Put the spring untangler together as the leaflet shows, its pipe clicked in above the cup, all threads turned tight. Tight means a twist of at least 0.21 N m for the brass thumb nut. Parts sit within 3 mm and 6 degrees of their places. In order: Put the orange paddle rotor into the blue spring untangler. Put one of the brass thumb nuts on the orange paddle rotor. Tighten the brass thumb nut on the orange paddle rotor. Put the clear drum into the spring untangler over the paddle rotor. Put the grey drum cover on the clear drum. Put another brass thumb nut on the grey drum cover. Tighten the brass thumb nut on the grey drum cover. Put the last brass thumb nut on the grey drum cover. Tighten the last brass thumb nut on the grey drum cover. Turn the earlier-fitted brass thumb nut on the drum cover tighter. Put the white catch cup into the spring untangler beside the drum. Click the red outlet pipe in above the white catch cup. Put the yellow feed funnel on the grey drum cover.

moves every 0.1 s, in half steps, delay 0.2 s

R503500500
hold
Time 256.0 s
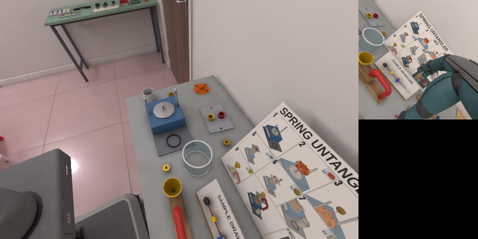C553 R467565239500600500590500544081t513490603i520589604m505590605e368520235

Ri501500500
Rm501500500
Ri502500500m502500500
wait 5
B502503499
B506511496
B513523493
B520534490
B525544487
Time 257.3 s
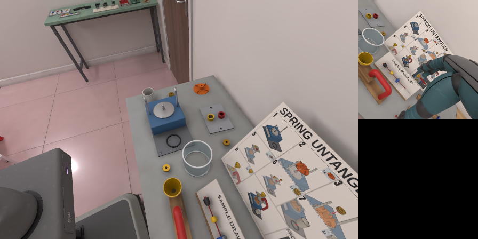C553 R467566240500600500590500544081t513490603i520589604m505590605e368520237

B529550484
B532555483
B533557482
R501500502 B533557482
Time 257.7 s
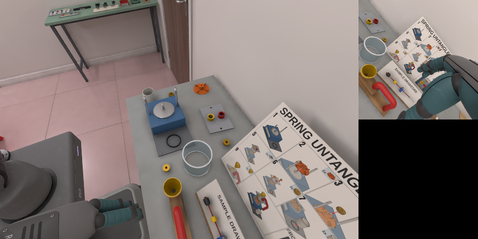C553 R468566257500600500591500541081t513490603i520589604m505590605e369520256

B531553483
B528547485
B523540488
B517530491
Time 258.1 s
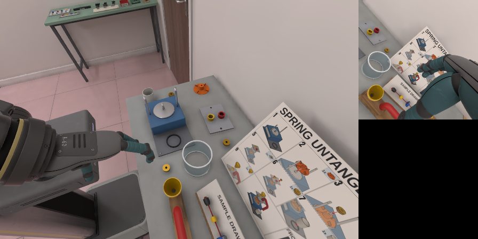C553 R470565279500600500593500536081t513490603i520589604m505590605e370520283

B511519494
hold
hold
hold
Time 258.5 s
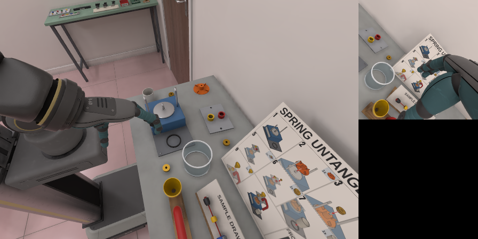C553 R472565292500600500594500533081t513490603i520589604m505590605e372520298

hold
hold
R510502523t500503501i500494501m500497500
R519506548500502500500t500508501i500489501m500491500
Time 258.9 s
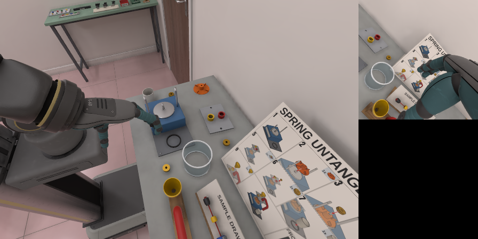C553 R472565291500600500594500533081t513490603i520589604m505590605e372520299

R531516580500504500500t500511501i500486501m500488500
R539528601500506500500t500512500i500488500m500488500
R545540614500506500500t500511500i500489500m500488500
R546548623500506500500t500511500i500496500m500488500
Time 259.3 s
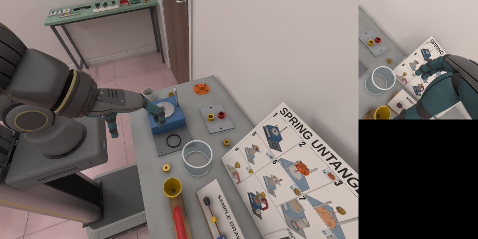C553 R474566299500600500595500532071t513497605i520578606m505582605e374519301

R546550626500506500500t500506500i500496500m500495500
R546552626500506500500t500505500i500497500m500496500
R547554625502508499500t500505500
R547554625502506499500t501518497i499491499m500491498
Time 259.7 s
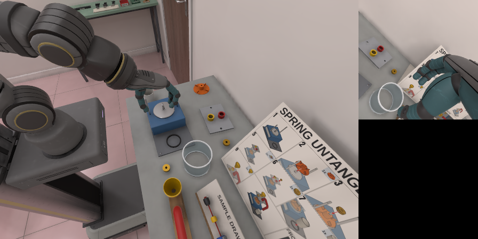C553 R482574320500600499596500528048t513509605i520569606m505569605e381515308

R547554625502506499500t500502500i500498500m500498500
R546554623502506499500t500497500i500501500m500501500
R546556623502506499500
R546558623502506499500
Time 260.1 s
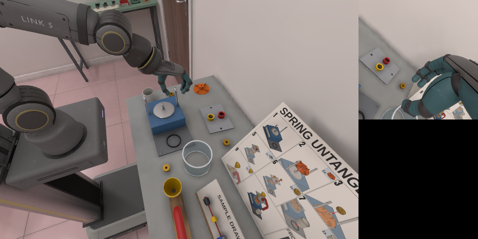C553 R491584343500600500597501524031t513520604i519563605m505563604e393513319

R546560623499506498500
R548560622499508498500
R547560620
R547562620502506499500
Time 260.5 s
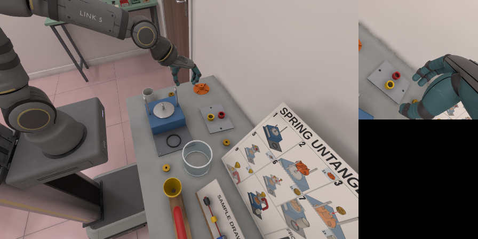C553 R499595366499600500598501520042t513512604i520566605m505567605e407516334

R545564619502506499500
R545564619502508499500
R544566617500508497500
R545570614500506497500
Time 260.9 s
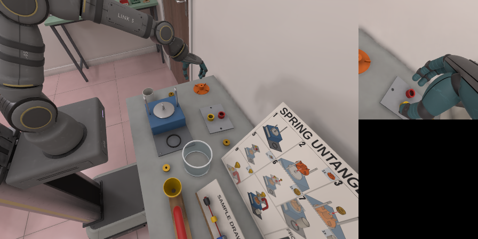C553 R507607388499600499599501516042t513512604i520566605m505567605e418526351

R542574608500506497500
R541574600502506499500
R531570577
R520562553502504499500
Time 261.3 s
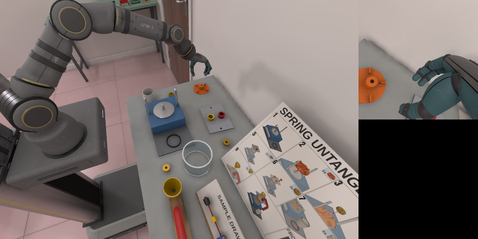C553 R514620409499600499599501512042t513512604i520566605m505567605e426544366

R511538527
R504516509
hold
hold
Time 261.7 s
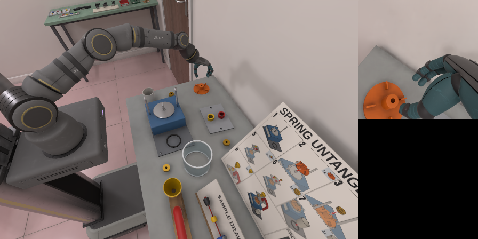C553 R519632421499600499600501508042t513512604i520566605m505567605e432563371

hold
R502498499
R502502499
R500520497500498500500
R500540493500496500500
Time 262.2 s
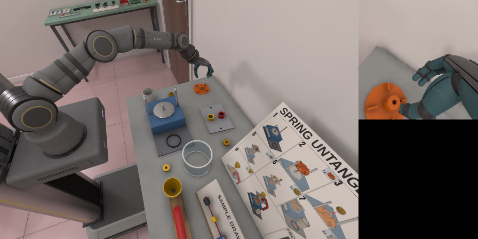C553 R519632421500600500600500509042t513512604i520566605m505567605e432563371

R500558493500494500500
R500564493500494500500
R499556496
R500542497500498500500
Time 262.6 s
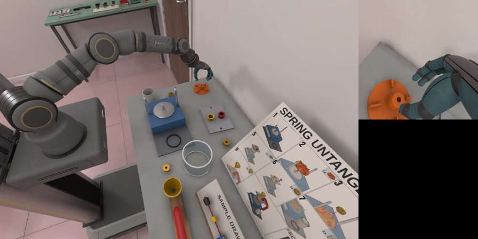C553 R519638421500600500599500511042t513512604i520566605m505567605e433566371

R500528500
R500522500
R499514498
hold
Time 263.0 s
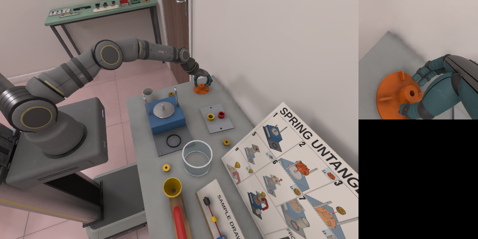C553 R519647420500600500599500512042t513512604i520566605m505567605e434571372

hold
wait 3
R500498497
R502496496
hold
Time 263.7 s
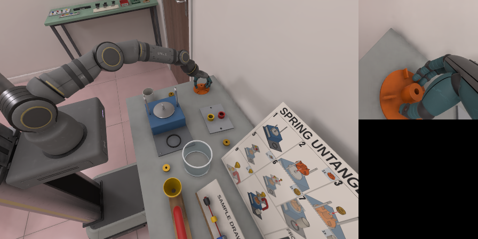C553 R518649420500600500599500512042t513512604i520566605m505567605e434572372

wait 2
Rt500503500i500497500m500498500
Rt500505500i500495500m500495500
Rt500505500
Rt500504500i500495500m500495500
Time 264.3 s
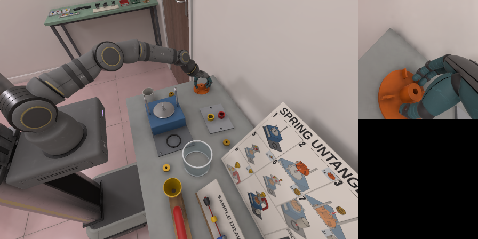C553 R519649420500600500599500512041t513513604i520566605m505567605e434572372

Rt500504500i500495500m500495500
Rt500504500i500495500m500495500
Rt500504500i500495500m500495500
Rt500504500i500495500m500495500
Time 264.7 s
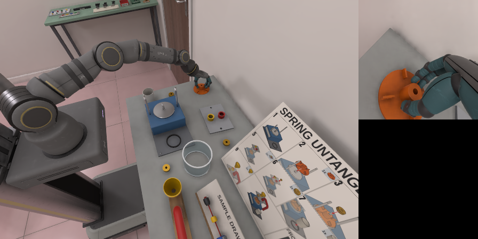C553 R519649420500600500599500512030t513518604i520559605m505560605e434572372

Rt500504500i500495500m500495500
Rt500499500i500499500m500495500
Rt500501500i500498500m500499500
Rt501511497i499494498m500497498
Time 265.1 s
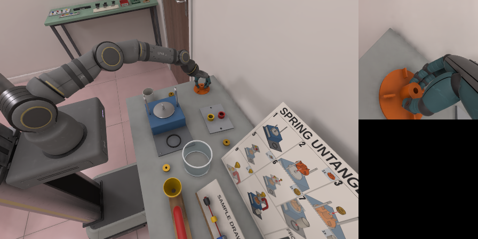C553 R519649420500600500599500512021t513521605i520555606m505555605e434572372

Rt502522493i499489496m500493496
Rt503528489i498486495m499489495
R500496500
R500480500t502523492m500491496
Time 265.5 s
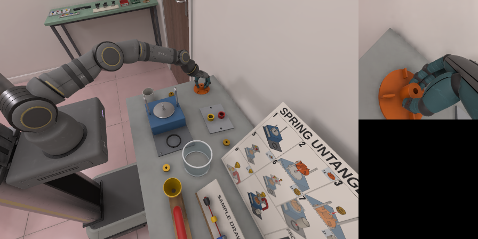C553 R519649420500600500599500512019t513522604i520553605m505553605e434572372

R500458500t501517495i498489497m500493498
R500428497500504500500
R498404494500508500500m500493497
R493378490500514500500
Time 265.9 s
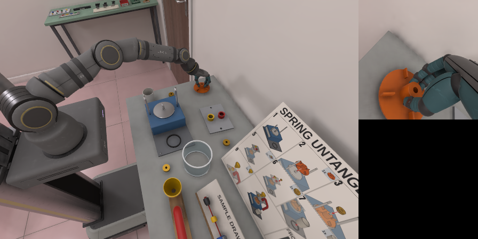C553 R519646420500600500599500512017t513523604i520554606m505552604e434570372

R490362487500516500500
R484352482500516500500t502520494i499488496
R481352475500516500500t502522492i499487495m500492496
R473354468498516501500t503525491i498486495m499490496
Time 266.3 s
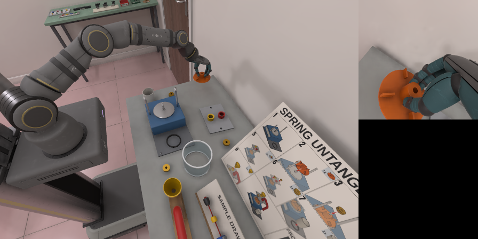C553 R518626419500600500600500505018t513523604i520553606m505552605e430557371

R467356460498516501500t503526490i497485494
R459360453498516501500e449426473
R452366444500516500500
R443378435500516500500
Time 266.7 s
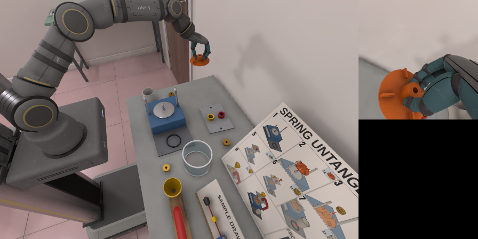C553 R513599414500600500600500495017t513523604i520553606m505552605e423543367

R435388424500518500500
R425408411498518501500
R415430401498516501500
R409470394498516501500
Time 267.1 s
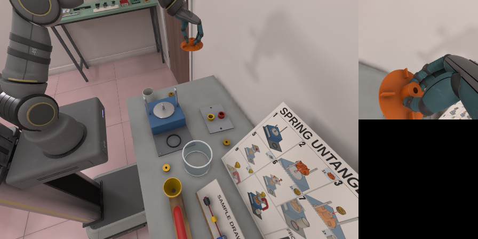C553 R503576403501600500599499485017t513523604i520553606m504552605e412528359

R408510392498516501500
R416558403498516501500
R429592416498516501500
R444618437498516501500
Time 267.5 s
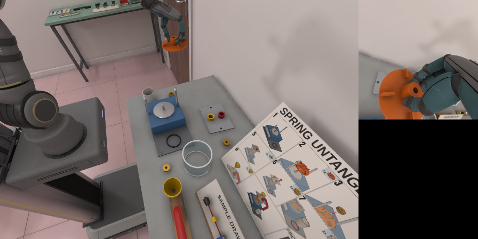C553 R487568385501600500597499475017t513523604i520553606m504552605e399516340

R458632452498516501500
R472640466498516501500
R480640477498516501500
R489624488500514503500
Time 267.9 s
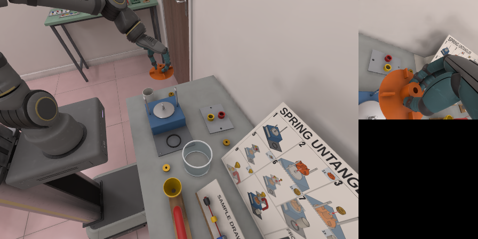C553 R476588372501600500594499465017t513523604i520553606m504552605e397513328

R495600494501512502500
R499560496
hold
hold
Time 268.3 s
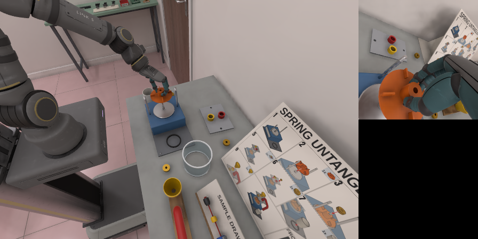C553 R473611369500600499590500457017t513523604i520553606m504552605e398516341

Rt502519494i498488496m501493497
Rt501518494m501494497
Ri499489496
R502500499
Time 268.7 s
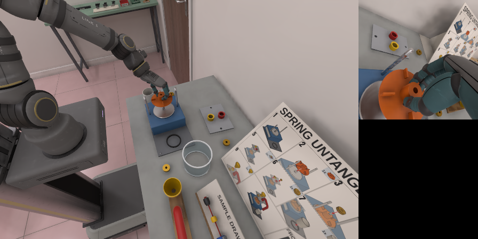C553 R473614369500600500590500456017t513523604i520553606m505552605e399517344

R500506500500496500500
R498518501500490497500
R498524501502488496500e492506516
R499524498502490496500
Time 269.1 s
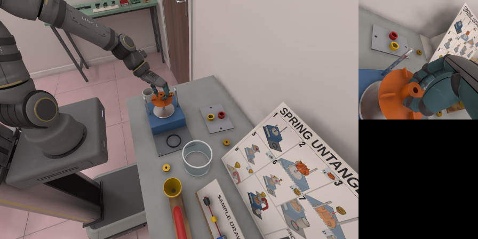C553 R473615369500600500590500456017t512523604i521553605m506553605e399517344

R500522500t503518494
R500520500502496499500
R502516499
hold
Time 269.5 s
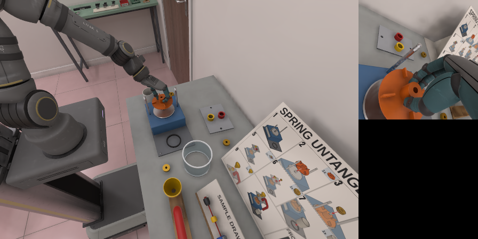C553 R472619369502600501592498462017t512523604i521553605m506553605e397518347

hold
hold
R500516497498504501500
R500532497498508501500
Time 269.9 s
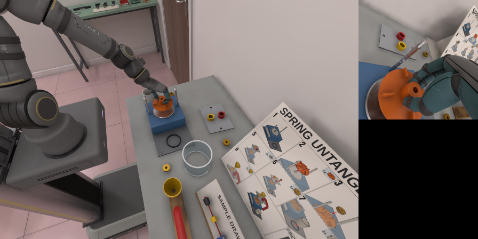C553 R472621369502600501593498463018t513523604i521554605m506553605e398519349

R500538500
R500532500
R502526499
R500522497
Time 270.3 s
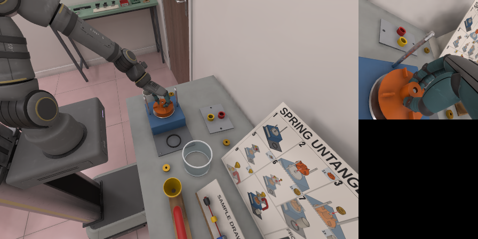C553 R472626369502600500591499460018t513523604i521553605m506553605e398521354

R502516499t503518495i497488496
hold
hold
hold
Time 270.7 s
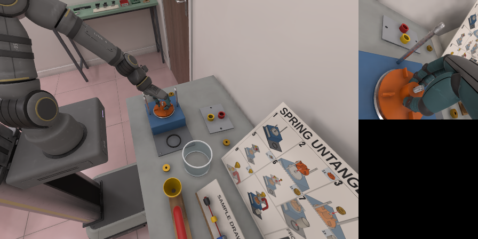C553 R472630369502600500591499460018t513523604i520553605m506553604e399524358

Rt501510497i499494498m500497499
Rt499500500i501500500m500500501
Rt500499500i500501500m500501500
Rt500499500i500501500m500502500
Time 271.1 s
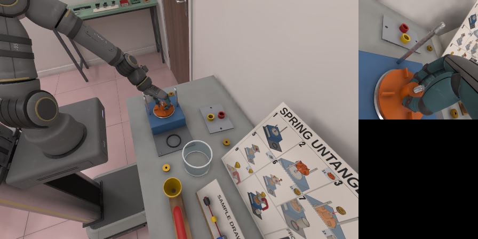C553 R472630369502600500591499460019t514522604i520554605m506553605e399524358

Rt500498500i499502500m500502500
Rt500498500i500503500m500503500
Rt500492500i500509500m500509500
Rt500494500m500509500
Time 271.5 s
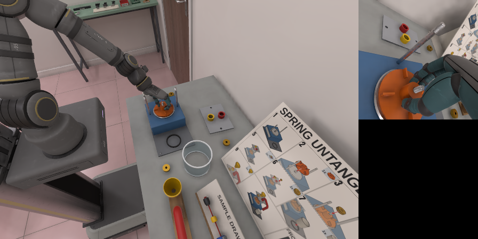C553 R472630369502600500591499460023t513520605i520556606m506555605e399524358

hold
Rt499499500
hold
hold
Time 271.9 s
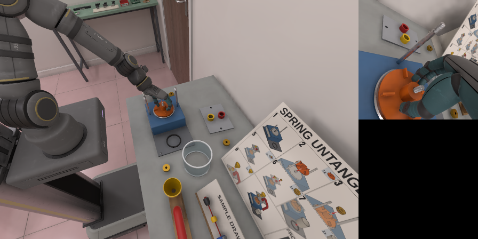C553 R472630369502600500591499460038t513514605i520565606m506564605e399524358

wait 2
R502480499t500498500i500502500m499502500
R502462499
R502446503500496500500m500502500
R504448515500492500500m500501500
R506462551498480501500
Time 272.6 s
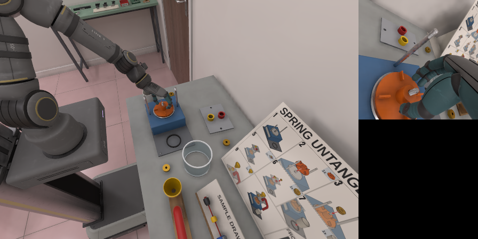C553 R472626369502600500591499460041t512513605i520566606m505566605e398522356

R512482589498470501500
R517508621498460501500
R521530633500456503500
R518550632501454502500
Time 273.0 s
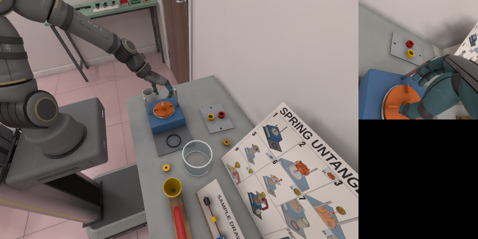C553 R474620380501600500596499472042t512512605i520567606m505567605e398520351

R518562622501456502500
R513568593501462502500
R510564563501470502500
R506542531503482500500
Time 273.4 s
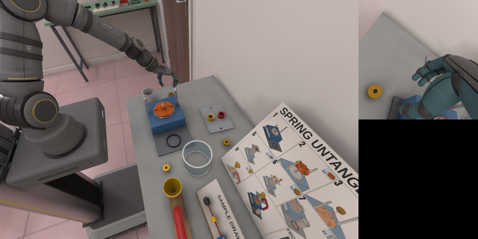C553 R477629403500600499600500500042t513512605i520567606m505567605e403529363

R501520512
R500504500502498499500
hold
hold
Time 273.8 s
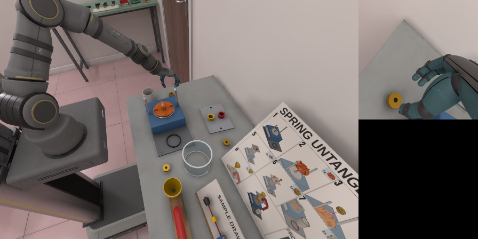C553 R477636409500600500599500511042t513512605i520567606m505567605e406535369

R503518498
R503536498
R502552496
R502554496
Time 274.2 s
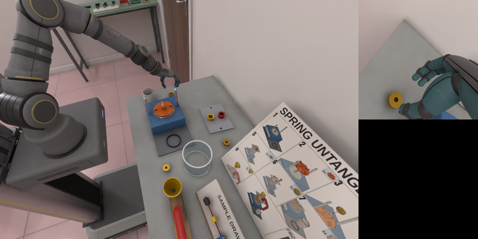C553 R477638409500600500599500511042t513512605i520567606m505567605e406536370

R502544496
R502534499
R502524499
R502520499
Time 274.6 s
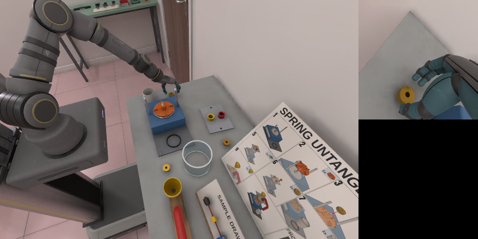C553 R478647409500600500599500511042t513512605i520567606m505567605e406542375

R502512499
hold
hold
R500500497
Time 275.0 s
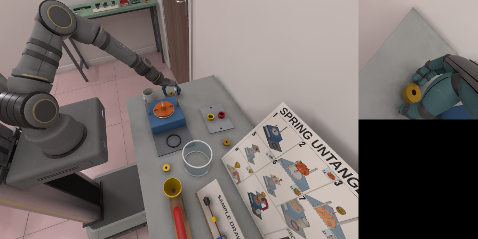C553 R478650409500600500599500511042t513512605i520567606m505567605e406546378

hold
Rt500503500i500497500m500497500
Rt500505500i500495500m500495500
Rt500506500i500494500
Rt500505500i500494500m500495500
Rt500505500i500494500m500495500
Rt500505500i500493500m500495500
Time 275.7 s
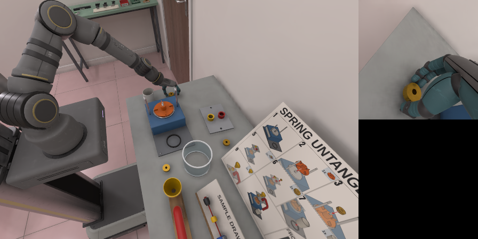C553 R477651409500600500599500511034t513516605i520562606m505563605e405546378

Rt500505500i500493500m500495500
Rt500503500m500495500
Rt500500499i500499499m500498500
Rt501509498i499495498m500498499
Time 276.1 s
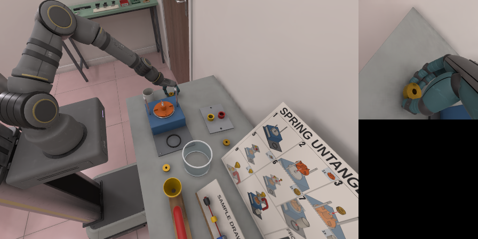C553 R477651409500600500599500511024t513520605i520556606m505557605e405546378

Rt502516496i499492498m500496498
Rt502521494i498490497m500493497
R502496499t502519494
R502480499i498489497m500492497
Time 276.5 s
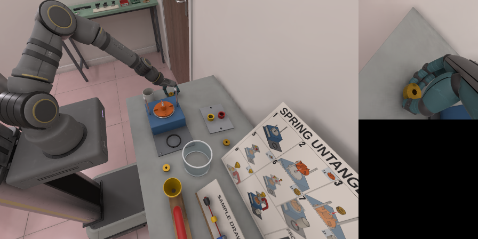C553 R477651409500600500599500511022t513521605i521555606m505556605e405546378

R502458499
R502430499
R500406497t502515496i498490497m500493498
R502382499t502517495i498489496m499492497
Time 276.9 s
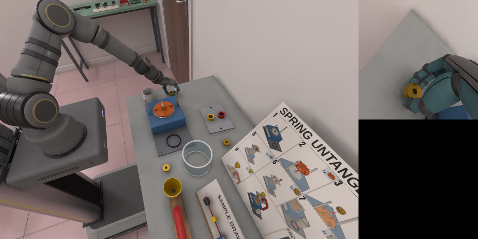C553 R478648409500600500599500511020t512522604i521555606m505556605e406543376

R502364499t502518495i498488496
R502354499
R500354497i498489497m500492497
R499370498
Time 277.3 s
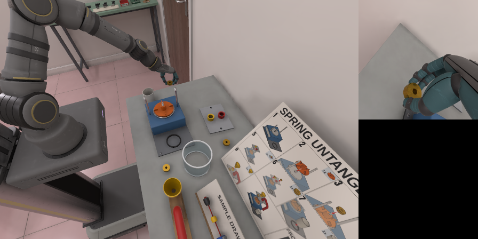C553 R478628409500600500599500511020t512522604i521554606m505555605e406530365

R500394500
R502434499
hold
R502494499
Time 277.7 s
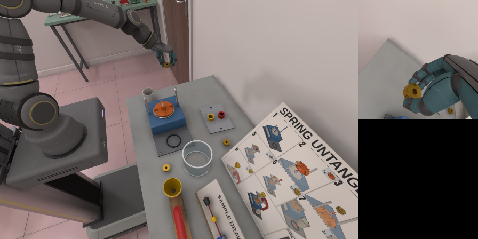C553 R477604409500600500599500511020t512522604i521554606m505555605e404521352

hold
Rt504519494i497489496
hold
hold
R502500499
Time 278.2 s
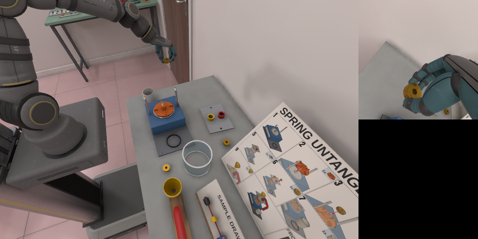C553 R477600409500600500599500511020t512522604i521554606m505555605e403521351

hold
R502500499
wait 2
B500497500
B500488500
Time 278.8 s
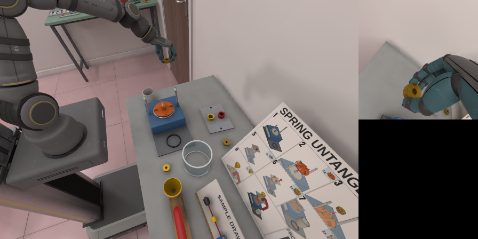C553 R478600409500600500599500511020t513522604i520554606m505555605e403521351

B500474500
Rt501518494 B500461500
B500450500
B500441500
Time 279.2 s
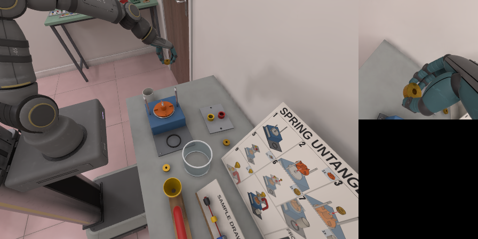C553 R479600405500600499599500511020t513522604i520554606m505555605e405521346

R502500499 B500436500
B500434500
B500436501
B500441501
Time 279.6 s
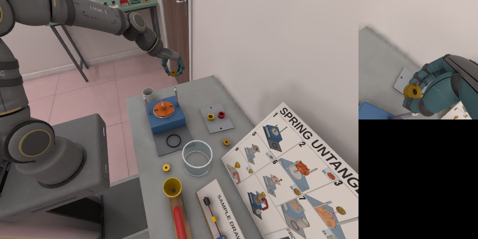C553 R487600383500600500599500511020t512522604i520554606m505555605e413521324

B500449500
B500458500
B500470500
B500485500
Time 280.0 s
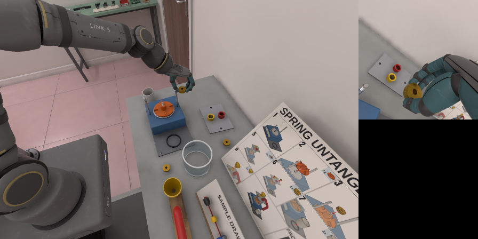C553 R495600359500600500599500511020t512522604i520554606m505555605e421521301

hold
hold
hold
hold
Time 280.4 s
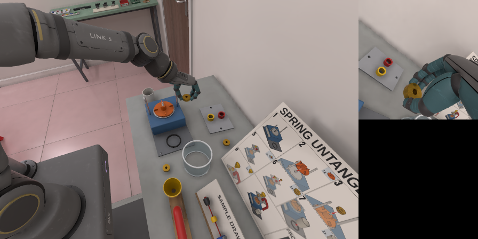C553 R498600351500600500599500511020t512522604i520554606m505555605e424521293

hold
hold
R498500501500498500500
R480502513500484500500
R458506527500468500500
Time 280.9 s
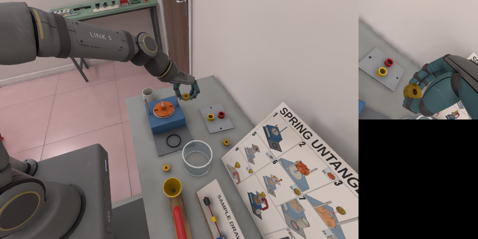C553 R498600352500600500599500511020t512522604i520554606m505555605e424521294

R431514545500448500500
R412524557501434502500
R404540563501426502500
R409552559501424502500
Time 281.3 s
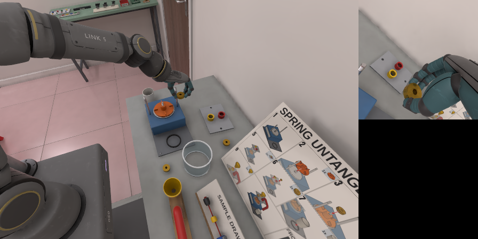C553 R491602357501600500596500528020t512522604i520554606m505555605e422520292

R431564545500432500500
R458564527500446500500
R481544512501468502500t503518495
hold
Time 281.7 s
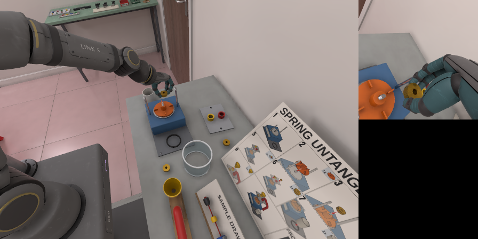C553 R475610367500600500573500568020t512522604i520554606m505555605e423520292

hold
R503500498
hold
R502502499
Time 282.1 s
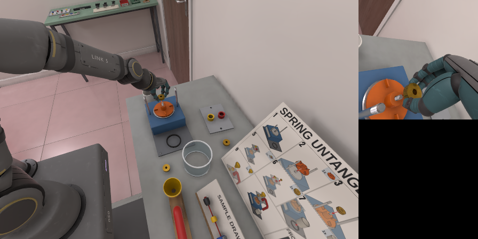C553 R472616369500600500563500578020t512522604i520554606m505555605e427521293

R500516500
R500530500
R500534500
R500526500
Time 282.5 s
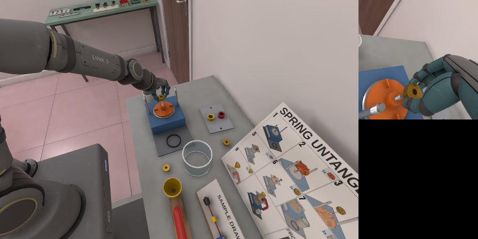C553 R472617369500600500563500578020t512522604i520554606m505555605e427522294

R502520499
R503516498
R502510499
hold
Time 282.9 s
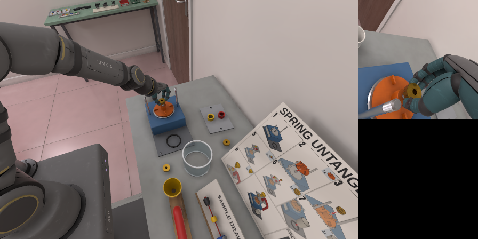C553 R472623369500600500563500578020t512522604i520554606m505555605e427524298

hold
hold
hold
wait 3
R500498497498526501500
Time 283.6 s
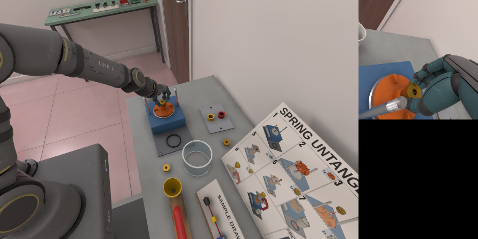C553 R472624370500600500563500578020t512522604i520554606m505555605e426524299

R500498497498554501500e432512539
R500498500499574498500
R502496499500590497500e422532552
R503496500500608497500
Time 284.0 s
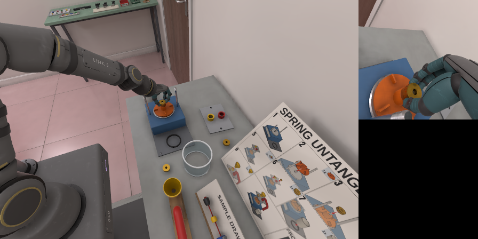C553 R472624369499600499577501563020t512522604i520554606m505555605e421525302

R503496500499624498500
R503496500499630498500e484566562
R502496499499630498500
R502496499502630499500
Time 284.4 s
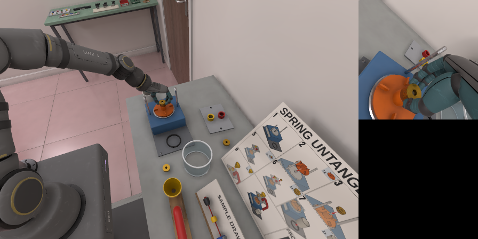C553 R472624370499600499600501500020t512521605i520553605m505555605e409532312

R502498499502630499500
R502498499500628500500
R502498499500624500500t505519494
R502498499500618500500
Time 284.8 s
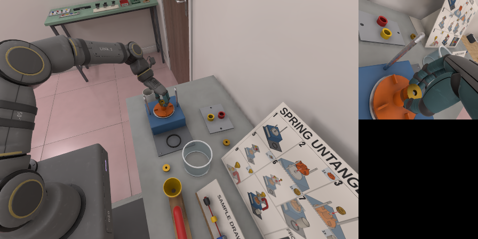C553 R473624369500600500568500427020t511522604i520553605m505555605e413547323

R502498499500598500500
R500496497500558503500
Rt506517495m500490495
hold
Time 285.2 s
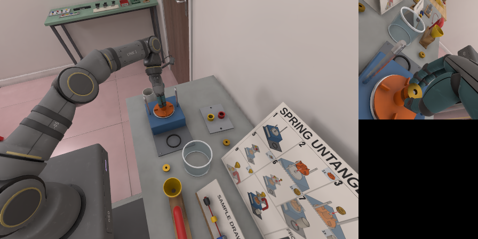C553 R473624369501600499507499400020t511523604i520554606m505556605e429566328

hold
hold
Rt502510498i499493499m500495499
R502496499502502499500t500501500i500499500m500499500
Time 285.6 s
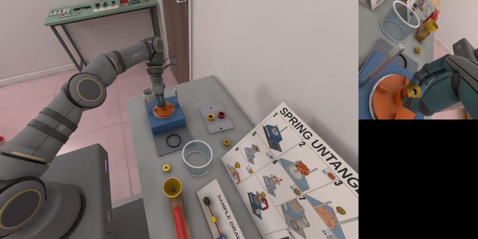C553 R472624369500600499502499400020t513522604i520555606m505555605e433570327

Rt500499500i500501500m500501500
R502498499500496500500t500499499i500501499m500501499
R503498500500462500500t500498499i500502499m500502499
R503498500500424500500t500498500i500502500m500502500
R500496500500392500500t500494500i499509500m500507500
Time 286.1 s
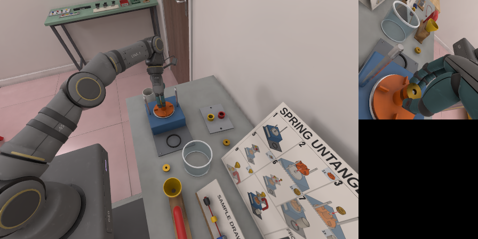C553 R473624369500600499504499400024t513521604i521557606m505558605e432569327

R500498497500376500500m500507500
R500498497500366500500i499505499
R499498496500362500500m500500501
R498498497500362500500i500499500m500498500
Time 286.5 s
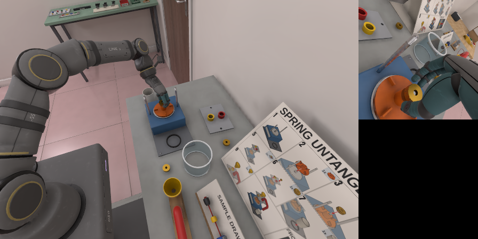C553 R473624370500600500565500424037t512516604i520564606m505565605e417553326

R498500497498362501500m500498500
R499502498498362501500
R497502500500362500500
R499500498501378502500
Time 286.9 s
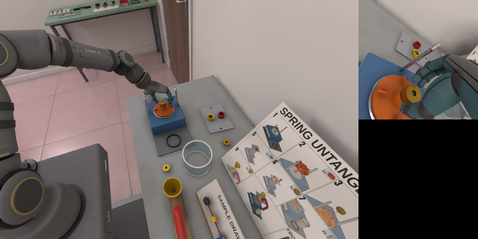C553 R472624370500600499600500501037t512515604i520564605m505564605e409535315

R499498498503402500500
R502498499501422502500
R502498499501432502500
R503498498501436502500
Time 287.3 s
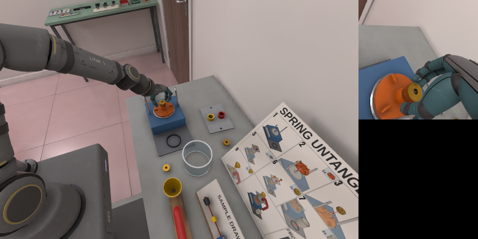C553 R472624370500600499574501568037t512515604i520564605m505564605e418526303

R504496499501438502500e612512432
R504498499501436502500e615526430
R502498499501424504500
R502498499501408504500e643586411
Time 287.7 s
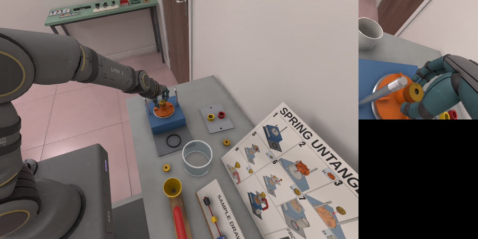C553 R472625369501600498540501592037t512515604i520564605m505564605e437525293

R506492501504394505500
R507490500504380505500
R509492498502370503500
R508498497501364504500
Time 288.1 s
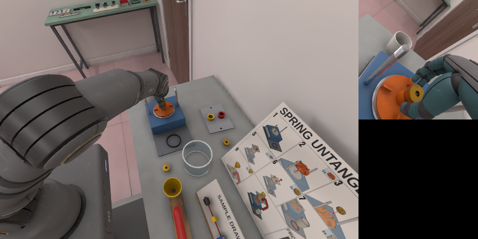C553 R471624370501600498482502598037t512515604i520564605m505564605e460538279

R503502498500364503500
R500502497500364503500
R500500497500384503500
R499498496500430503500
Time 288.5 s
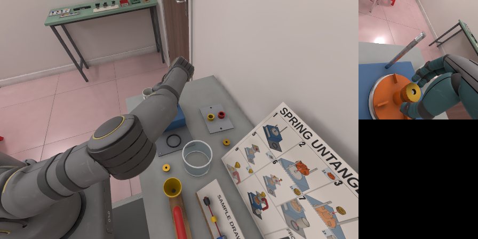C553 R472624369501600500414501551037t512515604i520564605m505564605e472561283

hold
R500498497
hold
hold
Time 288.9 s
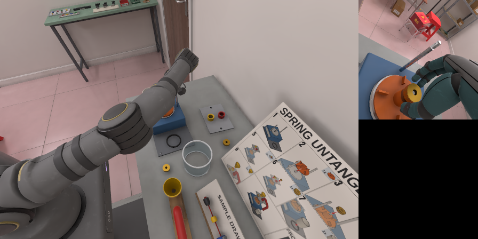C553 R472624369499600500401499512037t512515604i520564605m505564605e467569298

Rt500504500i500495500m500495500
hold
Rt500504500i500495500m500495500
Rt500503500i500495500m500495500
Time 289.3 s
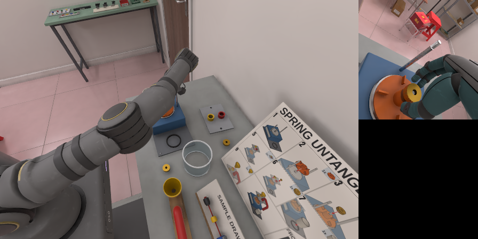C553 R472624369499600500401499512033t513516604i520562605m505562605e467569298

Rt500503500i500495500m500495500
Rt500503500i500494500m500495500
Rt500503501i500499500m501500500
Rt500502500i500498499m500498499
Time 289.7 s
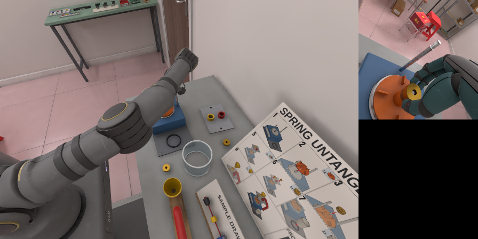C553 R472624369499600500401499512024t513520604i520556606m505556606e467569298

Rt501509498i499495498m500495498
Rt501515496i499491498m499492497
R502500499500520500500t501516495i499491497m500491496
R502498499500566497500t502517495i499490497m500490496
R500498497500610497500i498490497
R500498497502632499500m499491497
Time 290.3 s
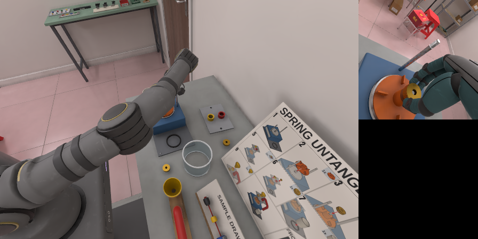C553 R472624369500600499402500519021t513522604i521554605m505555605e468568297

R499498498501638502500
R499498498501640502500
R499500498500634500500
R499502498502622499500
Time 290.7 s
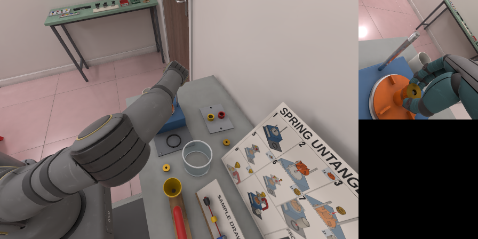C553 R472624369501600499446501584021t513521604i520554605m505555605e471555279

R499502498502610499500
R500500497502596499500
R500498497502580499500e369444579
R502498499502570499500
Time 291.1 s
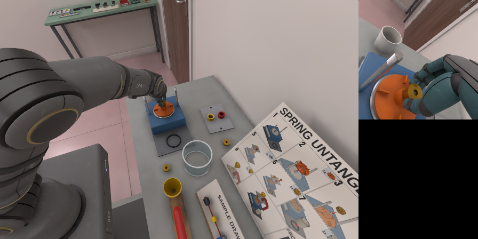C553 R472625370500600499518501598020t511522604i520554605m505555605e454532282

R502500499500566500500
R502498499500566500500e390498564
R502498499499566498500
R502498499499578498500e410518554
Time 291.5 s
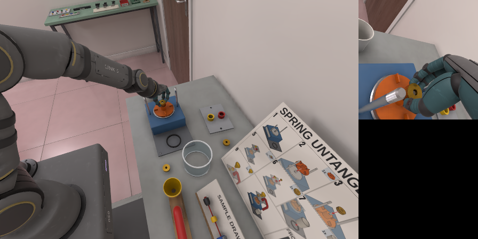C553 R472624370499600500559501581020t512522604i520554605m505555605e432524296

R502498499499602498500
R503498500500624497500
R503498500499636496500
R502498499499638496500
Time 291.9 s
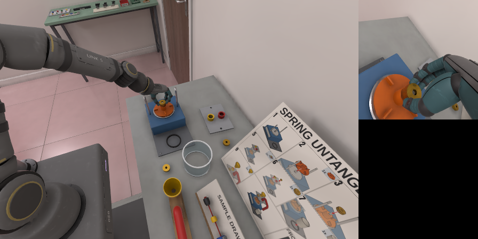C553 R472624370499600500592501538020t513522604i520554605m505555605e415527306

R502498499499638498500
R502498499500638500500
R500498500500638500500
R500498500500634500500
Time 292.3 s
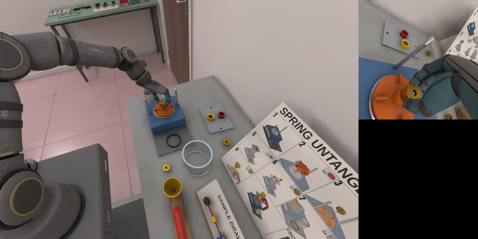C553 R473624369500600500589500454021t512521604i520553605m505554605e409540318

R500500500500622500500
R500500500500610500500
R499498498498576501500t505517495
R499498498500540503500
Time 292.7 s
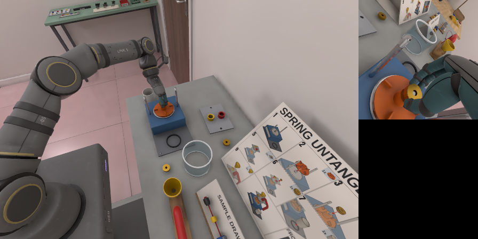C553 R473624369501600500527500404021t511522604i520554605m505555605e422559327

hold
R500498500
hold
hold
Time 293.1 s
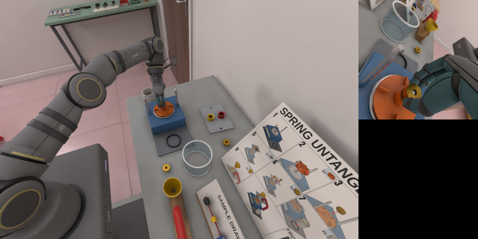C553 R473624369500600499501499400021t513522604i520554605m505555605e433570327

Rt502514496i499491497m500492497
Rt501506499i499496499m500496499
Rt500499500i500501500m500501500
R502498499500494500500m500501500
R500498500500462500500t500498500i500501500m500502500
R500498500500424500500t500498500i500502500m500502500
R500498500500392500500t500496500i500505500m500504500
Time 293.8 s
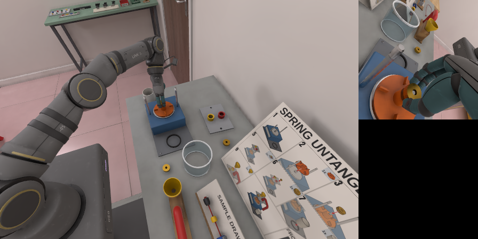C553 R473624369500600499502499400024t513520604i520556606m505557606e433570327

R500498500500376500500t500495500i500508499m500506499
R500498500500366500500i500506499
R499498498500362500500i500503500m501503500
R499498498500362500500m501500500
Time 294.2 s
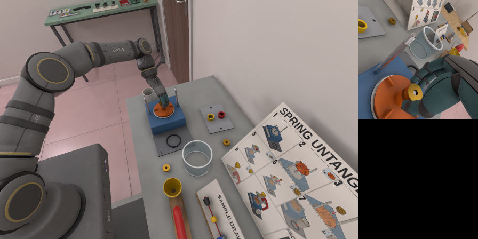C553 R473624370500600500556500417031t512517604i520561605m505561605e417553326

R497498500500362500500
R497498500500362500500
R496500498500362500500
R498502497500376500500
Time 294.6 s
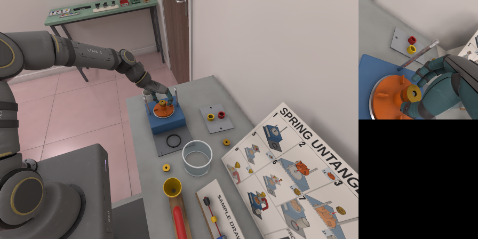C553 R473624370500600500599500489036t512515604i520564605m506564605e408535315

R500500497501402502500
R502498499501422502500
R503498500501432502500
R503498498501434502500
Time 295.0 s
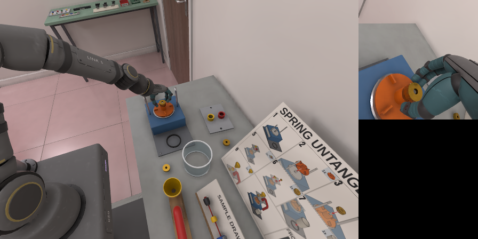C553 R472625369500600499578500563036t512515604i520564605m506564605e418526304

R504498499501436502500e615514430
R504496499501436502500
R503498500500422503500e633556417
R503496500501408504500
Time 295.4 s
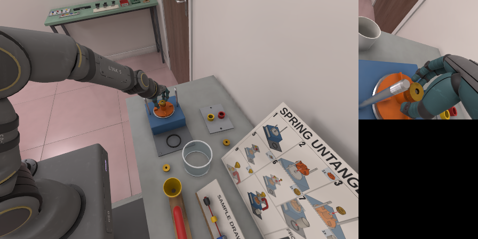C553 R472625369501600499544501590036t512515604i520564605m506564605e437525293

R506492501502392506500e638616420
R507490500504378505500e615636453
R506494498502368503500
R508498497501364504500
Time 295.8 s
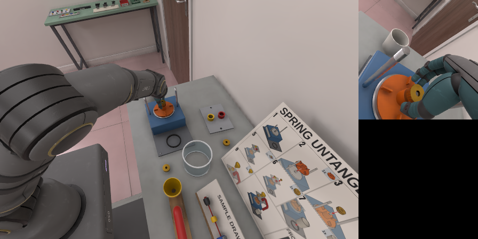C553 R471625369502600498490502599036t512515604i520564605m506564605e461538279

R505500496500364503500
R503500498500364503500
R500500497500390503500
R498500497498436501500
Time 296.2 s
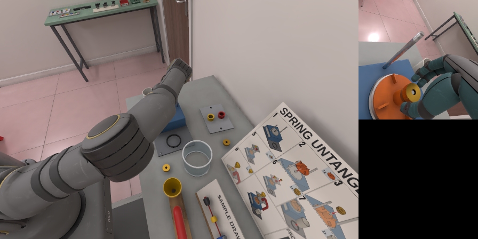C553 R472624369501600500419501558036t512515604i520564605m506564605e471561284

hold
R500498497
R502498499500500500500
hold
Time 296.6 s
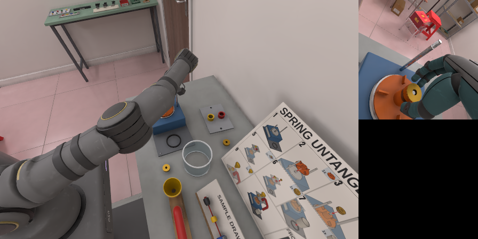C553 R472624369500600500401500512036t512515604i520564605m506564605e467568298

hold
Rt500505500i500495500m500495500
hold
Ri500495500m500495500
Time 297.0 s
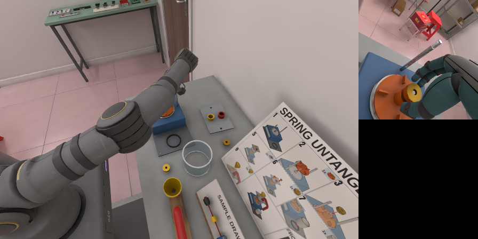C553 R472624369500600500401500512036t512515604i520563605m506563605e467568298

Rt500504500i500494500m500495500
Rt500503500i500495500m500495500
Rt500504500i500494500m500495500
Rt500502499i499498499m500499499
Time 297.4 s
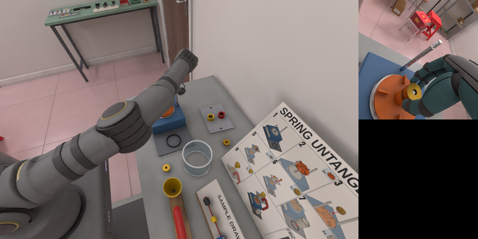C553 R472624369500600500401500512025t513520604i520557606m506557605e467568298

Rt501509498i499496498m499496498
Rt501516496i498493498m499493497
Rt501512497i499494498m500495498
R500498500500526500500m500494498
R500498500502572499500i499494498
R500498500502612499500
R499498498502632499500t500512497i499493499e515424385
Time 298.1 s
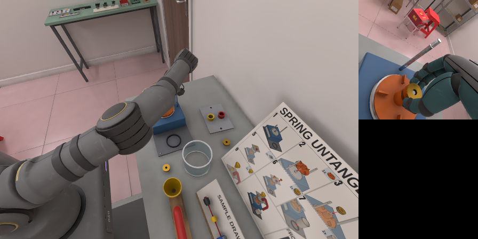C553 R472624369500600499402500521022t513521604i520555605m505556605e468568297

R500498500501638502500t500514497m500493498
R500498500501640502500t501516496i499492498m500492497
R500500500501632502500t501517495
R499502498500620500500
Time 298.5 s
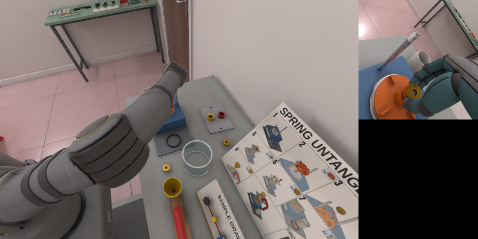C553 R472624369501600499448501586021t512521604i520554605m506556605e471555278

R500502500502608499500t503516495
R502500499502592499500
R503498500502578499500
R502498499500568500500
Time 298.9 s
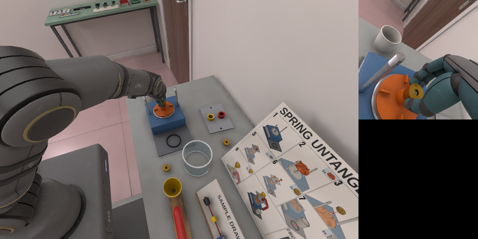C553 R471625369500600499520501598020t510523604i520554605m506557605e453532283

R502498499499566498500e383488571
R502498499499566498500
R503498500499568498500
R503498500499580498500e404524558
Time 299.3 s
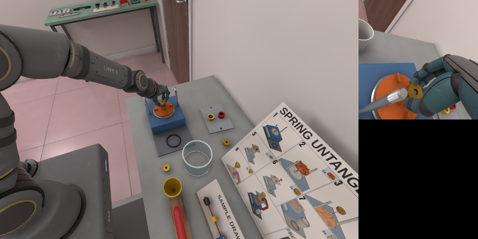C553 R472625369499600500560501580021t512523604i520555605m506557605e431524297

R503498500498604497500
R504498499498624497500t503513497m499491497
R503496500499636496500t502512497i499493498m499492498
R503498500500638497500t501511497m499493498
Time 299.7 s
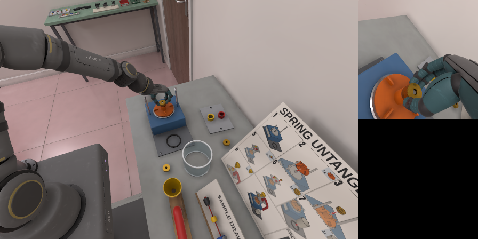C553 R472625370499600500594501535021t513522604i520555605m506556605e413528307

R502498499500638497500t501514496
R502498499500636500500t502516495i498493498m500493497
R500498497500636500500t502517495m500492497
R500500497501632502500t503518495i498491498m500490497
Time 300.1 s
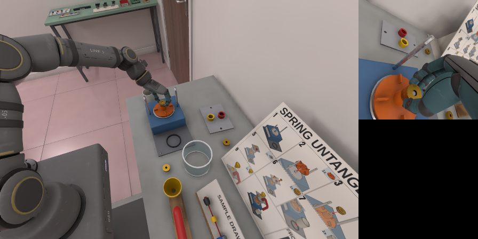C553 R473624370501600500587500451021t512521604i521554605m505556605e407542320

R500500497501624502500m499490496
R500500497500608503500
R500498497500570503500
hold
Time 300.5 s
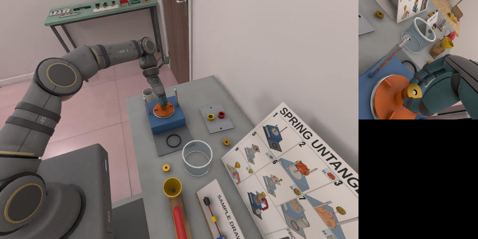C553 R473625369501600500524500403021t513523604i520555606m505556606e421560328

R500498497501508502500
Rt501515496m500491497
Rt500516495m500490496
Rt500512497i499493498m500493498
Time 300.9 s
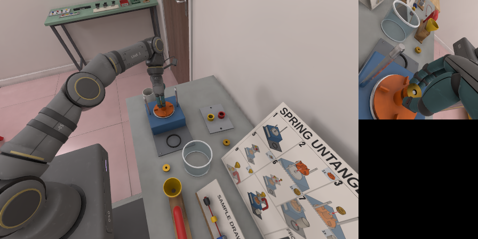C553 R473625369500600500502500400021t514522604i520555606m505556605e432570327

Rt500504499i500498499m500498499
Rt501500500i500501500m500501500
Rt500499500i500502500m500501500
R502498499500492500500t500498500i500502500m500502500
R502500499500456500500t500498500i500502500m500502500
R500498500500418500500t500494500i499508500m500506500
R497498500500388500500i500507500m500506500
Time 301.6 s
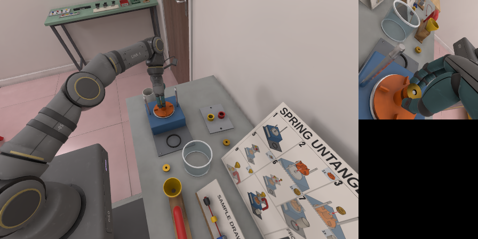C553 R473625369500600500503500400025t514520604i520557606m505558606e432569327

R499496498500372500500t499496500m500504500
R500498497500364500500t499499500i500501500
R500498497499362498500
R499498498499362498500
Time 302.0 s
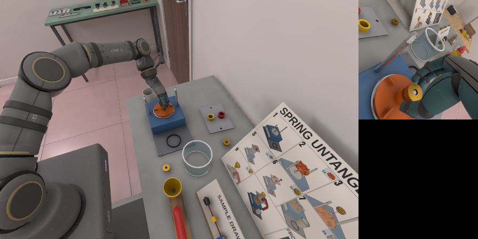C553 R473625370500600500559500419036t514515604i520564606m505564606e415553326

R499498498500362500500
R496500498500362500500i500500499
R498502497501364502500
R499500498501380502500
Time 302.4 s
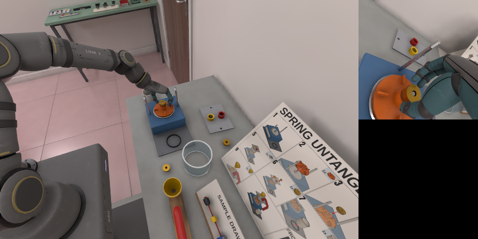C553 R473624370500600499600500494037t513515604i520564606m505564606e407536315

R502498499501406502500
R503498500503424500500
R502498499501434502500
R503498498501436502500
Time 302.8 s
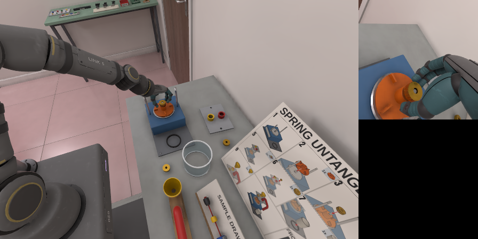C553 R472625369500600499576501565037t513515604i520564605m505564606e419526304

R504496499501438502500e615514430
R503496500501434502500
R501498502500420503500e631556418
R503496500501408504500
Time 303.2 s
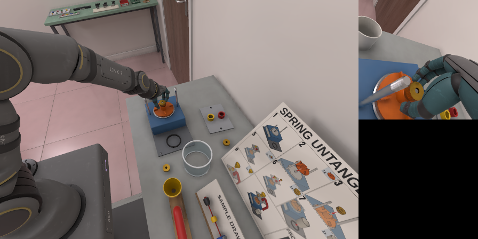C553 R472625369501600499543501590037t513515604i520564605m505564606e438525292

R507492500504392505500e630614426
R509492498504380505500e609632455
R506494498502370503500
R506498498501364504500
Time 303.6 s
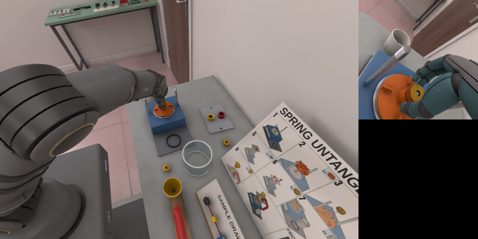C553 R471625369502600498488502599037t513515604i520564605m505564606e461538279

R503500498500364503500
R503500498500364503500
R500500497498394501500
R499500496498440501500
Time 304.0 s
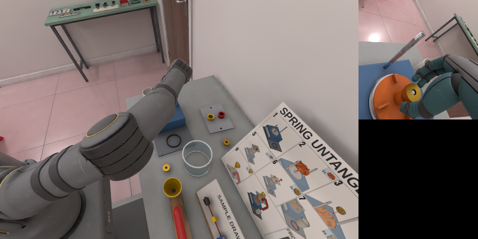C553 R472624369501600500418501557037t513515604i520564605m505564606e471560284

hold
hold
R500498500
R500498500500500500500m500499499
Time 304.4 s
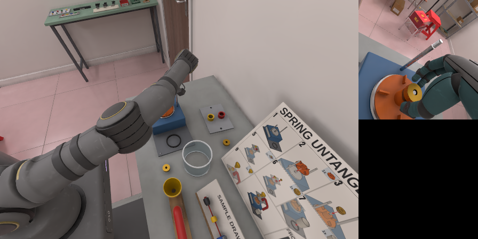C553 R472625369500600500401500513037t513515604i520564605m505564606e467568298

Rt500505500i500496500m500494499
Rm500495500
Rt500505500i500496500m500496500
Rt500504500i500496500m500496500
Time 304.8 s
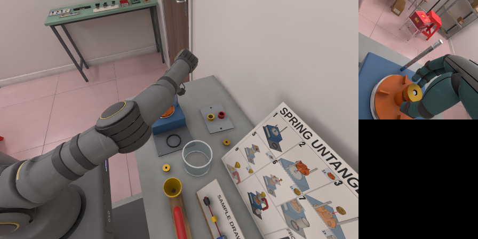C553 R472625369500600500401500513035t513516604i520563605m505562605e467568298

Rt500504500i500496500m500495500
Rt500499500i500496500
Ri500496500m500501500
Ri500496501
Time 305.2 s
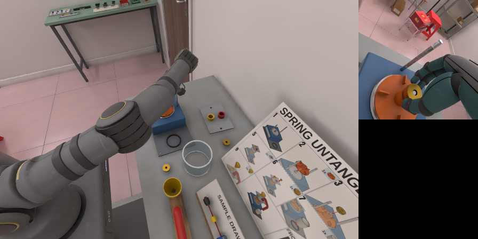C553 R472625369500600500401500513025t513521605i520558605m505557605e467568298

hold
Rt500505499i500500499m500497499
Rt500509498i499498498m500494498
hold
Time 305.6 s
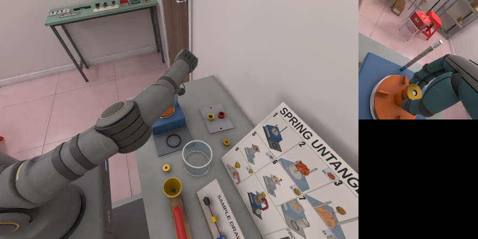C553 R472625369500600500401500513025t513519605i520555606m505558605e467568298

R502498499500530500500t500508498i499496499m500495499
R500498500502576499500t501509498
R500498500502616499500t501511497i499495499m500494498
R499498498502634499500t501513497i499493498m500493497e512418387
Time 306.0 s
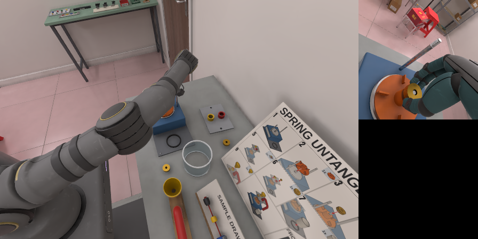C553 R472625369500600499403500523022t513522604i520555605m505557605e468567297

R500498500501638502500t501514496m500492497
R499500498501638502500t501516496i499492498m499491497
R499500498501632502500
R499502498500620500500i499493498
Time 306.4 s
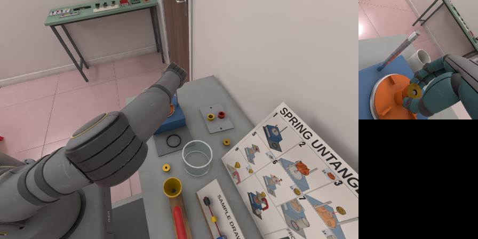C553 R472625369501600499450501587021t513522604i520554605m506556605e470553278

R502502499500608500500
R502500499502590499500
R502498499502574499500
R502498499502566499500e382476570
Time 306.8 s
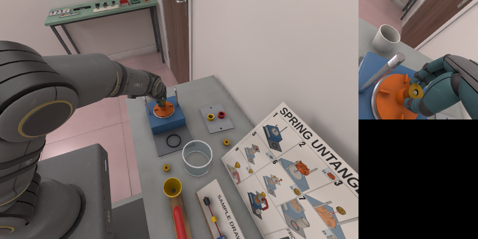C553 R472625369500600499522501597020t512523604i520554605m505556605e452531284

R502500499499564498500
R502498499499564498500
R502498499499566498500e401512558
R504498499499580498500
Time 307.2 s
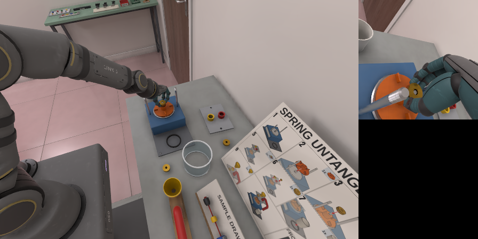C553 R472625369499600500561500579020t512523604i520555605m505556605e430524297

R504498499498604497500
R503498500498624497500
R503498500499636498500t501510497i499495499m500494498e454568568
R504498499500638497500t501511497
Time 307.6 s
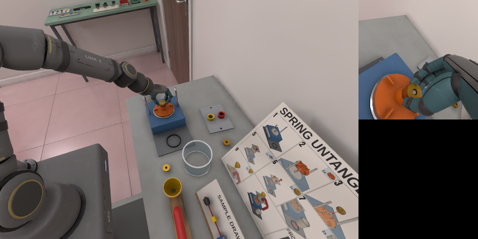C553 R472625370499600500593501535021t513522604i520555605m505556605e413528307

R503498498500638497500t501514496i499494498m500493497
R502498499499636498500t502516495m500492497
R502498499500636500500t502517495i499494498
R500500497501630502500
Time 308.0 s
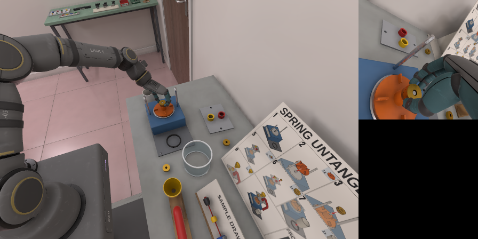C553 R473625370501600500587499451021t512522604i520554605m505556605e408541320

R502500496501622502500m500491496
R502500496501608502500
R502498496500572503500
hold
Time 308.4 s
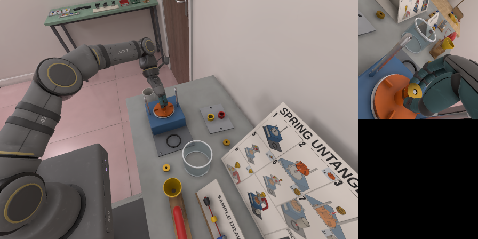C553 R473625370501600500525500403020t512523604i520555605m505556605e422560328

R500498497t502512497m500492497
R500498497500502500500t502510498i499495499m501493498
hold
hold
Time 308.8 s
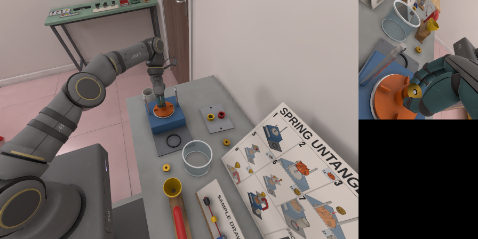C553 R473625369500600500502500400021t513522604i520555605m505556605e432570327

Rt501508498i499496499m500495498
Rt500503499i500499499m500498499
Rt500499500i500501500m499500500
R502498499500494500500t500499500i500501500m500501500
R500498500500460500500t500498500i500502500m500502500
R500498500500422500500t500498500i500503500m500503500
R500498500500390500500t500495500i500507500m500505500
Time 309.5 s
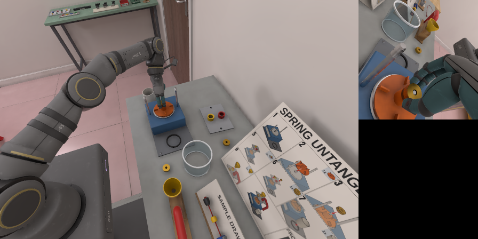C553 R473625369500600499504499400024t513520604i520556605m505558606e432570327

R500498497500374500500m500505500
R500498497500364500500m500503500
R499496498500362500500
R499498498500362500500
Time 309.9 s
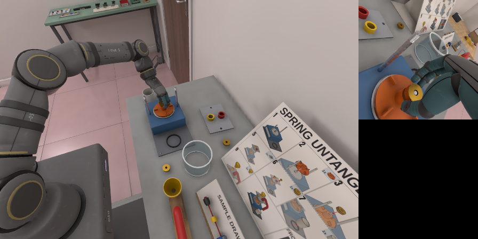C553 R473625370500600500566500425034t513516604i520563605m505563606e416554326

R499500498500362500500
R498500497500362500500
R496500498500364500500
R497500500500380500500
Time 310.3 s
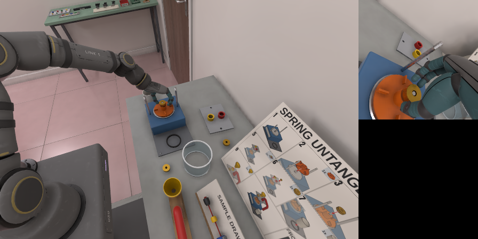C553 R473625370500600499600500502036t513515604i520563605m505564606e407536315

R500500500501404502500
R502498499501424502500
R503498498501434502500
R503498498501438502500
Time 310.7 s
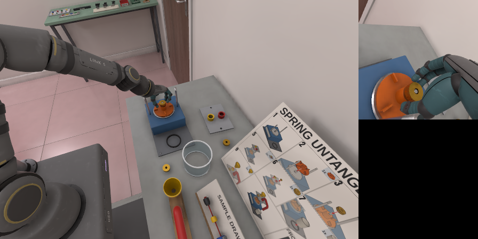C553 R472625369500600499573501568036t513515604i520563605m505564606e418526304

R504496499501438502500e613510431
R503496500501436502500
R503498500502424503500e633552417
R503496500501412504500
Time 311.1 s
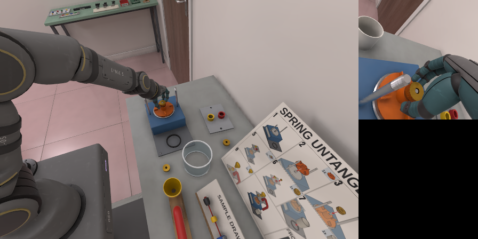C553 R471625369501600498540501592036t513515604i520563605m505564606e437525294

R506492501504396505500
R507490500502382503500e617632446
R509492498502372503500
R508496497501366504500
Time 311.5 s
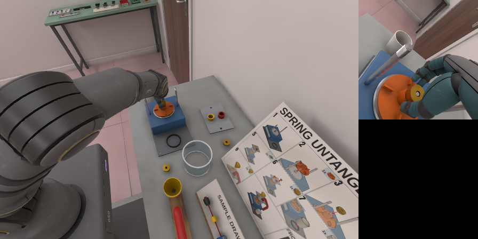C553 R471625369502600498483502598036t513515604i520563605m505564606e460537279

R505500496500364503500
R503502498500364503500
R500500497500384503500
R499500498498430501500
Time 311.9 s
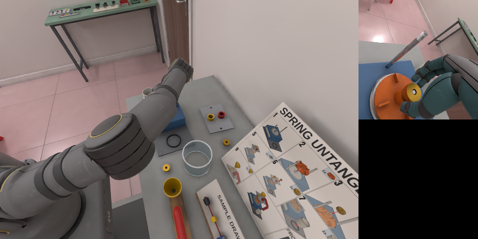C553 R472625369501600500415501553036t513515604i520563605m505564606e472560283

R500498497
hold
hold
hold
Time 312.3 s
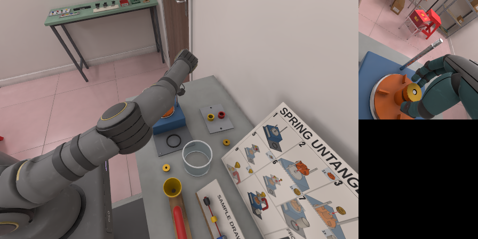C553 R472625369500600500401500514036t513515604i520563605m505564606e467568297

Rt500506500i500495500m500494500
hold
Rm500494500
Rt500504500i499495500m500494499
Rt500499500m500494499
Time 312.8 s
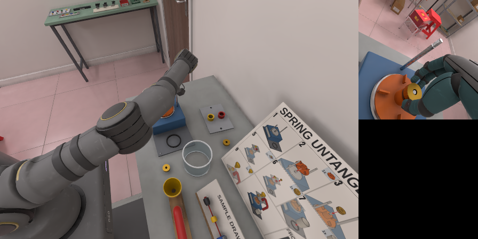C553 R472625369501600500401501514027t513520604i520559605m505559606e467568298

Ri500495500m500499500
Rt500503500i500499500m500498500
Rt501511498i500497499m500496498
Rt501514497i499495498m500493497
hold
R500498497500520500500t501512497i499493498m500492497
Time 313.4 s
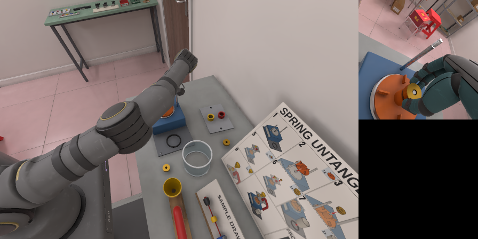C553 R472625369501600500401501514022t513522605i520556605m505556606e467568298

R499498498500566500500
R499498498500610500500i499494499
R499498498501632502500t501514496i499493498m499492497
R499498498503636500500t502516495m499491497
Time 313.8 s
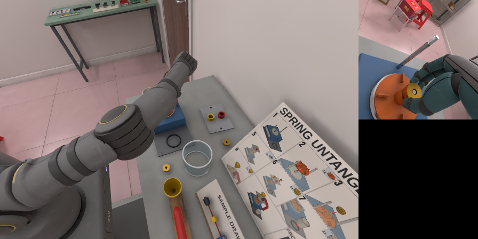C553 R472625369501600499407501537021t513522604i520555605m506556605e469566293

R499500498503638500500t502518495i498492498m499490497
R497500500502632499500
R499502498501620502500
R499502498500606500500i499492498
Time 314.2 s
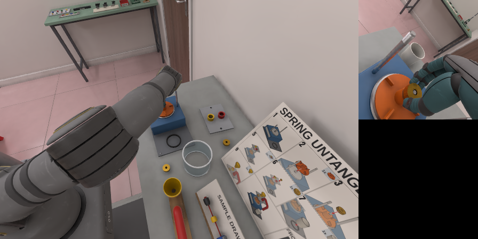C553 R472625369501600499467501594021t512522604i520555605m505556605e468548277

R502500499500592500500e369422579
R502498499502578499500
R502500499502568499500
R502500499499566498500e380484574
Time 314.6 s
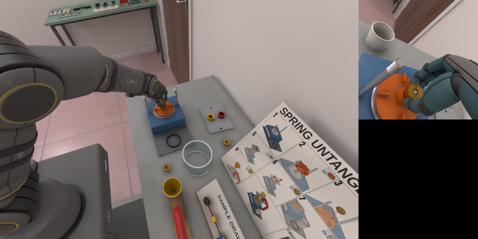C553 R472625369500600499531501595021t512523604i520555605m505556606e448528287

R500498500499566498500
R502498499499568498500
R502498499499576498500e402522557
R503498500499600498500
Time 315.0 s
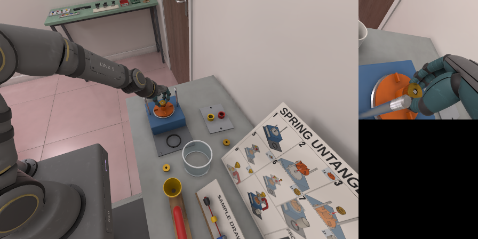C553 R472625369499600500567501574020t512523604i520555605m505556606e427524299

R503498500498620497500
R503498500498634497500e450564566
R503498500499636496500t502516495m500492496
R504498499500638497500t502518494m500491496
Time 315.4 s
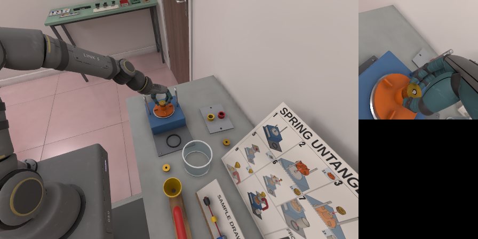C553 R472625369499600500598501518021t513522605i520555605m505555606e410530310

R503498498499636498500
R502498499500636500500
R502500499500632500500
R502500499500626500500
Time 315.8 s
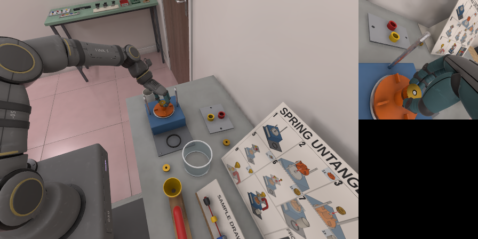C553 R473625369501600500577500437021t512522604i520554605m505555605e410545322

R500500497501614502500
R502498496500578503500
R502498496500538503500
hold
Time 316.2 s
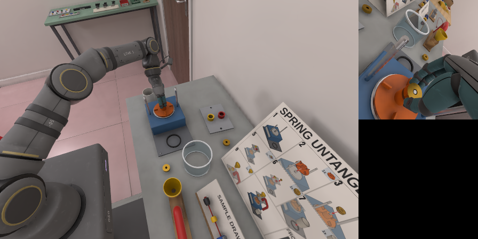C553 R473625369501600500511500401021t512522604i520555605m505556605e426564328

hold
Rt502512497i499494498m500493497
Rt502510498i499495499m500494498
Rt501504499i500498499m500498499
Rt500501500i500501500m500501500
R502498499500502500500t500499500i500502500
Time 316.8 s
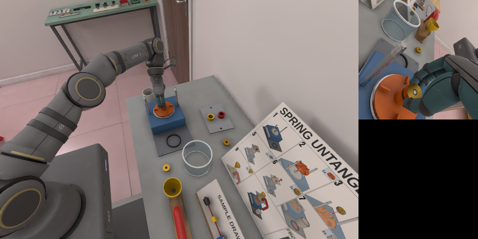C553 R473625369500600499502499400021t512521604i520555605m505556605e432570327

R502498499500498500500t500499500i500502500m500502500
R502500499500464500500t500498500i500502500m500502500
R500500500500422500500t500496500i500505500m500505500
R497498500500388500500t500494500i500507500m500507500
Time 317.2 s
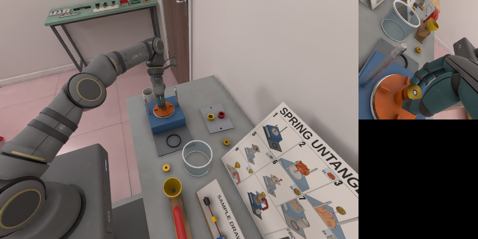C553 R473625369500600499503499400025t512520605i520557605m505558606e432570327

R499496498500372500500t501496500m500505500
R500496497500364500500m500502500
R499498498500362500500
R497498500500362500500
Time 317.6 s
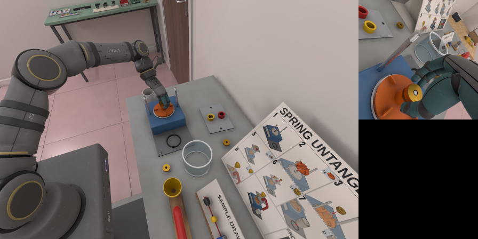C553 R473625370500600500566500425037t512515605i520563605m505564606e416554326

R497500500500362500500
R499500498500362500500
R499500498500364500500
R499500498501380502500
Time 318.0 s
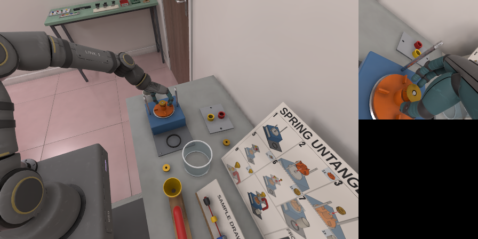C553 R473625370500600499600500502037t513515605i520564605m505564606e408536315

R499498498501404502500
R502498499501424502500
R502498499501432502500
R503498498501436502500
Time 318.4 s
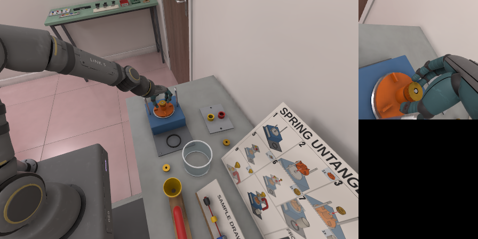C553 R472625369500600499574501568037t513515605i520564605m505564606e418526304

R504496499501438502500e613510431
R504496499501436502500
R503498500500426503500e631552418
R504496499501414504500e638580410
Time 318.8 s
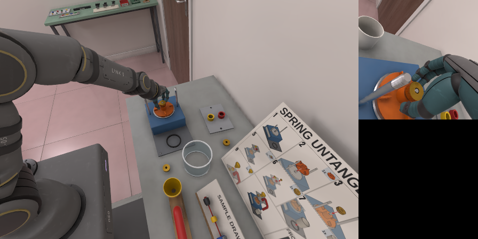C553 R471626369501600498540501592037t513515605i520564605m505564606e437525293

R506492501504400505500
R506492501504384505500
R507494500502372503500
R508498497501366504500
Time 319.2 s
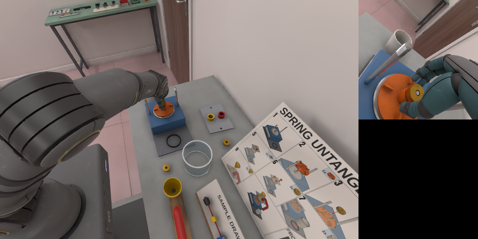C553 R471626369501600498484502599037t513515605i520564605m505564606e460537279

R505500496500364503500
R502500496500364503500
R500500497500386503500
R498500497498432501500
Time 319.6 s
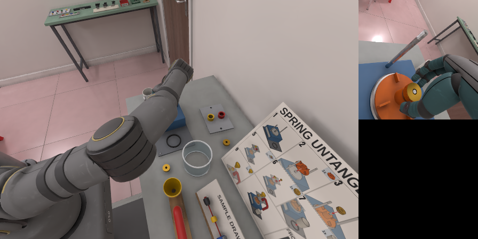C553 R472625369501600500416501554037t513515605i520564605m505564606e472561282

hold
R500498497499494498500
hold
hold
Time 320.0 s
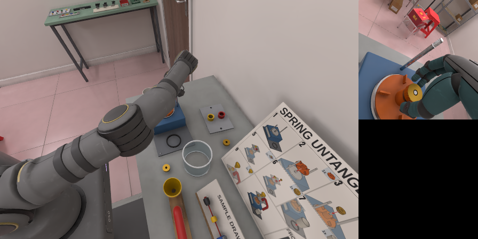C553 R472625369500600500401500516037t513515605i520564605m505564606e468569296

hold
Rt500506500i500495500m500494500
hold
Rt500506500i500495500m500494500
Rt500505500i500495500m500494500
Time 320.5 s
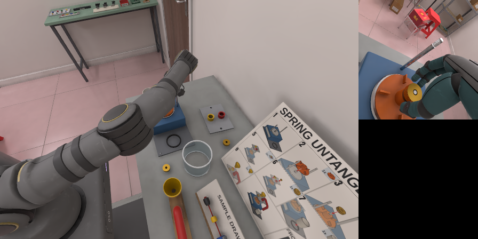C553 R472625369500600500401500515035t513516605i520563605m505563606e468569297

Rt500505500i500495500m500494500
Rt500499500i500495500m500499499
Ri500495500
Rt500506499i499499500m500496499
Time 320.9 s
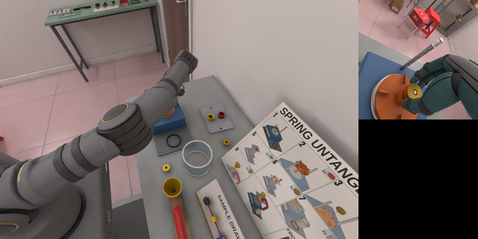C553 R472625369500600500401500515024t513521605i520557605m505557606e468569297

Rt501513497i499497499m500492498
Rt501516496i499495498m500491498
R502498499500522500500
R502498499500566500500i499494498
R502498499502608499500
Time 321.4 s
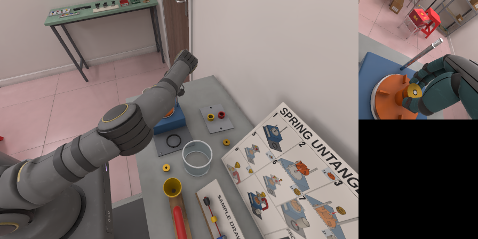C553 R472625369500600499401500516021t513522605i520555605m506556606e468569297

R499498498502632499500t500514496m499491496
R499498498503638500500t500516495i499493498m499490496
R499500498501638502500t501518495i499492498m499489496
R500500500501630502500t501519494
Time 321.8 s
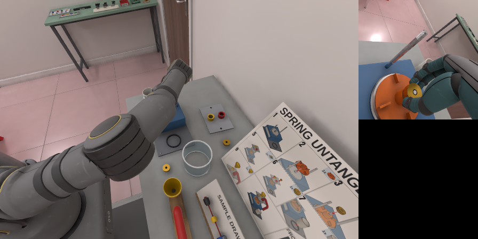C553 R472625369501600499431501573021t513522605i520555605m506556606e472560282

R500502500500616500500
R500502497502606499500i498493498
R503500498502592499500
R503498498502580499500
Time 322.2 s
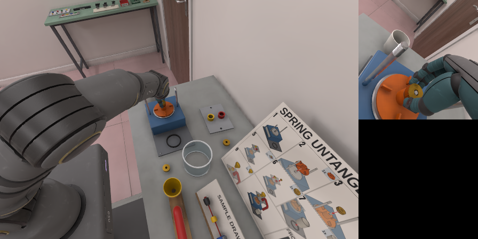C553 R472626369500600499503501600020t512523604i521554605m505556606e460537279

R503498498500570500500e377468576
R503498498499566498500
R503498498499566498500e389500565
R503498498499568498500
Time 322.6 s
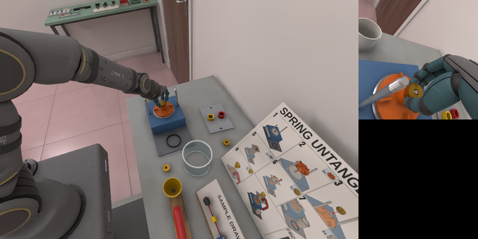C553 R472626369499600500551501586020t512523604i520555605m505557606e436525294

R503498498499580498500t502517495i498491497m500487495
R504498499499602498500
R504498499498622497500e420554566
R504496499498634497500
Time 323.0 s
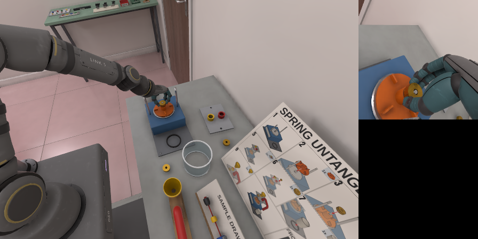C553 R472625370499600500584501554020t514523604i520555605m505556606e418526304

R503496498499636496500
R503498498500636497500i499492498m499490496
R500498497500636500500
R500498497500636500500
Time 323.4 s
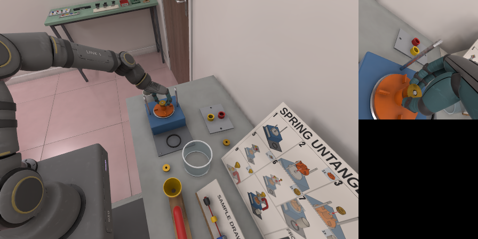C553 R473625370500600500597500474021t514522605i520554605m506555606e407537316

R500498497500634500500
R500498497500632500500
R499498496500612503500
R499498496500570503500
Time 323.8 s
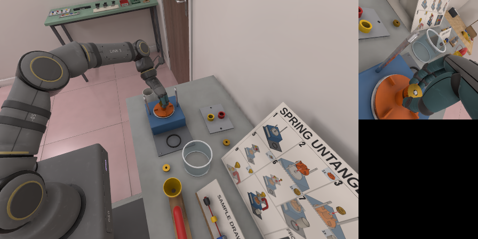C553 R473625370501600500543500410020t513522605i520554605m505556606e416555327

hold
hold
hold
Rt505516495i499495498m499490496
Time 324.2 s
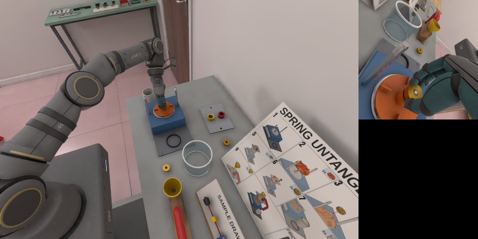C553 R473625369500600500504500400020t510522604i521553605m505556606e431569327

Rt502507499i499498500m500496499
Rt500499500i500501500m500501500
Rt500499500i500501500
Rt500499500i500501500m500502500
Rt500498500i500502500m500503500
Rt500496500i500505500m500505500
Rt502492500i499510500m500507500
Rt502495500i499508500m500505499
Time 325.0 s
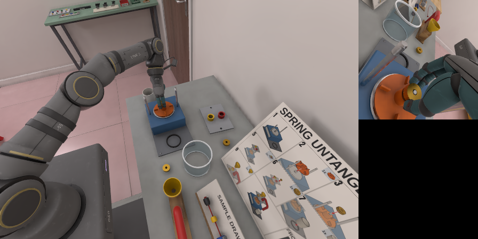C553 R473625369500600500504500400025t510520605i521556605m505559606e431569327

Rt502497500
Ri500501500
Rt501500500
R502500499500498500500
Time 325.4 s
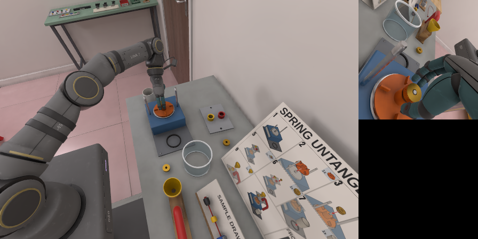C553 R473625369500600500504500400039t512514605i520565605m505565605e431569327

R502500499500464500500
R501500502500420500500
R497496500500386500500
R499496498500374500500
R500496497500372500500
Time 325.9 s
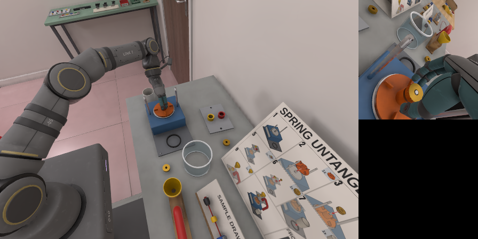C553 R473626370500600500533500406039t512514605i520565606m505565605e425564328

R499498498500370500500
R497500500500370500500
R496500498500372500500
R496500498500372500500
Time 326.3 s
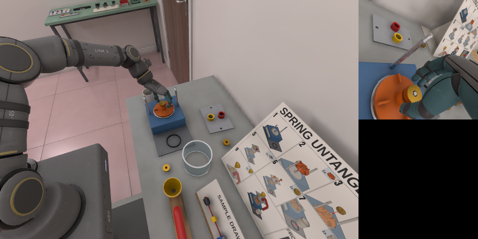C553 R473625370500600500591500458039t512514605i520565606m505565605e409545322

R497500500500374500500
R499500498502386499500
R500500497501402502500
R500500497501416502500
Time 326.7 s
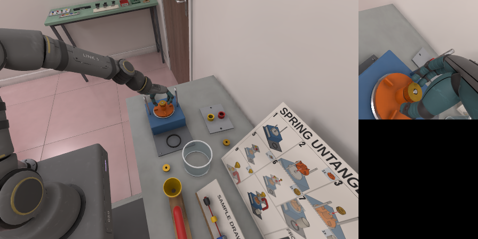C553 R472626370500600499593501537039t512514605i520565606m505565605e409531311

R502498499501424502500
R502498499501432502500
R504498499501436502500e618506430
R504498499501436502500
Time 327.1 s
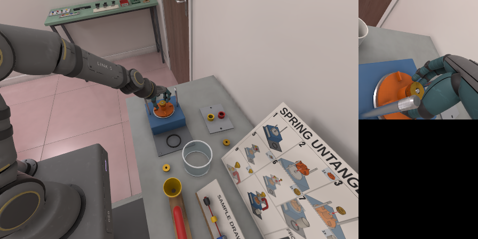C553 R471626369500600499560501580039t512514605i520565606m505565605e425525301

R503498500502432503500e625540420
R504494499502436503500
R506492501502456503500
R504494499502480503500
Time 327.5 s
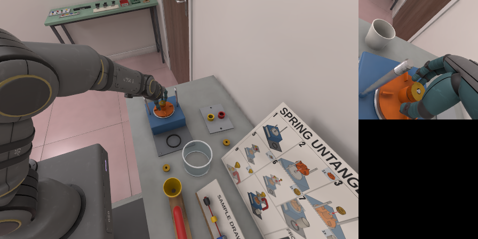C553 R471626369501600498523501597039t512514605i520565606m505565605e446528288

hold
R502500499501500502500
hold
Rt500503500i500497500m500497500
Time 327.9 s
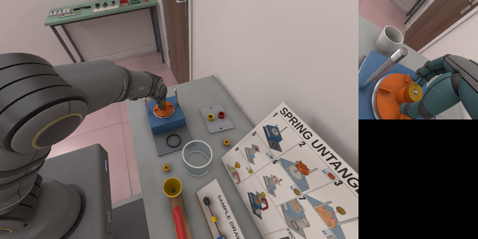C553 R472625369500600500509500600039t512514605i520565606m505565605e455533281

Rt500505500i500494500m500495500
Rt500505500
Rt500505500i500494500m500495500
Rt500505500i500494500m500495500
Rt500504500i500494500m500495500
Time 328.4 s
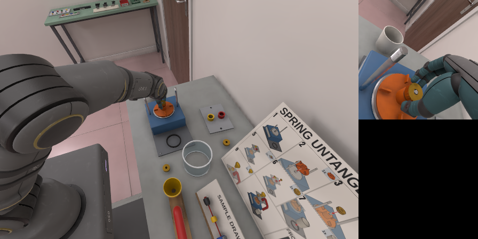C553 R472626369500600500509500600031t512518605i520560606m505561605e455533281

Rt500505500i500494500m500495500
Rt501507498i499496499m500497499
Rt502520493i498491496m500491496
Rt504531487i497485494m499486493
Rt503532485i497484493m499484492
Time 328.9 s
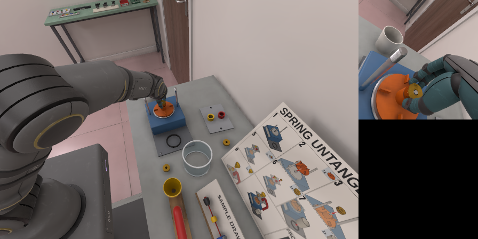C553 R472626369500600500509500600021t513522604i520554606m505557605e455533281

Rt502529487i498484494m499485493
Rt501524491i498487496m500487495
Rt501527489i498486495m500486494
Rt501522492i497489497m500488496
Rt501526490i497487496m500487495
R502498499500504500500t502530486i497484494m500484493
R506500498500522500500t502532485i497483493m500483492
R508500497498544501500
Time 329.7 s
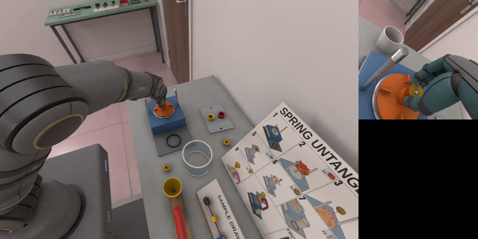C553 R471626369500600500509500600019t514524604i520554605m505556605e455533281

R511500494500560500500
R515500493500568500500
R516500491499568498500
R516498491499566498500
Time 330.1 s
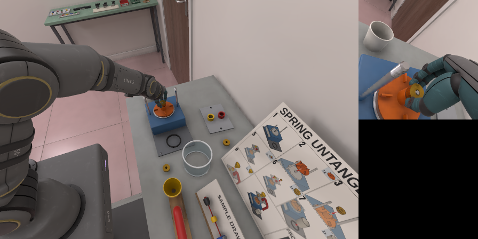C553 R471626369499600500534501594019t510524604i520553605m506557605e446528288

R516496491500548497500
R517496489t510531486i497485494m498481492
hold
hold
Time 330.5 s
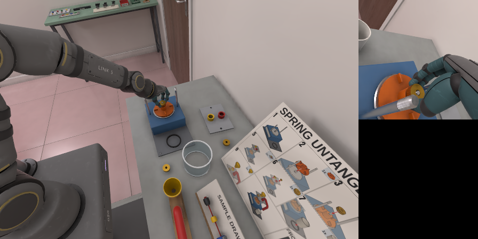C553 R471626370500600500563500577018t506524603i520552605m506558605e426525300

Rt509532485i497482493m500485493
R510498493t507527489i497485495m501488495
Rt502511497i498494498m501496498
Rt499500500i499501500m499500500
Rt499499500i499501500m499501500
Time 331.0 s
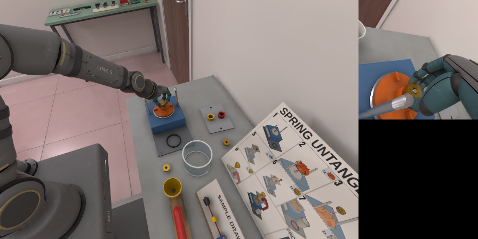C553 R472626369500600500565500576019t511523604i522554605m504555605e424525301

Rt499499500i499501500m499502500
Rt499498500i499501500m500503500
Rt500495499i500504499m500506500
Rt501492499i499508499m501509500
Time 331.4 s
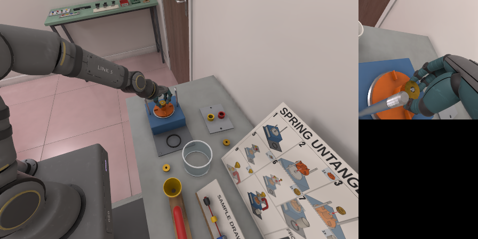C553 R473625369500600500565500576023t510521604i521558606m504556605e424525301

Rt502494500m501506500
Ri499504500
Rm501501500
hold
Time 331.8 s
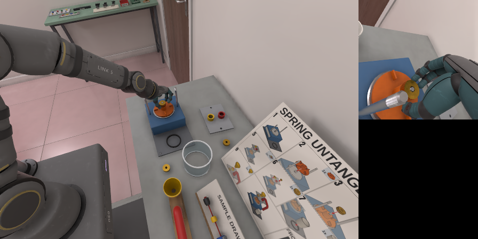C553 R473626368500600500565500576037t511515604i520564605m504564605e424525301

Rt501500500
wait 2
R497502500500478503500
R496502501500454503500
R497500502501436502500
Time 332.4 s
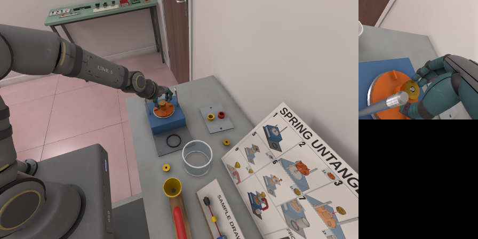C553 R473626369500600500565500576039t513514604i520565605m505565605e424525301

R495496504502430499500
R496492505503442500500
R500492503503466500500
hold
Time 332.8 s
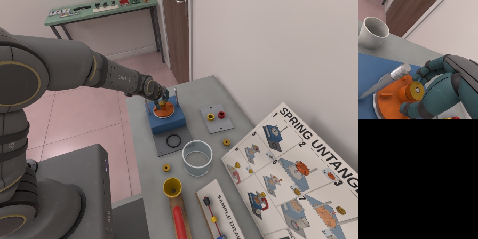C553 R471627369500600498532501595039t513514604i520565605m505565605e441526291

hold
hold
hold
Rt500505500i500495500m500496500
hold
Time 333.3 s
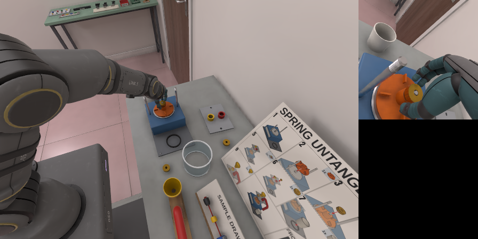C553 R472626370500600500522500597039t513514604i520565605m505565605e449529286

Rm500496500
Rt500504500i500496500m500496500
Rt500503500i500496500m500496500
Rt500504500i500496500m500496500
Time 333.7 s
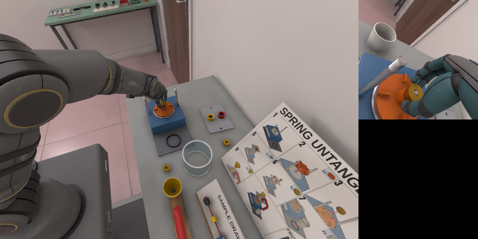C553 R472626370500600500523500597030t513518604i520560605m505561605e449529286

Rt500504500i500496500m500496500
Rt500499500i500496500m500501500
Ri500496500m500501500
Rt500506499i500498500m500497499
Rt502520494i499492497m500490497
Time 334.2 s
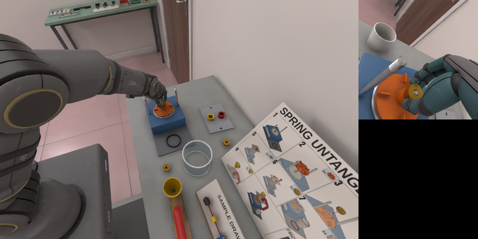C553 R472626370500600500523500597025t513520605i520555605m505558605e449529286

R500498497t502523493i499491496m500489496
Rt502524492i498489496m499489496
Rt501524491i498489496m499488495
Rt501524491i498488496m499487495
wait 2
R506500498500518500500
R508500497500536500500
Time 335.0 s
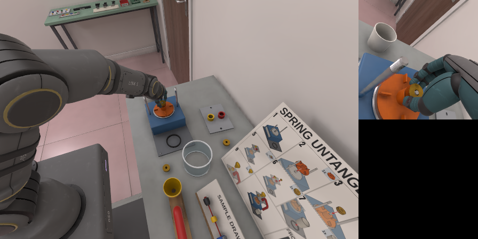C553 R471626369500600500523500597019t514523604i520553605m504556605e449529286

R511498494500548500500t501526490i498488496m500486495
R512498493500552500500t502529488i497486495m500484494
R514498492500552500500t504532485i497485494m500482492
R514498489500552500500t505533484i497484494
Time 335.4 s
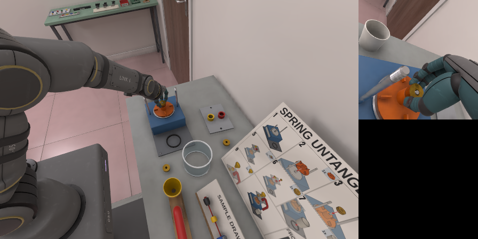C553 R471626370500600500538501592019t512524604i520553605m505557605e441526291

R517496489499536498500t507533484m499481491
R517496489499520498500t509533484
hold
hold
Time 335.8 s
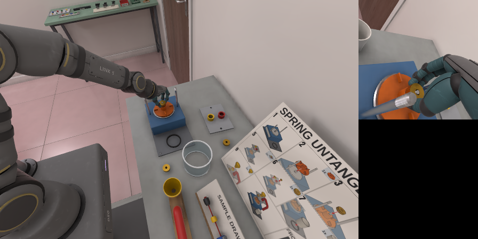C553 R471626370499600500563501578018t508525603i522551604m507558605e426525300

hold
Rt504518494i497493497m498490496
Rt499500500i500499500m500499500
Rt500499500i500501500m500501500
Rt500499500i500500499m500502500
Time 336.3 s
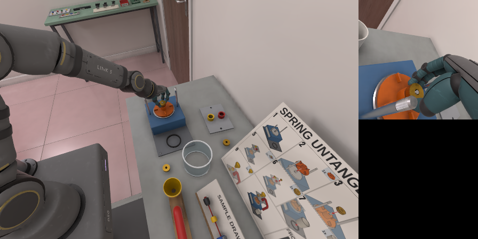C553 R471626370500600500564500577018t508524604i522552605m507558605e425525301

R506500495500502500500t499499499i499499499m500503500
Rt500498500i499499499m500504500
Rt501492500i499507500m500508500
Rt503492501i497509500m499506500
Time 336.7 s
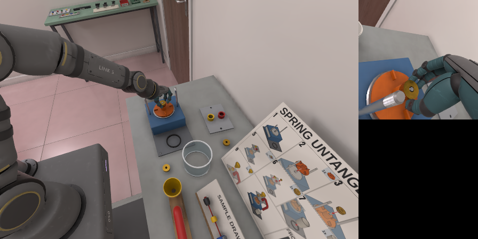C553 R474625368500600500565500576024t508522604i524557605m507560605e425525300

Rt504494501i497509500m499502500
Ri498503500
hold
hold
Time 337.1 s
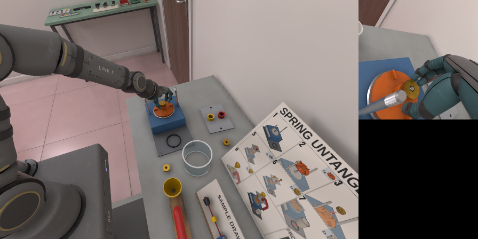C553 R473626368500600500565500576038t511515604i521565605m506566605e425525301

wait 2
R500480497
R502462493500502500500
R515450473500508500500
R531452449500516500500
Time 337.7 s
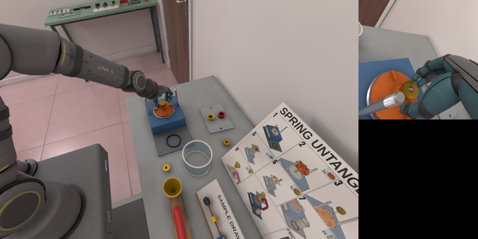C553 R473624368500600500565500576039t512514605i520565605m506565605e424525300

R551458416500524500500
R563466394500528500500
R572478380500532500500
R575488375500532500500
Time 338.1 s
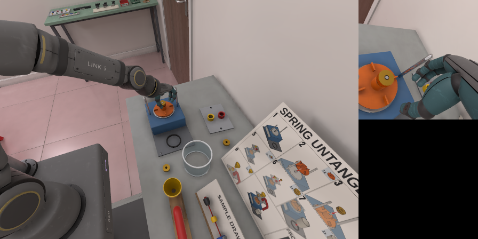C553 R479615358500600500573500568039t512514605i520565605m506565605e423520293

R577496373500532500500
R577502373500532500500
R573510379498532501500
R569518387498530501500
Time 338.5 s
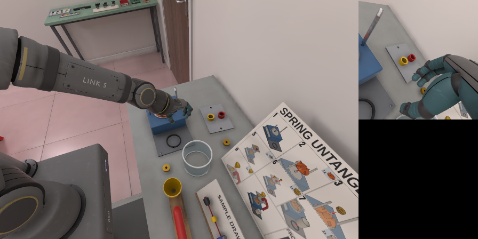C553 R493613335500600501585500552039t512514605i520565605m506565605e423517284

R555530408498524501500
R540536434499520498500
R522528463
hold
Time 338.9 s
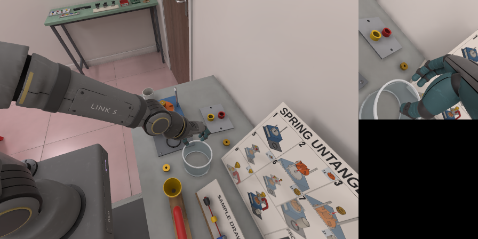C553 R504617316499600500593501536039t512514605i520565605m506565605e428517280

hold
hold
hold
hold
hold
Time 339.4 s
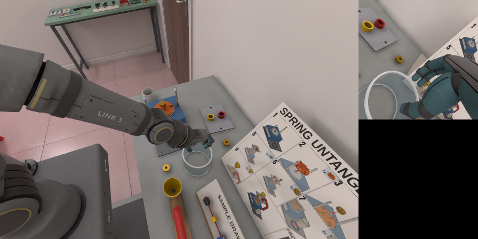C553 R506620313500600500594500533039t512514605i520565605m506565605e430518281

R501500502
hold
hold
R502500499
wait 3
Rt500495501i500507500m500503500
Rt500480500i499523497m499515499
Rt500466493i498537490m499530495
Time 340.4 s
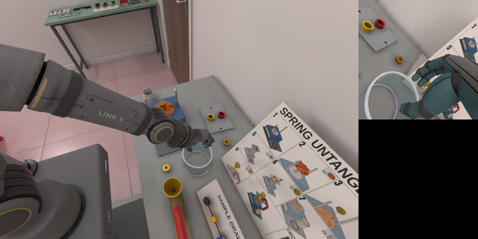C553 R506620313500600500594500533039t512514605i520565605m506565605e431518282

Rt500463485i497537485m498536489
Rt499473485m498531487
Rt501486489m499519489
Rt501494494i500504497
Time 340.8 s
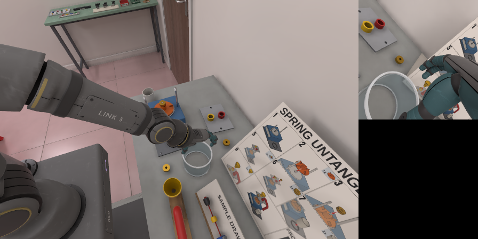C553 R506620313500600500594500533081t512484601i519599598m505591602e431518282

hold
R500504500t500501501i500499501m500499501
R500518500t500503502i500497502
R498536501t500501501i500498501
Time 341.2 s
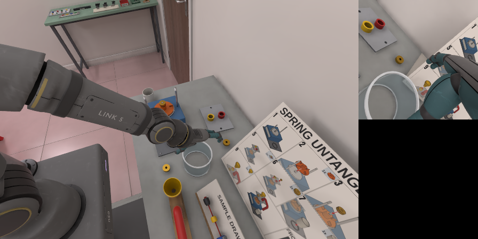C553 R506620313500600500594500533081t513469589i518610590m504610591e431518282

R497550500501500502500t500504503i500496502m500498500
R499556498t500499500i500501500m499500500
R502548499i500501500m500501500
R502536499m500501500
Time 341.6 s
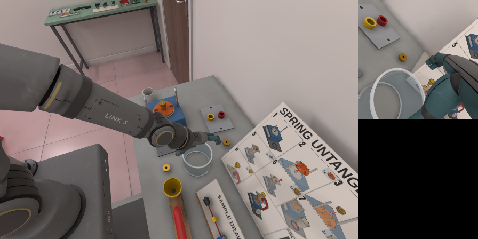C553 R506625314500600500594500533081t513471591i518607592m504608592e433520284

R500524500
R499520498
R500514500
hold
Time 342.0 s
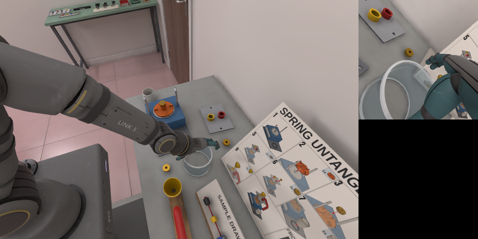C553 R506633314500600500594500533081t513470591i518608592m504609592e438523287

hold
hold
Rt500502502i500497502m500498502
Rt500505504i500495504m500496504
Ri500495504m500495504
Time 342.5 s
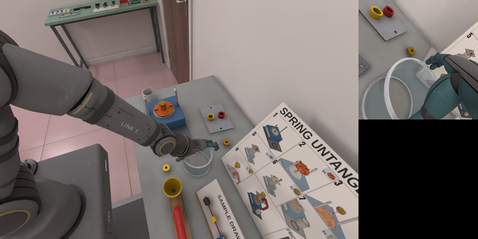C553 R506635314500600500594500533081t513470591i518608592m504609592e439524288

Ri500495504m500495504
Ri500495504m500495504
Rt500502501i500494504m500495504
Rt500503502i500494504m500494504
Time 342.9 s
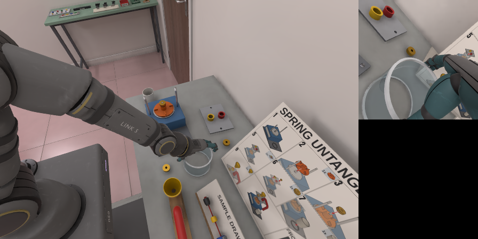C553 R506635314500600500594500533081t513474594i518602596m504603597e439524288

Rt500503502i500498500m500494503
Rt500498499i500499500m500494503
Rm500495503
Rt500498498i500501499m500497501
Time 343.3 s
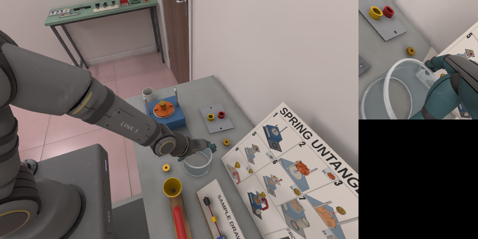C553 R506635314500600500594500533081t513477596i518598599m504596602e439524288

Rt500508504i500498501m500500499
Rt500514507i500494503m500499500
Rt500518508i500491504m500497500
R502496499t500514506m500494501
R502484499i500490504m500492502
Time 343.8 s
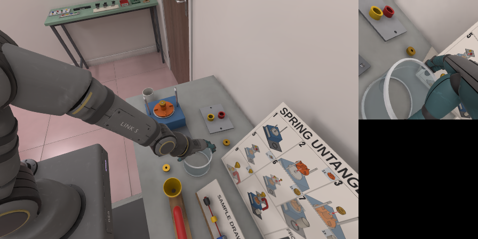C553 R506635314500600500594500533081t513478596i518598599m504595602e439524288

R500464500500498500500m500491502
R493442513500490500500i499491503
R483424528500480500500m500494501
R470412553500470500500
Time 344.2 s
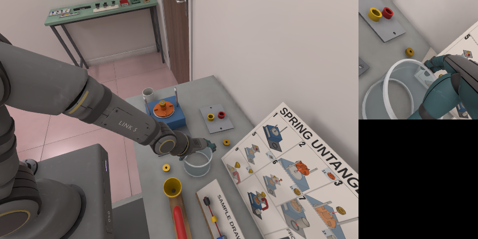C553 R506632314500600500594500533081t513481599i518595600m503594603e438523287

R457406573500464500500
R448406590500462500500
R441410598500460500500t498509503m501492501
R439414604501460502500
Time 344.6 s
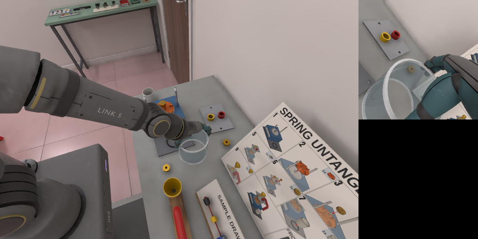C553 R501617322500600500588500548081t514482599i518595600m503594603e430517278

R437420606501460502500
R437424609501460502500
R435428610501460502500
R437434609501460502500
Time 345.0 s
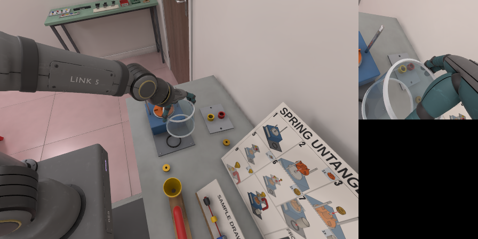C553 R490601340500600499573500568081t513483599i518595600m503594603e423515274

R439444604501462502500t499508502
R448462587501468502500
R459480569503476500500
R478492540503486500500
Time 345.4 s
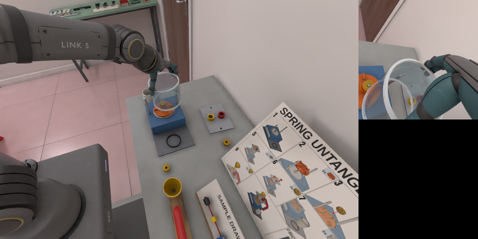C553 R478589360499600499553501585081t513483599i518595600m503594603e424515277

R491498517t498506502i499490504m501491502
hold
R500498497500500500500
hold
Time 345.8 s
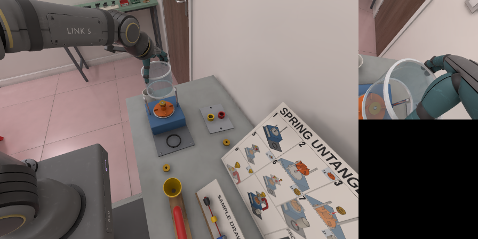C553 R472587370499600500544500590081t513484600i518596600m503595603e426517280

hold
hold
Rt498506501
R503500498
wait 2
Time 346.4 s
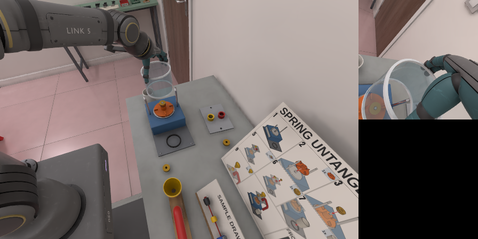C553 R472587370499600500544500590081t513483599i518596600m503594603e426516280

hold
R500518497504500502500
R499540498508500504500
R500560497508500504500
R502566499t499504502
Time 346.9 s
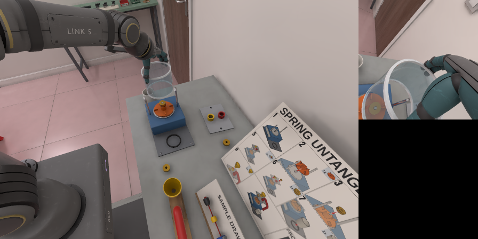C553 R472588370499600500544500590081t512483599i518595600m503594603e426517280

R502568499
R500566497
R500558497
R500548497
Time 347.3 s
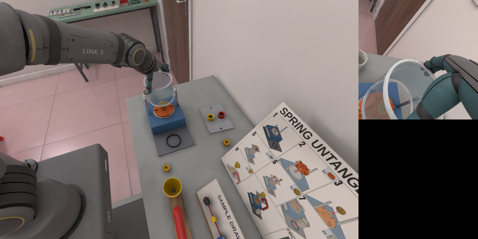C553 R472599370497600504544498590081t512482599i518595600m503594603e430518282

R502536499
R502528499
R502516499
hold
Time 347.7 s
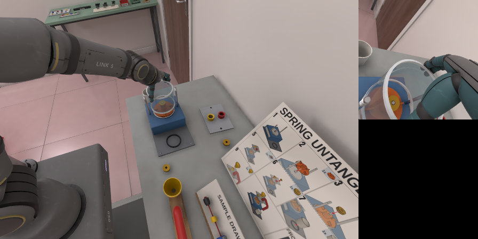C553 R472609370497600504544498590081t512482599i518595600m503594603e434520285

hold
hold
R500512497
R499528498
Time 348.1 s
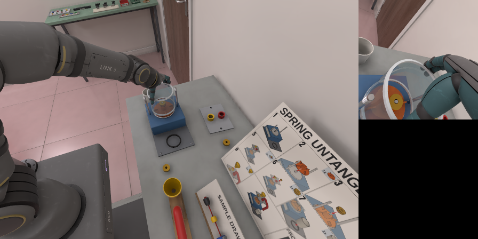C553 R472612370497600504544498590081t512482599i518595600m503594603e434521286

R499536498
R500530500
R502516499
R502506499t500506502i498491503
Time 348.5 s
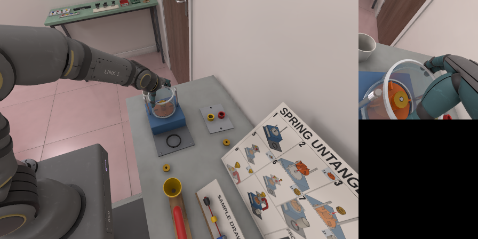C553 R472616370497600504544498590081t512482599i518595600m503594603e436522287

hold
hold
Rt502505502i499493502m501493501
Rt500501501i500498501m500498501
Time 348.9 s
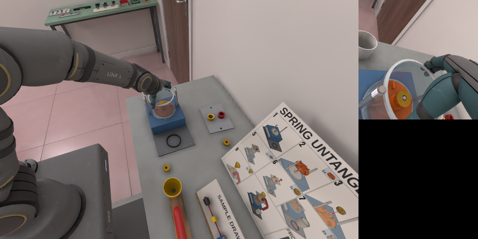C553 R472618370497600504544498590081t513482599i517595600m503593603e437523288

Rt499499500i500501500m500501500
Rt498499499i500501499m500501499
Rt499499499i500501499m500502498
Rt499498499i500501499m500502498
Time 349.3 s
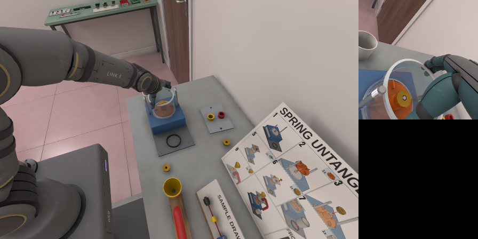C553 R472618370497600504544498590081t514480599i518597600m503595603e437523288

Rt500495497i500506496m500507495
Rt498492494i500510493m500510493
Rt497494494i500507495m500508494
Rt500498497i500503498
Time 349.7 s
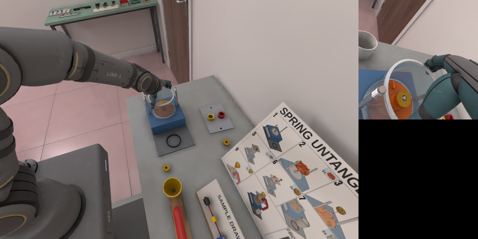C553 R472618370497600504544498590081t513476597i518601597m503600599e437523288

Rt501501500
Ri500499501
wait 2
R502482499
R502462499
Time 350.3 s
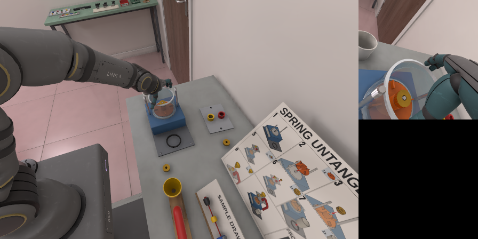C553 R472618370497600504544498590081t513473593i518605594m503606595e437523288

R507448500500504500500
R519450498500508500500
R552468498500520500500
R589488498499532498500
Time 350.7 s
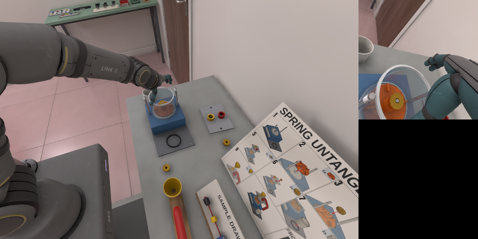C553 R473612370497600504545498589081t513473593i518605594m503606595e435521286

R620512499497542500500
R636526500497546500500e522542569
R643540499499550498500e528556577
R641546500498550497500
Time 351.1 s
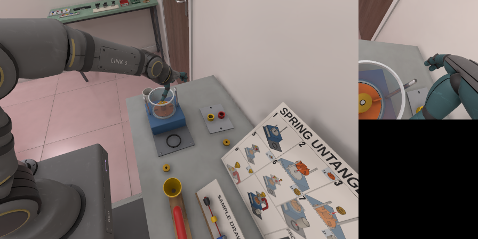C553 R489610370498600503562499578081t513473593i518605594m503606595e435523290

R641552500498550497500
R638556500498550497500
R633562499498550497500
R620566499499548498500
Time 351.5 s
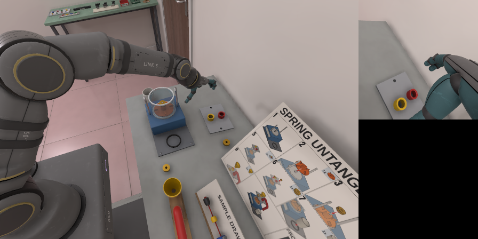C553 R514619370499600502583500555081t513473593i518605594m503606595e441535304

R594568498499540498500
R567562499499532498500
R536542498499518498500
hold
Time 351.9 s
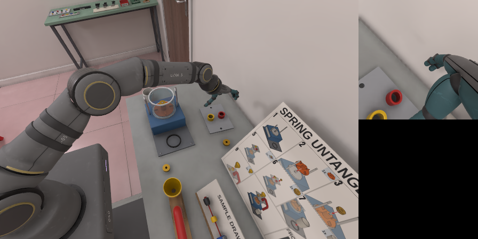C553 R535630370500600500595500530081t513473593i518605594m503606595e450557313

hold
hold
hold
hold
Rt500502502i501498502m501499501
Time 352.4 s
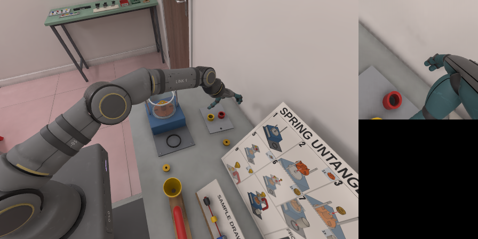C553 R538634370500600500597500525081t513473593i518605594m503606595e453566314

Rt500506505i501493506m501495504
Rt501511508i502488509m502490508
Rt501513508i502486508m502486509
Rt500511506m501488507
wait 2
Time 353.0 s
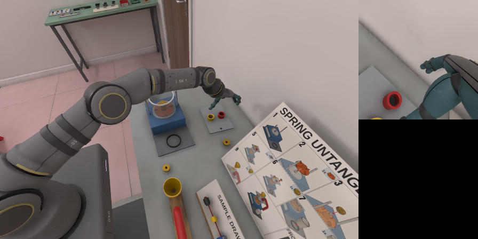C553 R538634370500600500597500525081t513482600i520595602m505597602e453566314

hold
R500518500t500503501i500493501m500497500
R499538498500502500500t500508501i500488501m500491500
R499554498t500514501i500485501m500488500
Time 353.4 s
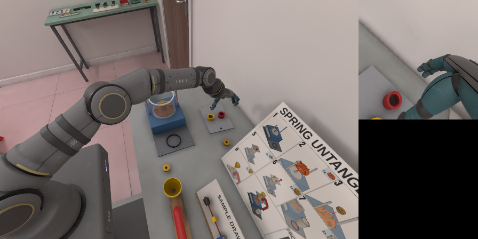C553 R538634370500600500597500525081t513489603i520589604m505590605e453566314

R499554498t500514501i500487500m500488500
R500546500t500512500i500488500m500488500
R500534497t500512500i500495500m500488500
R502524499t500505500i500495500m500495500
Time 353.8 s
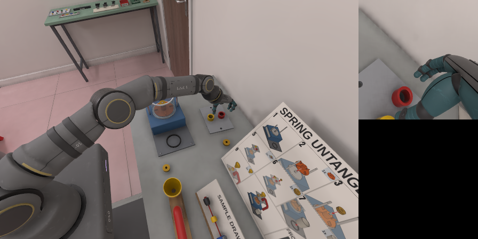C553 R537644370500600499597500524059t513503605i520572605m505577605e454572315

R500526497t500505500m500495500
R500528497m500497500
hold
Rt501506500
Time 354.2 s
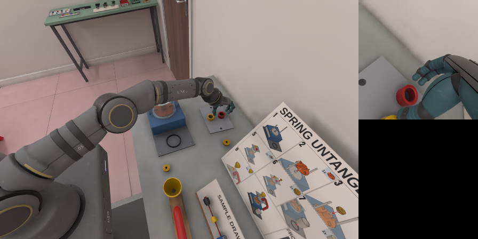C553 R537645371500600500597500524049t512506604i520566605m505568605e455575314

Rt501506500
Rt501505500i500498500m500498499
R503528498t501511500i499496500m500495499
R505538496t501517499i499493499m500493498
R506550495t502520499i499493499m500493499
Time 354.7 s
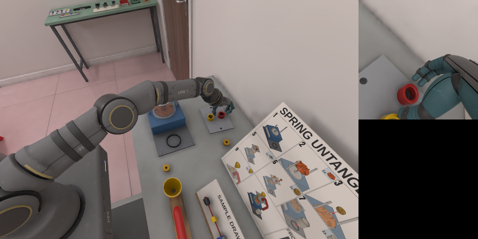C553 R537646370499600500597501524045t512507604i520565605m505565605e455576314

R506552495t501506501i501504500m500504501
Rt501507501i501506501
Rt501509501
Rt502511501
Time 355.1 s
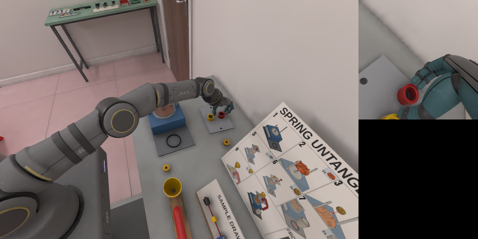C553 R537646371498600501597502525042t512507604i520561605m505562605e456578313

Rt502512501
Rt501509501i500497500m500497500
Rt500508500i500495500m500495500
Rt500507500i500495500m500495500
Rt500507500i500494500m500495500
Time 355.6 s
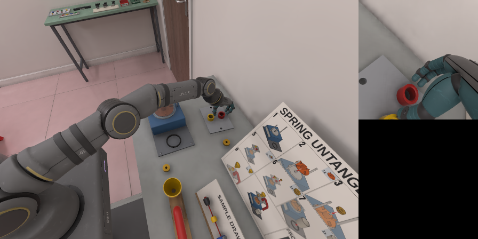C553 R538646370497600501597503525045t512506604i520564606m505564605e457579313

Ri500494500m500495500
Rt500508501i500494500m500495500
Ri500494500m500495500
Ri500499500m501500500
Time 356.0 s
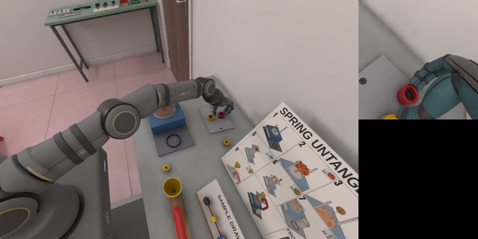C553 R537646370497600501597503525039t512506604i520557606m505558605e457579313

Rm500501500
hold
Rt500505500i499497499m500498499
Rt501511500i499494498m500495498
R502548496
R502538496m500496499
R502526496
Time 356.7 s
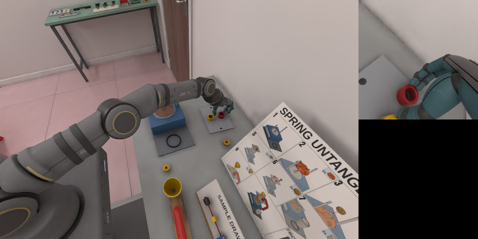C553 R538646370497600501597502525037t512506604i520554605m505557605e457579313

R502512496t501512500i499496500
R502502496t501513500m500495499
R502500496
Rt500508499i500497499m500497499
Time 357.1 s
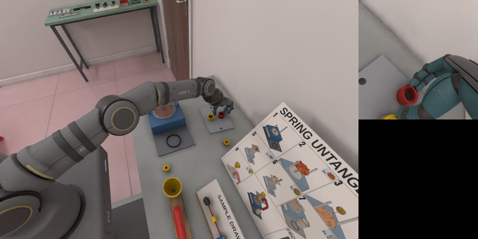C553 R538646370498600500597502524032t513510604i520552605m505555605e456577314

Rt500505499i500498499m500497499
Rt500505499i500498499
Rt500505499
R500494500500502500500t500505499i500498499m499497498
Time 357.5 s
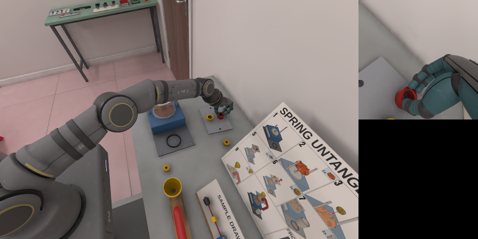C553 R538646370500600500597500524018t513520603i519548604m506552604e455575314

R499472498500512500500t500506499i499497499
R496444498502524499500t500507499m500496498
R490420497502536499500t501512497i499492498m500492498
R485412497502542499500t501511497i499492499m500492499
R476408498500544500500t499496502i502505502m500504503
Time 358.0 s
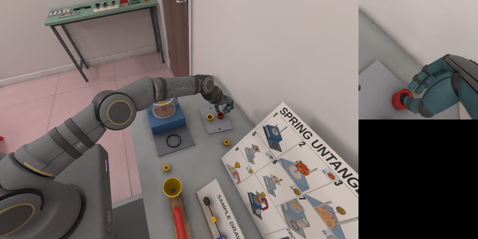C553 R538641370500600500598500518011t513525603i519546603m505549602e453572315

R469410496500544500500t499496504i502503503m500502504
R465422494500538500500t499497503i502501502m500500503
R475452494500524500500t500503501m500497501
Rt500506500i500496500m500495500
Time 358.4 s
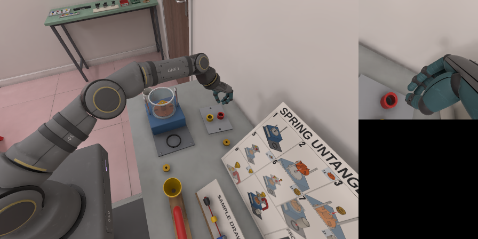C553 R534625370501600501600499491007t513527603i520545604m505547604e449566318

Rt500506500
R502500499t500505500
Rt500505500
Rt500506498i499497499m500497499
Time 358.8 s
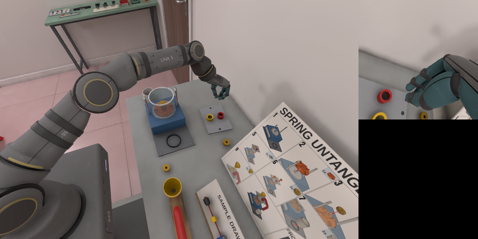C553 R531619369501600501598499480000t513531605i521542606m505543605e446563319

Rt502517492i497492496m499492495
R500498497t502519491i497490496m499490495
Rt501512495i498494497m500494496
Rt501502500i499498499m501499500
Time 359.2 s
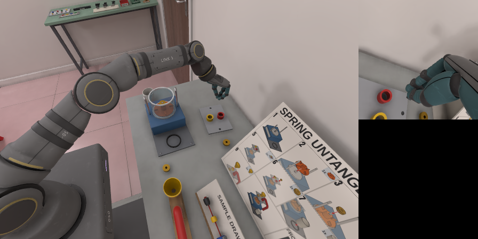C553 R531619369501600500598499480000t513536604i520541605m505541605e447563319

Rt500499501i498500500m501501501
Rt499499500i499500500m500501501
Ri500501500m500501500
hold
hold
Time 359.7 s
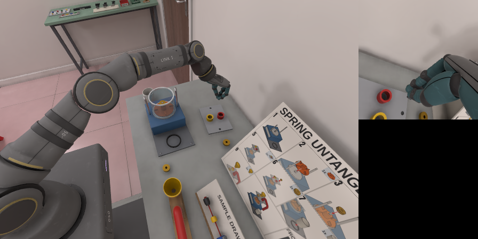C553 R531619369501600500598499480000t513536604i520541605m505540605e447563319

R507516500500488500500t500500499i501502500m500501500
R514534499500474500500t499492501i503510502m500510502
R523554497500458500500t499481501i502520503m500519502
R526562498500452500500t499478501i502523502m500521501
R526562498500452500500t500483500i500519500m500517499
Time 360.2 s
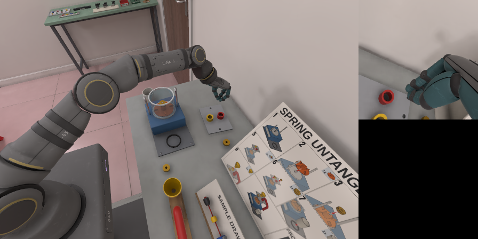C553 R532623369501600500599500490000t512532604i521543606m505546606e447563318

R520552500500458500500i499513498
R513532497500474500500t501497500i499506498
hold
Ri499500499
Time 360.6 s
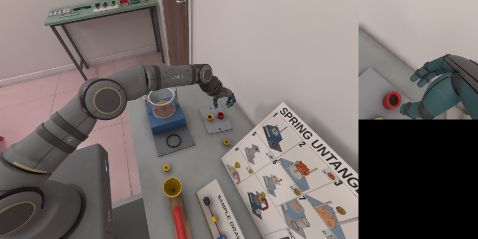C553 R536633370500600500598500519040t512513604i521565607m505565605e451564316

hold
R500498500
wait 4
R499500498
hold
R499500498501498502500
hold
hold
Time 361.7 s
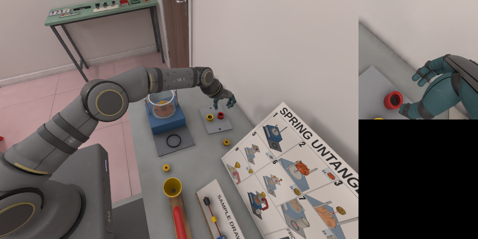C553 R536635370500600500598500521041t512512605i520566605m505566605e452565315

hold
R500516497
R500536497
R500552497
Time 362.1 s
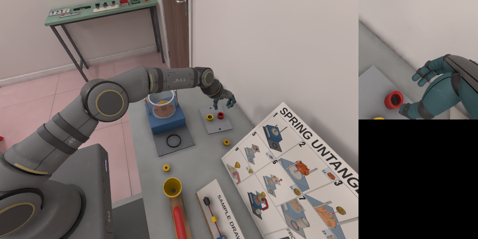C553 R536635370500600500598500522041t512512605i520566605m505566605e452565315

R502554499
R502544499
R500534497
R500524497
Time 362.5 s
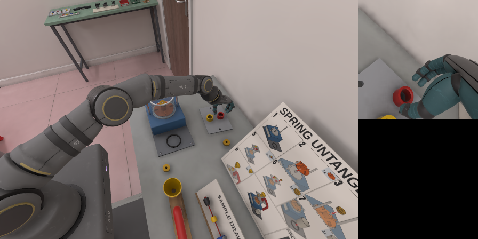C553 R536644369500600500598500522041t512512605i520566605m505566605e453570315

R500520497
hold
hold
Rt500501500
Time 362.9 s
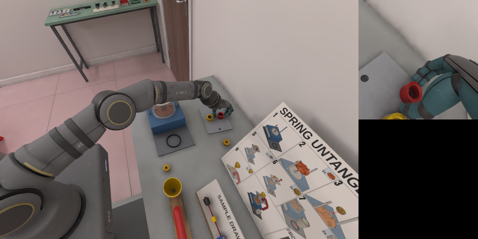C553 R536649369500600500598500522041t512513605i520566605m505566605e454574315

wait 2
Rt500505500i500495500m500495500
hold
Rt500505500i500495500m500495500
Rt500505500i500495500m500495500
Rt500504500i500495500m500495500
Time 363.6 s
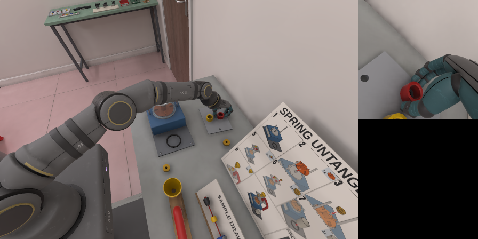C553 R536649369500600500598500522033t512517605i520561605m505562605e454574315

Rt500499500i500495500m500495500
Rt500505499i500497499m500498499
Rt502518495i499493498m500493497
Rt503529490i498489496m500489495
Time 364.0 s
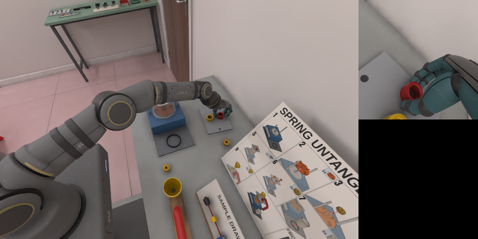C553 R536649369500600500598500522027t512518605i520557606m505558606e454574315

Rt503531488i498486496m500487495
R502492499t503527490
R500480500t502521493i499489497m499490496
R500468500
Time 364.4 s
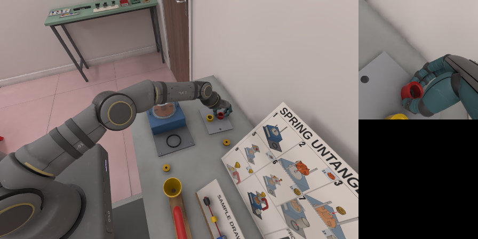C553 R536649369500600500598500522023t513521604i520557605m506557605e454574315

R499462498
R500470497t502523492m500489496
R500480497t502526491i498487496m500488495
Rt503528489i497486496m500486495
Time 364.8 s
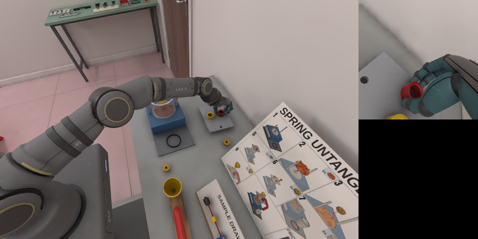C553 R536644370500600500598500522023t513521604i521556605m505557605e453571315

Rt503530488i497485495m499486494
hold
hold
R499472498500514500500
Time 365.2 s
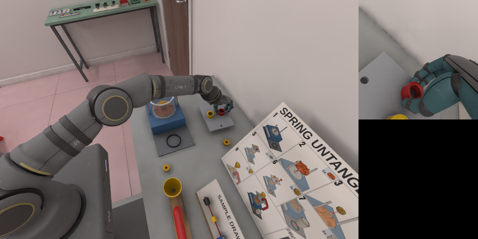C553 R536642369500600500598500522023t513521604i520556605m505557605e453570315

R496444498500526500500
R492418499499538498500
R485412497500542500500
R478410497500544500500
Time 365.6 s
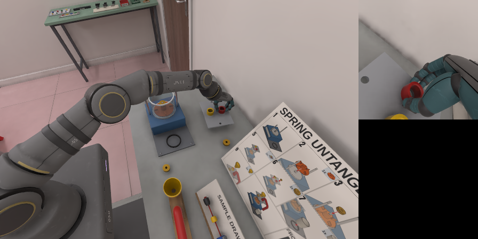C553 R536637369500600500599500512023t513521604i520556605m505557605e452568316

R471412495500544500500
R462416496500544500500
R454420495500544500500
R444426492500544500500
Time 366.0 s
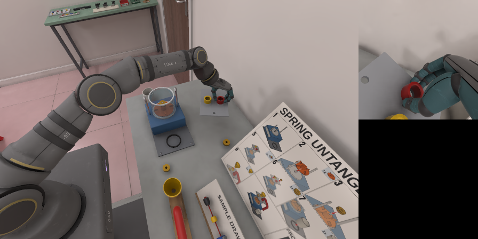C553 R532621369500600500599500484023t513521604i520556605m505557605e448564318

R436434491498544501500
R428442492498544501500
R424450490498544501500
R420460491500544500500
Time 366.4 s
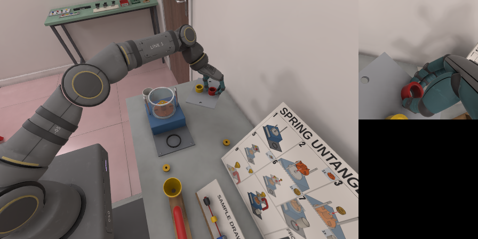C553 R522608368501600500590500457023t513521604i520556605m505557605e443559320

R416466489500544500500
R412474490498544501500
R412478490498544501500
R410486491500544503500
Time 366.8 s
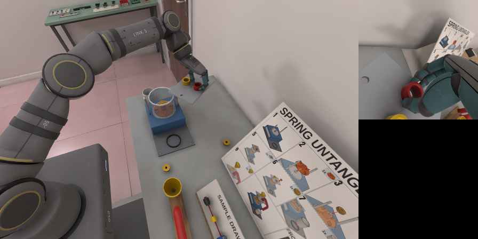C553 R507601367501600500575499434023t513521604i520556605m505557605e435554322

R409490489501544502500
R409496489501544502500
R410500491500544500500t502529488m500486495
R417506490498542501500
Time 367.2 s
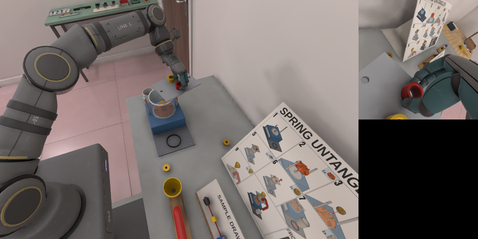C553 R490598365501600500554500416023t513521604i520556605m505557605e428551323

R426508491498536501500
R452506494500524503500
R479502496
R498500497
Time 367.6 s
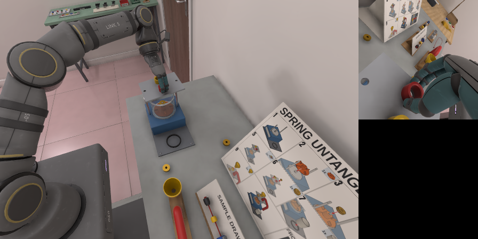C553 R476599364501600500531499405023t511522604i520556605m505558605e421548323

hold
hold
R502512499498502501500
R503524498498506501500
R503524498
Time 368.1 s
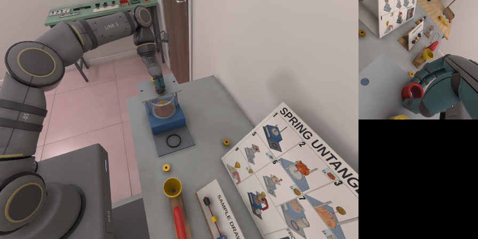C553 R474599364501600500529500404023t511522604i520556605m505558605e421548323

hold
hold
hold
R502504499
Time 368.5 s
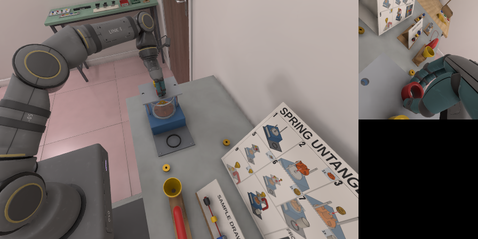C553 R474603364500600499526499403023t511522604i520556605m505558605e421550324

R503510498501500502500
R503514498
R503512498
R500508497
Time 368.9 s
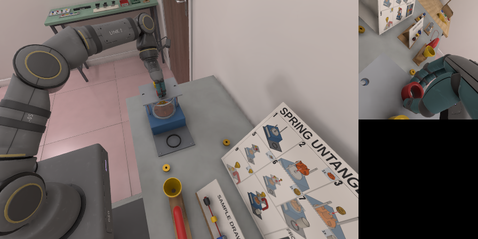C553 R475604364500600499526499403023t511522604i520556605m505558605e422550324

hold
hold
hold
R502504499
R502508499
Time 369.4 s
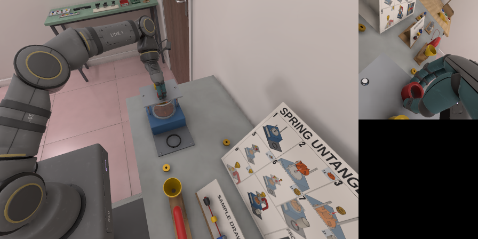C553 R475606364499600499526499403023t511522604i520556605m505558605e421551324

R502512499t505529489m500485494
R502512499
R500512497
R500510497
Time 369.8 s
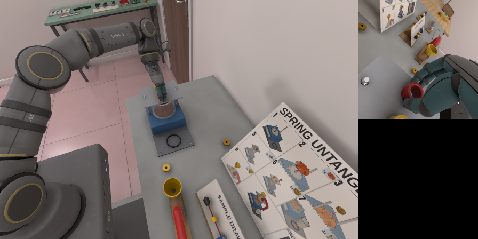C553 R475608364499600499526499403023t512522604i520556605m505558605e421551324

R499506498
hold
hold
hold
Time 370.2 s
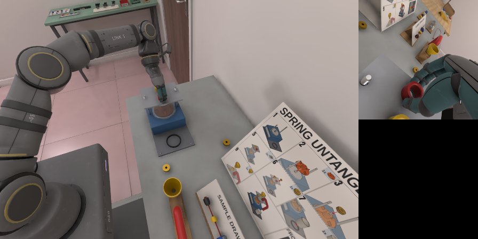C553 R475609363499600499526499403023t512522604i520557605m505558605e421552325

hold
R502502499t503524492i499488496m499488495
Rt501509498i499495499m500495499
Rt500499500i500501500m500501500
Rt500499500
Rt500499500i500502500m500502500
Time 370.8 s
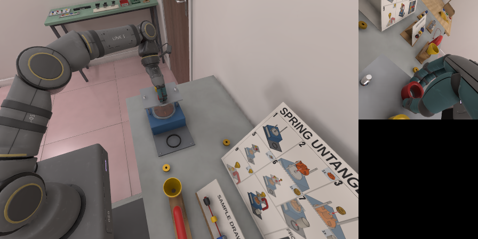C553 R475609364499600499526499403024t512521604i520557605m505558605e421552325

Rt500498500i500502500m500502500
Rt500494500i499505500m500505500
Rt501492500i500507500m500507500
Rt501495500i500505500m500504500
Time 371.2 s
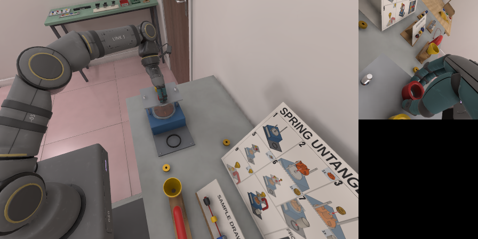C553 R475610364499600499526499403029t512519604i520560606m505561605e421552325

Ri500502500m500501500
hold
hold
Rt500506500i500495500m500495500
hold
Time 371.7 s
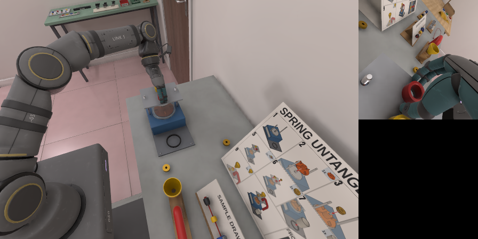C553 R475610364499600499526499403040t513513604i520565606m505565605e421552325

Ri500495500m500495500
Rt500504500i500494500m500494500
Rt500504500i500494500m500495500
Ri500494500m500499500
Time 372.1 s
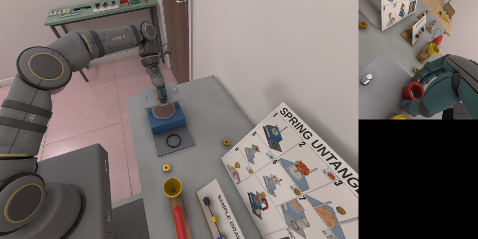C553 R475610364499600499526499403029t513519604i520560606m505560605e421552325

Rt500504499i500497499m500497499
Rt501514496i499493498m500492497
Rt502524492i498488496m499487495
Rt502526491i498487496m499487495
Ri498486495m499485494
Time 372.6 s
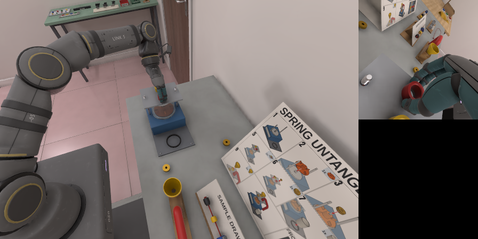C553 R475610364499600499526499403025t513520604i520557606m506558606e421552325

R502496499t502525491
R503494498
hold
hold
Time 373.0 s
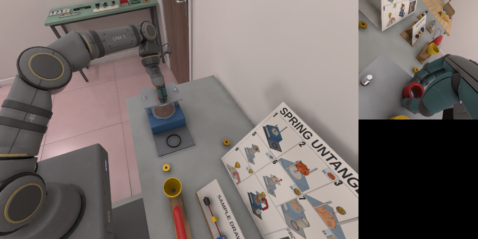C553 R475610364499600499526499403023t513521604i520556605m505557605e421552325

hold
hold
hold
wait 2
R500496497
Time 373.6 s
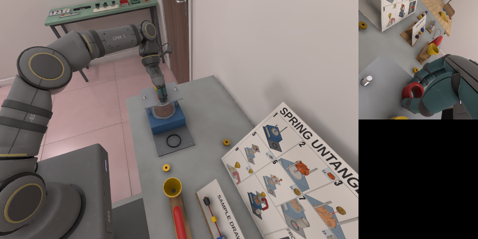C553 R475609364499600499526499403023t513521604i520555605m505557605e422552325

hold
Rt502527490i499488496m500487495
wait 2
R500500497504500499500
R502502496509498498500
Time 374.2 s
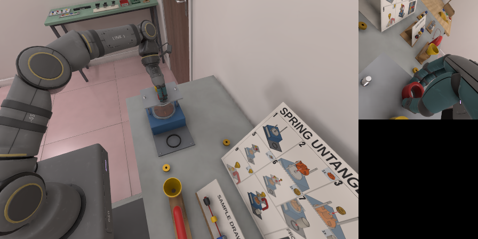C553 R475609363499600499526499403023t513521604i520555605m505557605e421551324

R502504496
R500506497
hold
R502502499
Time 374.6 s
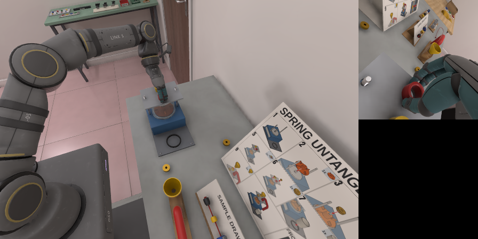C553 R475610363500600503527503404023t513521604i521555605m505557605e420549324

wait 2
Rt500514497i499494499m500493498
Rt500499500i500499500m500499500
Ri500501500m500501500
Rt500499500i500502500m500502500
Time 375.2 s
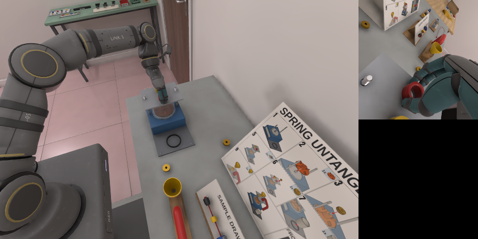C553 R475610363500600503527503404024t513520605i521556605m505557606e420550324

Rt500499500i500502500m500502500
Rt500498500i500503500m500503500
Rt500493500i500507500m500507500
Rt500495500m500505500
Ri499505500
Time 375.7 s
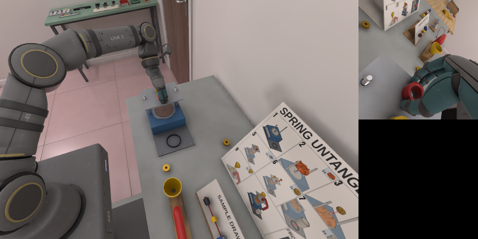C553 R475610363500600503527503404030t513517605i521559605m505561606e420549324

hold
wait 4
R502480499t500499500i500501500m500502500
R505464496500496500500
R525454486500482500500e493480490
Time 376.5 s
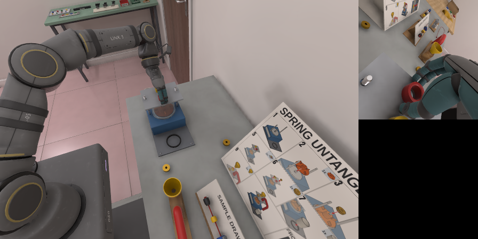C553 R475610363500600503527503404040t513513605i520565605m505565606e420549324

R551462474500468500500i500501500
R585484460497452500500
R608510450497442500500
R622534445497436500500
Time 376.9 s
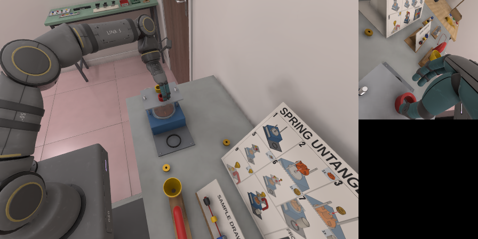C553 R479604361500600503536503407042t513512605i520566605m505567606e419546322

R622546442499432498500
R622556442499432498500
R620560443500432497500
R619568445500432497500
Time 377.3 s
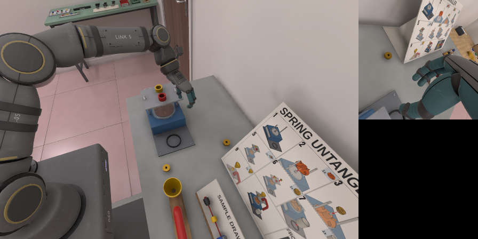C553 R499608352499600501568502427042t513512605i520566605m505567606e423542319

R614572448500432497500
R608576450499434498500
R598578453500438500500
R578572463502446499500
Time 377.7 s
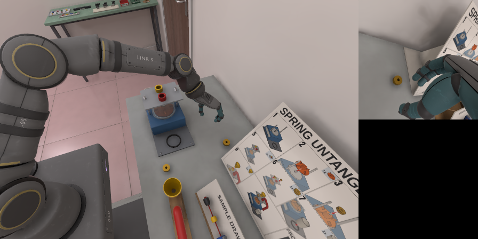C553 R521620343499600500592501462042t513512605i520566605m505567606e433541315

R555562473503458498500
R529540485503474498500
R512520493
hold
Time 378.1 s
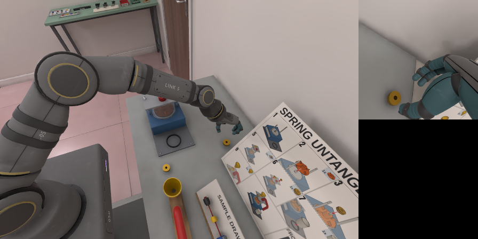C553 R536633336500600499600500496042t513512605i520566605m505567606e447545309

hold
hold
hold
R500518497
R502538496
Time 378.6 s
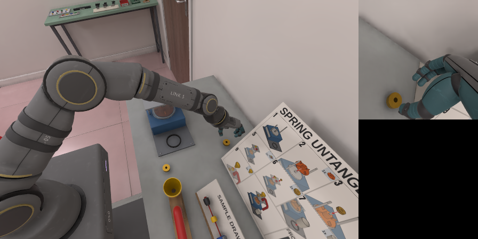C553 R537636335500600500600500501042t513512605i520566605m505567606e450546308

R502554496
R502554496498500501500
R500544497
R500534497
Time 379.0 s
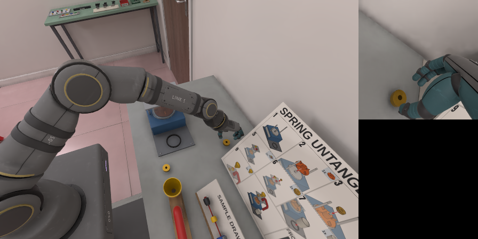C553 R538641335500600500600500501042t513512605i520566605m505567606e451550309

R502526499
R502522499
hold
hold
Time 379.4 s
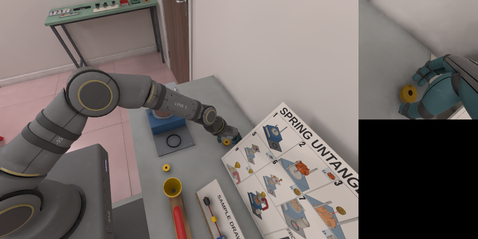C553 R538649334500600499600500501042t513512605i520566605m505567606e452555310

R499500498
hold
hold
hold
hold
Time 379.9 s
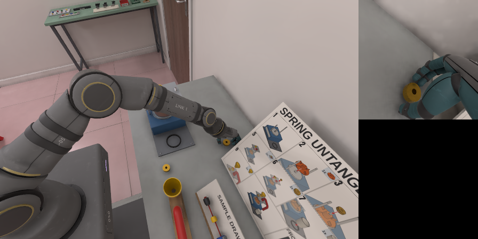C553 R538650334500600499600500501042t513512605i520566605m505567606e453556311

Rt500505500i500495500m500494500
hold
Rt500505500i500495500m500494500
Rt500505500i500495500m500494500
Rt500505500i500495500m500494500
Rt500505500i500495500m500494500
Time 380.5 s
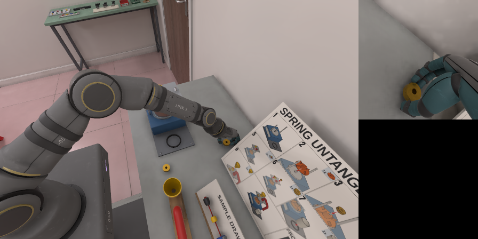C553 R538650334500600499600500501032t513517605i520561605m505560606e453556311

Rt500505500i500495500m500494500
Rt499500500i500495500m500499499
Rt500504499i500499500m500497499
Rt500512497i499497499m500494497
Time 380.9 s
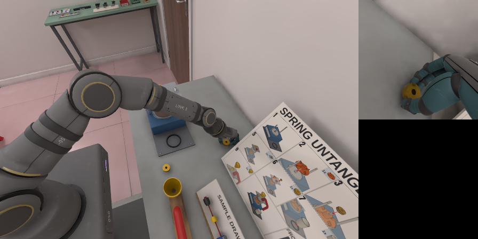C553 R538650335500600499600500501024t513520605i520556606m505555606e453556311

Rt502519495i499494498m500491497
Rt502520494i499492497m499490496
R502492499i499491497
R502478499m499490496
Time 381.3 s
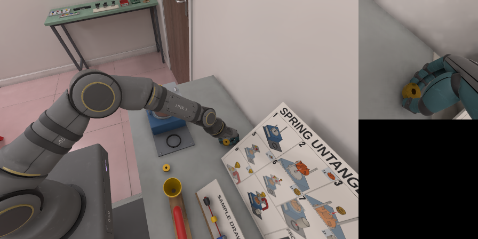C553 R538650334500600499600500501021t513522605i520556605m506555606e453556311

R502458499
R500442497
R500432500
R500428500
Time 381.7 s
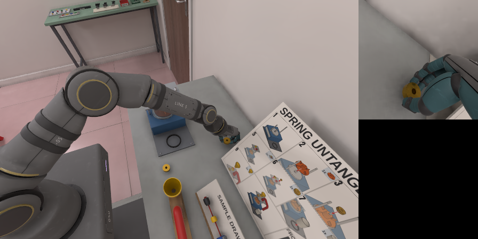C553 R538646334500600499600500501021t513522605i520556605m505554606e452554310

R500440500
R502464499
hold
hold
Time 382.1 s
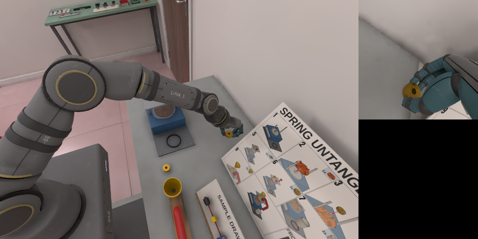C553 R538634335500600500600500501021t513522605i520556605m505554606e450546307

hold
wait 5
R499500498 B500504500
B500517500
B500533500
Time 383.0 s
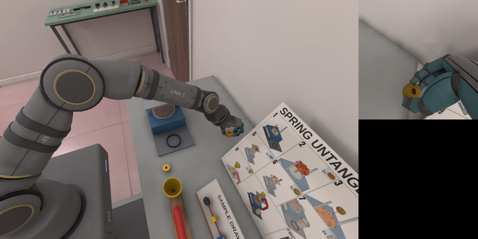C553 R538634335500600499600500501021t513522605i520556605m505554606e450545307

B500546500
B500552500
Rt500518494 B500549500
B500538500
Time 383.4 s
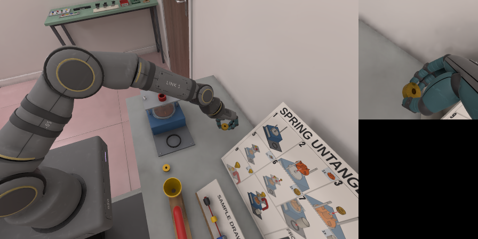C553 R534634345500600500600500501021t513522605i520556605m505554606e446545318

R502498496 B500521500
hold
hold
hold
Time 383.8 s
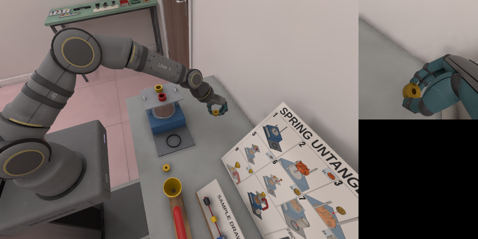C553 R528634361500600499600500501021t513522604i520556605m505555606e440545333

hold
hold
hold
R497496500500498500500
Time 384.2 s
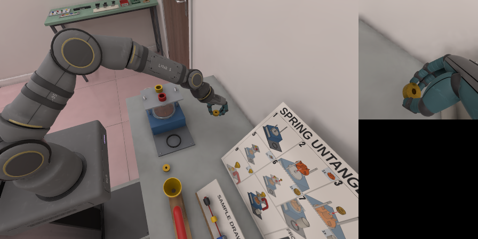C553 R528634361500600499600500501021t513522604i520556605m505555606e440545333

R484480505500484500500
R466462511500466500500
R447440516501446502500
R431424522501432502500
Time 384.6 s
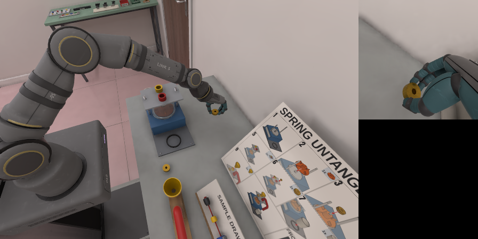C553 R527632361500600499600500506021t513522604i520556605m505555606e440544332

R421414525501424502500
R416410529500420500500
R415410530500420500500
R413412531501418502500
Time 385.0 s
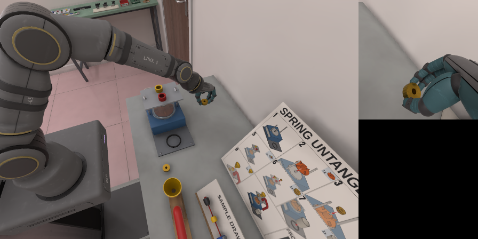C553 R514619365500600500588500547021t513522604i520556605m505555606e437530318

R410418531501418502500
R410426531501420502500
R421456528501430502500
R439486522502444503500
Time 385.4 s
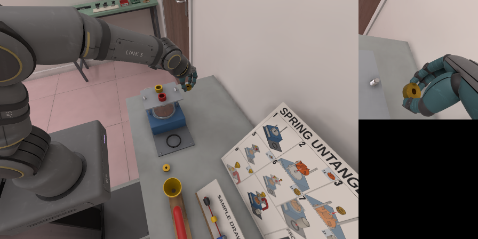C553 R498604371501600499554500584021t513522604i520556605m505555606e436523300

R464504512502466503500
hold
R496500501
hold
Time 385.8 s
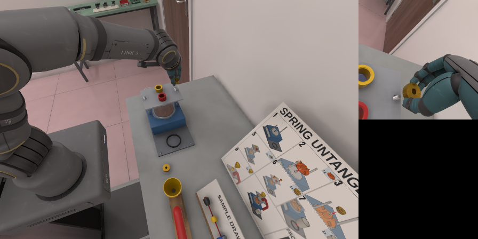C553 R488601375501600500526500597021t513522604i520556605m505555606e437523294

hold
R503516498
R503532498498500501500
R503538498
R500528500t502518495i499490497
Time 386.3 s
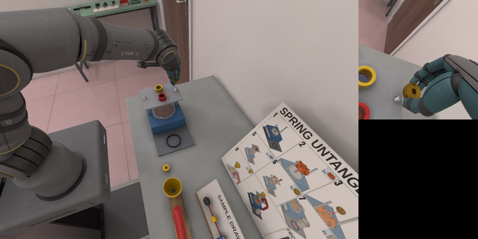C553 R487601375500600500525500597021t513522604i520556605m505555606e437524293

R500520497
R500516497
R500510497
R500504500
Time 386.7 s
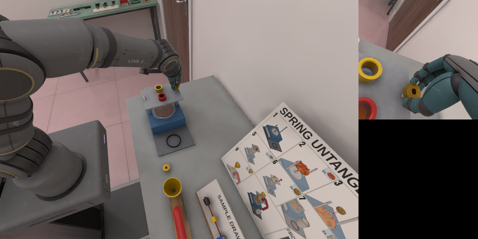C553 R488607375500600499525501597021t513522604i520555605m505554606e440525294

hold
hold
R500502500500534500500
R500502500500568500500
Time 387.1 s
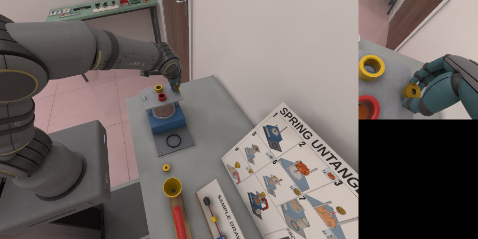C553 R488609375500600500525501597021t513522604i520555605m505554605e441526294

R499500498499588498500
R500500500500584500500e419472569
R500500500500578500500
R500500500500576500500
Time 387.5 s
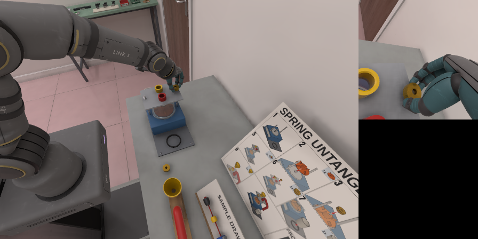C553 R487609375500600499560501580021t512522604i520555605m505554605e431521302

R500500500499580498500
R500500500499594498500
R503498500499610498500t504519495
R503498500499622496500
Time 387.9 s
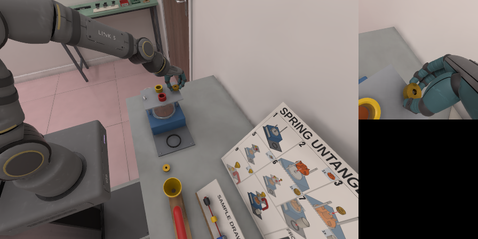C553 R487609375499600499591502542021t512522604i520555605m505555605e420519313

R503498500499628496500
R501500502498630497500
R501500502499630498500
R501500502499630498500
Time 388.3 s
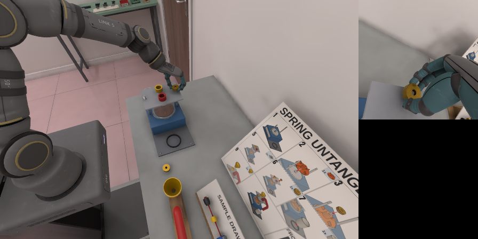C553 R488609374500600500595500468021t512521605i520554605m505554605e415525326

R503500500500628500500t505520494i498491497m500491497
R500500500500628500500
R502500499500626500500
R500500500500592500500
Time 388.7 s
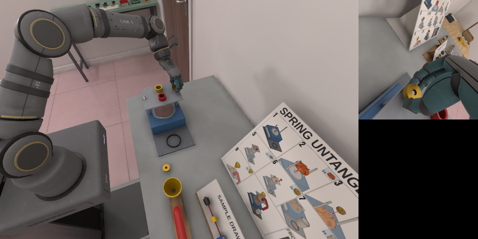C553 R488609375500600500542500409021t511522605i520555605m505555606e422539340

R502500499500548500500
hold
hold
hold
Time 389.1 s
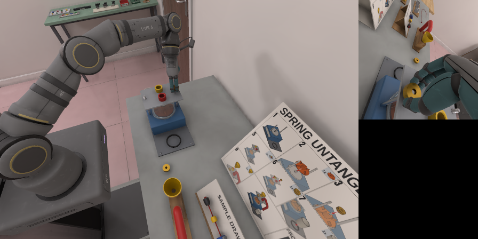C553 R487609375500600500493500400021t513522605i520556605m505555606e433555344

Rt503511497i499494498m500494497
Rt500502500i500499500m500499500
Rt500499500i500501500m500501500
R503500500500494500500t500498500i500501500m500501500
R503500500500454500500t500498500i500502500m500502500
R503500500501408502500t500498500i500502500m500502500
R499498498501376502500t500494500i500507500m500508499e421386465
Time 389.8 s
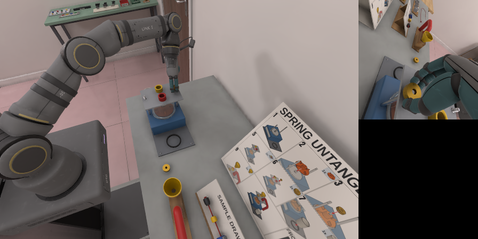C553 R488609375500600500493500400025t512520605i520558605m505557606e433555344

R499498498500366500500t500495500i500505500
R499498498500364500500i500503500m500505499
R499498498500364500500m500501500
R499500498500366500500m500499500
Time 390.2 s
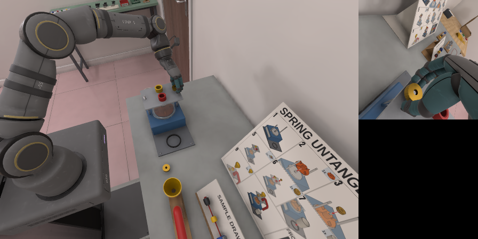C553 R488609375500600500556500417035t512516605i520563605m505564606e421538339

R497500500500366500500
R497500500501370502500
R499500498501376502500
R500500497501392502500
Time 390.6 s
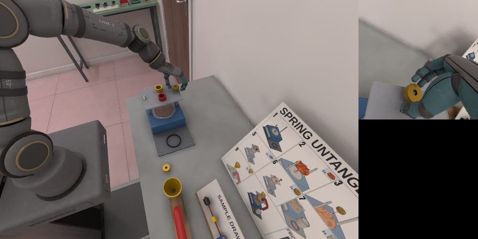C553 R487609375500600499599500489037t512515605i520563605m505565605e415524324

R503500498503410500500
R503498498503420500500
R503500498501424502500e564506439
R503500498501422502500
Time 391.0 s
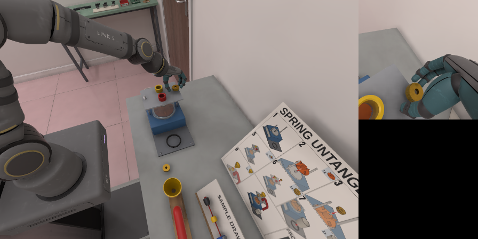C553 R487609375500600498582501557037t512515605i520563605m505564605e421519312

R503500500502406503500
R503496500504388505500
R504492499504374505500
R504492499504368505500
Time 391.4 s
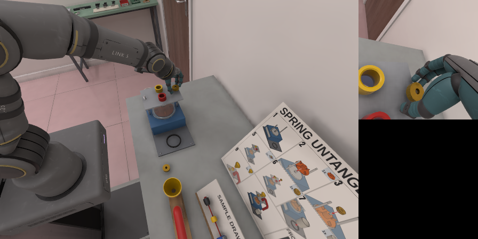C553 R486610374501600497544502590037t512515605i520563605m505564605e433522300

R503496498504366505500
R503500498502366503500
R503502498501366502500
R503502498500370503500
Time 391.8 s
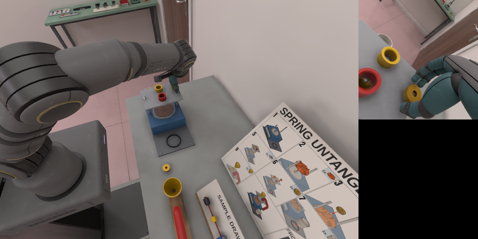C553 R487609375501600499464501593037t512515605i520563605m505564605e453537293

R500502497500408503500
R500500497498454501500
hold
R499498498
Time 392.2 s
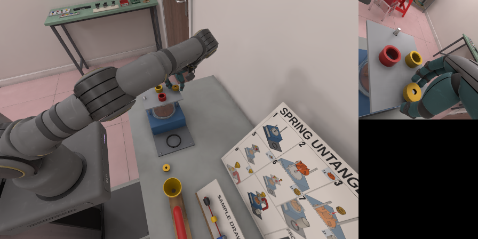C553 R487609374500600500409499541037t512515605i520563605m505564605e461555309

hold
hold
Rt500503500i500498500m500497500
Rt500506500i500495500m500495500
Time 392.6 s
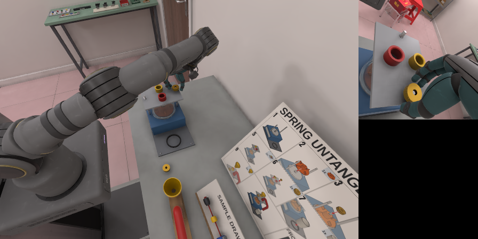C553 R487609374500600500407500536037t512515605i520563605m505564605e460556310

Rm501495500
Rt500506500i500495500m501495500
Rt500505500i500495500m500495500
Rt500500499i500495500m500494500
Ri500495500m500499500
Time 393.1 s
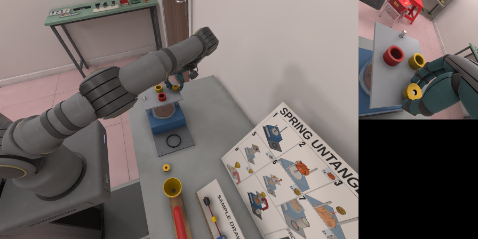C553 R487609374500600500407500536027t512520605i520558605m506559605e460556310

Rt501504499i500499500m500498499
Rt501513498i499497499m500496498
Rt502519496i499494498m499492497
R500498497500506500500t502520494i499492497m499491496
R500498500500542500500i499491497
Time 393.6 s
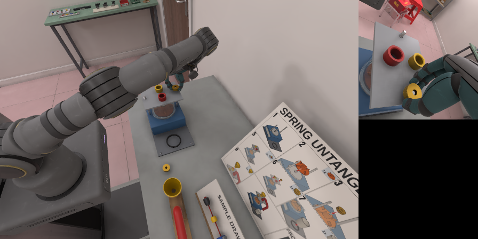C553 R487609374500600500407500536022t513521605i520555605m506556605e460556310

R498498501500588500500
R497498500502622499500m500491497
R497498500502634499500
R498498501500634500500
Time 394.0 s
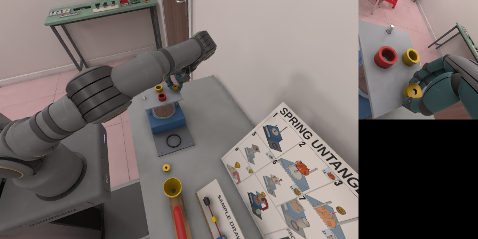C553 R487609374500600499424501565020t513522604i520555605m505555605e460551304

R498498501500634500500
R498500501500632500500
R498502501499630498500
R500500500502616499500
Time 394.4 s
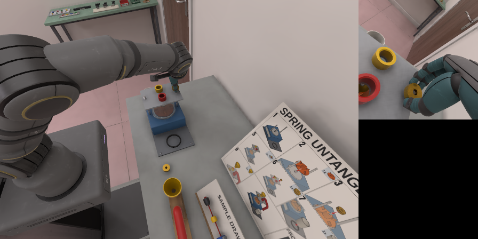C553 R487609375500600499499501600020t512522604i520554605m505556605e449533292

R500498500500598497500
R500498500502584499500e421478568
R498498501500578500500
R500500500500580500500
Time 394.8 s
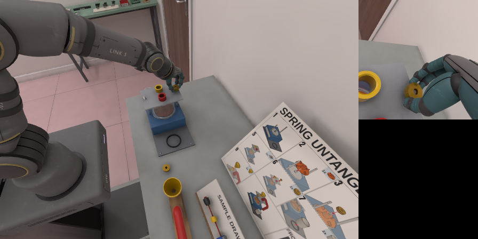C553 R487609375499600499564501577020t512523604i521555605m505556605e429520303

R501500502497592500500
R501498502496608498500e460520573
R503498500495622496500
R503498500496630495500
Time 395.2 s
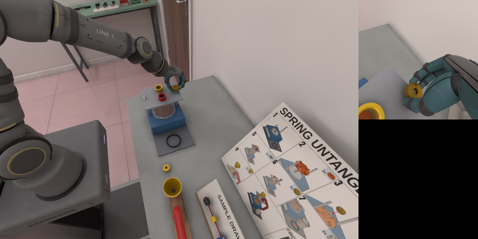C553 R487609375498600501595502532020t512523604i521555605m505556605e418520315

R503498500498634497500
R504498499499634498500
R503498498499634498500
R503498498497634500500
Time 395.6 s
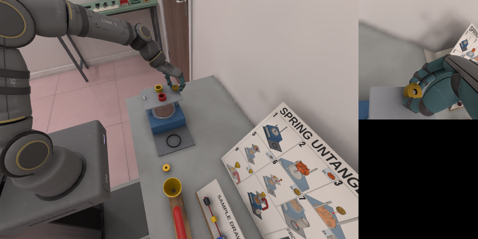C553 R487609375500600501588501453020t512523604i521555605m505556605e416527329

R502498499498634501500
R500498497498630501500
R500498497500590500500
R500498497500544500500
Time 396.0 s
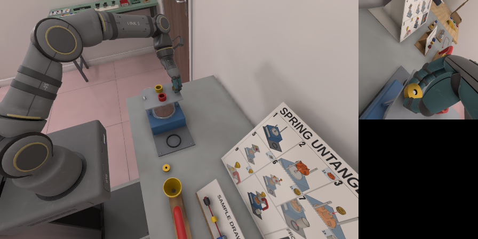C553 R488609375500600500522500402020t512523604i521554605m505556605e425544342

R499498498500512500500
hold
hold
Rt503515496i498493498m500493497
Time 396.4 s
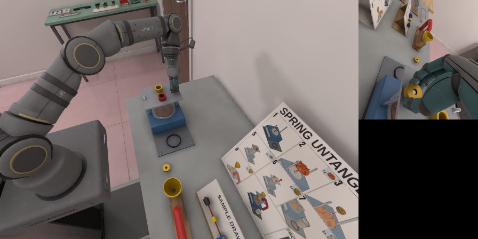C553 R488609375500600500492500400020t512523604i521554605m505556605e433555344

Rt501506499i499497499m500497499
Rt500499500i500501500m500501500
R502498499500494500500t500499500m500501500
R502498499500454500500t500498500i500502500m500502500
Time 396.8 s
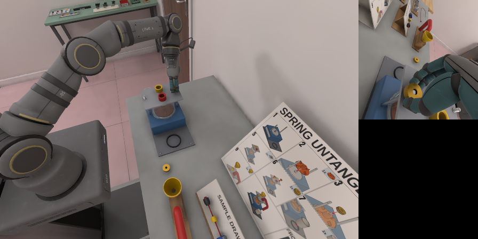C553 R488609374500600500492500400022t512522604i520555605m505556605e434555344

R502498499500408500500t500498500i500502500m500502500
R499498498501374502500t500495500i500505500m500505500
R499498498500364500500t500495500i500506500m500506500
R499498498500364500500m500504500
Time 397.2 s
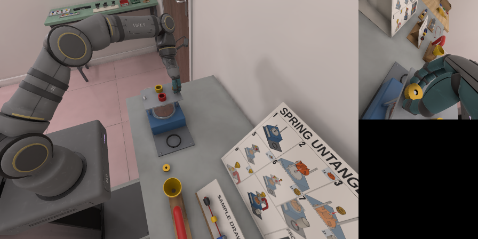C553 R488609375500600500527500404026t512520604i520558605m505559606e428548344

R499498498500364500500t501498500
R497500500500366500500
R497500500500366500500
R497500500501370502500
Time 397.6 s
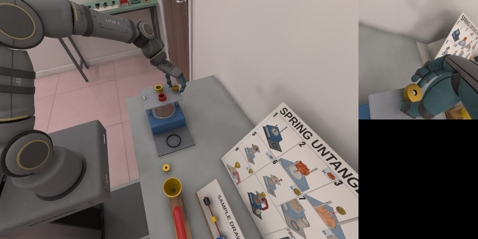C553 R488609375500600500591500458036t512515604i520563605m505564606e416530333

R499500498501376502500
R500500497501392502500
R503498498503408500500
R503498498501418502500
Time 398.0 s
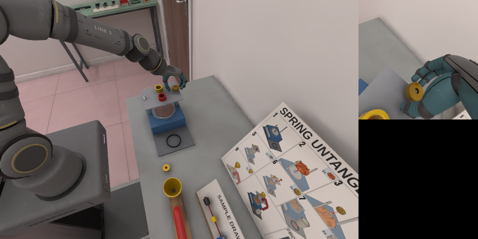C553 R487610375499600499593501537036t513515604i520563605m505564606e416520318

R504498499501422502500e567508433
R504498499501418502500
R503498500502404503500
R503494500504386505500
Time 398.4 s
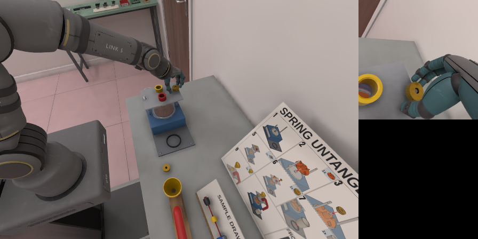C553 R487610374500600498561502579036t513515604i520563605m505564606e426520306

R504492499505374504500
R504494499505368504500
R505498496502366503500
R503500498501366504500
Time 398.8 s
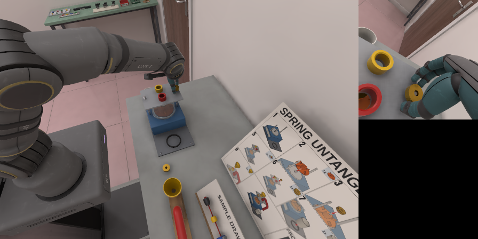C553 R487609375501600499494502600036t513515604i520563605m505564606e444529294

R502500496500366503500
R502502496500374503500
R500502497498414501500
R499500498498458501500
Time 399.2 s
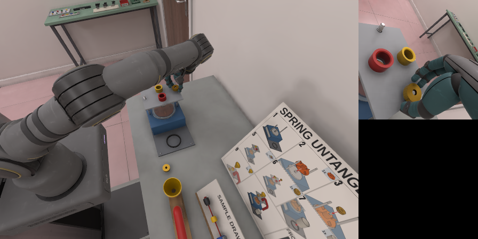C553 R487609374500600500421500561036t513515604i520563605m505564606e459548300

R499498498
hold
hold
Rt500503500i500497500m500496500
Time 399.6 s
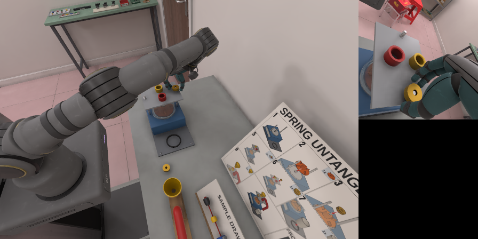C553 R487609374500600500407500536036t513515604i520563605m505564606e460556310

Rt500505500i500495500m500494500
Rt500505500
Rt500505500i500495500m500494500
Rt500504500i500495500m500494500
Rt500499500i500495500m500494500
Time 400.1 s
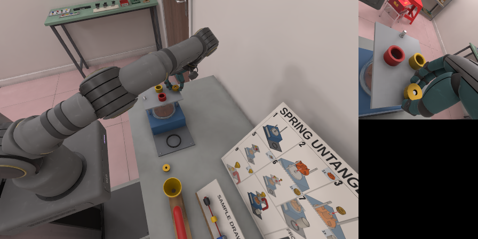C553 R487609374500600499407500536027t513519604i520559605m505558606e460556310

Ri499495500m500499499
Rt500504499i499499499m500497498
Rt501513497i499497498m500494497
Rt501518496i499494498m500491497
R502498499500508500500t501513497i499495499m500493498
R500498500502548499500t500512497
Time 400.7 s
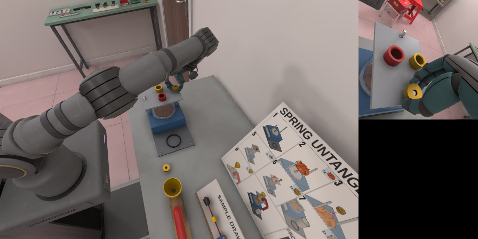C553 R487609374500600499407500536022t513521604i520555605m505556605e460556310

R500498500502592499500m500492497
R499498498502624499500t500513497i499494498
R500498500500634500500t500514496i499493498m500491496
R500498500500636500500t501516495i499492498m499490496
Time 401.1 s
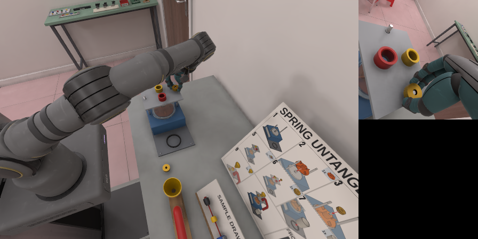C553 R487609374500600500425500567021t513522604i520555605m505556606e460550303

R500500500500636500500t501517495
R500500500500632500500
R500502500500628500500
R502500499500614497500
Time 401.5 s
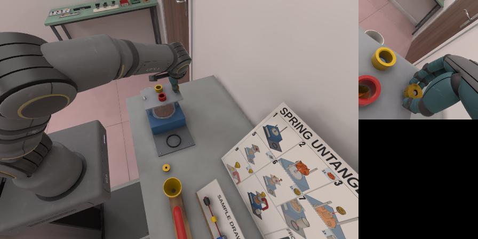C553 R487609375500600499502501600021t513522604i520554605m505556605e448532292

R500500497500596497500
R500498497502584499500e421480568
R500500497500580500500
R502500499500584500500e444502562
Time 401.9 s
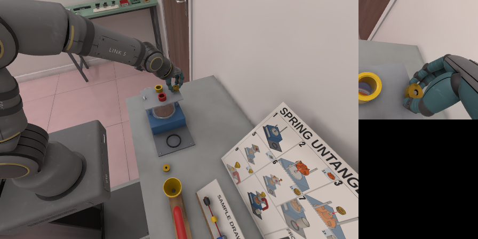C553 R487610375500600499565501576020t512522604i520554605m505556606e429520304

R502500499497598500500
R503498498496612498500
R503498498495626496500
R503498498496632495500
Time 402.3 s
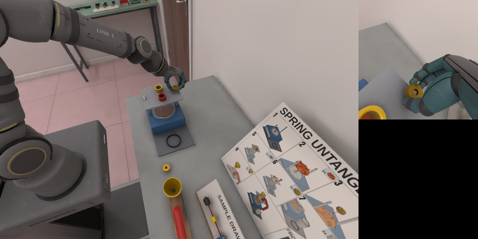C553 R487610375498600501596502529020t512523604i520555605m505556606e418520315

R503498498498634497500
R502498496499634498500
R502498496500634500500
R500498497500634500500
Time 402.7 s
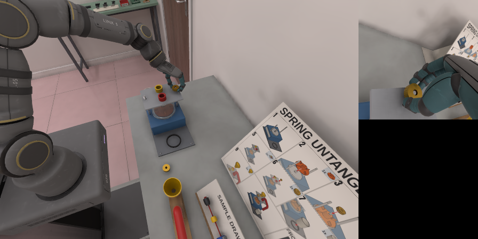C553 R488609375500600500586500449021t513522604i520554605m505556606e416528330

R500500497498634501500
R498500497498622501500
R498500497498582501500
hold
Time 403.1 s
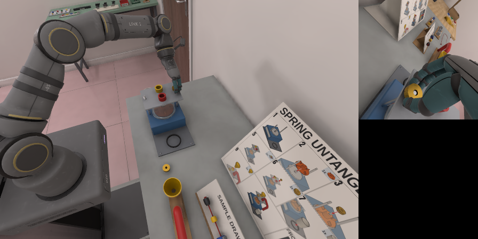C553 R488610375500600500518500402020t513522604i520554605m505556606e426545343

R499498498
hold
hold
Rt501512497i499495498m500493498
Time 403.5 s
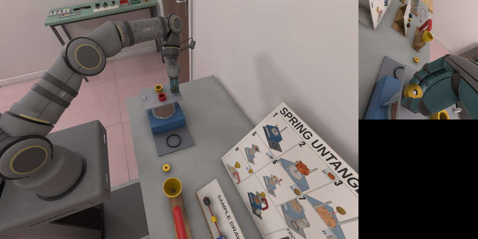C553 R488610374500600499492499400021t513522604i520554605m505556606e434555344

Rt500503499i500498499m500498499
R499498498500500500500t500499500i500501500m500501500
R500498500500492500500t500499500i500501500m500501500
R500498500500452500500t500498500i500502500m500502500
R502498499500408500500t500498500i500502500m500502500
R499496498500376500500t500494500i500507500m500507499
R499498498500366500500t500495500
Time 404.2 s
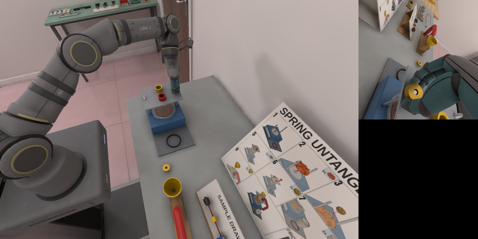C553 R488610375500600499508499400025t513520604i521557605m505558606e432553344

R499498498501362502500m500504500
R500498500501362502500
R499498498500364500500m501500500
R497500500500366500500
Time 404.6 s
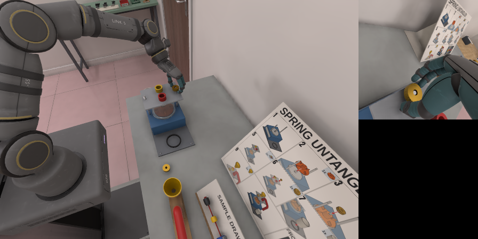C553 R488610375500600500579500439036t513515604i521563605m505564605e418534337

R497500500500370500500
R497500500501378502500
R499498498503394500500
R503498498503410500500
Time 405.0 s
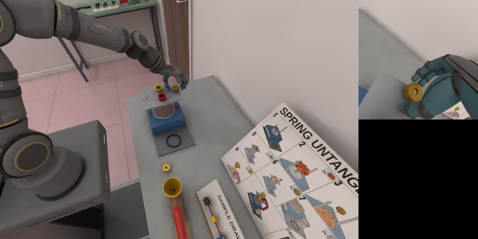C553 R487610375500600499598501519037t513515604i521564605m506564605e415522321

R505498496503420500500
R506498498501422502500e566508437
R504498499501420502500
R501498502502406503500
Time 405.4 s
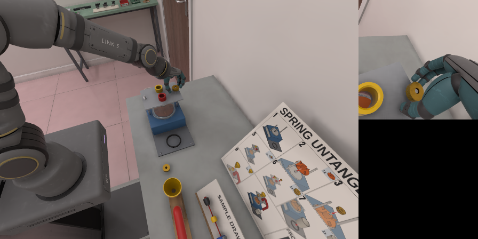C553 R487610374500600499571501570037t513515604i521564605m506564605e423519309

R503496500502388503500e603552431
R504492499504374505500
R504494499504368505500
R503498498502366503500
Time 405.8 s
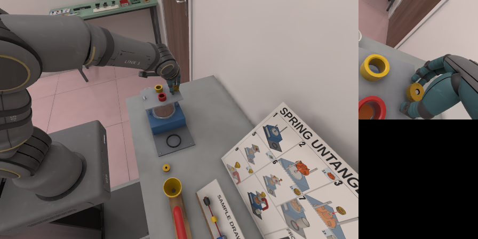C553 R487610374501600498517502599037t513515604i521564605m506564605e438524297

R502500496502366503500
R502500496501366502500
R503500498501372502500
R500502497498410501500
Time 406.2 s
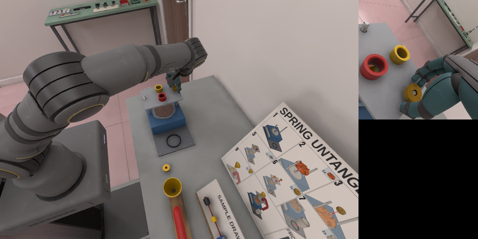C553 R487609374500600500437500578037t513515604i521564605m506564605e455541297

R499502498498454501500
hold
R500498497
hold
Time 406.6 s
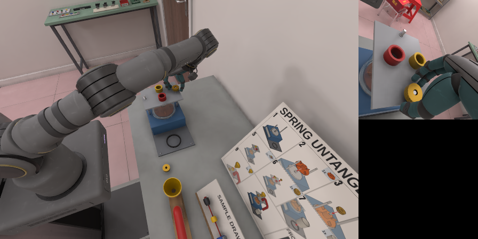C553 R487610374500600500407500537037t513515604i521564605m506564605e460554310

Rt500502500i499498500m500498500
Rt500505500i499495500m500495500
hold
Rt500504500i500495500m500495500
Rt500504500i500495500m500495500
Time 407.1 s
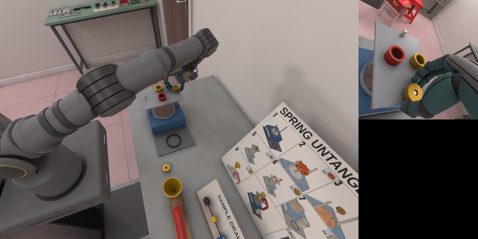C553 R487610374500600500407500537031t513517604i520561605m506561605e460555310

Ri500495500m500495500
Rt500499500i500495500m500497500
Rt499500500i500499500m500499500
Rt500507499i500498499m500497499
Rt501515496i499495498m499494497
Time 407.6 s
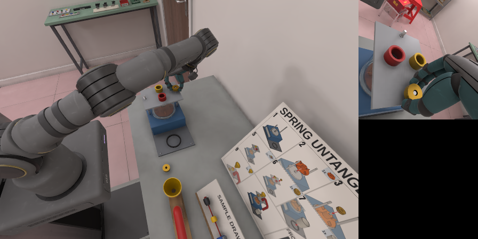C553 R487610374500600500407500537024t513519605i520555605m506557606e460555311

R502498499500506500500t502519494i499492497m499491496
R500498500500542500500t501517495
R500498500500588500500t501517495i499492498m500491497
R498498501502622499500t500515496i499493498
R498498501500634500500t500513497m500493498
R500498500500634500500t500515496m500492497
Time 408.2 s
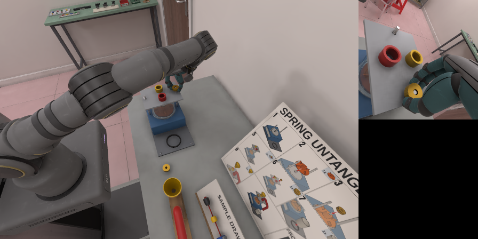C553 R487610374500600500418500558021t514522604i520554605m505556605e459549304

R501498502500634500500t501517495i499493498m500491497
R500500500500632497500
R502502499499630498500
R502500499500614497500
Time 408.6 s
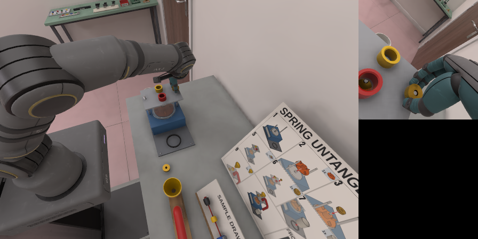C553 R487610375500600499489501599021t512522604i520553605m506556605e447531294

R503498498502596499500
R503498498502584499500e424482565
R502500499500578500500t503516496i498492498m499489496
R502500499499580498500e442502562
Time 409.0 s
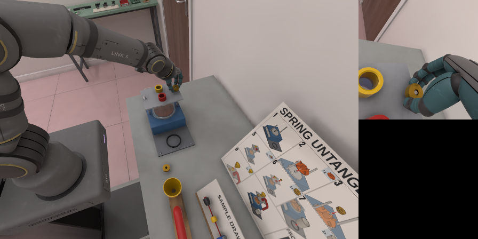C553 R487610375500600499559501581020t512523604i521554605m506557606e428520304

R502500499497592500500
R503498498496608498500
R503498498496624498500
R505498496496632495500
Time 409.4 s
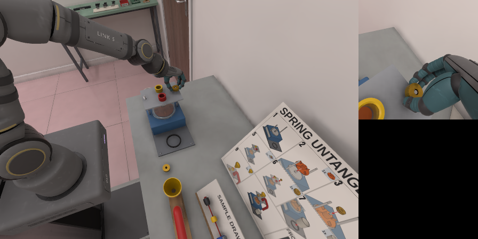C553 R487610375499600501591501541020t513523604i520554605m506557606e418520315

R503498498498634497500
R503498498498634497500
R502498496499634498500
R500500497500634500500
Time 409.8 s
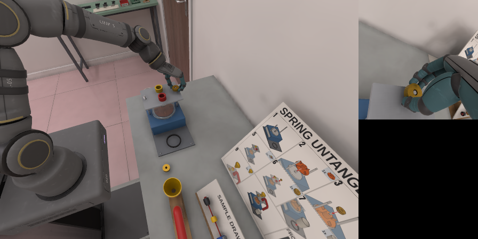C553 R488610375500600501593500462020t514522605i520554605m506556605e414527330

R500500497500634500500
R499500496498628501500
R498498497498590501500
hold
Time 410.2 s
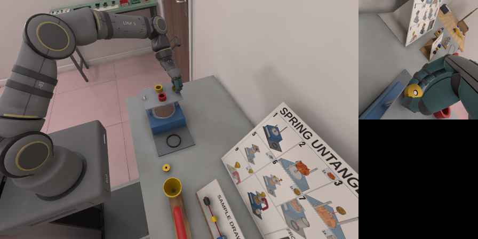C553 R488610375501600501532500405020t514522605i520553605m506556605e424545343

hold
Rt501515496i499493498m499491497
Rt500517494m499491496
R499498498500500500500t500514496i499494498m500493497
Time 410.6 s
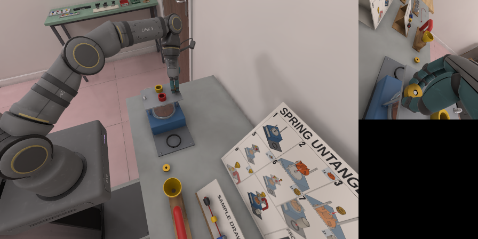C553 R488610374500600500492500400020t514522605i520554605m506556605e433556345

Rt500505499i499498499m500497499
Rt500499500i500501500m501500500
Rt500499500i500501500m500501500
R500498500501494502500t500498500i500502500m500502500
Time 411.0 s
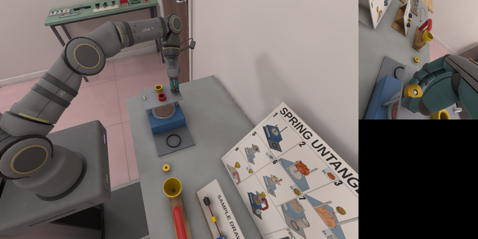C553 R488610374500600499492499400022t514521605i521555605m506556606e433556345

R500498500500456500500t500498500i500502500m500502500
R502498499500412500500t500495500i499506500m500505500
R499498498500378500500t499495500i499508500m500507500
R499498498500366500500i499506500
R500498500500364500500i500503500m500502500
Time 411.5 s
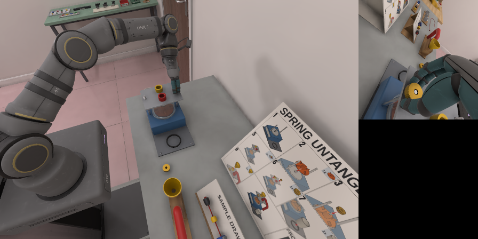C553 R488610375500600500515500401028t514518605i521558605m506560606e427550344

R500498500500364500500t499500500
R499498498500364500500
R497500500500366500500
R497500500500370500500
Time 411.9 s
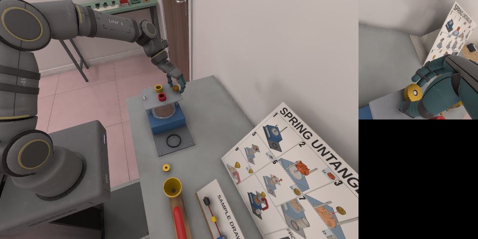C553 R488610375500600500584500446037t514515605i520564605m506564606e415531335

R497500500501376502500
R499498498501390502500
R502498499503408500500
R503498498503420500500
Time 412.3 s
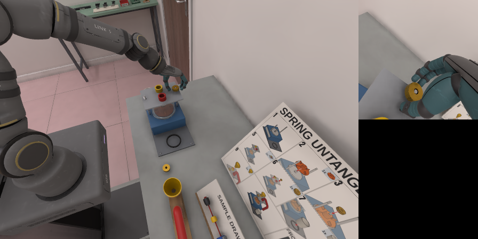C553 R487610375500600499597501526036t513515605i520564605m506564606e415521319

R503498498501424502500e564504439
R503498498501422502500
R503498500501408502500
R503498500502390503500e601550431
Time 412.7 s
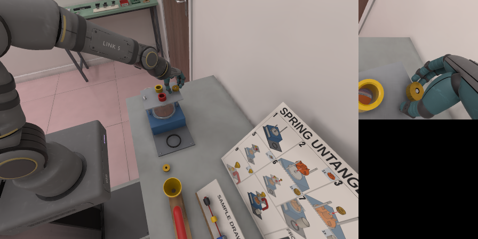C553 R487610374500600498568501573036t513515605i520564605m506564606e425520307

R504494499504376505500
R503494500504368505500
R504496499502366503500
R505498496502366503500
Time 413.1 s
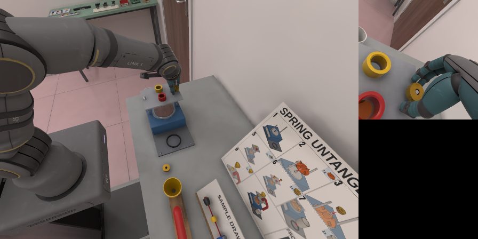C553 R486610374501600498510502600036t513515605i520564605m506564606e441527296

R505500496500366503500
R502500496500370503500
R500502497498404501500
hold
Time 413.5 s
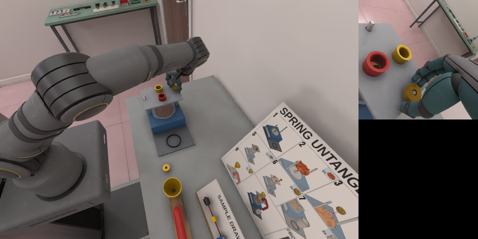C553 R487609374500600500431500573036t513515605i520564605m506564606e457544300

R499500498500486500500
hold
R499498498500500500500
Rt500502500i500498500m500497500
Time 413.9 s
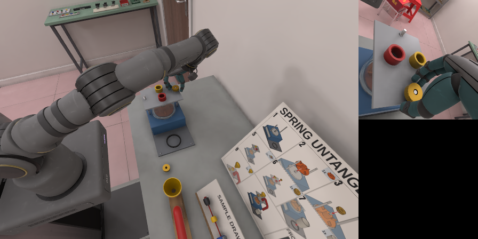C553 R487610374500600500407500538036t513515605i520564605m506564606e460554311

Rt500506500i500495500m500494500
Ri500495500
Rt500505500i500495500m500494500
Rt499505500i500495500m500494500
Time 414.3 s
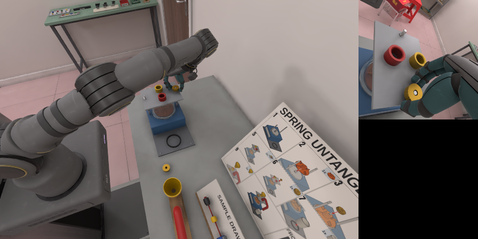C553 R487610374500600500407500538030t513518605i520561605m506560606e459554310

Rt499500500i500495500m500494500
Ri500495500m499499499
R502500499i500494500
Rt500504499i500499499m500496498
Rt501510498i499497499m500493498
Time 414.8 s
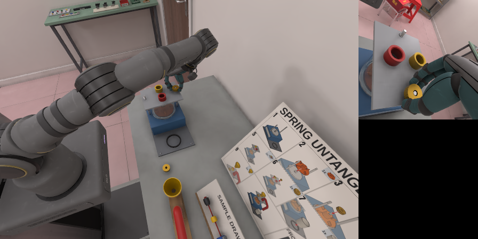C553 R487610374500600500407500538024t513519605i520555606m506556606e459554310

Rt501516496i498494497m500490497
Rt501514496
R502498499500504500500i499493498
R500498500500538500500t501514496m499490497
R501498502500584500500t501516496i499492498
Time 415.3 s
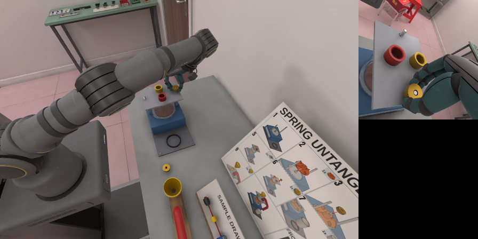C553 R487610374500600500407500538021t513522604i520554605m506556606e459554311

R500498500502618499500t501518495i499491497m499489496
R500498500502632499500
R500498500500636500500
R500498500500636500500
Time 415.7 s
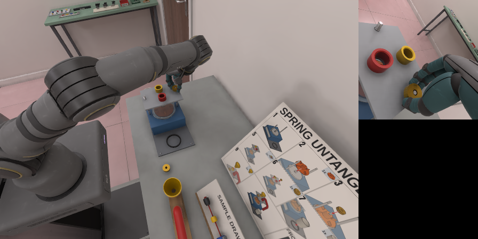C553 R487610374500600500438500579020t513521604i521553605m505555606e457545301

R502500499500632500500
R500500497499626498500
R500500497499614498500
R500498497502598499500
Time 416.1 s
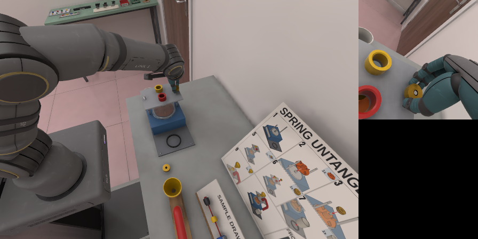C553 R487610375500600499518501598020t512522604i521553605m505555606e443528295

R500498497502584499500e423480564
R500498497500578500500
R500500497499578498500e440498563
R500498497499590498500
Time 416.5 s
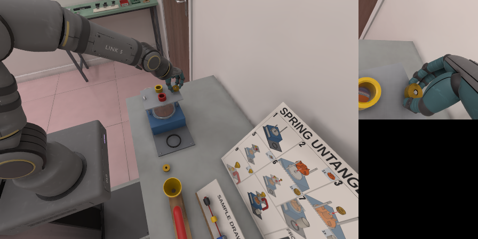C553 R487610375499600500572501570020t512522604i521553605m505556606e426520307

R502498499499606498500
R503498498496620498500
R503496498496630498500
R503496498496634498500
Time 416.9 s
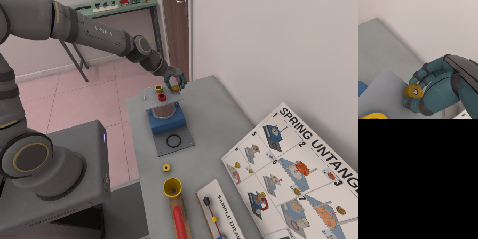C553 R487610375498600501598501517020t512523604i521554605m505556606e416520319

R503496498498634497500
R500498497499634498500
R500498497499634498500
R500498497500634500500
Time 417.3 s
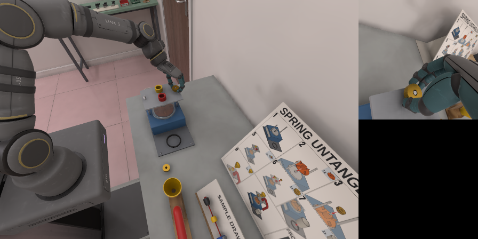C553 R488610375500600500578500438020t513522605i521553605m505555606e414531335

R500498497500632500500
R499498498500598500500
R499498498498552501500
hold
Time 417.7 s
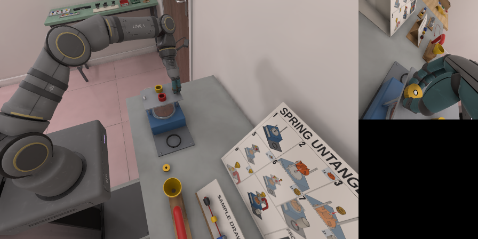C553 R488610374501600500506500400020t512522604i521553605m505556606e427549345

R499496498
hold
Rt502516495m500490496
Rt501507498i499496499m500495498
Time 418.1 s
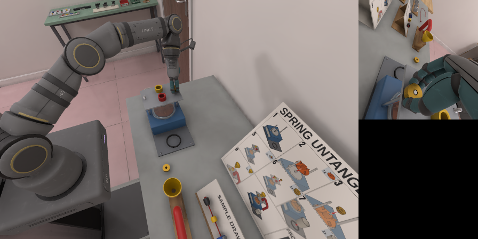C553 R488610374500600499492499400020t512522605i521553605m505556606e433556345

Rt500499500i500501500m500501500
R500496500502500499500
Rt500499500i500502500m500502500
R500498500500466500500t500498500i500502500m500502500
R502498499500420500500t500496500i500503500m500503500
R499498498500382500500t500494500i499507500m500507499
R499498498500368500500t500496500m500505499
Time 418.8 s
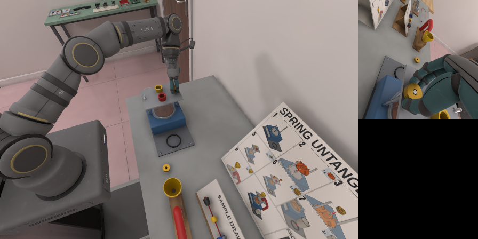C553 R488610375501600500497500400025t512520605i521556605m505559606e431555345

R499498498498364501500m500503499
R499498498498364501500
R499500498500366500500
R499500498500368500500
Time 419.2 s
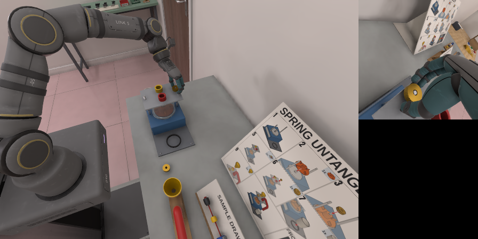C553 R488610375500600500567500426036t512515605i520563605m505564605e416536339

R497500500501368502500
R497500500501370502500
R499500498501384502500
R503498498502404499500
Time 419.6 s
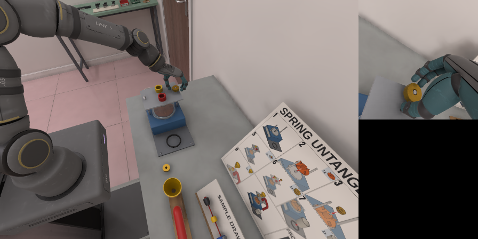C553 R487610375500600499600500502036t512515605i520563605m505564605e413523324

R503496498502418499500
R503496498501424502500e563504437
R503498498501424502500
R503500500501412504500e581526435
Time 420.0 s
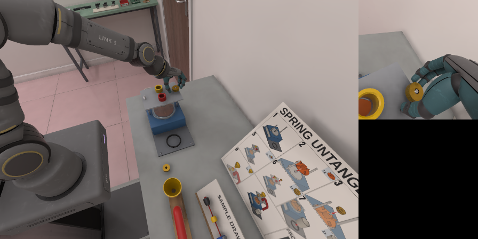C553 R487610375501600498577500563036t512515605i520563605m505564605e422519311

R503498500502396503500
R504494502504382505500
R504494499504374505500
R504494499504368505500
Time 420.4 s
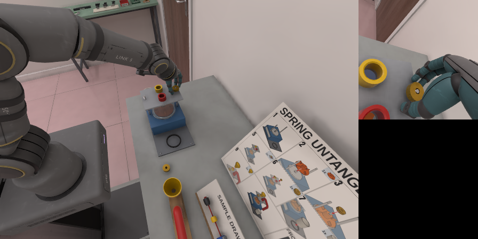C553 R486610374501600497533502594036t512515605i520563605m505564605e435523300

R503498498501366504500
R503500498501366504500
R502500496500368503500
R502500496500398503500
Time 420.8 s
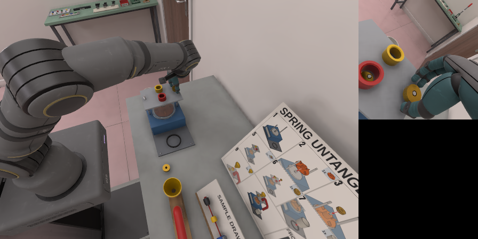C553 R487609375501600499453501588036t512515605i520563605m505564605e453538297

R500500497498444501500
hold
R499498498500498500500
hold
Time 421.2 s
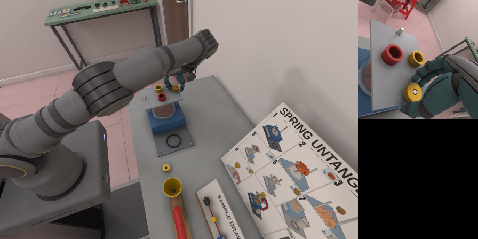C553 R487610374500600500409500541036t512515605i520563605m505564605e459553310

Rt500502500
R502500499500500500500t500506500i500495500m500495500
hold
Rt500505500i500495500m500495500
R499498498t500505500i500495500m500495500
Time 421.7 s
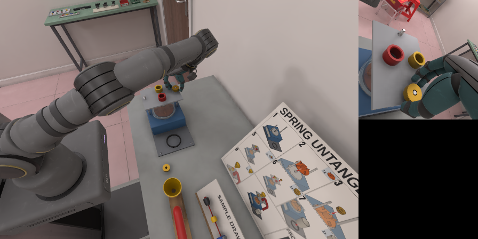C553 R487610374500600500408500540034t512517605i520562605m505563605e459553310

Ri500495500m500495500
Rt500499500i500495500m500495500
Rt500502500i500499500m500499500
Rt501510498i499497499m500497499
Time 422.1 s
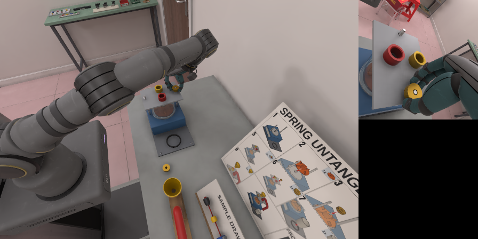C553 R487610374500600500408500540023t512521605i520556606m505557606e459553310

Rt502517495i499495498m500495497
Rt502520493i499492497m500492496
R500500500500528500500t502518494
R498498501502574499500t501518495i498491498m500491497
R498496501502614499500
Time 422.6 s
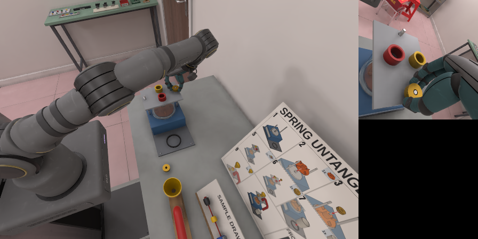C553 R487610374500600499408500540021t513523604i521555605m505557605e459553310

R498498501502630499500
R500498500500632500500
R500500500500632500500
R500500500500630500500
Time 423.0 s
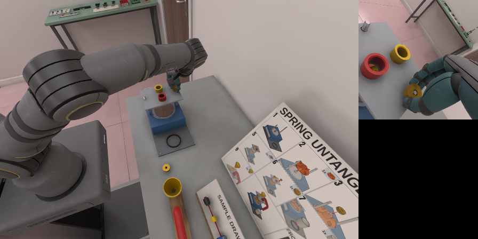C553 R487610374500600499454501589021t512522605i520554605m506556605e455540298

R500502500502626499500
R502502499500616497500
R502500499500600497500
R502500499500586500500e419478569
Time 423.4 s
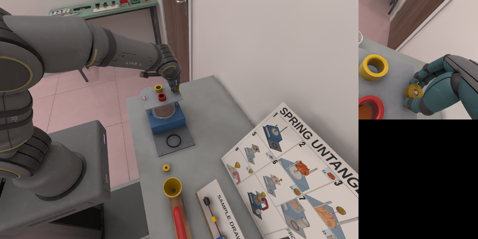C553 R487610375500600499534501594020t511523605i520554605m506557605e439525297

R502500499500578500500e434490563
R502500499500578500500
R503500498499586498500
R503500498497602500500t504517494i499491497m499489496
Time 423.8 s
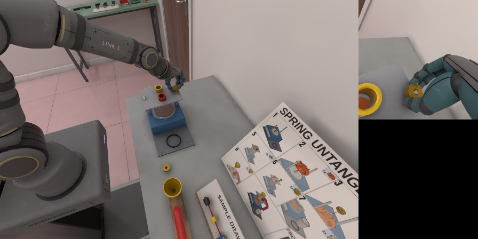C553 R487610375499600500578501562020t511523604i520555606m506557605e423519309

R504498499496616498500e461532580
R506498498495628496500
R505498496495632496500
R503498498498634497500
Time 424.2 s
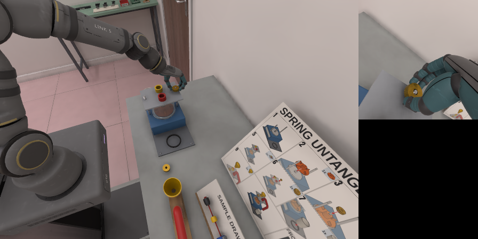C553 R487610375498600501600502502020t513523604i520555605m505557605e414522322

R503498498499632498500t501519494m500492497
R500498497499632498500
R500498497500632500500
R500500497500632500500
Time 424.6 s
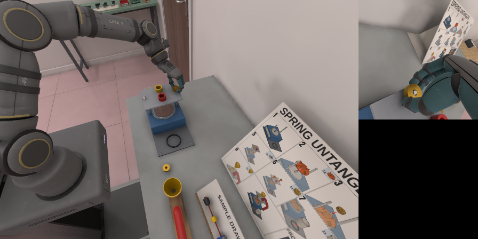C553 R488610375500600500567500426020t513522604i520554605m505556605e415534337

R500500497498606501500
R498500497498562501500
R498498497
hold
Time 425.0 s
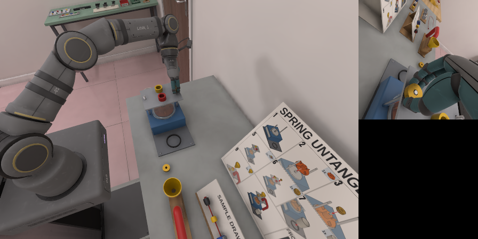C553 R488610375501600499499499400020t512523604i520554605m505557605e429553345

hold
Rt501514496i499494498m499493497
Rt500505499i500498499m500498499
Rt500499500i500501500m500501500
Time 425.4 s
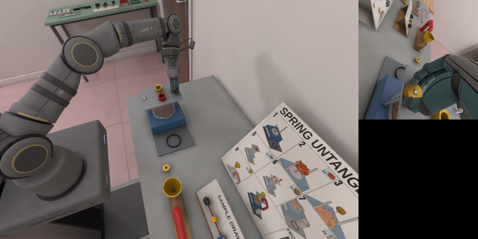C553 R488610374501600499493499400021t513523604i520555605m505556605e432556345

Rt500499500i500501500m500501500
Rt500498500i500502500m500502500
Rt500498500i500502500m500502500
Rt500495500i500506500m500505500
Rt500494500i499507500m500506500
hold
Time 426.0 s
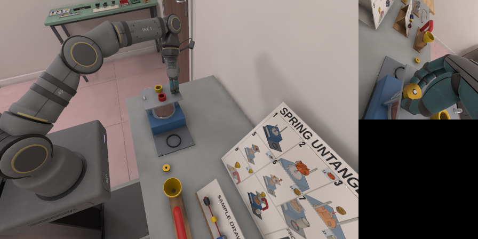C553 R487610374500600499494499400027t513519605i521558605m505559605e432556345

hold
hold
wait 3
R502482499t500498500i500502500m500502500
R501464494
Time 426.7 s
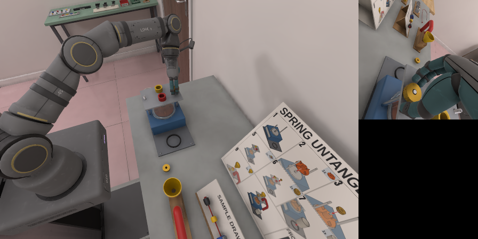C553 R488610374500600499494499400038t513514605i520564605m505565605e432556345

R498454474500496500500
R493460445500494500500i500501500
R486484410500490500500
R480510385500488500500
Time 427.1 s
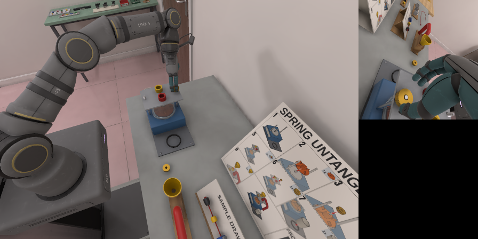C553 R487604372500600499495499400042t513512605i520566605m505567605e431553344

R476534370500486500500
R477548367500486500500
R479558367500486500500
R480564372498488501500
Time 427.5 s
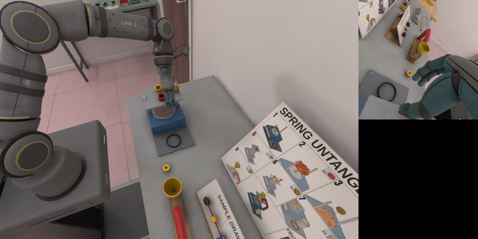C553 R484607352501600500503500400042t513512605i520566605m505567605e421535337

R480568375498488501500
R478572379498488501500
R480576385500486500500
R481576396500488500500
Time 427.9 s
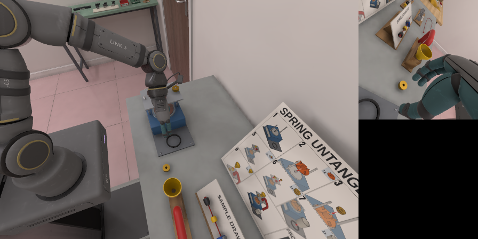C553 R480619329500600500511500401042t513512605i520566605m505567605e417526328

R487572417500490500500
R492562443500492500500
R495538471
R499516488
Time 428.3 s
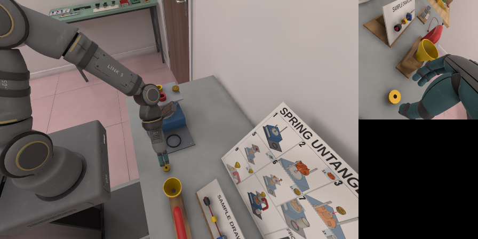C553 R477632311500600500519500402042t513512605i520566605m505567605e418526327

R500502497
hold
hold
R502518499
R503538498
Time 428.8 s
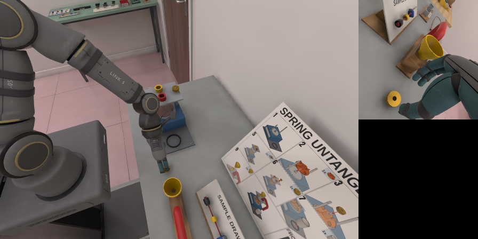C553 R476636309500600500520500402042t513512605i520566605m505567605e419528329

R503554498498500501500
R503554498
R502546499
R502534499
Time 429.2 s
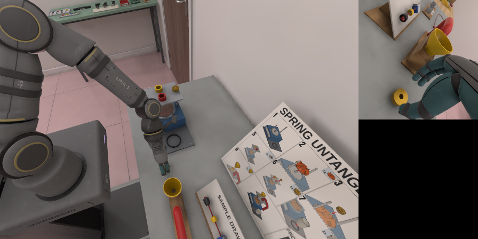C553 R477643308500600500520500402042t513512605i520566605m505567605e422532332

R502524499
R502520499
R499514498
hold
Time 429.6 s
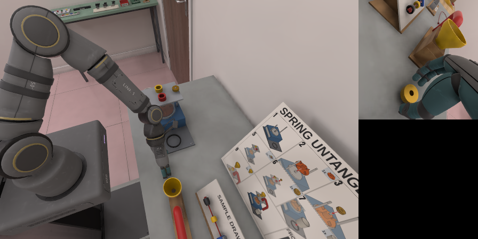C553 R477649308500600499520499402042t513512605i520566605m505567605e425537336

hold
hold
Rt500503500i500497500m500497500
Rt500505500i500495500m500495500
R502500499t500505500m500495500
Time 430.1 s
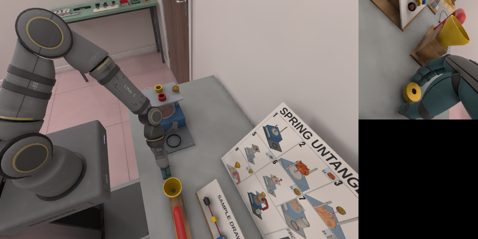C553 R477651308500600500520500402042t513512605i520566605m505567605e426538337

Rt500505500i500495500m500495500
Rt500505500i500495500m500495500
Ri500495500m500495500
Rt500504500i500495500m500495500
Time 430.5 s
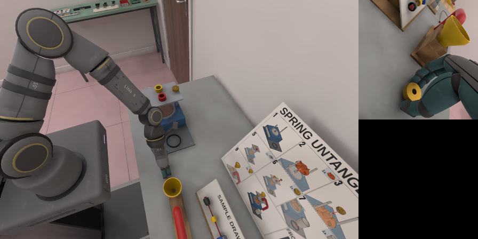C553 R477651308500600500520500402031t513518605i520560605m505561605e426538337

Rt500505500i500495500m500495500
Rt499500500i500501500m500495500
Rt500505499i500498499m500498499
Rt501512497i499495499m500496498
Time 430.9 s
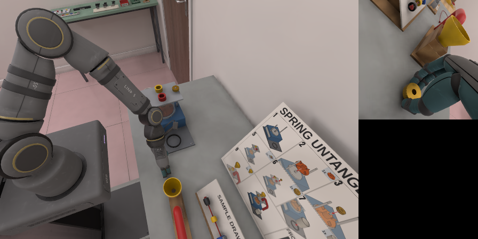C553 R477651308500600500520500402023t513520605i520556606m505556606e426538337

Rt501515496i499494498m500495497
R502496499t501511497i499495499m500496498
R502484499t501512497i499494499m500495498
R502470499
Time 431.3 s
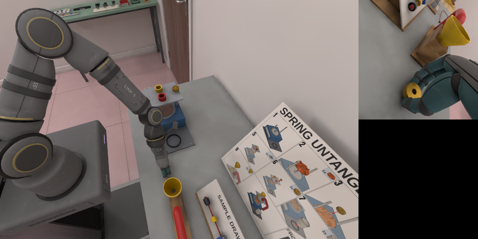C553 R477651308500600500520500402022t513522604i520556605m505555605e426538337

R500452500t500512497i499493498m500494498
R500438500t500513497
R502430499t501514496i499492498m499493498
R502432499t501516495i499492498m499492497
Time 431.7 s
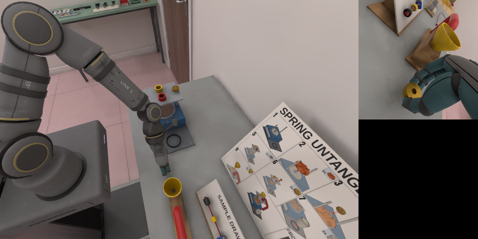C553 R477644308500600500520500402021t513522604i520556605m506555605e424535335

R500454497t501517495
R500478500
Ri499491497
hold
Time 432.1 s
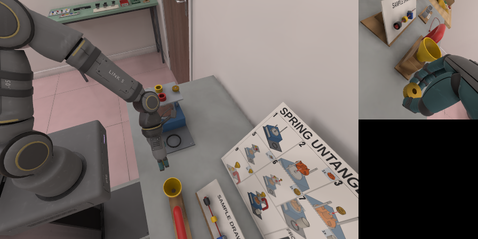C553 R477634308500600500520500402021t513522604i520556605m505555605e419527328

R502500499
hold
hold
B496500500
B484500500
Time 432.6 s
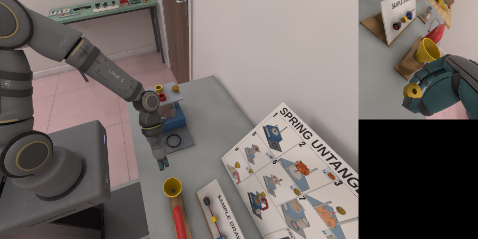C553 R477634308500600500520500402021t513522604i520555605m505555605e419527328

B468500500
B454500501
B446500501
B445501501
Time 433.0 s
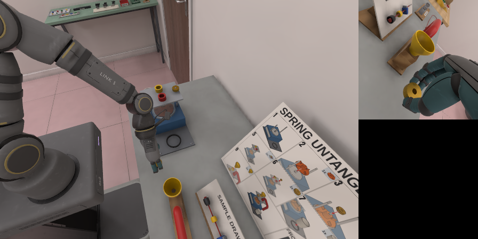C553 R469634306499600499520500402021t513522604i520555605m505555605e413527326

B452501500
B465500500
B482500500
hold
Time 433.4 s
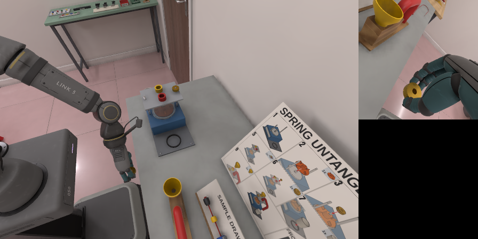C553 R448633299500600500520500402021t513522604i520555605m505555605e392527319

hold
hold
hold
hold
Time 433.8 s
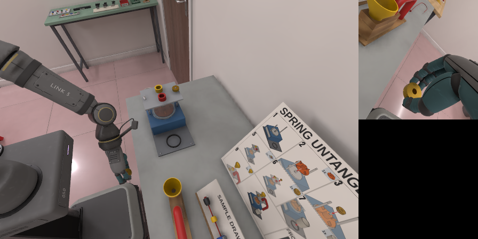C553 R446634298500600499520500402021t513522604i520555605m505555605e388527318

hold
R505486519500484500500
R509470541500464500500
R512452569500444500500
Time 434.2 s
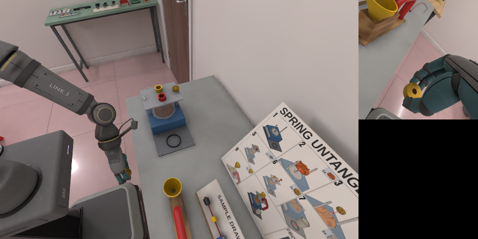C553 R446634298500600499521500402021t513522604i520555605m505555605e388527318

R515444582500430500500
R518438592500424500500
R517436595500422500500
R518436597501422502500
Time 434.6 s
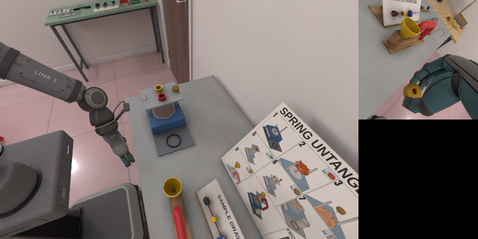C553 R448625311500600499554499416021t513522604i520555605m505555605e382522313

R518438597501420502500
R518440597502420499500
R518442599502420499500
R518444599502420499500
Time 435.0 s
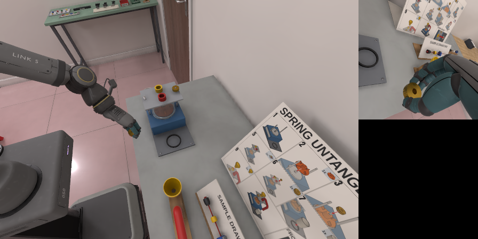C553 R451613329499600499588500453021t513522604i520555605m505555605e378518304

R519446601501422502500
R520450603501422502500
R521458600500424500500
R518482587502430499500
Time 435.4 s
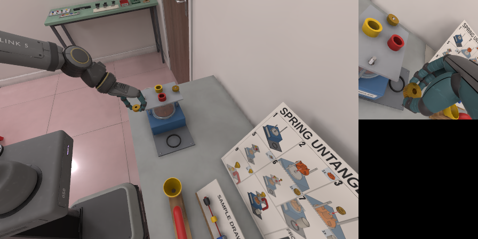C553 R454603347500600500600500501021t513522604i520555605m505555605e378516299

R514504567502442499500
R509512538503464500500
R505508516
hold
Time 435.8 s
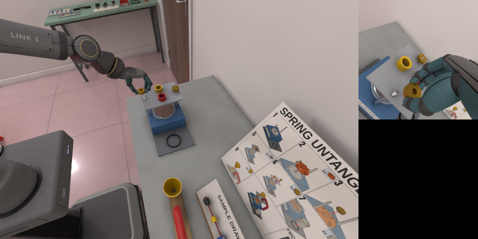C553 R457600363500600500591500542021t513522604i520555605m505555605e382518302

hold
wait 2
R500516497498500501500
R500532500
R500536500
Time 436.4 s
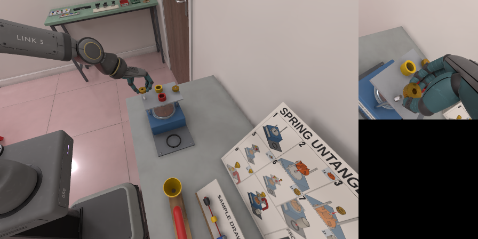C553 R457601364500600500589500545021t513522604i520555605m505555605e384518302

R500528500
R500520497
R502516499
R502510499
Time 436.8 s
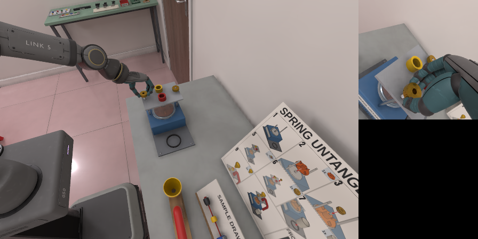C553 R457607364500600500589501545021t513522604i520555605m505555605e385519305

hold
hold
R502502499498538501500
R502502499500578500500
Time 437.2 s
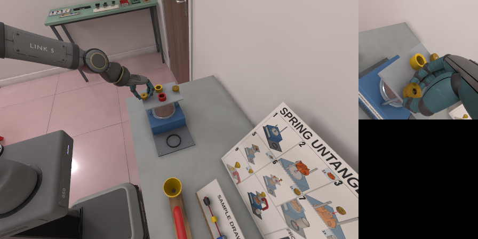C553 R457609364500600500589500545021t513522604i520555605m505555605e385520306

R503500500499610498500
R504498499500624497500
R504498499499630498500
R504500499499634498500
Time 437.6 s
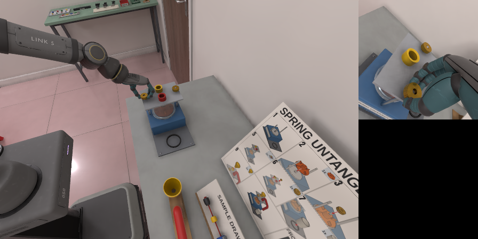C553 R457609364499600500600501508021t513522604i520555605m505555605e380523315

R504500499499634498500
R503500498499634498500
R502500499500632500500
R502500499500632500500t505518495m501493497
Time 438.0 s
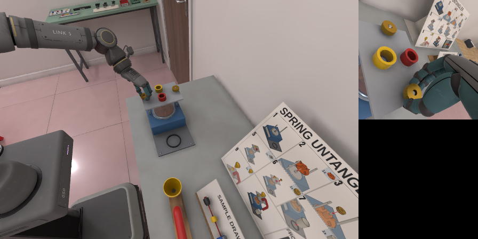C553 R457609364500600500574500432021t511521604i520554605m505555605e381537331

R500500497500604500500
R500500497498558501500
hold
R502500499501504502500
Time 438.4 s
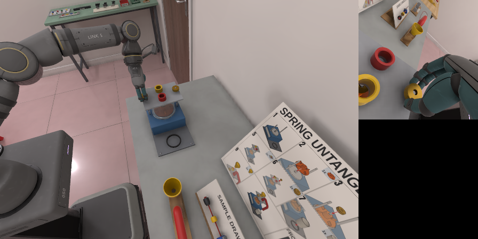C553 R457609364501600499503499400021t510522604i520555605m506556605e397556337

hold
Rt505516495
Rt502508498i499496499m500496499
Rt499500500i500501500m500500501
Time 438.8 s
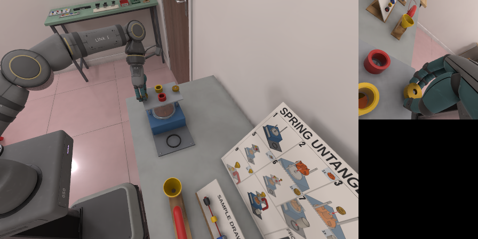C553 R457609364500600499494499400021t511522604i520555605m506556605e400558336

Rt500499500m500501500
Rt500498500i500501500m500502500
R502500499500474500500t500498500i500502500m500502499
R503500500500430500500t500497500i500503500m500503500
R500498500501392502500t501495500i500506500m500506499
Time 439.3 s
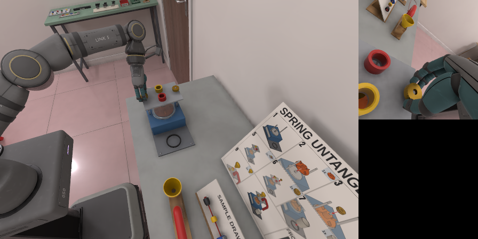C553 R457609364500600499494499400025t511520604i521557605m506558606e400558336

R499496498501374502500m500506500
R499496498500370500500m499503500
R499498498500370500500t501499500
R499500498500370500500
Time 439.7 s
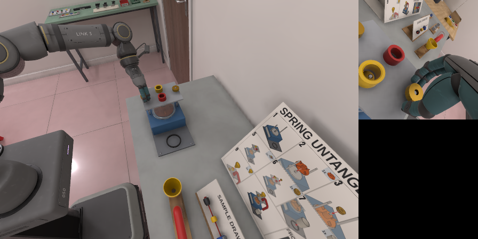C553 R458609365499600500548500412034t512516604i521562605m506563605e386545335

R499500498500370500500
R497500500502372499500
R497502500501374502500
R499500498501384502500
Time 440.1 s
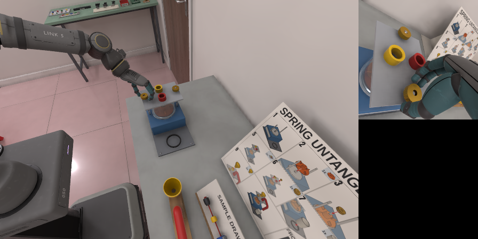C553 R457609364499600499597501475036t512515604i521563605m505564605e378528322

R502498499503400500500
R503496498503414500500e561486428
R503496498503422500500
R503496498501420502500e563504444
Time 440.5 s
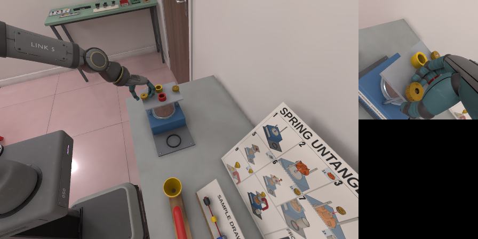C553 R456610364499600499588501548036t512515604i521563605m505564605e386520306

R504496499501412502500
R503496500502400503500
R503496500504390505500
R503496500504380505500
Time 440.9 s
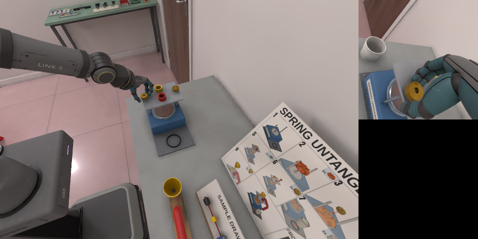C553 R457609364501600498553502585036t512515604i521563605m505564605e397520296

R503498500504374505500
R503498498502372503500
R504500495502372503500
R502500496501376502500
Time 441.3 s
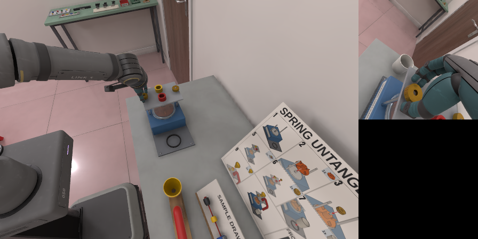C553 R457609364500600499482501598036t512515604i521563605m505564605e413529291

R502502496500410503500
R500500497498454501500
R499498498500486500500
R499498498
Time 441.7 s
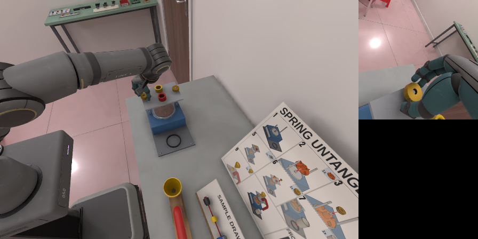C553 R457609364500600500420500559036t512515604i521563605m505564605e425545298

hold
Rt500502500i499499500m500498500
Rt500505500i499496500m500495500
Rt500505500
Rt500505500i500496500m500495500
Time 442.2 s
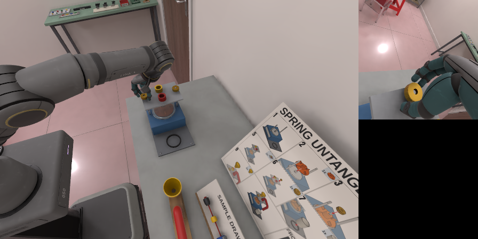C553 R457609364500600500416500554036t513515604i520563605m505564605e425547300

Rt500504500i500496500m500495500
Rt500504500i500496500m500495500
Rt500499500i500496500m501500500
Rt500502499i500499500m500499499
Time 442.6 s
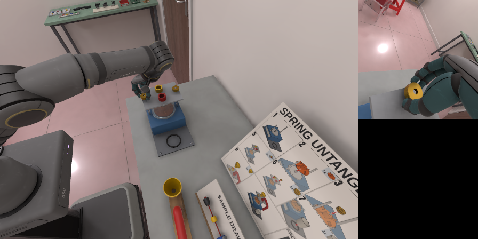C553 R457609364500600500416500554025t513521605i520558605m505557605e425547300

Rt501510498i500497499m500495498
Rt501514497i499496499m500493498
R500498497500502500500
R500498500500536500500i499494499m500493498
R498498501500580500500
R497498500500614500500t502513496
R499498498500626500500i499494498
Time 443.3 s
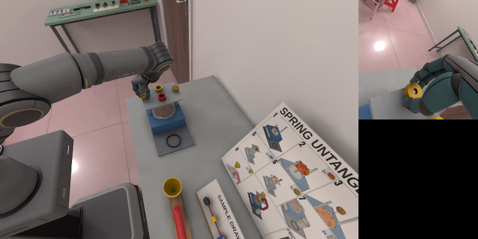C553 R457609364500600500423500564022t513522604i520556605m506556605e425545299

R500500500500628500500t502516495i499494498m499493497
R500500500499628498500t502518495i499493498m499492497
R500500500499624498500
R500500500499616498500
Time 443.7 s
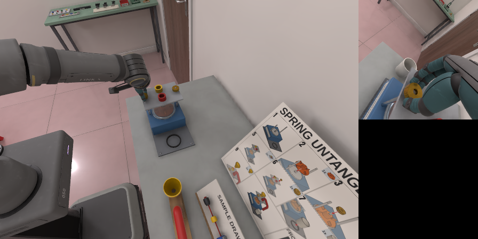C553 R457609364499600499491501600021t513522604i520556605m505556605e414530290

R500500500500604497500m500491497
R501500502502590499500
R501498502502582499500e430494561
R501498502500578500500
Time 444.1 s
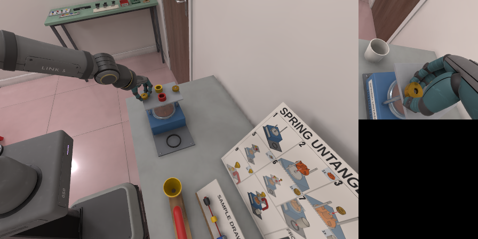C553 R457609364500600499559501581021t513523604i520556605m505556605e398520295

R501500502497580500500e440510566
R503500500496594498500
R503498500496612498500
R503498500496624495500
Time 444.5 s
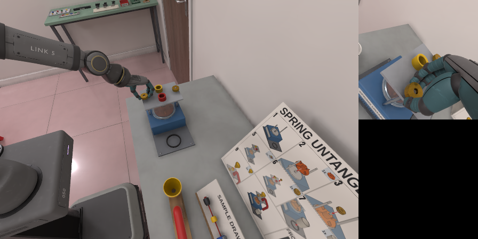C553 R457609364498600500591502542021t513523604i520556605m505556605e386520306

R506498501496628495500
R504498499498628497500
R504498499499628498500
R503498498499628498500
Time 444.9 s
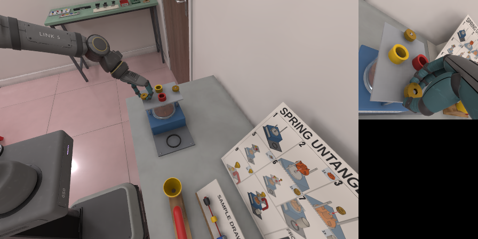C553 R457609364499600500594501466021t513522604i520555605m505556605e377528322

R503498498497628500500
R502498499498628501500
R500500497498620501500
R500500497498582501500
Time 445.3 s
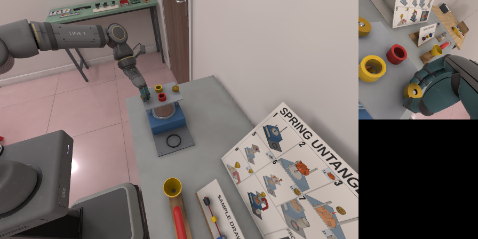C553 R457609364500600500540500408021t512522604i520555605m505556605e385544335

R500498497498540501500
R500498497
hold
hold
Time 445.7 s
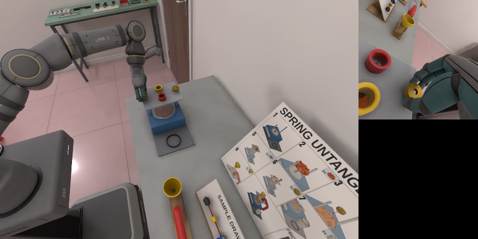C553 R457609364500600499494499400021t512522604i520555605m505556605e400558336

Rt501509498i499496499m500496499
Rt499500500i500500501m500499500
Rt500499500i500501500m500501500
R502498499500494500500t500499500i500502500m500502500
R502500499500456500500t500499500i500502500m500502500
R500498500503412500500t500498500i500503500m500503500
R497498500501380502500t500494500i500506500m500507500
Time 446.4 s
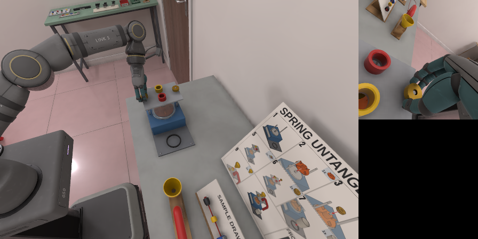C553 R457609364500600499495499400025t512520605i520557606m505557606e400558336

R497498500500372500500t501495500
R499500498500370500500m501503500
R499500498500370500500
R499500498500370500500
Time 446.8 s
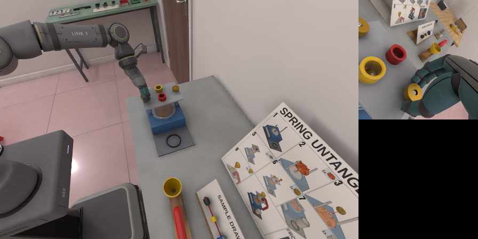C553 R458609364500600500555500416034t512516605i520562606m505563606e384543334

R497500500500372500500
R498500501501372502500
R497500500501376502500
R500498497503390500500
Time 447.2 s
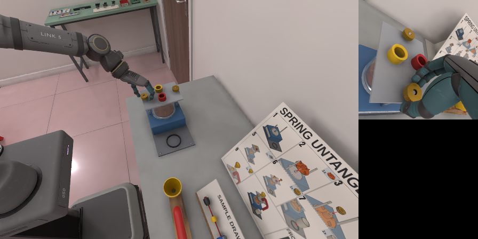C553 R457610364499600499599500483036t513515605i520563606m506564606e377527321

R503496498503406500500
R503496498503418500500e562490433
R503496498501422502500
R502498499501418502500
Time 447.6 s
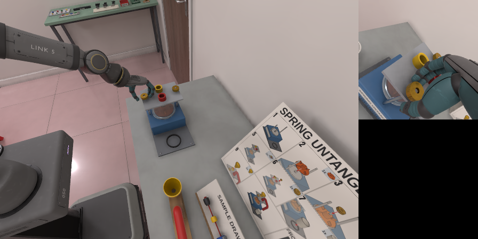C553 R456610364499600499585501552036t513515605i520563606m506564606e387520305

R503498500501408502500e576520445
R503496500504398502500
R503496500505386504500
R503496500504378505500
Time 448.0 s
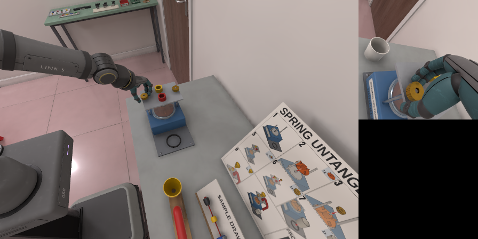C553 R456610364501600497547502588036t513515605i520563606m506564606e399521294

R504496499504372505500
R503498498501372504500
R505500496500372503500
R502502496500386503500
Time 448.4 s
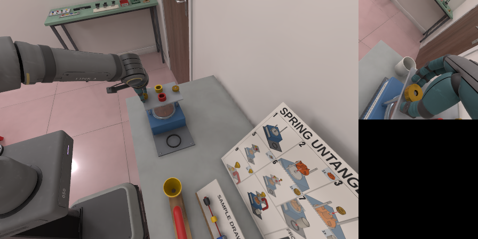C553 R456609364501600499474501597036t513515605i520563606m506564606e414530290

R502502496501428502500
R500500497501468502500
R499498498500494500500
R499498498
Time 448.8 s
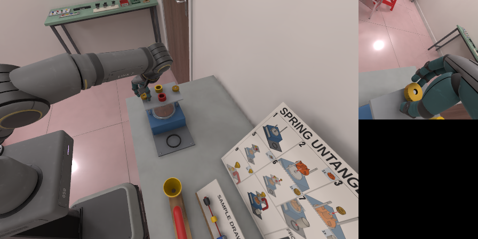C553 R457610364500600500418500557036t513515605i520563606m506564606e425546299

hold
Rt500506500i500495500m500495500
Rt500507500i500494500m500494500
Ri500494500m500494500
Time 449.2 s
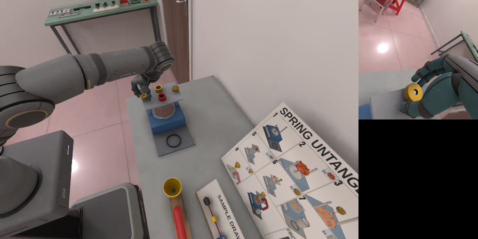C553 R457609364500600500416500555036t513515605i520563606m506564606e425547299

Rt500506500i500494500m500494500
Rt500500499i500494500m500494500
Ri500494500m500499499
Rt500507498i500497499m499496498
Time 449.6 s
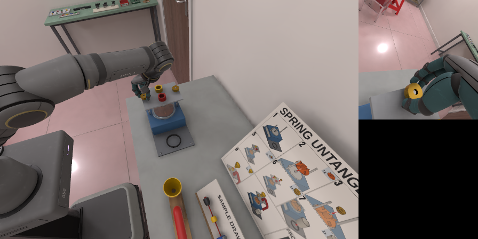C553 R457609364500600500416500555024t513521605i520557606m506558606e425547299

Rt501515497i499496498m499494497
Rt501517496i499495497m499492497
Rt501514497m500493498
R500498500500512500500i499494498m500493497
R500498500500554500500
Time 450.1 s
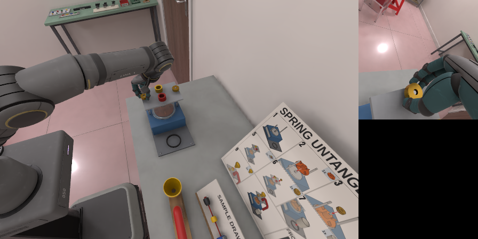C553 R457609364500600500416500555021t513522604i520555605m505556606e425547299

R500498500500596500500t502514496
R499498498500622500500m500493498
R498498501500626500500t501515496i499493499
R500498500499628498500t501517495i498492498m500492497
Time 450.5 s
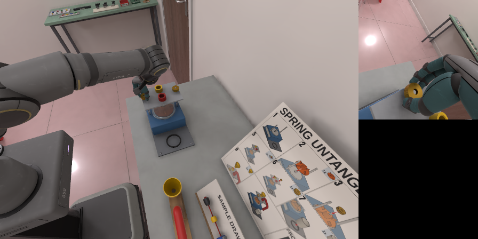C553 R457610364500600499435500576021t513522604i520555605m505556605e422540294

R500498500500626497500t502518495m500491497
R500500500500618497500
R502500499500610497500
R502500499500596500500m499490496
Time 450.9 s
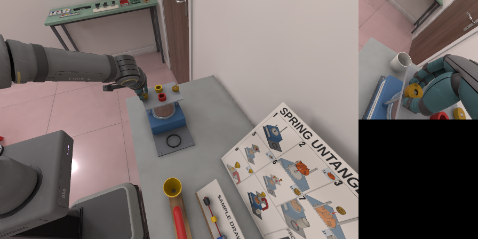C553 R456610364500600499510501599021t512522604i520554605m505556606e408525290

R502500499500586500500
R502500499500578500500e435496560
R502498499499576498500
R503500498499584498500
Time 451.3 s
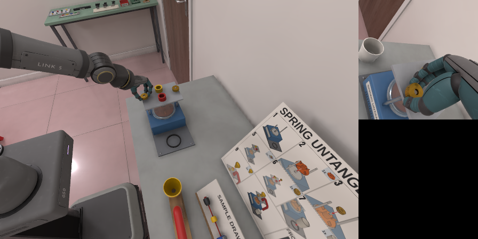C553 R456610364499600499567501574020t513523604i520555605m505557606e393520299

R503500498496600498500e437526583
R504498499496616498500
R506498498495626496500
R505498496496630495500
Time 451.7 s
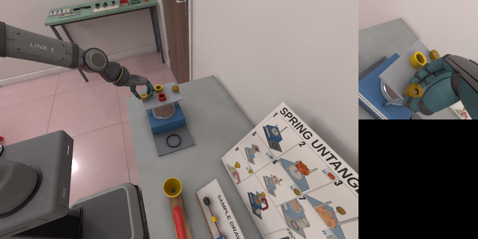C553 R457610365498600501596502529020t513524604i520555605m505557606e382521311

R505498496498630497500t499515496m500491497
R502498496499628498500t499517495m500490497
R502498496500628500500
R501498494500628500500
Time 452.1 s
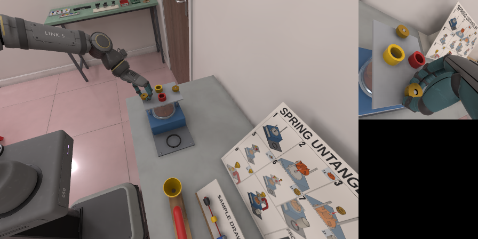C553 R457610365500600500587500451021t514523605i520555605m505556605e378533327

R499498496500628500500m500490496
R499500496498610501500
R496498495498568501500
R498498497t501513496i499494498m500492496
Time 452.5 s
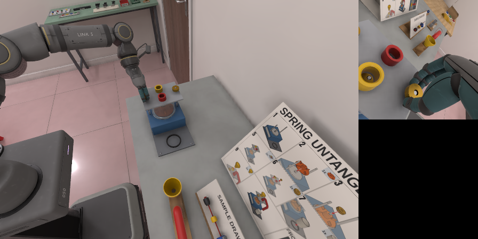C553 R458610364501600500524500403021t512523605i520554605m505556606e391550337

Rt501514496m500492497
Rt501516495i499493498
Rt501518495m500491497
Rt500511497i499495499m500494498
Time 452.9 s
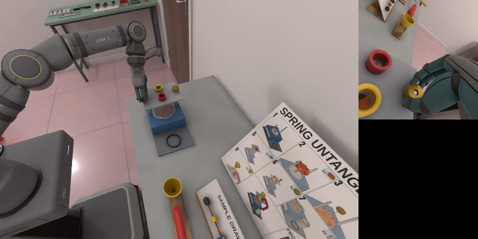C553 R458610364500600499494499400021t512522605i520554605m505556605e400558336

Rt500502500i500499500m500499500
Rt500499500i500501500m500501500
R499498498500500500500t500498500i500502500m500501500
R499498498500484500500t500498500i500502500m500502500
R500498500500442500500t500498500i499502500m500503500
R500496500500400500500t500494500i500507500m500506500
R499496498500376500500t500495500i500506500
R499498498500370500500t500497500
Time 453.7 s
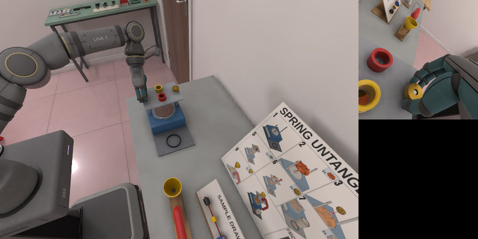C553 R458610364500600500505500400027t513519605i520557605m505559606e396555337

R499498498500370500500
R500498500500370500500
R497500500500370500500m500500499
R497500500500370500500
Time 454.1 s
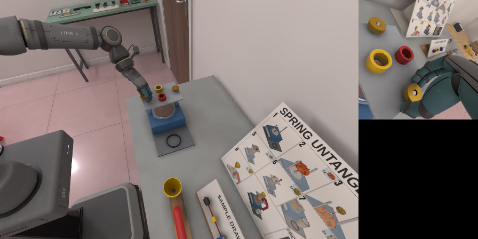C553 R458609364500600500574500433036t512515605i520563605m505564606e380537331

R497502500501372502500
R499500498501380502500
R502498499501396502500
R503496498502410499500
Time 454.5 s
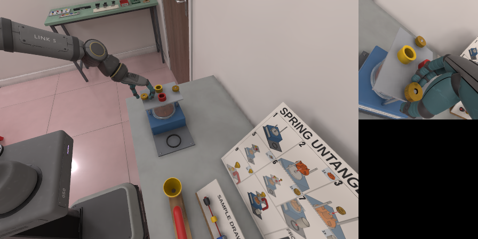C553 R457610364499600499600501509036t512515605i520563605m505564605e379524316

R503496498502420499500e563492434
R503496498501422502500e561502441
R502496499501416502500
R503496500502408503500
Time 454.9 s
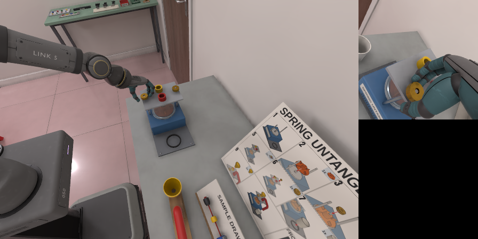C553 R456610364500600498576501565036t512515605i520563605m505564605e390519301

R503496500505398504500
R503496500504386505500
R503496500504376505500
R504496499502372503500
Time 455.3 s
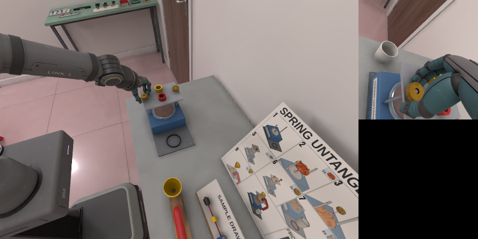C553 R456610364501600498529502596036t512515605i520563605m505564605e403523292

R505498496502372503500
R502500496501372502500
R502502496500394503500
R502502496498436501500
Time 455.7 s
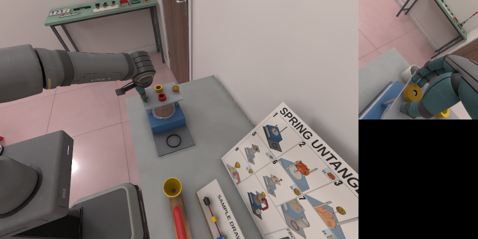C553 R457609364500600500452501588036t512515605i520563605m505564605e419536291

R500500497
hold
hold
hold
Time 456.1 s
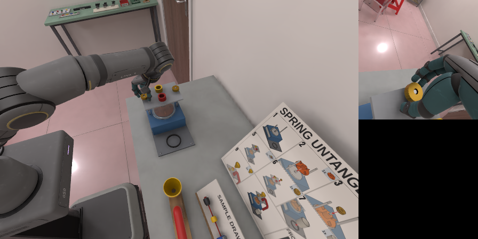C553 R457610364500600500416500555036t512515605i520563605m505564605e426547299

Rt500506500i500495500m500495500
hold
Rt500506500i500495500
Rt500505500i500494500m500496500
Rt500505500i500495500m500496500
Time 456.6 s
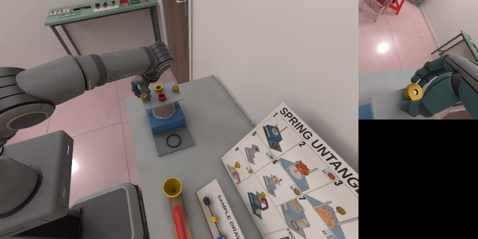C553 R457610364500600499416500555029t512519605i520560605m505560605e426547299

Rt500500499i500494500m500496501
Rt500504499i500498500m500499500
Rt501512497i499495498m500497498
Rt502519495i498493497m500494497
Rt502519494i498492497m500493497
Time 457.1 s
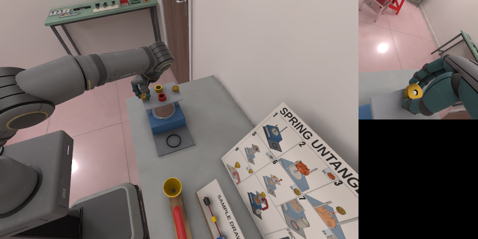C553 R457610364500600499416500555023t513520605i521555606m505557606e426547299

R500498500500520500500t501518494i499491497m500492497
R498498501500562500500e473444465
R498498501502602499500
R498498501502624499500i498492498
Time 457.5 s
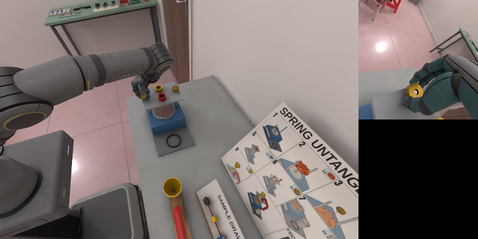C553 R457610364500600499421500561020t513523604i520555605m506557605e425546298

R498498501500628500500
R501498502500628500500
R501498502500624500500
R503500500499616498500
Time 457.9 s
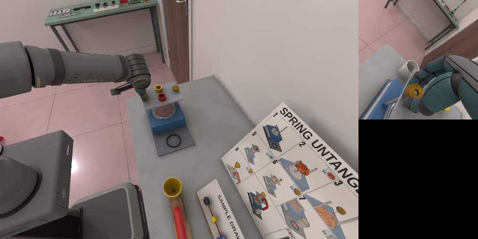C553 R456610364500600499484501599020t512523604i520554605m506557605e415531290

R503500500499608498500
R504500499500596497500
R503498498502586499500
R503498498502580499500e434498558
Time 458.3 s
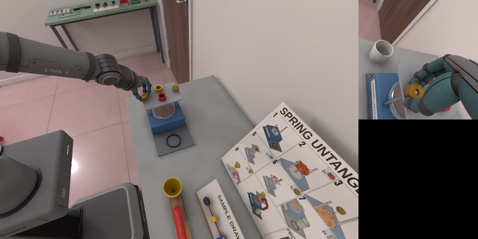C553 R456610364499600499554502584020t512523604i520554605m506557605e399521294

R503498498500580500500
R503500498500590500500
R503498498499608498500
R505498496499622498500t503516495i498491497m499491497
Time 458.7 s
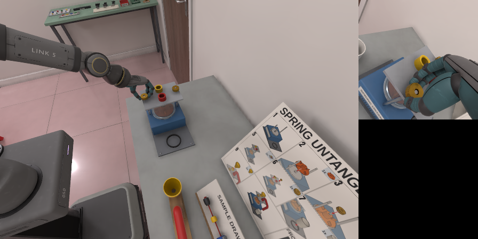C553 R456610365499600500588501547020t512524604i520555605m506558605e387520305

R505498496498630497500
R505498496499630498500
R502498496499630498500
R502498496500628500500
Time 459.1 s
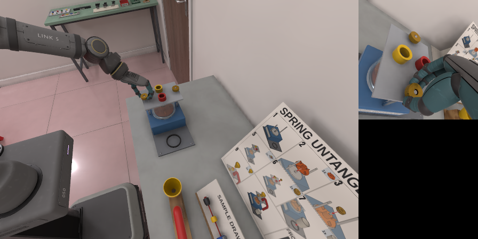C553 R457610365500600500597500474020t514523604i520555605m505557605e377527321

R502498496500628500500
R502498496500628500500
R499498496500628500500t500517495
R499498496498598501500
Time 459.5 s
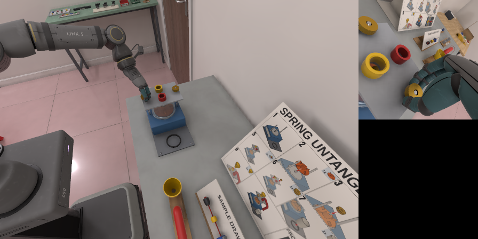C553 R458610364500600500547500412020t514523604i520554605m505556605e383543335

R496498495500554503500
hold
R498498497501504502500
hold
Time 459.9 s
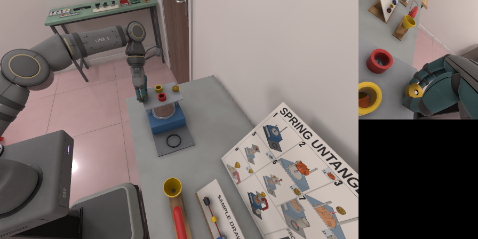C553 R458610364500600499495499400020t513523604i520554605m505556605e399558337

hold
Rt499517495i499492498
Rt500508498i500496499m500496499
Rt500499500i499500500m500501500
Ri500501500
R499498498500492500500t500499500i499502500m500502500
R500498500500456500500t500499500i500502500m500502500
R500498500501412502500t500497500i500503500m500503500
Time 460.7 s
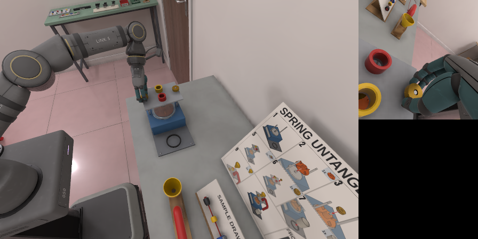C553 R458610364500600499494499400023t514521605i520555605m505558605e400559336

R499498498501382502500t499494500i500507500m500506500
R499498498500372500500t499495500
R499498498500370500500m500502500
R497498500500368500500
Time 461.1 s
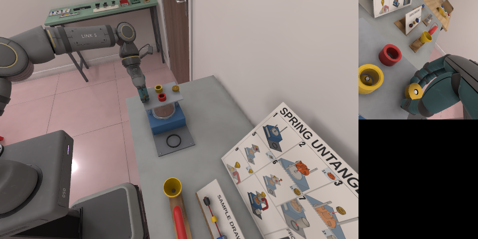C553 R458610364500600500536500407030t514518605i520559605m505561605e388549337

R497500500500368500500
R497500500500370500500
R499502498501374502500
R499502498501378502500m500501500
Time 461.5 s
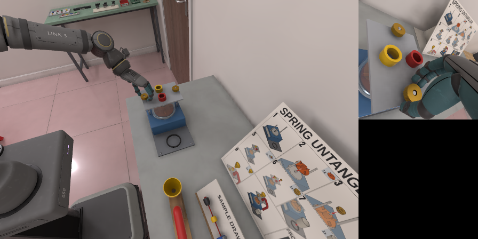C553 R457610364500600500593500463036t513515605i520564605m505563605e377531326

R499500498501390502500
R500496497502404499500
R503496498503416500500e565488427
R503496498503420500500
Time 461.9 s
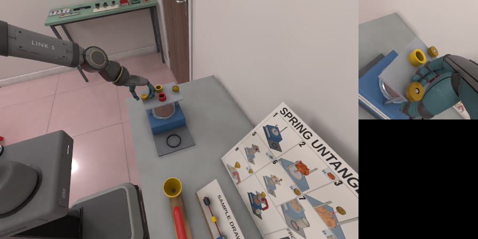C553 R456611364499600499592501539037t513515605i520564605m505564605e383521310

R502498499501416502500
R502496499501410502500e578518441
R503496500502402503500
R501496502504390505500
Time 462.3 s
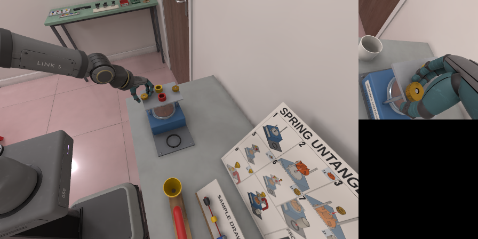C553 R456610364501600498560501580037t513515605i520564605m505564605e395520297

R503496500504380505500
R503496498504374505500
R503498498502374503500
R503500498501374502500
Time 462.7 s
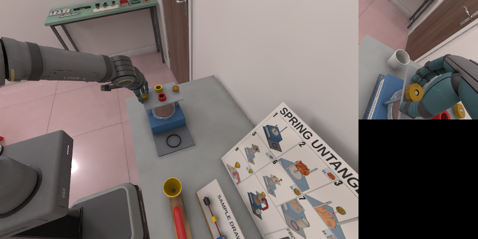C553 R456610364501600498497502600037t513515605i520564605m505564605e410527290

R502500496501384502500
R500500497498422501500
R500500497498464501500
hold
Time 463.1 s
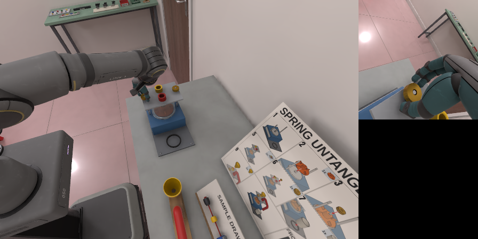C553 R457610364501600500426500568037t513515605i520564605m505564605e424543295

hold
hold
Rt500504500i500496500m500497500
Rt500505500i500495500m500495500
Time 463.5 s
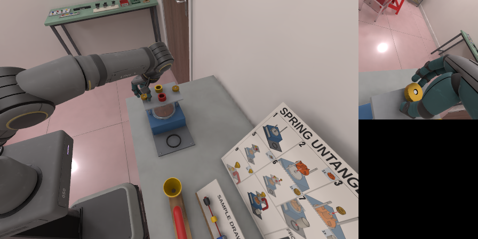C553 R457610364500600500417500555037t513515605i520564605m505564605e426547299

Rt500505500i500495500
Rt500505500i500495500m500495500
Rt500504500i500495500m500495500
Rt499504500i500494500
Rt499501500i500499500m501500500
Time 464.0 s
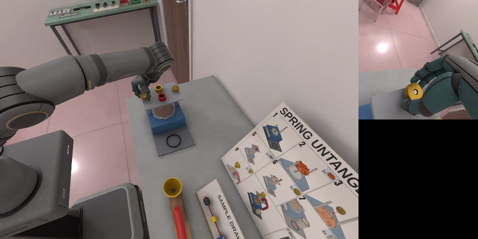C553 R457610364500600500417500555026t513520605i520558605m505559605e426547299

Rt500508498i499497499m500497499
Rt501515496i499494498m500494498
Rt502518494i499491497m499492497
R499498498500510500500
R498498501500548500500t501517495i499490498m500491497
R498498501500592500500
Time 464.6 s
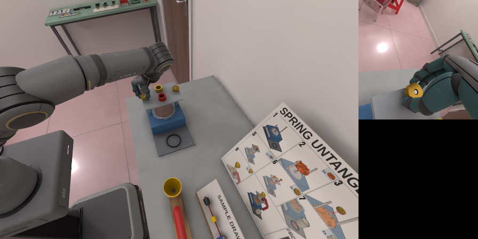C553 R457610364500600499417500556021t514523604i520555605m505557605e426547299

R498498501502620499500i498491498
R500498500502626499500i498492497
R500498500500626500500
R500500500500624500500
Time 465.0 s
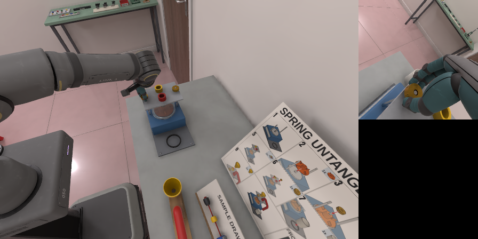C553 R457610364500600500459500591020t513522604i520554606m505556605e420536291

R502500499499618498500
R502500499499610498500
R502500499499598498500
R502500499502588499500
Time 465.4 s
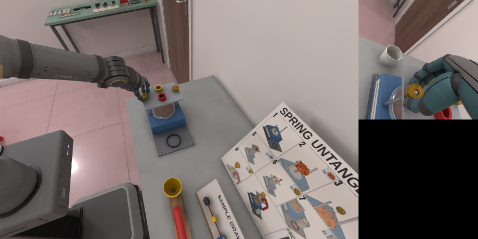C553 R456610364500600499535501594020t512523604i520554605m505557605e405523291

R502500499502580499500e430494563
R502500499500578500500
R502500499497584500500e438514570
R503500498496600498500
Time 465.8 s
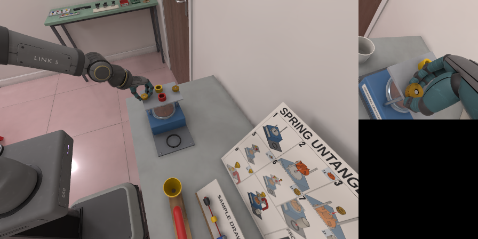C553 R456610364499600501579500561020t512523604i520555605m505557605e391519301

R503498498495616496500t503516495m499489496
R503498498495624496500
R503498498496628498500
R503498498498628497500
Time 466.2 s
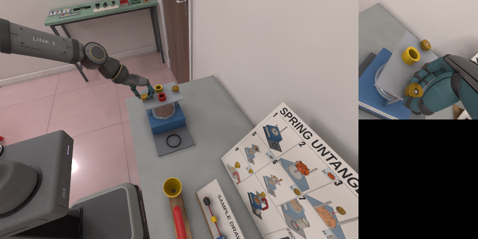C553 R457610365499600501600501501020t514523604i520555605m505557605e380523315

R503498498499628498500
R502498496499626498500
R502498496498626501500
R500498497498626501500
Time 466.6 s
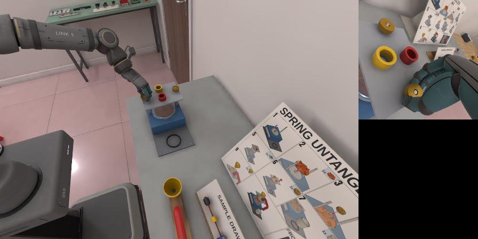C553 R457610364500600501569500428020t515523604i520555605m505556605e379537330

R499500496498612501500
R499498496498572501500
R498498497500532500500
hold
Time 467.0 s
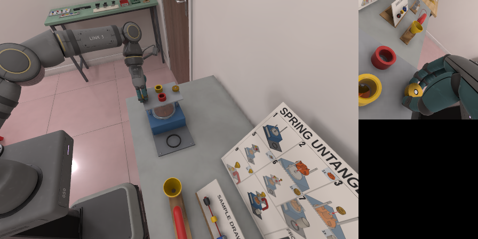C553 R458610364500600500501500400020t514523604i520555605m505556605e396555337

hold
Rt499517495m500492497
Rt499511497i499494499m500495498
Rt500503500i500499500m500499500
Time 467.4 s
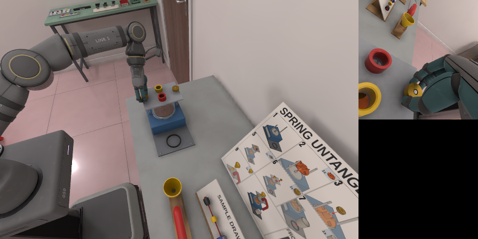C553 R457610364500600500494500400022t515522605i520555606m505556605e400558336

Rt500499500i500501500m500501500
Rt500499500i500501500m500501500
R502498499500486500500t500499500i500502500m500502500
R502498499500446500500t500498500i500502500m500503500
R502498499500406500500t499494500i500507500m500506500
R499498498500380500500t498495500
R499498498500372500500m501503500
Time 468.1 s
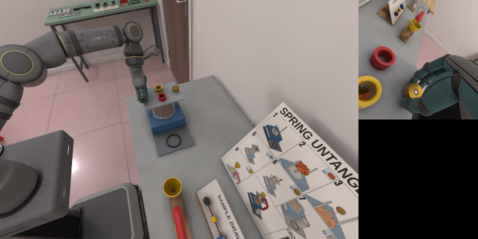C553 R458610364500600500513500401027t515520605i521558606m505559605e397556337

R499498498500370500500
R499498498500370500500
R497500500500372500500i499500500
R497500500500372500500
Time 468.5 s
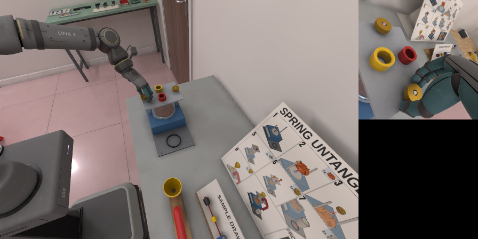C553 R457610364500600500580500440036t514515605i521564606m505563605e380538331

R497502500500374500500t499500500
R499500498501378502500
R502498499501394502500
R503496498503408500500e563480424
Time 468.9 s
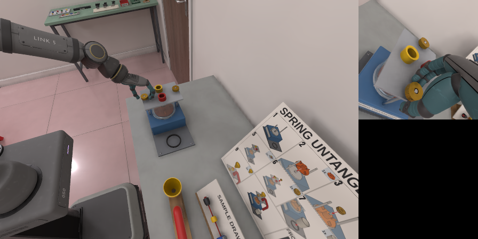C553 R457611364499600499599501516036t513515605i520564606m506563605e379524316

R503498498502418499500
R503498498502422499500e566500437
R503498498501418502500
R503496500502412503500
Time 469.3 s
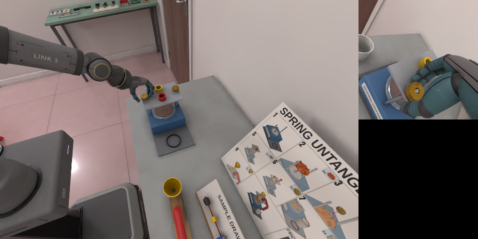C553 R456611364500600498573501568036t513515605i520564606m506563605e390520302

R503496500504402505500
R501496502504390505500
R503496500502380503500
R503496498502374503500
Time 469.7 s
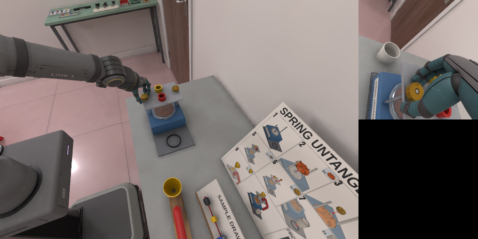C553 R456610364501600498524502597036t513515605i520564606m506563605e403522292

R503498498502372503500
R503500498501374502500
R503502498501388502500
R502502496498428501500
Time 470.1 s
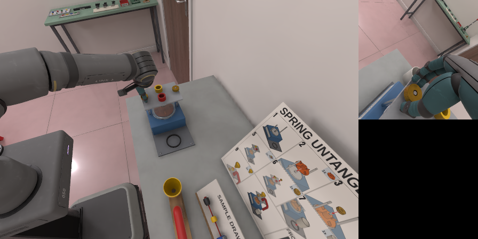C553 R457610364500600500447500585036t513515605i520564606m506563605e419535290

R499500496498468501500
hold
hold
hold
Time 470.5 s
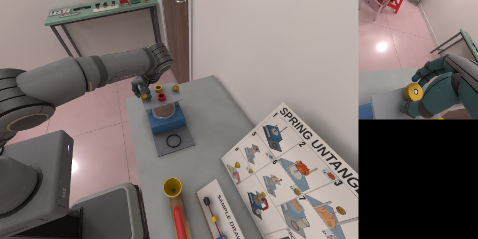C553 R457610364500600500417500556036t513515605i520564606m506563605e426547298

Rt500505500i500495500m500496500
Rt500506500i500494500m500495500
Rt500506500i500494500m500495500
Rt500506500i500494500m500495500
Rt500501500i500494500m500495500
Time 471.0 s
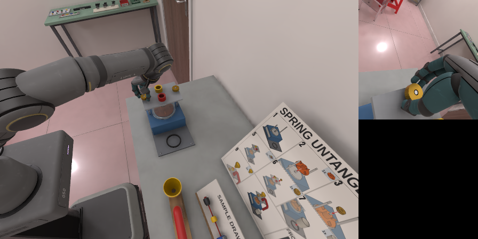C553 R457610364500600500417500556028t513519605i520559606m506559605e426547298

Ri500494500m500499500
Rt500506498i500497499m500497499
Rt501514496i499495498m500495498
Rt501518495i499494497m499493497
Rt501514496i499494498
R500498500500514500500
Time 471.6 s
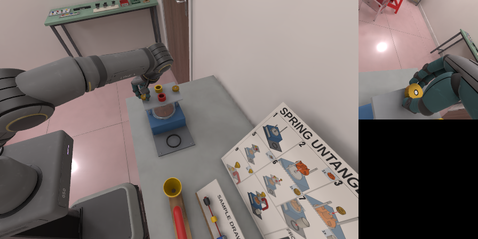C553 R457610364500600500417500556021t513522604i520555605m505557605e426547298

R501498502500554500500e478454471
R500498503500594500500t500513497
R498498501500620500500t500515496i499493498
R500498500502626499500t500514496i499494498
R501498502502628499500t500516496i499494499m500493498
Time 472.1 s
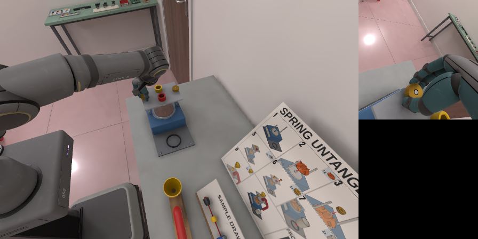C553 R457610364500600499436501577021t514522604i520555605m505556605e423540293

R503498500502624499500t501518495i499493498m500492497
R503498500500616500500t501519494i499492498
R502500499499606498500
R502500499499596498500m500490496
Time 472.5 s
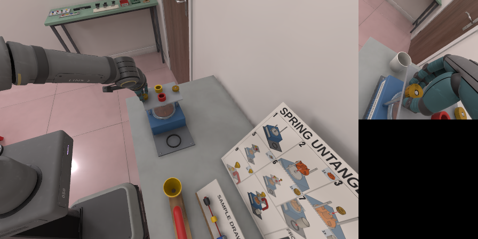C553 R456610364500600500511501599020t512523604i520554605m505556605e408525289

R503498500500588500500
R504498499500582500500e430496563
R503498498500580500500
R503500498499586498500t502517495
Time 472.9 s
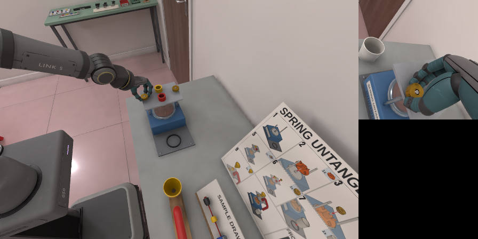C553 R456610364499600499567501574020t512524604i521554605m505557605e393520299

R503498498499602498500e436528581
R505496496499618498500
R505496496498628497500
R505496496498630497500
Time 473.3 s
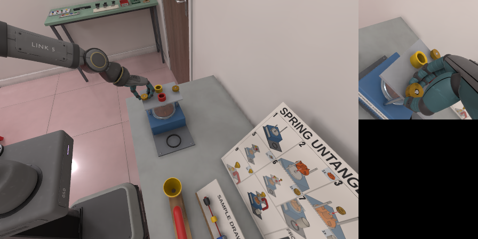C553 R457610365499600500596501529020t512524604i521554606m505557605e382522312

R502498496499628498500
R502498496500628500500
R501498494500628500500
R501498494500626500500
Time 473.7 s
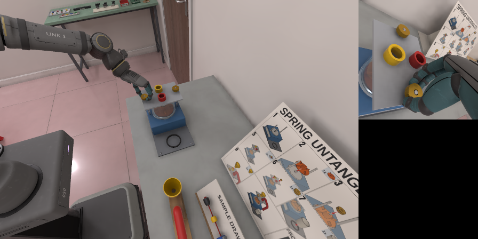C553 R457610365500600500587500450020t513523604i521554605m505557605e378533328

R499498496500626500500
R499498496498610501500
R496496495500568503500
R498496497
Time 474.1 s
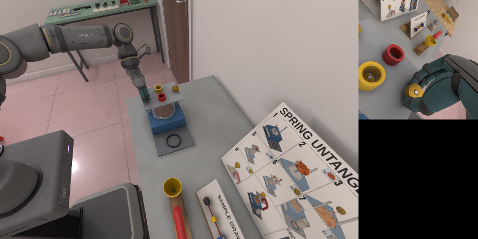C553 R458610364501600500524500403020t513523604i521554605m505557605e391551337

hold
R496496498500500500500
hold
hold
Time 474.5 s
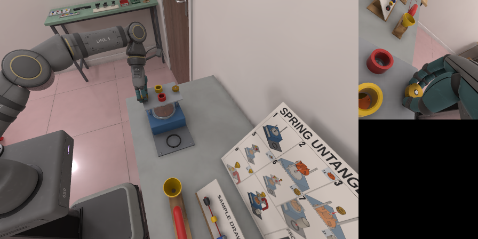C553 R458610364500600500494500400020t513523605i521554605m505556605e400559336

R499496498t501511497i499495498m500495498
Rt500502500i500499500m500499500
R499496498500500500500t500499500i500501500m500501500
R499496498500492500500t500499500i500501500m500501500
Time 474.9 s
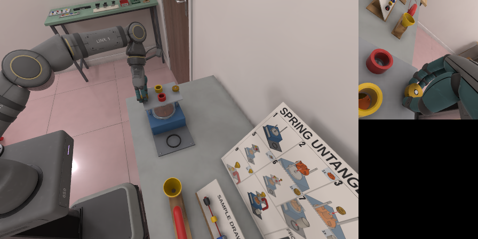C553 R458610364500600500494500400020t514523605i521554605m505556605e400559336

R500498500500456500500t500498500i500502500m500502500
R500498500501412502500t500498500i500502500m500503500
R499496498500382500500t499493500i500508500m500507500
R499496498500372500500t499495500i499507500m500507500
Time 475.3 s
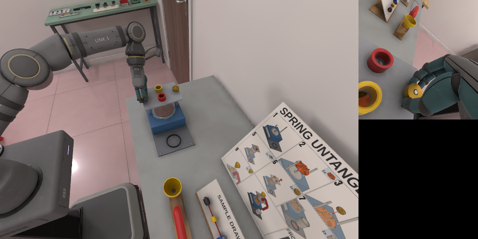C553 R458610364500600499502499400025t514520605i521556606m505558605e398557337

R499498498500372500500m500503500
R497500500500372500500
R497500500500372500500
R497500500500372500500m500499500
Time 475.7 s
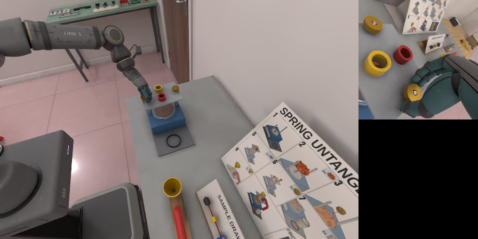C553 R458610364500600500570500428037t513515605i520563606m505565606e381539332

R499500498501374502500
R499502498501376502500
R499500498503390500500
R502496499502404499500
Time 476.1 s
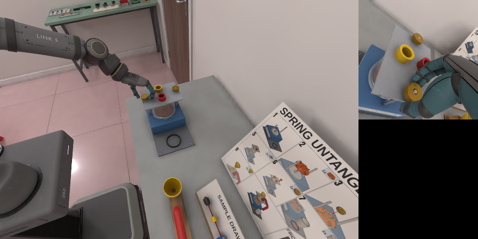C553 R457610364499600499600501501037t513515605i520564606m505564606e378525318

R502496499502416499500e563488431
R503498498501420502500
R503498498501418502500e571508438
R504496499502414503500
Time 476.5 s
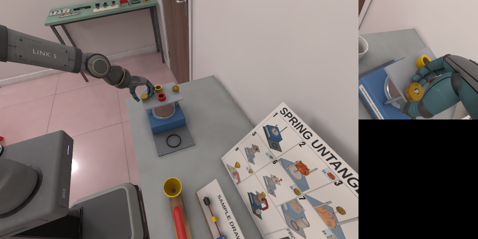C553 R456610364500600499579501561037t513515605i520564606m505564606e389520303

R503496500502406503500
R503496500502394503500
R502496499502382503500
R502498499502376503500
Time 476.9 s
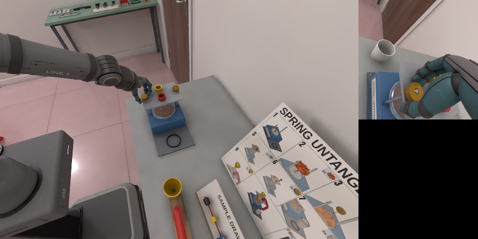C553 R456610364501600498536502593037t513515605i520564606m505564606e402522292

R503500498502374503500
R503500498502374503500
R502500496500382503500
R502500496500420503500
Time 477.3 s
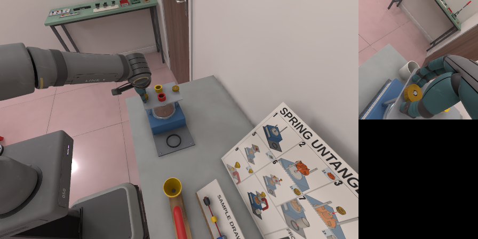C553 R456610364501600499461501592037t513515605i520564606m505564606e418534290

R500502497498462501500
hold
hold
hold
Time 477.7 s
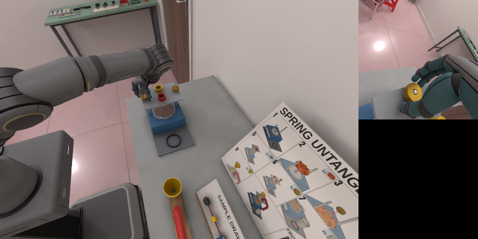C553 R457610364500600500419500558037t513515605i520564606m505564606e426547298

Rt500504500i500496500m500497500
Rt500506500i500494500m500494500
Ri500494500
Rt500506500i500493500m500494500
Rt500506500i500493500m500494500
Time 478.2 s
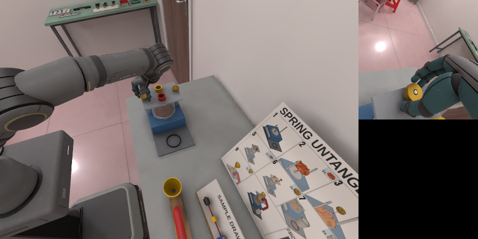C553 R457610364500600500418500558031t513517605i520561606m505561606e426547298

Rt500501500i500493500m500494500
Rt500505499i500497499m500498499
Rt501512496i499495497m500495497
Rt502519494i498493497m500493496
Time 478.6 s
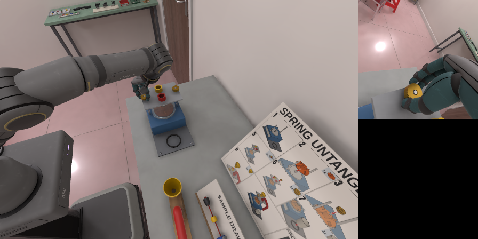C553 R457610364500600500418500558023t513520605i521555606m505556606e426547298

R500498497t501519494i498491497m499492496
R499498498500506500500m499491497
R500496500502544499500
R500496503502586499500
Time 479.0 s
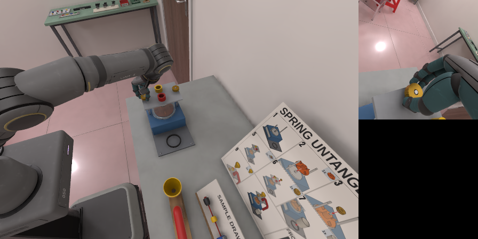C553 R457610364500600499419500558020t513523604i520555605m505556605e426547298

R498496501502616499500
R498498501500626500500
R501498502500626500500
R501498502500624500500
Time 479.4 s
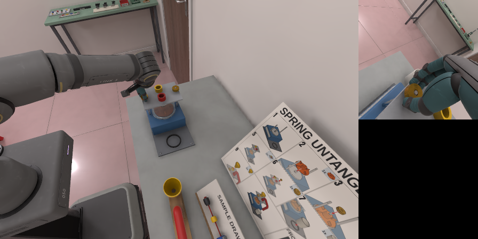C553 R456610364500600500459500591020t513522604i520554605m505556605e420537291

R503498500500616500500
R502498499499608498500
R503498498499598498500
R502498499500588497500
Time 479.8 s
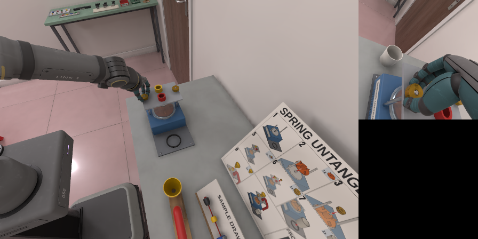C553 R456610364499600499534501594020t512523604i520554605m505556605e405524290

R502498499502582499500e429492565
R502498499500578500500
R503498498500582500500e438512567
R503498498497596500500
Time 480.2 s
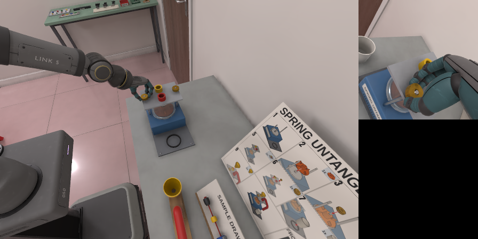C553 R456610365499600500579501561020t512523604i520554605m505557606e391520301

R505496496496614498500m500489496
R505496496495624496500
R505496496495628496500
R502496496498626497500
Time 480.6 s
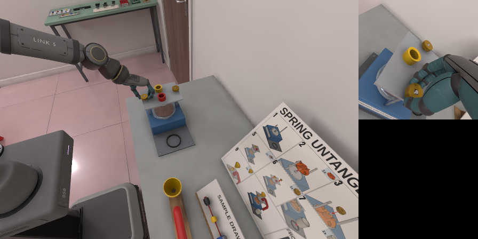C553 R457610365498600501600502503020t513523604i520555605m505557606e380523314

R502496496499626498500
R502496496499626498500
R500496497498626501500
R499496496500626500500
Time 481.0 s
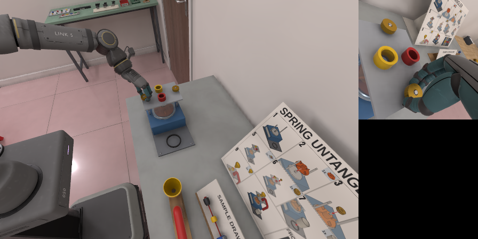C553 R458610365500600501572500430020t513523604i520554605m505556606e379536330

R498496494500614500500
R496496495498576501500
Rt506518495
hold
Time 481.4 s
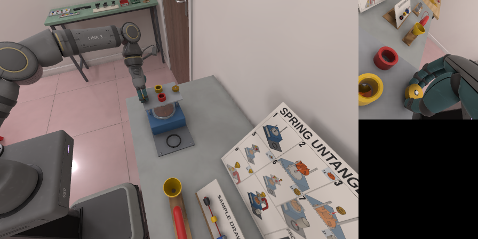C553 R458610364501600500504500400020t510522604i520553605m505557606e394554337

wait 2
Rt505513496i499495498m500493497
Rt501504499i500498499m500498499
Rt500499500i500501500m500501500
Rt500499500i500501500m500502500
Rt500498500i499502500m500502500
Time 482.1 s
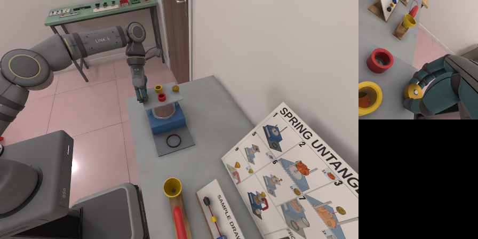C553 R458610364500600499496499400021t510522604i521554605m505556605e399558336

Rt500498500i499502500m500503500
Rt500494500i499507500m500506500
Rt501494500i500510500m500506500
Rt502496500i500507500
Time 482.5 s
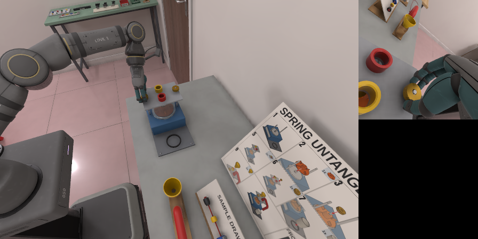C553 R457610364500600499496499400026t510519604i520557605m505559606e399558336

Ri500503500
hold
hold
R502500499500492500500t501500500
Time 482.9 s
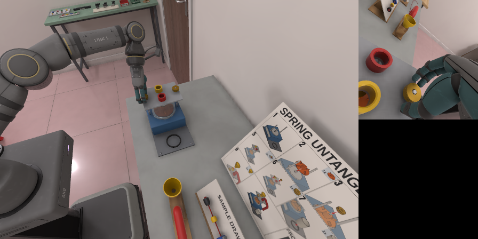C553 R457610364500600499496499400038t512514604i520565605m505565606e399558336

R502500499502454499500
R502498499502414499500
R498496501500386500500
R497498500500378500500
R500498500500376500500
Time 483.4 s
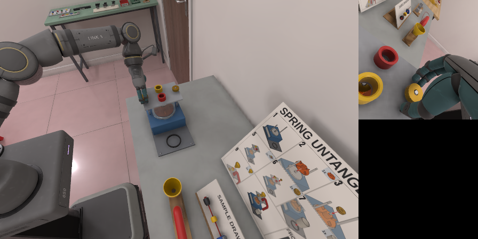C553 R458610364500600500521500402038t513514604i520565605m505565606e392552337

R499498498500378500500
R497500500500378500500
R497500500500378500500
R497500500500378500500
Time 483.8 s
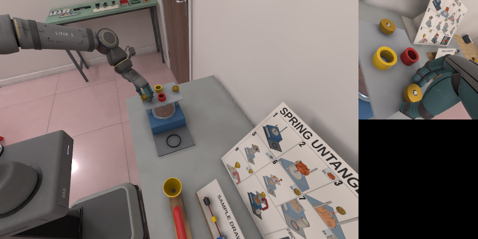C553 R458610364500600500583500444038t513514604i520565605m505565606e378535329

R499500498501382502500
R499500498501394502500
R502498499503406500500
R502498499502416499500e562486430
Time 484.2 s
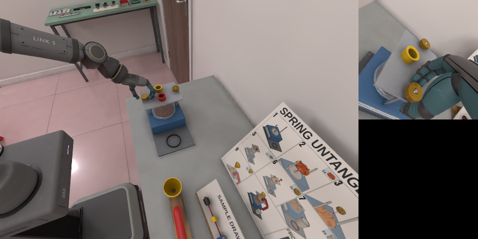C553 R456611364499600499598501518038t513514604i520565605m505565606e380523314

R503498498502420499500
R503498498501420502500e567504439
R503498498502418503500
R501496502502426503500
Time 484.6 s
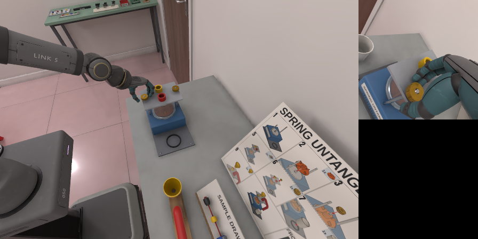C553 R456611364500600499573501568038t513514604i520565605m505564605e391520301

R503496500504452502500
hold
hold
hold
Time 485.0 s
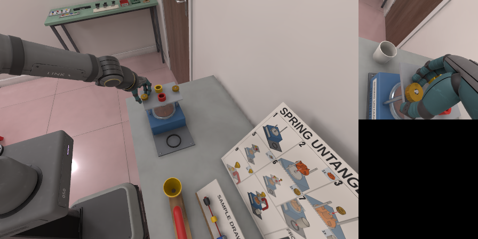C553 R456610364501600499537501593038t513514604i520565605m505565606e402522292

Rt500502500i500498500m500498500
Rt500505500i500495500m500494500
hold
Rt500504500i500495500m500494500
Rt500504500i500495500m500494500
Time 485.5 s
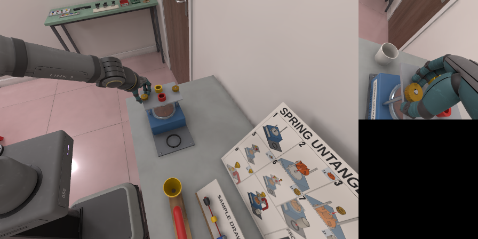C553 R456610364500600500535500594035t513516604i520563605m505563606e402522292

Rt500504500i500495500m500494500
Rt500504500i500495500m500500499
Rt500502500i500495500
Rt500509498i499496499m500493497
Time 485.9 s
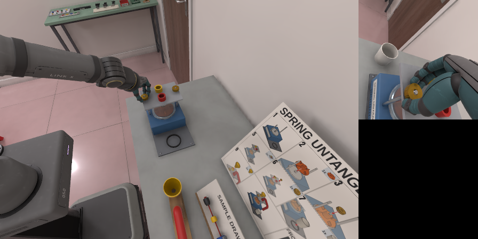C553 R457610364500600500535500594024t513521605i520557605m505557606e402522292

Rt502521493i498490496m499486495
Rt502524492i498488496m499485495
Rt502523492
R502498499t502525490i499488496m500485494
Rt503528488i498486495m500483493
Rt503531485i498485494m500482492
hold
R502498499500502500500t503531486
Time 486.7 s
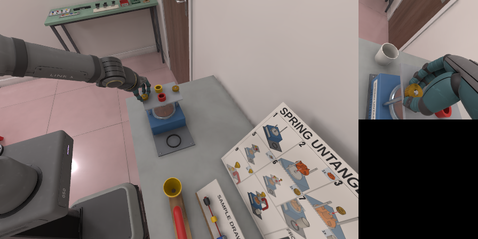C553 R456610364500600500535500594019t513524604i521553605m505556605e402522292

R503498498500520500500t503528488i497488496m499483493
R508500497500542500500
R510500493500558500500t502523491i497491497m499485494
R511500492500566500500t504527489i497488496m499483493
R510500490500568500500t505530487i497486495m499482492
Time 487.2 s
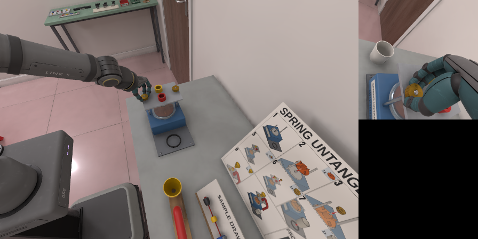C553 R456610364500600500549500587019t512523604i521554605m505557606e400521293

R508500491500566500500t506531486i497484494
R508498491500550500500
hold
R508498491t509530486
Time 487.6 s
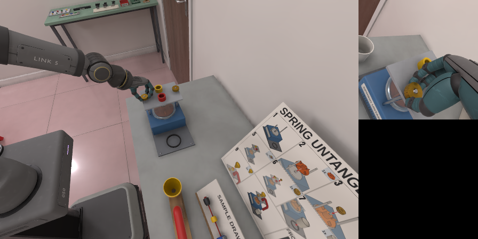C553 R457610364499600500579500562018t510524604i521554605m503556605e390520302

R508498491499504498500
hold
R507498492i495483493
Rt507527489i495485494m502487494
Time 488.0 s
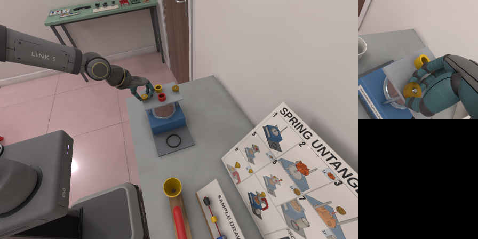C553 R457610364500600500583500556018t510524604i522554605m503554605e387520305

Rt503512497i498494498m501494498
Rt500499500i501500500m499500500
Rt499499500i501500500m499502500
Rt499499500i500501500m499503500
Rt499499499m500504500
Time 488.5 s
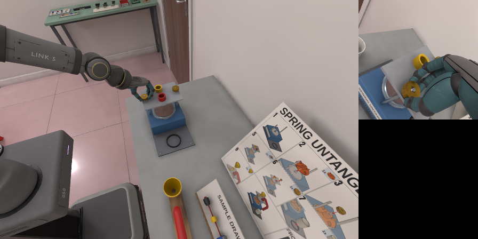C553 R457610363500600500583500556020t512523604i523557605m503553605e386520305

Rt499496499i500503499m499505500
Rt501491500i499508500m501508501
Rt501493501i498508500
Rt502496501i498505500m502505500
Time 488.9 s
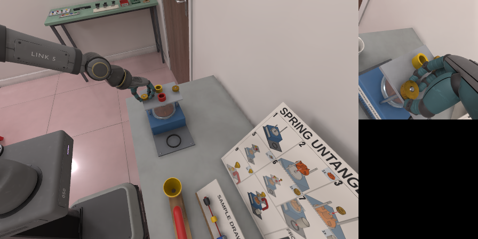C553 R458610363500600500583500555025t511521604i523558605m503557605e386520305

Ri498501500m502502500
hold
hold
hold
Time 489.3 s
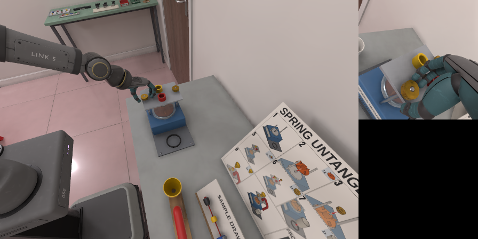C553 R458610363500600500583500555039t512514604i521565605m504564605e386520305

R498502501498472501500
R495502504498444501500e547498456
R496498505501426502500
R495496506503428500500
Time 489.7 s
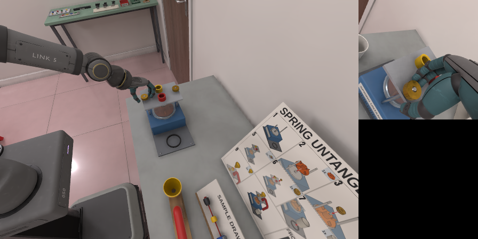C553 R457611363500600499578501563038t512514604i520565605m505564606e388520305

R496496505503450500500
hold
hold
hold
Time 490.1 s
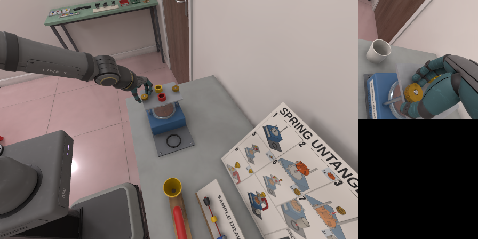C553 R456610364500600499549500587038t512514604i520565605m505564606e398521296

hold
Rt500503500i500497500m500496500
Rt500506500i500495500m500494500
Ri500495500
Rt500505500i500495500m500494500
Rt500504500i500495500m500494500
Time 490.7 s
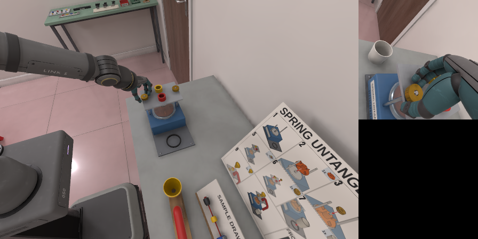C553 R456610364500600500548500588033t512516605i520563605m505561606e398521295

Rt500504500i500495500m500496500
Rt500499500i500495500m500500499
Rt500499500i500495500
Rt500501500i500499500m500497499
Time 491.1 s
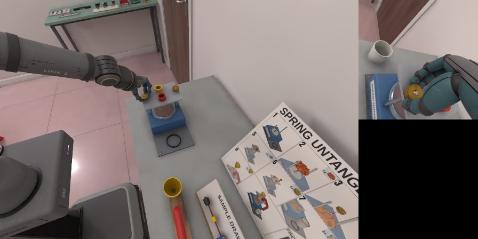C553 R456610365500600500548500588024t513521605i520557605m505557606e398521295

Rt501515496i499494498m500491497
Rt503526491i498489496m500486495
Rt503527490i498488495m499485494
Rm499485494
Ri498489496
Rt502526489i498489496m500484493
Rt503530487i498487495m500483492
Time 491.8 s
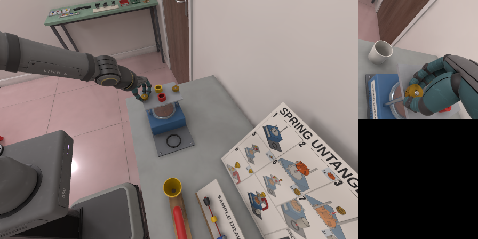C553 R456610365500600500548500588018t513524604i520552604m505556605e398521295

Rt503533484i497485494m500481491
Rt503532485
R503498498500502500500i497486495
R505498496500518500500t503534483i498485494m498480490
R508498494500536500500
R511500492500548500500
R513500490500552500500
R513500487500554500500
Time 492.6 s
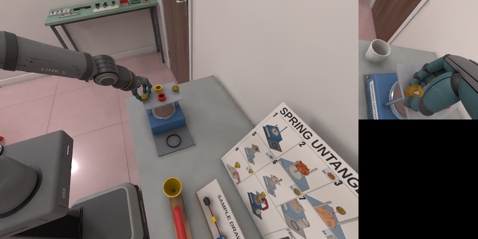C553 R456610365500600500556501583018t512524604i520552605m505557605e396520297

R513498485500552500500
R513498485500536497500t508533484m499478490
R513498485499520498500
hold
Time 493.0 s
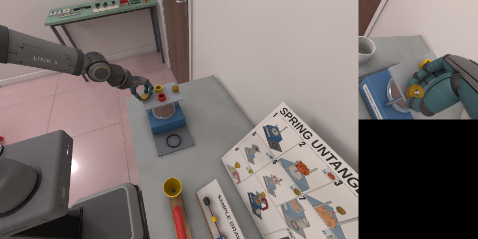C553 R456610365499600500578501562018t509524604i521552604m505558606e388520304

Ri496482493m504482491
Ri495480492m504487493
Rt502526489i495484495m502489495
Rt499510497i497494498m497496498
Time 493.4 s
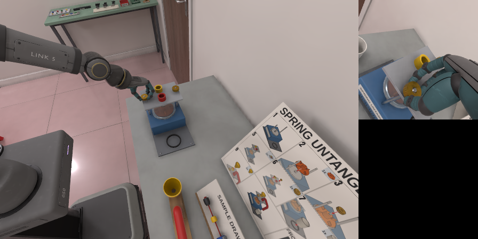C553 R457610364500600500583500556017t514524604i523555605m502551604e386520306

Rt498500500i500500499m497500500
Rt499499500i500500499m498501500
Rt499499500i500501500m499502500
Rt499499499i499501500m499503500
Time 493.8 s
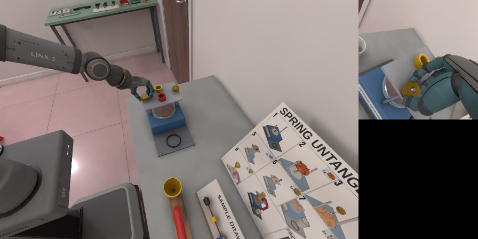C553 R457610363500600500583500556019t514523604i523557605m501552604e386520306

Rt499495499i499505500m500507500
Rt499491500i499509500m502510501
Rt499493500i498507500m503509501
Ri498502500m504506501
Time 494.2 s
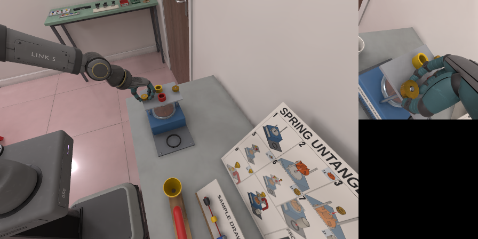C553 R458610363500600499583500555025t514520604i522559605m500555604e386520306

Rt500499500
Rm502502500
hold
hold
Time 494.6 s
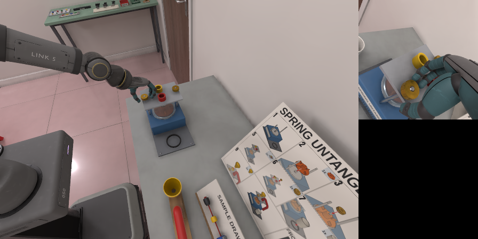C553 R458610363500600499583500555039t513513604i520565605m504564605e386520306

Rm501500500
hold
R500500500500496500500
R498500501500474500500e520498480
R495500504501448502500
R495500504501430502500e557500449
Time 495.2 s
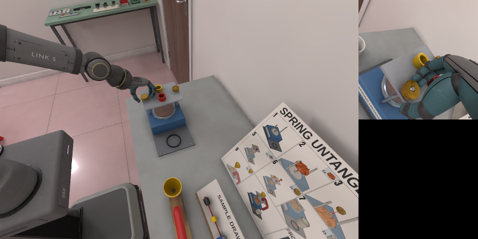C553 R457610363500600499582501557039t513513604i520565605m505565605e386520306

R496496505503428500500
R498496507502448499500
R500496503502474499500
hold
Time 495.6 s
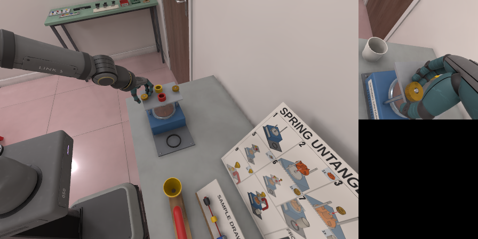C553 R456610364500600499553501585039t513513604i520565605m505565605e395520299

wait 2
Rt500502500i500498500m500498500
Rt500505500i500495500m500495500
hold
Rt500504500i500495500m500495500
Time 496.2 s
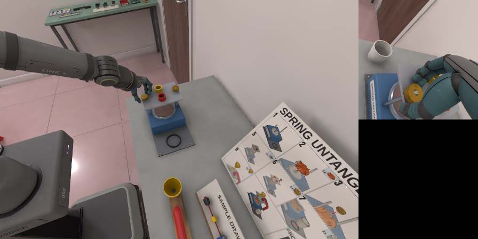C553 R456610364500600500548500588038t513514604i520564605m505564605e397521297

Rt500503500i500495500m500495500
Rt500503500i500495500m500495500
Rt500503500i500495500m500499500
Rt500503500i500495500m500501500
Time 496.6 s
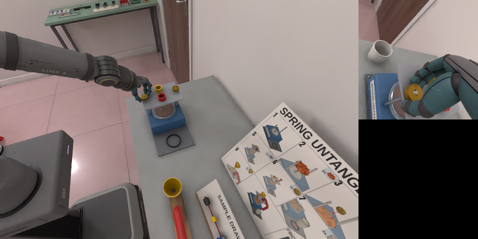C553 R456610364500600500548500588028t513518604i520558605m505559605e397521297

Rt500504500i500497500
Rt500505499i499497499m500495499
Rt501518495i498491497m499489496
Rt502525491i498487495m499486495
Ri498487495
Rt502525491i498486495m500486495
Rt501525490m500485494
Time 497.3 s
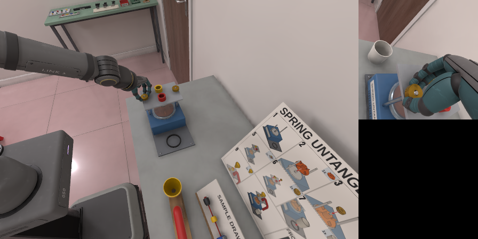C553 R456610364500600500548500588019t514523604i520553605m505557605e397521297

Rt501526490i498486495
Rt502529487i498484494m500484493
Rt502532485i497483493m499482492
Rt502533484
R503500498500516500500i496483493
R508500494500534500500
R511500492500548500500
R513500490500552500500
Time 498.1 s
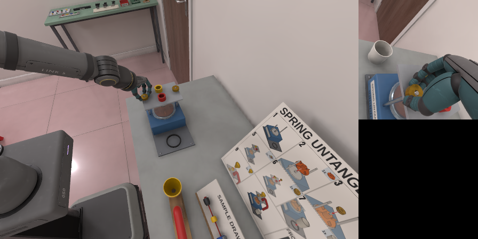C553 R456610365500600500550500587017t514524604i520552605m503556605e396520297

R513500487500552500500
R512500486500552500500m501481491
R512498486500538500500
hold
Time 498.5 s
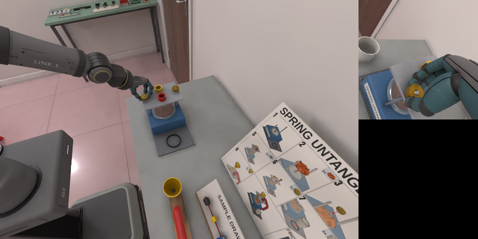C553 R456610365499600500573501569018t510524604i521551605m503557606e390520303

hold
Rt510531485i495483493
hold
Rt508526489i495485494m501483493
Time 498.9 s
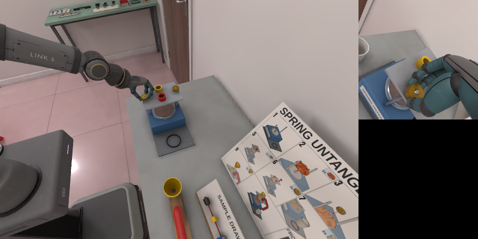C553 R456610364499600500582501557017t508525603i522551605m503557606e385520307

Rt502510497i497495498m501493498
Rt499499500i499500500m500501500
Rt499499500i499501500m499501500
Rt499499500i498501500m499502500
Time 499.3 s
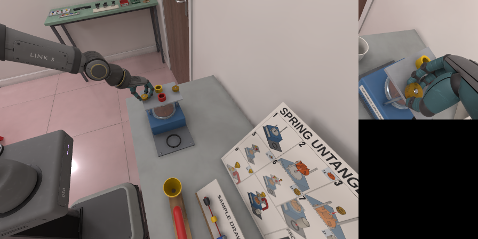C553 R456610364499600500582500557018t509524603i524552605m504558606e385520307

R506500495t499499499i498500499m499503500
Rt500495500i498503499m500505500
Rt502490500i499508499m501508499
Rt503492501i497509500m502505500
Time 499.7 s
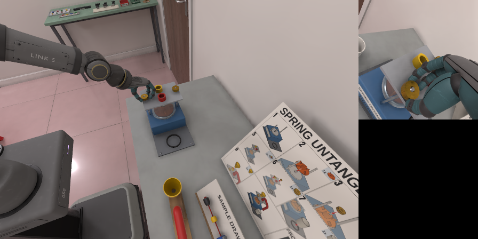C553 R458610363499600500583501556024t509522603i524557606m503560606e385520307

Rt503495501i497506500m502502500
Ri498502500
Ri499499500
Rt501501500
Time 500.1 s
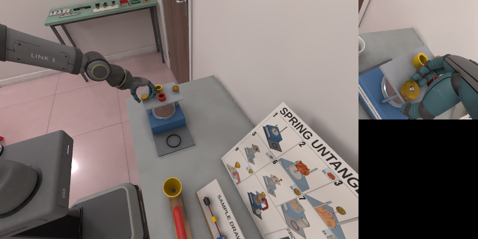C553 R458610363499600500583501556040t512513604i520565605m505565606e385520307

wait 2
R502480499500498500500t501499500i500501500m500501500
R506462501500494500500
R530450510500474500500t500499500
R559454521500452500500
R598468536500430500500
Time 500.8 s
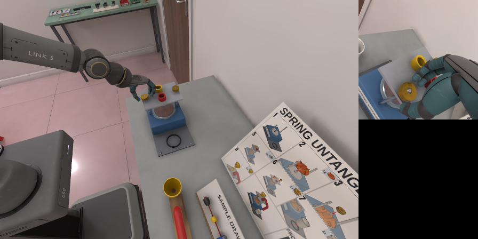C553 R458607363500600500582500557040t513513604i520565605m505566606e385519306

R618484546501418502500
R621506546503418500500
R605522538504428499500
R568536523504448499500
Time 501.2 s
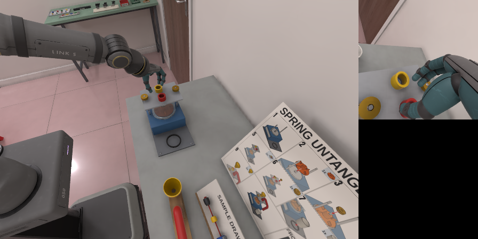C553 R472601369500600498555502583040t513513604i520565605m505566606e401525304

R534540512503468500500
R510536503
R502528499500494500500
R502518499
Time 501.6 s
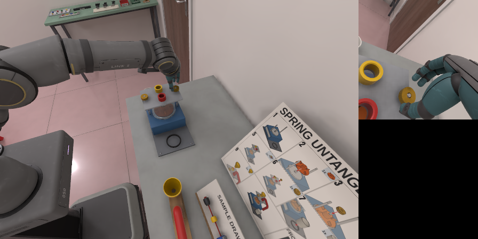C553 R487606375500600500522500598040t513513604i520565605m505566606e419543307

hold
hold
R499498498
hold
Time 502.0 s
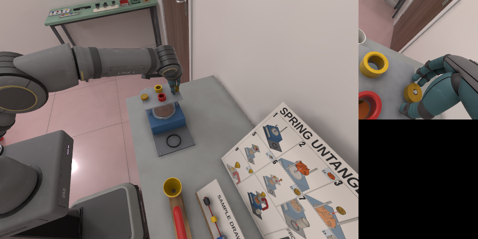C553 R487610375500600500519500598040t513513604i520565605m505566606e421545308

hold
Rt500503500i500497500m500497500
Rt500505500i500495500m500494500
hold
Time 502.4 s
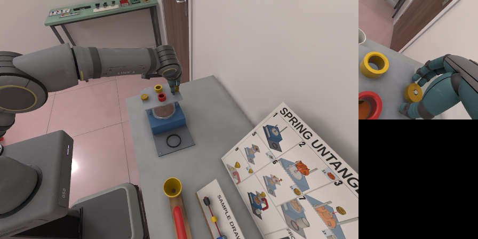C553 R487610375500600500519500598040t513513604i520565605m505566606e421545307

Rt500505500i500496500m500494500
Rt500504500i500496500m500494500
Rt500504500i500496500m500494500
Rt500504500i500496500m500497500
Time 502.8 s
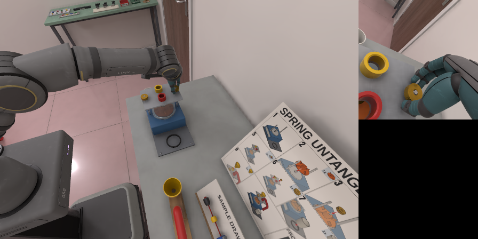C553 R487610375500600500519500598029t513518604i520560605m505559606e421545307

Rt500499500i500496500m500500499
Rt500499500i500496500
Ri500495500
Rt500506499i499499499m500496499
Rt501511498i499497499m500494499
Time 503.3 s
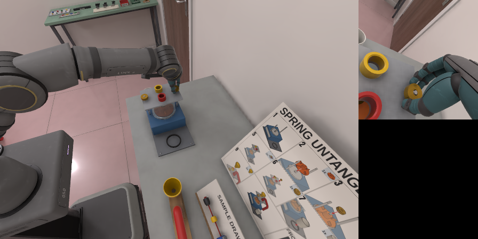C553 R487610375500600500519500598025t513519605i520555606m505558605e421545307

R500500497500508500500t501509498
R502500499500542500500t501510498i499496499m500494498
R500500500500582500500t501511497i499494498e440448530
R500500500500610500500t501512497m499493497
R502500499499618498500t502513497
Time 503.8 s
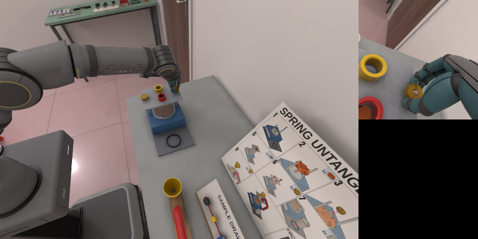C553 R487610375499600499534501594022t512522604i520555605m506556605e419543308

R502500499499618498500t503514496i499494498m499491497
R503498498499618498500t504516496i499493498
R503498498500618497500i499492498m500490497
R503496498499614496500
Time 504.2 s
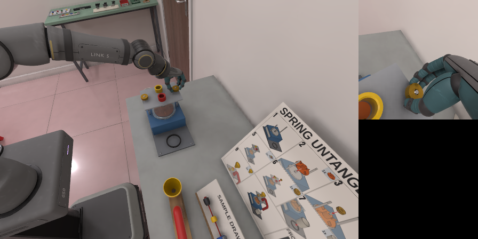C553 R487611375499600500588501548021t511523604i520554605m505557605e404537320

R502496499499578496500t505516495
R500496497499540498500
R500498497
hold
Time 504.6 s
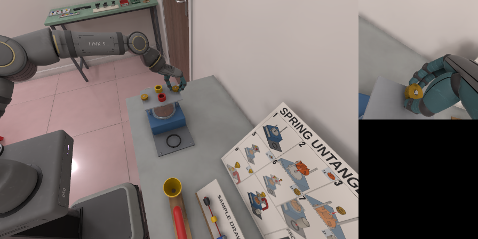C553 R487610375500600500599500489020t511522604i521553605m505557606e394549335

hold
Rt503512497i498495499m499492497
Rt501504499i499498499m500497499
Rt500499500i500501500m500501500
R499498496t500499500i500501500m500501500
Rt500498500i500502500m500502500
Rt500498500i500502500m500502500
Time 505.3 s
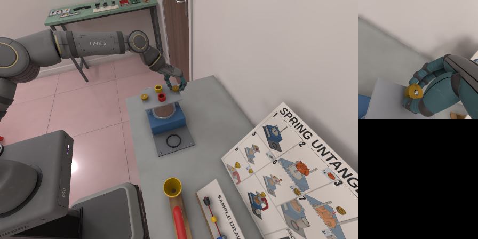C553 R487610375500600500599500487023t512521604i521554605m505558606e395551336

Rt500495500i500506500m500505500
Rt500493500i499509500m500506500
Rt500495500m500504499
Ri499504500
hold
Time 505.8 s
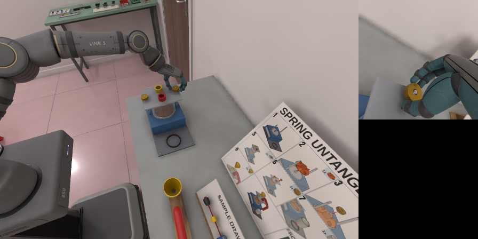C553 R487610375500600500599500487033t512517604i521561605m505563606e395551335

hold
R502498499500492500500t501500500
R500500497500452500500
R499502496501408502500
R498502494501380502500
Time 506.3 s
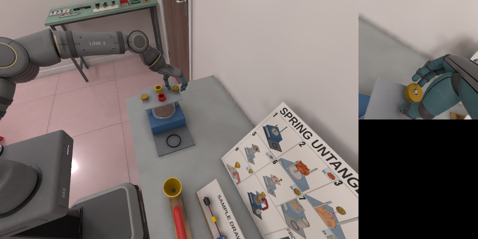C553 R487610375500600500599500488038t512514604i520565605m505564605e394550335

R498500497501372502500
R499498498502368499500e596478392
R502496499503374498500
R504494499504412499500t498499500
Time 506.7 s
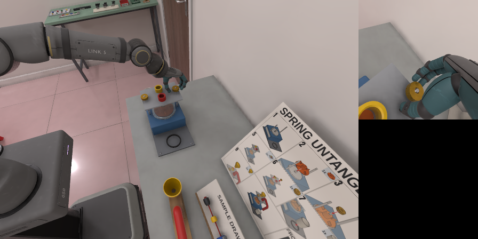C553 R487611375499600499586502550038t514515604i520565605m505564605e403538321

R503494498504458499500
hold
hold
hold
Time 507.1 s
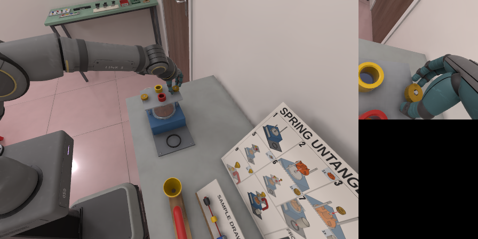C553 R487610375500600500544500590038t513514604i520565605m505564605e415540310

R502500499t500502500i500497500m500498500
Rt500504500i500495500m500495500
Rt500504500
Rt500504500i500495500m500495500
Rt500503500i500495500m500495500
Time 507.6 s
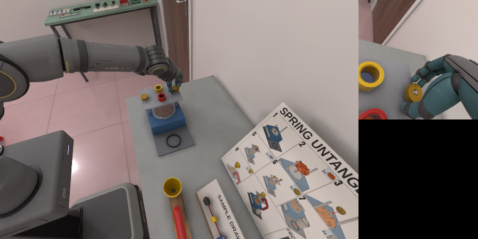C553 R487610375500600500543500590035t513515604i520563605m505563605e415540310

Rt500503500i500495500m500495500
Rt500503500i500495500m500495500
Rt500504500i500495500m500501500
Rt500499500i500499500m500499500
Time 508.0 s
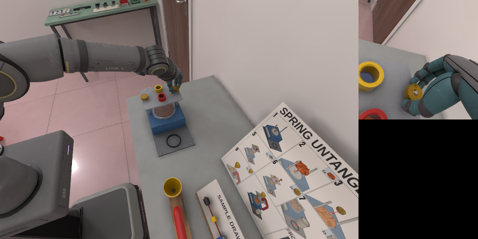C553 R487610375500600500543500590025t513519604i520556605m505557605e415540310

Rt501512497i499494498m500493497
Rt502522493i498490496m499487495
Rt502524492i498489496m499487495
Ri499489496
Rm500487495
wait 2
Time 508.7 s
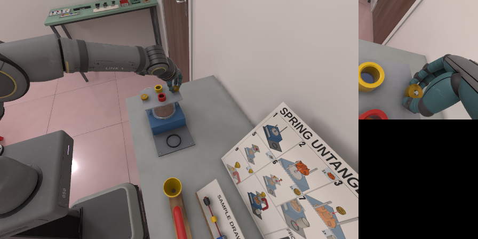C553 R487610375500600500543500590020t514522604i520553605m505555605e415540310

hold
R504500495498522501500
R506500495498546501500
R508500491498562501500t500524491i497489496
R509500488500566500500t502527490i497487496m499485494
R510500487500568500500t504530487i497486495m499483492
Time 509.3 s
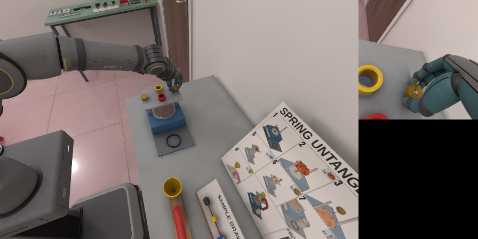C553 R487610375499600500554501584019t513522604i521553605m505556605e413539311

R507498487499564498500t505531486i497485494m499482491
R507498487499546498500
hold
hold
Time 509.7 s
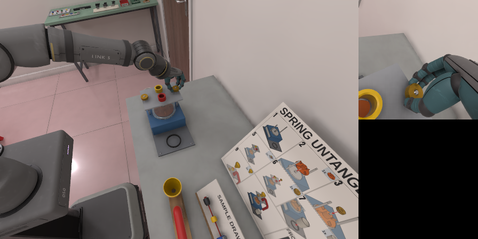C553 R487610375499600500583501556019t511523604i521553605m506556605e404537319

hold
Rt505524491i497488496m499485494
Rt502508498i499496499m500495498
Rt500499500i500501500m500501500
Rt500499500i500501500
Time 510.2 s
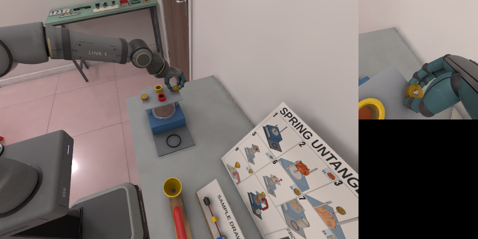C553 R487610375499600500587500549019t511523604i521553605m506556605e402538322

Rt499499500i499500500m499502500
Rt499499499i499500499m500503500
Rt500495500i499504499m500506500
Rt501493500i499508499m500507500
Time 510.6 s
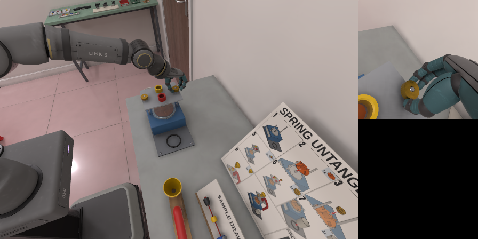C553 R488610373499600500588500548025t511521604i522557606m506558605e402538321

Ri499508500m500505500
Ri499505501
Ri499501501
Ri500499500
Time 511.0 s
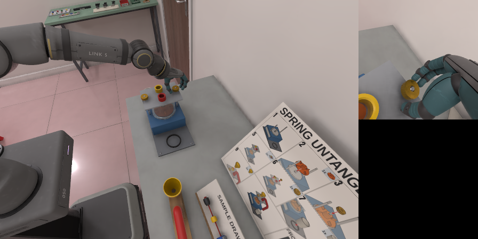C553 R488610373499600500588501548038t512515604i521565605m506565605e402538321

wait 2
R498500501500472500500t501500501
R496502505500446500500
R496498505500428500500
R496496505502428499500
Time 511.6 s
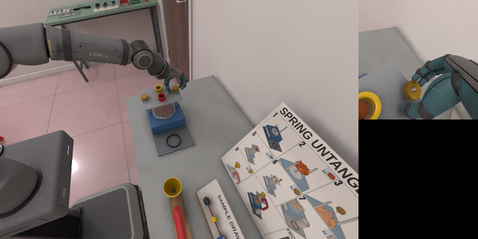C553 R487611374499600499583501555039t512514604i520564605m506565605e403538321

R498496504503448500500
hold
hold
hold
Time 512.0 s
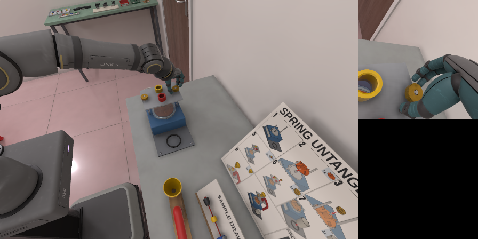C553 R487610375500600500556500583039t513514605i520564605m506565605e412538311

Rt499503500i500497500m500497500
Rt499506500i500495500m500495500
Rm500495500
Rt500506500i500495500m500495500
Rt500505500i500495500m500494500
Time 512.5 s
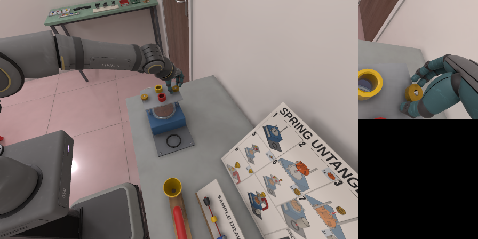C553 R487610375499600500555500583034t513516605i520562605m506563605e413538311

Rt500506500i500495500m500494500
Rt500501500i500495500m500497500
Rt500500499i500495500m499500499
Ri500495500
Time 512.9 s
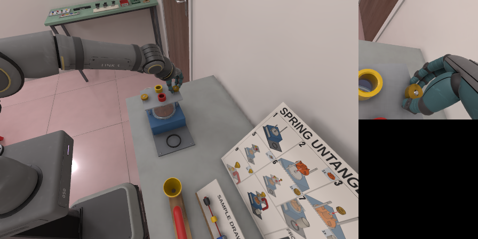C553 R487610375499600500555500583024t512521605i520556605m506557606e413538311

Rt502517495i499494498m499492497
Rt503528491i498490496m500486495
Rt503530489i497489495m500485495
hold
hold
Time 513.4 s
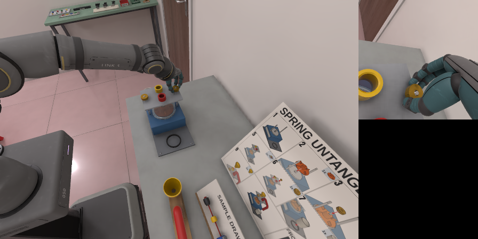C553 R487610375499600500555500583020t513523604i521553605m506556605e413538311

R505498496500518500500i498488496
R507498492500536500500
R508498491499550498500t503529488m498485493
R509500488499552498500t505532486i498486495m498483492
R510500487499552498500t507535484i497484494m498480491
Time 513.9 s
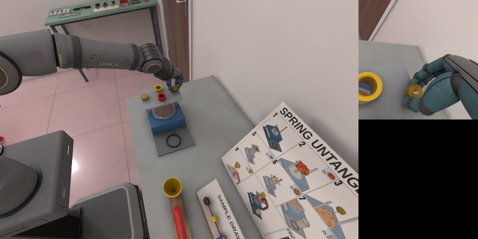C553 R487610375499600500563500578020t512523605i520553605m506557606e411537312

R509498486500550500500t508536482i497483493m499480491
R510498487499536498500
Ri496483493
R509498488
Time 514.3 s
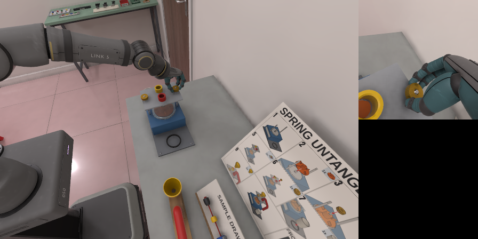C553 R487611375499600500583501555018t509524604i521553605m504556606e404537319

hold
Rt509535482i494482492
Rt507527489i495486495m502486494
Rt502510498i498495499m501495499
Rt500499500i500501500m500501500
Rm499501500
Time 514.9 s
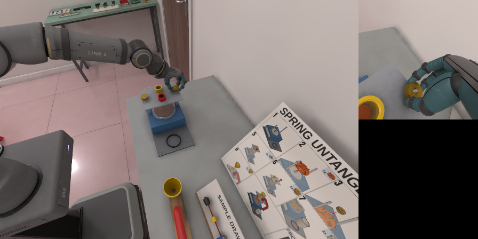C553 R487610374500600500587500549018t510524604i523553605m502555605e402537321

R506500491500502500500t499499499i500501499m499502499
R504500495t499499499i500501499m499503500
Rt500495500i499504500m500506500
Rt502491500i499509500m502509500
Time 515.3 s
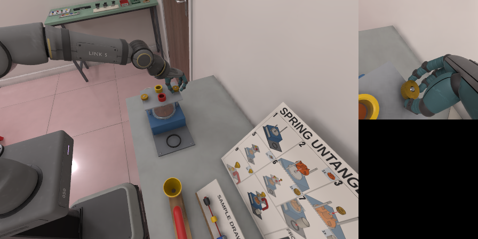C553 R488610373500600500588500548023t510522604i524557605m502556605e402537321

Rt502493501i497508500m503506500
Rt502496500i497504500
Rm502501500
Rt501500500
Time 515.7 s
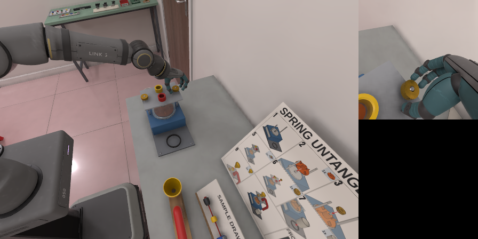C553 R488610373500600500588500548038t511514604i522565605m504564605e402537321

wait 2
R499482498t501494500i500506500m500505500
R497466500t501489500i500511500m500511500
R483454513500496500500t500484500i500516500m500516500
R463458528500492500500t500486500i499513500m500513500
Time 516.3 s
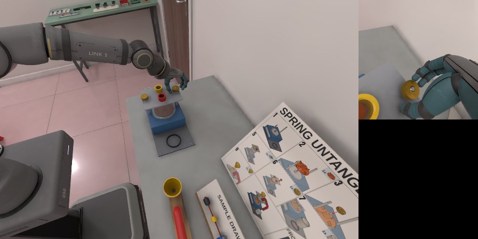C553 R488610373500600500588500548040t512513604i520566605m505566605e402537321

R435474550500488500500m500508500
R416492564500486500500
R401512575500484500500t500499500
R398528578500484500500e451500528
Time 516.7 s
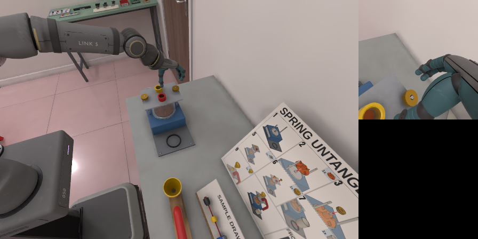C553 R482603378500600500586500551073t512497604i520582605m505581605e398534320

R401544575500484500500e457510533
R408560570501484502500e464518535
R420574561501484502500e477526533
R436584549500486500500e489532531
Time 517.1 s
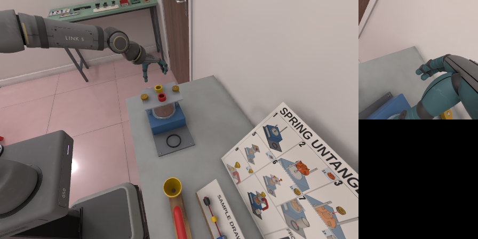C553 R464607392500600500580500560074t512496604i520583605m505582605e389534325

R459582532500488500500e502532526
R478572517500490500500
R492544506
hold
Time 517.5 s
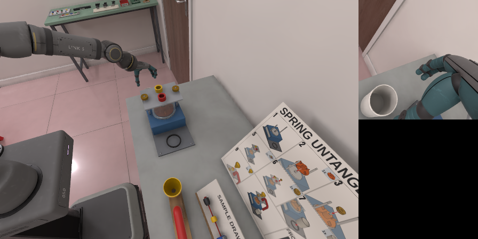C553 R451622402500600499574500567074t512496604i520583605m505582605e386539331

hold
hold
hold
hold
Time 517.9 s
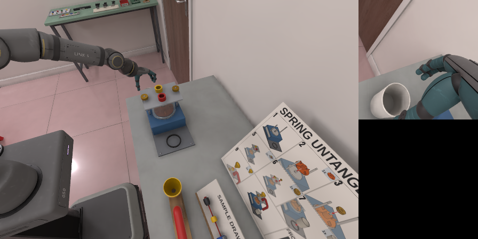C553 R450627403500600500573500569074t512496604i520583605m505582605e387541332

R500518497
R499538498
R499554498
R499554498
R502542499
R502532499
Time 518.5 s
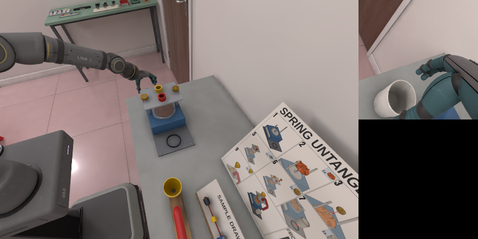C553 R449633403500600499573500569074t512496604i520583605m505582605e388544334

R500524500
R500520497
R500512497
hold
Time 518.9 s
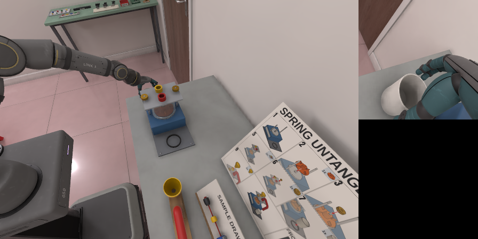C553 R449640403500600500573500569074t512496604i520583605m505582605e390547336

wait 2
Rt500503500i500498500m500498500
Rt500505500i500495500m500495500
Rt500505500
Rt500505500i500496500m500495500
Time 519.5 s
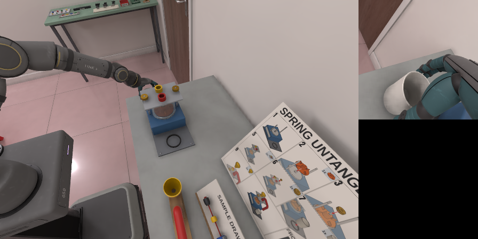C553 R449642403500600500573500569074t512496604i520582605m505582605e390548336

Rt500505500i500496500m500495500
Rt500505500i500496500m500495500
R502500499t500505500i501496500m500495500
Rt500505500i501496500m500495500
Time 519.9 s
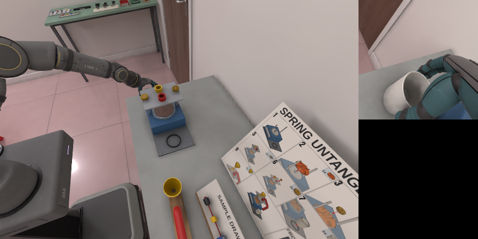C553 R449642403500600500573500569061t513503604i519576605m505576605e390548336

Rt500505500i500496500m500495500
Rt500499500i500495500m501500500
Rt500501500i499500500m500499500
Rt500505500i500499500m500498499
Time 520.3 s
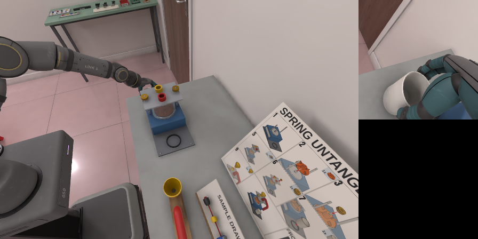C553 R449642403500600500573500569053t513507604i520572605m505571606e390548336

Rt501511500i500498500m500495499
Rt501513499i500495500m500494499
R500496500
R500480500t500511499i499494500m500493499
R502460499
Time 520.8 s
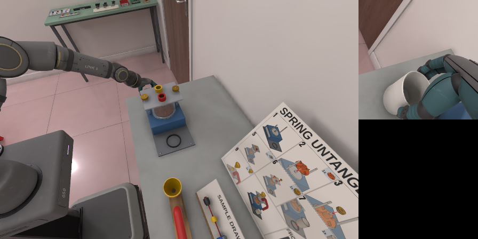C553 R449642403500600500573500569051t513508605i520571605m505571605e390548336

R504434495501502502500
R506410488501504502500
R512388476500506500500
R518372464500506500500
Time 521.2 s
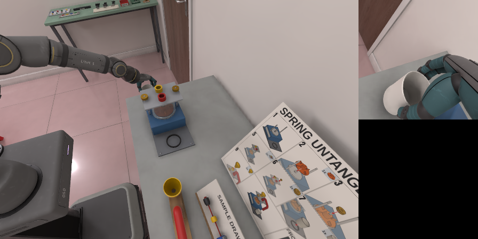C553 R450634403500600500573500568051t513508604i520571606m505571605e389545334

R527368449500508500500
R533370437500508500500
R540380424498508501500
R545388413498508501500
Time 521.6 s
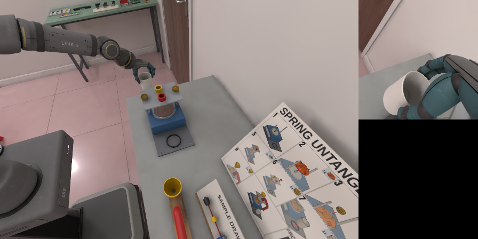C553 R453611396500600500576500565051t513508604i520571606m505571605e386534326

R550402401498508501500
R556414392500508500500
R561436383500508500500e502470443
R565460377500508500500
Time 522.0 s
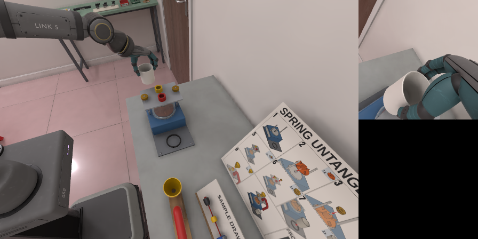C553 R461591380500600500579500561051t513508604i520571606m505571605e385524314

R565498375498508501500
R563532379500508500500
R556570392500508500500
R545598410499508498500
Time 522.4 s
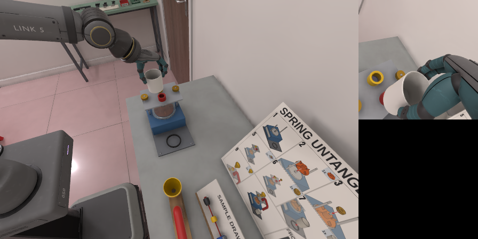C553 R473586358499600500582500557051t513508604i520571606m505571605e387519304

R535622433497508500500
R525634451500508500500
R517640467500508500500
R512638476500508500500
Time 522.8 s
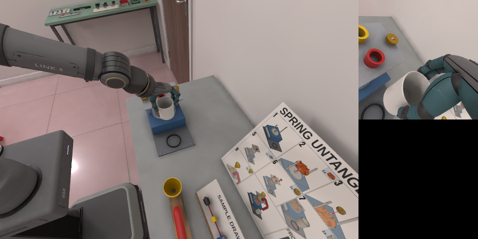C553 R481604342500600500585500553051t513508604i520571606m505571605e393521302

R506622485500508500500
R501600492500506500500
R500560497
R500526500
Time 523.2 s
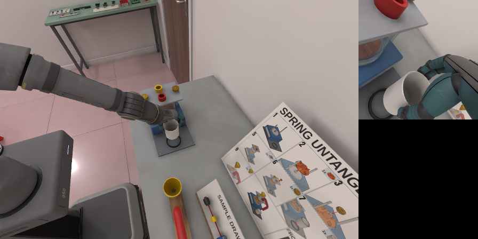C553 R483629338500600500587501548051t513508604i520571606m505571605e407528301

hold
hold
hold
hold
R500514500
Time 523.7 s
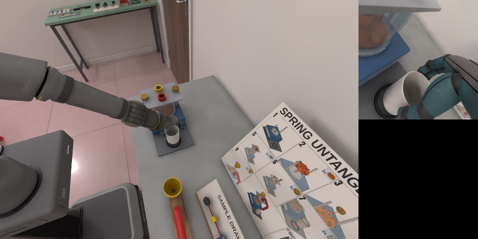C553 R483634338500600500588500548051t513508604i520571606m505571605e412531299

R503528500503500500500
R503536500
R502530499
R500518500
hold
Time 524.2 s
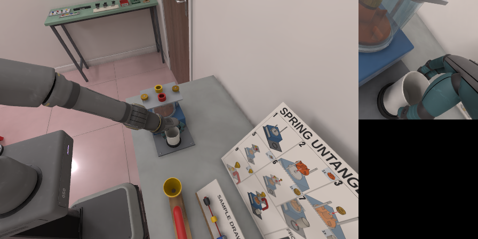C553 R483638338500600501588500548051t513508604i520571606m505571605e416533296

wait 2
Rt500506500i500498500m500497500
Rt501500500i500499500m500499500
Rt500499500i500501500m500501500
Rt500498500i500502500m500502500
Rt500498500i500503500m500503500
Rt500498500i500503500m500503500
Rt500493500i500507500m500507500
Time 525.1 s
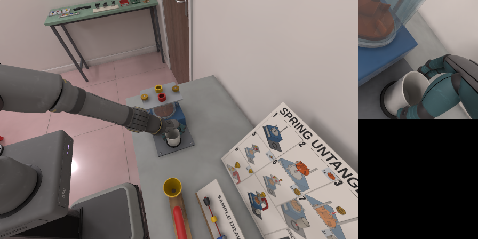C553 R483641338500600501588500548055t513505604i520573606m505573605e418535295

Rt500494500
hold
hold
hold
hold
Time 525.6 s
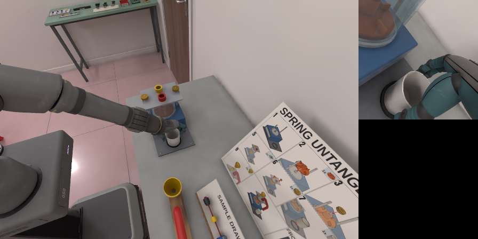C553 R483641338500600501588500548068t513499604i520580606m505579605e418535295

R502482499
R500462497
R502448489500502500500
R502444473500504500500
R507446440500508500500
R510448407500510500500
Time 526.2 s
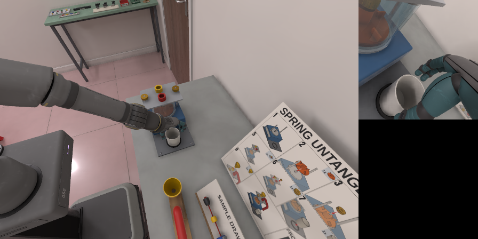C553 R483635338500600501588500548068t513499604i520580606m505580605e414532297

R511452379500512500500e470468450
R513456365500514500500e470472447
R513462359500514500500
R515466358498514501500
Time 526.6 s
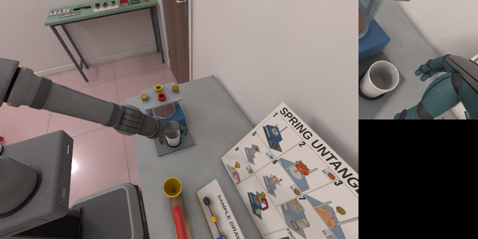C553 R485626323500600501590500543068t513499604i520580606m505580605e408525291

R515470358498514501500
R513472359498514501500
R512474360498512501500
R512476367500512500500
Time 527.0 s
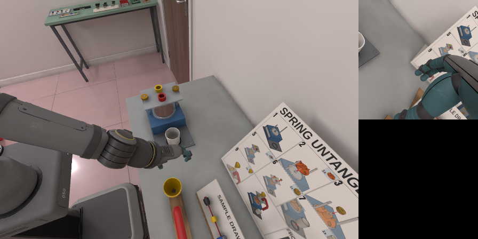C553 R487619298500600501594500534068t513499604i520580606m505580605e404522282

R512480387500510500500
R509486413500508500500
R506492448
hold
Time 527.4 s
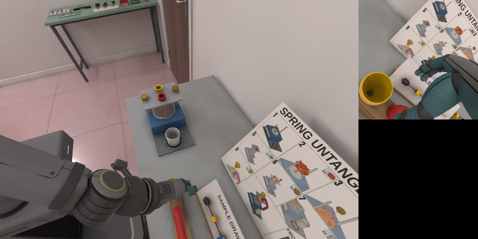C553 R489615274500600501596500527068t513499604i520580606m505580605e403522276

hold
hold
hold
R500500500500502500500
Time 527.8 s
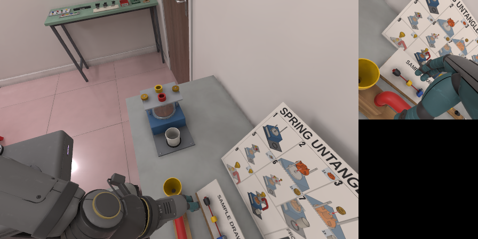C553 R490614267500600500597500525068t513499604i520580606m505580605e403522274

R501510502t500506500i500496500m500495500
R500528503t500512500i500490500m500489500
R500546503498502501500i500489500m500489500
R500554503t500503500i499500500m500499500
R500552503t500507500i500498500m500497500
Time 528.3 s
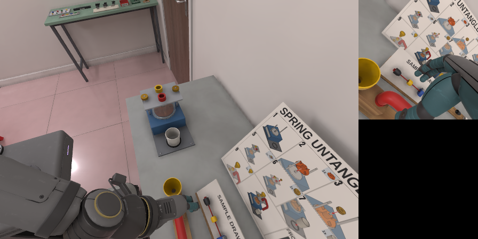C553 R490615267500600500597500525059t513504605i520576606m505575605e404523274

R500540500t500499500i500501500m500499500
R500530500t500504500i500496500m500496500
R500524500t499500500i500499500m500498500
R500518500t500501500i500501500
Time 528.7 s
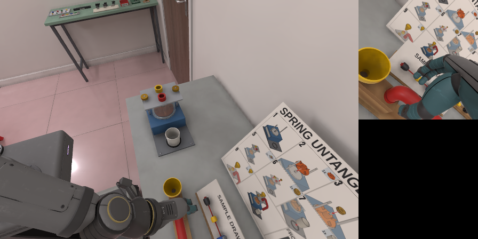C553 R490625267499600500597501524047t513511605i520571606m505569605e408526271

Rt500506499i500499499m500497499
Rt501500500i500500499m500499500
Rt500504500i500497500m500498500
Rt500497500m500502500
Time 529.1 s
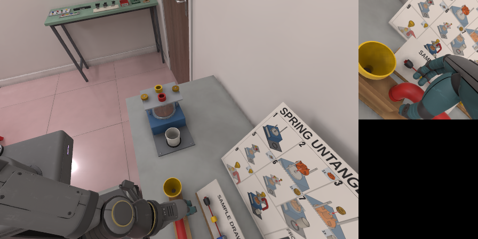C553 R490628267499600500597501524044t513512604i520570606m505567605e410527268

hold
Rt500504500i500495500m500495500
Rt500505500i500495500m500495500
Ri500495500
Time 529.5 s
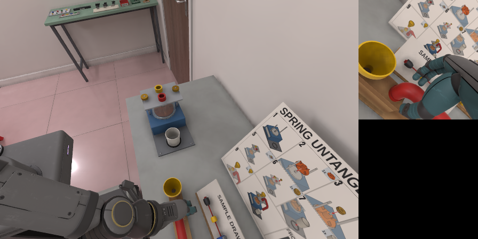C553 R490628267500600500597500524043t513512604i520568606m505567605e410527268

Rt500504500i500495500m500495500
Rt500503500i500495500m500495500
Rt500503500i500494500m500495500
Rt500504500i500494500m500495500
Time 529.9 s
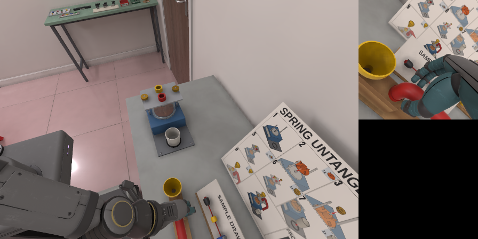C553 R490628267500600500597500524031t513518604i520561605m505561605e409527268

Rt500504500i500494500m500495500
Rt500504500i500494500m500495500
Rt500499500i500496500m501500500
Rt500508498i499496498m500497498
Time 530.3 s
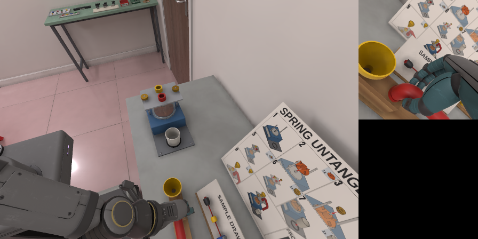C553 R490628267500600500597500524022t513521605i520555606m505555605e409527268

Rt501517495i499493497m500493497
Rt502524492i498490496m499490496
hold
R500496500i498489497m499489496
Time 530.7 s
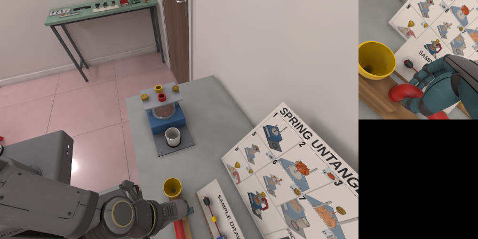C553 R490628267500600500597500524019t513523604i520553605m506554605e409527268

R500488500
R501480502i499488496
R501476502
R501476502
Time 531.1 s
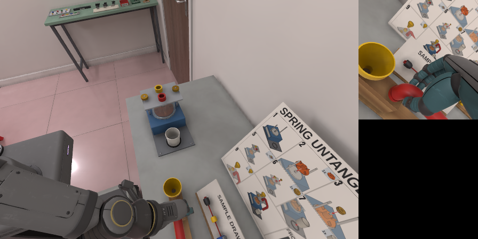C553 R490627267500600500597500524018t513523604i519553605m505554605e409527269

R502476499
R502476499
R500470500
R500472500
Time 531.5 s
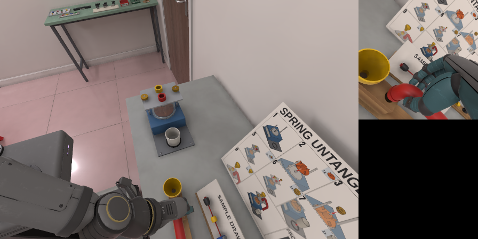C553 R490623267500600500597500524018t513523604i520552605m505554605e407525271

hold
hold
hold
hold
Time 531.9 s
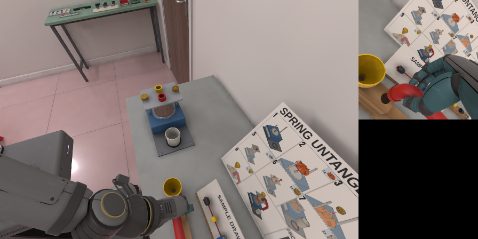C553 R490619267500600500597500524018t513523604i520552605m505554605e405523273

hold
R499476508
R497452522
R494430552497498500500
R489428581498496501500
R485434609498496501500
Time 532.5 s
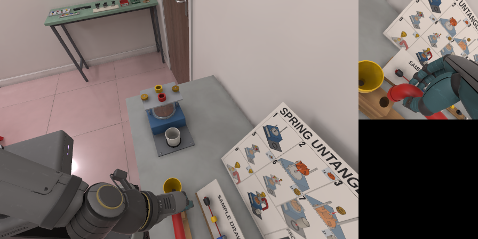C553 R489614270500600500597500524018t513523604i520552605m505554605e403522275

R483442623498496501500
R482452632498496501500
R480460636498496501500
R481468637500496503500
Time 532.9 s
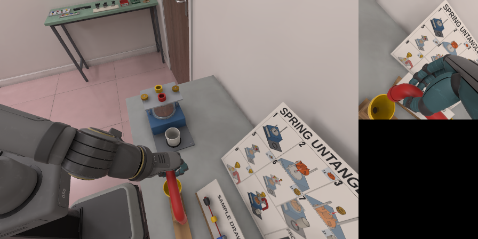C553 R487602290499600498596501527018t513523604i520552605m505554605e395518282

R481472640500496503500
R481474640500496503500
R481476640498496501500
R481480640
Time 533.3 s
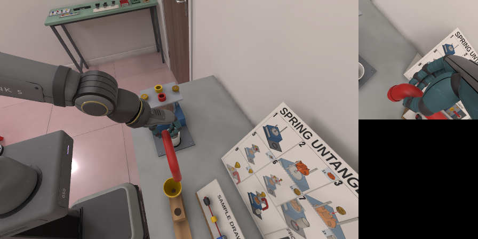C553 R483596315498600497596503529018t513523604i520552605m505554605e390516288

R481484640498496501500
R481486637
R483488629498496501500
R485490609
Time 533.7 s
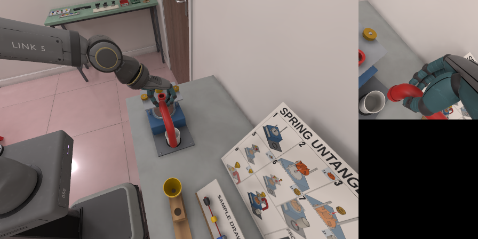C553 R479592341497600496595504532018t513523604i520552605m505554605e391518296

R487494585
R492496549
R497498520
hold
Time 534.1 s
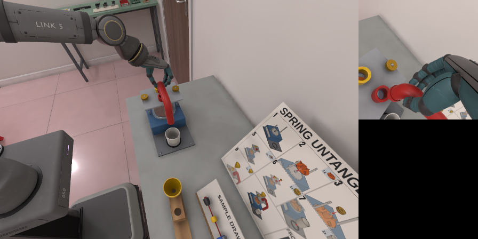C553 R476591360497600495594505533018t513523604i520552605m505554605e393522305

hold
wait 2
R499514498500498500500
R498526497498496501500
R498524497
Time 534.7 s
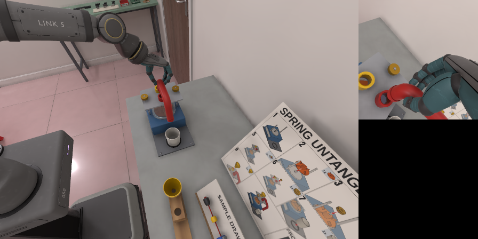C553 R476591362497600495594504533018t513523604i520552605m505554605e393523307

hold
hold
hold
R500508497
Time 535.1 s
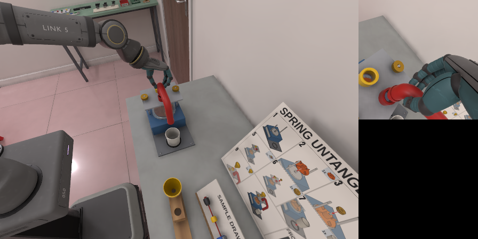C553 R476594361497600494594505534018t513523604i520552605m505554605e394523307

R500514497503500500500
R500520497
R502518499
hold
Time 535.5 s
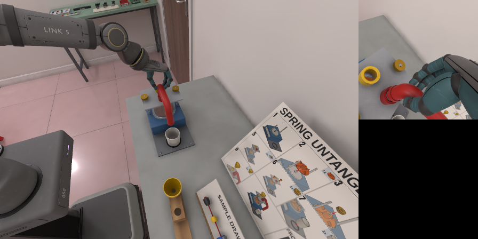C553 R475596361496600495594505534018t513523604i520552605m505554605e394523307

R500504500
hold
Rt503522492
hold
Rt502517495i498492498m500492497
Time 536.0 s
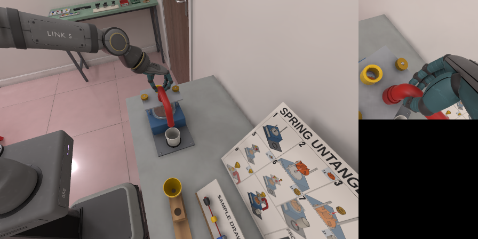C553 R475598361496600496594505534018t513523604i520553605m505554605e394524308

Rt501506499i499497499m500497499
Rt500499500i500501500m500501500
Rt500499500m500501500
Rt500498500i500502500m500502500
Rt500498500i500502500m500502500
Rt500495500i500507500m500506500
Rt500490500i500512500m500511500
Rt500492500i500511500
hold
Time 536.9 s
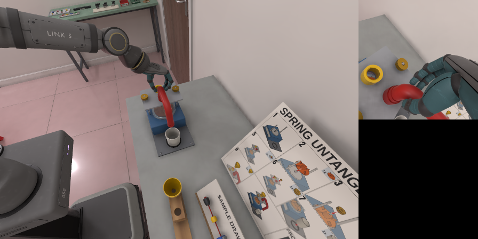C553 R475598362496600496594505534026t513519604i520557606m505558606e394524308

hold
hold
Rm500501500
hold
hold
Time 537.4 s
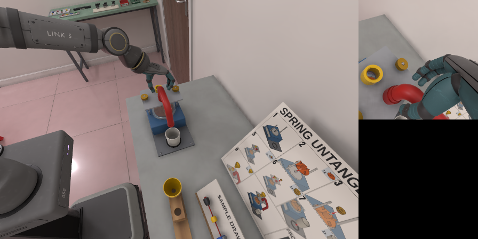C553 R475598361496600496594505534044t512511604i520567606m505568606e394524308

hold
R500484497502500496500
R501468494507500490500
R499462488517500477500
R498468484526500465500
R498478484528500464500
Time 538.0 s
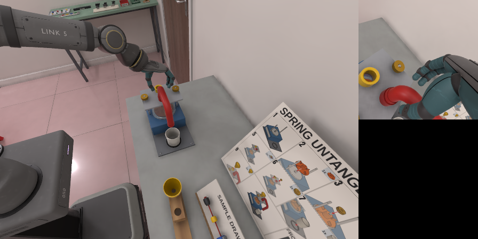C553 R475595361501600498594500534044t512511604i520567606m505568606e393522307

R497484487526500468500
R497488490522500473500
R497490492515500481500
R499492496508500491500
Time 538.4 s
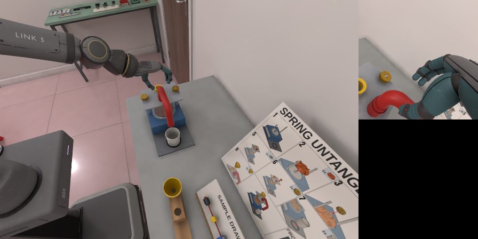C553 R476591359522596514591474532044t512511604i520568606m505568606e384518303

hold
R503498498
hold
hold
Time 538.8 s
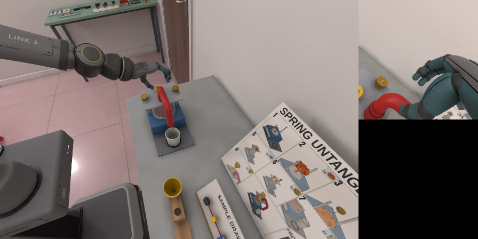C553 R476590359528594520589467531044t512511604i520568606m505568606e378519306

Rt511505501i500508500m500503500
Rt534522495i501523496m500514502
Rt545542482i502538488m500539496
Rt534556468i502540481m499553484
Rt504559461i501530480m498544479
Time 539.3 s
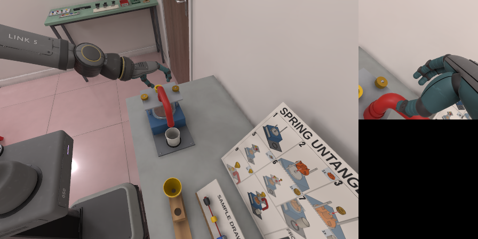C553 R475589359528594520589467531045t525516605i520576605m505572606e378519306

Rt487541471i500515487
Rt488520486i500507494m499508493
Rt493504498i498495505m500498502
Rt498491507i493470521m499467518
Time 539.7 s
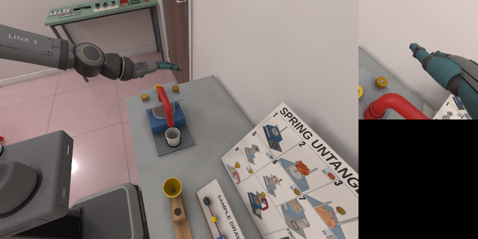C553 R475589359528594520589467531028t556581565i522617585m504625589e378519306

Rt492478511i491443524m500426508
Rt483467509i494435515m501419478
Rt473461498i498451503m502443461
Rt478470495i501475498
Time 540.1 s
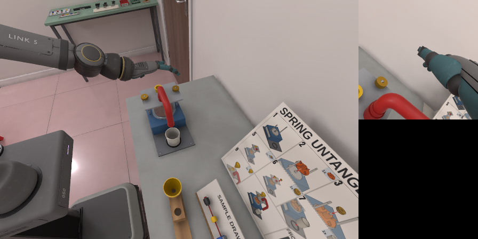C553 R475590359528594520589467531003t546578570i515593602m503593605e378519306

Rt487482495
Rt494493499i501497499
R502500499t498498499m500500495
R502506499t497498499i500496499
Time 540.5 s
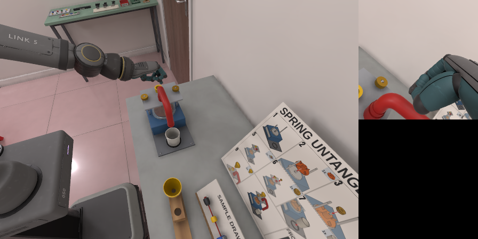C553 R475590359528594520589467531000t522540569i514545606m505537567e378519306

R502514499
R502518499
R502520499
R500516497
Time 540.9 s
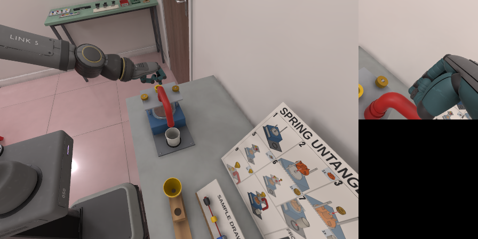C553 R475591359528594520589467531000t518538568i514541605m505537562e378519307

R502514499
R502510499
R502512499
R500514497
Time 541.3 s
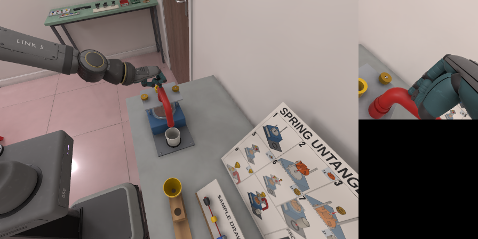C553 R475594359528594520589467531000t517537568i514540605m505537562e378520310

R502518499
R503522498
R503526498
R502528499
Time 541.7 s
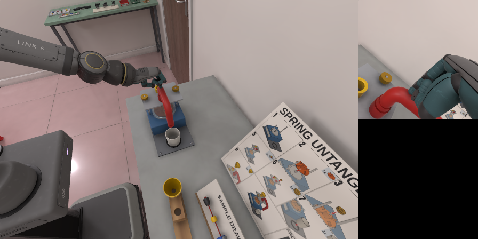C553 R475594359528594520589466531000t517537568i514541605m505537562e377521311

R502530499
hold
Ri501495499
hold
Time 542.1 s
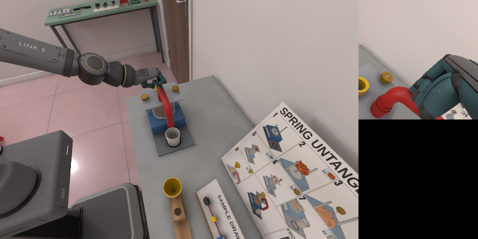C553 R475595359529593521589466531000t517537568i514544606m505537562e377522313

Ri501494498
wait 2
R502516496
R502506496
R504496495i501493498
R504488495
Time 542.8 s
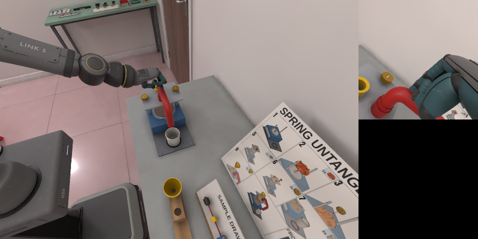C553 R475595359529593521589466531000t517537568i514544606m505537562e377522313

R502480496i501492497
R500474497i501493497
R500474497i500499500
R502476499i499504502
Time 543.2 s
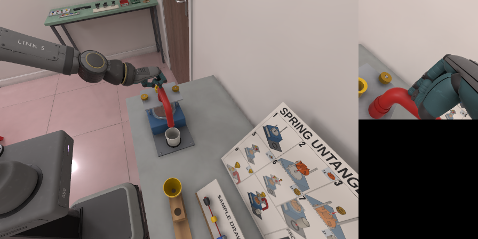C553 R476593359528594520589467531000t517537568i515538604m505537562e378520310

R502484499i499505502
hold
hold
hold
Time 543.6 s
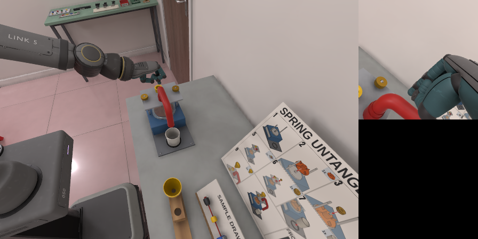C553 R476589358528594520589467531000t517537568i515539604m505537562e378519306

hold
hold
hold
R502502499
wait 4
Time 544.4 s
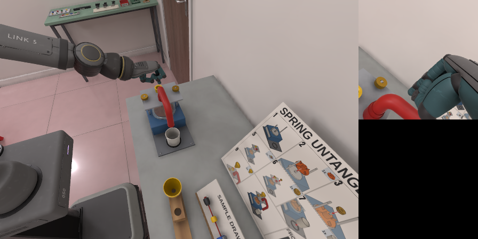C553 R476589359528594520589467531000t517537568i515539604m505537562e378519306

Rt500500507i499509503m500500504
Rt499493524i499523504m499504519
Rt497473536i501538503m499520536
Rt496457529i503538500m501546538
Rt497460514i505531497m502545524
Rt498474501i504518496m501535508
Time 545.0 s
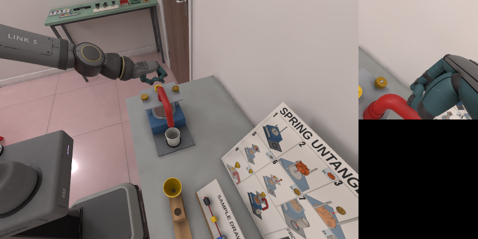C553 R476589359528594520589467531005t516531590i514557608m504540581e378519306

Rt499489498i503509498m500517500
Ri502504499
hold
R502504499497500502500t500504501i500494501m500495500
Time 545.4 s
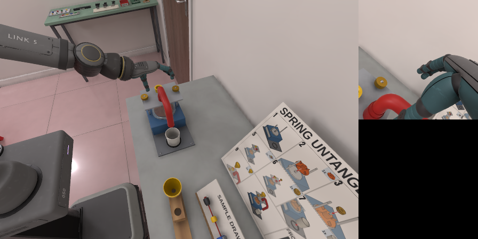C553 R476589359528594520589467531081t513492604i519588605m506587606e378519306

R504510499491500512500t500511501i500489501m500489500
R506512498486500518500t500512501i500487501m500488500
R507508500484500522500t500512500i500489500m500488500
R504510502485498524500t500510500i500490500m500488500
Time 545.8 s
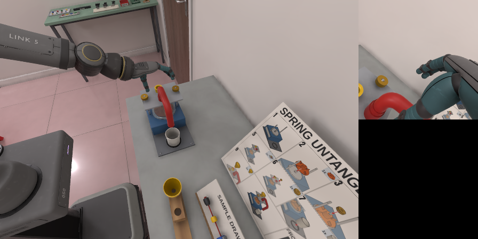C553 R475590359526595517590470531077t513494605i520582606m505584605e380518305

R502514503485498524500t500511500i500490500m500488500
R504516502485500524500t500512500i500490500m500488500
R503516500486500521500t500504500i500500499m500499500
R503516500488500517500t500499500i500498500m500499500
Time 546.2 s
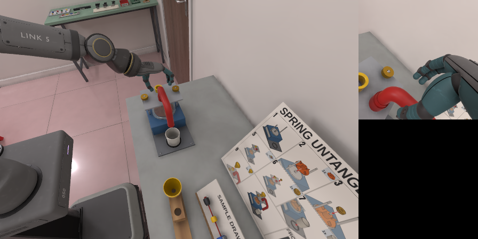C553 R476593358512599508593486534049t513508605i520569606m505569605e389519301

R502516499493500510500t500502500i500497500m500497500
R500516500t500505499i500496500m500496499
R500516500t500501500i500498500m500499500
R502514499t500502500i500498500m500499500
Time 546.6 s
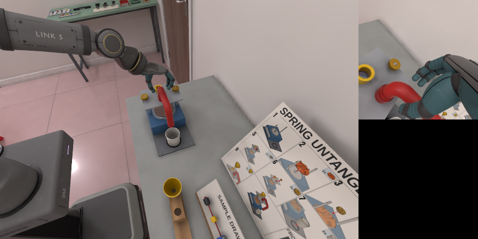C553 R476596359501600500594500534040t513513605i520565606m505565606e393521303

R502508499t500509498i500494499m500495499
Rt500502500i500499500m500499500
hold
hold
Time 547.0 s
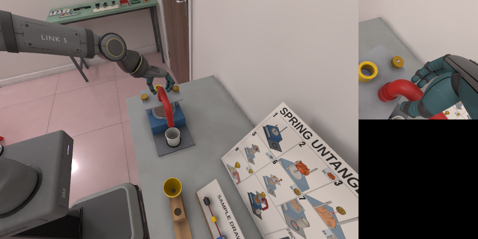C553 R476598359500600500594500534031t513517604i520561605m505562605e394522304

hold
hold
R500498497
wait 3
Rt500504500i500495500m500496500
Rt500505500i500494500m500495500
Rt500505500i500494500m500495500
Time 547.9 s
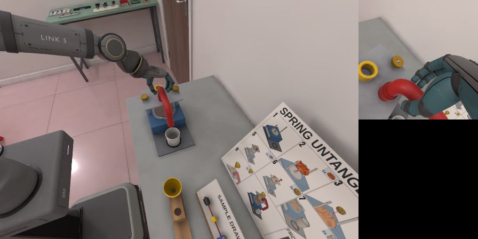C553 R476598359500600500594500534031t513518605i520561606m505562605e394522304

Rt500505500i500494500m500495500
Rt500504500i500499500m500495500
Rt500501499i500497499m500499499
Rt500505499i500495499m500498499
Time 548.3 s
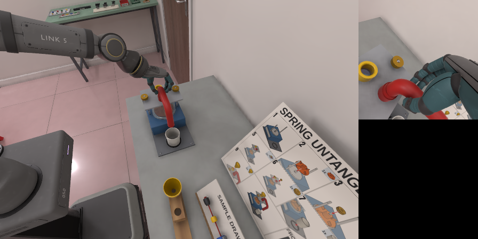C553 R476598359500600500594500534022t513522605i520556606m505556606e394522304

hold
Rt500505499
hold
hold
R500498500
R500496500
R500494500
R500494497
R500494497
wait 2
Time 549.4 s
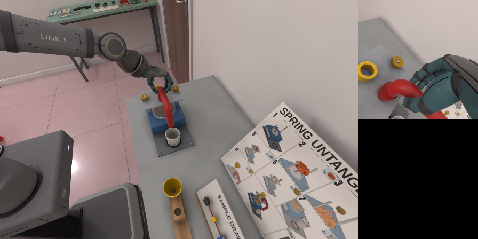C553 R476598359500600500594500534021t513523605i521555606m505556605e394522304

Rt500503499i499497499m500499499
Rt500501500i500499500m500499500
Rt500499500i500501500m500501500
Rt500498500i500502500m500502500
Rt500498500i500503500m500503500
Rt500497500i500503500m500503500
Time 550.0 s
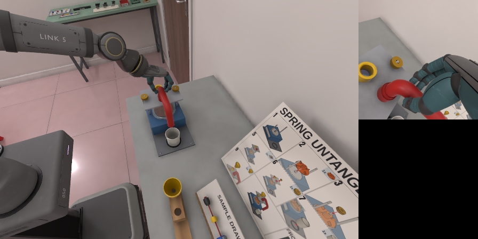C553 R476597358500600500594500534023t513522605i521556606m505557606e393521304

Rt500493500i500508499m500507500
Rt500493500i499508499m500507500
Rt500494500m500505500
Ri500502500
hold
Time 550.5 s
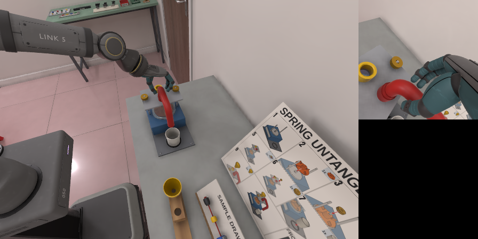C553 R476597358500600500594500534035t513516605i520563606m505564606e393521304

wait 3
R500480500t500496500i500504500m500504500
R502462496t500491500i500509500m500509500
R503454478500504500500t500486500i500514500m500514500
R508462451500510500500t500487500i500512500m500512500
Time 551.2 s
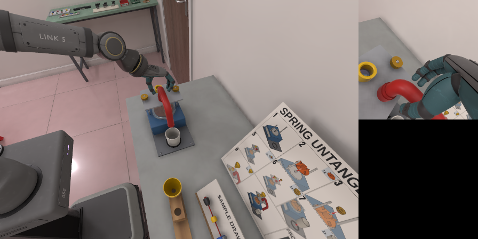C553 R476597358500600500594500534042t512512605i520566606m505566606e393521303

R512482413500518500500
R517502384500522500500
R519520363500526500500
R520530354501528502500
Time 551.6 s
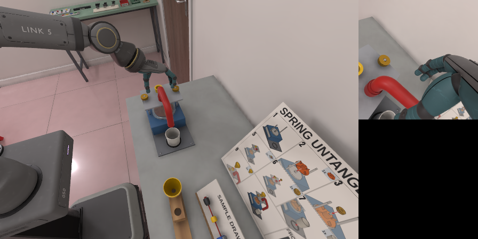C553 R477590351501600500596500529070t512498605i521580606m505580606e391519299

R520538354500528503500
R521542356498528501500
R520546359498528501500
R519550360500528500500
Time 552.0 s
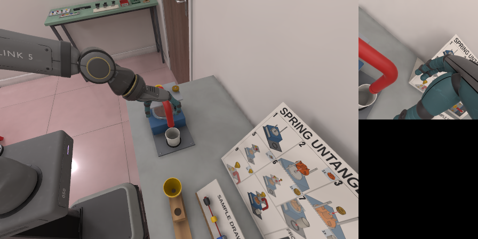C553 R480595325500600500599500512072t512497605i521581606m505581606e388516292

R518556365500528500500
R517560374499526498500
R514562399497522500500
R511556429500516500500
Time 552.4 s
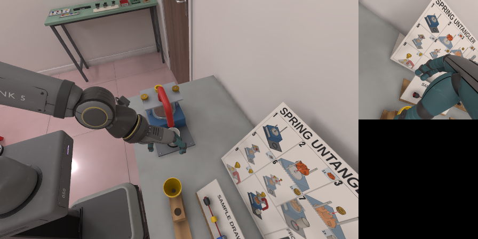C553 R484604300500600501600500495072t512497605i521581606m505581606e391517289

R507538462500510500500
hold
hold
hold
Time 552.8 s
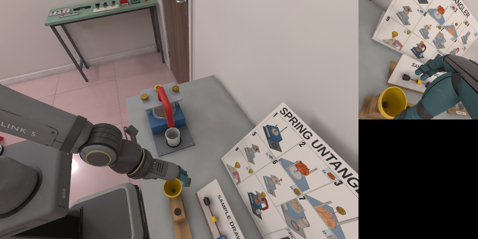C553 R486614285500600500599500483072t512497605i521581606m505581606e397519289

hold
hold
hold
R501498502
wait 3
R500520500
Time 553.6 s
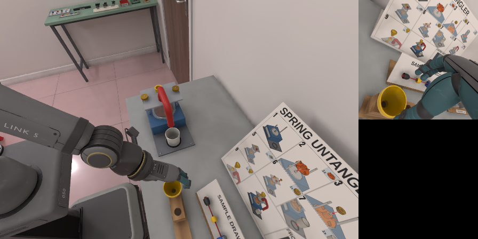C553 R486614285500600500599500483072t512497605i521581606m505581606e398519290

R499538498
R499554498
R500554500
R500546500
R500536500
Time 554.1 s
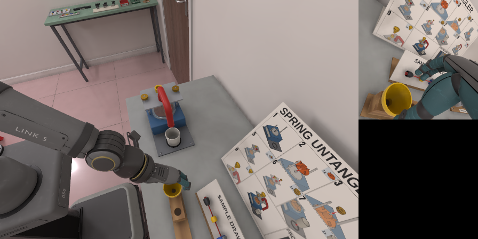C553 R486620285500600500599500483072t512497605i521581606m505581606e401521291

R499526498
R500522500
hold
R502506499
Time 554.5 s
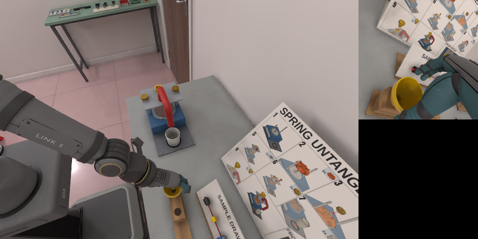C553 R486627285500600500599500483072t512497605i521581606m505581606e405524293

hold
hold
hold
Rt500502500i499499500m500498500
Rt500504500i499497500m500496500
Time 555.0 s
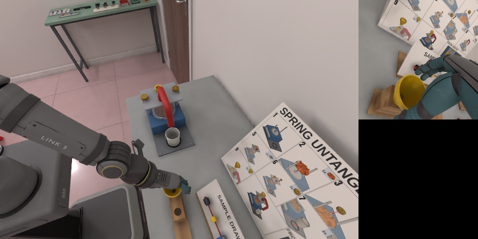C553 R486629285500600500599500483072t512497605i520581606m505581606e406525293

Ri500497500
Rt500504500i500497500m500496500
Rt500504500i500497500m500496500
Ri500497500m500495500
Rt500503500i500497500m500495500
Rt500503500i500497500m500495500
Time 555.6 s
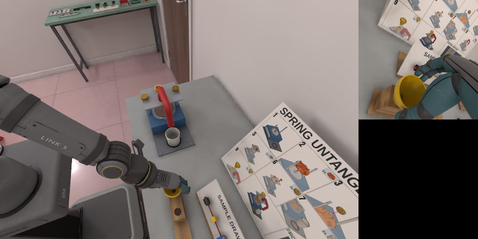C553 R486629285500600500599500483062t513502605i520577606m505576606e406525293

Rt500503500i500497500m500495500
Rt500503500i500497500m500495500
Rt500500499i500497500m500499500
Rt500499500i500497500
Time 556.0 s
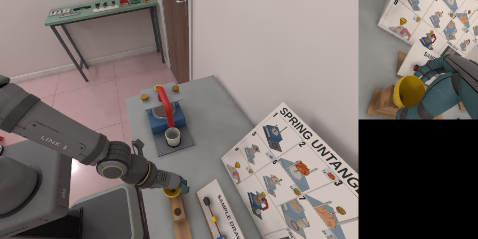C553 R486629285500600500599500483055t513505605i520573606m505570606e406525293

Ri500496500
hold
Ri500496500
Rt500503500i500500499m500498499
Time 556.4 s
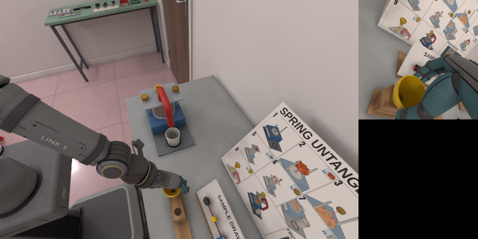C553 R486629285500600500599500483053t513504605i520569606m505570606e406525293

Rt500507500i500498500m500496499
Rt500512500i500496500m500494499
R500498500
R500488500t501511499i499494499m500493499
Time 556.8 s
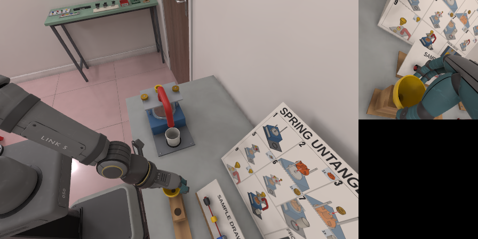C553 R486629285500600500599500483051t513505605i520569605m505569605e406525293

R500478500
R502472499
R500470500m500494499
R501460504500496500500
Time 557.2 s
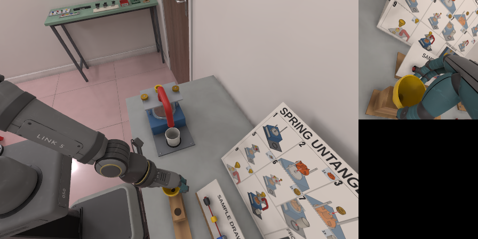C553 R486626285500600500599500483050t513506604i520568605m505568605e405524293

R498446514500490500500
R497426535500484500500
R491410557500480500500
R487402583500476500500
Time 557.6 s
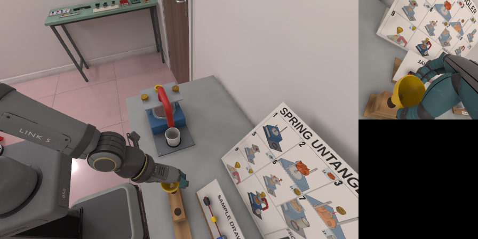C553 R485618286500600500599500486050t513506604i520568605m505568605e401521290

R484404601500472500500
R482410612500472500500
R481416617501472502500
R479422621501472502500
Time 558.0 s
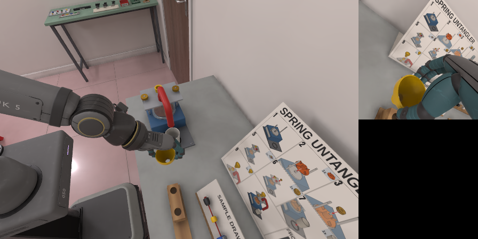C553 R483601302500600500600500502050t513506604i520568605m505568605e390516288

R480430626501472502500
R480436629500472500500
R479444631500472500500
R479452634500472500500
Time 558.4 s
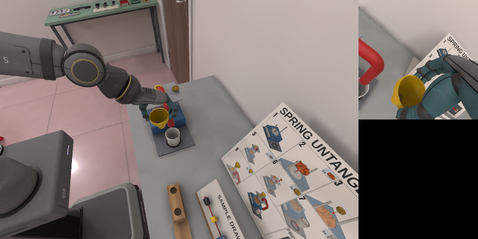C553 R479587324500600500598500520050t513506604i520568605m505568605e385515288

R476460637500472500500t500512500i500495500
R477474638500472500500
R477490638502472499500
R480522629503472500500
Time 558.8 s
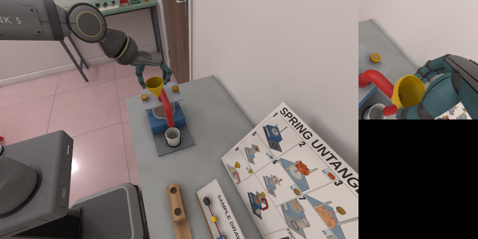C553 R475578349500600499593500537050t513506604i520568605m505568605e387516293

R482550612503474500500
R489570574501478502500
R494570542502482499500
R498548514
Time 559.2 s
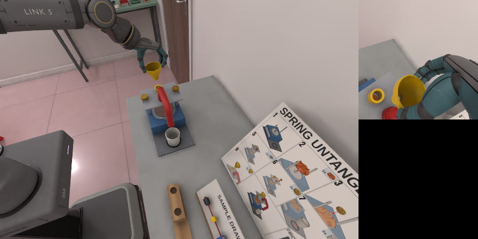C553 R471583372500600500585500552049t513506605i520568605m505568605e393521302

R500522503502494499500
hold
hold
hold
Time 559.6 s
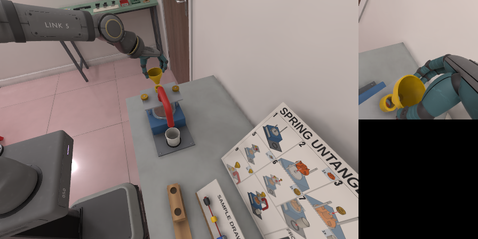C553 R470591376500600500582500558049t513506605i520568605m505568605e396523305

hold
hold
R500498497
R502498496
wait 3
R502518499498500504500
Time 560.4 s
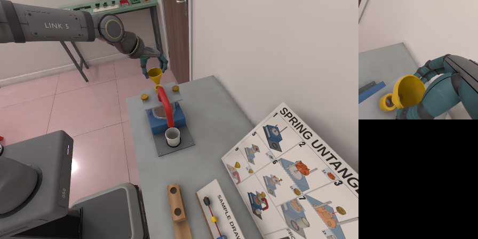C553 R470591375500600500582500558049t513506605i520568605m505568605e397523305

R504534499496500508500
R504540499
R502530499
R500522497501500502500
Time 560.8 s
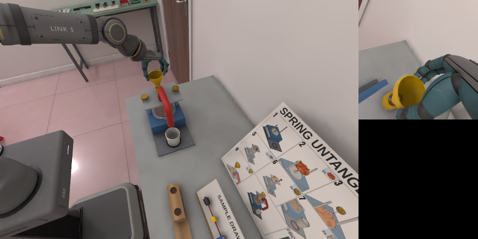C553 R470595376498600498582503558049t513506605i520568605m505568605e398524306

R500518497
R502512499
hold
hold
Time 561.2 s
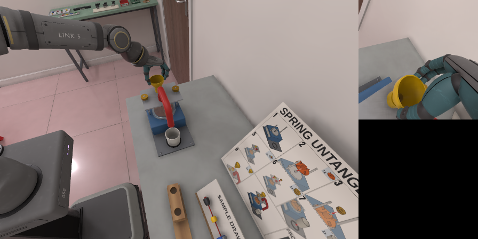C553 R471599375496600499582504558049t513506605i520568605m505568605e399526307

Rt500506500i500497500m500497500
Rt501500500i500500501m500499500
Rt500499500i500501500m500501500
Rt500499500i500502500m500502500
Rt500498500i500503499m500503500
Rt500497500i500503500m500503500
Rt500493500i500510500m500510500
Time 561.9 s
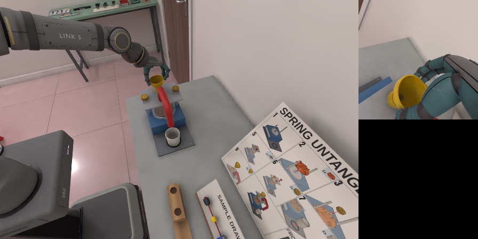C553 R470600376496600499581504558053t513504605i520570606m505569605e400526307

Rt500495500
Rt500498500
hold
hold
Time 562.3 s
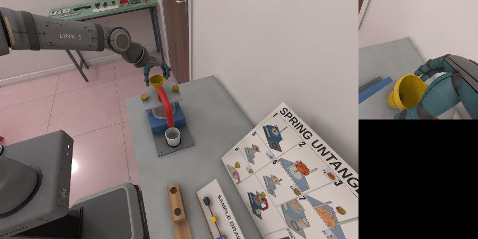C553 R470600376496600499581504558068t513498605i520579606m505578606e400526307

hold
R500484497
R500468497
R496454495
R491450492
R475446477
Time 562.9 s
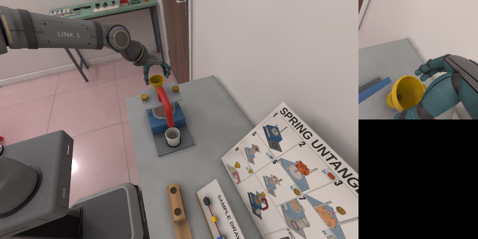C553 R470597375496600499582504558069t513499605i520580606m505580605e399525306

R457444460
R440442445
R434446440
R438456444
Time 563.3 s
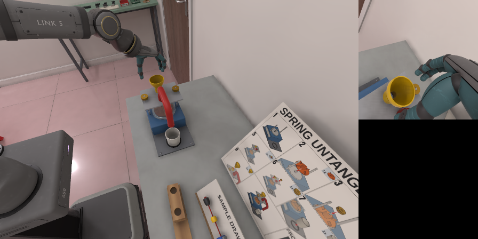C553 R466588372497600499581504558069t513499605i520580606m505580605e394521302

R450468455
R471482472
hold
hold
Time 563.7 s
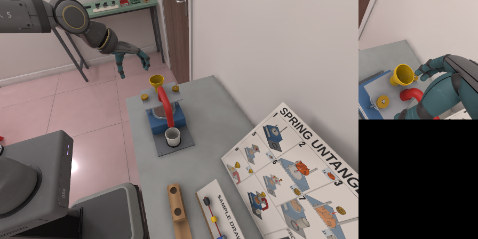C553 R455579362497600499581503558069t513499605i520580606m505580605e382515291

hold
hold
hold
hold
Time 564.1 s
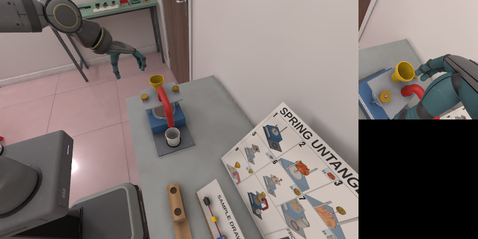C553 R453579361496600499581504558069t513499605i520580606m505580605e381515290

hold
hold
hold
hold
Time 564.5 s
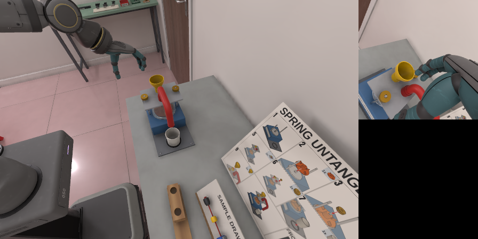C553 R453579361496600499581504558069t513499605i520580606m505580605e381515290

hold
hold
hold
hold
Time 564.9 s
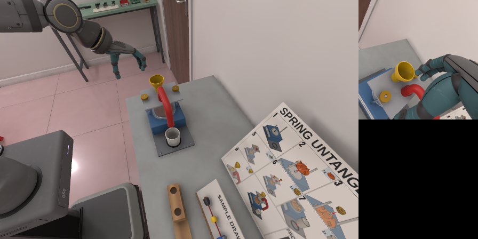C553 R453579361496600499581504558069t513499605i520580606m505580605e381515290

done
